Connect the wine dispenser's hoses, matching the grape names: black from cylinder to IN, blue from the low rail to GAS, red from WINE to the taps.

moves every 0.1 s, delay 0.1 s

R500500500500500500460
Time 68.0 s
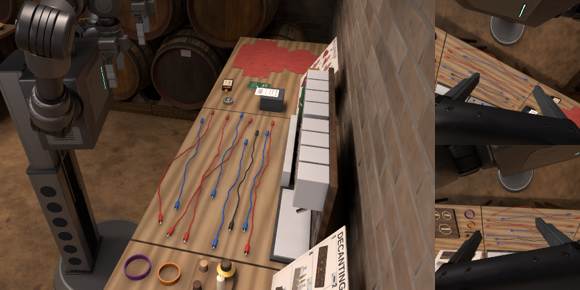C537 R429621493500600500497500600110e415564431 L439614557500600500497500600110e406553616

R502501499500504500460e498500499 L501501501500497502500
R504503497500511501460e495499498 L504504503500493504500
R509506495500522503460e490498495 L509508506499486508500e513505504
R515510492501534504460e487499493 L514512509498479512500e521509510
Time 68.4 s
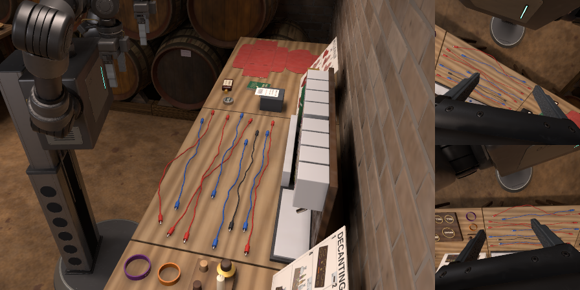C537 R429621492499600500508500600086e414564430 L440615558496600500491500600110e407553615

R520512491502542504460e496505489 L518514512496474515500e532516518
R521513490502546504460e509512486 L520515512494472516500e539523527
R522513490503547504500e515516483 L521515511492471516500
R522514490504547504500e514518481 L521515510491471515500
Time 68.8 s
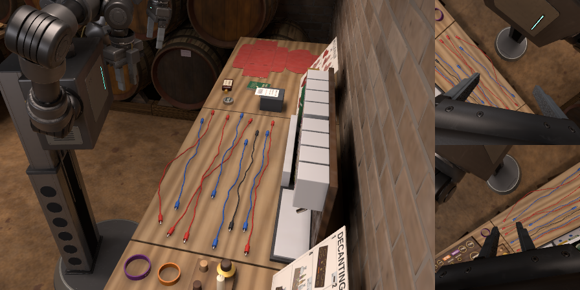C537 R437626488494600505563500577028e413566426 L447621562477597488455500589110e419559622

R521513491505547503500e511519480 L521515510490471513500
R521513491505547502500 L521514509488471512500
R521513490505547501500 L522514509487470511500
R522513490505547500500 L523513509486471510500
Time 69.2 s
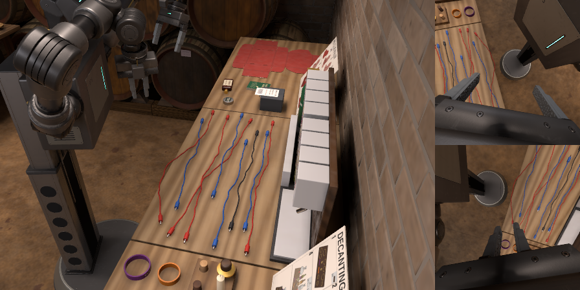C537 R447632484497599515598500521024e418574418 L456627566470587462422500563110e434577642

R523512490505548499500e501515484 L525514509485471508500
R524512489505547499500e499512487 L525513509484471506500
R523512489504547498500 L525512510483471505500
R523513488504548497500 L526512511482470503500
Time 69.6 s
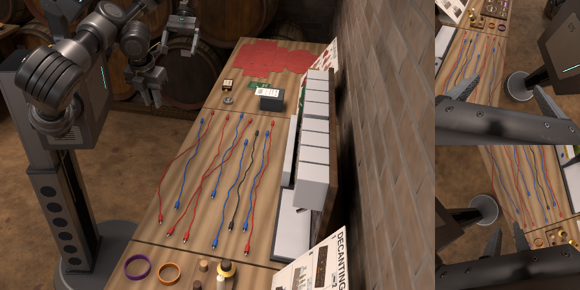C537 R457637480510597521589501455024e419581411 L467633569483573434403500526110e438599662

R524513488503547496500e496499498 L528513511483470501500
R524513486503547495500e495493504 L529513512483470499500
R524512485502548495500e501491510 L529512513483471498500
R523512485502548494500e503486517 L529511513483471496500
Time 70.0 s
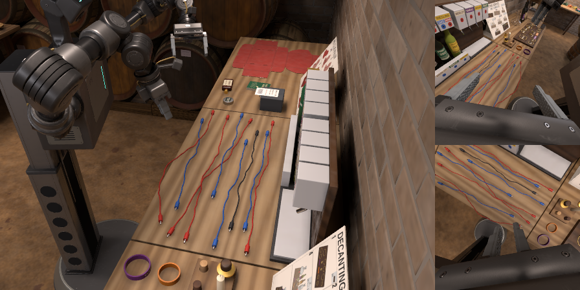C537 R466643474527596512541500409024e419582410 L479638574515554417401500483110e431618678

R523512485500547494500e507482524 L529512514484471494500
R522512485499547494500e509479531 L530513515484471492500
R521513484499546495500e513480537 L529513517485471490500
R520512484498545495500e518484538 L528512517487472489500
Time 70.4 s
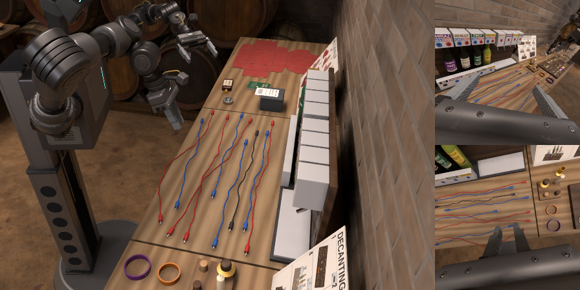C537 R476648468536593491475500403024e422575419 L491643580552532421417500445110e422631686

R516510487498538496500e518488535 L523509515490476491500
R511507491498527497500e511489530 L517507511494483493500
R506504494499515498500e503491519 L509504506497490496500
L502501501499496498500
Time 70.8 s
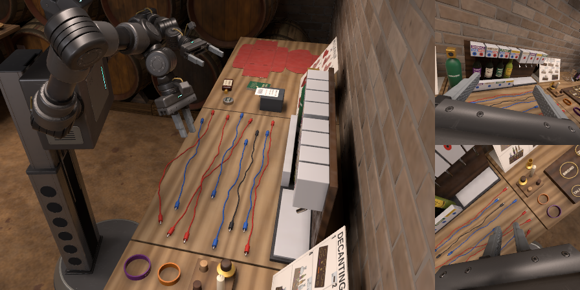C537 R482652463531591472433500426024e428570433 L500647586577515438437500422110e420639688

hold
R499499499500500500500 L500500499
R500500500 L501500500
hold
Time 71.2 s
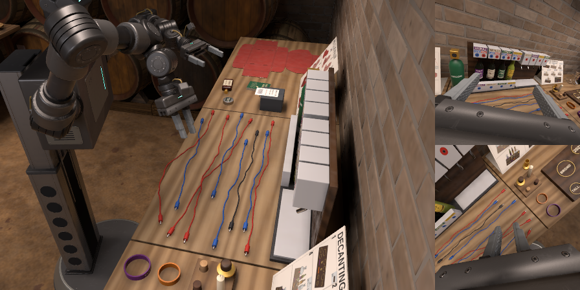C537 R482652463531591471431500427024e428568435 L499647586578514439438500421110e421641687

R500498501 L500498500
R499493500e500494500 L499493500e500496500
R499487499e500487500 L499487500e500490500
R500481499e500481500 L500481500e500482500
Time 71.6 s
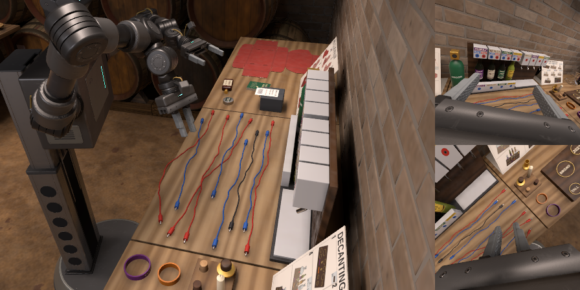C537 R482650463531591471431500427024e428568435 L500645586578514439438500421110e421640687

R500476500e499478500 L500476500e500477500
R500472500e498476500 L500472499e501475500
R500474500e498476500 L499473499e501475500
R499477500e500478500 L499477500e500477500
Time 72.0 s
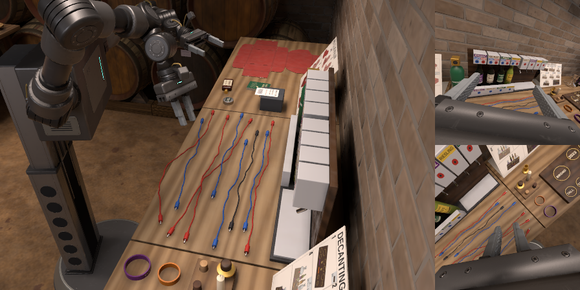C537 R482640463531591471431500427024e427559435 L500634586578514439438500421110e421631687

R499479500e500478500 L500479500e499478500
R500479500e500478500 L500479500e500478500
R500478500e500478500 L500478500e500478500
R500478500e501478500 L500478500e500479500
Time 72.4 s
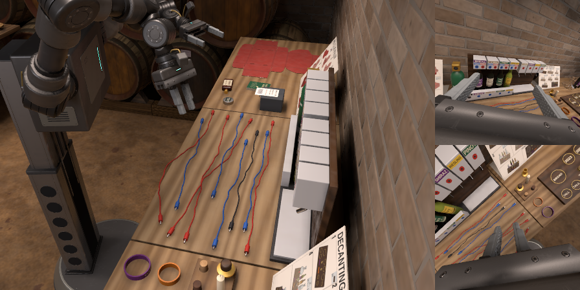C537 R482631463531591471431500427024e427549435 L500625586578514439438500421110e421621687

R500478500e500478500 L500478500e500478500
R500479500e500478500 L500479500e500478500
R500479500e500479500 L500479500e500479500
R500479500e501479500 L500479500e500480500
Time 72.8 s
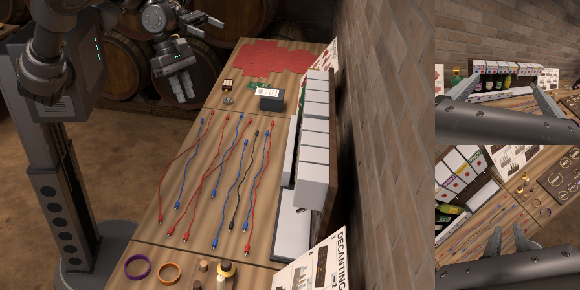C537 R482622463531591471431500427024e427540435 L500616586578514439438500421110e421612687

R500479500e501479500 L500479500e500479500
R500481500e501479500 L500481500e500479500
R500485499e503481500 L499484500e499482500
R500490499e503486500 L499490500e499488500
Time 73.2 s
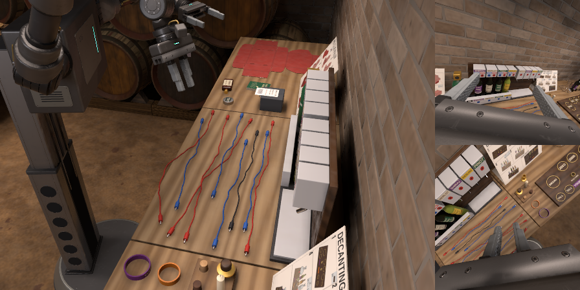C537 R482613463531591471431500427024e427531435 L500608586578514439438500421110e421604687

hold
L501500500
hold
hold
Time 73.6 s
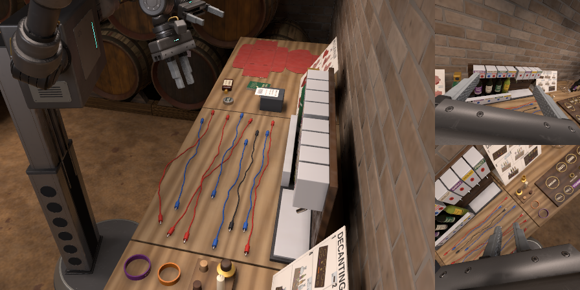C537 R482612463531591471431500427024e428528435 L500606586578514439438500421110e421601687

hold
R499499500 B500500502
B500500509
B501500520
B501500533
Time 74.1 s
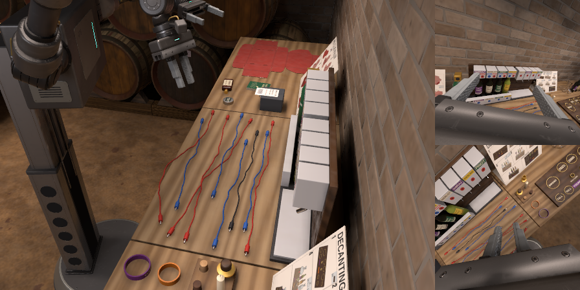C537 R482612464531591471432500427024e429528436 L499606587578514440439500421110e419601688

R501500503 L499500503 B502500545
L499500503 B502500555
R500499503 B502500563
B502500570
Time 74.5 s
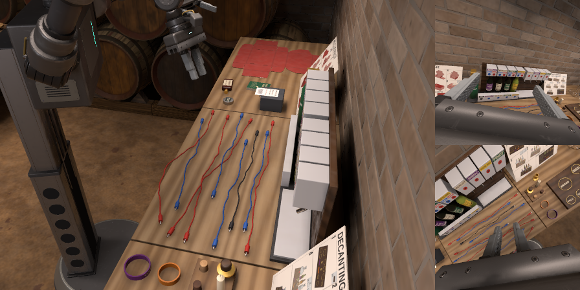C537 R492612479534591475441500419024e441528445 L493606603585514450449500414110e401601694

L499499500 B503500576
B503500579
L499500501 B503500580
B502500579
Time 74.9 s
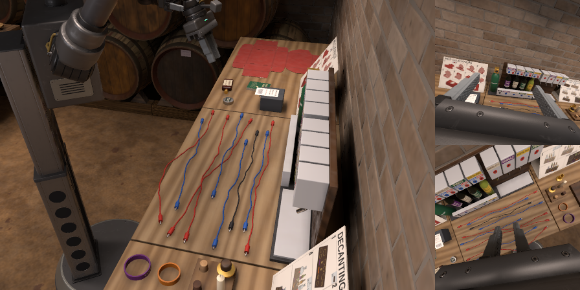C537 R502612508539591483460500408024e460528464 L476606630594514469469500405110e367601699

B502500576
B502500573
B503500567
B502500558
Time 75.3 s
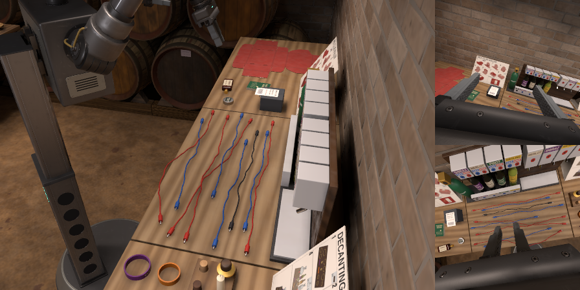C537 R506612541542591492482500402024e475528488 L453606654599514491491500400110e331601695

L502500499 B502500549
B501500538
R500500498 L501499498 B501500526
L501499498 B501500514
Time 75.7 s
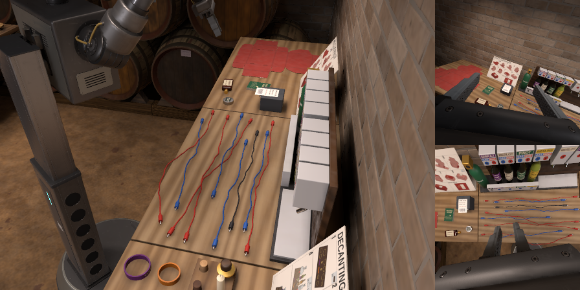C537 R504612563542591499497500400024e482528506 L435606666599514506506500400110e309601689

R501500497 L502499498 B503500504
R502500498 B511500500
B523500499
B536500499
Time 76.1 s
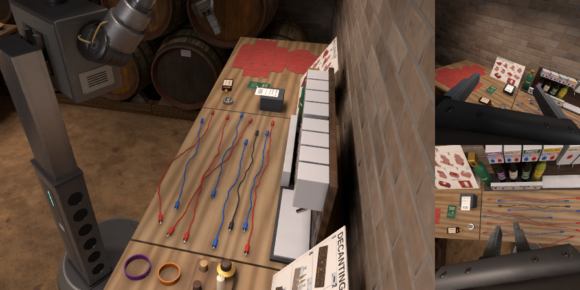C537 R504611566543591500499500400024e484528510 L433606668599514508508500400110e307601689

B547500499
B556500500
L503502503 B562500500
B565500499
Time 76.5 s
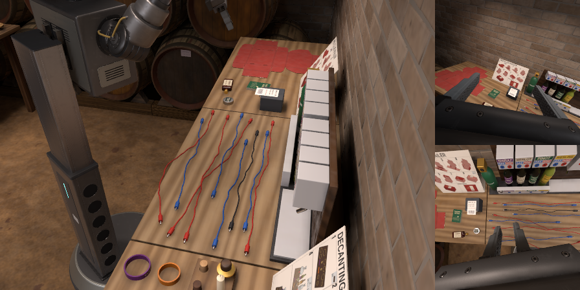C537 R518612579542591500499500400024e497528522 L447606681599514508508500400110e321601702

B566500499
B565500499
B561500499
B555500499
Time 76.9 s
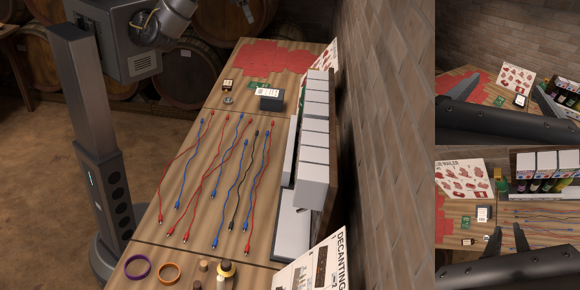C537 R538612598542591500499500400024e517528541 L468606701599514508508500400110e341601722

B547500499
B536500500
B523500500
B511500500
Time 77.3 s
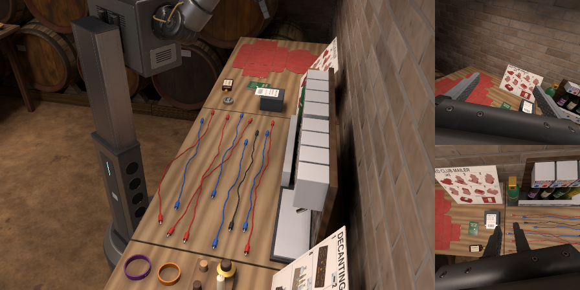C537 R554612613542591499498500400024e532528555 L484607716599515507508500400110e356601736

B502500496
B500500488
B500500478
R502501500 L503500500 B501500467
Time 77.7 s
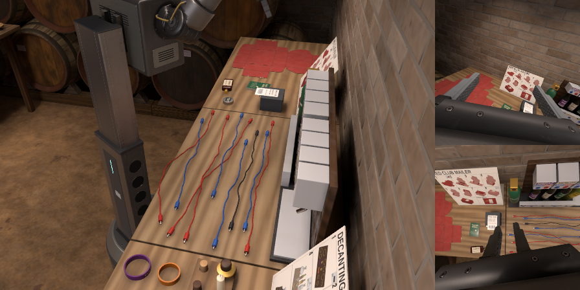C537 R555611612542591499497500400024e533528556 L486606716599514506506500400110e359601739

R504502500 B502500458
B502500449
R501500498 L502500498 B502500443
B502500436
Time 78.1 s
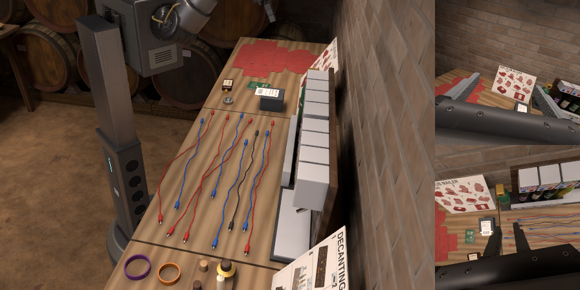C537 R558612597542591494486500401024e529528543 L502606708599514495495500400110e378601745

B503500430
R500500499 B503500424
B503500421
R501501499 B502500419
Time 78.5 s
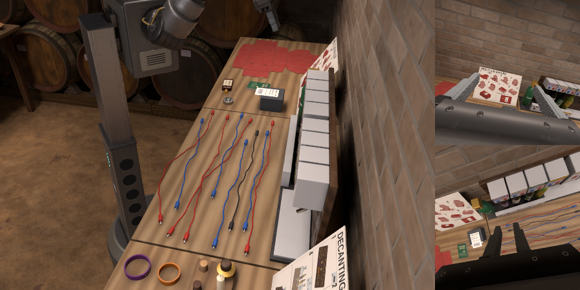C537 R557612568540591486466500406024e519528521 L524606688596514475475500403110e412601750

B503500418
B503500417
L498499499 B503500417
B503500420
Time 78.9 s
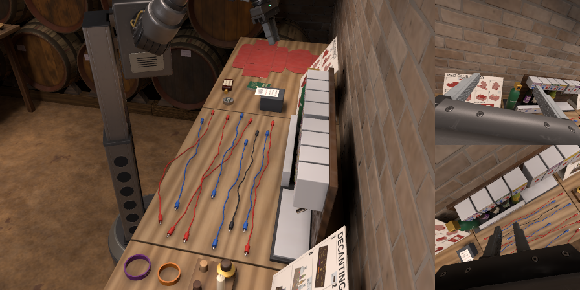C537 R549612535535591477444500417024e501528499 L547606660587514453452500412110e452601747

B503500425
B502500429
B502500436
B502500441
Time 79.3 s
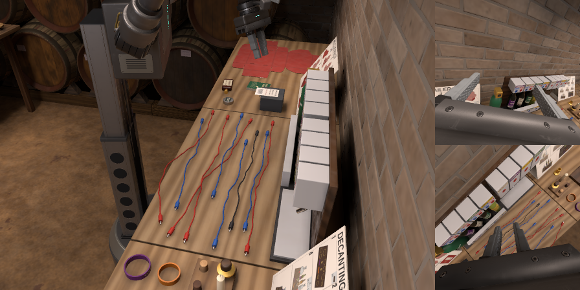C537 R535612508529591470427500431024e479528483 L561606630574514435434500425110e487601736

R499499501 B502500451
B502500458
L500500502 B502500467
B501500477
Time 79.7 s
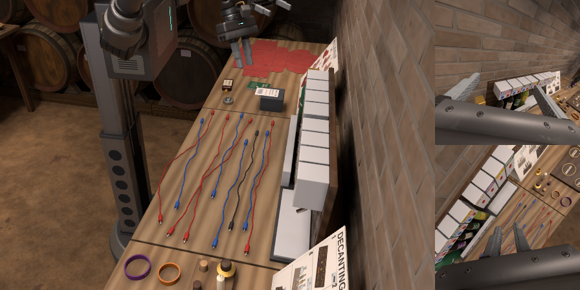C537 R522612491524591465418500443024e464528476 L565606607563514424423500436110e510601724

R501500501 L500500502 B500500488
R500499502 L499499503
R500499502
hold
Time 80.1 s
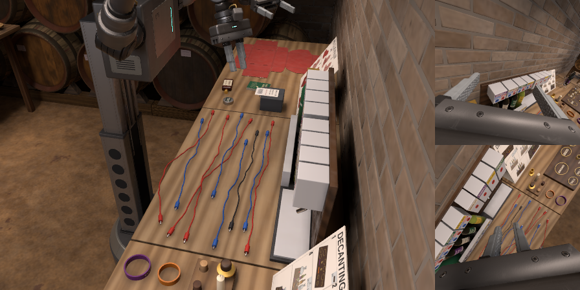C537 R518612487522591464415500447024e459528474 L567606601560514421420500440110e516601720

hold
hold
hold
hold
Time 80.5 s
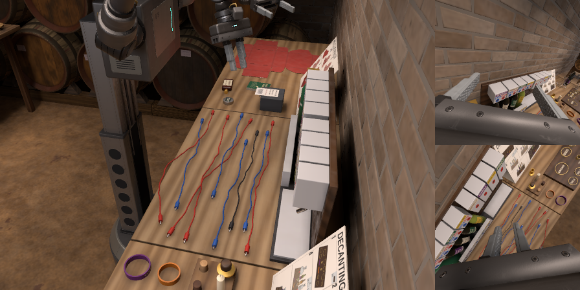C537 R518612487522591464415500447024e459528474 L566606602560514421420500440110e516601720

hold
hold
hold
R500505498500501500500 L500504499501497501460
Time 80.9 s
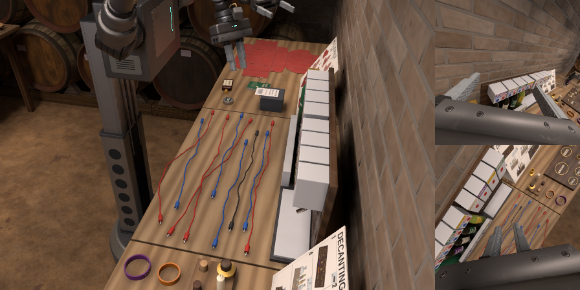C537 R518612487522591464415500447024e459528474 L566606602560514421420500440110e516601720

R500512496500503500500 L501510497502494502460
R499521492500505500500 L504517494504490504460
R499529490500507500500 L507523492505485505460
R499534488500508500500 L510527491506483506460
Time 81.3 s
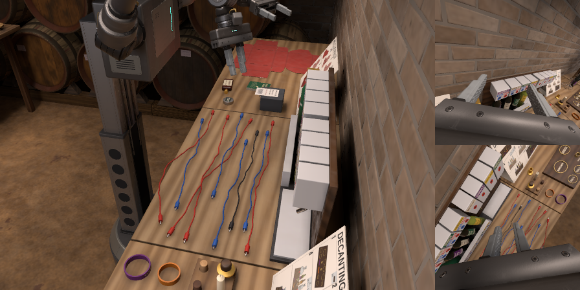C537 R518616486521591463413500450024e462530473 L567610601565518427425500433076e519600717

R500534487500508500500 L510529490506482506463
R500530489500507500500e516514496 L507525492505484506500e533448443
R499525492500506500500 L502520493503486505500e524428433
R498522493500506500500 L499519496503488505500e515414415
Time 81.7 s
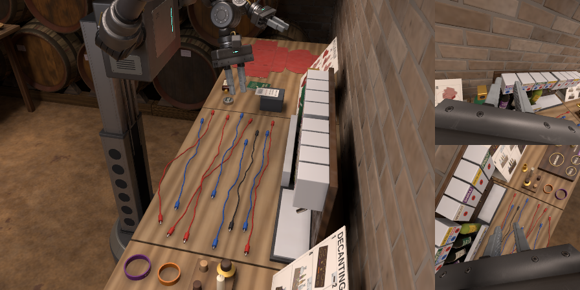C537 R518630481517591461408500460024e469537470 L570621597578529445443499418024e533588698

R497520493500505500500 L497517499503488505500e502408394
R498520493500505500500 L498516500504488505500e487416379
R499520492500505499500 L499514500504488504500e476438377
R499522492501505500500 L496516500503487505500e469464379
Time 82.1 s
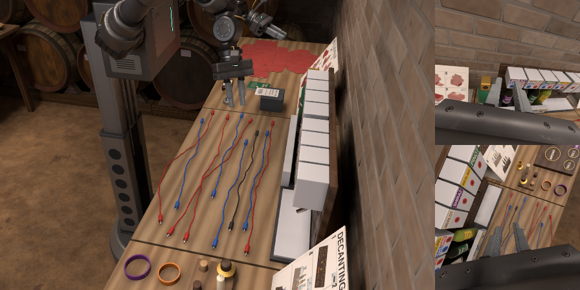C537 R517638479514590460405500468024e475542469 L569629596584536459456499410024e535555660

R499526492500506500500 L491520502503485506500
R500529492500507500500 L488523502503482507500
R500531491500508500500 L487526501502481507500
R499533490500508500500 L487528500502480508500
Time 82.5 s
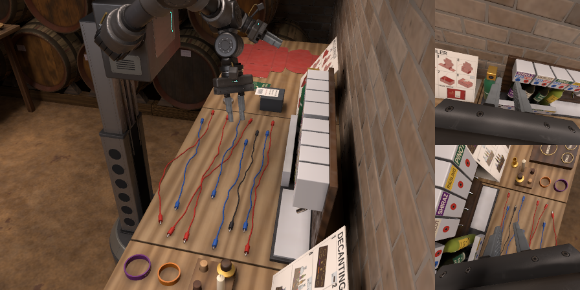C537 R517649475510591459403500476024e480549467 L566636595587544476474500403024e523547616

R499535490500508500500 L490530498501481509500
R500534490500508500500e514524496 L493529496500481509500e502516486
R499535490500509500500e513528493 L494530496500481509500
R499534490500508499500e510534488 L493529496500482509500
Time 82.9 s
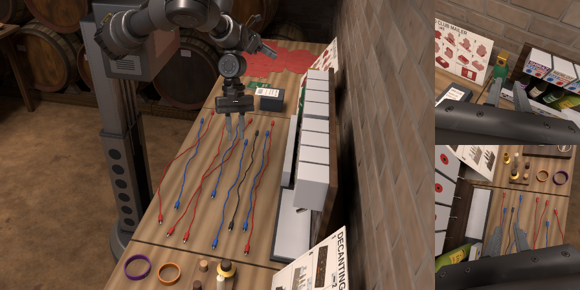C537 R517664470505591458401500488024e486559465 L562648594584554500501499400024e519553601

R499534489500508500500e509535489 L493528495499482509500
R498535488500509500500 L492528494498482508500
R498535488500509500500 L493527494498482508500
R499534490500508499500e504532491 L493527494497482508500
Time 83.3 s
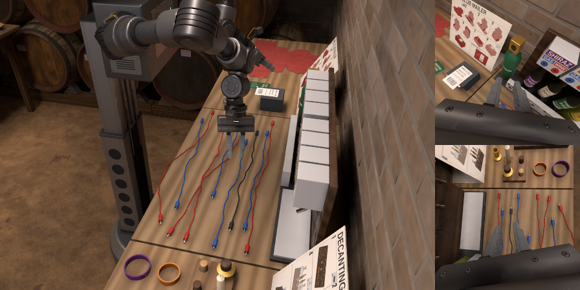C537 R516678466499591458400500501024e491573461 L559660592574564521527500404024e521560597

R500533490500508499500e502535490 L493528494496482508500
R499534490500508500500 L492528494496482508500
R499535489500508500500 L492528493496482507500
R499534490500508500500e502532496 L493527492495482507500
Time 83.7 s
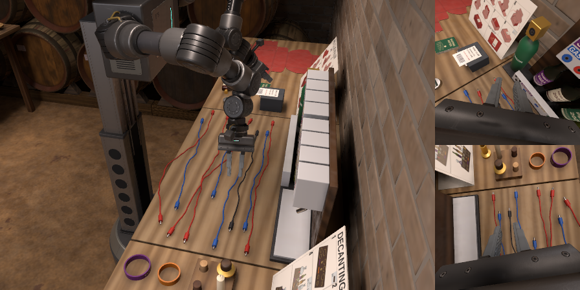C537 R516693461495591458401500513024e492587458 L556671590559573535551500414024e524569594

R499534491500507500500e500533496 L493528492494482506500
R499533493500506500500e501532498 L492527493494482506500
R499531496e500529500 L491527493494482506500e504513500
R500529498500502499500e499530499 L493526492493482505500e508522502
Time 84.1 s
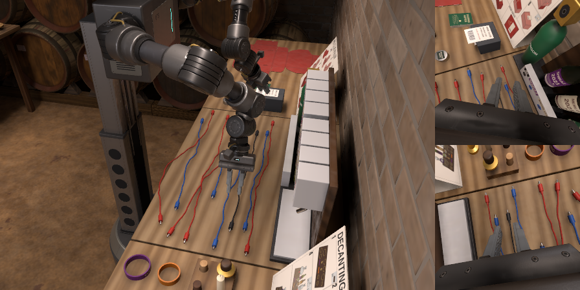C537 R516707457490591459403499523024e493600457 L553683586542580543572500430024e527580594

R499530500e499530501 L492528491493482505500
R500529500 L492527491493482504500
R501529501e500525504 L493527491493483504500e510531509
R500527500e498527503 L493528491492483503500e511533512
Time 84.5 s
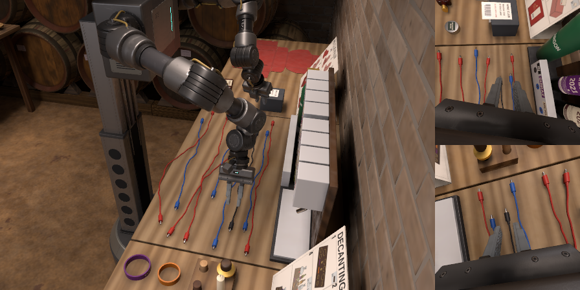C537 R515720457489591459403500525024e493612458 L550694583524587543588500452024e530590594

R500521501e498522503 L494529492492483503500
R500514500 L495531492493485502500
R500507500 L495536494496490501500
L497541497498495500500
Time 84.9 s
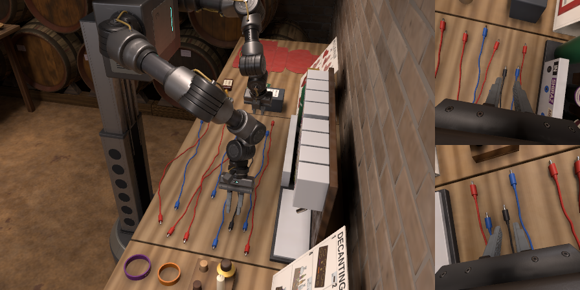C537 R516729457490591459403500525024e492620459 L547706579510592538596500474024e534603598

L499543498498498500500e495541498
L500541500e494541501
L500532501e494534500
R500499501 L500521501
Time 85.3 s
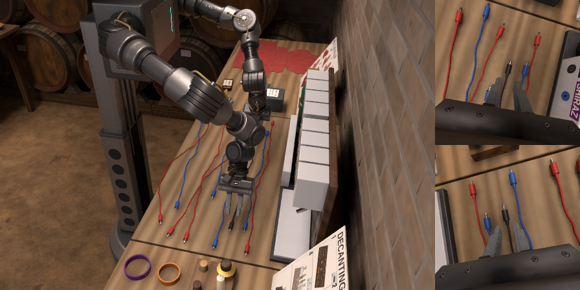C537 R516729456490591459403500525024e492621459 L546724578508593536598500479024e531619597

L500510500
hold
hold
hold
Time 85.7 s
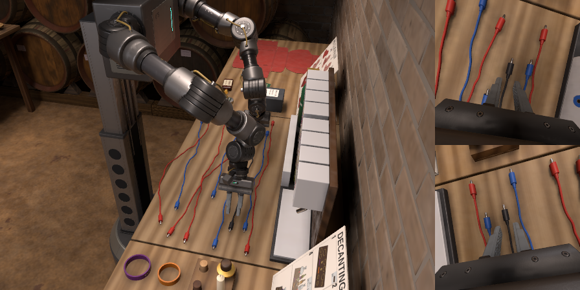C537 R516729457490591459403500525024e492621459 L546729578508593536598500479024e530625597

R499502497 L501501504500501500500
R499504494e496505497 L502503508
R497507489499499501500e491510494 L503506512501502500500
R497509487 L504509514501503500500e504510511
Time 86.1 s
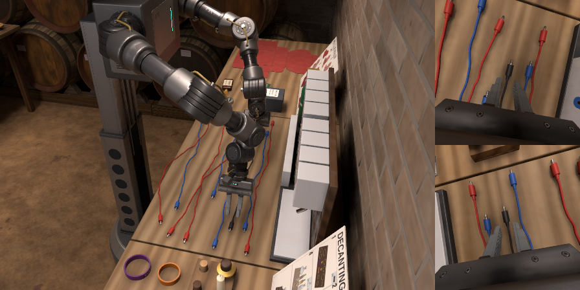C537 R515730455490591459403500525024e492621458 L547730580508593536598500478024e531625598

R497512487 L503512513e503513511
R499513491 L503513511500501500500
R499511496 L502511506
R499507498e495508498 L501508504
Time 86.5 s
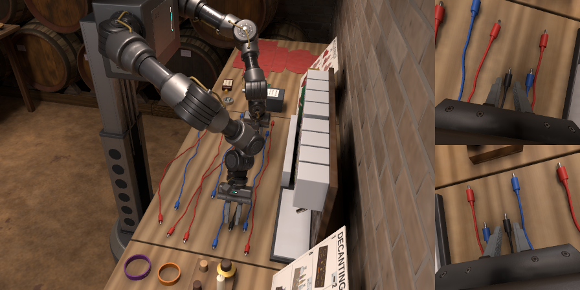C537 R514735450489590459403499524024e489626457 L548735585509593537597500475024e532629602

hold
R499502499
hold
hold
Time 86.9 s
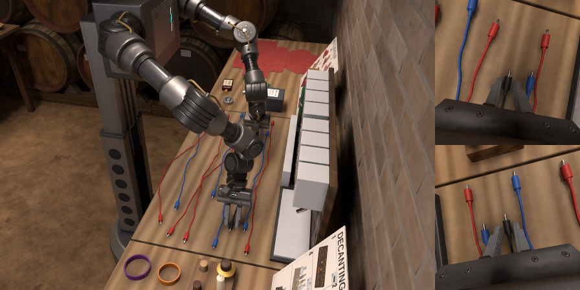C537 R514736450490590459403500524024e488628457 L548736585510593537597500475024e531630602

R499502499500500500476 L500501501500500501476
hold
hold
L499501500
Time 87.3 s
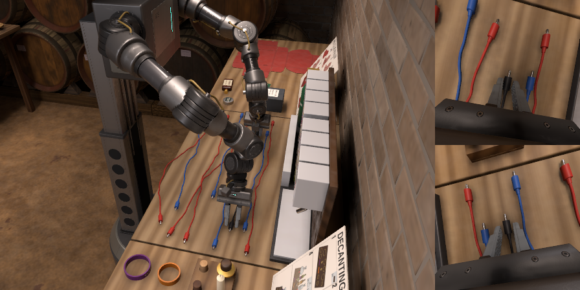C537 R514736450490590459403500524018e488628457 L549736586509593536597500475014e532630602

hold
hold
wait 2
R500498498 L500498500
R500492498 L500492500
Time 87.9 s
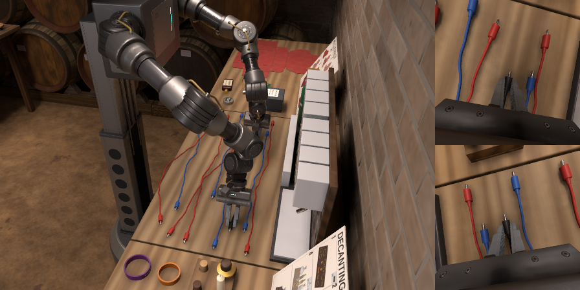C537 R514736450490590459403500524013e488628457 L548736586509593537597501475013e532630602

R500480497 L501479501
R500466498 L500466503
R499455500 L500455504
R497450504500499500500 L499450504500501500500e513458510
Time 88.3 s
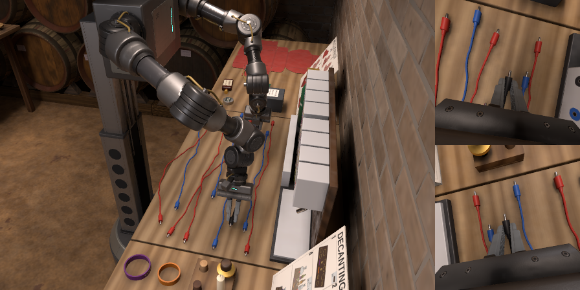C537 R514726449490591459403500524013e487622453 L549726586509593536597500475013e535624605

R497454513500496500500e501464494 L497452506500503500500e510453508
R495465527499492499500e508468503 L493460511500506499500e510457512
R493475541499488498500e516474512 L489469516499509499500e509465518
R491482550499485497500e522480520 L488474519499511500500e506468516
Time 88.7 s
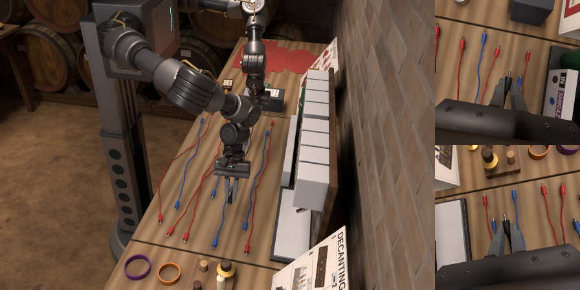C537 R512710457495591458401502515013e486609451 L546708589513593535595499468013e540606610

R491486555500483497500e528482530 L487477520499511500500e504467513
R489488557500483496500e533485537 L486479521498512500500e503470515
R490487556501483496500e536486546 L486479520498512500500
R490488556501483497500e538486558 L485479520498512500500
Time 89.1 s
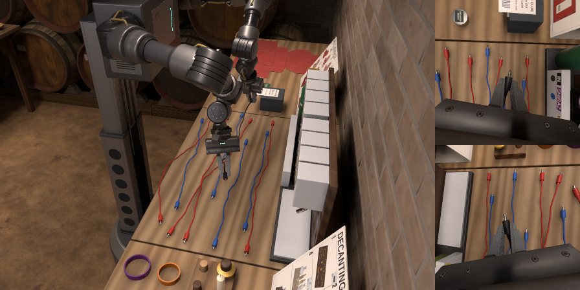C537 R508703479511590458401508492013e498601462 L541698598519594530588497453013e542593616

R490488557501483497500e538483570 L485478520498512500500
R489488558501484497500e534488578 L486478521498512500500
R492487557501484497500e527487585 L486478521498512500500
R496488556502483496500e519486584 L485478520499512500500
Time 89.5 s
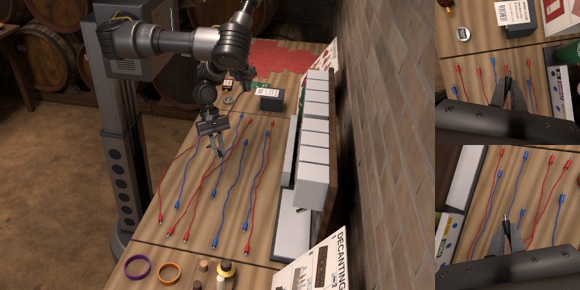C537 R504698503525590464406513468013e513595490 L535689606524594523579495438013e543583624

R500492556502483496500e511490579 L487478519499512499500
R504497556502483497500e504497566 L490479517498512500500
R510502557502483497500e500503553 L498479516498513500500
R517505558503483497500e498506537 L509479516498513500500
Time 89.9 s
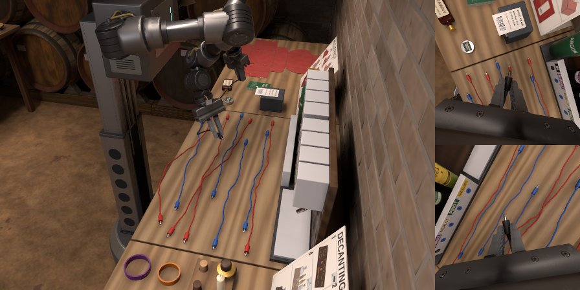C537 R505696526537589473417518447013e518592522 L530680614528595516566493425013e543575632

R520508557503483497500e498508526 L517480516498512500500
R523508556503483497500 L520480516498512501500
R523508556504483497500 L520480516498512501500
R523508556504483497500 L518480517498512500500
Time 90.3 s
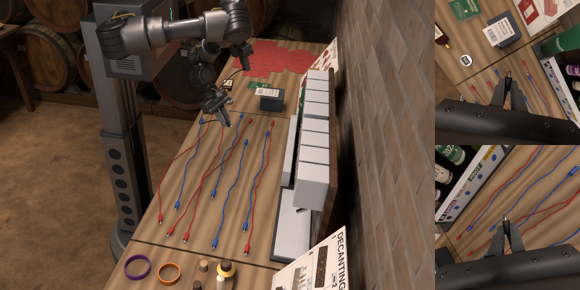C537 R514699550545588487433524429013e517594535 L537672620530595508552491415013e542567651

R522507557504482497500e501516500 L515480517498512500500
R522507557504482497500e503524493 L512480518498513500500
R523508557504483498500e502533485 L512480519498513501500e482502555
R523508556504483498500e501538483 L513480519499512501500e481504553
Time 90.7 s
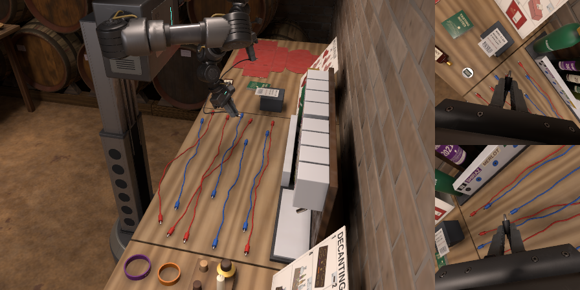C537 R523702574550587503454529416013e518601536 L543663628530595500536488407013e537564674

R524509552504484498500e499537483 L515481517499512501500e480504546
R527511544504485498500e498536483 L516484513499512500500e482503537
R532516528503489499500e497529482 L516488508499512500500e486504527
R540521510503493499500e498520481 L514493502499513500500
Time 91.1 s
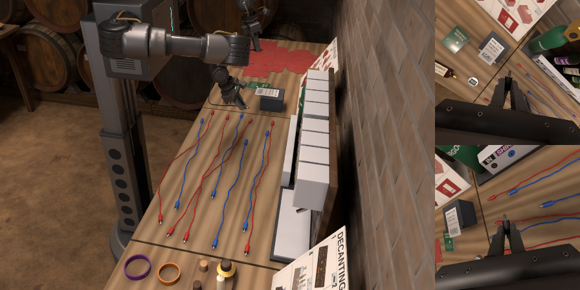C537 R533706594549585517473534410013e517616531 L549656635528596493519487403013e529566693

R546525496 L513497498500513500500
R549528489 L512499497500512500500
R549528486 L511499496500511500500
R546525486e495520494 L509500497500510500500
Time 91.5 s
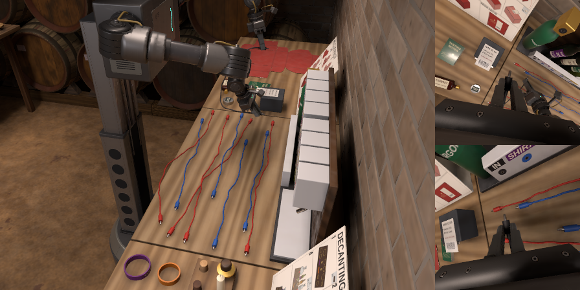C537 R552717594549585521477535409013e516623526 L555655634526596487502486401013e526568699

R542520487e495520498 L506500498500507500500
R537516488e495515502 L503500499500504500500
R530512489
R521507492 L500499499
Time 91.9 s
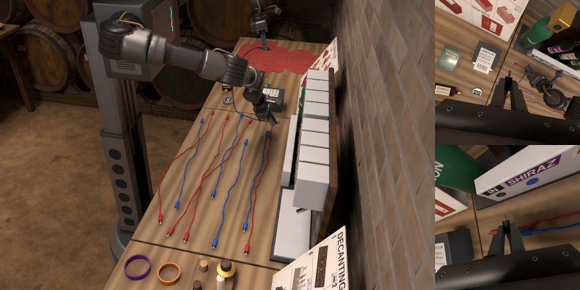C537 R569724589549585521477536410013e514630525 L557655633525596485493487401013e526570700

R512504495
hold
hold
hold
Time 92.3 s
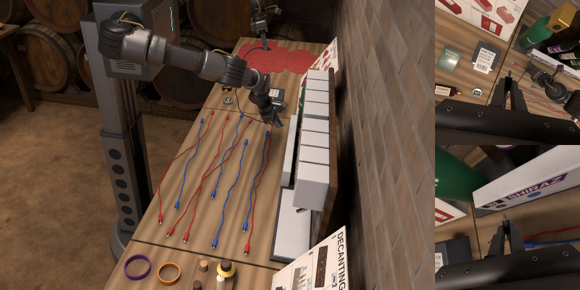C537 R573726588549585521477536410013e514632527 L557655633525596485493487401013e526569700

R500500499
R501500499
R505500500
R509499500
R510499500
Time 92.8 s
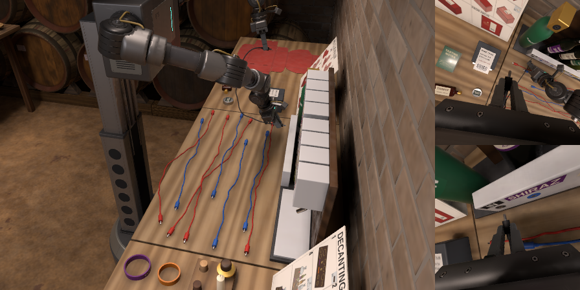C537 R574726588549585521477536410013e514632528 L557655633525596485493487401013e526569700

R509499499
R507499498
R506500498
R505500498
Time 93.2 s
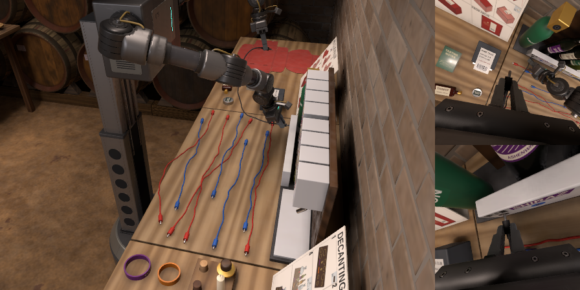C537 R577726587549585521477536410013e513632529 L557655633525596485493487401013e526569700

R506500497
hold
hold
hold
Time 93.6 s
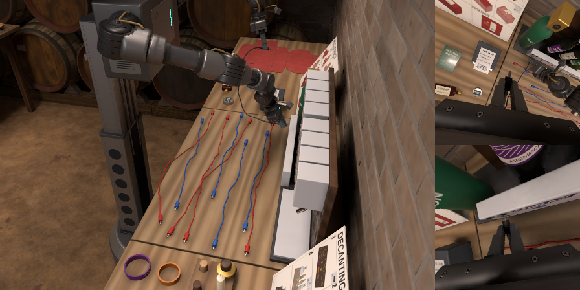C537 R578726587548585522477536409013e513633530 L557655633525596485493487401013e526569700

R510500497
R515500495499501498500
R517501495499502497500e497508505
R520500494499502495500e497509504
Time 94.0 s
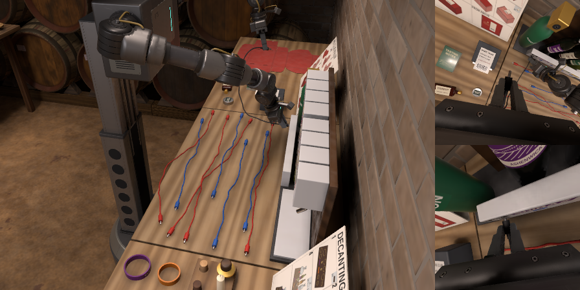C537 R579726587548585521477535409013e513633531 L557655633525596485493487401013e526569700

R522500493e497506503
R523501493
hold
R518501495
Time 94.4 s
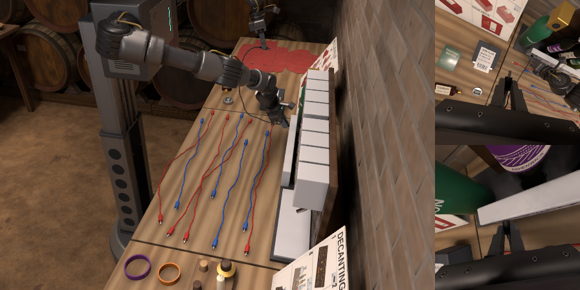C537 R581726587549585521477535409013e512635532 L556654633525596485493487401013e526569700

R512501496500502497500
R506500497500501499500
R502500498
R499500499500500500500
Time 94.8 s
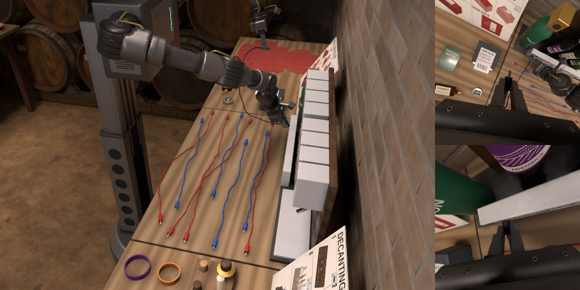C537 R581726587548585521477535409013e513635531 L557655633525596485493487401013e526569700

R499500499
hold
hold
hold
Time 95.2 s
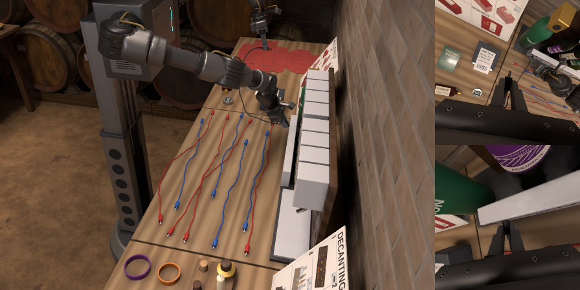C537 R581726587549585521477536409013e513634530 L557655633525596485493487401013e526569700

R499500499500500500511
hold
hold
hold
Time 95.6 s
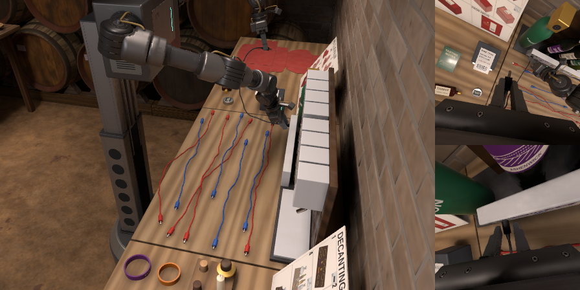C537 R580726586549585521477536409024e513634530 L557655633525596485493487401013e526569700

R499499501
R497494501
R494487500 L500500499
R489476496 L502501496500501499500
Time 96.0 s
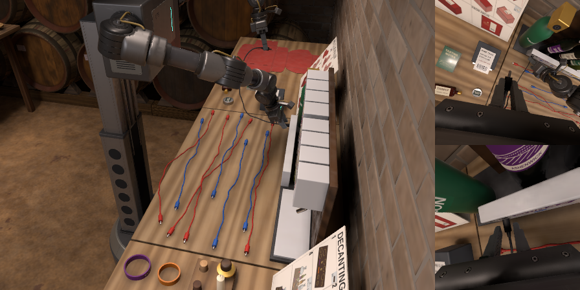C537 R580724587549585521477535409024e513634529 L557655633525596485493487401013e526569700

R482469491 L505503491501502499500
R478465480 L509505483502503498500
R475467469e504472453 L514508476503503497500
R475470463500501501500e501473454 L517509472504504496500
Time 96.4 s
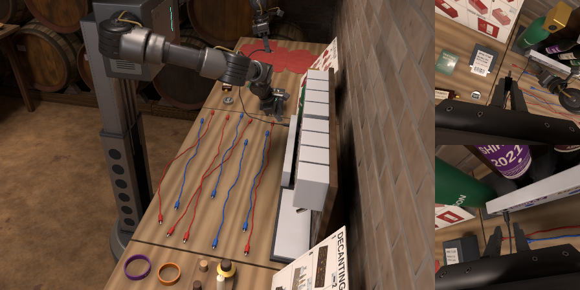C537 R572711582549584521477536409024e516625517 L560657629526595486489488401013e529570695

R475472462499502501500 L518510471504505496500
R475476465497506501500 L517510471503505495500
R477481471494510502500 L517510473503505495500
R477486476492514504500 L518510473503505495500
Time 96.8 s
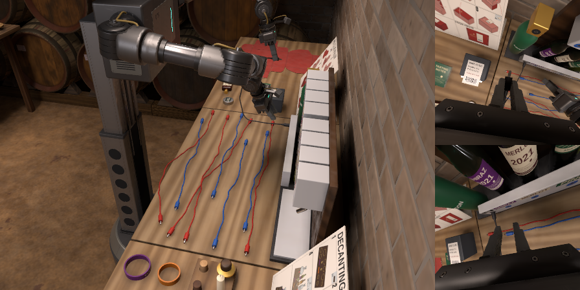C537 R561701567549585516472533410024e515615501 L567661616531594489482495402013e537571681

R479489478491516505500 L518510474503505496500e511503467
R480490478490517505500e506481523 L519510477502504497500e509505471
R480489477490517505500e506471528 L519509482501503497500e507507478
R478489477491517506500e506465530 L520509488
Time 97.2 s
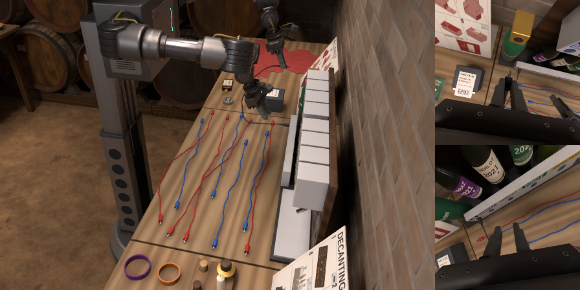C537 R553696557545589495451520415024e517609505 L575665606535593491476500403013e541573667

R478489478491517506500e503466529 L519509493
R478489479491517506500e501470527 L519508496
R479490481492516506500e500476522 L518508496
R484493485495513506500e499482516 L514506496
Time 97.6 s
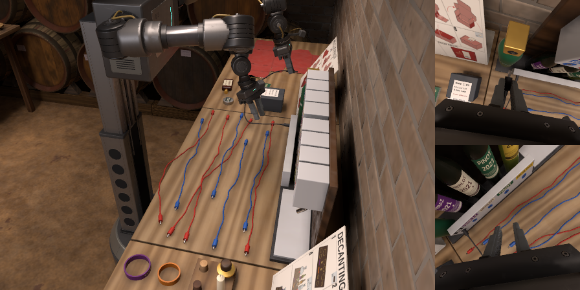C537 R544691549535590475432507427024e518596515 L583669603536593490475500403013e544576662

R489495489497509504500e499488509 L509504497
R494498494498504502500e499493506 L504502498
R498499498499501501500
hold
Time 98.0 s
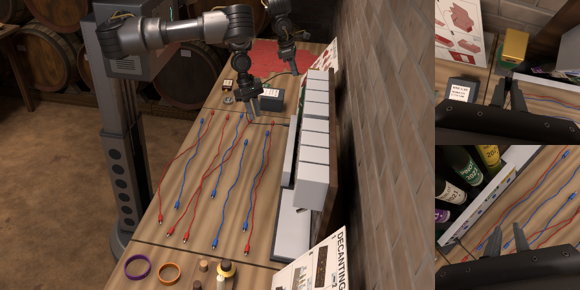C537 R540689545528591468424501435024e518590520 L587670602536593491475500403013e544578661

R500499500
hold
hold
L505499500
L511499500
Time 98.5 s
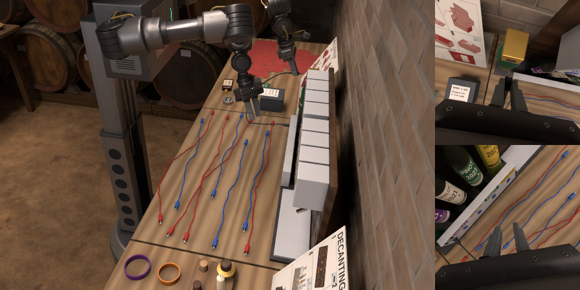C537 R540689545528591468424500435024e518590520 L587670602536593490475500403013e544578661

L512499499
L509500498
L507500498
L506500498
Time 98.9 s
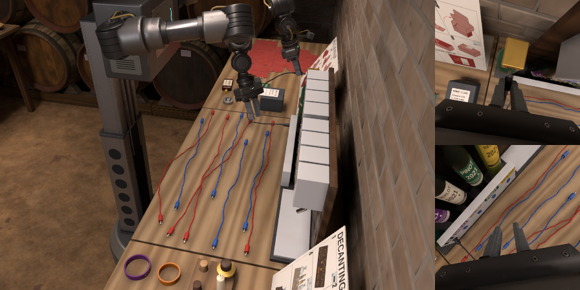C537 R540689545528591468424500435024e518590520 L591670602536593490475500403013e545579659

L506499498
L506499499
hold
hold
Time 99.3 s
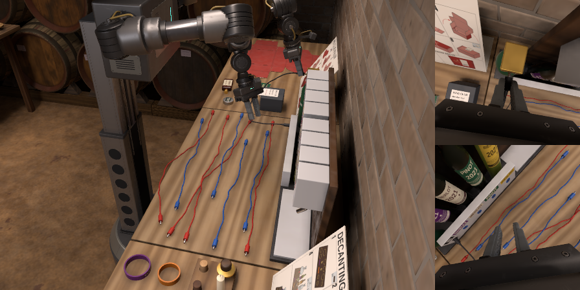C537 R540689545528591468424500435024e518590520 L593670601535593491475500403013e545580658

L504500499
hold
L504500499
L508500498500500498500
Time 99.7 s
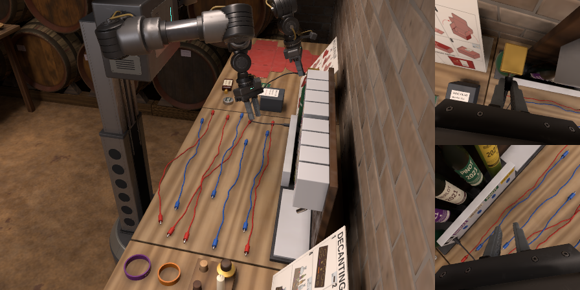C537 R540689545528591468424500435024e518590520 L593670601536593491475500403013e545580658

L513500497
L516500496499500497500
L519500495499499496500
L521500495498499495500
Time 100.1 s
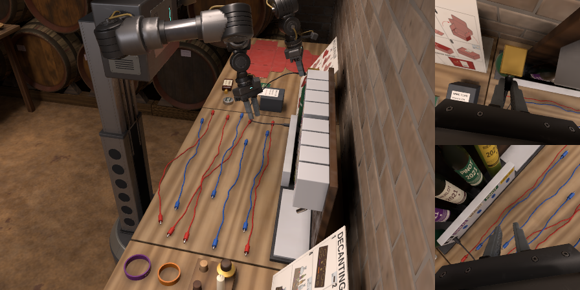C537 R539689545528591468424501435024e518590520 L594670601535593491475500403013e545580657

L519500496
hold
L518500496
L512500497499499497500
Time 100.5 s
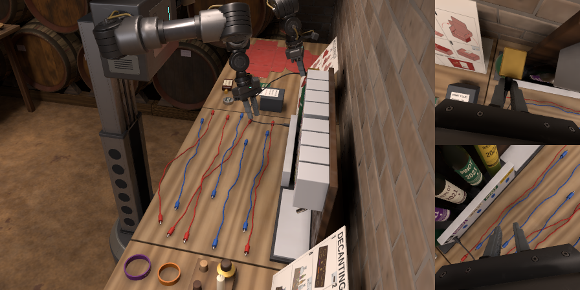C537 R539688545528590468424501435024e518590520 L595670601536593491475500403013e545581656

L506500499500499498500
L502500500500500499500
L499500500
hold
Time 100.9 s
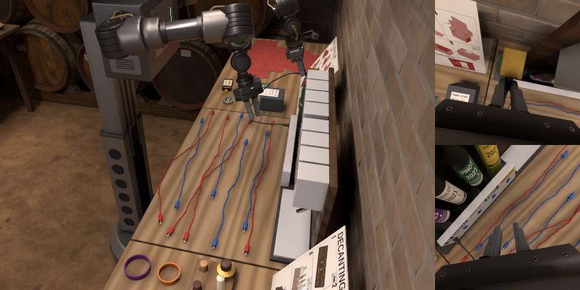C537 R540689545528591468424500435024e518590520 L595670601536593491475500403013e545580657

hold
hold
L499500499500500500511
hold
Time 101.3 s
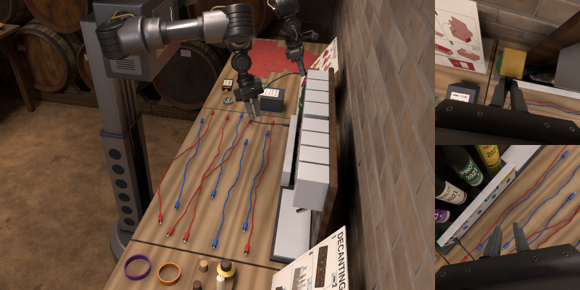C537 R540689545528591468424500435024e518590520 L595670601536593491475500403013e545580657

hold
hold
hold
L500499501
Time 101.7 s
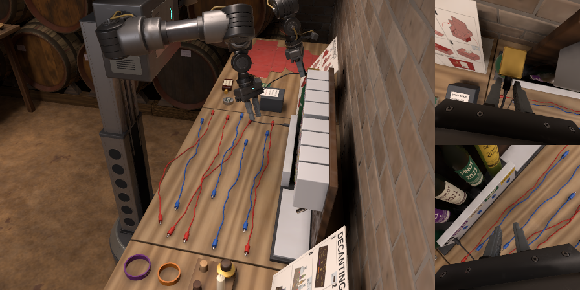C537 R540689545528591468424500435024e518590520 L595670601536593491475500403024e545580657

R499501498500501500500 L499496501
R496503495500503500500e500499499 L496490501
R491506489500506500500e499495500 L491483502500498500500
R486509483500509500500e500498498 L485477504500496501500e494481505
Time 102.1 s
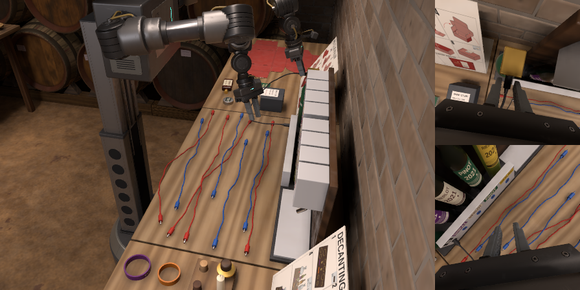C537 R540690544527591468423500436024e518590520 L594669601536593491475500403024e545579658

R482511479500511500500e500504492 L480479505500492502500e494480503
R481512477500512500500e500501494 L478486505500487503500
R481513476500513500500e500502494 L476496506501483504500
R483512476500513500500e500503491 L476499506501481505500
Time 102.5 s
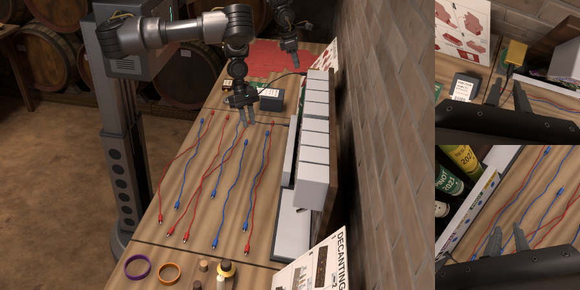C537 R533694536522591464415500448024e518590518 L587661603535594495486499401024e543572659

R482513477500512501500 L475501507500480506500
R481513477500512501500 L475501506500480505500
R481512477500512500500 L474500506499481505500e498494495
R481513477500513500500 L474500505499481505500e496489494
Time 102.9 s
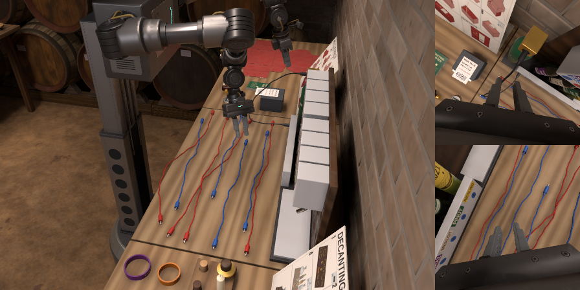C537 R526699526515591461407500464024e518592513 L577661606528596504514500401024e542571657

R481512477500513500500 L474500506499480505500e497491497
R481512477500513500500 L474500506499480505500e499496500
R481512477500512500500 L475500506498481505500e498495502
R482513477500512500500 L475501505497481505500e495489501
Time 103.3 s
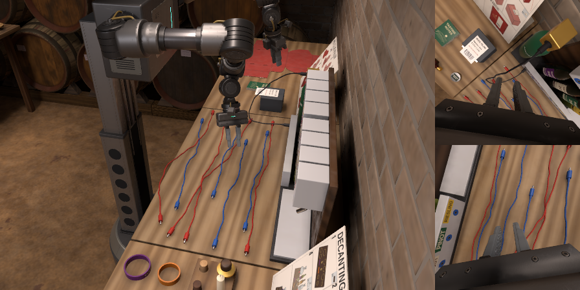C537 R518705517508591459402500482024e517597505 L566661608520598509541500409024e541568656

R481513477500512501500 L476500506497481504500
R481512478500513501500 L476499506497480504500
R481513478500513500500 L480499510497480504500
R481513477500512500500e491517475 L486500514497480504500
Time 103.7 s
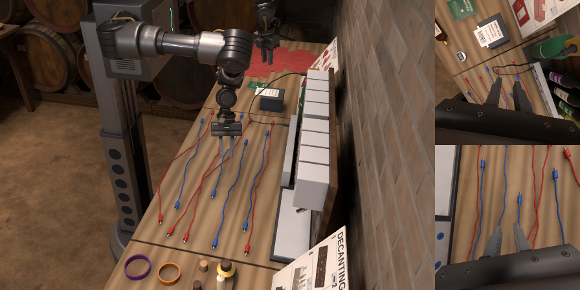C537 R510710507500591458400500500024e515602496 L556661611512599509565499424024e540565658

R482513478500512500500 L491500520497481504500
R484514480500511500500 L494499522496481503500
R487517484500509500500 L496498523496481502500
R492520491500506500500 L497497524496481502500
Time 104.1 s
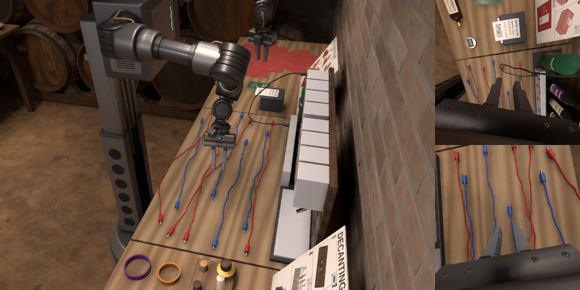C537 R503716498493591459401500517024e511609486 L551661618505600507583500445024e539566668

R495523496 L496501523496482502500
R498524498 L495508520496484502500
R500521500 L492522516497488501500
R501515501 L489537510499493501500
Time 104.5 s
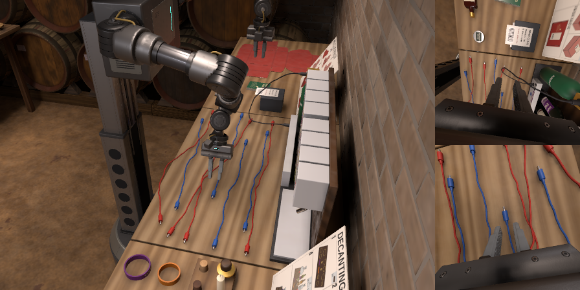C537 R500725495490591459403500522024e510617484 L549662627501600501595500468024e536569681

R500508500 L486548506
Re498506497 L484554505
L484556504
R500500500 L483556504
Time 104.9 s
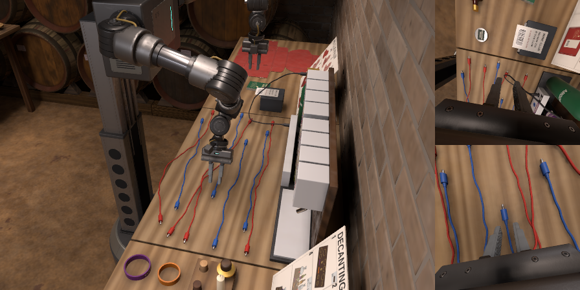C537 R500729496490591459403500522024e509620485 L544680630500600501597500474024e539583684

L483556504
L484555504500500499500e505541495
L486554501503500498500e507539483
L489552496508500497500e510541464
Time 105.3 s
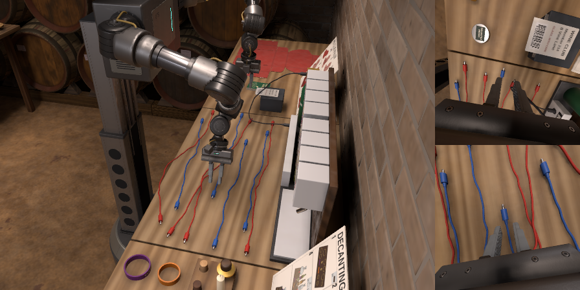C537 R500729496490591459402500522024e509621484 L537703632500600501597500474024e542601682

L491546489513500497500e511543446
L493538482517500496500e510537428
L493529475518500495500
L493519470518500494500
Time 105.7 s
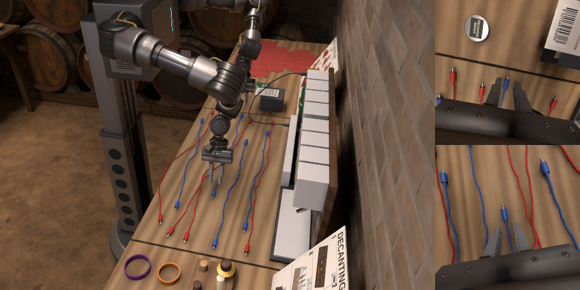C537 R500729496490591459402500522024e509621484 L533723629504598517597501474024e546617662

L493510472516500495500e492516422
L494505479512500496500e490506436
L496503489507500498500e493499461
L499501496503500499500
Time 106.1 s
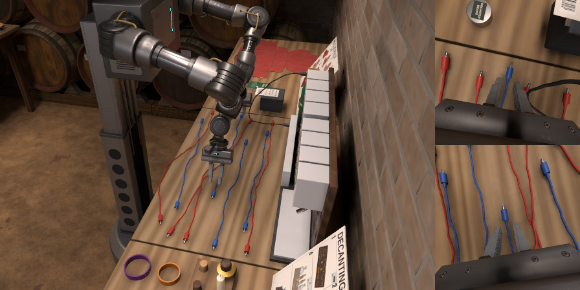C537 R500729495490591459402500522024e509621484 L531729618510592539597500474024e544624630

hold
hold
hold
R499501496 L501502503
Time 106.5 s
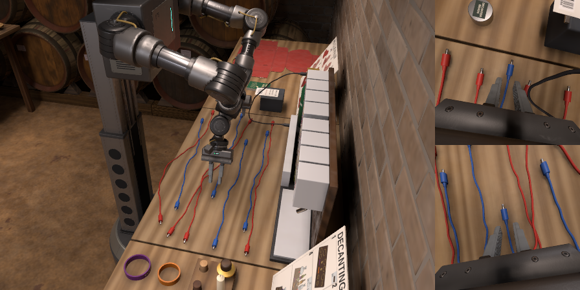C537 R500729496490591459402500522024e509621484 L531729617511590541597500474024e543624625

R499503492500501500500 L502504507
R499506488 L504507512500500501500
R499509486499501500500e492509488 L505509514
R498512487e489515486 L505512513
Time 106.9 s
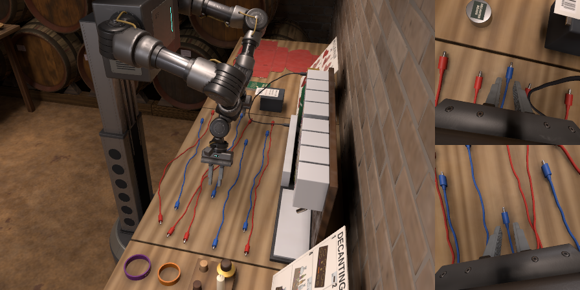C537 R500731493490591459403500523024e508622482 L531731619511591541597500474024e543625628

R497514491 L503514510
R498512494 L502512507
R499508497 L501508504
R500503499
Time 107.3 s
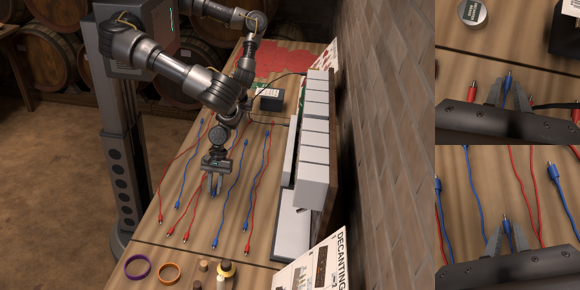C537 R499736488490590459403500524024e504627478 L533736624510590541597500474024e543628631

hold
hold
R500501500500500500476 L500502500500500500476
hold
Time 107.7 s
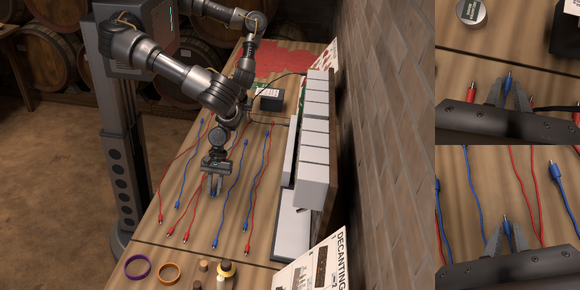C537 R499736488490590459403500523024e504627478 L533736624511591541597500474024e543629632

hold
hold
hold
hold
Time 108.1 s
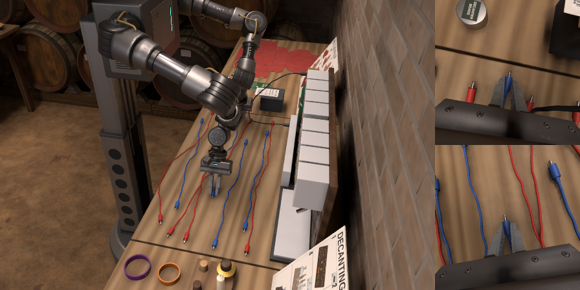C537 R499736488490590459403500523013e504627478 L533736624511591541597500474013e543629632

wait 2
R501498499 L501499501
R500492499 L501493501
R500481499 L501481502
R499468498 L500468502
R499457498 L499457503e509465508
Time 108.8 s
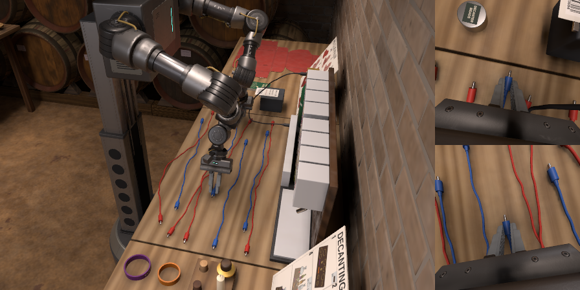C537 R499733488490591459403500523013e504625477 L533733624511591541597500474013e544626633

R499451500500499500500 L499451502500501500500e508454501
R500454506500496500500 L500452503500503500500e506449498
R502463515499492499500e513466517 L500458504500505500500e503456500
R503474524499487498500e519472533 L499466505499508500500e501466504
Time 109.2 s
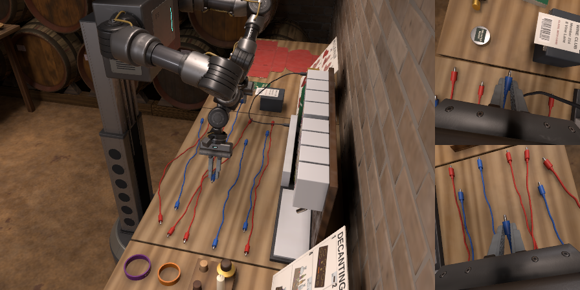C537 R499714489492591459402501521013e505610473 L533714625512591540596499472013e547609634

R504482531499483498500e521480542 L499473506498511500500
R504487535500482498500e519484547 L499477508498512500500
R504487536500481498500e517486550 L499476507498512499500
R503487535501481498500e513488547 L499476505498513499500
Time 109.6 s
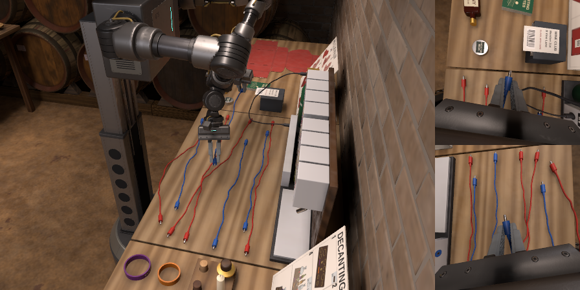C537 R501706500504590458400504499013e513601489 L533702627518592536591498459013e547597637

R504488534501481497500e510487549 L498476504497513500500
R504488535501481497500e508485551 L498477505497512500500e499482519
R504488536501481497500e505487548 L499477506498512500500e499485521
R504487537501482498500 L503476506498512500500
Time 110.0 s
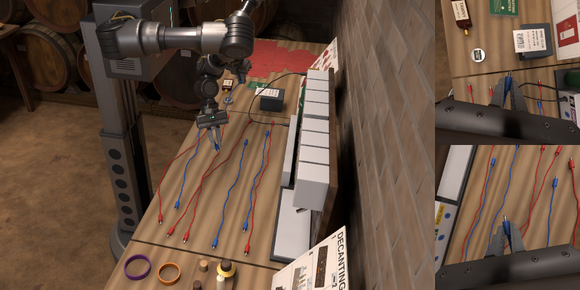C537 R502700514519590462404508472013e518595510 L532692629524593528582496443013e547588642

R504488537501481498500 L507476504498513500500
R506491535501481498500 L512476501497513500500
R509496534502481498500 L515477501497513500500
R514501535502481497500 L516478501497512501500
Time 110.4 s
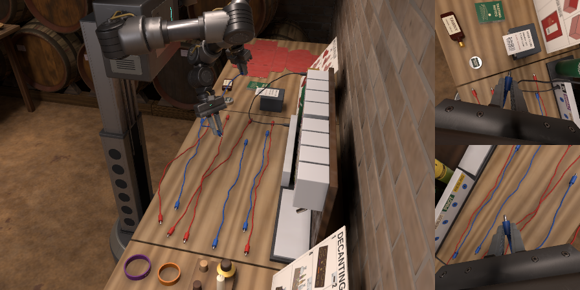C537 R504696530531590469416511447013e518591526 L535682631529594520570494429013e545580653

R517506534502481498500 L515480502498512501500
R518508534502481498500 L514481503498512500500
R518508533503481498500 L512482503498512500500
R517508534503481498500 L509482503498513501500
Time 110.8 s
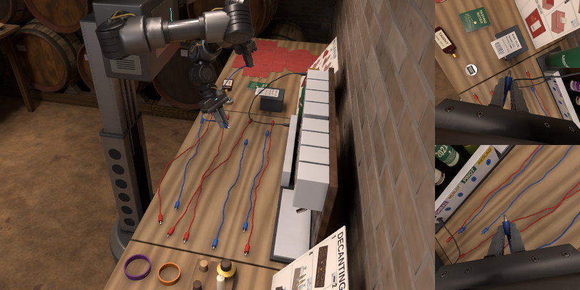C537 R511697544540590481433514427013e518594530 L541673632531594511557492418013e542573668

R517508534503481498500 L507481503497513501500
R517508534503481498500 L506481504497512501500
R517508535503481499500 L505481505498512501500
R516509535503481499500e501521477 L506482505498513501500e482492530
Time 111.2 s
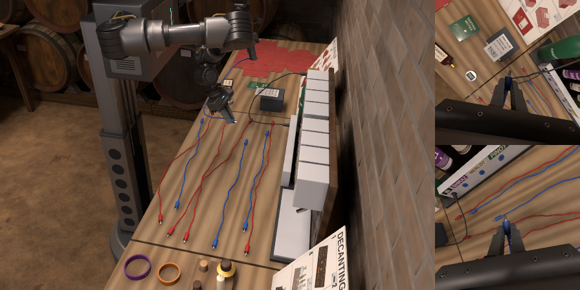C537 R518701558546589496456519412013e518599528 L545665633531595502541489410013e536570683

R516508534504481499500e500528471 L509482503498513501500e483495529
R518510529503483500500e499526472 L511483501498512502500e485499526
R523513523503486500500e498520477 L512485501499512502500e488501521
R531517514502491500500 L513490500499512501500e491502515
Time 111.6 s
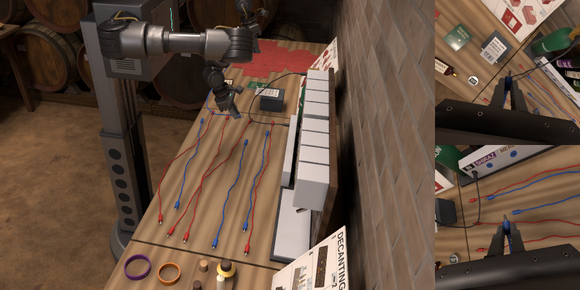C537 R525704572545589511481522404013e518608519 L548658635529596494524487404013e529568695

R540522503 L513495498499512500500
R546525496501500500500 L512498497500512500500
R548527491501503500500 L512499496500512500500
R547526491501504499500 L510500495500511500500
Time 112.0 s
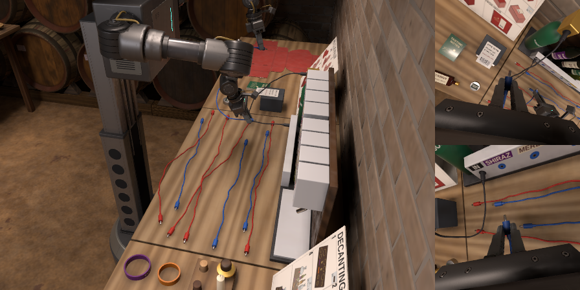C537 R541713575544588516488523403013e517615512 L553655635526596489507486401013e527570699

R545523493501505499500e498515508 L508500497500509500500
R541518496501505500500e498514512 L505500499500507499500
R537513500500506500500e498512517 L503500500
R529510500500506500500e498512516
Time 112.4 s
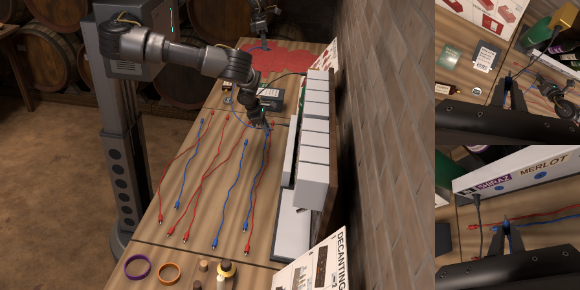C537 R559723573545588514482524405013e516622515 L557655633524596485494487401013e527571700

R520506501500504500500e498511512
R512503499500503500500
R504501500
hold
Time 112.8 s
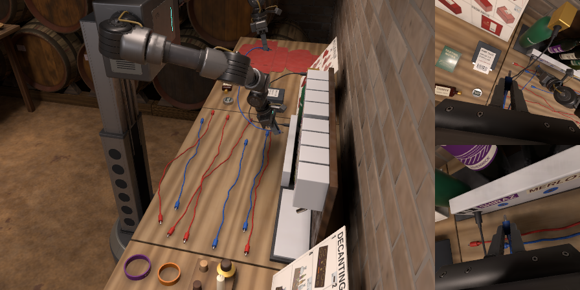C537 R569725573546588511476524406013e515627520 L557655633525596485493486401013e527571700

hold
hold
R506500498
R510499496
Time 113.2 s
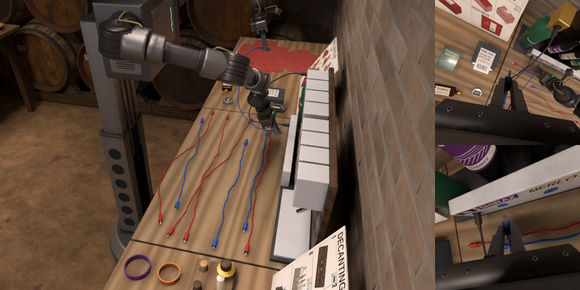C537 R569726573546588511476524406013e515627520 L557655633525596485493486401013e527571700

R511499496
R509499497 L500499499500501501500
R507500498
R506500498 L499500500500500500500
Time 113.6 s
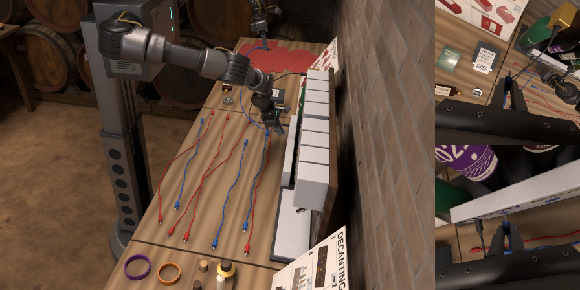C537 R573725572546588511476524406013e515627521 L557655633524596485492486401013e527571700

R506500499
R506500498
R506500498500500499500
hold
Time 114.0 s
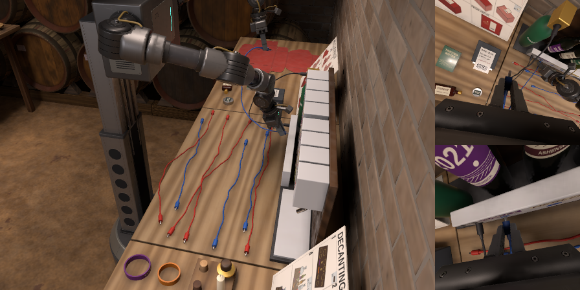C537 R575725571545589511476524406013e515627522 L557655633524596485492486401013e527571700

hold
R510500497
R515500496500501497500
R517500496
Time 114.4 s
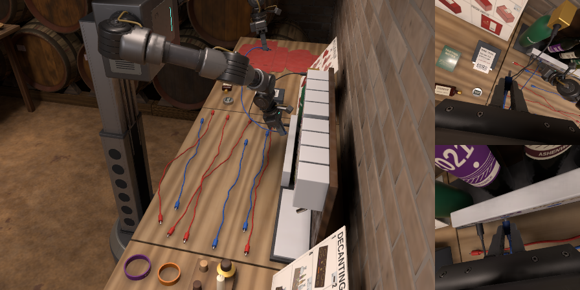C537 R575725571545588511476524406013e515627522 L557655633524596485492486401013e527571700

R520501495499501496500
R522501494499501495500e498508502
R522501494e498509499
R519501495
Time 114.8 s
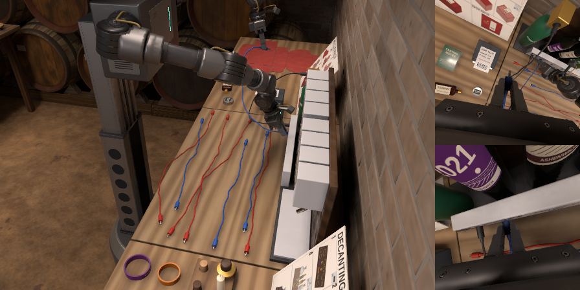C537 R577726571546588511477524406013e515629523 L556654633525596485492486401013e527571700

R518501495
R513500497500501498500
R506500498500501499500
R502500499
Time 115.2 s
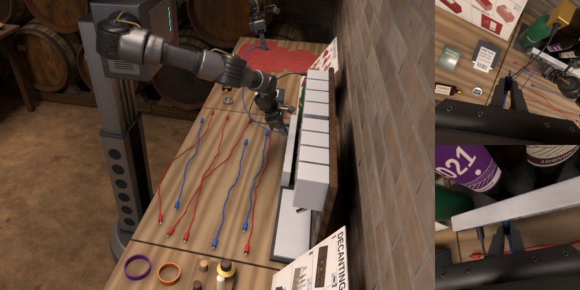C537 R577726571546588511477524406013e514630522 L556654633525596485492486401013e527571700

R500500500501501500500
R499500500
L499499500
R499500500500500500500
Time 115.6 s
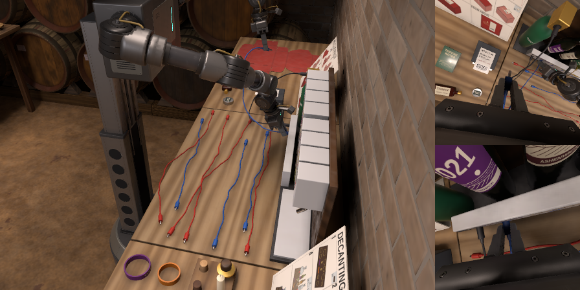C537 R577726571546588511476524406013e515629520 L557655633524596485493486401013e527571700

hold
R499500500500500500511
hold
hold
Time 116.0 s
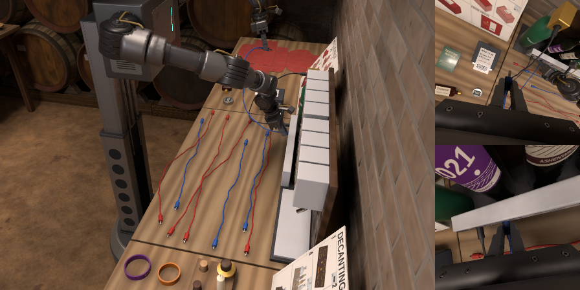C537 R577726571547588511476525406013e515629520 L557655633524596485493486401013e527571700

hold
R500498500
R498494500
R495487500 L500500499
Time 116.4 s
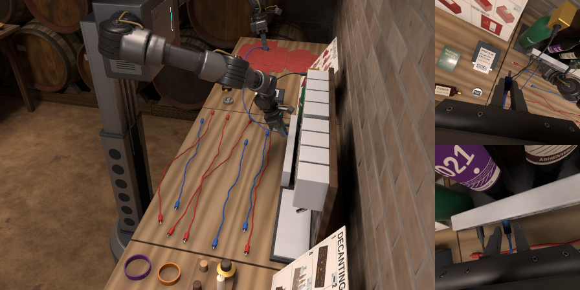C537 R576725571546588511476525406024e515629520 L557655633524596485492486401013e527571700

R489477497 L500500494
R484470492 L501501486501501499500
R479468481 L504502473502502497500
R476468471500500501500 L507504461502503496500
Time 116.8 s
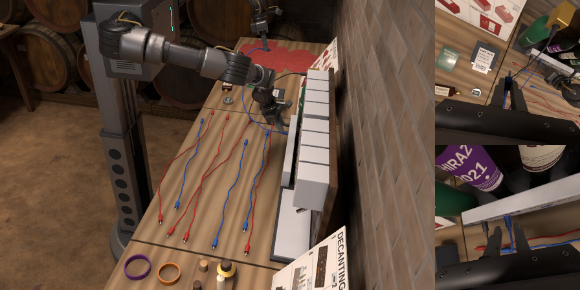C537 R572717570547588511476525406024e516623514 L558655631525596485492487401013e528571698

R475470464 L509505453503504495500
R475472462499502501500e494473460 L510504450503504495500e520493446
R474476462498505501500e494475468 L509505450503504495500e517494444
R474480464496509501500 L508504452502504495500e513497445
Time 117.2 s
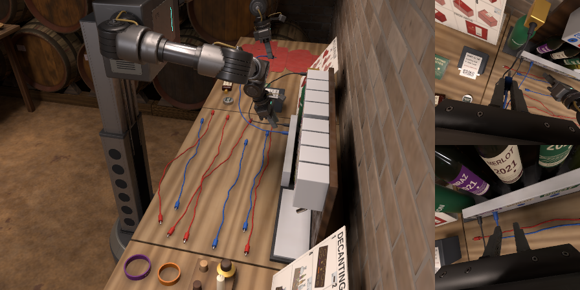C537 R562704557546588510475524406024e515613497 L561657613530595488486492401013e537569678

R475484465495513502500 L508505453502504494500
R476487466494516503500 L509505453502504494500
R476489465493517504500 L510505453502504495500
R475489465493517504500e503478507 L512505455502504496500
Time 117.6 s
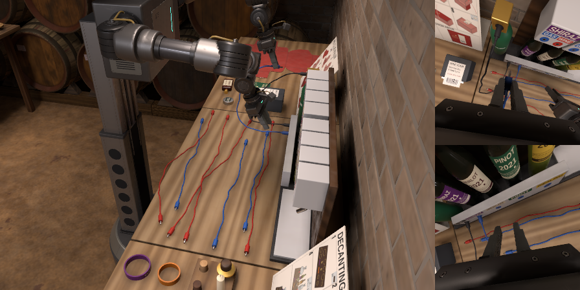C537 R552697542545589498460518410024e513605490 L565659593536593489480496402013e542569655

R475489465494518504500e503467512 L515507464501503496500
R474489466494518504500e502465513 L519509474500502497500
R474489468494517505500e500470510 L523511485
R476489471494516505500e499472508 L525510493
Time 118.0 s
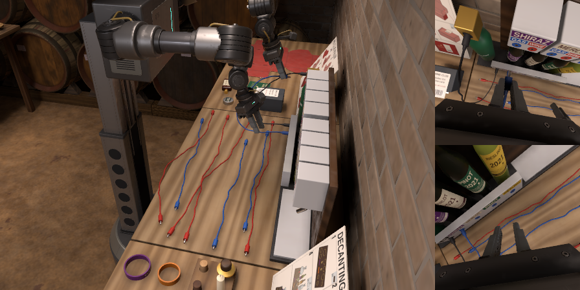C537 R541693528538590480439509422024e514594493 L571663577540591490476500403013e543573639

R482492476495513504500e499480505 L520509497
R488495483497509503500e499489503 L514506497
R494498492 L506503498
hold
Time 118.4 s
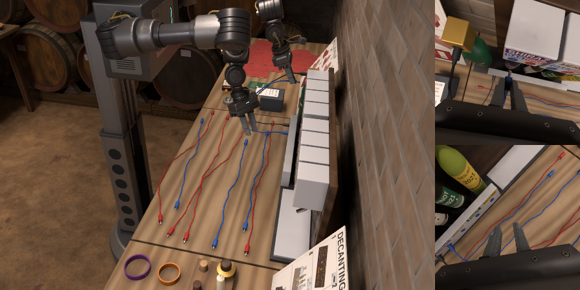C537 R534689518529591469425501433024e513586495 L579666575541591489476499403013e544577636

hold
hold
hold
hold
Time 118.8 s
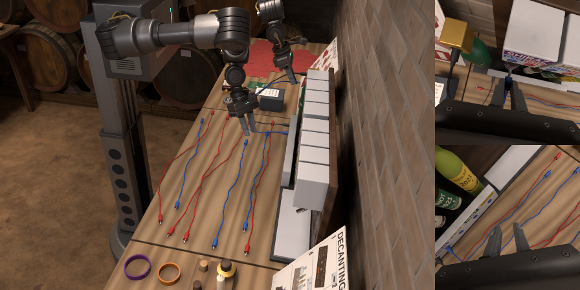C537 R533689517528591468425500434024e513585495 L580666575541591489476499403013e544577636

hold
hold
hold
L506500499
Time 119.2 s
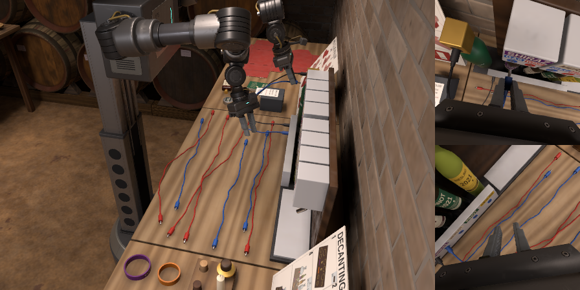C537 R533689517528591468425500434024e513585495 L580666575541591489476499403013e544577636

L511500498
L512500497
L510500497
L507500498
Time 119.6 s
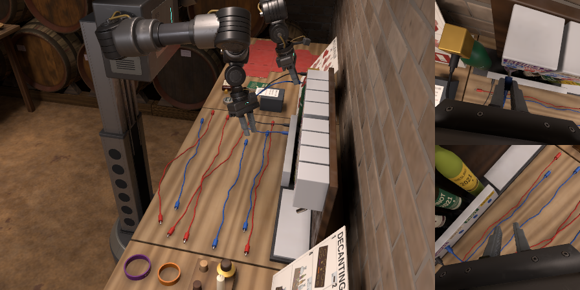C537 R533689518528591468425500434024e513585495 L583666574541591489476499403013e544578636

L505500498
R499500500 L505500499
L506499498
L506500498500500499500
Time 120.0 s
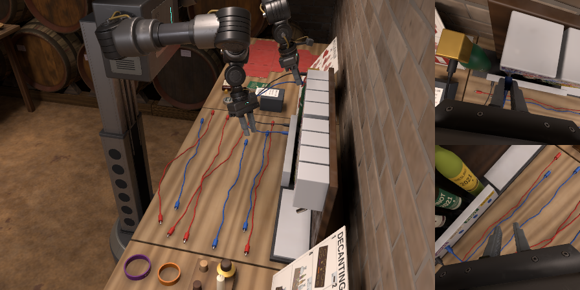C537 R533689518528591468425500434024e513585495 L585666573540591490476500403013e544579634

hold
hold
L510500498499500498500
L515500496499500497500
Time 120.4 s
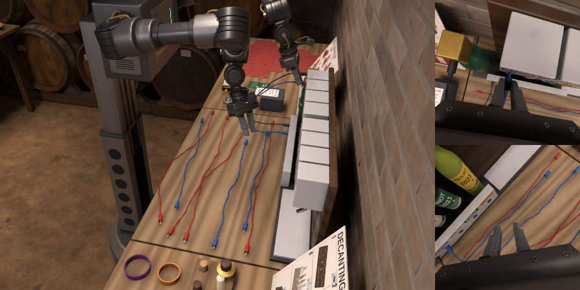C537 R533689518528591468425500434024e513586495 L586666573540591490476500403013e544579634

L518500495499500496500
L520500495
R504502498500501501500 L522500494498500495500
R506503498 L523500494
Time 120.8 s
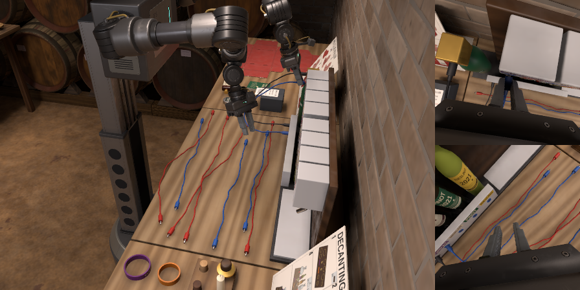C537 R532688518528590468425500434024e513586495 L587666573540591490475500403013e544580633

hold
L518500496
L512500497499500497500
L506500498499500499500
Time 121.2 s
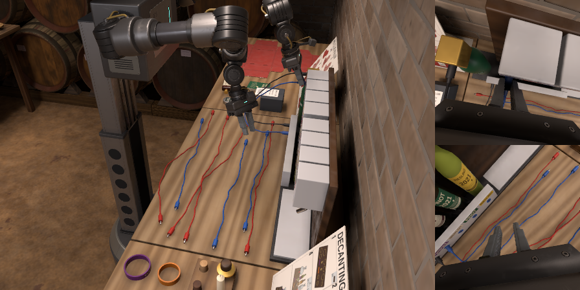C537 R532688518528591468424500435024e513586495 L588667573541591490475500403013e544580633

L502499499e499494502
L499499500500500500500
hold
hold
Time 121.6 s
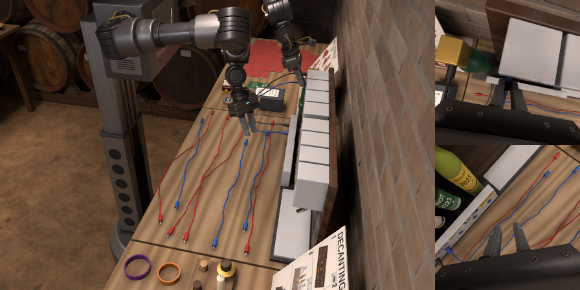C537 R534689517527591468424500435024e513586495 L588667573541591490475500403013e544578633

hold
hold
L499499499500500500511
hold
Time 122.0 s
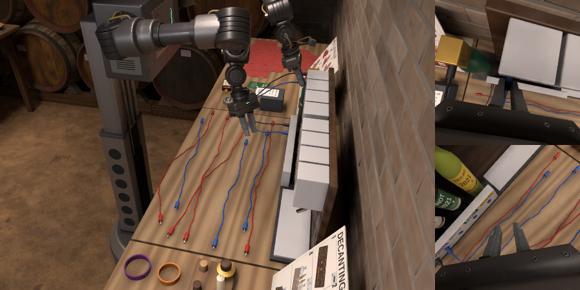C537 R533689517527591468424500435024e513586495 L588667573541591490475500403013e544578633

hold
L499500501
R499499500 L499499501
R496497497 L498494501
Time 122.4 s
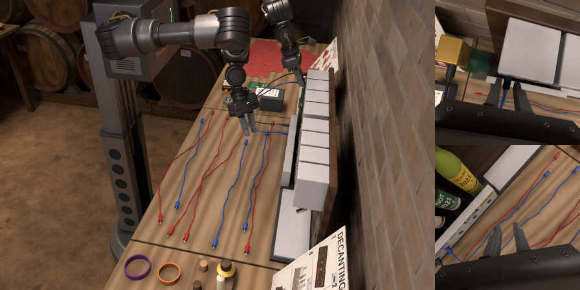C537 R533689517527591468424500435024e513586495 L587666573541591490475500403024e544578633

R493493493500501500500 L494487502500499500500
R487487486500502500500 L485480505500497500500
R480482480500503500500 L477477509500494500500
R477479478500503500500e488477482 L467484515500489500500
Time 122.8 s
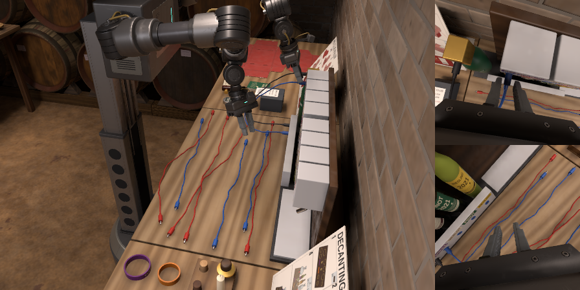C537 R531686514527591468423500436024e512583492 L585662574541591490477500403024e543575635

R477478477500504500500e486468487 L460493520500485500500
R477478477500504500500e484468487 L456499523500482500500e493482496
R477478476500504500500 L455501524500480500500e489476489
R477478476500503500500 L454502524500480501500e485472483
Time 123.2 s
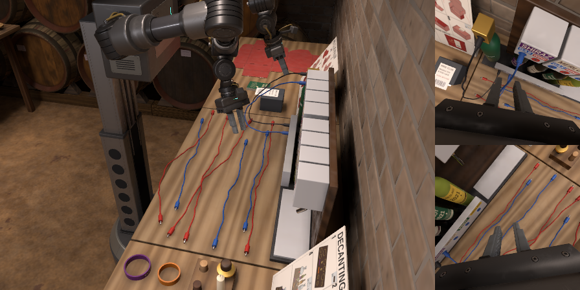C537 R521677505526591467420500440024e506572486 L569657581543590498496499400024e541568637

R478478475500504500500 L453502524501480501500e485475481
R483479474500504501500 L453502523501480501500e483476478
R489478474500504501500 L454502524501480500500e484481478
R493478474500503500500 L454502525500480501500e486488480
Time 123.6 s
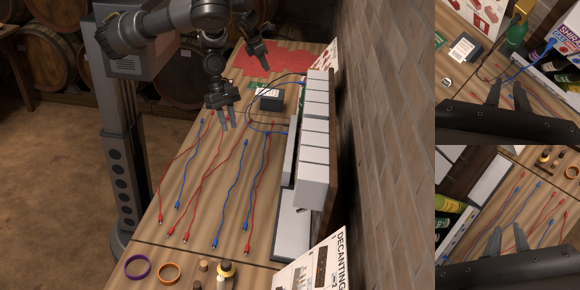C537 R513668495524591466417500444024e497563476 L551658591541591509524499403024e535557629

R495480476499503500500 L457502523500482501500e489492483
R497485480499503500500 L466502518501485501500e493495486
R498490487 L478502512501490501500e495498490
R500495494 L490501506e497499495
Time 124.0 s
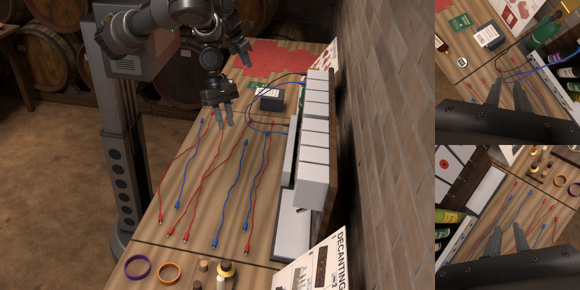C537 R510660485522591464415500448024e486557466 L534659600538590520547499412024e530553622

L497501502e499500498
hold
L500501500500499500500
hold
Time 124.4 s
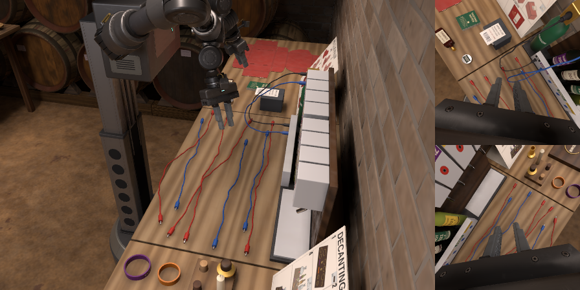C537 R510659483522591464415500448024e484557465 L531659601536591521551500414024e530553621

L499500500500500500500
B500500499
B500500489
R500500500 B500500472
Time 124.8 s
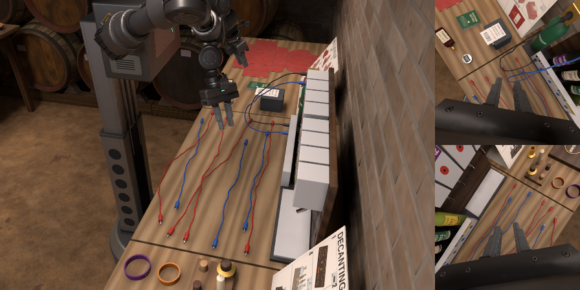C537 R510659483522591464414500448024e484557465 L531659601536591522551500414024e530553621

R499500499 L500499499 B500500454
R497500497 B500500445
L498499496 B500500446
B500500456
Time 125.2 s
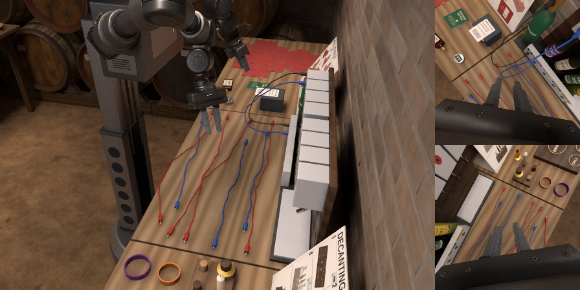C537 R497659474517591462409500458024e469557458 L532659589538591517541500409024e532553609

B500500474
hold
R504499504 L503501505
hold
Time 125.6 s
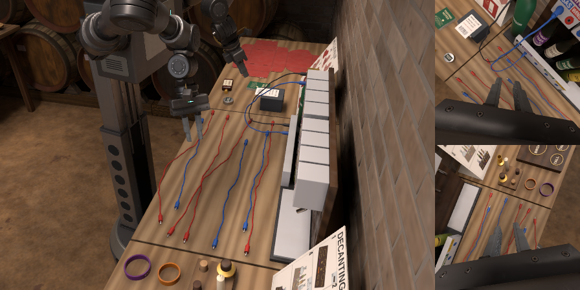C537 R486659467514591461406500467024e457557454 L531659578540591514533500406024e534553598

hold
hold
hold
L499499500
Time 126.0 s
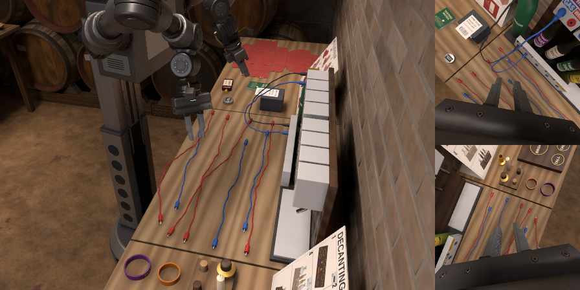C537 R487659468514591460406500466024e458557454 L531659579540591514533500406024e534553599

hold
hold
hold
R503504498500501500500 L505500494500497500500
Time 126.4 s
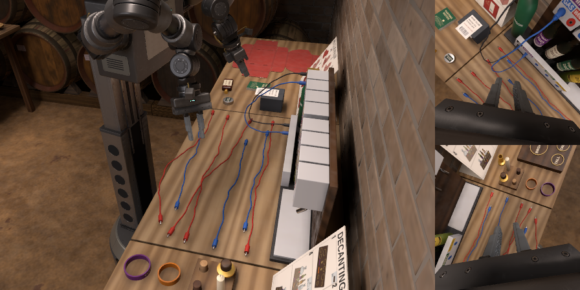C537 R487659468514591460406500466024e458557454 L531659580540591514533500406024e534553599

R507510497500503500500 L511500487500494501500
R514517495500506500500 L520500478500489502500
R520523495500508500500 L529501470499484502500
R524527494500509500500 L534502466498481502500
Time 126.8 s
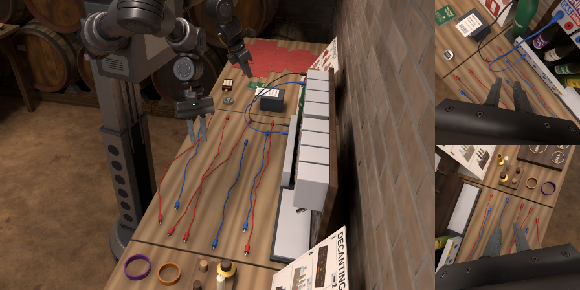C537 R490663467513591460405500470024e461560455 L535659575538591517541500409024e535554599

R525528493500510500500 L533505466498481502500
R523528493500510500500 L526514472499481501500
R522528493500510500500 L519525479499480501500
R523527493500509499500e520523509 L510538489498480501500e506535484
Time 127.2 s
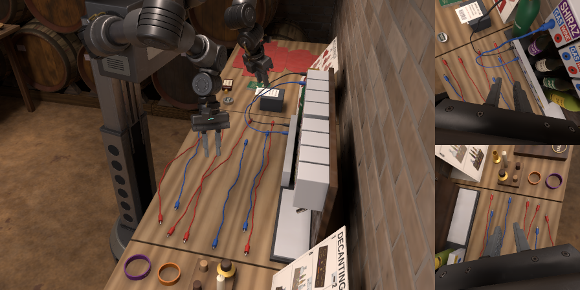C537 R500674464506591458401499484024e470570456 L548662561529593525565500424024e536562593

R524527494500509499500 L505548497497481501500e509540488
R525527495500510500500 L503554501497481501500e510544491
R524527495500510500500 L503553501498481501500
R524528494499509499500 L501553499498481501500
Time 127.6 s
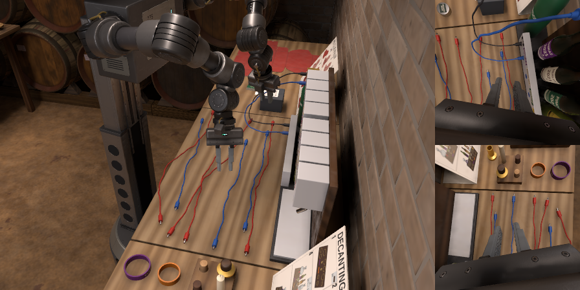C537 R510686461500591458400500498024e479581460 L552680558519594529583500445024e539579587

R523528493500509499500e514536508 L500553499497481501500
R523528493500510500500e513538509 L501553499498484500500
R522528493500510500500e514533514 L502552500498488500500
R521528495500508499500 L500552499e497550497
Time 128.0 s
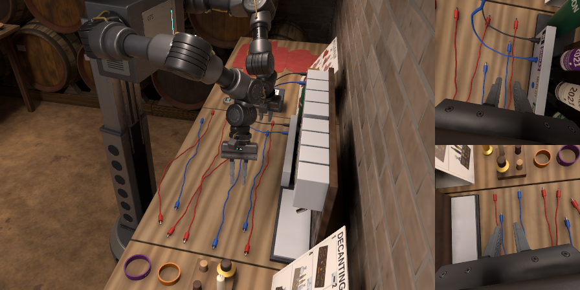C537 R520698458494591458401499512024e485594465 L552702558510595531595500469024e541598585

R518528496500507499500e511532515 L500552501499498500500
R512528498e506535511 L500549502e491548497
R505530499499502500500e503533508 L501543506501500499500e489542499
R501531499e499531506 L503532515503500499500
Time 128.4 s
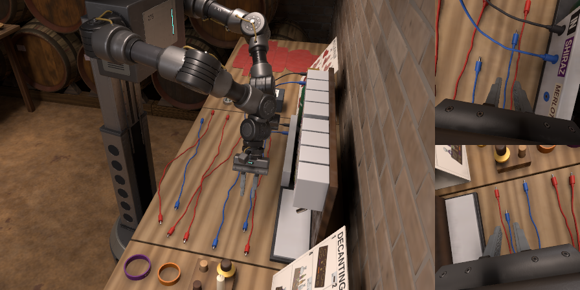C537 R527710457490591459403499522024e490608471 L553724558508595530597501474024e538618583

R500530500e499531506 L506518524504500498500
R500530501e498527507 L508508531505500498500
R500528501e498525508 L509503534506500498500
R500521501e498520506 L507500527505500499500
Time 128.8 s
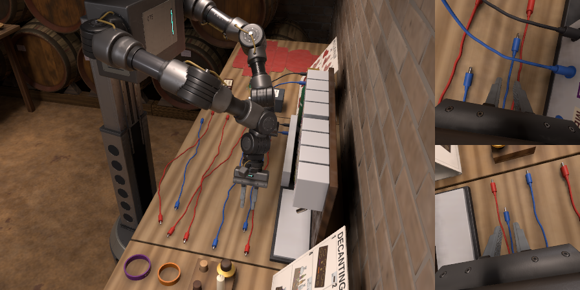C537 R527723456490591459403499523024e490621474 L555733567509593535597500475024e538627586

R500514500e497514503 L504499518504500499500
L502499508
hold
R499500500
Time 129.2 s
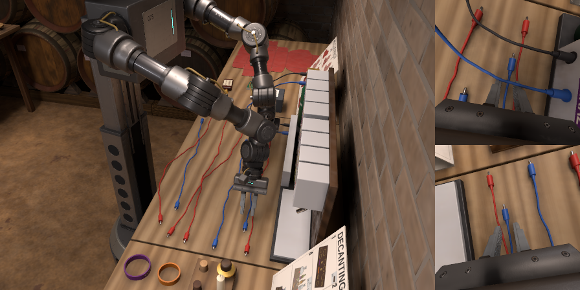C537 R527729456490590458403500523024e489627476 L557733575511591541597500474024e540627589

hold
R500500501
hold
R500500499 L500499503500500500476
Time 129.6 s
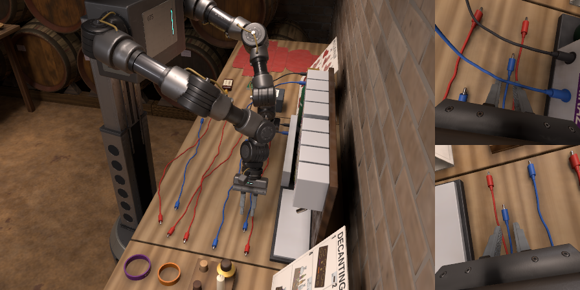C537 R527729456490590458403500523024e489627476 L557733575511591541597500474024e540627589

R499501496 L502497509
R497503493501501500500 L505495518
R496505490 L508494528500499500500
R496507489500501499500 L509495535
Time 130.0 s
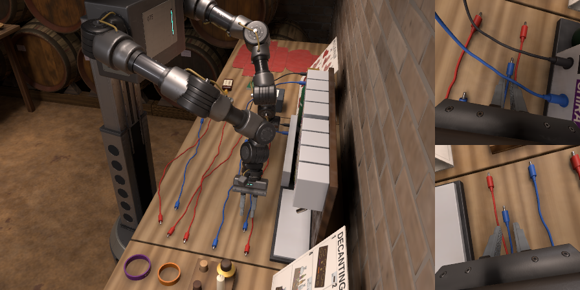C537 R527730455490591459403500523024e489628475 L558732579511591541597500474005e542626592

R497508490e495511496 L509498537
R498509492e496513499 L508503531
R498511494 L505509522e506508518
R499510496 L502512513e502514513
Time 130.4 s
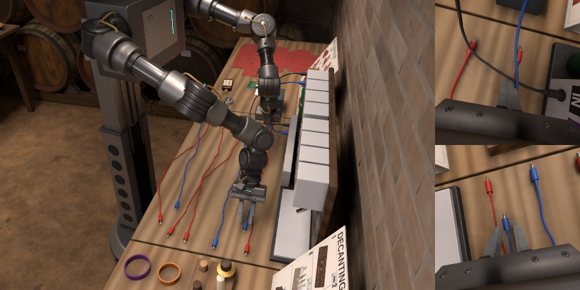C537 R525733451490591459403500524024e487631474 L562731593511591541597500475000e549623604

R499507497 L501511506
R500504499 L500508502
hold
L500501500
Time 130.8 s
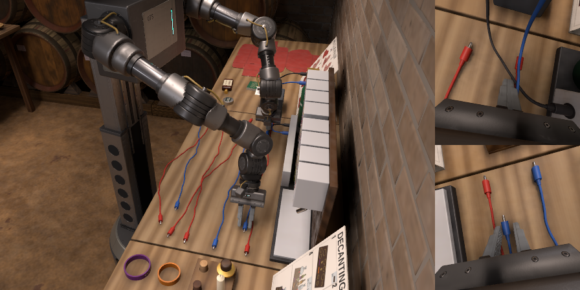C537 R525736449490591459403500524024e486634475 L562736596511591541597500475000e550627607

hold
hold
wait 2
L500500500501500500530
L501500499
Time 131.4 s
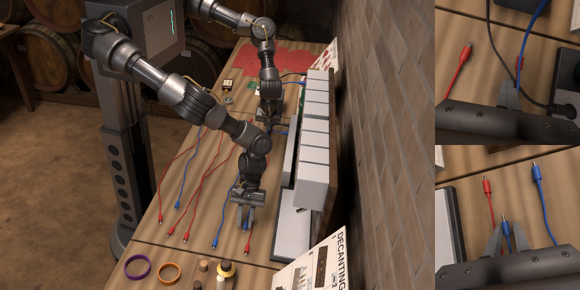C537 R525736449490591459403500524024e486634475 L562736596511591541597500475000e550627607

L500500497
L500500493
L498500487
L497500481
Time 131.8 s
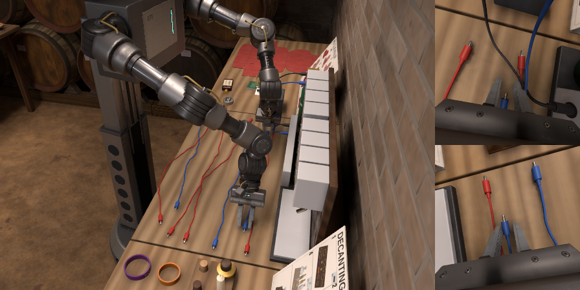C537 R525736449490591459403500524024e486634475 L562736595511590542597500475030e549628605

L496500478
L496500477
L496501482
L498502489
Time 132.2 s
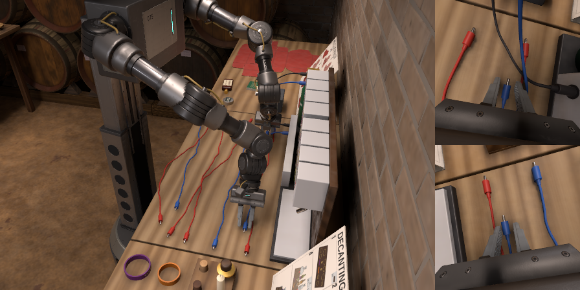C537 R525736449490591459403500524024e486634475 L561736588511590542597500475030e545630599

L499502494
L499502496499500501500
hold
hold
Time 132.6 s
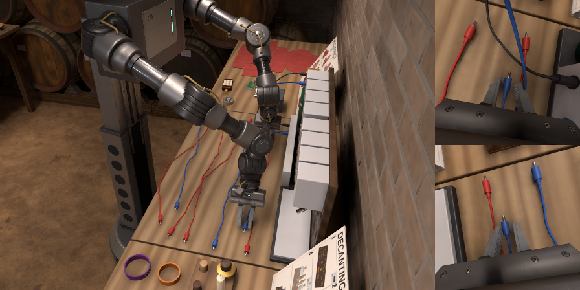C537 R525736449490591459403501524024e486634475 L560736585510590542597500476030e544630596

hold
L499502496
R501502500501501500476 L499502495499500500470
hold
hold
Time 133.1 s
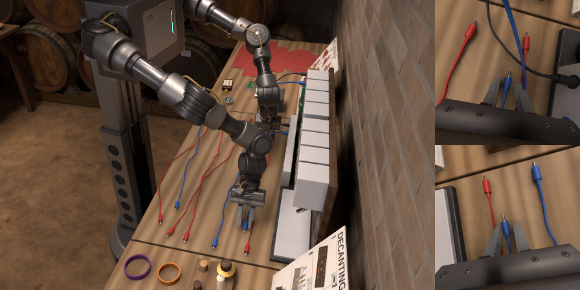C537 R525736449490591459403500524024e486634475 L560736585510590542597500476028e543631596

hold
L501502498
hold
R501501499 L500501498
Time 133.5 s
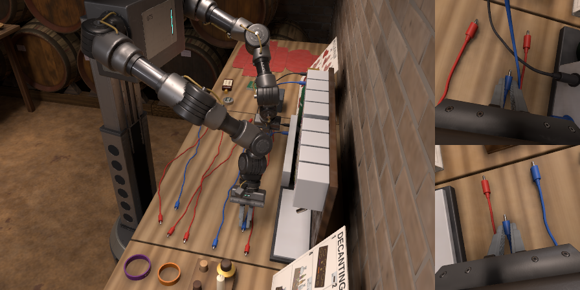C537 R525736449490591460403500525013e486634475 L560736584510590542597500476013e543631596

R499498497 L499497497
R497493494 L497492496
R494482491 L495481496
R490473491 L490471497
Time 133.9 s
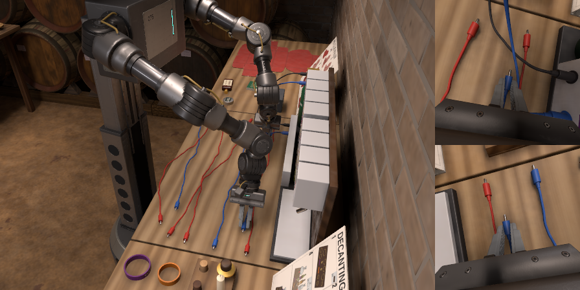C537 R525735448490591460403500525013e486633473 L559734583510590542597500476013e544629596

R482468496 L482467500e510473505
R473469502 L472470505e509472505
R461474507 L460476509500500501500e506473501
R451480511 L451481513e502476495
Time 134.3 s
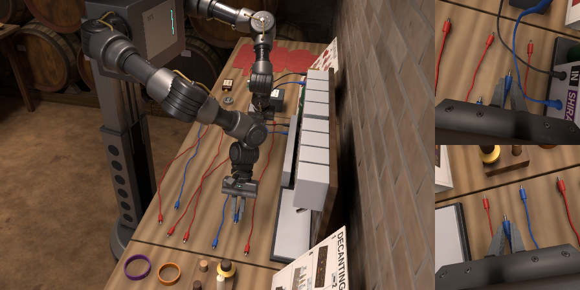C537 R516722447491591460403501525013e480622461 L550722583511591541597499475013e548619598

R446483513500500501500e477478474 L445483515e499482492
R445484514500499501500e481478480 L445484515e496485488
R454484519500497501500e490477488 L454482515500502500500e494483486
R465484524500493500500e499481497 L466481515500505500500e495483491
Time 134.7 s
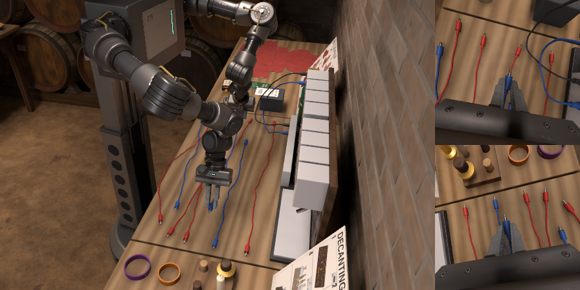C537 R495715453491591459403501523013e470613450 L529714589511591541597500475013e548610596

R484484532500488500500e512482508 L482478515499508500500e499483498
R498485538500483500500e524482520 L495476515498511500500e503480504
R507485542499481500500e530485526 L502474514498513500500e504476508
R508485543500480499500e530484530 L503474515498513500500e503474507
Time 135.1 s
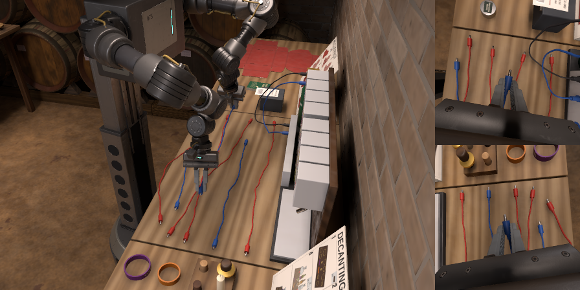C537 R489708466500591458400502504013e474605452 L522705595517591537593498462013e547602594

R509484542500480499500e530481534 L503473514497513500500e498465503
R508484542500479499500e529483535 L503473513497514500500e497462503
R507485542500480499500e527486538 L505473512498514500500
R508485543501480499500e526482543 L511472511498513500500
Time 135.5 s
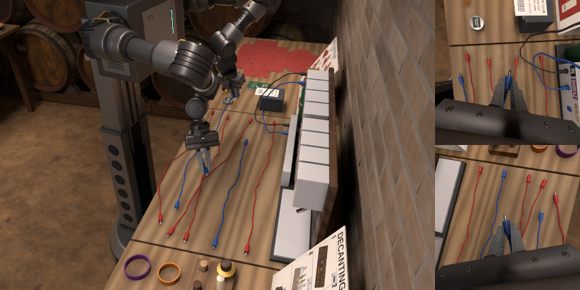C537 R493702484514591460403504475013e486599466 L524694601523593529583496445013e547589596

R509486543501479499500e523482543 L521473509497513500500
R510487544501479499500 L530474509497513500500
R513491543501480499500 L533474507497514500500
R515498542501480499500 L532475506497514500500
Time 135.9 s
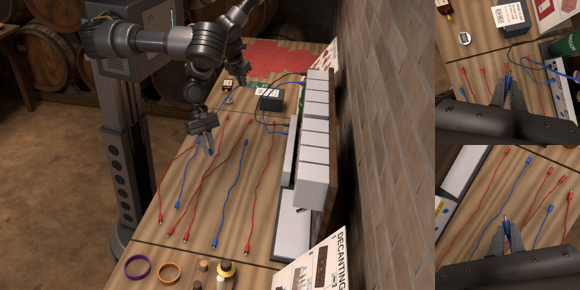C537 R497696502526591467415505448013e496592483 L533682604528594520571494430013e550576609

R517504540501480499500 L529476507498513500500
R519507541501480499500 L526478508498513500500
R521508542502480499500 L523479510497514501500
R521509542502480499500e506511515 L520480511497514501500
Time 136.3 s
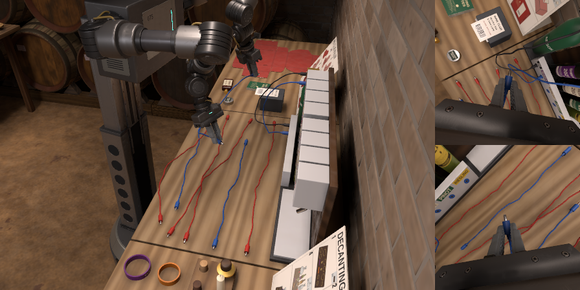C537 R504698519535591477434507426013e500595493 L545673607531595511557491418013e552567631

R520509542502479499500 L517480512497514501500e496496557
R520508542501479499500e503518505 L514481513498513501500
R519509542502479499500 L512480513498513501500
R519509541502480499500 L510480513498514501500
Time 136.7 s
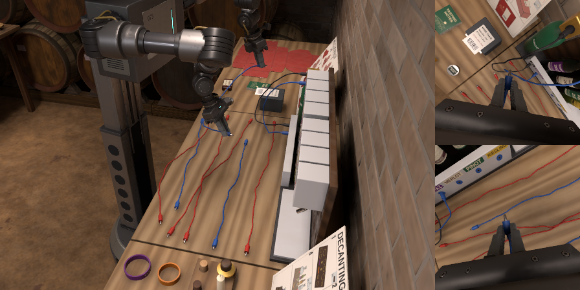C537 R513701537541591490458509409013e502600498 L552665613530595502540489409013e551565655

R519508539502480499500 L507480513498514501500
R517507538502482499500 L504482513498512501500
R513506530502486499500 L503486511498509501500
R508504520501490500500 L501491508499507501500
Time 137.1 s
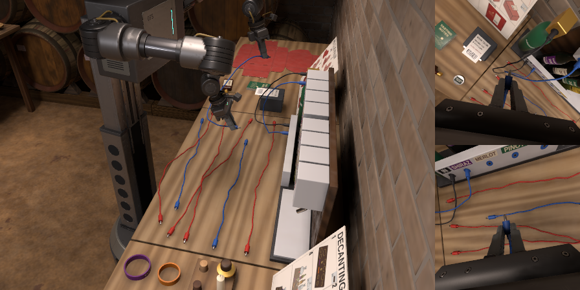C537 R520705553543590503484511402013e502607500 L554657618528596493523486404013e545564675

R504502509 L500495503
R501501502501498500500
hold
L500500499
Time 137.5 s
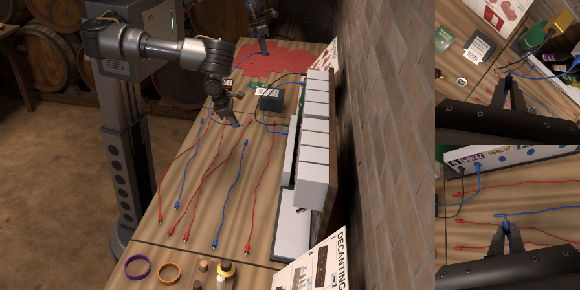C537 R522706557543590507491512401013e502609500 L555655619527596491518486403013e542565681

hold
hold
L500500501
L500500501
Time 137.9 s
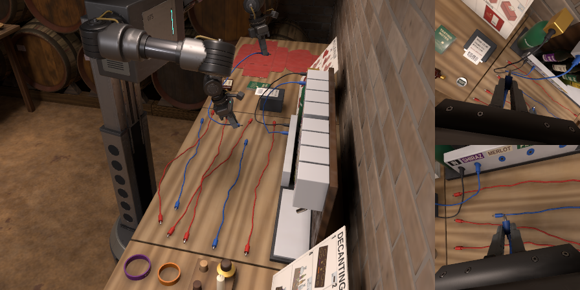C537 R522706557543590507491512401013e502609500 L555655620527596491518486403013e542565680

hold
hold
hold
R507503499 L500498501500502500500
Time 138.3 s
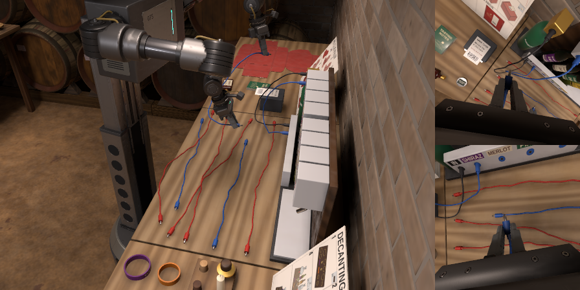C537 R522706556543590507491512401013e502609500 L555655620527596492518486403013e542565681

R516507497499501499500e500504499 L500498501500504499500
R529515494500502499500e498508500 L500498501500506499500
R539521493500503500500 L499499500500509500500
R546525491500503500500 L499500499500511500500
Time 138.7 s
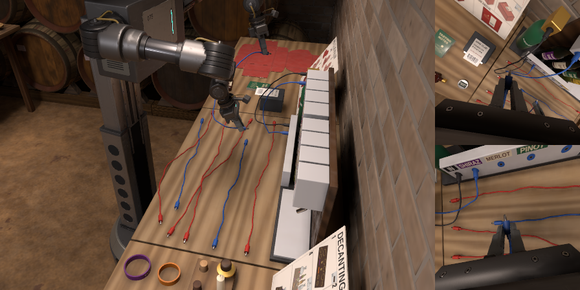C537 R530710555543590506489512401013e502611500 L555654620528596490512486402013e542566682

R548527491500504500500 L499500499500512500500
R547524493500504499500e498525509 L498500500500511500500
R543520496500505499500e497527511 L498500500500508501500
R539515499500505499500 L498500500500505500500
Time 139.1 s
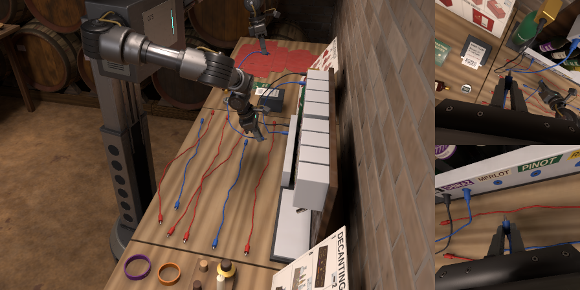C537 R550721552543590503483511402013e501619502 L554654620525596486496486401013e540568686

R534511500501506499500
R525507502500505499500 L499500500500501500500
R516505501500503500500
R507502501500501500500e499507506
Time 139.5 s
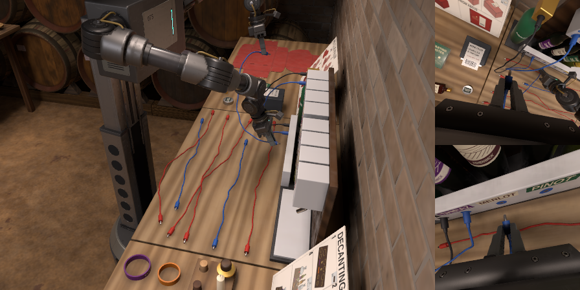C537 R562725552544590500476512404013e501627510 L554655620525596485493486401013e540569687

hold
hold
hold
hold
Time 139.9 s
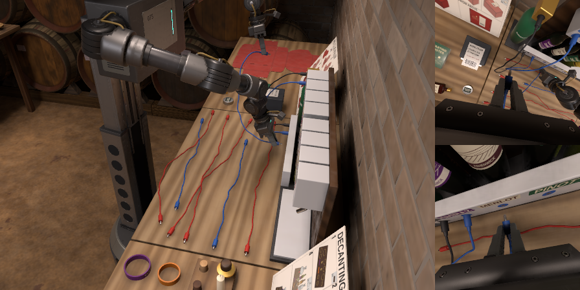C537 R564725552544590500476512404013e501629511 L554654620525596485493486401013e540569688

hold
R506500498
R511500497
R511500497
R509500498
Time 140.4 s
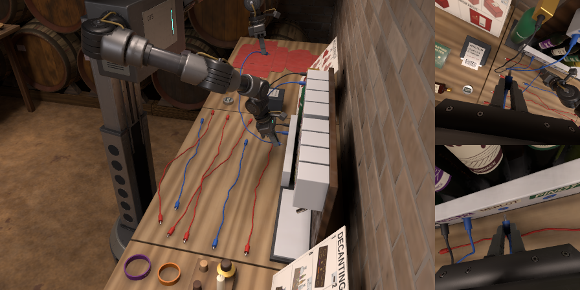C537 R566725551543590500476512404013e501629512 L554655620525596485493486401013e540569687

R507500498
R506500498
R506499498
R506500498
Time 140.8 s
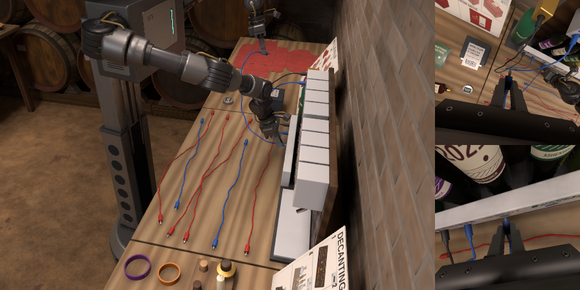C537 R569726550543590500476512404013e501629514 L554654620525596485493486401013e540569687

hold
R504500499
hold
hold
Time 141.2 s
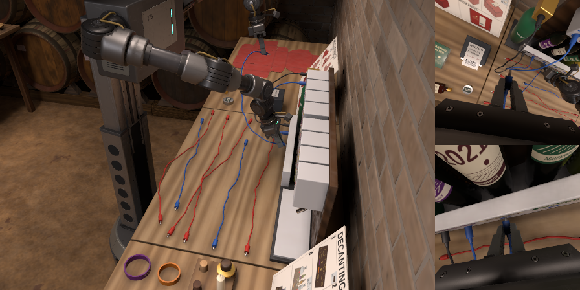C537 R570726550543590500476512404013e501630515 L554654620525596485493486401013e540569687

R508500498500500498500
R513500497 L501500500
R516500496499501497500
R519500495499501496500
R519500495e498507504
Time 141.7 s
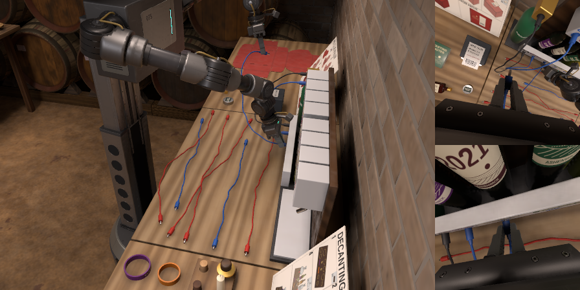C537 R571726550543590500476512404013e501630517 L553654620525596485493486401013e540569688

R519500495499501495500e498508503
hold
hold
R513500497500501497500
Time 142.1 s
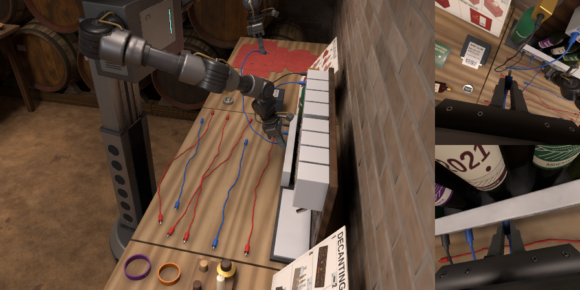C537 R571726550543590500476511404013e500632518 L552654620525596485493486401013e540569688

R507500498500501498500
R503500499500500499500e499502492
R500500500
R500500500
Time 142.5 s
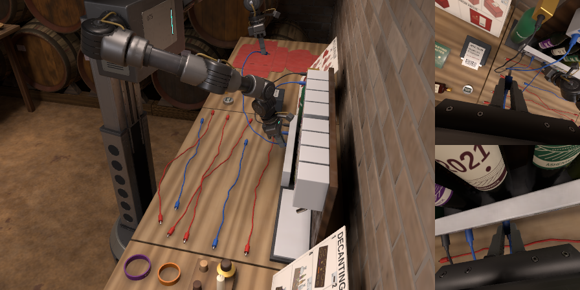C537 R571726550543590499476511404013e500632515 L554654620525596485493486401013e540569688

hold
hold
hold
R500500501500500500511
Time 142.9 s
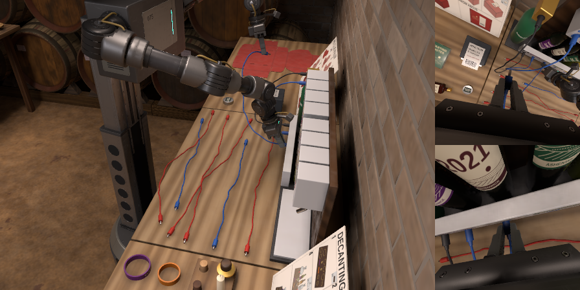C537 R571726550544590500476511404013e500632515 L554654620525596485493486401013e540569688

hold
hold
hold
R499499500
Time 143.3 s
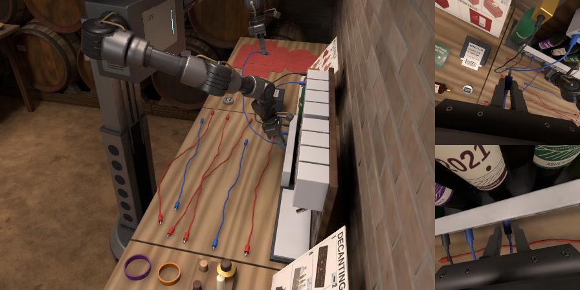C537 R571726550543590500476511404024e500632515 L554654620525596485493486401013e540569688

R497494500
R494486500 L500500498
R489477497 L500500493
R484470491 L501501485501501499500
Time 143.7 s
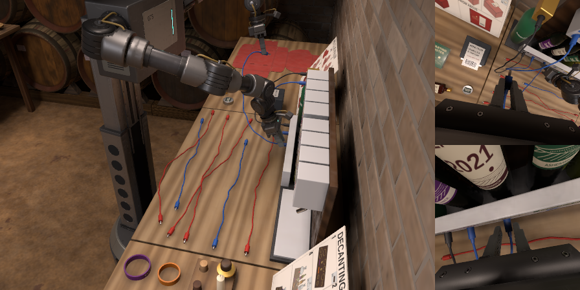C537 R570723550544590500476511404024e500630513 L554655620525596485493486401013e540569687

R480468481 L503502470502502497500e515488462
R477470471 L505504457502503496500e518486445
R475471465 L507505448503504496500e519488436
R475472462500502501500 L507505445503504495500e516492433
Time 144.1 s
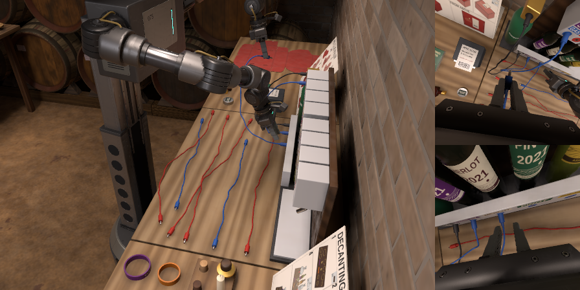C537 R562711544544590500476511404024e500621498 L555656609527595486490488401013e545565673

R475476463500505501500 L507505445502504495500e511495433
R474480464499508501500 L506505447502504495500
R474483465498512501500 L507504447502504495500
R475486465497516501500e493487484 L507505446502504495500
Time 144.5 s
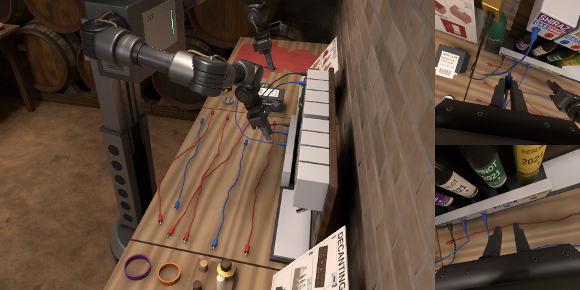C537 R552700529543590497470511405024e495614481 L558658586533594488484493402013e551562645

R475489464497518502500e495486489 L508506446502504495500
R475490464497518502500e496481492 L509506448502504495500
R474489465497518503500e499472494 L513507457501504496500
R474488465496518503500e500466499 L519508468500503497500
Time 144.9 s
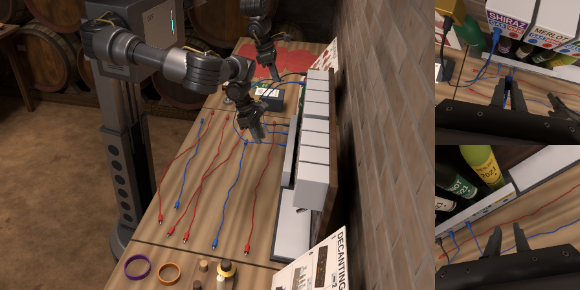C537 R542695514540590484449507414024e492607475 L562661564538592490478498402013e549565621

R474489467496518503500e499465501 L524511481500501498500
R477490470497516502500e497473498 L527511490
R482494477498513502500e496481497 L522511497
R489493483499509502500e498486499 L516504498
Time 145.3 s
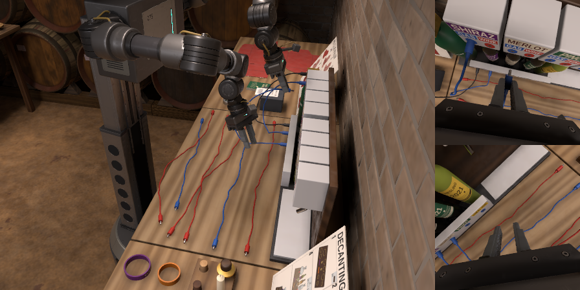C537 R531691501532590471430502429024e491595474 L570665554540591490476500403013e549571612

R493498492e500494501 L507503499
R497499497e500497501
L500500500
hold
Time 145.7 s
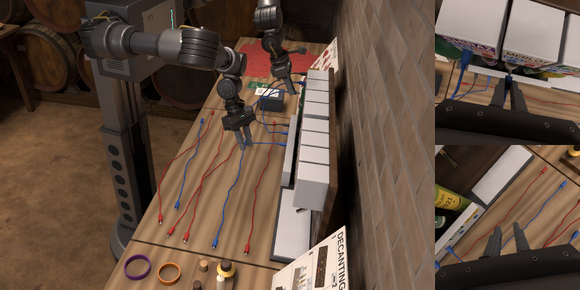C537 R528689496528591468424501435024e490591473 L575667553541591490476500403013e550572613

hold
hold
L505500499
L509500499
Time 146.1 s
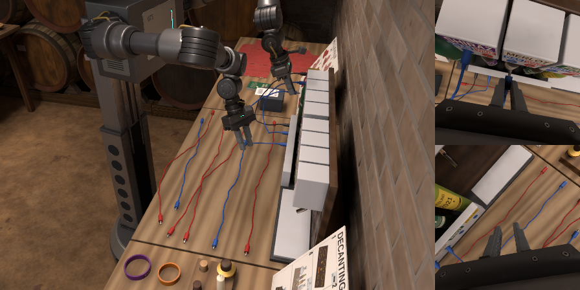C537 R528689496528591468424500435024e490591473 L575667553541591490476500403013e550572613

L510500499
L509500499
L507500499
L506500499
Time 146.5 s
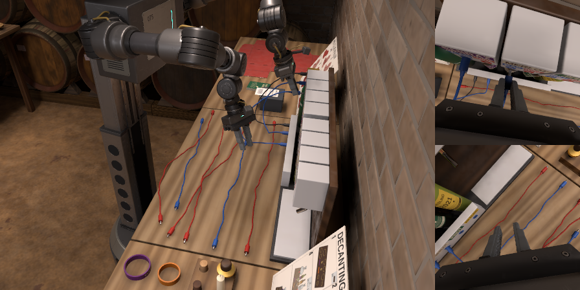C537 R528689496528591468424500435024e490591473 L578667553541591490476500403013e550573613

L505499498
L506499499
hold
L505500499
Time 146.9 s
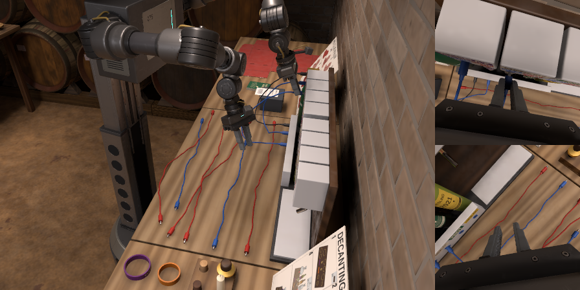C537 R528689496528591468424500435024e490591473 L580666552540591490476500403013e550574613

hold
hold
hold
L508500498499500498500
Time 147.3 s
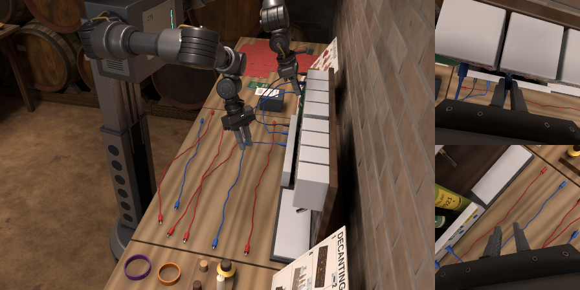C537 R528689496528591468424500435024e490591473 L581667552540591490476500403013e550574613

L513500497499500497500
L516500496499500497500
L520500495499500496500
L521500495
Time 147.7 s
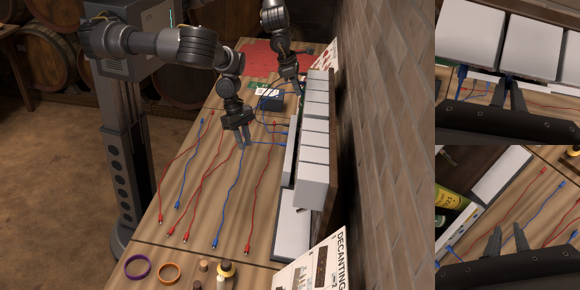C537 R527689497528591468424501435024e490591473 L581667552540591489475500403013e551575612

L519500496
L519500496498500495500
L518500496
L512500497499500497500
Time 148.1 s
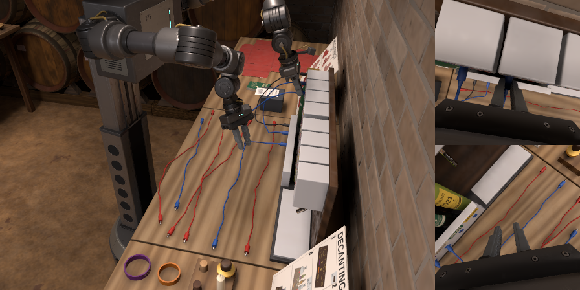C537 R527688497528590468424501435024e490591473 L582667552540591490475500403013e551575612

L506500499499500498500
L502500500499500499500
L499500500e499495500
L499500500500500500500
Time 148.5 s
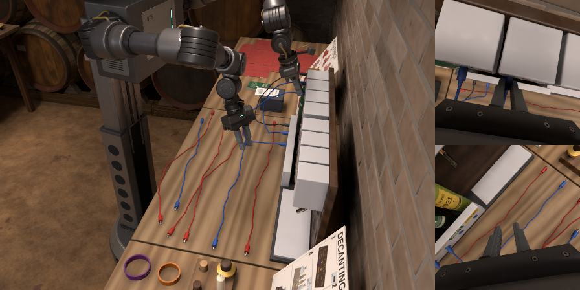C537 R528689496528591468424500435024e491591473 L582667552541591489475500403013e551575613

hold
hold
hold
L499500500500500500511
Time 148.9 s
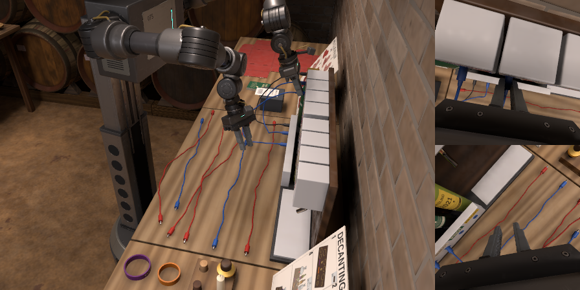C537 R528689496528591468424500435024e491591473 L582667552541591489475500403013e550574612

hold
hold
hold
R499500499500501500500 L499498501
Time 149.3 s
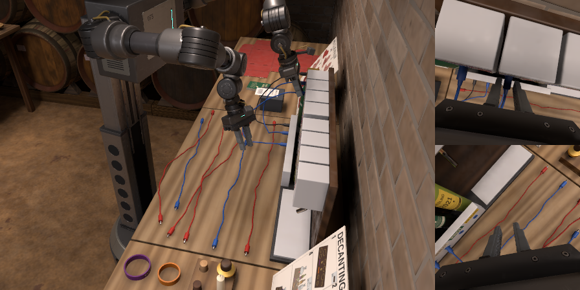C537 R528689496528591468424500435024e491591473 L582667552541591489475500403024e550574612

R498501496500502500500 L497493501
R496503492500504500500 L494486501
R493505484500507500500 L486480501500497501500
R490506478500510500500 L477477499500494501500
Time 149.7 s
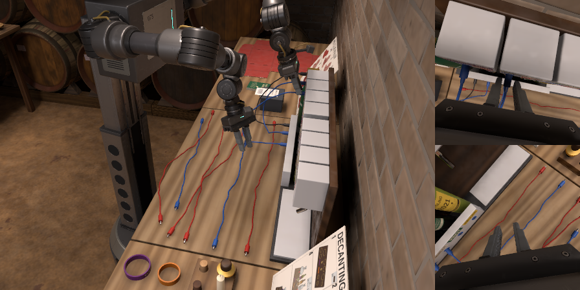C537 R527690495527591468422500437024e490591472 L581664552541591489476500403024e550572613

R488507474500512500500 L469484495501489502500
R487508473500513500500 L463493492501484503500
R488508473500513500500 L460500490501482504500e484494469
R488508473500512500500 L459502490500480504500e479490466
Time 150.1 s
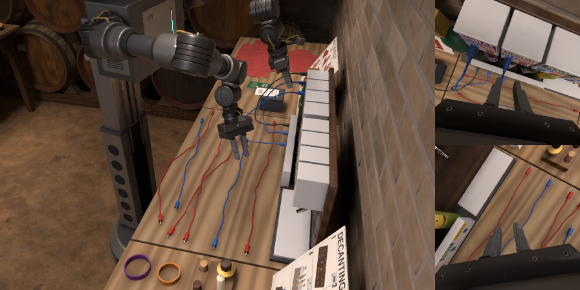C537 R523693485521591464413500450024e487594467 L569657551540592495490499401024e546567608

R488508474499512500500 L459502491500480504500e477489467
R487508474499512500500 L458502491500480504500e476490469
R488507474500513500500 L458502491500480504500e479494472
R488507473500513500500 L458502490499480504500e479496474
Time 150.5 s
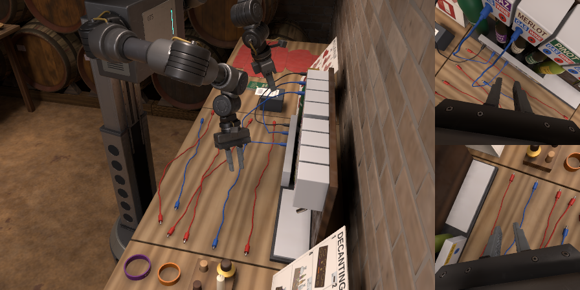C537 R518696474514591460406500466024e483596462 L552658547534594506518500402024e537562594

R488508474500512500500 L459502489499480504500e479496476
R488509474500512500500 L460504490499480504500e483501479
R488507475500512500500 L467510492498481503500e492510483
R488507475500513500500 L476520495498481503500e500519487
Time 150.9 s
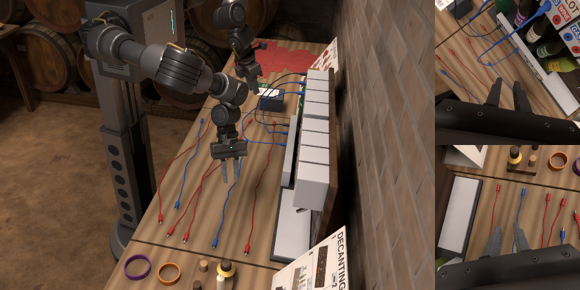C537 R513699463507591458401500484024e478599456 L535659542527595514546500411024e529561584

R489507475500513500500 L487530498498480504500e506527490
R489508475499512500500 L495538500498480504500
R488509474499512500500 L499542500497480503500
R488509474500512500500 L499543500497481502500
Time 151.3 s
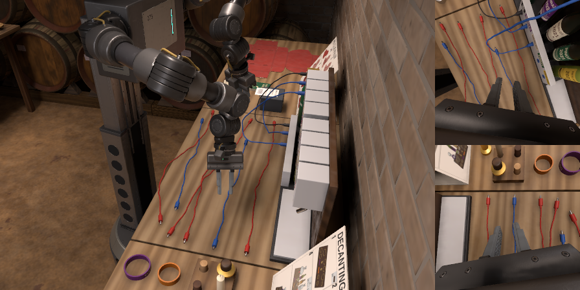C537 R508702452499591458400500502024e473601452 L528671541518597517569500427024e530572580

R488509475500512500500 L498542500497481502500
R489510478500511500500 L498541500497481502500
R492515484500508500500 L499541501496480502500
R496520491500505500500 L499542500496481501500
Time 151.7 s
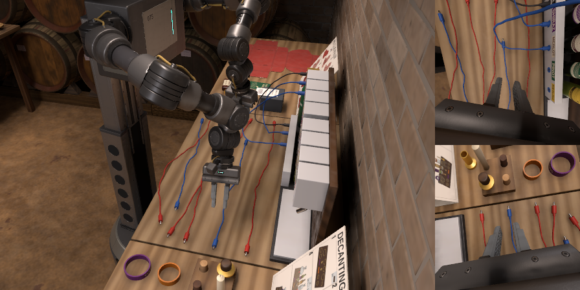C537 R503707442492591458402500519024e469605448 L527688541510598517586500450024e535588579

R499525497e505516505 L500543500497483501500
R500528499 L500545500497486501500
R500530500 L499548500498491500500
R499529500e499528504 L499550500
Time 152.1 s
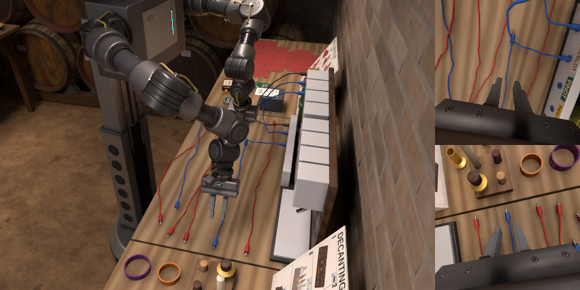C537 R502717439490591459403500524024e470611449 L527707541504599514596500472024e537604580

R499526501e498526504 L499550501e492545499
R499521500 L501546504501500500500e491543501
R501513501 L503535514505500499500e491533501
R501505501 L506522523508500497500e492521498
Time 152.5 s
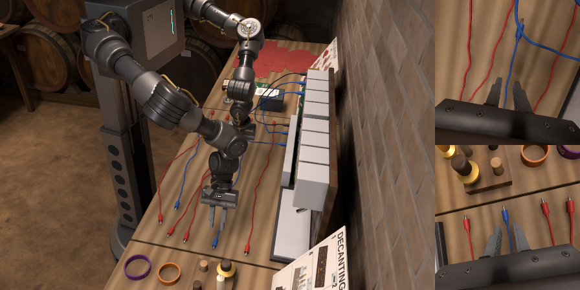C537 R502728439490591459403500524024e470621451 L527727541503599515597500476024e534622579

R500501501 L508511532512500496500
L508503535513500497500
L507499529511500497500
L505499520508500498500
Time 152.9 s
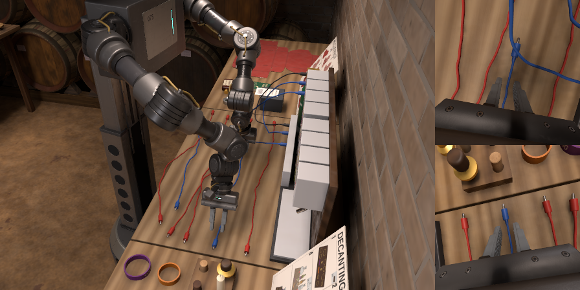C537 R502729439490591459403500523024e470622452 L530733553507595529597500476024e531628578

L502500510
hold
hold
hold
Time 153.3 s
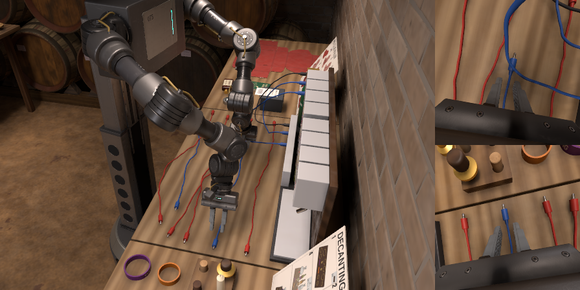C537 R502729439490591459403500523024e470622452 L531733558509593536597500476024e531629578

L500499500
R500500499 L500499501500500500476
R500501497 L502498506
R499502495 L504496512
R498504492500501500500e494506497 L508494522501501500500
R498506489e491510496 L510494531
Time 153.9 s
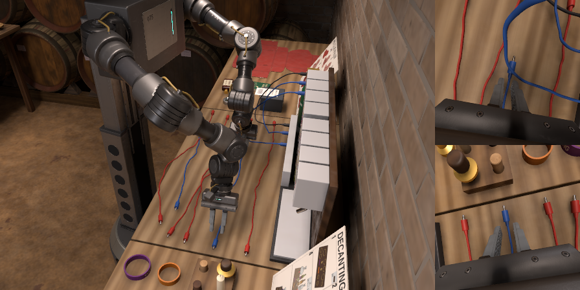C537 R502730438490591459403500523024e470622451 L532732561509593536597500476008e533628580

R497508488e492511497 L511497536
R498509490 L509501535
R498510493 L507507527
R499510495 L504511517
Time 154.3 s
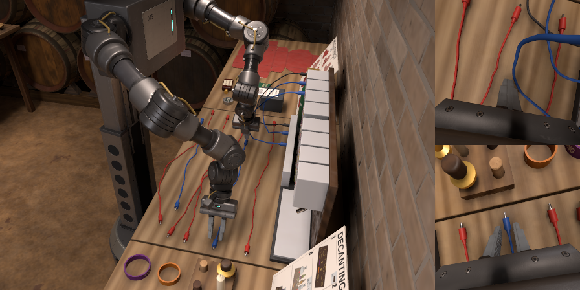C537 R501733434490591459403500524024e467626450 L536731574509593537597500475000e542626591

R499509497 L502512508
R499506498 L500509503
L500505500
hold
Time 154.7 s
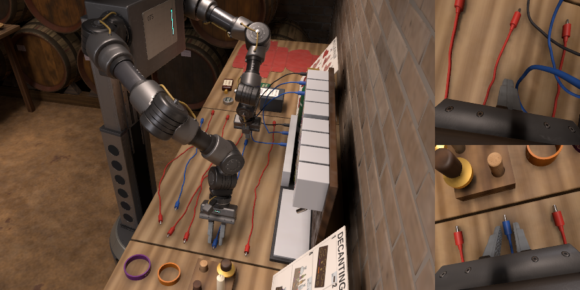C537 R501736432490591459403500524024e467629451 L537736579509593537597500475000e543629594

hold
hold
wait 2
L499499499
hold
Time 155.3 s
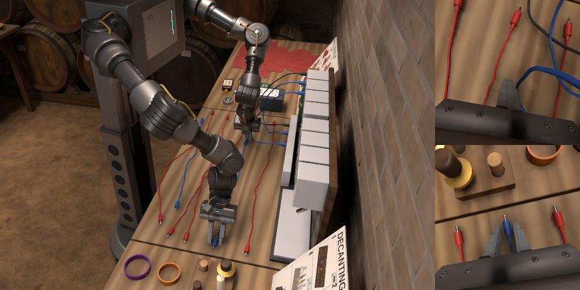C537 R501736432490591459403500524024e467629451 L537736579509593537597500475000e542629594

L500500499
hold
hold
L500500500499500499530
hold
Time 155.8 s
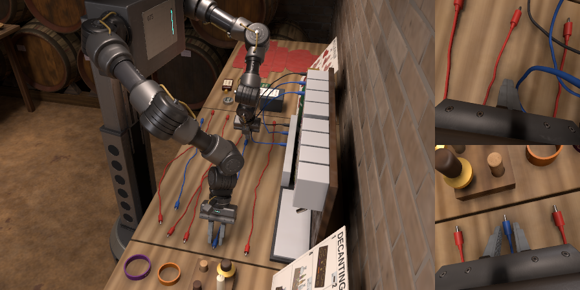C537 R501736432490591459403500524024e467629451 L537736578509593537597500475000e542629594

L499500498
L498500494
L496500488
L496500483
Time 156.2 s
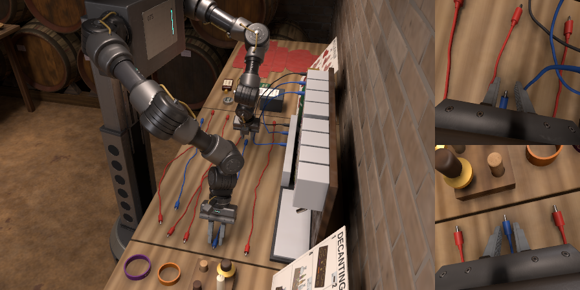C537 R501736432490591459403500524024e467629451 L537736577510593536597499475030e542629593

L495500479
L495501480
L496501485e490500486
L498501490
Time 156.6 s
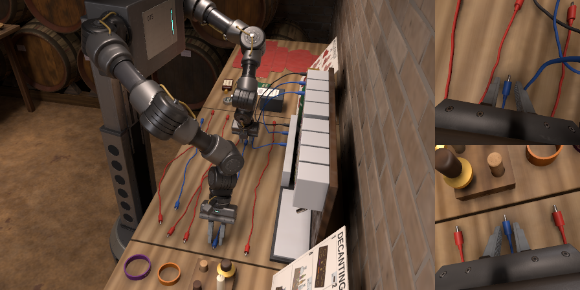C537 R501736432490591459403500524024e467629451 L535736570510593536597499475030e538630587

hold
L499501497
hold
hold
R500501499500500500476 L500501499500499500470
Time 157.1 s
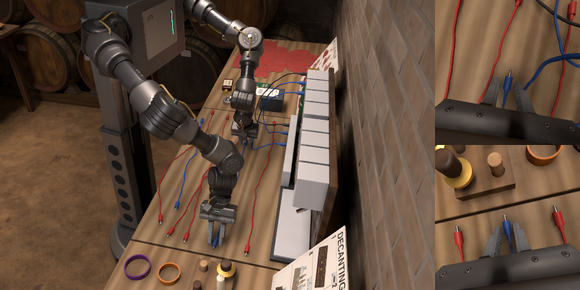C537 R501736432490591459403500524024e467629451 L534736568510593536597499475030e536630585

hold
hold
hold
hold
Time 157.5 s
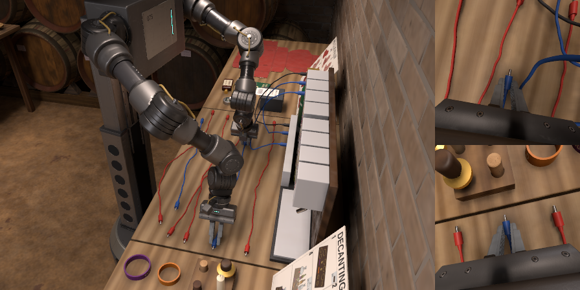C537 R500736432490591459403500524013e467629451 L534736567510593537597500476014e535630584

hold
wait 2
R500498500 L500498501
R498492500 L499492502
R495481500 L497482503
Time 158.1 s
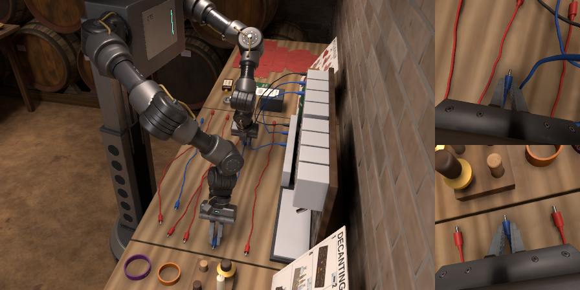C537 R500736432490591459403500524013e467629451 L534736567510593536597499476013e536630585

R491470500 L493471505
R484464502 L485464506e510469502
R475464505 L476463508500500500500e506464496
R468466509500499501500 L469465510500501500500e501462491
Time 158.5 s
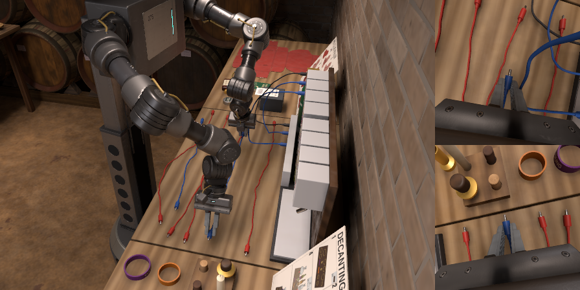C537 R496724433490591459403501524013e462621445 L530724569510593536597499476013e540622587

R465470513500497501500 L466468512500502500500e499468492
R473474521500493501500 L473470514500505500500
R487479529500488500500e499484498 L485473514500508500500e501475500
R500482536500484500500e515481506 L496474513499511500500e501468498
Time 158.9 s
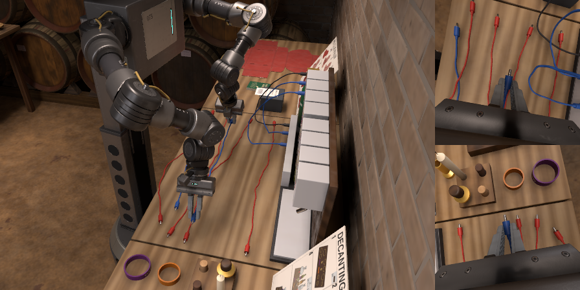C537 R484712439493591458401500517013e453612439 L518710574513593534596498470013e540608584

R506484540500481501500e523483511 L502474514499512500500e500465500
R508485541500480501500e526485515 L503474514499513500500e501469504
R508485541500480501500e530484519 L502474513498513500500
R507485540500480500500e531483521 L502473512498513499500
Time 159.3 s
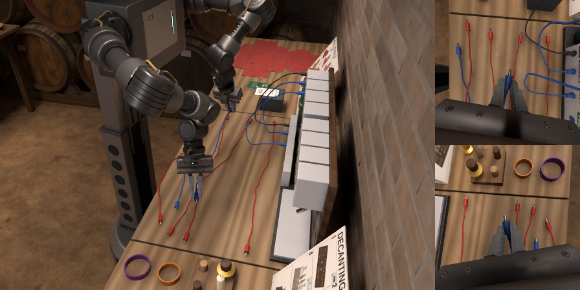C537 R486705456505591458401500490013e461605442 L518700579519594530589497454013e541595585

R507485541500480500500e532482525 L502473512498513499500
R508485541500481500500e532482528 L502474513498513500500
R508485540500481500500e531484530 L503474513498513500500
R509488540500480501500e529486531 L505475512498513500500
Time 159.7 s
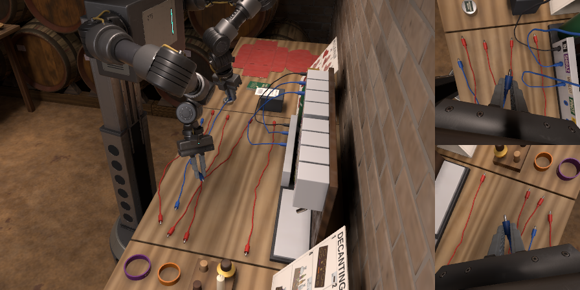C537 R489699472516590460407500462013e474597453 L519688585524594522579494438013e542584589

R511490541500480501500e530486536 L507474511499513500500
R513496541501480500500e527492535 L513475510499513500500e500465520
R516502540501481500500 L522477509498513500500e502465529
R519506539500480500500 L528478507498513500500
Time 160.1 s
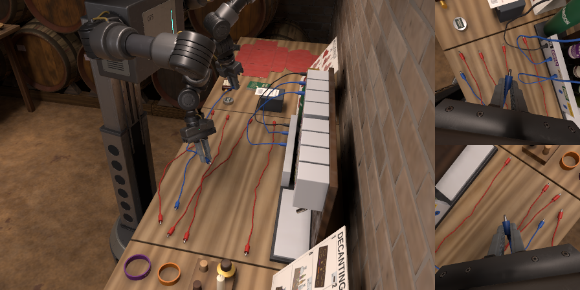C537 R494696489526591467422500437013e486593467 L523678589528595515565493425013e542572596

R520509540500480500500 L530479507498513500500
R521509540500480500500 L529480508498512500500
R520509540501480500500 L527480509498513500500
R519508539501480500500 L523481509498513500500
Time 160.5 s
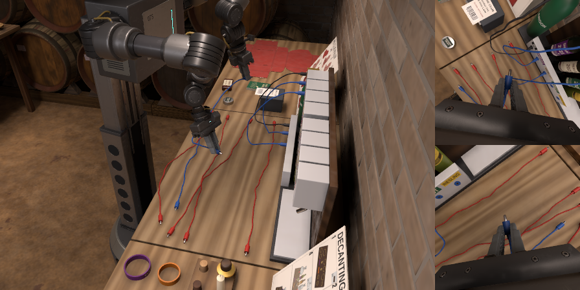C537 R503699506534591475443499418013e494597477 L535669592530595507550491414013e546562614

R518508539500481499500e508511516 L520480510498513500500e507496553
R519508539500481499500e507514514 L517481510498513501500e505498553
R519509540500480500500e505517509 L516481511498513501500
R521509537501481500500 L514482511498513501500
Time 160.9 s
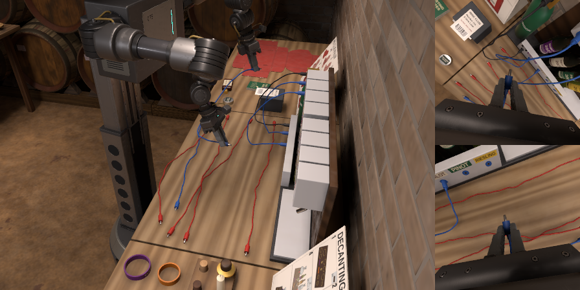C537 R510703522540591486468499405013e497603484 L544661596529596498533488406013e549560636

R524512532501484500500 L511483510498513501500
R530516521500489500500 L507487507499513500500
R539521508 L503493503500513500500
R545525497 L501497500500512500500
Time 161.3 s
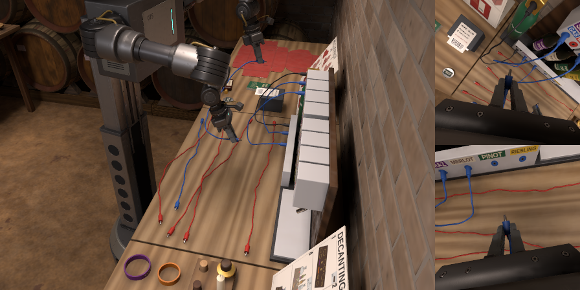C537 R522709534541591494488499401013e498609486 L548655600528596491515486402013e548559654

R550527491501502499500e498518500 L501499499500512500500
R549526490501504499500e500518506 L501500498500511500500
R547523492501505499500e503516515 L501500499500510500500
R543519496500506499500e504515519 L502500500500507500500
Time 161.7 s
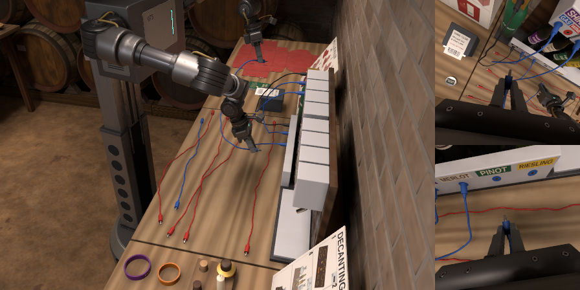C537 R542720531541591493484500401013e497618487 L548655599526596487499487401013e548561659

R538514499500506500500 L501500500499504500500
R530510500500506500500
R521506500500504499500 L500500499500501500500
R512503500500503499500
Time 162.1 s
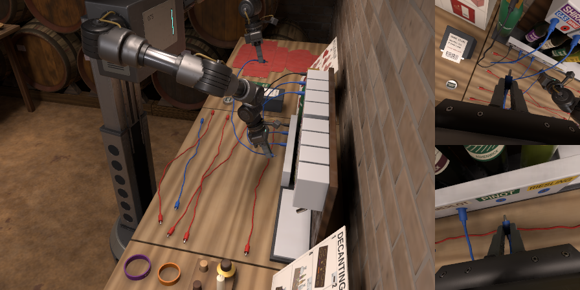C537 R556725531540591490477500403013e499623496 L549655600525596485493486401013e548562662

R505501499
L499499500
hold
hold
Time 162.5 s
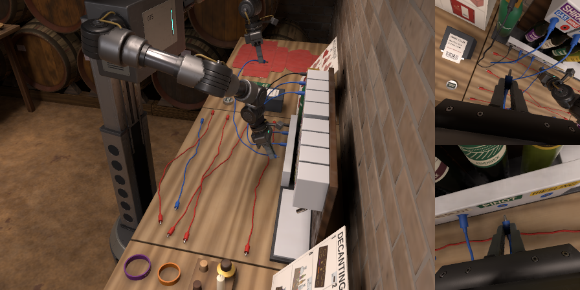C537 R558726531541591490475500403013e499625499 L549655599525596485493486401013e548562662

hold
R505499498
R510499497
R511499497
R509500498
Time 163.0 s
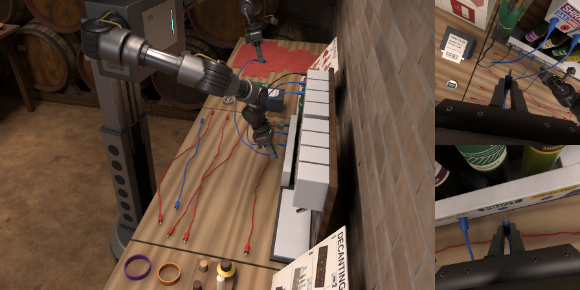C537 R561726530541591489475500403013e500625500 L549655599525596485493486401013e548562662

R507500498
R506500498
R506500498
R506500498
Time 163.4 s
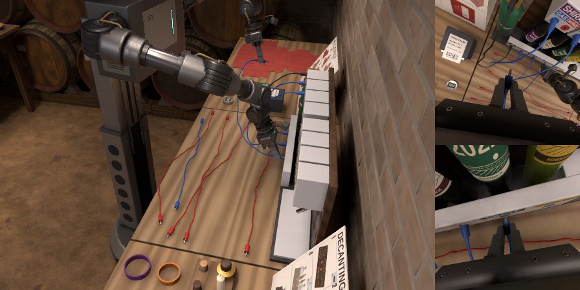C537 R564726529541591489475500403013e500625501 L549655599525596485493486401013e548562662

hold
hold
hold
R510500497499500498500
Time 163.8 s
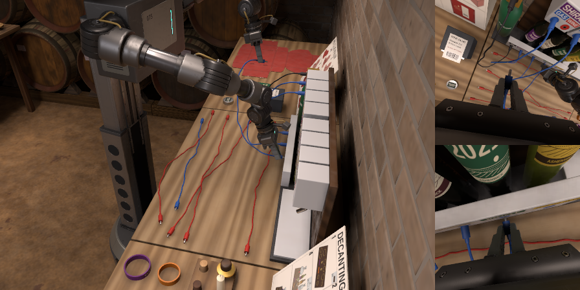C537 R564726529540591490475500403013e500626502 L548655599525596485493486401013e548562662

R515500496
R517500495499500497500
R520500495499500495500
R522501494e498507501
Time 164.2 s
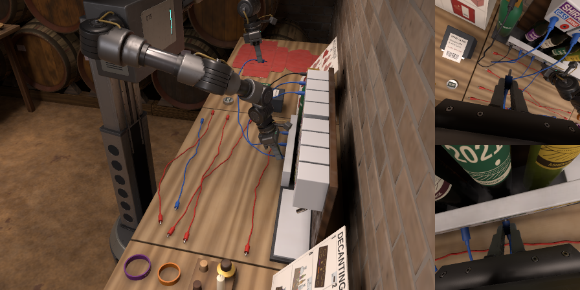C537 R565726529540591489475499403013e500626504 L547654600525596485493486401013e548562662

R523501494e497508500
hold
R517500495
R512500497500501497500
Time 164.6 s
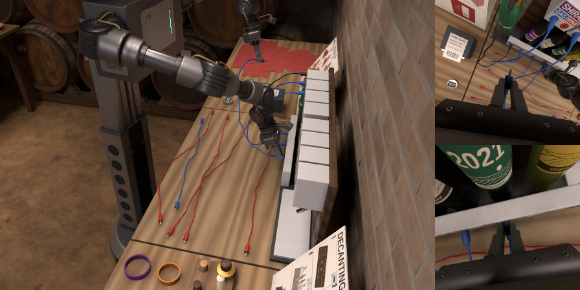C537 R566726528540591489476499403013e500628504 L547654599525596485493486401013e548562662

R506500498501501498500
R502500499501500499500
R499500500
R499500501
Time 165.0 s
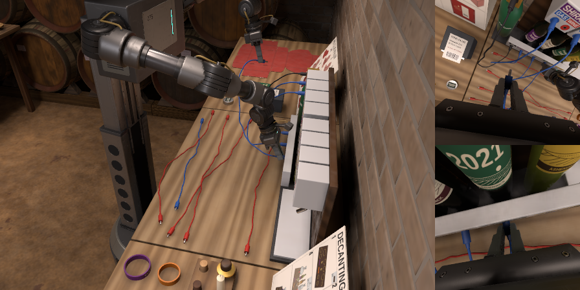C537 R566726528540591489475500403013e500628502 L549655599525596485493486401013e548562662

hold
R499500501500500500500
hold
R499500501500500500511
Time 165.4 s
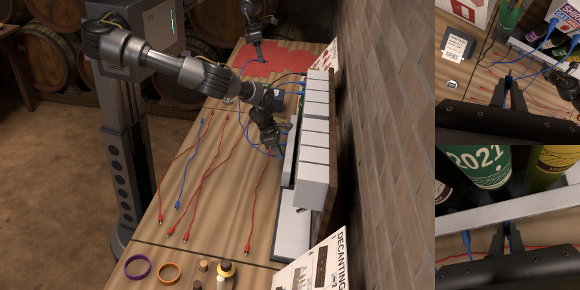C537 R566726528541591489476500403013e500628502 L549655599525596485493486401013e548562662

hold
hold
R499499500
R499498500
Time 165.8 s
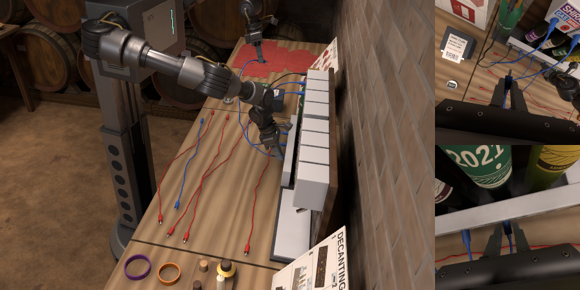C537 R566726529541591489475500403024e499628502 L549655599525596485493486401013e548562662

R498494500
R495487500 L500500499
R489477497 L501500493
R483470492 L502501485501501499500
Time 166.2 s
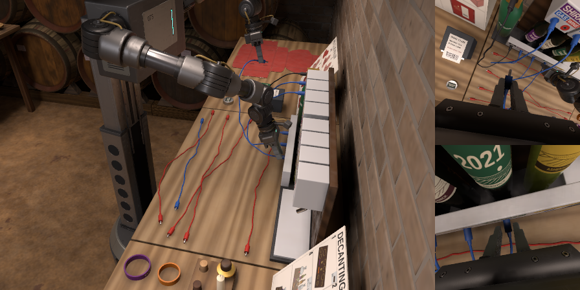C537 R565723529541591490475500403024e499626500 L549655599525596485493486401013e548562662

R479468482 L503502470502502498500
R477469472 L505504457503503497500e505496448
R476472465 L506505448503504497500e503497441
R475473463500501501500 L507505444503504497500e500500440
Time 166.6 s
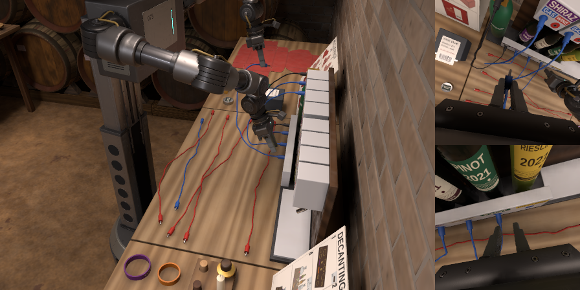C537 R557710523542590489476500403024e497616487 L550656589526596487490489401013e550561648

R474476463500504501500 L507505445502504496500e497503441
R474479465500508501500 L507505446502504496500
R475483466500513500500e485484475 L506504448502504496500
R474486466500516500500 L507505446502505496500
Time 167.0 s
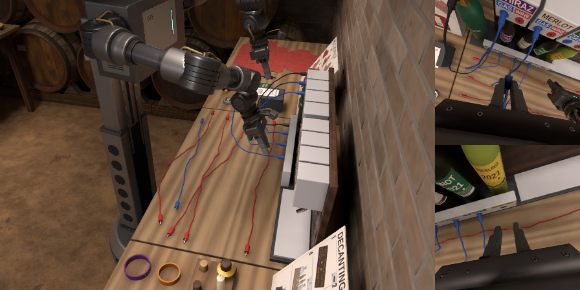C537 R547700508540591487470500405024e490607471 L553658566530595489484494401013e549562623

R474489465500517501500 L508505446502505496500
R474489464500518501500 L509505448502504496500
R475489465500518500500 L513507457502503497500
R474489466500518500500 L519509467501502498500e490512471
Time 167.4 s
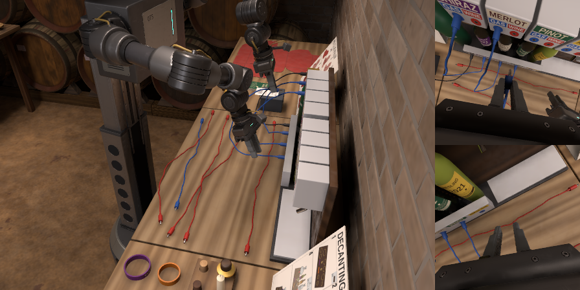C537 R536695493536591478448500414024e484602462 L556661544534593491478498402013e543566602

R475489468500517501500e488484487 L525511480
R477489471499516501500e490479491 L527511490500501499500
R483492478499512501500e492481494 L523509496
R488495485500508500500 L516506498
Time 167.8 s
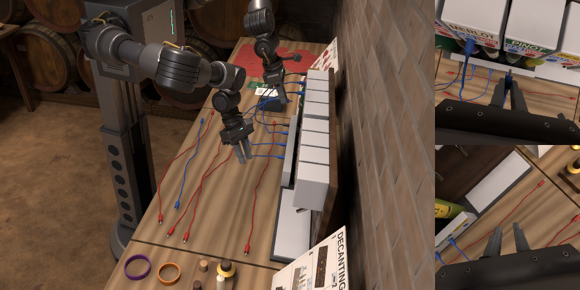C537 R526691479530591470429500429024e478596456 L565665533536593492476500403013e541572593

R494497493500504500500 L508503499
hold
hold
R500500500
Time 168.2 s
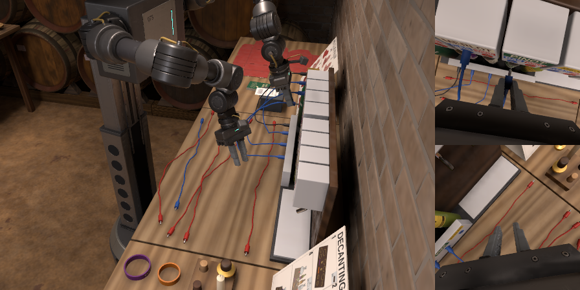C537 R522689475528591468424500435024e476593455 L569667532536593491475500403013e541574593

hold
hold
hold
hold
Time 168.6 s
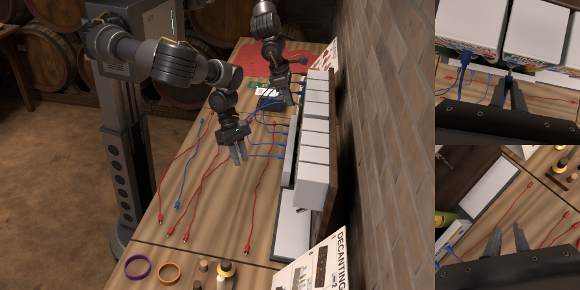C537 R523689475528591468424500435024e476593455 L570667533536593491475500403013e541574593

hold
L500500501
hold
hold
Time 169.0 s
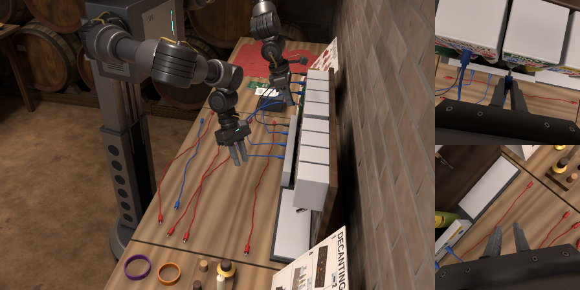C537 R522689475528591468424500435024e476593455 L569667532536593491475500403013e541574593

hold
L504499499
L508499498
L509500498
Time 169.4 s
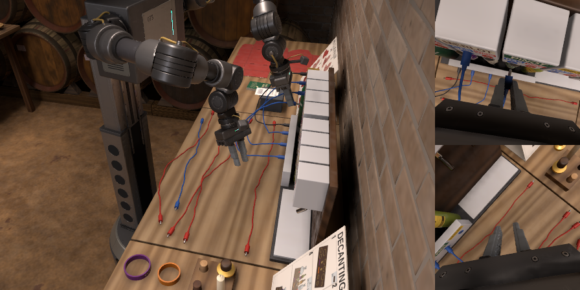C537 R522689475528591468424500435024e476593455 L571666532536593491475500403013e541574593

L509500498
L507500498
L506499498
L505499498
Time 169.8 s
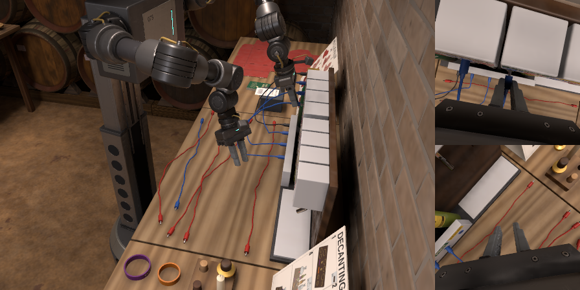C537 R523689475528591468424500435024e476593455 L574667531536593491475500403013e541575592

L506500499
L506500499
hold
hold
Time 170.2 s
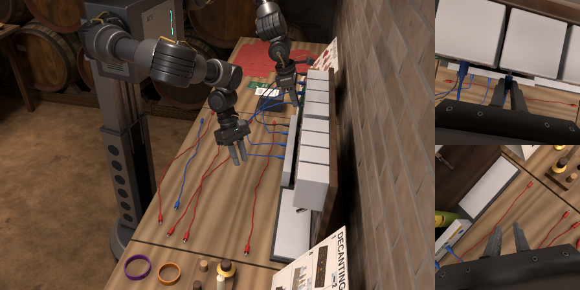C537 R522689475528591468424500435024e476593455 L574667531535593492475501403013e541576592

hold
L510500498499500498500
L515500497499500497500
L518500496499499496500
L520500495498499496500
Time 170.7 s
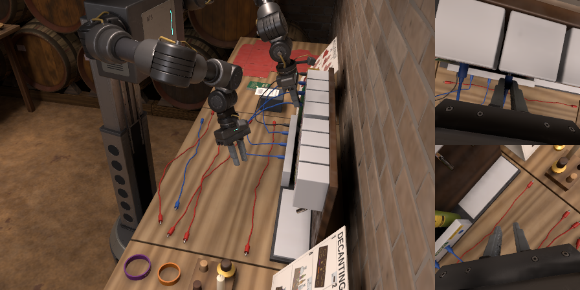C537 R522689476528591468424500435024e476593455 L575667531535593491475501403013e541577592

L522500495498500495500
L523501495498500495500
hold
L518500496
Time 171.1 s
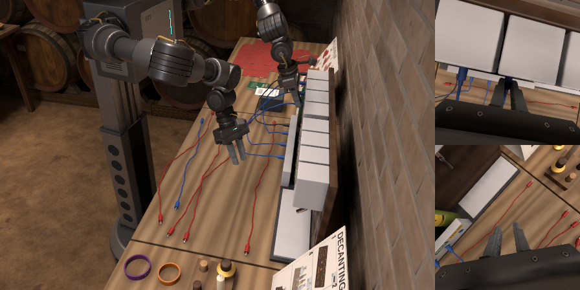C537 R521688476528590468424500435024e476593455 L577667531536593491475501403013e541578591

L512500497499499497500
L506500499499499499500
L502499500499500500500
L499499501
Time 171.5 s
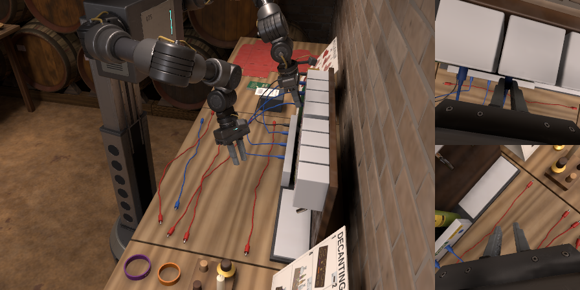C537 R522689476528591468424500435024e476593455 L577667531536593492476501403013e541577591

hold
hold
hold
hold
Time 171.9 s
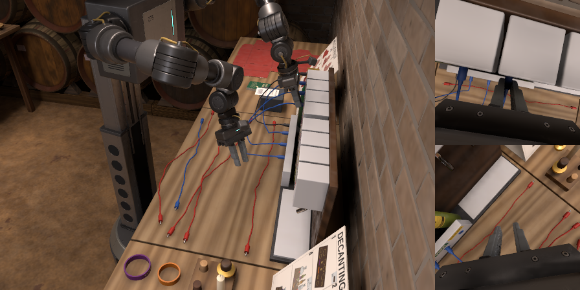C537 R523689475528591468424500435024e476593455 L577667531536593491475500403013e542577592

L499499501500500500511
hold
hold
hold
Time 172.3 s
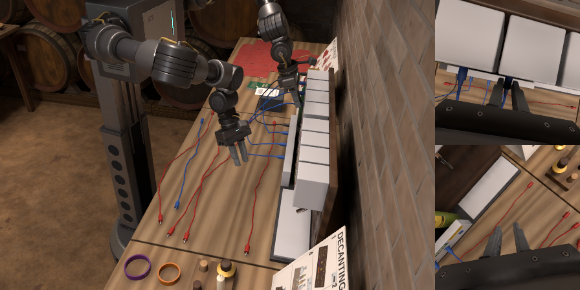C537 R523689475528591468424500435024e476593455 L577667531536593491475500403024e542576592

R499500500 L499499500
R495502499500501500500 L497494500
R489505498500503500500 L494487502500499500500
R479508497500505501500 L486479509500497500500
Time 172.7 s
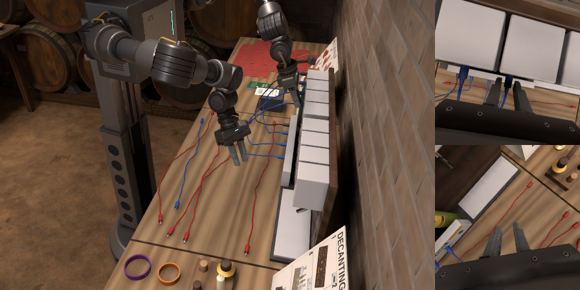C537 R522689475527591468424500435024e476594455 L576666531536593491475500403024e541576592

R470511496501507501500 L478477518500493500500e498475512
R466513496501508500500 L471483530500488500500
R464514496500509500500e496505496 L466491539500484500500
R465514495500509501500e499499500 L464498545500481500500e499483514
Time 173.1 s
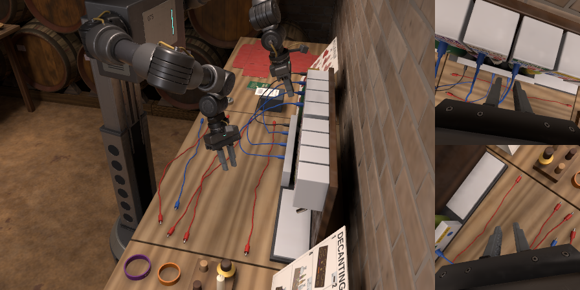C537 R511694474524591467418500442024e473596452 L568658538537593494485500401024e541567597

R466513495500509501500e498501498 L463500548501479500500e494479510
R465513495501509501500e495508495 L463501549501479500500e490477505
R463514495501509501500 L462502547501479500500e489479503
R464514495501509500500 L462509545501479500500e494490499
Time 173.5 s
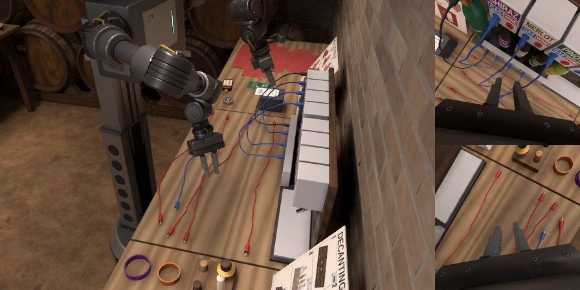C537 R497699472519592464411500454024e472598451 L553657557538592504512499401024e539559602

R465514495501509500500 L464518543501479500500e499503494
R466514495500509501500 L468528540501479500500
R466514495500509501500 L470536538501479500500
R466514496501508500500 L470539537501479500500
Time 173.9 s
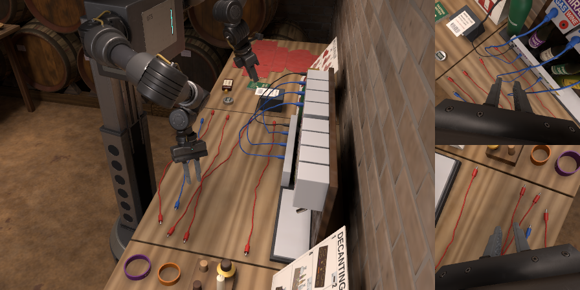C537 R481705470514592463406500466024e469604448 L538663574536592515541499409024e538559600

R465514495501508500500 L469539536501479500500
R464514495501509501500 L469538535501480500500
R464513495500509501500 L469537535501480500500e503538483
R466514496500509500500 L469538536501479500500
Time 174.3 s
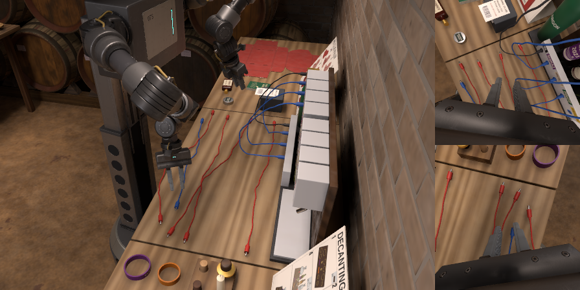C537 R467711467509592463403500477024e464611445 L526680589530592526566500425024e541573593

R469515496500508500500 L469538536500479500500
R476518497501506500500 L469538536500479500500
R484521498501504500500 L469538535501480500500
R492524499 L469538535501480500500
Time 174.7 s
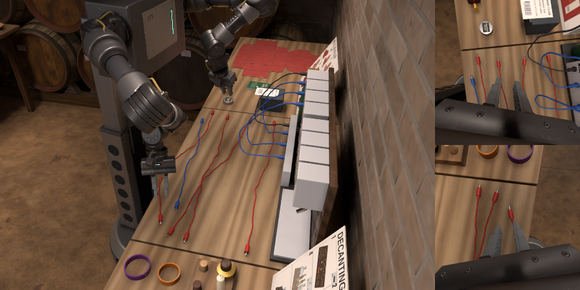C537 R454718466505593463401500488024e458618442 L513695604522591534585500447024e542592588

R497525500 L469538535501480500500
R500520501e490518500 L472538532501481500500e501557513
R501514501e491513500 L476538528500484500500
R501507501e493508499 L483539519500489500500
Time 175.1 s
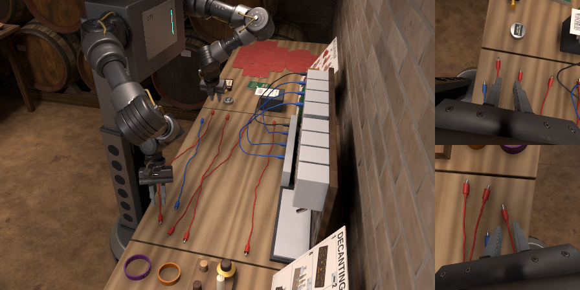C537 R452727466504593463400500490024e453626441 L501711618511591540596500473024e543616590

R500503500500500500500e497503499 L491538510500494500500
Re499501500 L497530503
L499520501500499500500
L500510500
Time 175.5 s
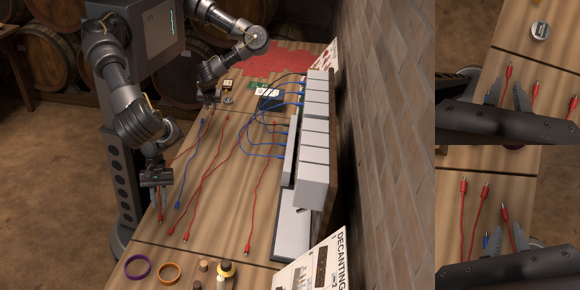C537 R452729466504593463400500490024e451628441 L496726624507591542599500483024e542632596

hold
hold
hold
hold
R501501497500499500500e492501497 L501501503
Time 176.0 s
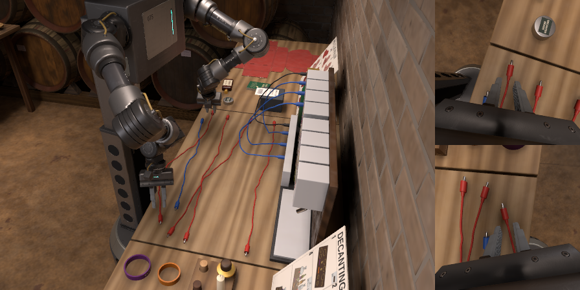C537 R452729466504593463400500490024e451628441 L496729624507591542599500484024e542634596

R502503493500498500500e483502493 L502503507
R502506489500497500500e473504489 L502507511e504511517
R502509486500497500500e467506489 L503510513500499500500e506517526
R502512487500497500500e468508491 L503512513e504516524
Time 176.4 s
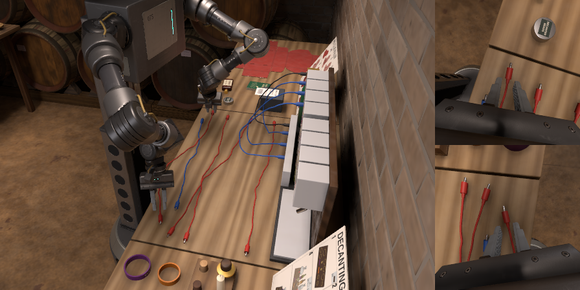C537 R453731463504593463401500488024e445629439 L497730626507591542599500484024e543636600

R502513490e477507495 L502513510
R501511494 L501511506
R500507497 L501508503
R500503499
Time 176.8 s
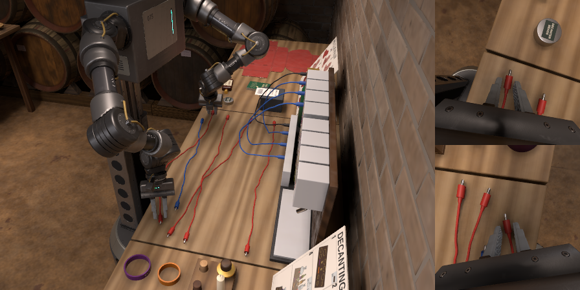C537 R454736459505593463401499485024e436632436 L497735630506591542599500485024e544641607

L500501501
hold
R500501500
R500501500500500500476 L500501501500500500476
hold
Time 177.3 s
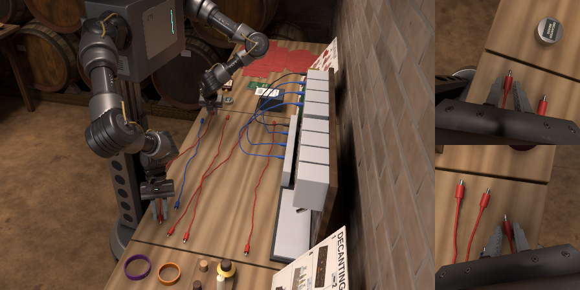C537 R454736458505593463401500485024e435632436 L497736630506591542599500485024e544641608

hold
hold
hold
hold
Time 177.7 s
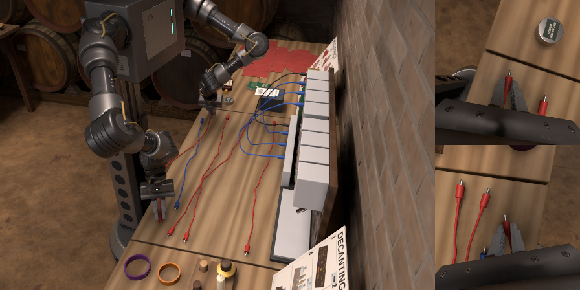C537 R454736458506593463401500485013e435632436 L497736631506591541599500485013e544641608

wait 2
R500500500 L501500501
R500494500 L501494500
R501485500 L501486500
R504472499 L504473499
R509462498 L508462498
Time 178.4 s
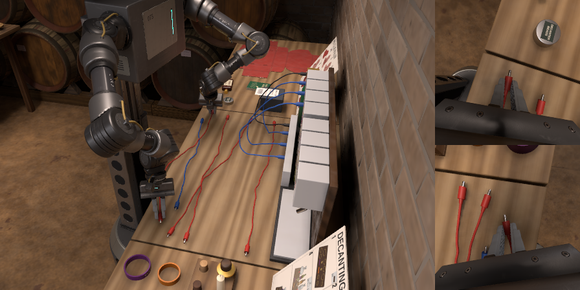C537 R454734458506593463401500485013e435630435 L498734631506591541599500485013e545640607

R518457495 L517457496
R528458493e523464499 L525459495
R537471490e527465503 L534471493
R544486489e524478505 L541485491500499500500
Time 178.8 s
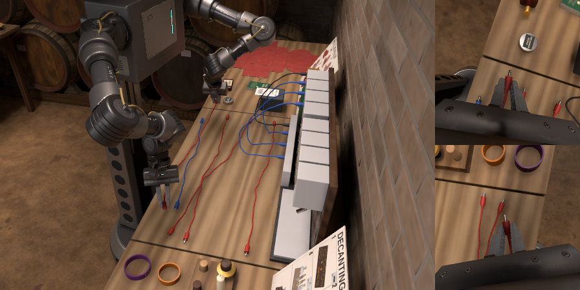C537 R460717457506593463401500485013e440619434 L504717629507591541599500485013e551624607

R547504488500499500500e520494508 L545504489
R546518488e515511508 L545519489
R537530490e512522509 L536532491
R525539493 L524539495e498531516
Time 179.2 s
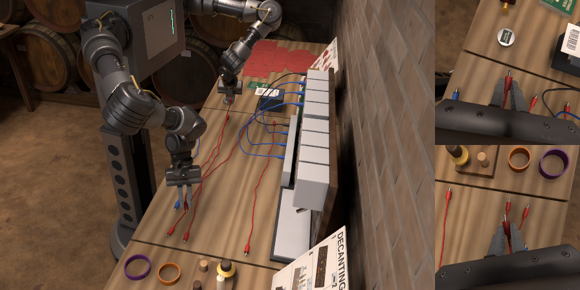C537 R479717452505593463401500484013e449615437 L522717625506591542599500486013e556614618

R512541496 L511540497500500499500e495537511
R503537499 L503535500
R499526501 L499525500
R498515501 L498514500e497515504
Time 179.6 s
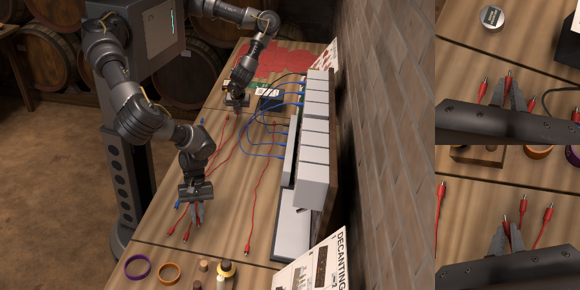C537 R486733450506593463401500484013e452626441 L528733623506590542599500486013e554626623

R499506500 L499505500
hold
hold
hold
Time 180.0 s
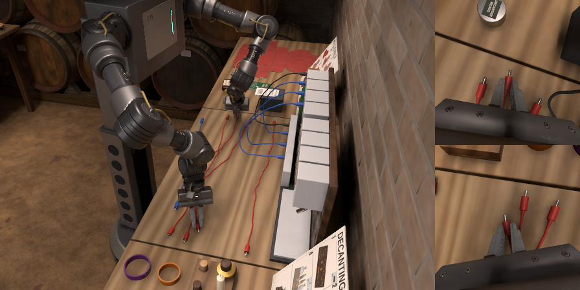C537 R486736450506593463401500484013e452628442 L528736623506591542599500486013e554630624

L500500500
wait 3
R500501500500500500511 L500500500500500500511
hold
hold
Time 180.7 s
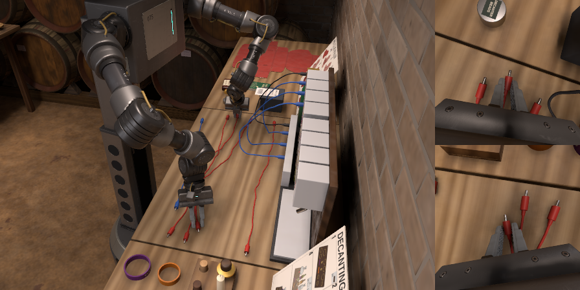C537 R486736450506593463401500484024e452628442 L528736623506591542599500486013e554630624

hold
R498499500 L499498500
R499495500 L499493500
R499488501 L497487499
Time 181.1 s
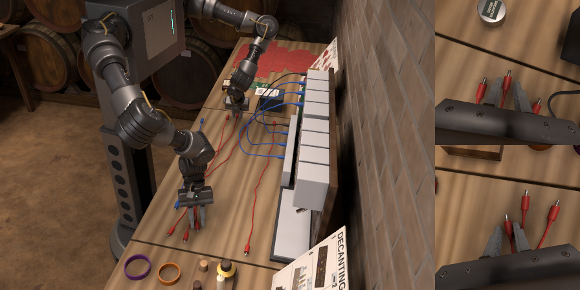C537 R486736450506593463401500484024e452628442 L528736623506591542599500486024e554630624

R497481504500501500500 L491481496
R493480511499503500500 L481481492
R488485520499505500500 L467487486
R483493528499507500500 L458494483
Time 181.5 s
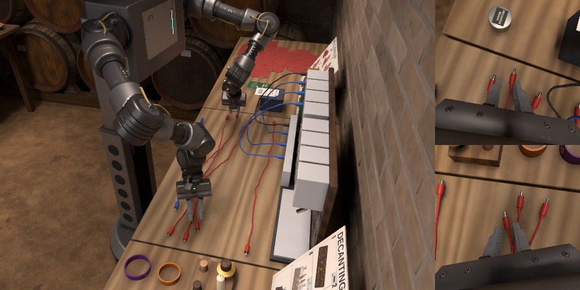C537 R484729453505593462401500487024e452625441 L522729621506591542599499486024e554626621

R480498534498509500500e528505518 L452498480e481508449
R479500537498510501500e540502526 L451499479e476507444
R478499537498510501500e545500533 L451500479e472511449
R477500536498510501500e545500537 L452501481e470517458
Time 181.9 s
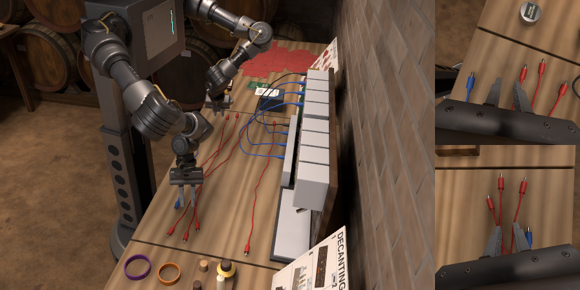C537 R476728467500592460400500499024e463626447 L503728613506591542599499486024e547630602

R480501534498509500500e543500540 L454502482500499501500e470517464
R483503528498507501500e535503537 L462503485
R489504518499505501500e520505525 L475504489
R494504509e508505512 L486504494
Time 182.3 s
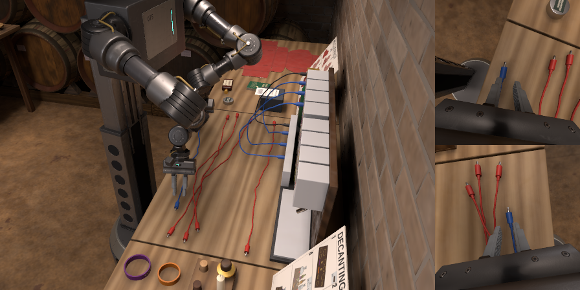C537 R468729480496591458401500510024e479627462 L486728606506591542599500487024e535637587

hold
R499501501500501500500 L499501499
hold
hold
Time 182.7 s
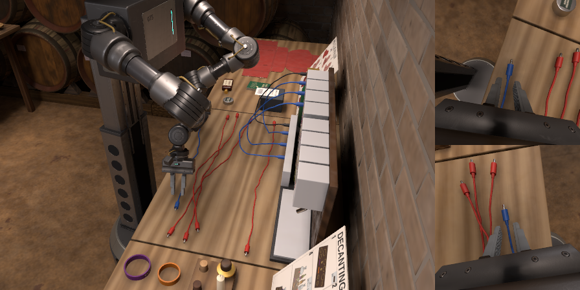C537 R467730481495591458401500513024e481628465 L484729605505591542599500487024e532639584

R500501497 L501501504
R500503493 L501503507
R499507488500501500500 L502506512500499500500
R499509486 L503509514
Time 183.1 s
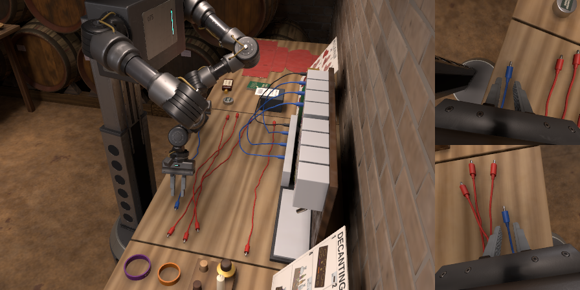C537 R467730479495591458401500513024e480628464 L484730607505591542599500487024e532639585

R499512488 L503511513
R500512491 L501513510
R499510495 L501511507
R499507497 L501508504
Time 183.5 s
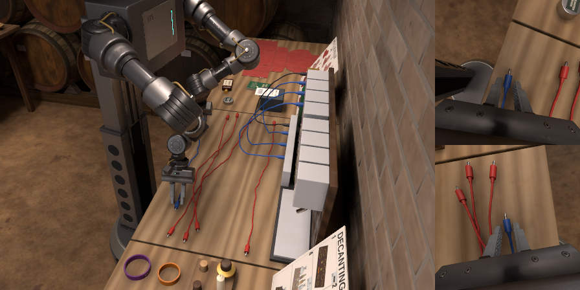C537 R467735474494590458401500513024e476630460 L485735612505591542599500488024e533643590

hold
hold
hold
R500502499500500500476 L499501501500500500476
hold
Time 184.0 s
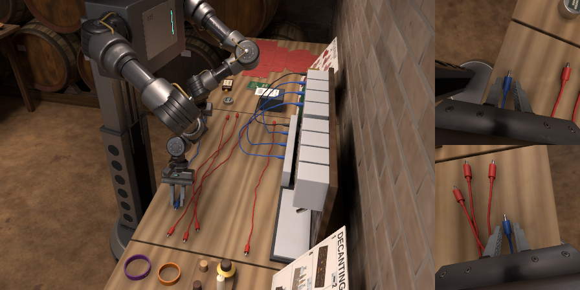C537 R467736474494591458401500513024e475631459 L485736612505591542599500488024e533645591

hold
hold
hold
hold
hold
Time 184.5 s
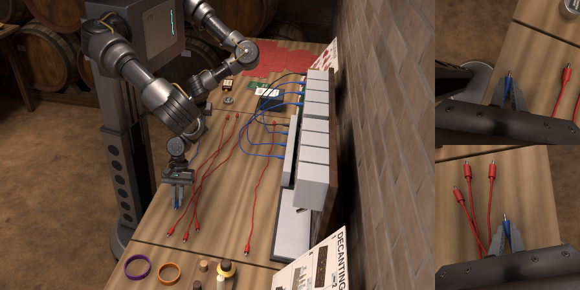C537 R467736474494591458401500513013e475631459 L485736612505591542599500488013e533645591

hold
R501499499 L502498499
R501494498 L505493499
R503483497 L510483499
R504472497 L515472499e514470498
R504463498 L520462498e516452492
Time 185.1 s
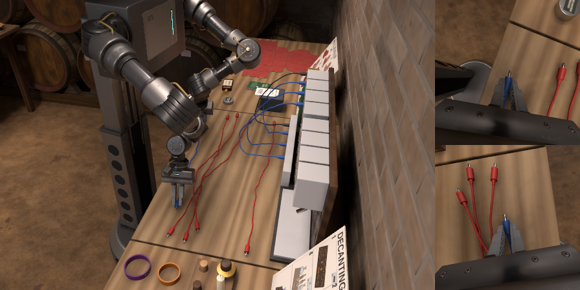C537 R467733473494591458401500513013e475629458 L487733612505591542599500488013e535642591

R503457498 L524456496e518442494
R504458500500498500500e508462499 L525456494500501500500
R506463504500495501500e514462507 L525458492500504500500
R510475509500490501500e519470518 L523465492499508499500
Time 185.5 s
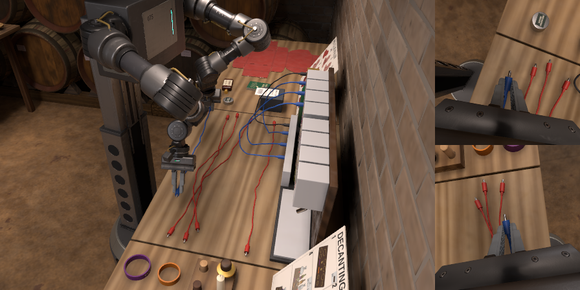C537 R469717473495591458401501512013e477615456 L496716610505591541599500487013e542621590

R515486513499485500500 L521470491499512499500
R517495516499482500500 L518474490498514499500e498465493
R519498517500480500500 L516475489498516499500e493459488
R519498516500480500500 L516476489497516499500e492460491
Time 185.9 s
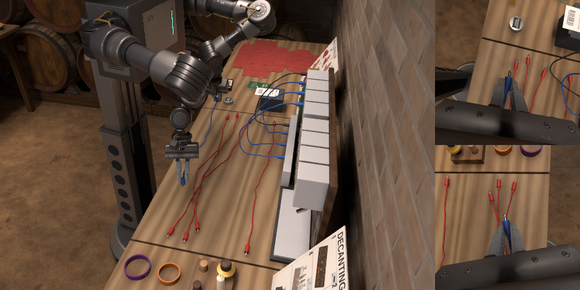C537 R474710478503590457400500493013e485607464 L505703606512592538596499472013e544604589

R518498516500480500500 L517476488497515499500e495467499
R518498518500480500500 L521476487497515499500
R519498519501480500500 L525476488498516499500
R520498519501480500500 L527476488497516500500
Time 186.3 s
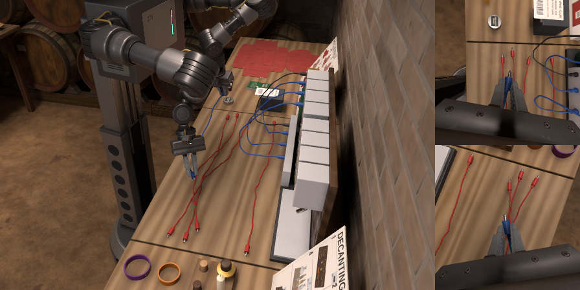C537 R482709484514591460406499465013e489607470 L512693601521593531587496452013e542589588

R519498517500481499500 L526476486497515500500
R518498517500481499500 L524476486497515500500
R518498518500480500500 L522476487497515500500
R518498518500480500500 L520476487497516500500
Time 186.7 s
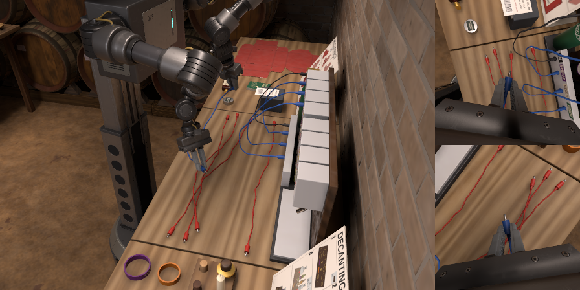C537 R490708492525591466420500440013e491607472 L523683596527594521574494434013e545577597

R518498518500480500500 L517476487497516500500
R518498519501480500500 L514477487497516500500
R518498518501480500500 L511478488497515500500
R518498518500481499500 L509478488498515501500e499480522
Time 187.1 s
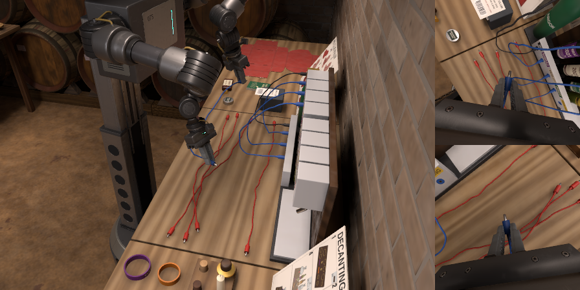C537 R498707500533591475440499420013e490607471 L530673590531595511557491419013e546567608

R517498518500480499500 L507477488498515501500
R517498519500480500500 L506477488497515501500
R517497519500480500500 L505477489497516501500
R519499517500482500500 L506479489498516501500
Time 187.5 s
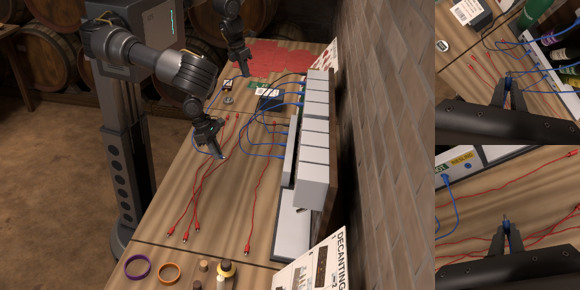C537 R505707507540591485465499406013e487608467 L533663585531595501539488408013e546560617

R523503514501484500500 L509482490498515501500
R530510507501489500500 L510487491498514501500
R539518500 L512492493499513501500
R545524495 L512497495500513501500
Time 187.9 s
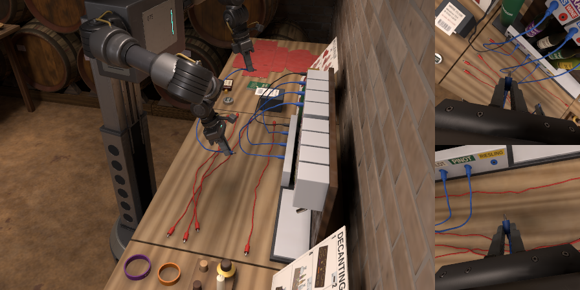C537 R515708513542591494486500401013e484610464 L536656581529595491518486403013e547557628

R549527492500502500500 L512500496500513500500
R549526492500504499500 L511500497500511500500
R546523494500505499500 L509500498500509500500
R541518497500505500500 L506500498500507500500
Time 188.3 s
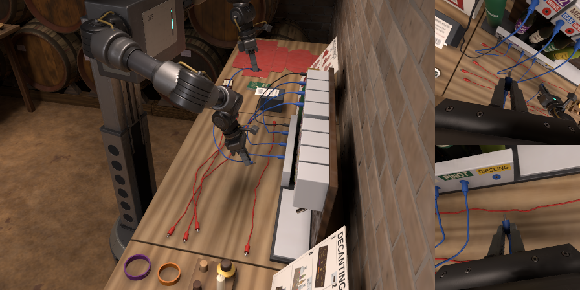C537 R535719510541591493485500401013e485619467 L541655579526596487500486401013e549559635

R537514499500506500500e515510527 L503500499
R530510501500506499500 L501499500500502500500
R521506502500504499500 L500499500
R512503501500502500500
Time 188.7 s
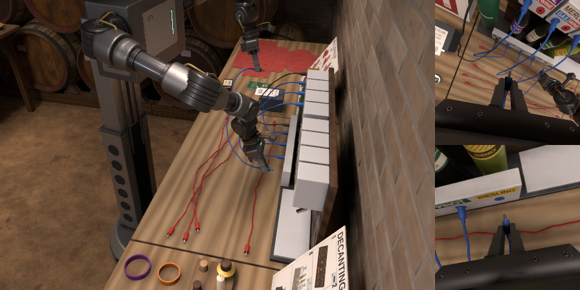C537 R550725509541591490477500403013e491624477 L543655579525596485493486401013e550561637

hold
hold
hold
hold
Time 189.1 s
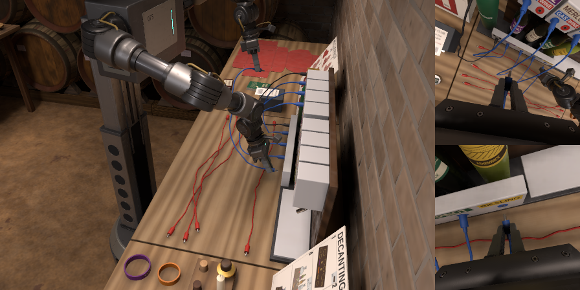C537 R553726509541591490475500403013e492625479 L543655579525596485493486401013e550561637

R505500499
R509499498
R510499498
R509499498
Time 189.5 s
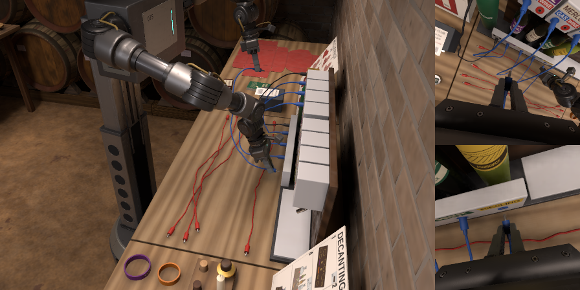C537 R555726509541591490475500403013e492625480 L543655579525596485493486401013e550561637

R507500498
R506500498
R506500498
R506500499
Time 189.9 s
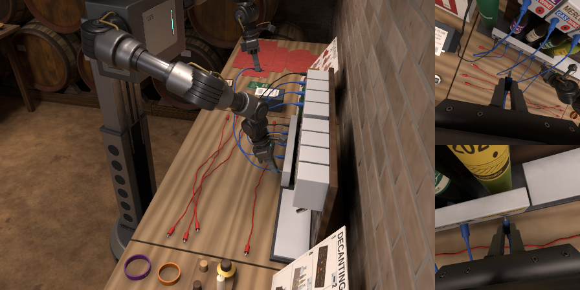C537 R558726508541591490475500403013e493625482 L543655579525596485493486401013e550561637

hold
R505500499
hold
hold
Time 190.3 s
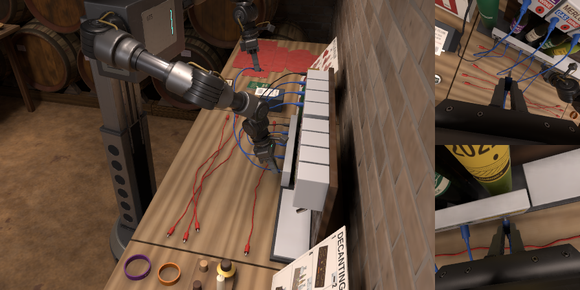C537 R558726508540591490475500403013e493625482 L543655579525596485493486401013e550561637

hold
R508500498499500498500
R513500497
R517500496499500497500
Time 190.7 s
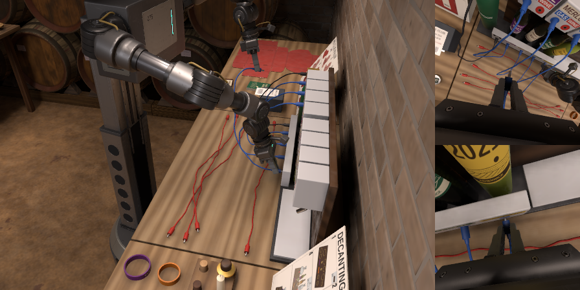C537 R559726508540591490475500403013e493625483 L543655579525596485493486401013e550561637

R520500495499501496500
R522500494499501495500
R522500494
hold
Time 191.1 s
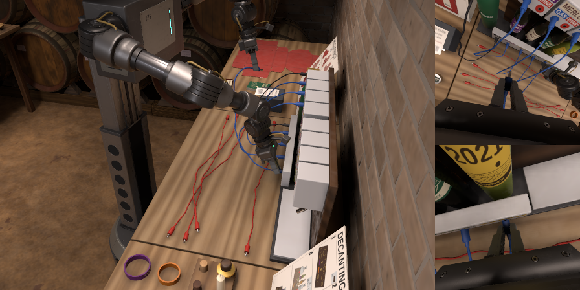C537 R561726507540591489475499403013e494626485 L542654579525596485493486401013e550561637

R517500495
R512500497500501496500
R506499498500501498500
R502499500
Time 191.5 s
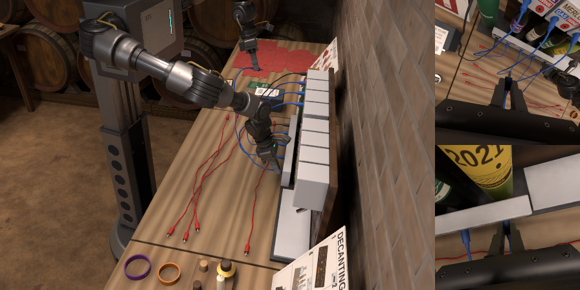C537 R561726507540591489475499403013e494626485 L542654579525596485493486401013e550561637

R499499501500500499500
R499499501
hold
hold
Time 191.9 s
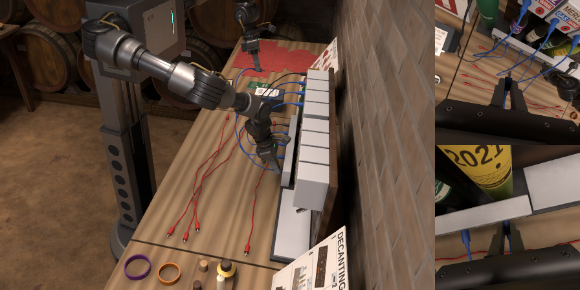C537 R561726507540591489475499403013e494626483 L544655579525596485493486401013e550561637

R499499500
R499499500500500500511
R499499501
hold
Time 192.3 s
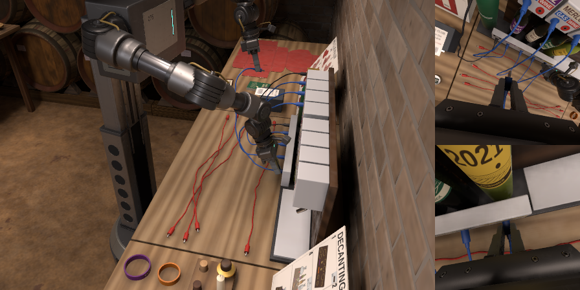C537 R561726507540591489475499403014e494626483 L544655579525596485493486401013e550561637

hold
R499499500
R497494500
R495487500 L500500499
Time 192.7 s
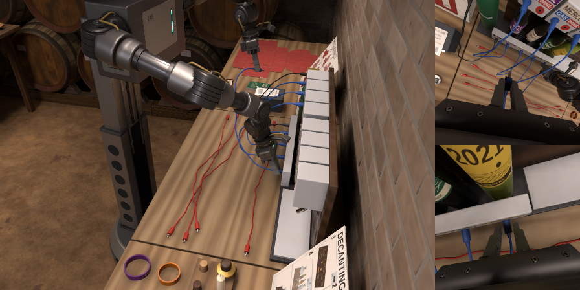C537 R560726508540591489475499403024e493625483 L543655579525596485493486401013e550561637

R489477497 L500501493e499498493
R483470493 L501501485500501499500e498498484
R479468482 L503502470500502497500e498501471
R477470473 L505504457500503496500e497504461
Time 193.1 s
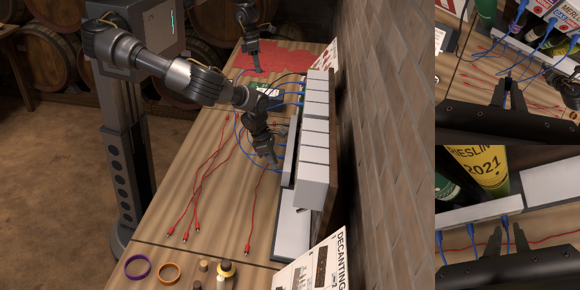C537 R556717507541591489475499403024e492619477 L544655576525596485493486401013e549560634

R476472466 L506505448500504496500e494506454
R476474463501501500500 L507505445500504496500e492507453
R475476464500504500500 L507505445499504495500
R475479466500508500500e477481473 L507505446499504495500
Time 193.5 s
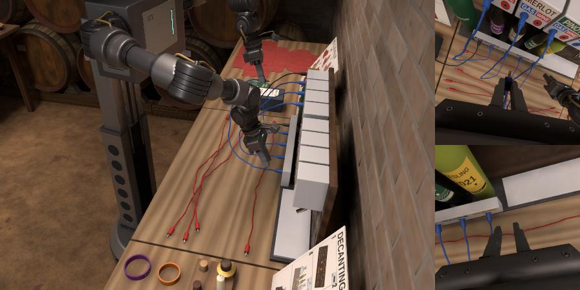C537 R547705494541591489475500403024e483609462 L546657556529594484487487402013e547562616

R475483467500512501500e479483478 L507504446499504495500e494507474
R474486466500515501500e480487481 L508504446499504495500e483511457
R475488466500517500500e481490483 L508505446499503495500e480511456
R475488465500518500500e482491484 L509506447499503495500
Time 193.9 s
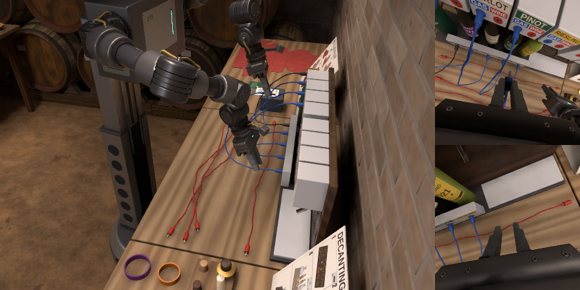C537 R536697480539591483460500408024e474602452 L549659534534592481481487403013e542567598

R474489465500518500500e481492485 L513507455499503496500
R475489467500517500500e480490486 L518509466499503497500
R476488469500517501500 L524511480
R478489472500516501500 L528511490
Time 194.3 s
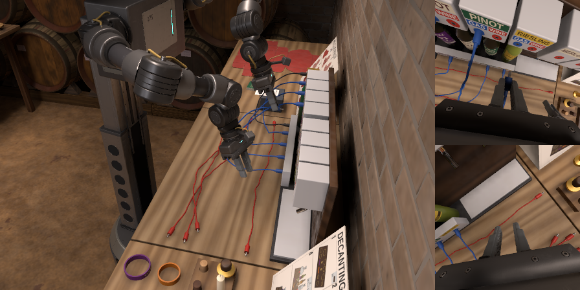C537 R525693465534591474438501422024e465598445 L554662515538590479476488404013e535573584

R483492478500512500500 L524509496
R489495485500508500500 L515506497
R494497492 L506503498
hold
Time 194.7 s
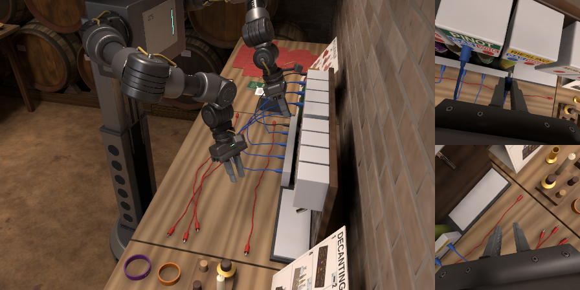C537 R518689456528591469425501434024e459596441 L564666511538590479475487404013e535578582

hold
hold
R500500501
hold
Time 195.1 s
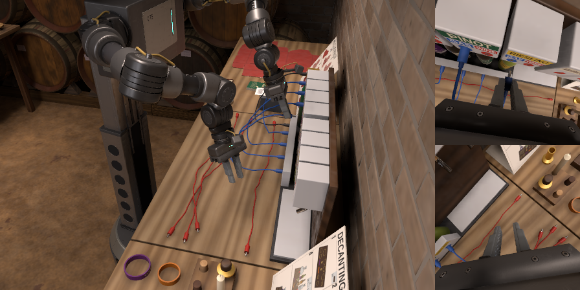C537 R517689455528591469424501435024e459596441 L564666511538590479475487404013e535579582

L500500500
hold
hold
hold
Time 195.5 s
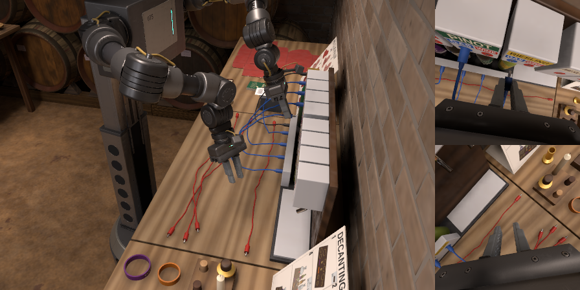C537 R517689455528591469424501435024e459596441 L564667511538590479475488404013e535579582

hold
hold
hold
L506499499
L512499498
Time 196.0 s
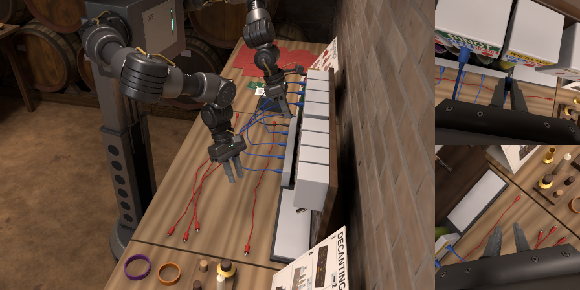C537 R517689455528591469424501435024e459596441 L564667511538590479475487404013e535579582

L513500498
L510500498
L507500498
L505500498
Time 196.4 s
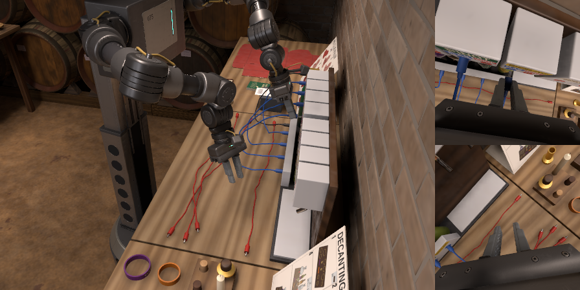C537 R517689455528591469424501435024e459596441 L569666510538590479475488404013e535580581

L505500499
L506500499
hold
hold
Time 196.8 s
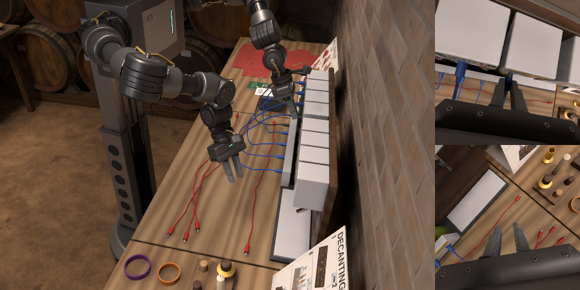C537 R517689455528591469424501435024e459596441 L570666510538590479475488404013e535581581

hold
L509500498500499498500
L514500497499499497500
L517500496
L520500495499500497500
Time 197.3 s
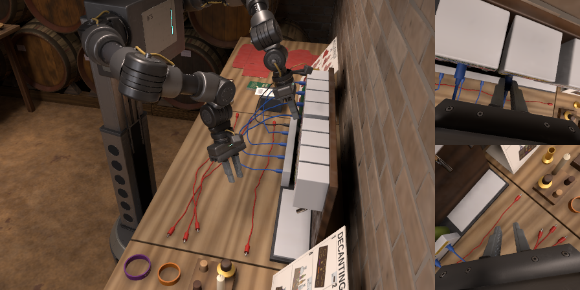C537 R517689455528591469424501435024e459596441 L571666510539590479476488404013e534582580

L521500495499499496500
L519501495498499495500
hold
L518500496
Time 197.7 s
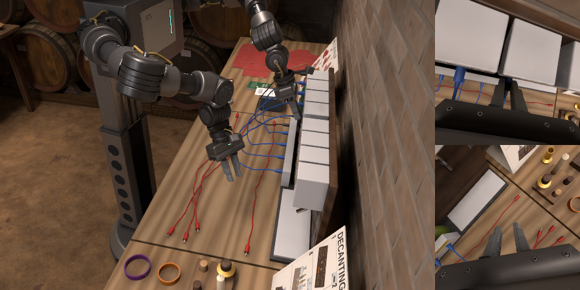C537 R516688456528591469424501435024e459596441 L572667509539590479476489404013e534583579

L512500497499500498500
L506499499499500500500
L502499500499500500500
L499499501499500500500
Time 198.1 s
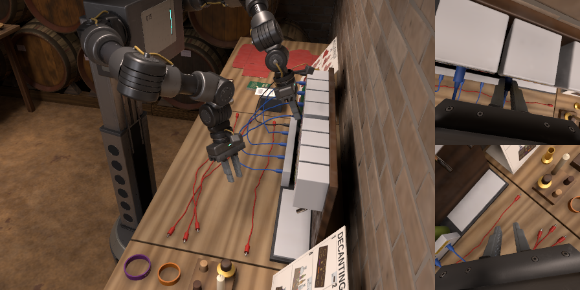C537 R517689455528591469424501435024e459596441 L572667509539590479476488404013e534582580

hold
hold
hold
hold
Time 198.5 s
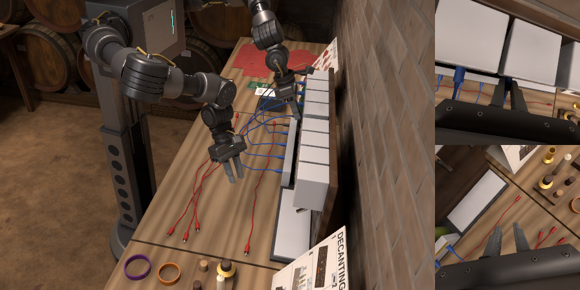C537 R518689455528591469424501435024e459596441 L572667509538590479476488404013e535582581

L499499501500500500511
hold
hold
hold
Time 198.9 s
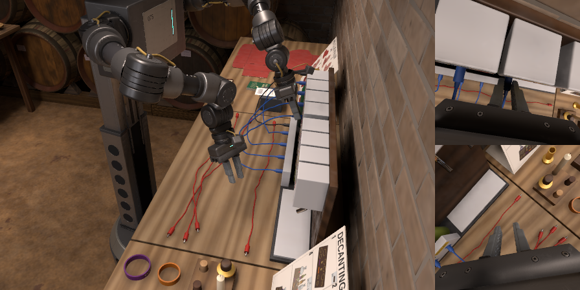C537 R517689455528591469424501435024e459596441 L572667509538590479476488404023e535582581

hold
hold
R501501499500501500500 L499497500
R501502498500503500500 L496491501
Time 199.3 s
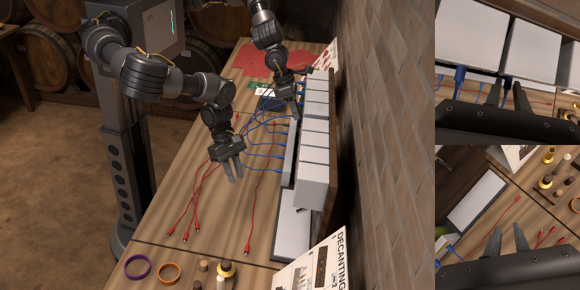C537 R517689455528591469424501435024e459596441 L572666510538590479476488404024e535582581

R502503496499506500500 L491483505500498500500
R503505493499509500500 L484477513501496501500
R504507491500511500500 L477480524501492502500e501475513
R504507490500512500500 L472488536502487504500
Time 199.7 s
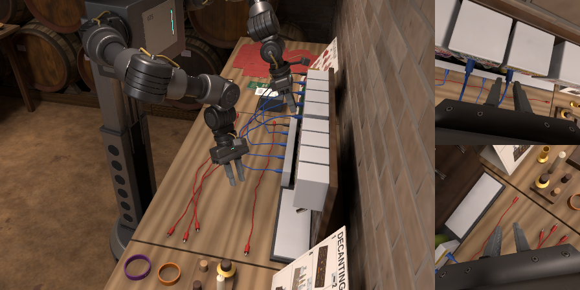C537 R518691453524591466418500442024e461597443 L567659513539590481479488403024e535576583

R504507490500512500500 L469496545502483505500
R505508491500512500500 L468499548502481505500e508487520
R505508490500513500500 L467501550502481506500e503481518
R504508490499513500500 L466501550502481506500e498476516
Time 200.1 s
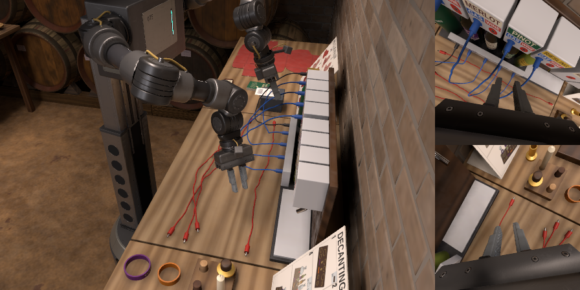C537 R520694448518591462409500458024e465599445 L554657531536593491504489401024e538569591

R504507490499513500500 L468501551501480506500e499477518
R504508490500512500500 L471501551501480506500e505485522
R504507490500512500500 L483501552501480507500e512493529
R504508490500512500500 L498502553500480507500e517498537
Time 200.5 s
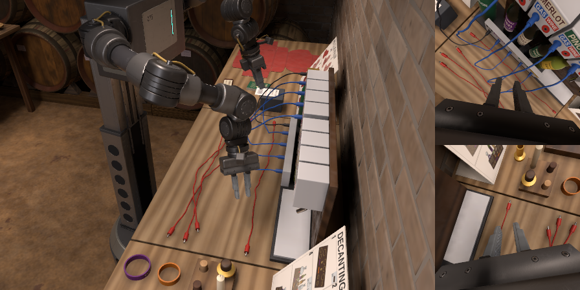C537 R522698444511591459403500475024e469603448 L542657551530595501531491405024e538560599

R505508491500513500500 L510503555500480506500
R506508491499513500500 L516503555499481506500
R505508491499512500500 L517502554499481506500
R504508491500512500500 L517501553499481506500
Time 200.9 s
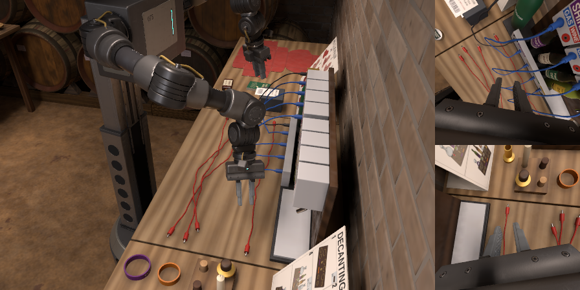C537 R524701440503591458400500493024e473606452 L546658573521598506556493418024e546560617

R504507490500512500500 L517501553498481505500e509504557
R503508490500513500500 L518502553498481505500
R503508491500512500500 L519502553497481504500
R504509492500511500500 L518502552497481504500
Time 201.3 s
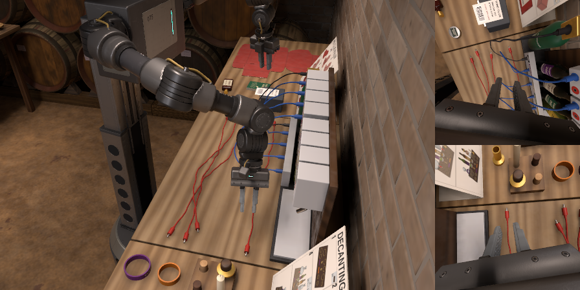C537 R525705436495591458401500511024e478610456 L554659595511599508577496436024e551562641

R504513494499509500500 L518501553497480504500
R502518495499507500500 L518501552497480504500e490508557
R501524497 L519501551496481503500
R500527498 L518502549496482503500
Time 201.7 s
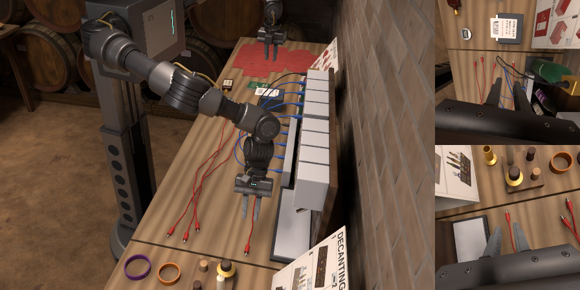C537 R527711433490590459403499523024e482616462 L561659617504600505592498461024e549567666

R499530500 L517509543497484503500
R500530501 L516521533498487502500
R501528500 L514535519499492501500
R501524499 L512547506
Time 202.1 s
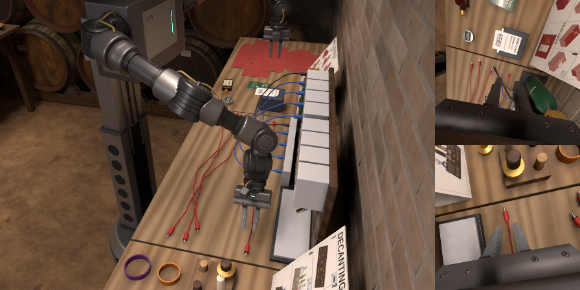C537 R527723433490590459403499523024e484626467 L568665633499600500598501481024e544574684

R500518499 L512556499
R500510499 L511557497500500499500e513539491
L510557497
L509557497
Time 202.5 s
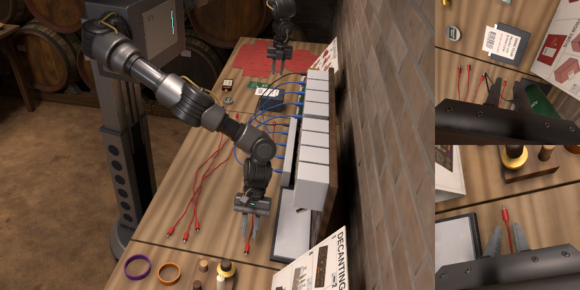C537 R527729433490590459403500523024e485632472 L573688633499600500598501483024e549588682

L507555493502500499500
R500500500 L504553485504500498500
L499549476508501497500e514538457
L495543469511501497500e512539449
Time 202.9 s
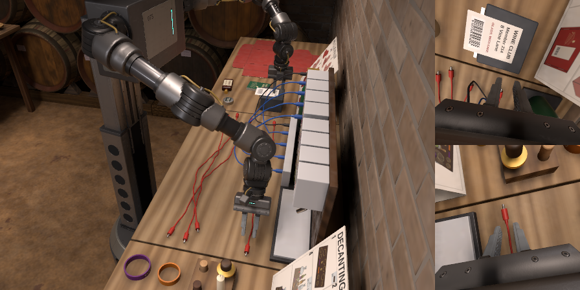C537 R527729433490590458403500523024e485632472 L576711630500600505599500483024e554602672

L491534464513500497500
L490525462515500496500
L491518461516500495500
L491515461515500495500e494520419
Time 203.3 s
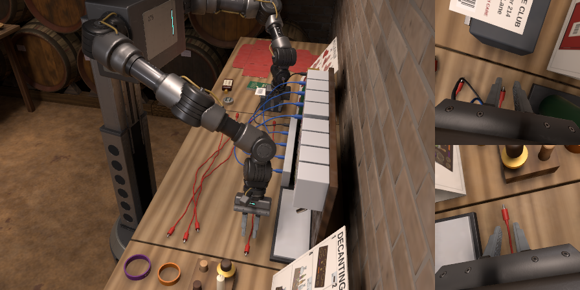C537 R527729433490590458403500523024e485632472 L572724615505597524598500482024e558616647

L492511467513500495500e489514430
L494507476510500496500
L497504486506500498500
L499502495
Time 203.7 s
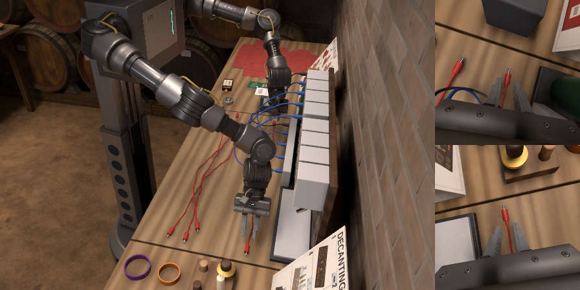C537 R527729433490590459403500523024e485632472 L570728603510591540598497482024e555623619

hold
hold
hold
hold
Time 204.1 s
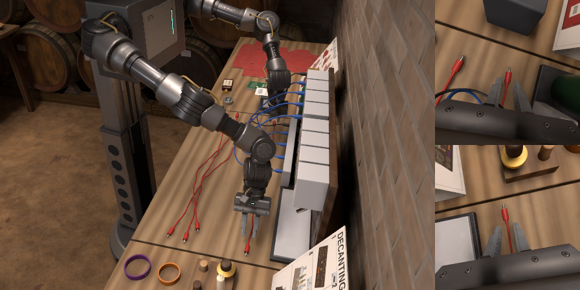C537 R527729433490590458403500523024e485632472 L570729603510591541598497482024e553624616

hold
hold
L500500500
hold
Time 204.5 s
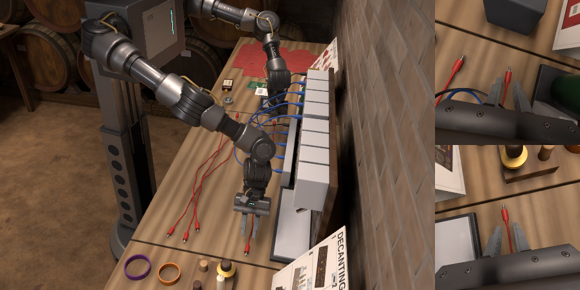C537 R527729433490590459403500523024e485632472 L570729602510591541598497482024e553624616

hold
R499502497 L501502500
R499503493 L501505502
R498507488 L502509504
R498510486500501499500 L502512505
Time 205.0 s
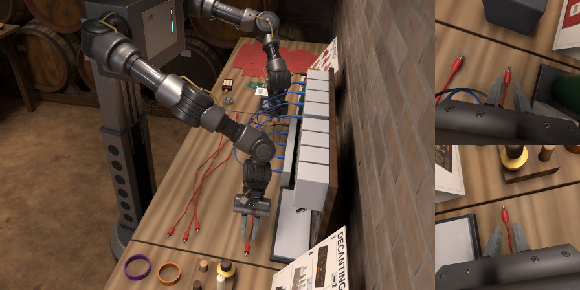C537 R527730432490590459403500523024e485633472 L570730603510591541598497482024e553625616

R497513487 L502513505
R498514490 L501512505
R499511494 L500509503
R501507498 L500506503
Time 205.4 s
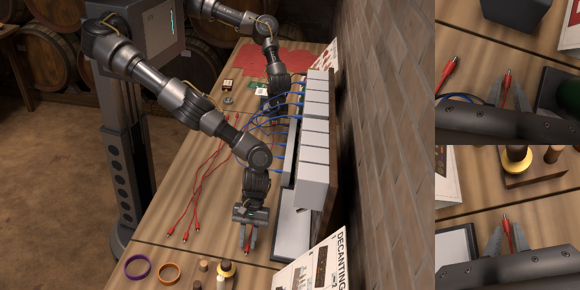C537 R525735427490591459403500524024e485640479 L570735605510591541598497482024e552628617

R501503498500500500500 L500503502
hold
L500501500
hold
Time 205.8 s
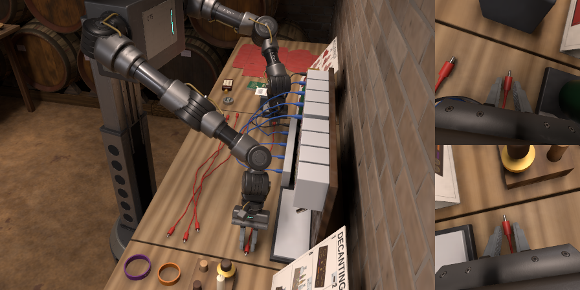C537 R526736426491591459403501524024e486644484 L570736605510591541598497482024e552630617

hold
R500502499500500500476 L500501500500500500476
hold
hold
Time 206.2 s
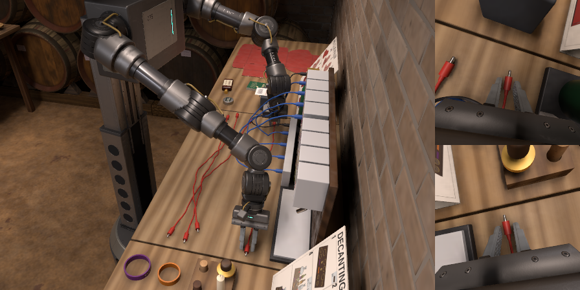C537 R525736426490591459403500524019e486645484 L570736605510591541598497482024e552630617

hold
hold
hold
R499501500 L501500500
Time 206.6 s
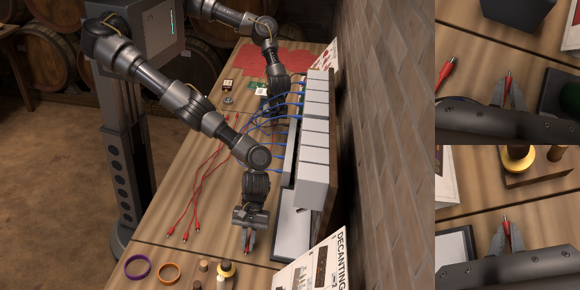C537 R525736426490591459403500524013e486645484 L570736605510591541598497482013e552630617

R498497500e499486482 L500495500
R496489500e495472465 L498488501
R494476499e490459452 L494477503
R489467500e485456450 L489468504
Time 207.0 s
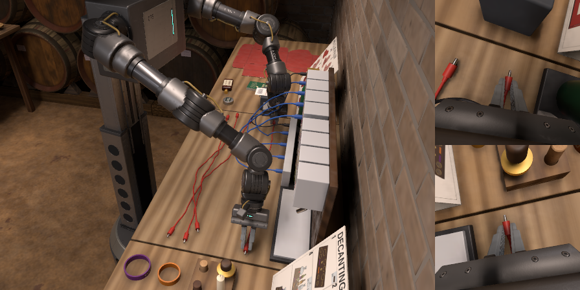C537 R525734426490591459403500524013e485639477 L570733606510591541598497482013e553628618

R477467503 L479468508
R466472507 L469473510e507476510
R455478510 L458479512e504478502
R448483511 L449483515e502478495
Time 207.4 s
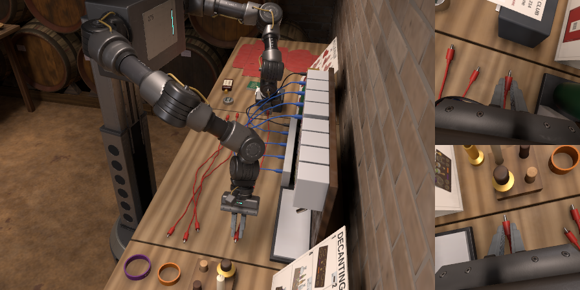C537 R515721428491591459403501523013e475622456 L560721608511591540598496482013e557618624

R443486511e464481468 L445486516e500486495
R443487512500500501500e466484474 L445487514e499488488
R448485512500499501500 L449485510501502500500e496488477
R458483512500497501500 L457482503501504500500
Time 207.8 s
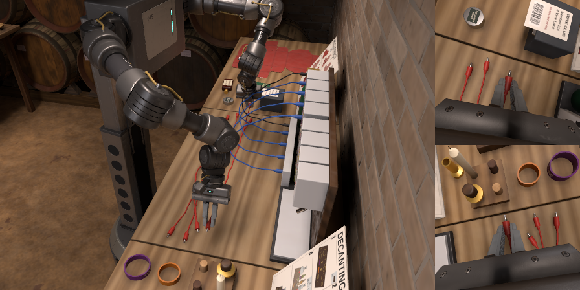C537 R493715434492591459403501523013e460614442 L538715614511591540598496482013e557611621

R474478510500492501500 L469478487501509499500e489482459
R489471509500487501500 L478473472501517496500
R497466509500483501500e496470496 L480467460500526492500e473470429
R497465508500482500500e499467499 L477462453498530490500e465459424
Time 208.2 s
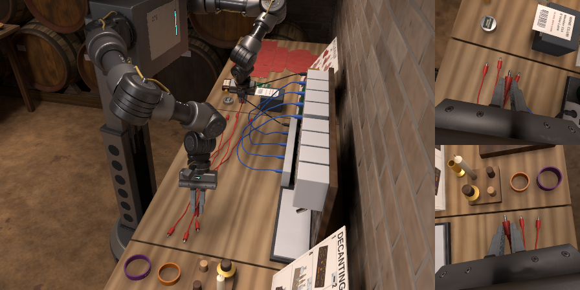C537 R488705438496591458400500509013e450607436 L533707609507591541598502478013e555603612

R486499499500501498500e500502501 L486495501500500498500e502502503
Re503514501 L480500510500497498500e506512513
hold
L479489499
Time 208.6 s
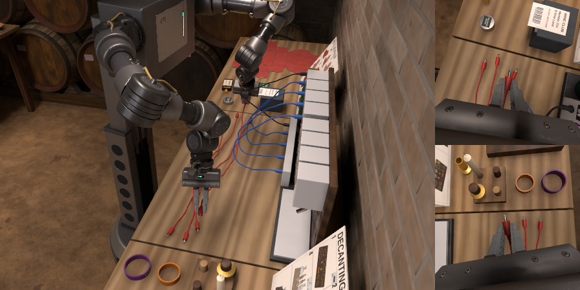C537 R489704437497591458400500506013e448604436 L535705605506590543598504478013e554600610

hold
R493497505
L488495494497509495500
hold
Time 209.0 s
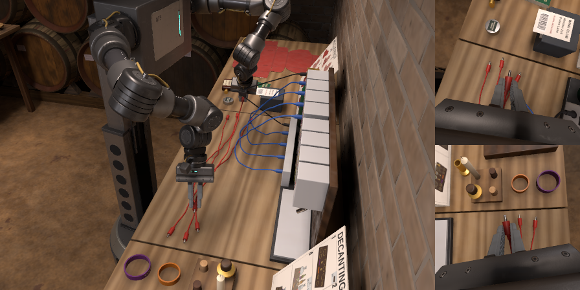C537 R485702440498590457400501506013e447603435 L532705609501590544598506484013e554599610

hold
R501504494
hold
R496500498
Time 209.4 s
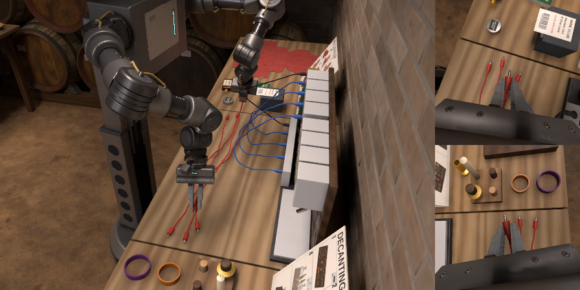C537 R486704439498591458400500506013e450604436 L533705607501590544598507484013e555599611

hold
R493497501
hold
hold
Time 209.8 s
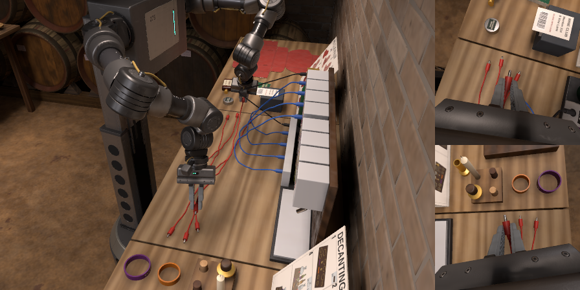C537 R486703439498591458400500506013e450604436 L533705607502590544598506483013e555599611

R494500498
hold
hold
hold
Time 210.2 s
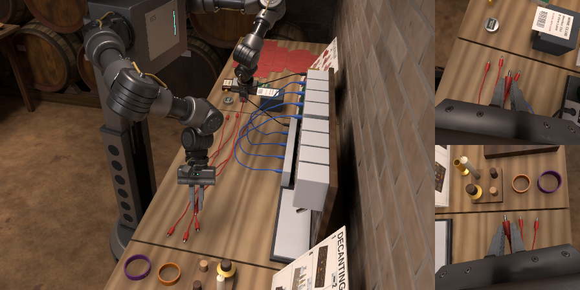C537 R486704438498591458400500506013e450604436 L533705607502590544598506483013e555599611

R495498500
hold
hold
hold
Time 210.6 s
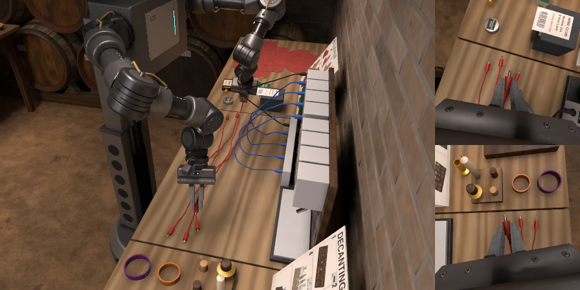C537 R486703439498591458400500506013e450604437 L533705607502590544598506483013e555599611

hold
hold
hold
hold
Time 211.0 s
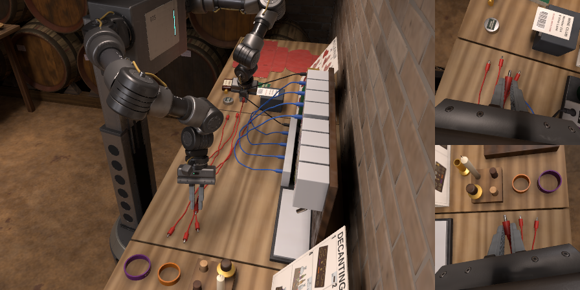C537 R486703439498591458400500506013e450604437 L533705607502590543598506483013e555599611

hold
hold
hold
R497499501 L494495494498509494500
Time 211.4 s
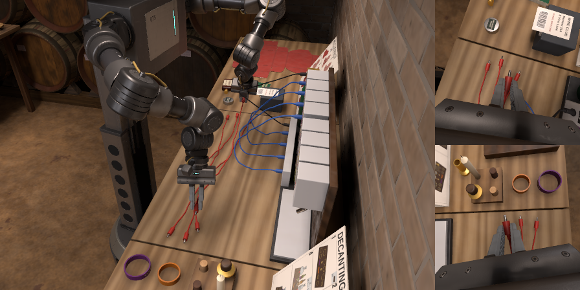C537 R486703439498591458400500506013e450604437 L533705607502590544598506483013e555599611

R500499505 L500496494497509492500
R504499512 L507497498495509491500
R506499519e523496511 L513498505493507492500
R508499526e529493516 L515498518490505495500
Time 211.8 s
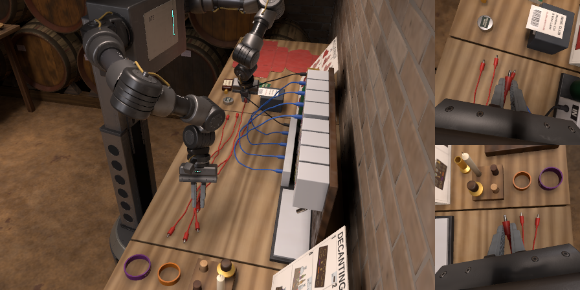C537 R488704442498591458400501506013e453604438 L536705607509591541598500479013e555599612

R508498531e530495517 L514498530487503499500
R508498533e528496519 L513498538484502502500e511498590
R507499532e529494521 L511499539485501502500e504507601
R505499524e523493518 L508498531488501501500e496513589
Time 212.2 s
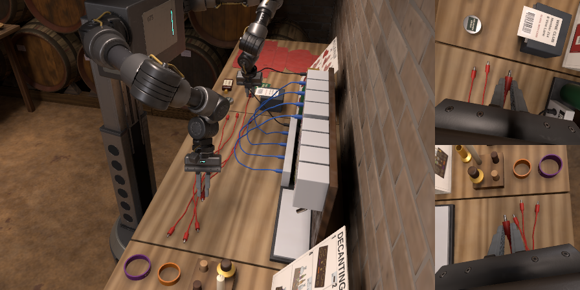C537 R492703454498591458400501506013e465602445 L542705619511596524597495477013e559597635

R503499515 L505497520491501500500
R500500506501500500500 L502498509
L500499501499500500500
hold
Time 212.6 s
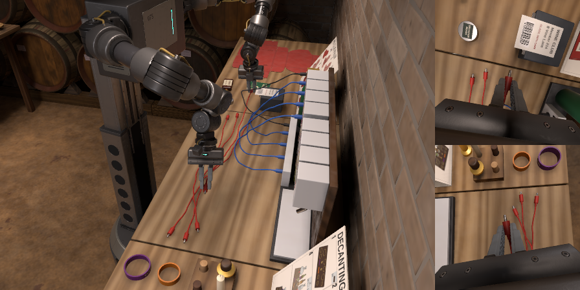C537 R493703460498591458400501506013e472600450 L544704627510598514597493477013e557600662

hold
hold
L500500502
R500498501 L500500502
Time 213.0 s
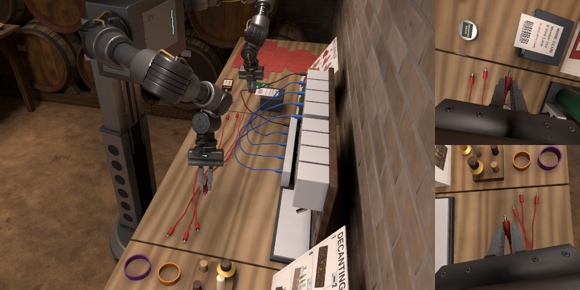C537 R493703460498591458400501506013e472600450 L544704627510598514597494477013e557600662

R500499501 L500500502
hold
R500500500
hold
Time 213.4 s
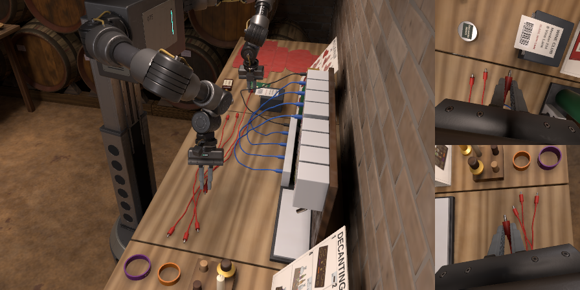C537 R493703460498591458400501506013e472600451 L544704627510598514597494477013e557600662

R499499500 L500499500
hold
R498500500 L498499500
R494500502 L492500502
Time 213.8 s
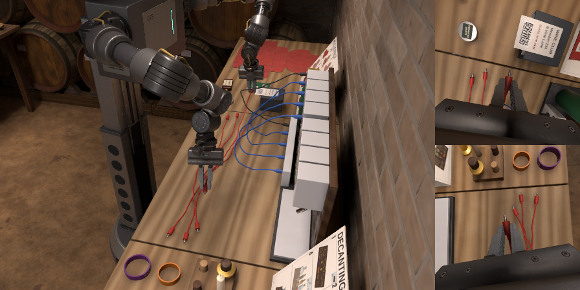C537 R493703460498591458400501506013e472600450 L544704627510598514597494477013e557600662

R486501504 L482501505
R475502506 L470502508
R468502507e500497500 L464502509
R467498507500499500500e503490503 L467502508
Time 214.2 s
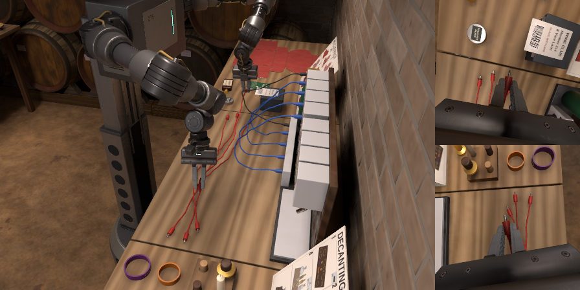C537 R486704462498591458400501506013e471601449 L536705630510598514597493477013e557602661

R474489505500497500500 L479497504500501501500
R485478502500495501500 L497486498501503500500
R495469499500494501500 L512474492503505500500
R500463497500493500500 L522461486504507499500e500457488
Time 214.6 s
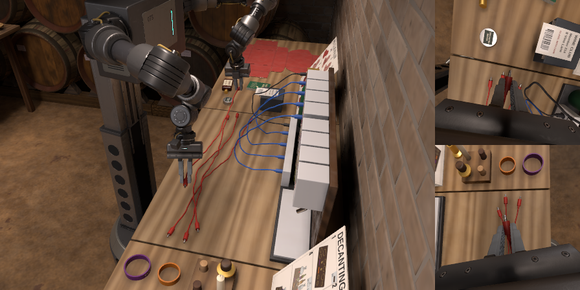C537 R477697464500591458400501501013e470596449 L530702630511598515596493474013e558603657

R502461495500492500500e488457500 L524454485504508499500e497451491
R502461495500492500500e488454503 L522453485503508499500e493453494
R502466497500493500500 L517459488503507499500e493459495
R502475499500495500500 L512471493502505499500e492465492
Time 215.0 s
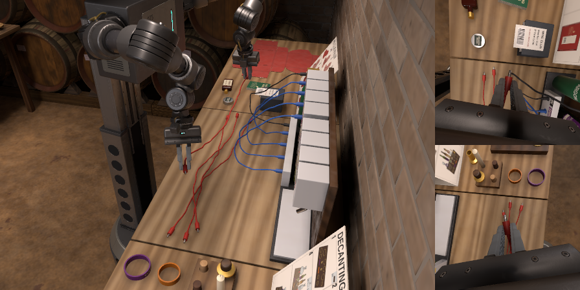C537 R477682462505591458401501490013e465579449 L539683624514597518593494463013e557585654

R502485498 L507482496501503499500e493474492
R501494498 L503492497e496486494
Le499496499
hold
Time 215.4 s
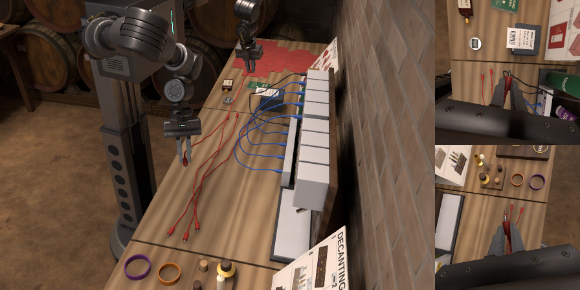C537 R478676461507591459401501487013e461573448 L541677623515597519591494459013e554573651

L500501501500500500500
hold
hold
R500501499 L499500499
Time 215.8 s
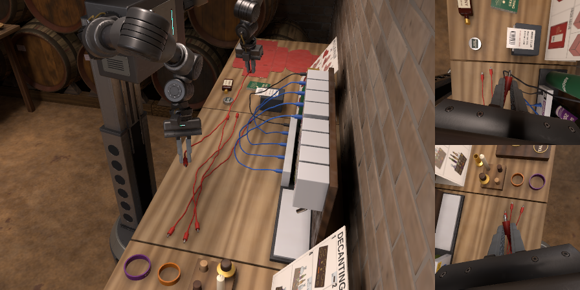C537 R478676461506591458401501487013e461573448 L541677623515597519591494459013e554574651

L499500498
R500501499
hold
hold
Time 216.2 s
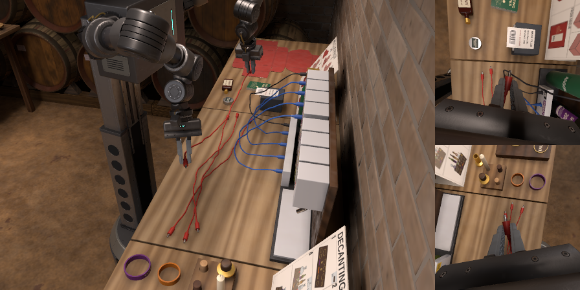C537 R478677461506591459401501487013e461573448 L541677622515597519591494459013e554574651

R503497500500497500500 L498498493500503500500
R507495499500494500500 L495497483501506499500
R514492496500491500500 L491495468501510498500
R519490494500488500500 L488493456501514497500
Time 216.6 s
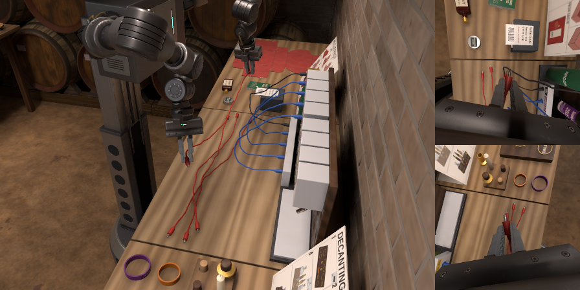C537 R480675461509591459402501481013e460573447 L540676618517597519589493454013e555573646

R523487493500485500500 L485491449501517497500
R524486494500484500500 L484491447500518497500e484486437
R525486495500484500500 L483491447500518497500e475478435
R525486496500485499500 L483491448500517497500e472479441
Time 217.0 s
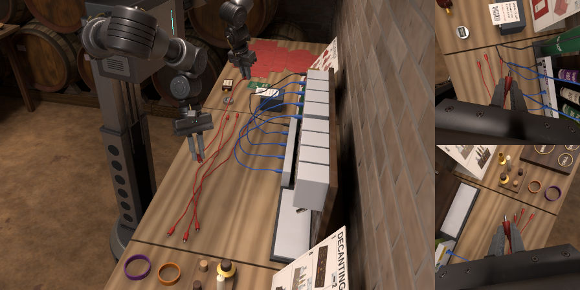C537 R490670458517591461408500461013e454570445 L534673597526595515575490434013e551569621

R525488496500484499500 L483491448499517497500e473487450
R526491495500484500500 L484491446499518497500
R527494494500484500500 L485491446499518496500
R529496495500484500500 L488491446499518496500
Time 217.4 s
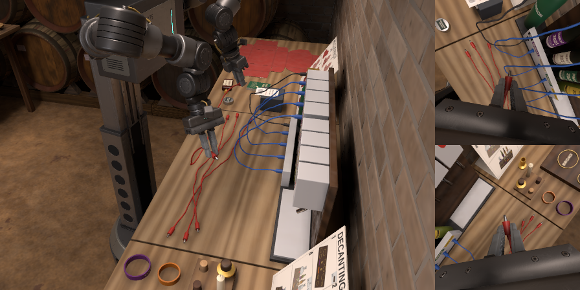C537 R500666456525591466419500441013e449570443 L527669575533594507555487418013e540563599

R528496495500484500500e494512493 L495492446498518497500
R527496495500484499500e494513493 L504492447498518497500
R527496495500484499500e494509494 L515493449498518497500
R528496495499484499500e498506497 L523494449498518497500
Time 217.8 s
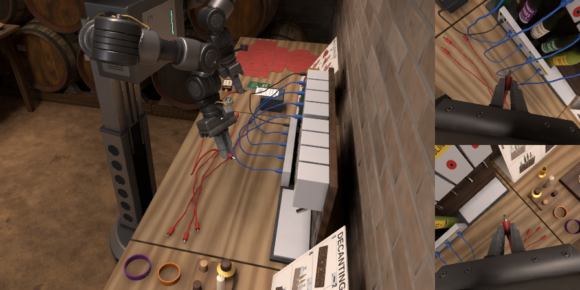C537 R512664454532591473434500425013e447573440 L526666552538592497532484407013e532562588

R528495496499484500500 L527495450497517497500
R528496496500484500500 L528494451497517497500
R528496496500484500500 L528494450497518497500
R527496495500484500500 L527494450497518497500
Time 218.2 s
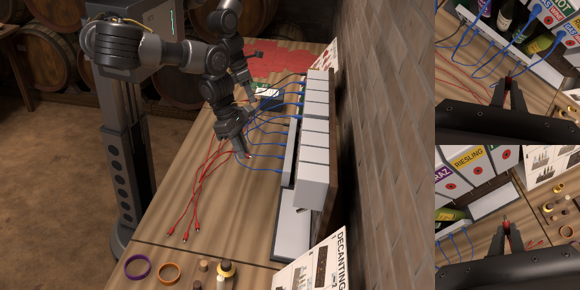C537 R524663452537591480453500412013e447576440 L536664531539591485507481402013e532565586

R527496495500485499500 L527494449497517497500
R527498495500487499500 L527495452497516498500
R527502495500490500500 L529499459497514498500
R527506495500494500500 L530503469497510499500
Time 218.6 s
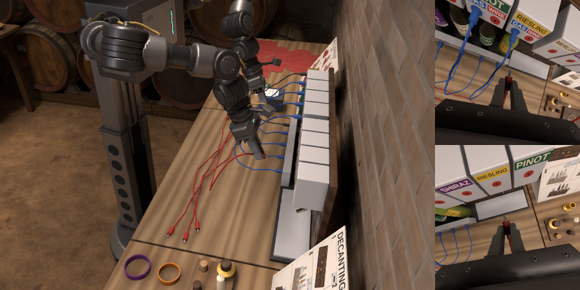C537 R535662449541591488472500404013e451577441 L547661510537589473483478404013e531569583

R526509495 L531508481498505499500
R524510495 L530511489e508523499
R518508496 L523510495e509522501
R512505497 L516507498e506516500
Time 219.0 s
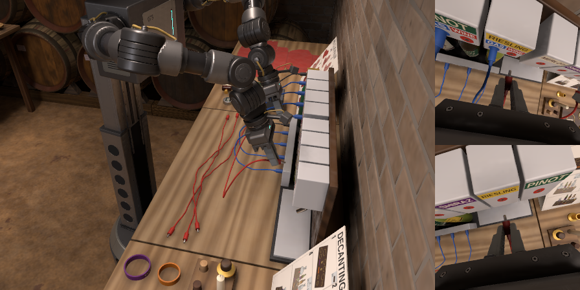C537 R545666447541591490476500403013e459581444 L559665502536588468476476406013e533577581

Le503507501
hold
L499499501
hold
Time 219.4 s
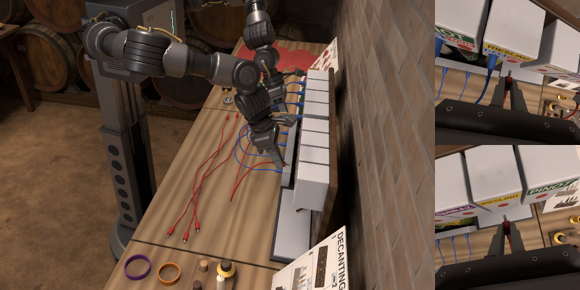C537 R547667446541591490476500403013e461582445 L562666502536588468476476406013e535581581

hold
hold
hold
L506500499
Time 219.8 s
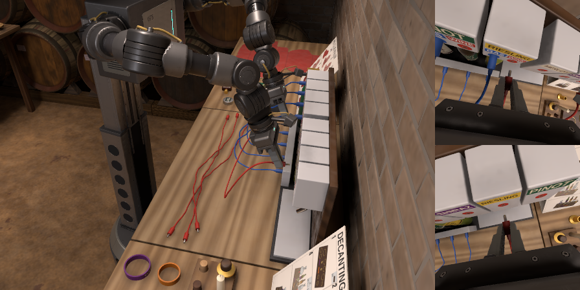C537 R547667446541591490476500403013e461582445 L562666502536588468476476406013e535581581

L511501498
L512501498
L509500498
L507500498
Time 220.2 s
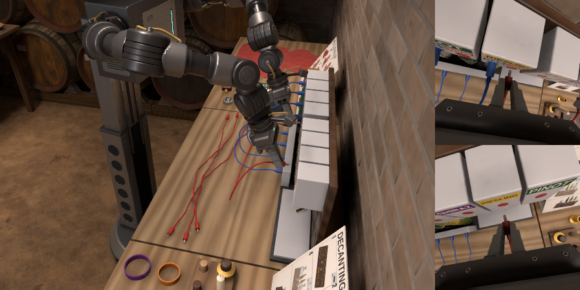C537 R547666446541591490476500403013e461582445 L566666501536588468476476406013e535583580

L506500498
L506500499
L507500499
hold
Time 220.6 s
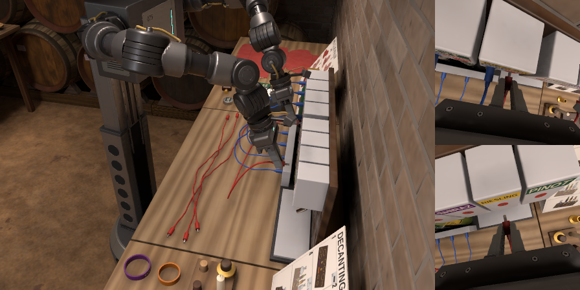C537 R547666447541590490475500403013e461582445 L567666501535588469476476406013e534584580

L506500499
hold
R502501500
hold
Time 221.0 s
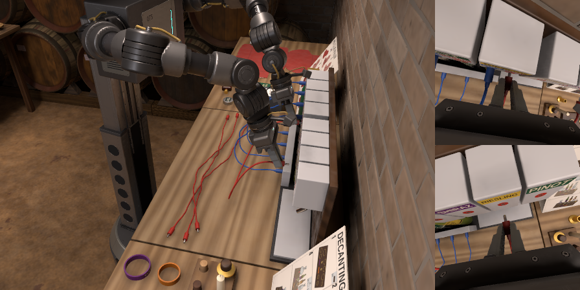C537 R547666447541590490475500403013e461582445 L567666501535588469476476406013e534584580

hold
L511500498499500498500
L516500497499499497500
L518500496499499497500
L521500495499499496500
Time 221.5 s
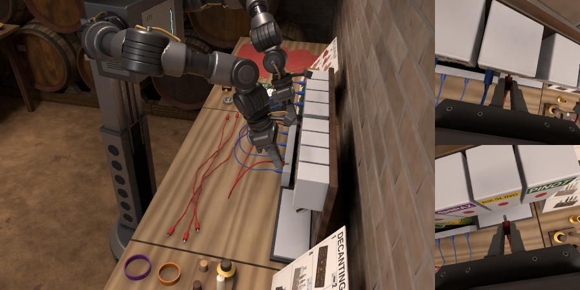C537 R547666447541590490476500403013e461582445 L568667500535588468476476406013e534584579

R504503498 L523500495
L523500495498498495500
L520500495
L519500496
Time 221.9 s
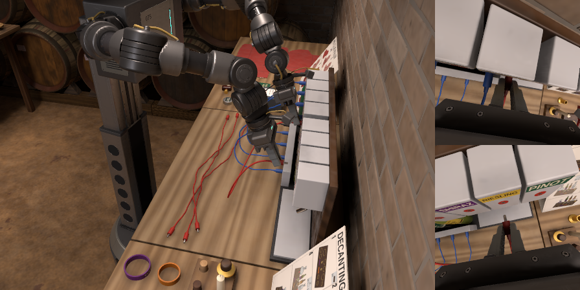C537 R546666447542590490475500403013e461582445 L570667500536588469476477406013e533586578

L513500497498499497500
L507500499499500499500
L503500500499500500500
L500499501499500500500
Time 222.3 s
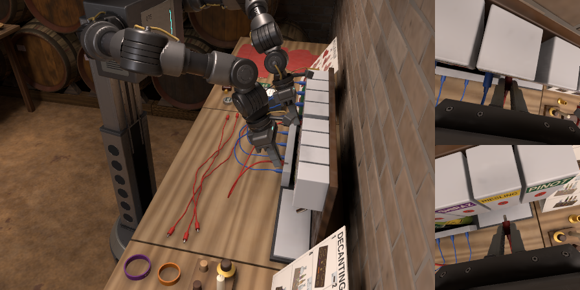C537 R547666447541590490476500403013e461582445 L570667500536588469476477406013e534585579

hold
R499499500 L500499500
hold
hold
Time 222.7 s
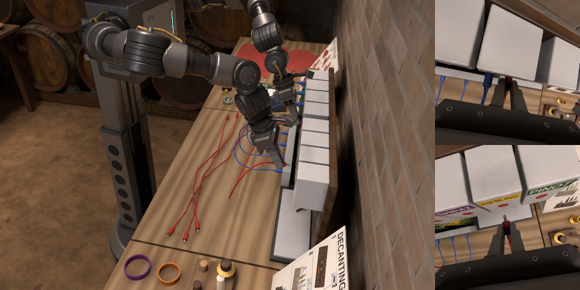C537 R548667446541591490476500403013e461582445 L570667500536588468476476406013e535584579

hold
L499500500500500500511
hold
hold
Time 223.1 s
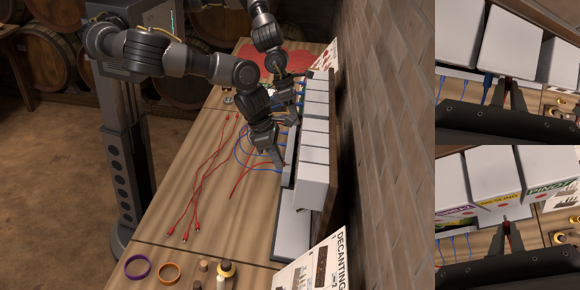C537 R547666446541591490476500403013e461582445 L570667500536588468476476406015e534584579

hold
L500499501
R505500499 L498495501
R511501497 L496490502
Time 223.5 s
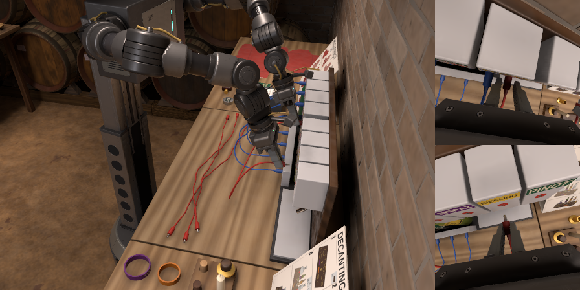C537 R547666446541591490475500403013e461582445 L569666500536588468476476406024e534584579

R513501497 L491484505501499500500
R511500498 L486479510502497500500
R507499499 L479482517504494499500
R505499499 L473489525507490499500e490480498
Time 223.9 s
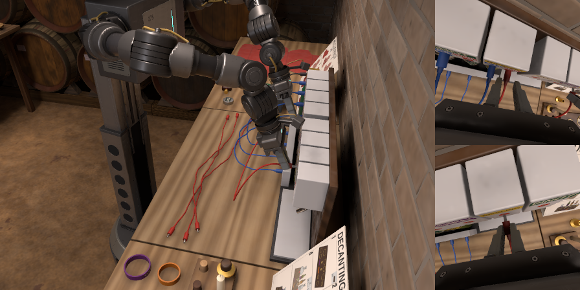C537 R552667445541591490475500403013e465583448 L565659503537588471479477405024e534579581

R505499499 L469497531509487499500e487484493
R506499499 L468501534510486499500e486488490
R507499499 L469503533510486500500e485491488
R506499499499500499500 L472504532510486500500e482489487
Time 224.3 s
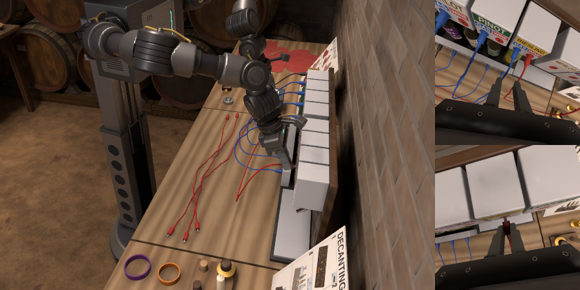C537 R553667445540591490476500403013e467584449 L552658515542590488495489401024e530572579

L478504526508489501500e483490488
L486503517506492501500e487492492
L493502509e492496495
hold
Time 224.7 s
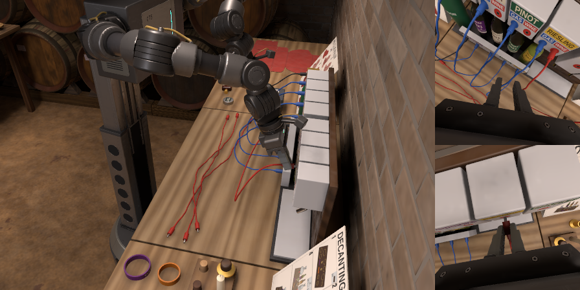C537 R553667445540591490476500403013e467584449 L543659525543590503509499400024e524568576

hold
hold
hold
hold
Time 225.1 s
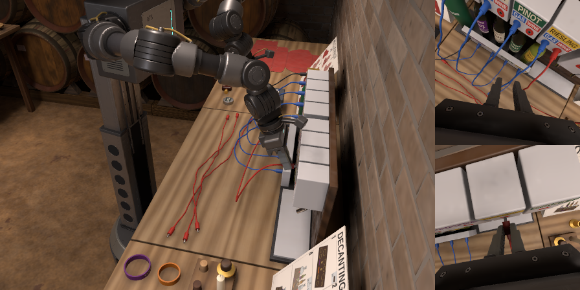C537 R553667445540591490476500403013e467584449 L543659525542590504510499400024e523567575

L503501500
L504502499
hold
hold
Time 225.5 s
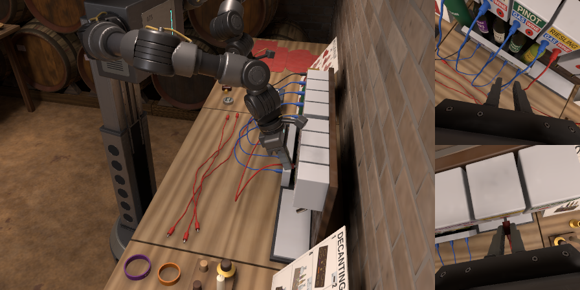C537 R553667445540591490476500403013e467584449 L544659525542591504510499400024e523568575

hold
R511500498500500498500
R516500497499500497500
R518500496499500496500
R522500495499500495500
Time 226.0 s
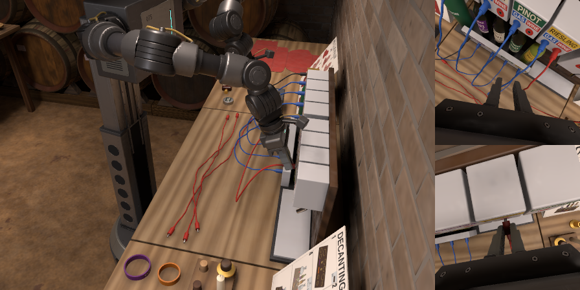C537 R554667444540591490476499403013e468584450 L543659525543590504510499400024e523568575

R523500495499500495500 L505502499
R523501495
R522501495 L507504499501499501500
R518501496
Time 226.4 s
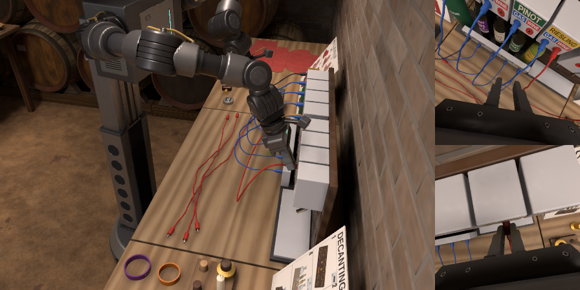C537 R556667444541591490476500403013e470585451 L542658525543590504510499400024e523568575

R513501498499500497500e499497500
R507501499499500498500 L507503498
R503500500500500499500
R500500501 L504502499
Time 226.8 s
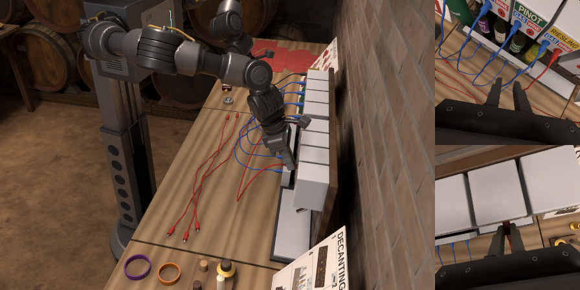C537 R556667444541591489476499403013e470584451 L543659525542591505511500401024e523568575

R499500501500500499500 L501501499
hold
hold
hold
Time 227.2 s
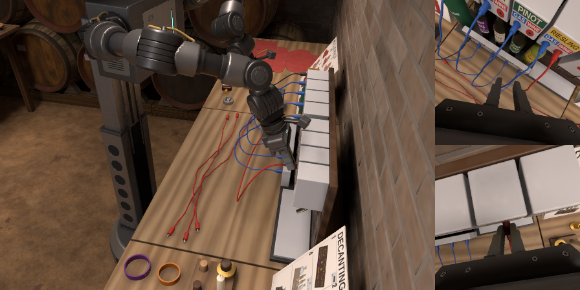C537 R556667444541591489476499403013e468583450 L544659525542591505511500401024e523568575

R500500501500500500511
hold
hold
hold
hold
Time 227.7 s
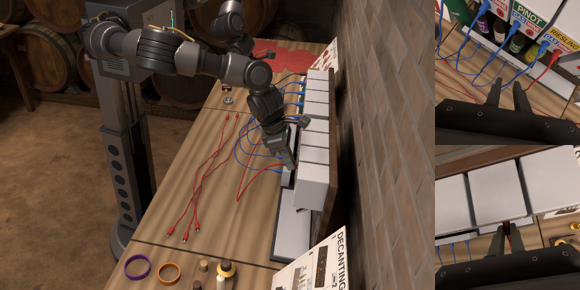C537 R556667444541591489476499403013e468583450 L544659525542591505511500401024e523568575

hold
hold
hold
R500499501 L500499502
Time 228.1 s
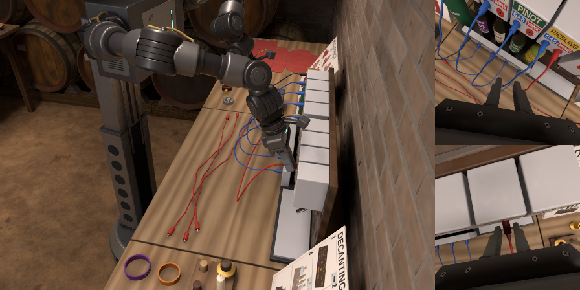C537 R555667444541591489476500403024e468583450 L544659525542591505511500401024e523568575

R499494502 L500500509500498500500
R495487502 L499500518500494500500
R486480504500502500500 L497500532500489500500e505487513
R476477506500505500500 L496499545500485500500e507482518
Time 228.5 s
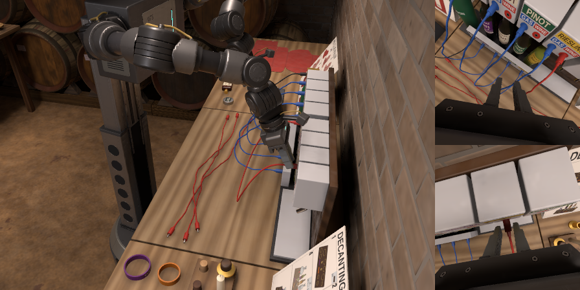C537 R554663444541591489475500403024e467582450 L544659530542591507516500401024e524567576

R465482508500510500500 L495498554500482499500e507478521
R456490509500514500500 L495499556500481500500e510483523
R451496510500517500500 L494504555500481500500e514491523
R449500509501518500500 L492510552500481500500e512495519
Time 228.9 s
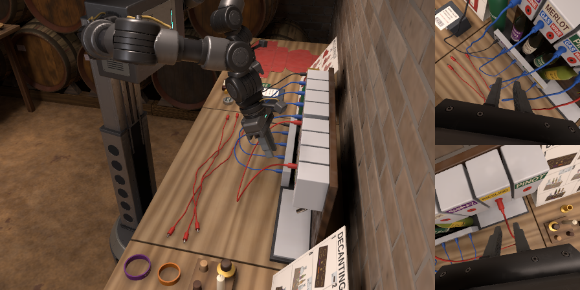C537 R538657448539590483460500408024e457575445 L542659552539590517540499409024e528560585

R449503509501519501500 L489518549501480501500e509499511
R450506509500519501500 L485524546501480501500e511508507
R453514509500519501500 L483528544500481500500e515518506
R458524508500519501500 L483531544500481500500e517523506
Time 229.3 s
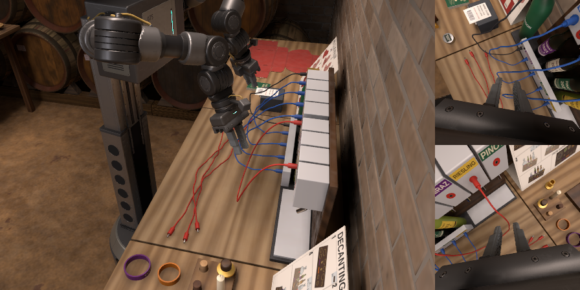C537 R518658452534590473438500422024e448573441 L537667572533591527564499423024e533560590

R463534507500520501500 L483531543500481501500
R465540506500520501500e515515502 L482532543501480501500
R467543506500519500500e518520503 L482532543501480500500
R466542506500519500500e518522503 L482531543500481500500e520537513
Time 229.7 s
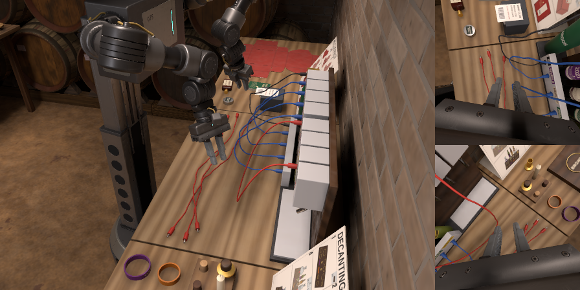C537 R502673455525590465419500442024e450577440 L529680590524591535583500444024e540570593

R465542506500519500500e519525504 L481530542500481500500e522538517
R466541506500519500500 L482531543500481500500e519538518
R468541507500518500500 L483531541500482500500
R470543506500518501500 L486533538500482500500
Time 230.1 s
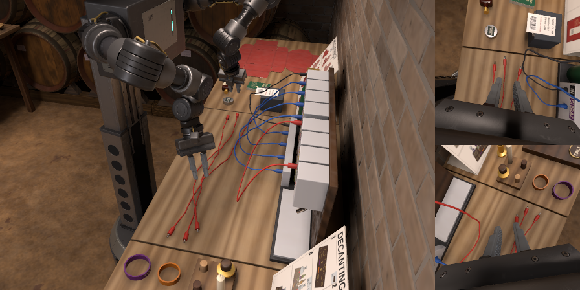C537 R488690457515590460406501466024e457588442 L522693607514590540595499468024e548585599

R480544504500514501500 L496536527500486500500
R492545501500510500500 L507540515500491500500
R503547498e507535505 L515542504500496501500e508544522
R509548497500502500500e502539504 L518544498e505543518
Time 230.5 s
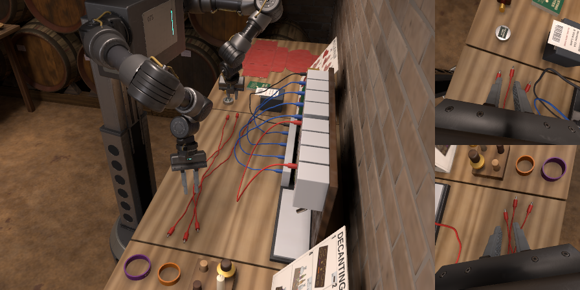C537 R482709458507590458401500483024e464603444 L522709617507590542599499485024e553601608

R509543498e496540501 L514542497500500500500
R504538500e490539500 L508538498e498535505
R501528499e490529499 L502527499e497530507
R500518500e492519499 L499518500e498522507
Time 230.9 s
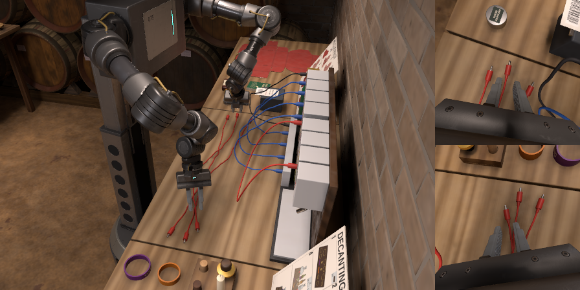C537 R484726457506590458401499484024e463619446 L527726616506590543599500486024e554617613

R500508501 L499509500e499511504
hold
hold
hold
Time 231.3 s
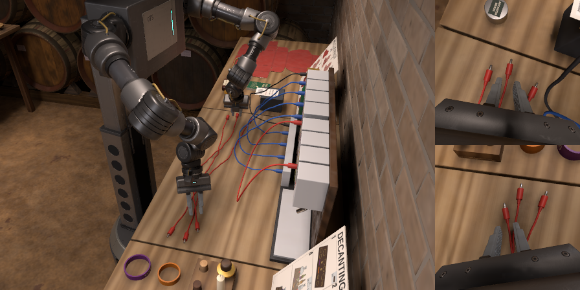C537 R484729457507590458401500484024e461625446 L526729616506590542599500486024e553623615

hold
hold
hold
L499499500
hold
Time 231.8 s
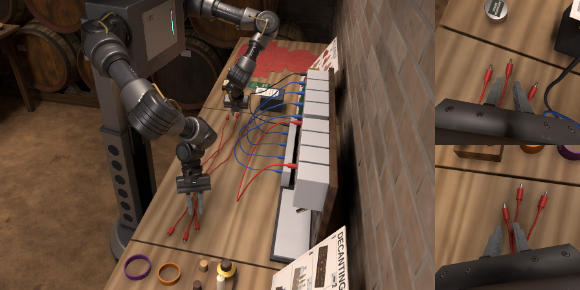C537 R484729457507590458401500484024e461624446 L526729616506590542599500485024e553623615

L499499500
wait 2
R501501497 L500502504
R502503493501501500500 L501504508
R503506488e488505494 L502507513
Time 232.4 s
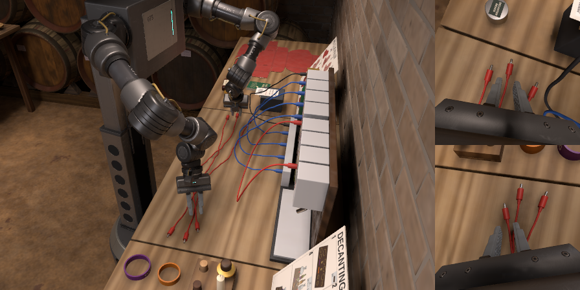C537 R485729457507590458401500484024e461624445 L526729616507590542599500485024e554623615

R504509485500502500500e484511493 L503510515
R502512486500501500500e487511496 L502513514
R501513489 L501514511e500514516
R501511494 L501512507e499515515
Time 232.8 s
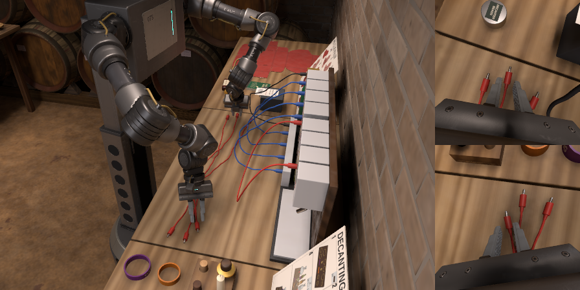C537 R486733452506591458401500486024e456628443 L527733622506590542599500486024e554626620

R501508497 L501508504e499512511
hold
hold
hold
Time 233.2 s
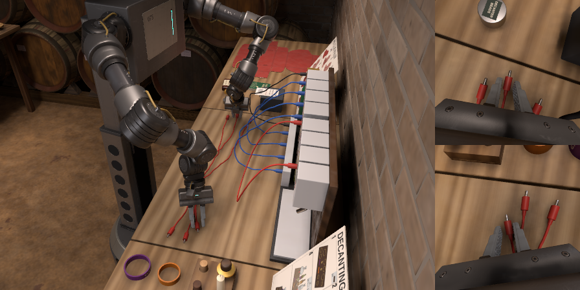C537 R486736450506591458401500486024e455629443 L528736624506591542599500486024e554631624

hold
R500501500500500500476 L500501500500500500476
hold
hold
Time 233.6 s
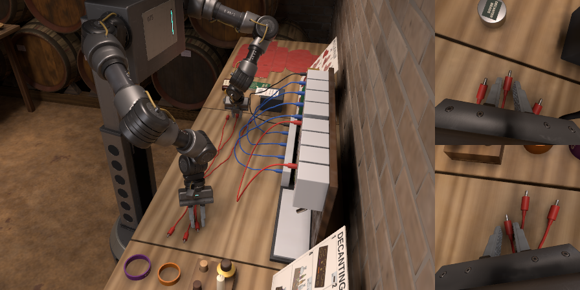C537 R486736450506591458401500486024e455629443 L528736624506591542599500485024e554631624

hold
L501501500
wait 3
R501500500 L501500500
R501495499 L501495501
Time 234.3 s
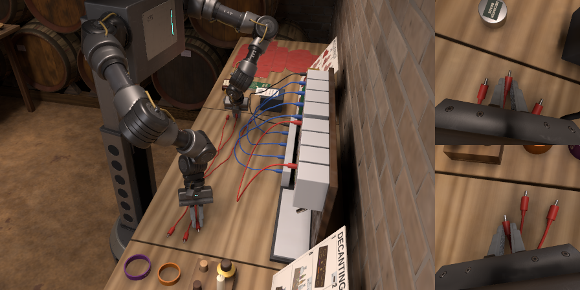C537 R486736450506591458401500486013e455629443 L527736624506591542599500485013e554631624

R501486498 L501486502
R500472498 L500472502
R499459498 L500459502
R500450499 L499451500500501500500
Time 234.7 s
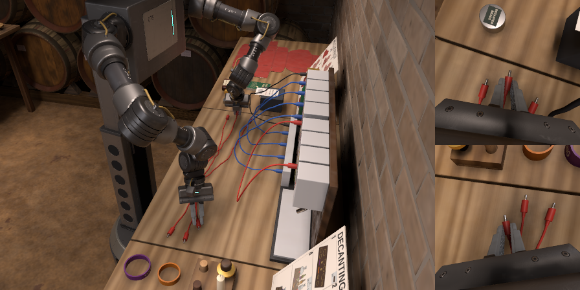C537 R486731449506591458401500486013e454625442 L528730624506591542599500485013e555627625

R500447498500498500500e496463491 L499448495500504501500e504451488
R502451497500494500500e494461491 L500452485501508501500e499449472
R503456495500491500500e493460494 L500458474501513500500e495454460
R504462494500488501500e490465494 L498464466501517500500e488457454
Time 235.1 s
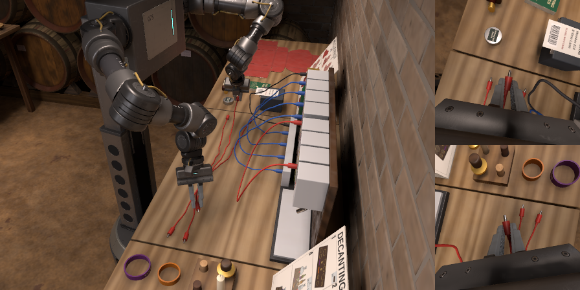C537 R487709448508591459402501482013e451611438 L528710622509591541598500479013e557608621

R505463494500486501500e484470493 L498466463500519500500e483460455
R506463495500485500500 L498467461500520500500e481463460
R506464496500485500500 L497469461500520500500e480465465
R506464496500485500500 L498468461500520500500e474458465
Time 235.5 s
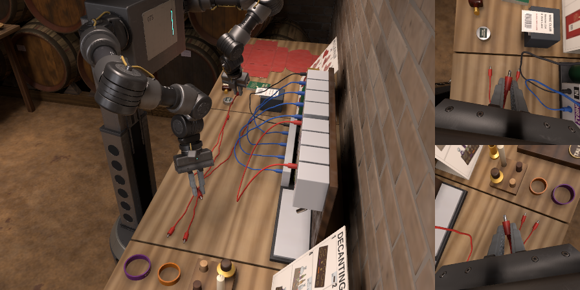C537 R489694446515591461407500463013e445598435 L527696607519591538589500455013e551591603

R506463495500485500500 L498468461500520500500e472456469
R505464495500485500500 L498468461500520500500
R506464495500485500500 L498468460500520500500
R509468495500486500500 L499469460500520500500
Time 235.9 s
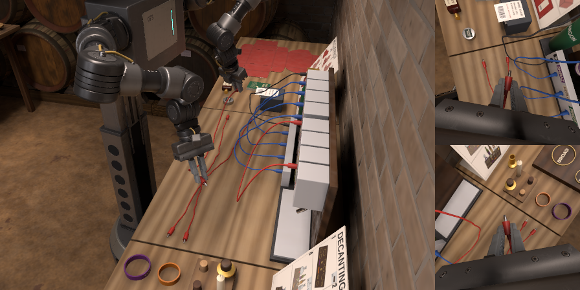C537 R491679444524591466417500444013e434590432 L526682591529591531572500431013e540575591

R513471494500486500500 L500469460500520500500
R521480492500485500500 L504474461500520500500
R529488490500485499500 L510479459500520500500
R535493490500485499500 L519486458499520500500e492488499
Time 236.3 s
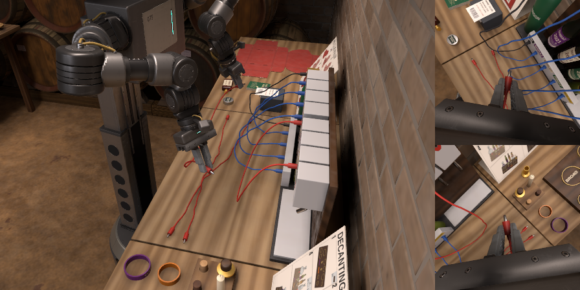C537 R496667442530591471431500428013e427586431 L526670574537590522550500413013e532564587

R536494490499485500500 L526491458499520500500
R536494490499485500500 L529494458500520500500
R536495490500485499500 L530495458500520500500
R536495490500485499500 L529495457499520500500
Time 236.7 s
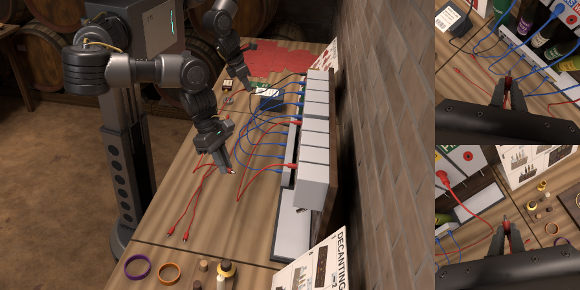C537 R511664437536591478448500415013e431586432 L535665556541591511523501403013e530561586

R534495489500485500500 L528495457499520500500
R533496490500486500500 L529495458499520500500
R533497490500488499500 L530496459499520500500
R531501492500492499500 L530499464499517500500
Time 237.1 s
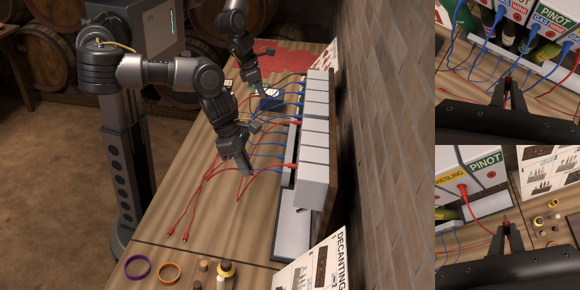C537 R525663433539591487467500406013e439586434 L547663538542591498495501400013e531563586

R529506493499495500500 L531502470499513500500
R526509494499498500500 L532508479499508499500e510522498
R523509495 L531512488e512526499
R518508496 L524512495500500500500
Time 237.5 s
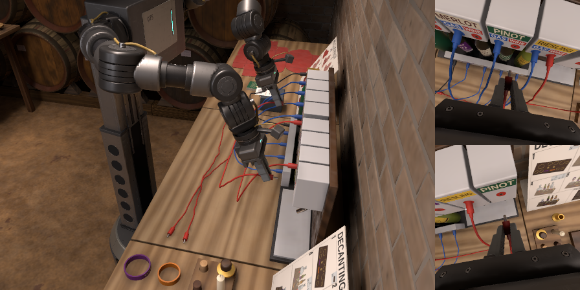C537 R537664429541591490475500403013e449588437 L560663525541591490475500403013e533569585

R512505497 L516507497
L507503499
R500499500
hold
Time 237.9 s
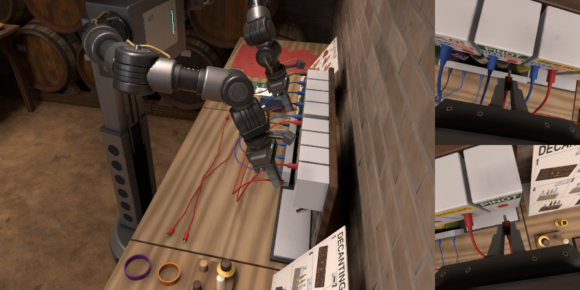C537 R543667428541591490475500403013e455590440 L567667523541591490475500403013e535574584

hold
hold
hold
L501501500
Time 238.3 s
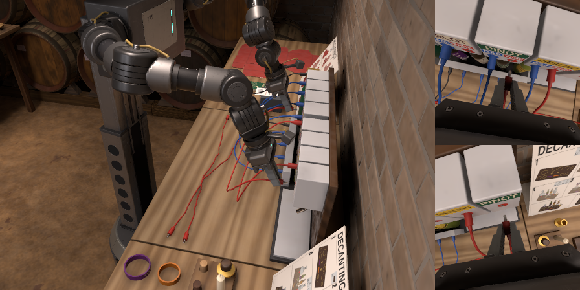C537 R543667428541591490475500403013e455590440 L567667523541591490475500403013e535574584

R500500500
hold
L500500501
L500500501
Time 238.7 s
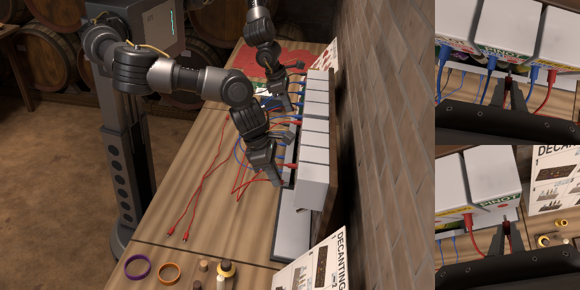C537 R543667428541591490475500403013e455590440 L567667523541591490475500403013e535575584

hold
hold
hold
hold
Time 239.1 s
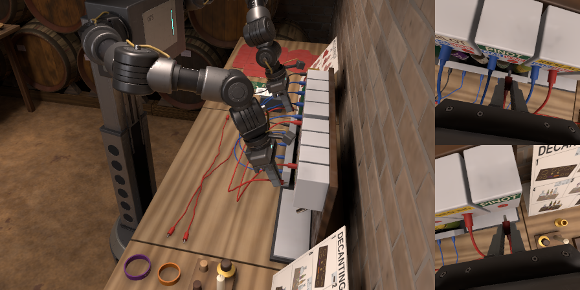C537 R543667428541591490475500403013e455590440 L567667523541591490475500403013e535575584

hold
hold
L505499499
L510498498
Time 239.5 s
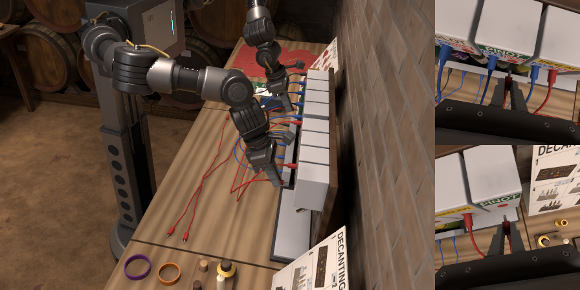C537 R543667428541591490475500403013e455590440 L567667523541591490475500403013e535575584

L511498498
L509499498e503506501
L507500498e504508502
L507500499e503507501
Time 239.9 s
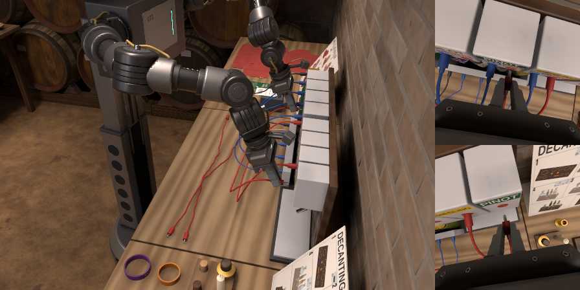C537 R543667428541591490475500403013e455590440 L571666522541591490475500403013e536576584

L506500499e501504500
L506500499
L506500499
hold
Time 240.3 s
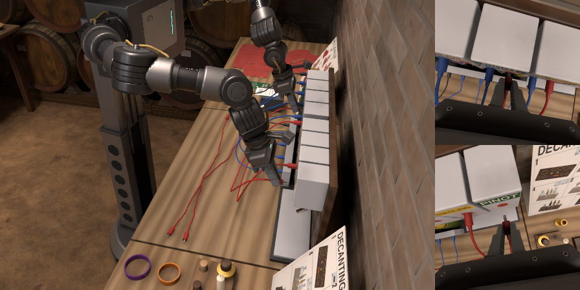C537 R543667428541591489475500403013e455590440 L573666522540591490475500403013e536578584

hold
L510500498499500498500
L515500497499500497500
L517500496499500497500
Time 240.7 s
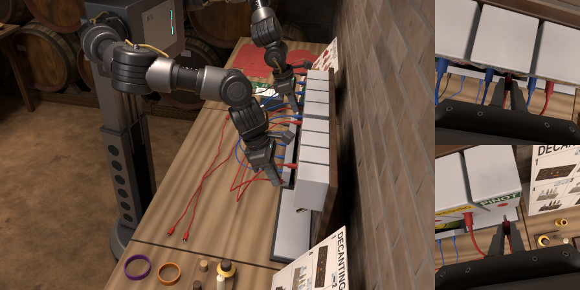C537 R543667428541591489475500403013e455590440 L573666522540591490475500403013e536579584

L520500496499500496500
L522501495498500495500
L523501495
hold
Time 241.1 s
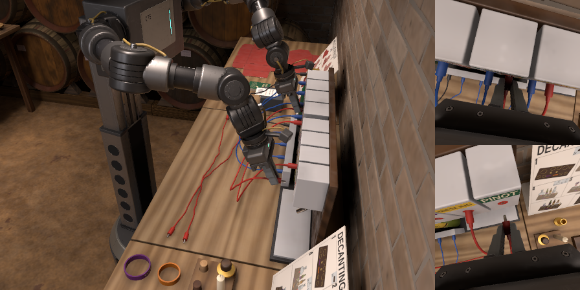C537 R542666428542590489475500403013e455590440 L575667521541591490475501403014e536580583

L518501496
L513500497499500497500
L507500499499500499500
L503500500
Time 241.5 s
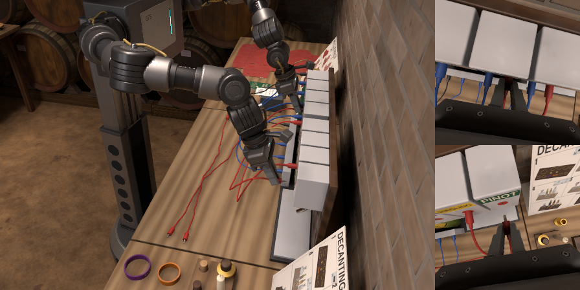C537 R542666428541590489475500403013e455590440 L575667521541591490475501403013e536580583

L500500501500500500500
L499500501
hold
hold
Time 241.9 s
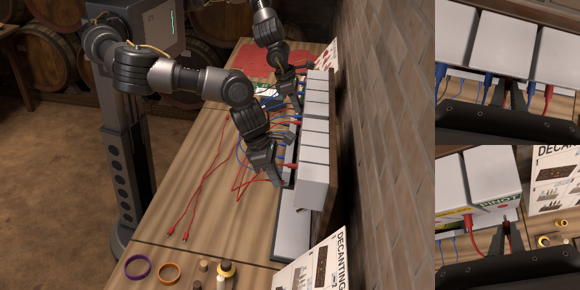C537 R543667428541591490475500403013e455590440 L575667521541591490475500403013e537579584

R499499500 L499500500500500500511
hold
hold
hold
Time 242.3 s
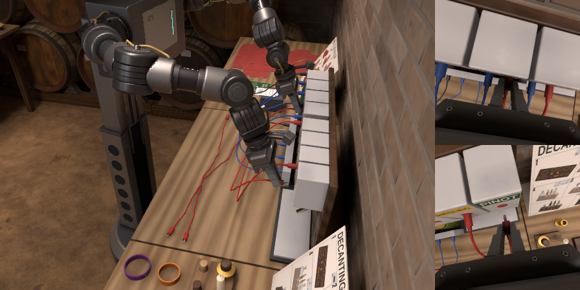C537 R543667428541591490475500403013e455590440 L575667521541591490475500403022e536579584

hold
hold
R503499500 L499496501
R507498499 L497490501
R510498498 L491483506500498500500
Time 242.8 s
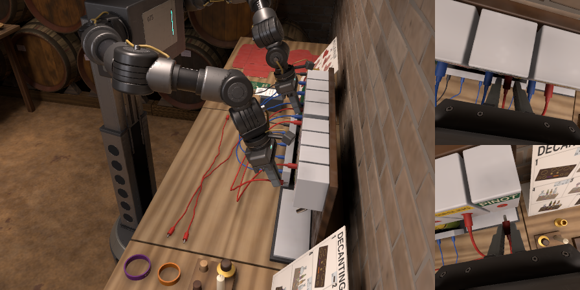C537 R543667427541591490475500403013e455590440 L574666521541591490475501403024e536579584

R510499498 L482478512500496500500
R508499499 L473481521500492500500
R506499499 L465490530500487500500
R505499499 L461498537500484500500e498481509
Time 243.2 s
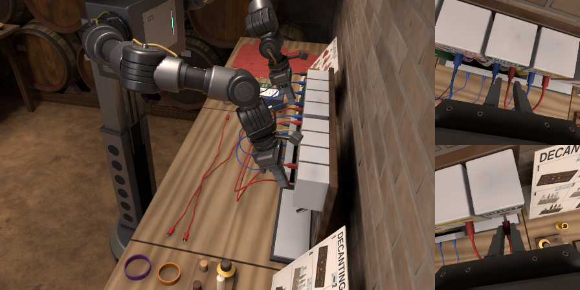C537 R547667427541591490475500403013e459590442 L568659526542591492481500402024e536571587

R506500499 L460502539500482501500e492478504
R505499499 L466503535500484501500e489478501
L475504526500488501500e490485499
L486503516501492500500
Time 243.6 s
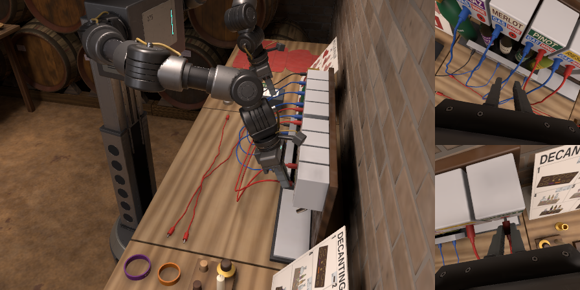C537 R549667426540591490475500403013e462591444 L552658541543591501503499400024e534563590

R504499500 L495502507
L499501501
L501501500500500501500
L501501500
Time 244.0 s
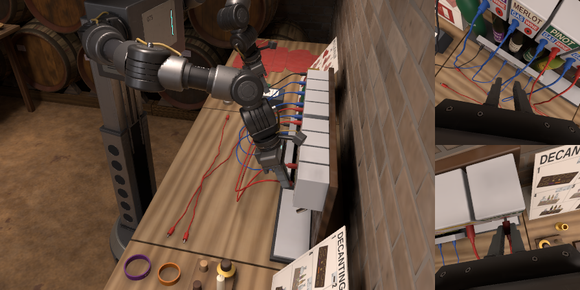C537 R549667426540591490475500403013e462591444 L548659545543590504510500401024e532561589

R503499500
R506499499
R510500498500500498500
R514500497499500497500
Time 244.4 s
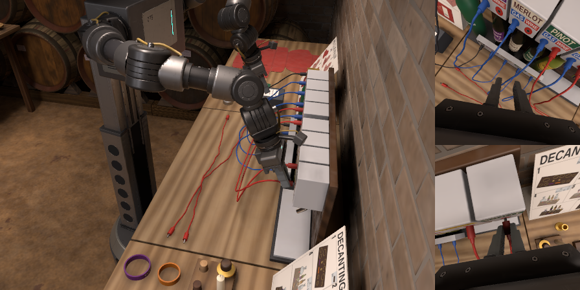C537 R549667426540591490475500403013e462591444 L548659545542591504510500401024e533561590

R518500496499500496500
R519500495499500496500
R519500496499500496500
R518500496
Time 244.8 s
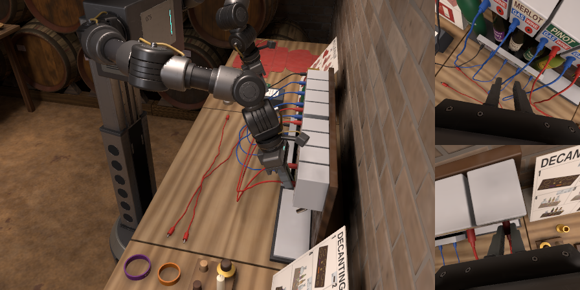C537 R551667426541591490475501403013e465592446 L547658545542590504510500401024e533561590

R518500496
R515500497
R509499499499500498500
R504499500499500499500 L506503499
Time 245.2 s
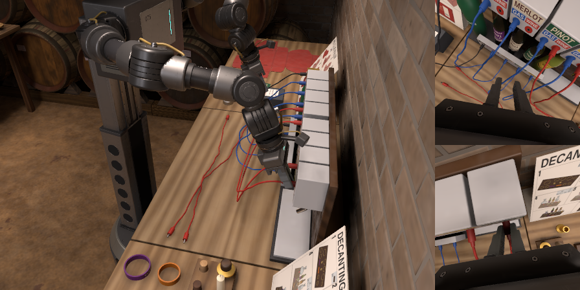C537 R551667426541591490475501403013e465592446 L547658545542590504510500401024e533561589

R500499501500500500500
R499499502
R499499501 L500500500
R499499501500500500500
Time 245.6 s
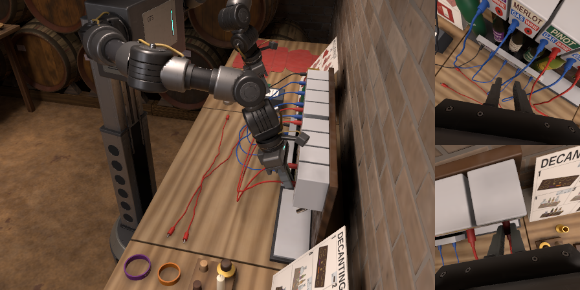C537 R551667426541591490475500403013e463591444 L549659545542591504511500401024e533561590

hold
hold
R499499502500500500511
hold
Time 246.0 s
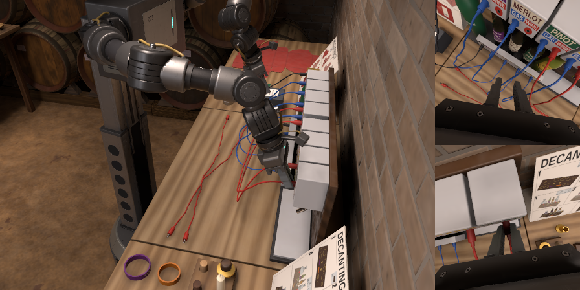C537 R551667426541591490475500403013e463591444 L549659545542591504510500401024e533561590

hold
hold
R499496500 L498501503500499500500
R496491501e497490499 L494502508500497500500
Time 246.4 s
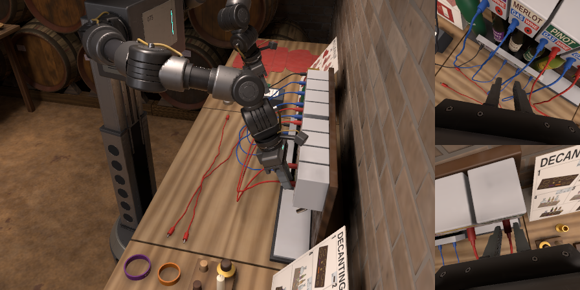C537 R550666426541591489475500403024e462591444 L548659545542591504510500401024e533561589

R491483503500501500500 L488504518500493500500
R482477505500504500500 L480506529500489500500e497493501
R472478508500509500500 L474509537500486500500e494491500
R465486510500514500500 L471509540500485500500e495494499
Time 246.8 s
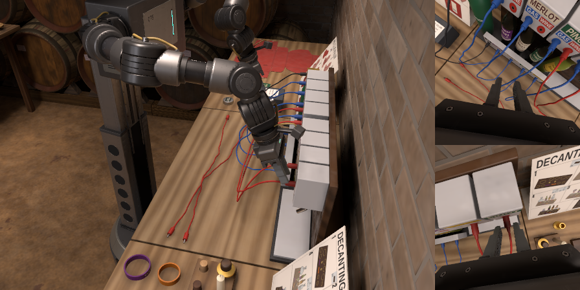C537 R547661427541591489473500404024e458586442 L544661551541591508519500402024e533560590

R460495511500517500500 L471510540500484500500
R459499511500519500500 L473510539501484500500
R458501512501520501500 L473511540501484501500
R458501512501520501500 L473511540500484501500
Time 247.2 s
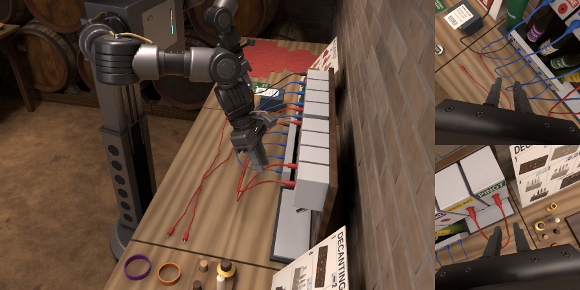C537 R531657431538590479452500412024e446583437 L532665568539591517540499409024e532560590

R458502512500520500500e484492496 L475514538500484500500
R459505512500520500500e489486500 L478520536501484500500
R463514511500520501500e498486503 L484527533501484500500
R468524509501520501500e505495503 L490534531500484501500
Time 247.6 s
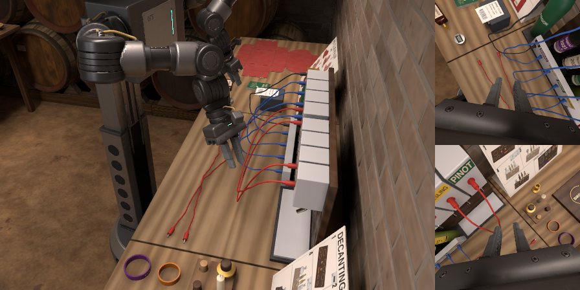C537 R514658436531590470429501430024e438580435 L522671584534591525560499420024e533564588

R472532507501520501500 L494538529500484501500
R474535507500520501500 L495539528500484501500e514538500
R474536508500520501500 L494538528500484500500
R473536509500520500500 L493538529500484500500
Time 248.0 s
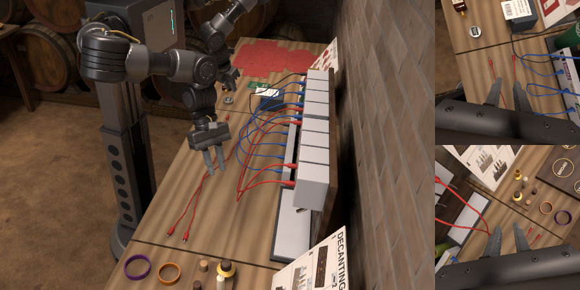C537 R501669439521591463412501452024e441581435 L518686596527591532577500436024e539580587

R473535509500520500500 L493538528500485500500e517548514
R474535509500520500500e519512506 L494539526500486500500e517549516
R475535509500520501500e522510508 L498541520500489500500
R475534508500520501500e518514506 L503542513500493500500
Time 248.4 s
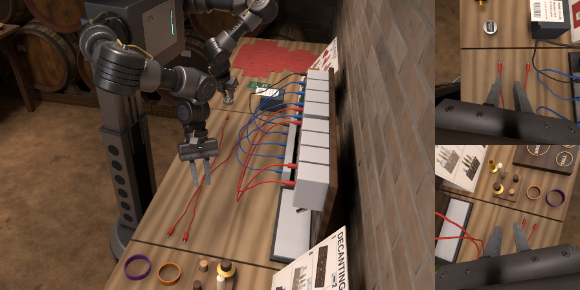C537 R490684443509591459402501480024e448588437 L516702607519591537589500454024e545599592

R473536509501520500500e515522505 L506544505
R473536508500520500500 L509543499500499500500
R473535508500520500500 L513537496e502531513
R474535509500520500500 L519527495e504520515
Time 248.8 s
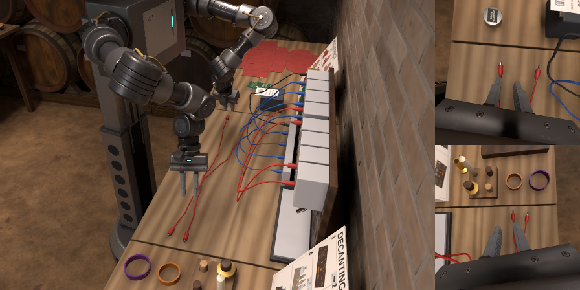C537 R479699446497591458400500508024e455596439 L518720610517591539592500460024e547615596

R476535510500519500500 L525516494e506511518
R478536509500517500500 L529509493e508508522
R483536506500513500500e497534501 L530504493
R489538504501507500500e496534502 L530503492
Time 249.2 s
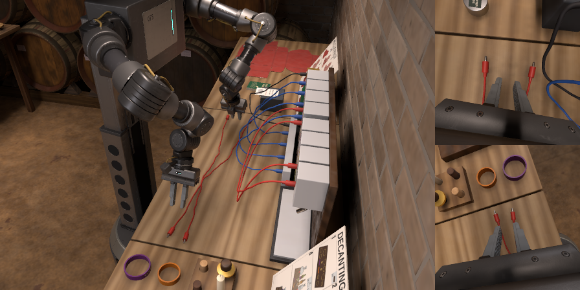C537 R469714450486591460406500535024e458608441 L528729608517591539592500460024e550622604

R495533501501503500500e500525504 L526502492
R498525500 L519502495
R500514500 L511501498
R500505501 L504500499
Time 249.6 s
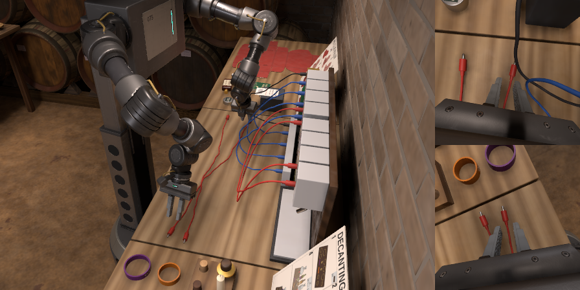C537 R466728451482591462409500541024e458620442 L538730605517591539592500460024e552620607

L501500500
R500499500
hold
hold
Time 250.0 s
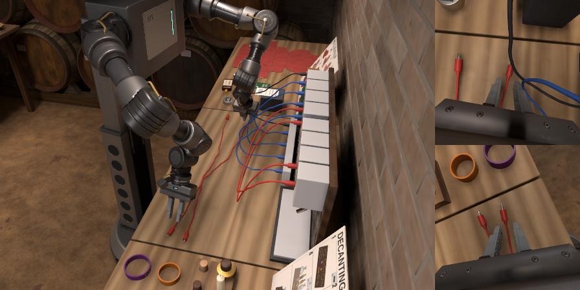C537 R466729451483591462409500541024e458621442 L539730605517591539592500460024e552620608

hold
L499500500
hold
hold
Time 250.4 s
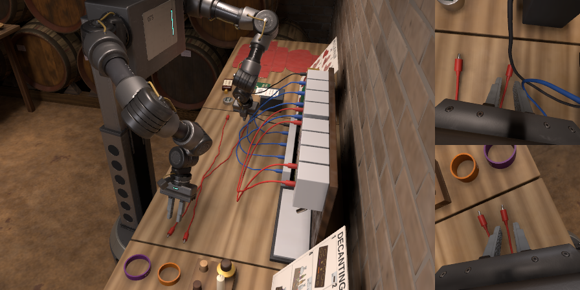C537 R466729451483591462409500541024e458621442 L539730605517591539592500460024e552620608

hold
R499502497 L501500503
R499504494499499500500 L503502506500501500500e503505511
R497507489e489507495 L506505510500502500500e504511518
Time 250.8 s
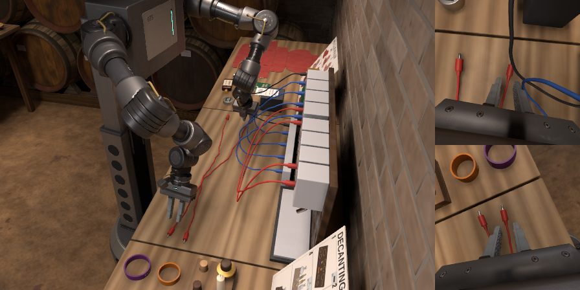C537 R466729450483591462409500541024e457621442 L539730605517591539592500460024e552620608

R496509487500499500500e483511493 L507508513e503511517
R495512488500499500500e484512494 L506511512500501500500e501509512
R497514491e488513497 L504512508e499509507
R498512494e490512499 L502510505e499510506
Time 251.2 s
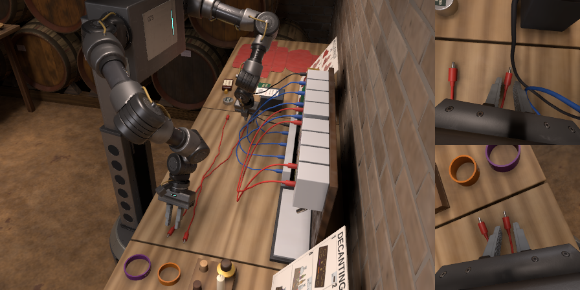C537 R465733446483591461408500540024e452624440 L542733610517591538591500458024e553624614

R499508497e492510499 L501507503e499510506
R500503499 L501503502
hold
hold
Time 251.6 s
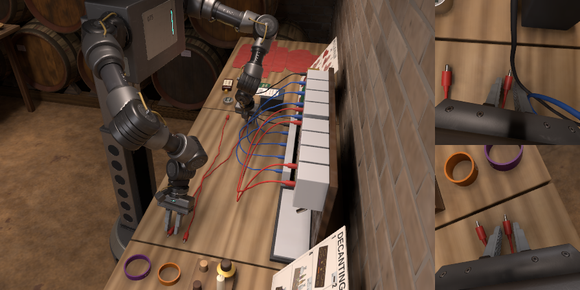C537 R464736444483590461408500540024e449628440 L542736611517591538591500458024e553627616

L500501500
R499502500500500500476 L500501500500500500476
hold
R498502500
R501502499
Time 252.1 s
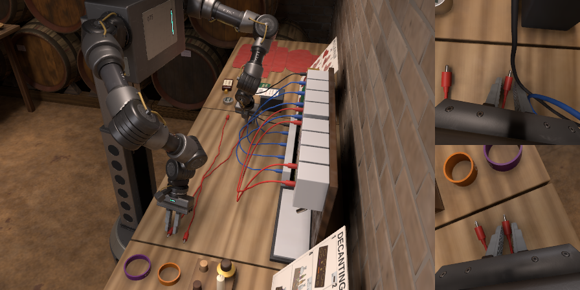C537 R464736444483590461408500539014e449628440 L542736611518591538591500458024e553627617

hold
hold
hold
hold
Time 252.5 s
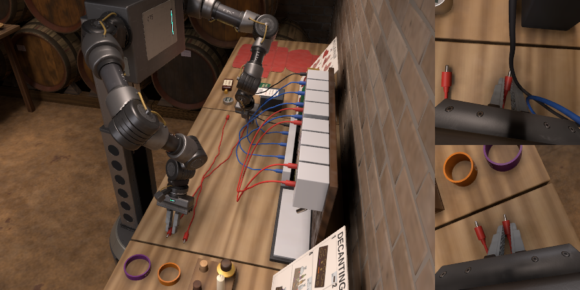C537 R464736444483590461408500539013e449628440 L542736611518591538591500458013e553627617

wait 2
R501501499
R501498498 L496498501
R501493497 L491494503
R502483497 L482487505
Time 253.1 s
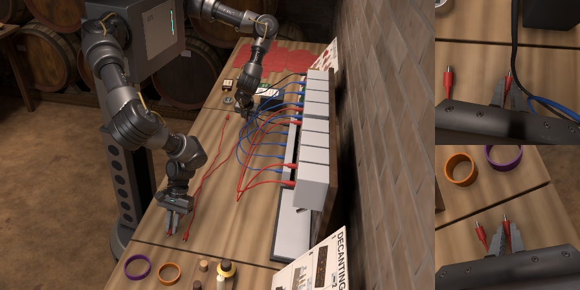C537 R464736444483590461408500539013e449628440 L541736611518591538591500458013e553627617

R503474498 L473481507
R505467498 L466474505e499490488
R507464499 L463468503e496479473
R509462500e508468498 L465461500e494471466
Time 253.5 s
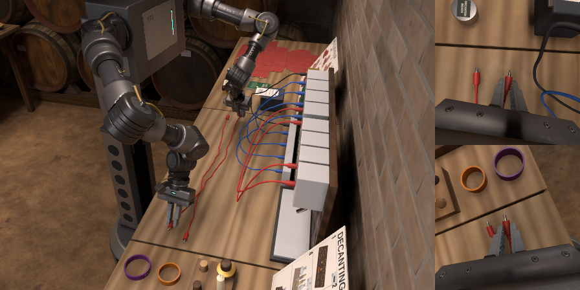C537 R466724443484591461408501539013e448622438 L530727614518591538591500458013e553625615

R510462502e512464501 L471456497501501500500e492461461
R512462506500496501500e516462504 L479455493501503500500e490458464
R514463510500492501500e515465505 L487457489501506500500e490460471
R518466515500487500500e517469508 L496462483501510501500e488459476
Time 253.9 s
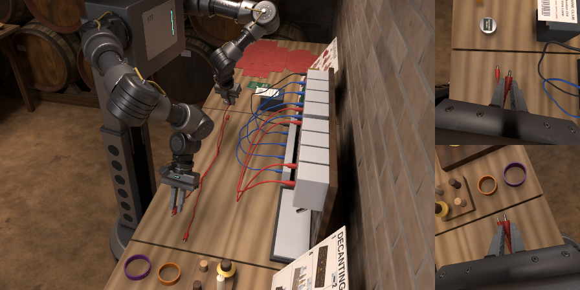C537 R471709444485591460407500536013e452608437 L519709611520591537589499455013e550610600

R520469518500483500500e520469512 L503467478501514501500e485454475
R522470520500481500500e520470513 L507469474500516500500e483455478
R521471520500481501500e516473512 L508469474500516500500
R521472520500480501500e516471515 L508470474500516500500
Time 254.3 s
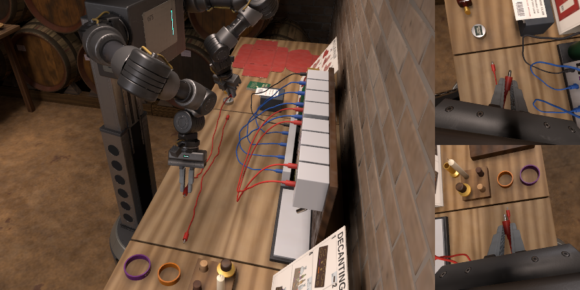C537 R479696452495591458401500512013e459594442 L520695602526591533579500438013e544592590

R521471521500480500500e514467515 L508469474500517500500
R521470522500480500500e511469515 L508469474500517500500
R521470521500480500500 L507469474500516500500
R521470521500480500500 L507470474500516500500e487466501
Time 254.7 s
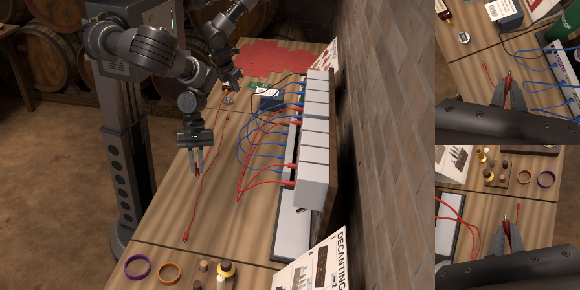C537 R488683460507590458401500484013e465582448 L524682591533591526562500421013e539577588

R521470520501481500500 L508470474500516500500e482460501
R522472521501481500500 L510472474500516500500e484463504
R524474520500480500500 L512475473499517500500
R528479519500480500500 L519481473499517500500
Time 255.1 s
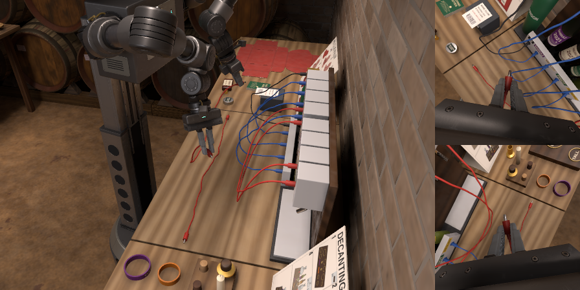C537 R497671469518591462410500457013e466572452 L527670580539590518542501409013e533562589

R533485517500480500500 L525489474500516500500
R538491514500480500500 L530493473500516500500
R541494512500480500500 L531495471499517500500
R541496511500480500500 L531495471499517499500
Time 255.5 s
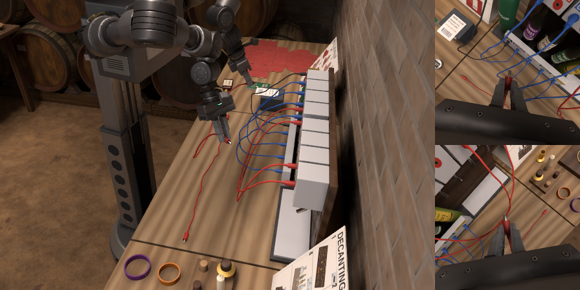C537 R511665475528591468426499433013e466569454 L537665569541591508519500402013e534558594

R540495513501480499500 L530495472500516499500
R539494513501480499500 L529494473500516500500
R539494513500480499500 L529494473499517500500
R540495513500480500500 L529496474499516500500
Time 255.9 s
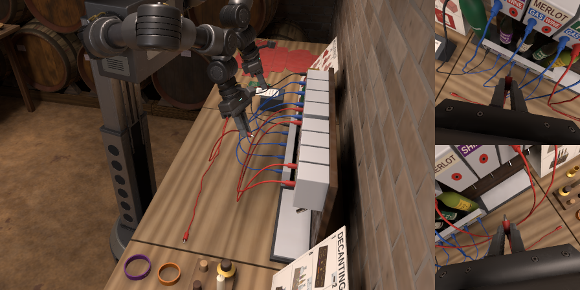C537 R528663480536591478448500415013e469571455 L550663557542591499496500400013e538560599

R540496513500481500500 L530497475500515499500
R539499509500484500500 L530501479500511500500
R536503505500488499500 L529505484499507500500
R534507499500493499500 L527509489499504500500
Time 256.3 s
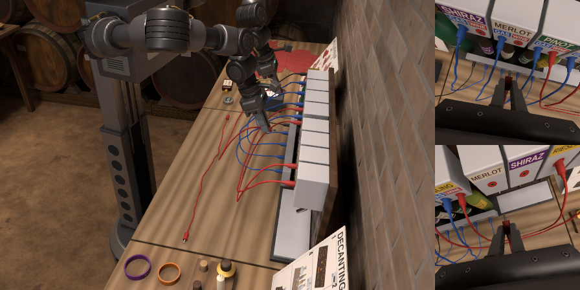C537 R544663485540591487471499404013e473574457 L562663548541591491478500403013e541563602

R531511495500497499500 L525510492
R524510495500499500500 L519508495e508517501
R515507496 L513505498e507515502
R507502498 L506503500e504509502
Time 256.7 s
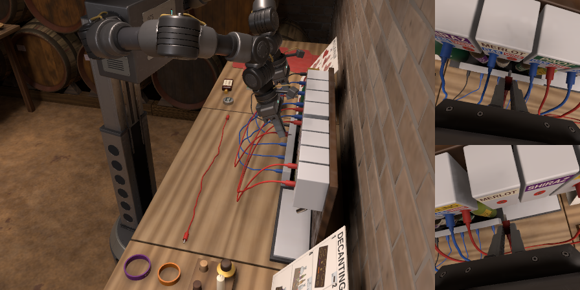C537 R556666483540591489475500403013e479579461 L572666544541591489475500403013e545569603

Le501503500
hold
hold
hold
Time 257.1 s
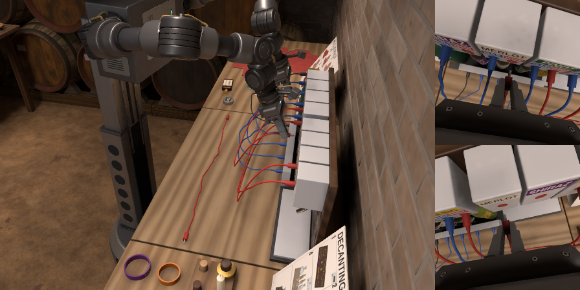C537 R557667483541591489475500403013e480580462 L573667544541590489475500403013e546571603

hold
L505500499
R500500501 L510499498
L511499498
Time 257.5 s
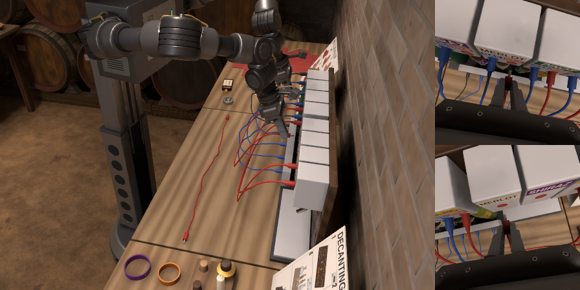C537 R557667483541591489475500403013e480580462 L574667544541591489475500403013e546571603

L508499498
L507500498
L506500498
L505500498
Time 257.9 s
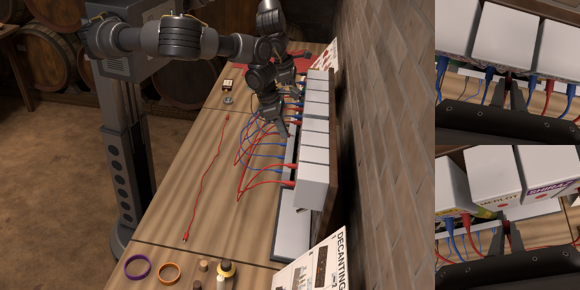C537 R557667483541591489475500403013e480580462 L578667543541591489475500403013e546572603

L506500498
L506500498
R501501499
L505500498
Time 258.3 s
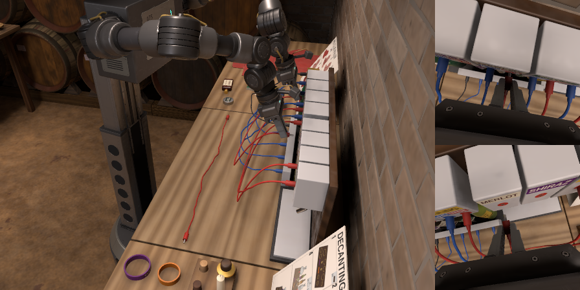C537 R556667483541591489475500403013e480580462 L578667543540591489475500403013e546573603

hold
L506500498
L510500497499500498500
L515500495499500497500e502506500
L517500495499500496500e503509499
L520501494e504510501
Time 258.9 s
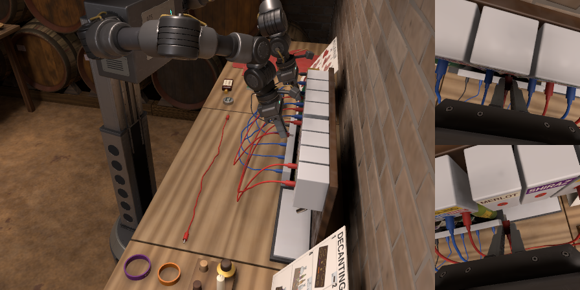C537 R556666483541591489475500403013e480580462 L579667543541591490475500403013e546574603

L522501494498500495500e503507501
L522501494
hold
L518501495
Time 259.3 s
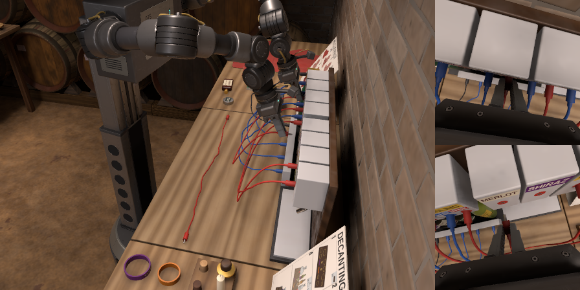C537 R555666484541591489475500403013e480580462 L580667542541590490475501403013e547576603

L512500496498500497500
L506500498499500499500
L502500499
L499500500499500500500
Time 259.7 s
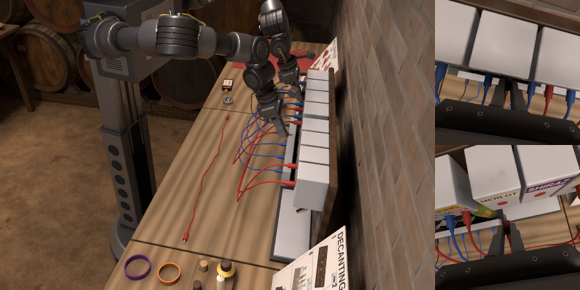C537 R556666483541591489475500403013e480580462 L580667542541591490475500403013e547576603

hold
L499500500500500500500
hold
hold
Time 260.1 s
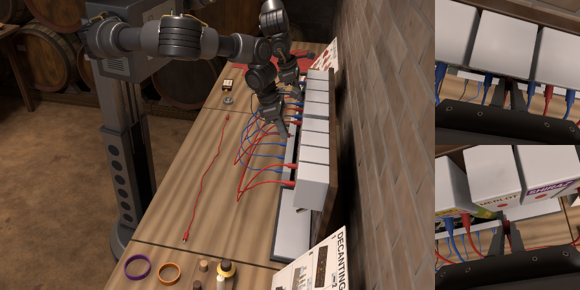C537 R557667483541591489475500403013e480580462 L580667542541590489475500403013e548576604

L499500500500500500511
hold
hold
hold
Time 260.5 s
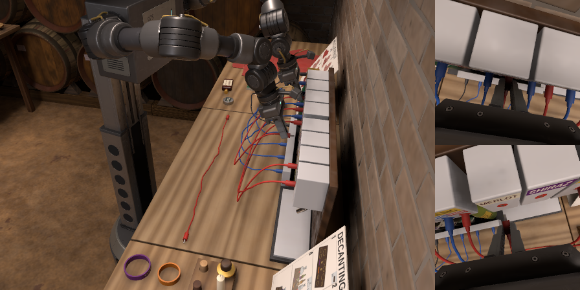C537 R557667483541591489475500403013e480580462 L580667542541590489475500403020e548575604

R501499500 L499498500
R505499499 L497493501
R510499498 L494487503
R511499498 L487480508500498500500
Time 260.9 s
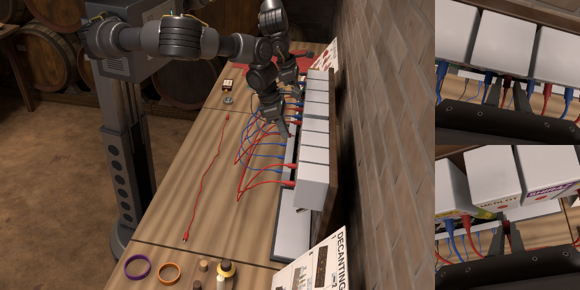C537 R558667483541591489475500403013e480580462 L579665543541590489475500403024e547575604

R509499498 L478479515500494500500
R506499499 L469485526500489500500
R505499499 L462494534500485500500e497486507
R505499498 L460500538501483500500e492482501
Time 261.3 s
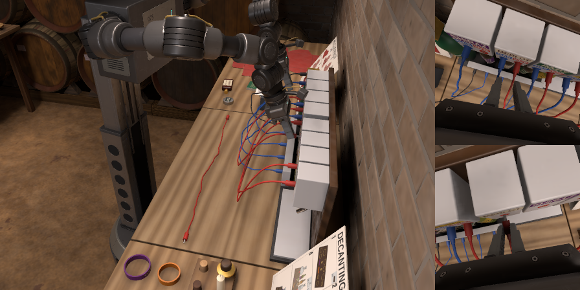C537 R562667482540591489475500403013e482581464 L569658551542590493486499401024e546568608

R506500499 L462503537501483501500e489480497
L471503530501486501500e491485497
R505500499 L481503521501490501500e493489496
L492503511e495493497
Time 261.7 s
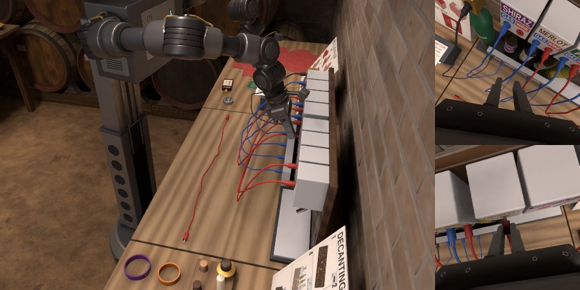C537 R562667482540591489475500403013e483581465 L555658564543590503507500400024e543561608

hold
hold
L501501499500500500500
hold
hold
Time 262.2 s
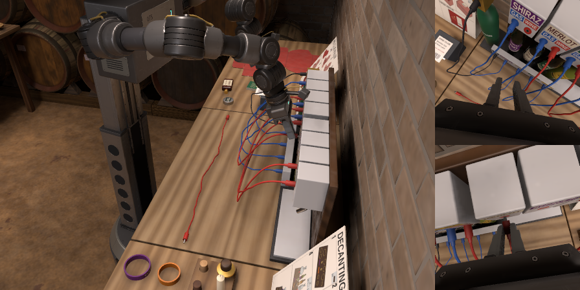C537 R562667482540591489475500403013e483581465 L553659566543590504510500400024e542559607

hold
hold
L503501500
L504501500
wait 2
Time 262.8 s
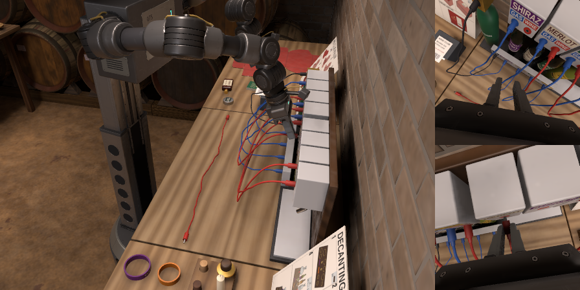C537 R562667482540591489475500403013e483581465 L554659566543590504510500400024e542559607

hold
R510500498500500498500
R515500497499500497500
R517500496499500496500
R520500495
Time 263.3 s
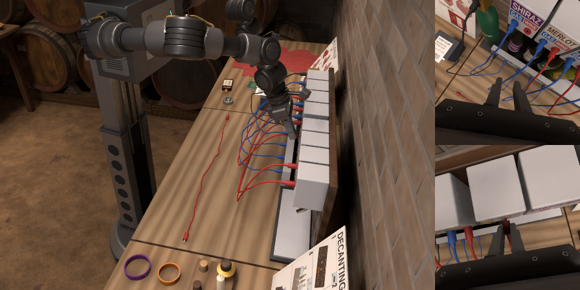C537 R563667481540591489475499403013e484582466 L553659566543590504510500400024e542559607

R521500495499500495500
R521501495
hold
R518501496
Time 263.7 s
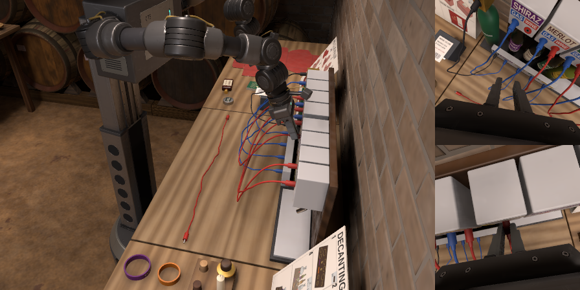C537 R565667481541591489476499403013e484583467 L553658566543590504510500400024e542559607

R512500497500501497500
R506500499500501499500
R502500500
R500500501500500499500
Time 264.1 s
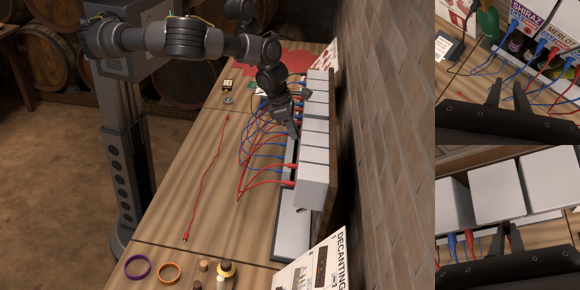C537 R565667481540591489475499403013e484582467 L553659566543590504510500400024e542559607

R499500500 L501501500
L500500500
R499500501
hold
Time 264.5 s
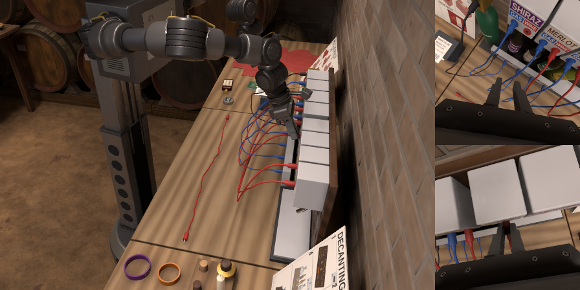C537 R565667481541591489476500403013e483582465 L554659566542590504510500400024e542560607

R499500501500500501511
hold
hold
hold
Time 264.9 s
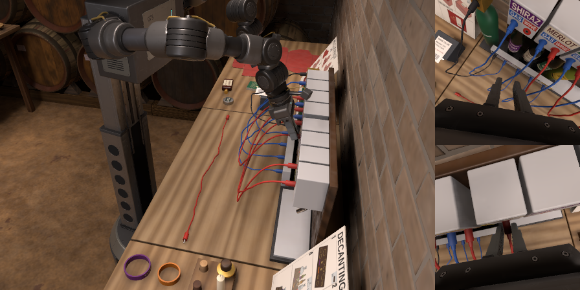C537 R564667481541591489476499403024e483582466 L554659566542590504510500400024e542560607

R499498500 L499500501
R497493500 L498500504500498500500
R494487501e494487498 L496500510500495500500
R486480501500503499500 L491500519500492500500
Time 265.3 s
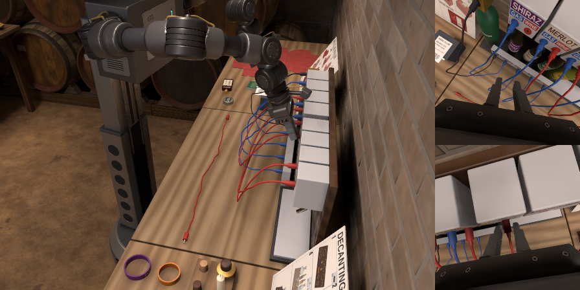C537 R564666481540591489475499403024e483581465 L554659566542590505511500401024e542560607

R477477499500506500500 L487500527500489500500e496490504
R467482495500511500500 L486500530500487500500e492485502
R460491490500515500500 L485503529500486500500e494490500
R455498486500518500500 L484510525500486500500
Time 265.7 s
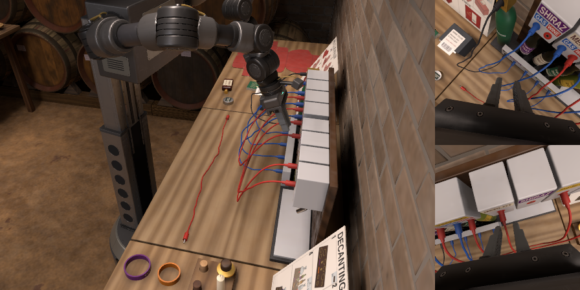C537 R555658481540591486467500405024e477574462 L550660576541590510525500403024e541556609

R454500484501519500500 L485517521500486501500
R454501485501520501500 L486523517500486501500
R454501485500520501500 L485526516501486500500
R454502486500519501500e485491492 L484527515501487500500
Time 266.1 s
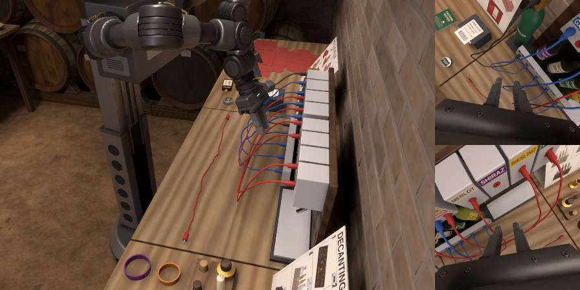C537 R536657474535591477443501418024e469571455 L543666585538591518544500410024e542559606

R454506485500520501500e487485497 L484527515500487500500
R457514484500520501500e492491498 L483527515500486500500
R461522484500520501500 L483527515500486500500
R465529483500520501500 L485527514500486500500
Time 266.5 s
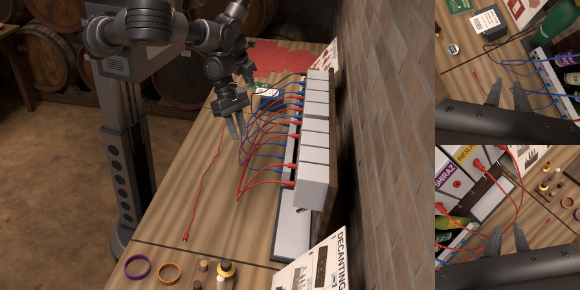C537 R518660468527591468423500436024e463567452 L537677591534590526561500420024e543569600

R468532483500520500500 L485528514500486500500
R468533482500520500500 L484528514500486501500e503528492
R467533483500520500500 L483527514500486501500e503527494
R467532484500519501500 L484526515500487500500e504528496
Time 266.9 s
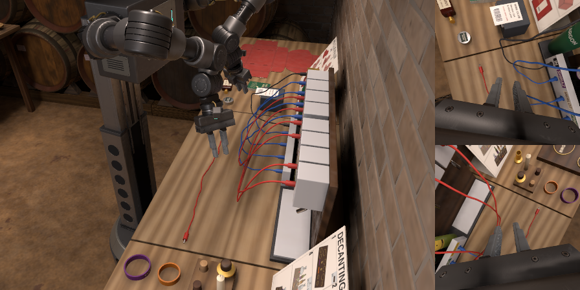C537 R504672461517591462408501461024e463575449 L530689597528591532575500434024e545581596

R467532484500519501500 L484526515500487500500
R467532484500520500500 L484526515500486500500e507533503
R467533484500520500500 L484527514500486500500e506535504
R468533484500519500500 L484527514500486500500
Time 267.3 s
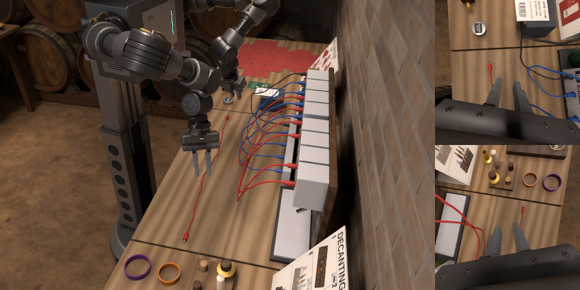C537 R490686454505591459401500488024e461585445 L524700604521591537587500451024e547594595

R469534485500518500500 L483527514500486500500
R476537487500516500500 L484527514499487500500
R486541490500512500500 L485527512499488500500
R496546493500507500500 L489528510500491500500
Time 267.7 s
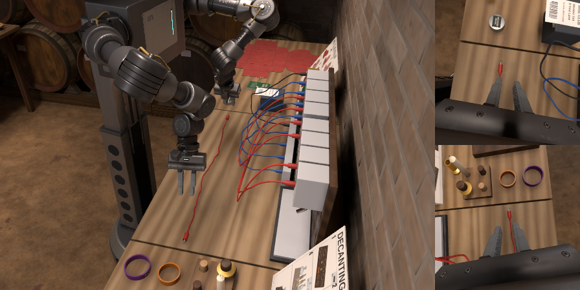C537 R478700448494591459401500514024e457596440 L517711609514591540595500469024e549607597

R504548496e504541504 L493528507500494500500
R506546498e499544503 L497528503
R504541499e497540503 L499526501500499500500e498525506
R501531500e497529503 L499521500e498521505
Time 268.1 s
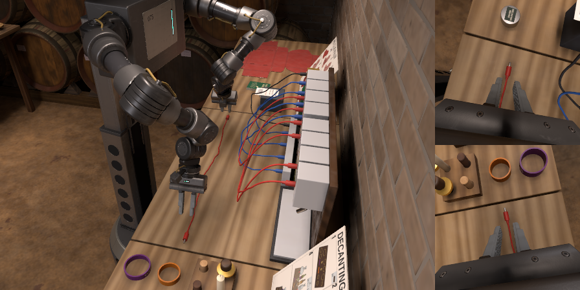C537 R478720446491591459402500520024e458612441 L514723612510591541598500478024e548619599

R500519501e496519502 L499513500e499514504
R500508501e496510500 L500506500e499506501
hold
L500500500
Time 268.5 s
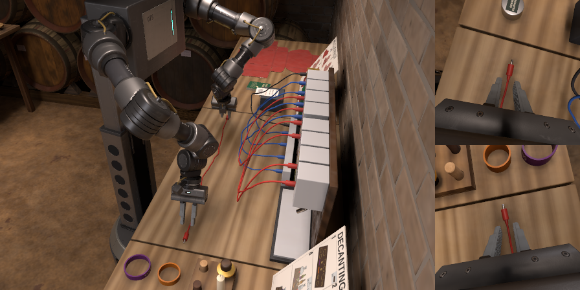C537 R478729446492591459402500520024e457622442 L513729612509591541598500478024e548625601

hold
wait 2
L499499500
L498499501
hold
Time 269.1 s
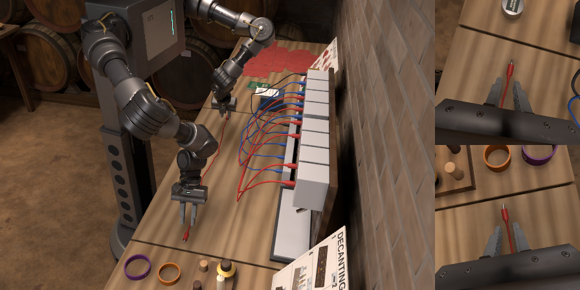C537 R478729446492591459402500520024e457622442 L513729612510591541598500478024e548625601

R500500500
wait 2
R500501497 L501501503
R499503493 L503503506
R498507488499500500500e492508498 L504507511
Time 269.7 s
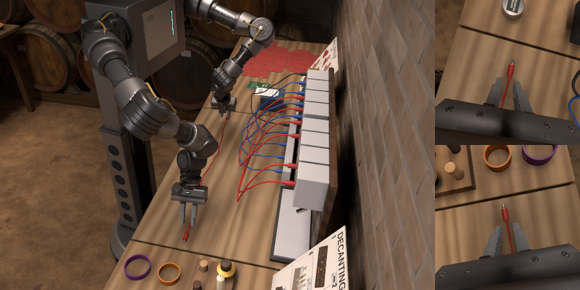C537 R478729446492591459402500520024e456622442 L513729613510591541598500478024e548626601

R498510486e488512497 L505510514e505511519
R498512487e490512498 L505513513e505517524
R498513491e494510500 L504514510
R499511495e498507501 L502512506
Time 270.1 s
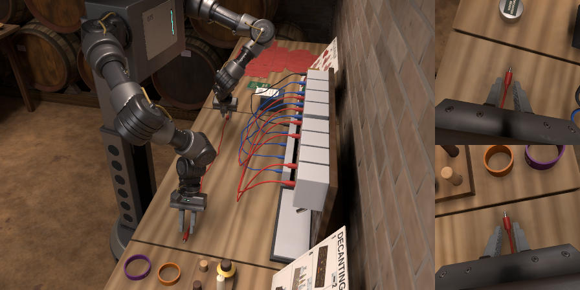C537 R477733440492591459402500520024e452625441 L515733617509591541598500478024e549630608

R500507497500500500500e499505501 L501507504
R500503498 L500503501
hold
hold
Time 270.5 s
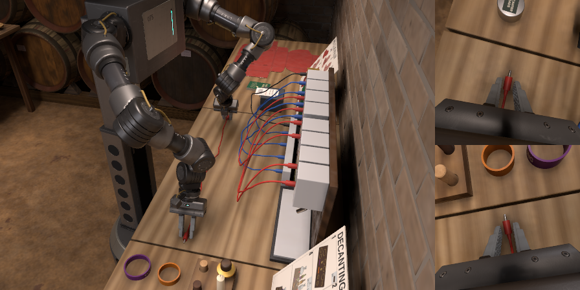C537 R477736439492591458402500520024e452627441 L516736619510591541598500478024e549633610

R500501499500500500476 L500501500500500501476
hold
hold
hold
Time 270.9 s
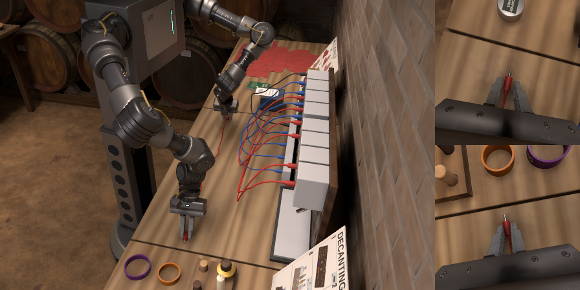C537 R477736439491591459402500520013e452627441 L516736619509591541598500478019e549633611

hold
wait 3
R500498499 L500498500
R500492499 L500492501
R500481499 L500480502
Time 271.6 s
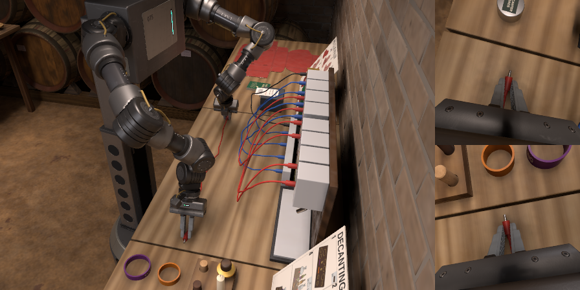C537 R477736439492591459402500520013e452627441 L516736619509591541598500478013e549633611

R499467498 L500467503
R499456499 L500457502
R500450499500499501500 L501450500500501500500
R503451502499495501500e498467494 L503450497501505500500
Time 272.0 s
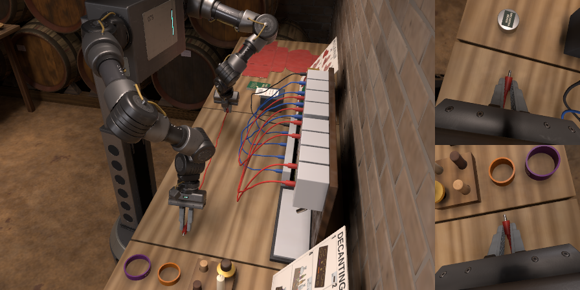C537 R477724438492591459402501520013e449619437 L516724620509591541598500478013e552623611

R507454506499491501500e504463498 L506454492501510500500e499455482
R511458511500487500500e507462501 L509460486501514500500e494450472
R513463514500484500500e510463504 L510464482500517500500e490452474
R515466516500482500500e510466506 L511466481500518500500e490460482
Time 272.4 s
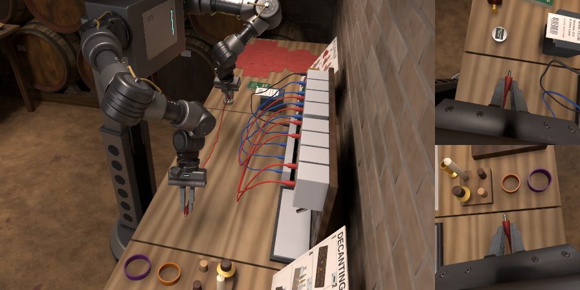C537 R480705440497591458400500508013e449605436 L518705617514591539594500466013e552604605

R516466518500481501500e508470506 L511467481500519500500e490463487
R516466518500482501500 L513468481500519500500e487459488
R517466518500482500500 L515467480500519500500e483453489
R516467517500481500500e502468506 L516467478500519500500e486453497
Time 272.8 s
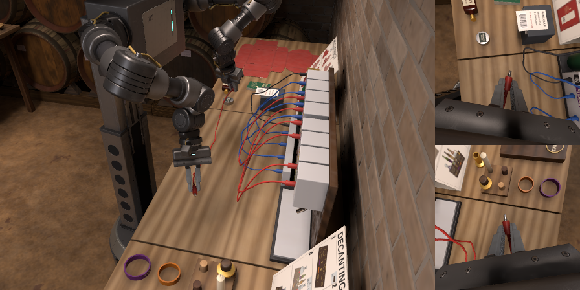C537 R486690447507590458402500482013e452592438 L523691609524591534581500442013e548587598

R515467517500481500500e500465507 L516467477500520500500
R516466517500481500500 L516467478500520500500
R517467518500482500500 L516467479500520500500
R520471516500482500500 L515471480500519500500
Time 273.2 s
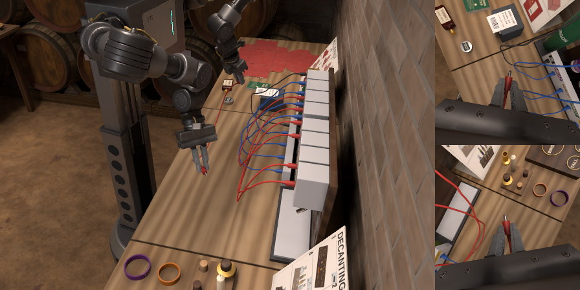C537 R493676454519590462410500456013e452579441 L529677599533591526562501421013e543569599

R526477514500481500500 L514476480500519500500
R532485511501481500500 L517484479500519500500
R537491509501481500500 L524490477500519500500
R540494507500482500500 L530494477500519500500
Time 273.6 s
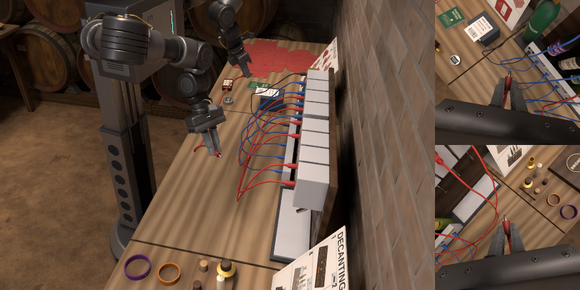C537 R503666461528591468425500433013e451574442 L536666591539591516538501407013e541560605

R542495508500481500500 L533494477499520500500e509500522
R542495509500481500500 L534495477499520500500e509501522
R540494509500481499500 L533494477499520499500e509503521
R539494508500482499500 L532495477500520499500e511509522
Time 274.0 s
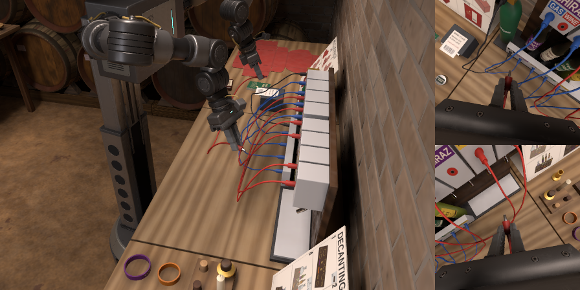C537 R520664464535591477446499416013e455575443 L549664581541591505511501401013e545560614

R540494507500482499500 L532495476500520500500e511512522
R539498506500483500500 L533497478500517500500
R538502503500487500500 L533500481499514500500
R535506499500492500500 L532506485499509500500
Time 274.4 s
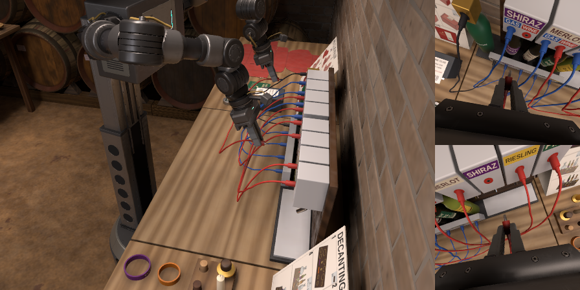C537 R536662466540591486469499405013e460577446 L562662571541591494484501401013e549564622

R532509496 L531510489500505500500
R525510495500499499500 L526511492
R517508495 L518508495
R509504497 L510504497
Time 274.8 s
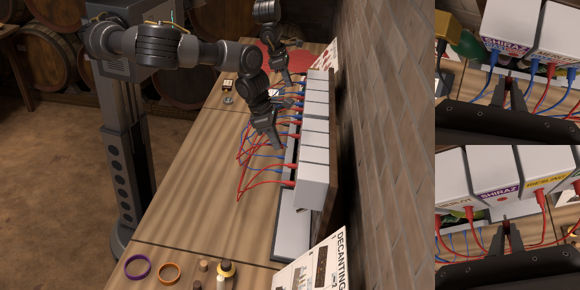C537 R550666466541591490476500403013e468581451 L575665566540591490475501403013e552570624

R503501499 L503501499
hold
hold
hold
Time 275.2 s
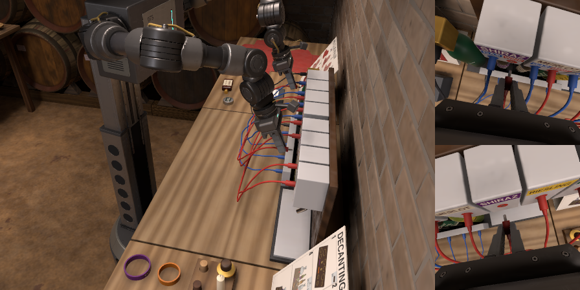C537 R552667465541591489476500403013e470582452 L578667565541591490475501403013e552571624

hold
hold
hold
hold
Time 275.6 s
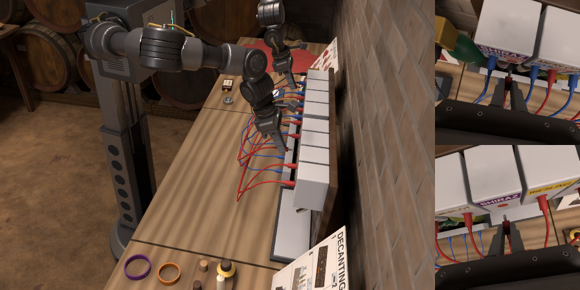C537 R552667465541591489476500403013e470582452 L578667565541591490475501403013e552571624

hold
L505499500
L510498499
L511499498
L509500498
L507500498
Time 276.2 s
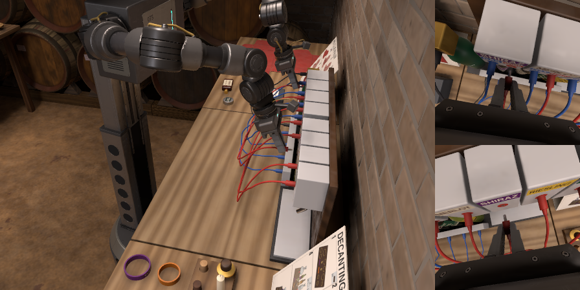C537 R552667465541591489476500403013e470582452 L581666565540591490475501403013e552572624

L506499498
L505499499
L506500499
hold
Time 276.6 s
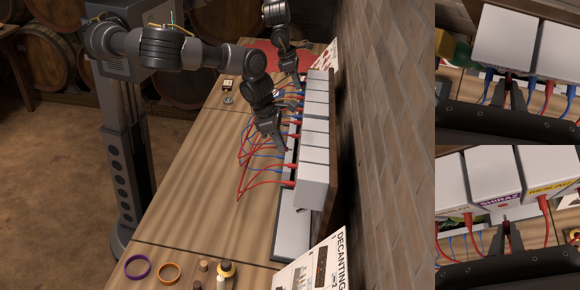C537 R552667465541590489476500403013e470582452 L583666564540591490475501403013e553572623

hold
R501501499 L504500499
hold
L505500499
L510500498499500498500
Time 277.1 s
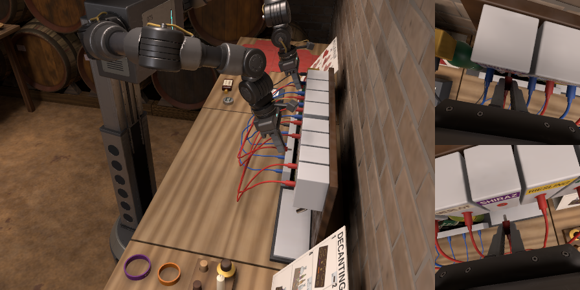C537 R552667465541590489476500403013e470582451 L583666564540591491475501403013e553573623

L514500496499500497500
L517500496499500496500
L520500495
L522500495498499495500e503507501
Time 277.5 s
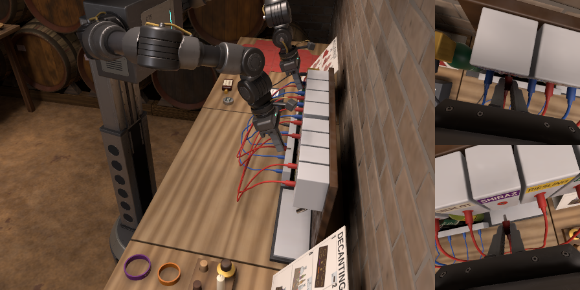C537 R551666465542590489476500403013e470582452 L584666564540591490475501403013e553573623

L522500494e503508502
L521501495
L517500496
L511500497499500497500
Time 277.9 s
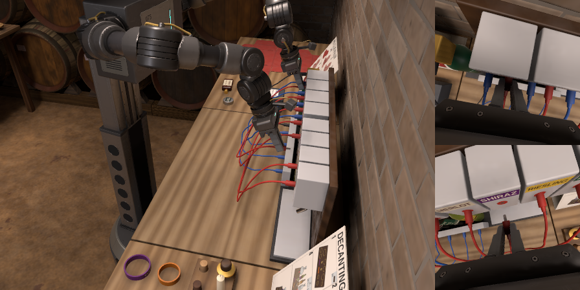C537 R551666465542590489476500403013e470582451 L586666563541591491475501403013e554576623

L505500499499500499500
L501499500499500500500
R503502500 L498499501
L498499501500500500500
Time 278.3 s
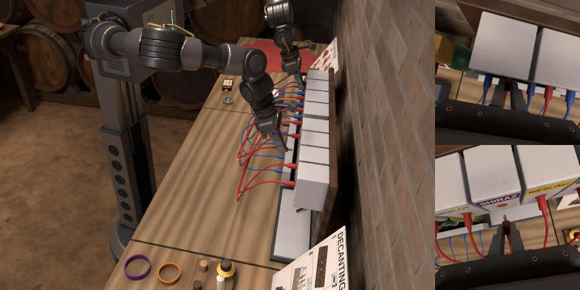C537 R552667464541591489476500403013e470582451 L586666563541591490475501403013e554575624

L498499501
hold
hold
hold
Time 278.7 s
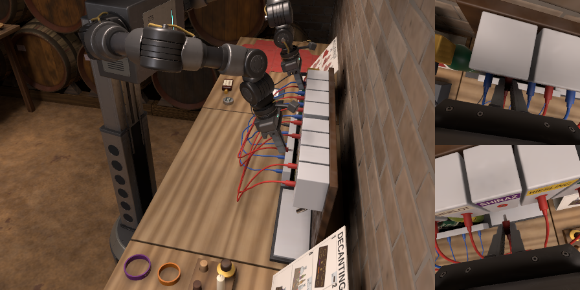C537 R552667464541591489476500403013e470582452 L586666563541591490475501403013e554575624

L498500501500500500511
hold
hold
R500499500 L499499501
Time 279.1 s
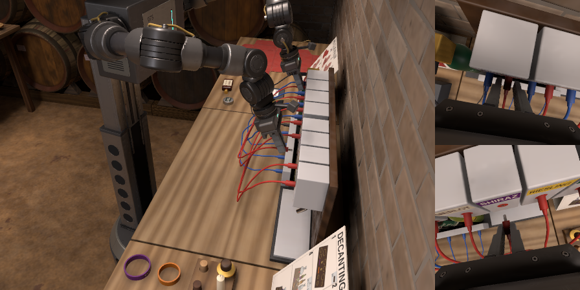C537 R552667465541591489476500403013e470582452 L585666564541591490475501403024e554575624

L499498500
R505499498 L497493500
R509498497 L493487501
R510498498 L486481507500498500500
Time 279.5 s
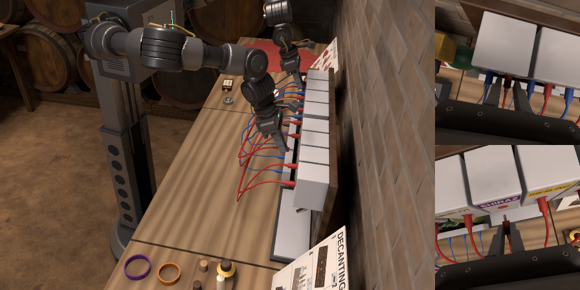C537 R554667464541591489476500403013e470582452 L584665564541591490475501403024e553574624

R508498498 L478478516500494500500
R506499499 L469485526500489500500
R506499500 L462495535500485500500e496485509
R506500499 L460501539500483500500e493481504
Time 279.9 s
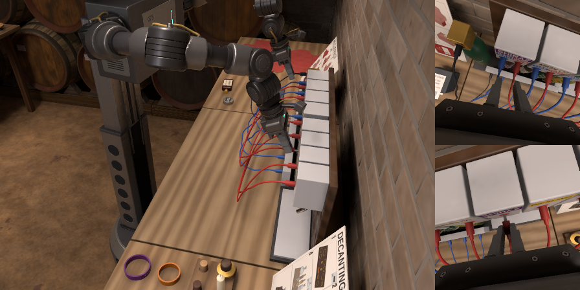C537 R557666463541591489476500403013e472583454 L574658572542591494486500401024e552568628

R506500499 L461503538500483500500e490478498
R505500499 L470504530500486501500e492485497
R505500499 L480503521500490501500
L492503511
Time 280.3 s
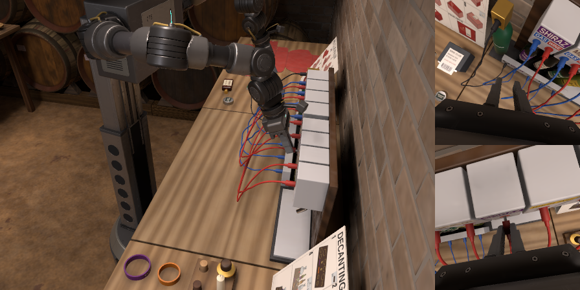C537 R558666463540591490476500403013e474583455 L560658585543590502507499400024e549561629

L499502503501498501500
hold
hold
L501501500
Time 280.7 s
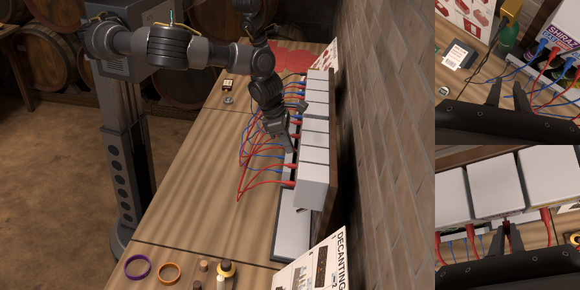C537 R558666463540591489476499403013e474583455 L558659587542591504510500401024e548560628

hold
R508500499
R513500497499500498500
R517500496499500496500 L502501499
R518500496
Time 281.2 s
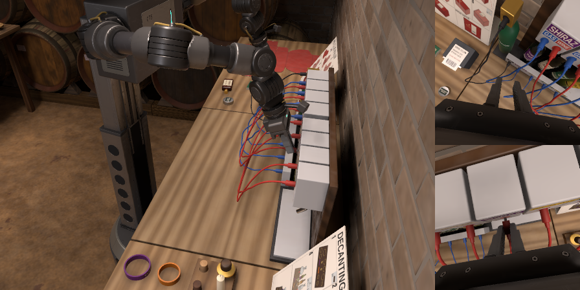C537 R559666463540591489476499403013e475584456 L558659587542591504510500401024e548560628

R521500495499500495500
R522500495
R523500495 L507503499
hold
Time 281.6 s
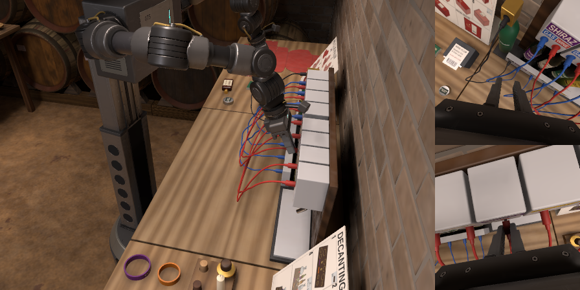C537 R559666463541591489476499403013e476585457 L557658587542591504510500401024e548560628

R515500497
R508499499500500497500
R504499500500500499500
R500499501
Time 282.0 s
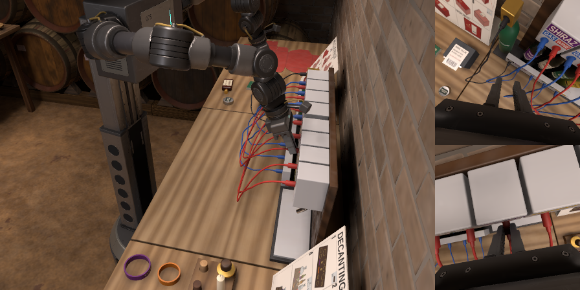C537 R560667462541591489476499403013e476584457 L558658587542591504510500401024e548560628

R499499501
R499499501 L500500500
hold
R499499501501500500500
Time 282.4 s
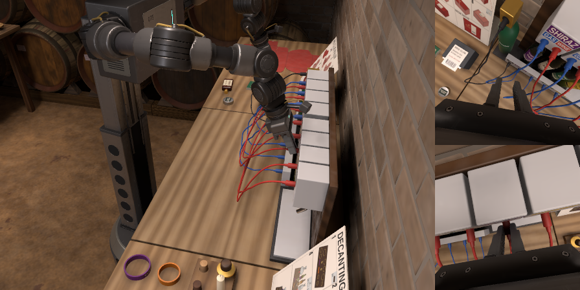C537 R560667462541591489476499403013e475584455 L559659587542591504511500401024e548560629

hold
R498499501500500500500
R498499501500500500511
hold
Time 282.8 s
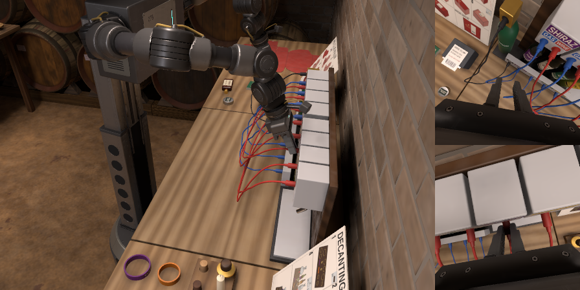C537 R560667462541590489476500403013e475584455 L559659587542591504510500401024e548560628

hold
hold
R499497500 L499500500500501499536
R498492501 L498499501500502498500
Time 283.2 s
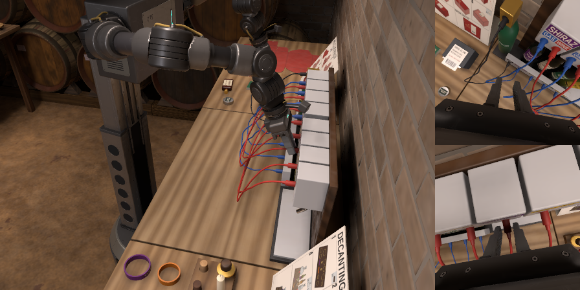C537 R559666463541591489476500403024e474584455 L558659587542591504510500401024e548560628

R492485503500500500536 L494497502500504496500e495493494
R484478505500500498500 L489494503500506494500e489485487
R473475506499500496500 L487492503500508492500e486482482
R463480508498500493500 L488491502500508492500
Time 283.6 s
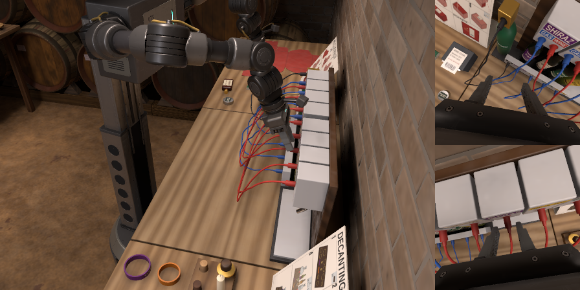C537 R557661464542590489476500403042e471580453 L557658588547588502505500400060e546557625

R456486510498500492500e462489477 L493492500500509492500
R453491511498500490500e460492477 L503493498500509491500
R453492513498500490500 L511493496500509491500e496496492
R453493513498500490500 L515493496499509491500e494493495
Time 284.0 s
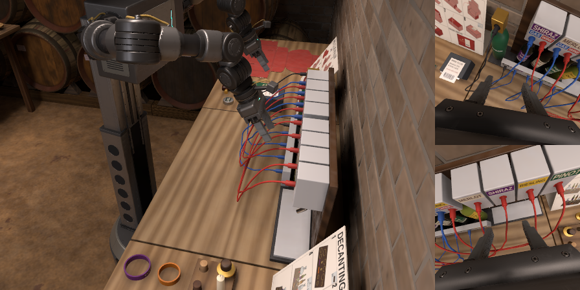C537 R539654468552584487476500403060e456575444 L554655588557582495492500400060e542553620

R454493512497500490500 L516492496499508491500e496494499
R456493511497500490500 L515491495498508491500e500498503
R464494509498500492500 L513493495498507493500e503502505
R477496506499500494500 L509496497499505495500
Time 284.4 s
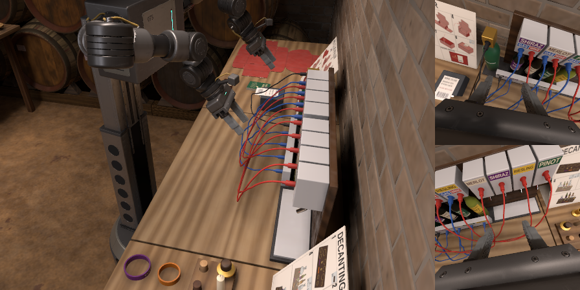C537 R520651473564575484476500403060e442575438 L560651586566574486480500402060e541551619

R489498503 L506498498500503497500
R497500501 L503500499
R501500500500500500500
hold
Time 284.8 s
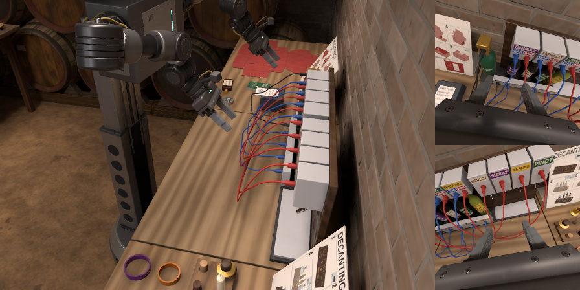C537 R514650474569571483476500403060e439575436 L563650585569571482475500403060e542552620

hold
hold
hold
hold
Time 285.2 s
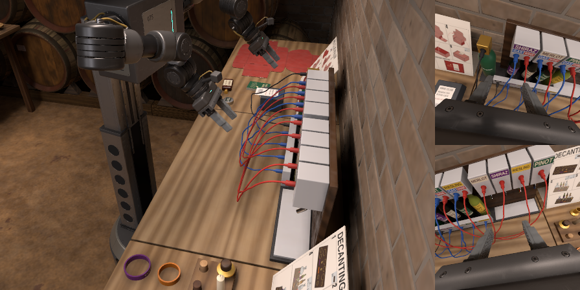C537 R514650474569571483476500403060e439575437 L563650585569571483475500403060e542552620

hold
hold
hold
hold
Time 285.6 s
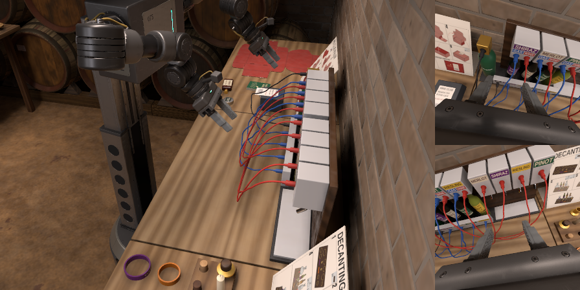C537 R514650474569571483476500403060e439575437 L563650585569571483475500403060e542552620

hold
hold
hold
hold
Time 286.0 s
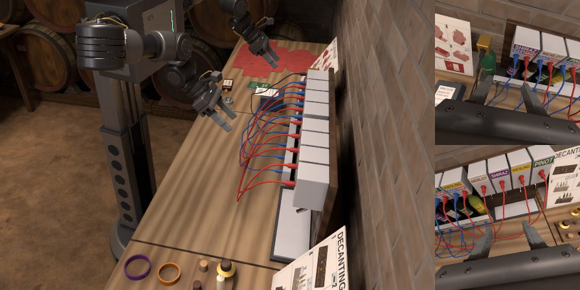C537 R514650474569571483476500403060e439575437 L563650585569571483475500403060e542552620

done
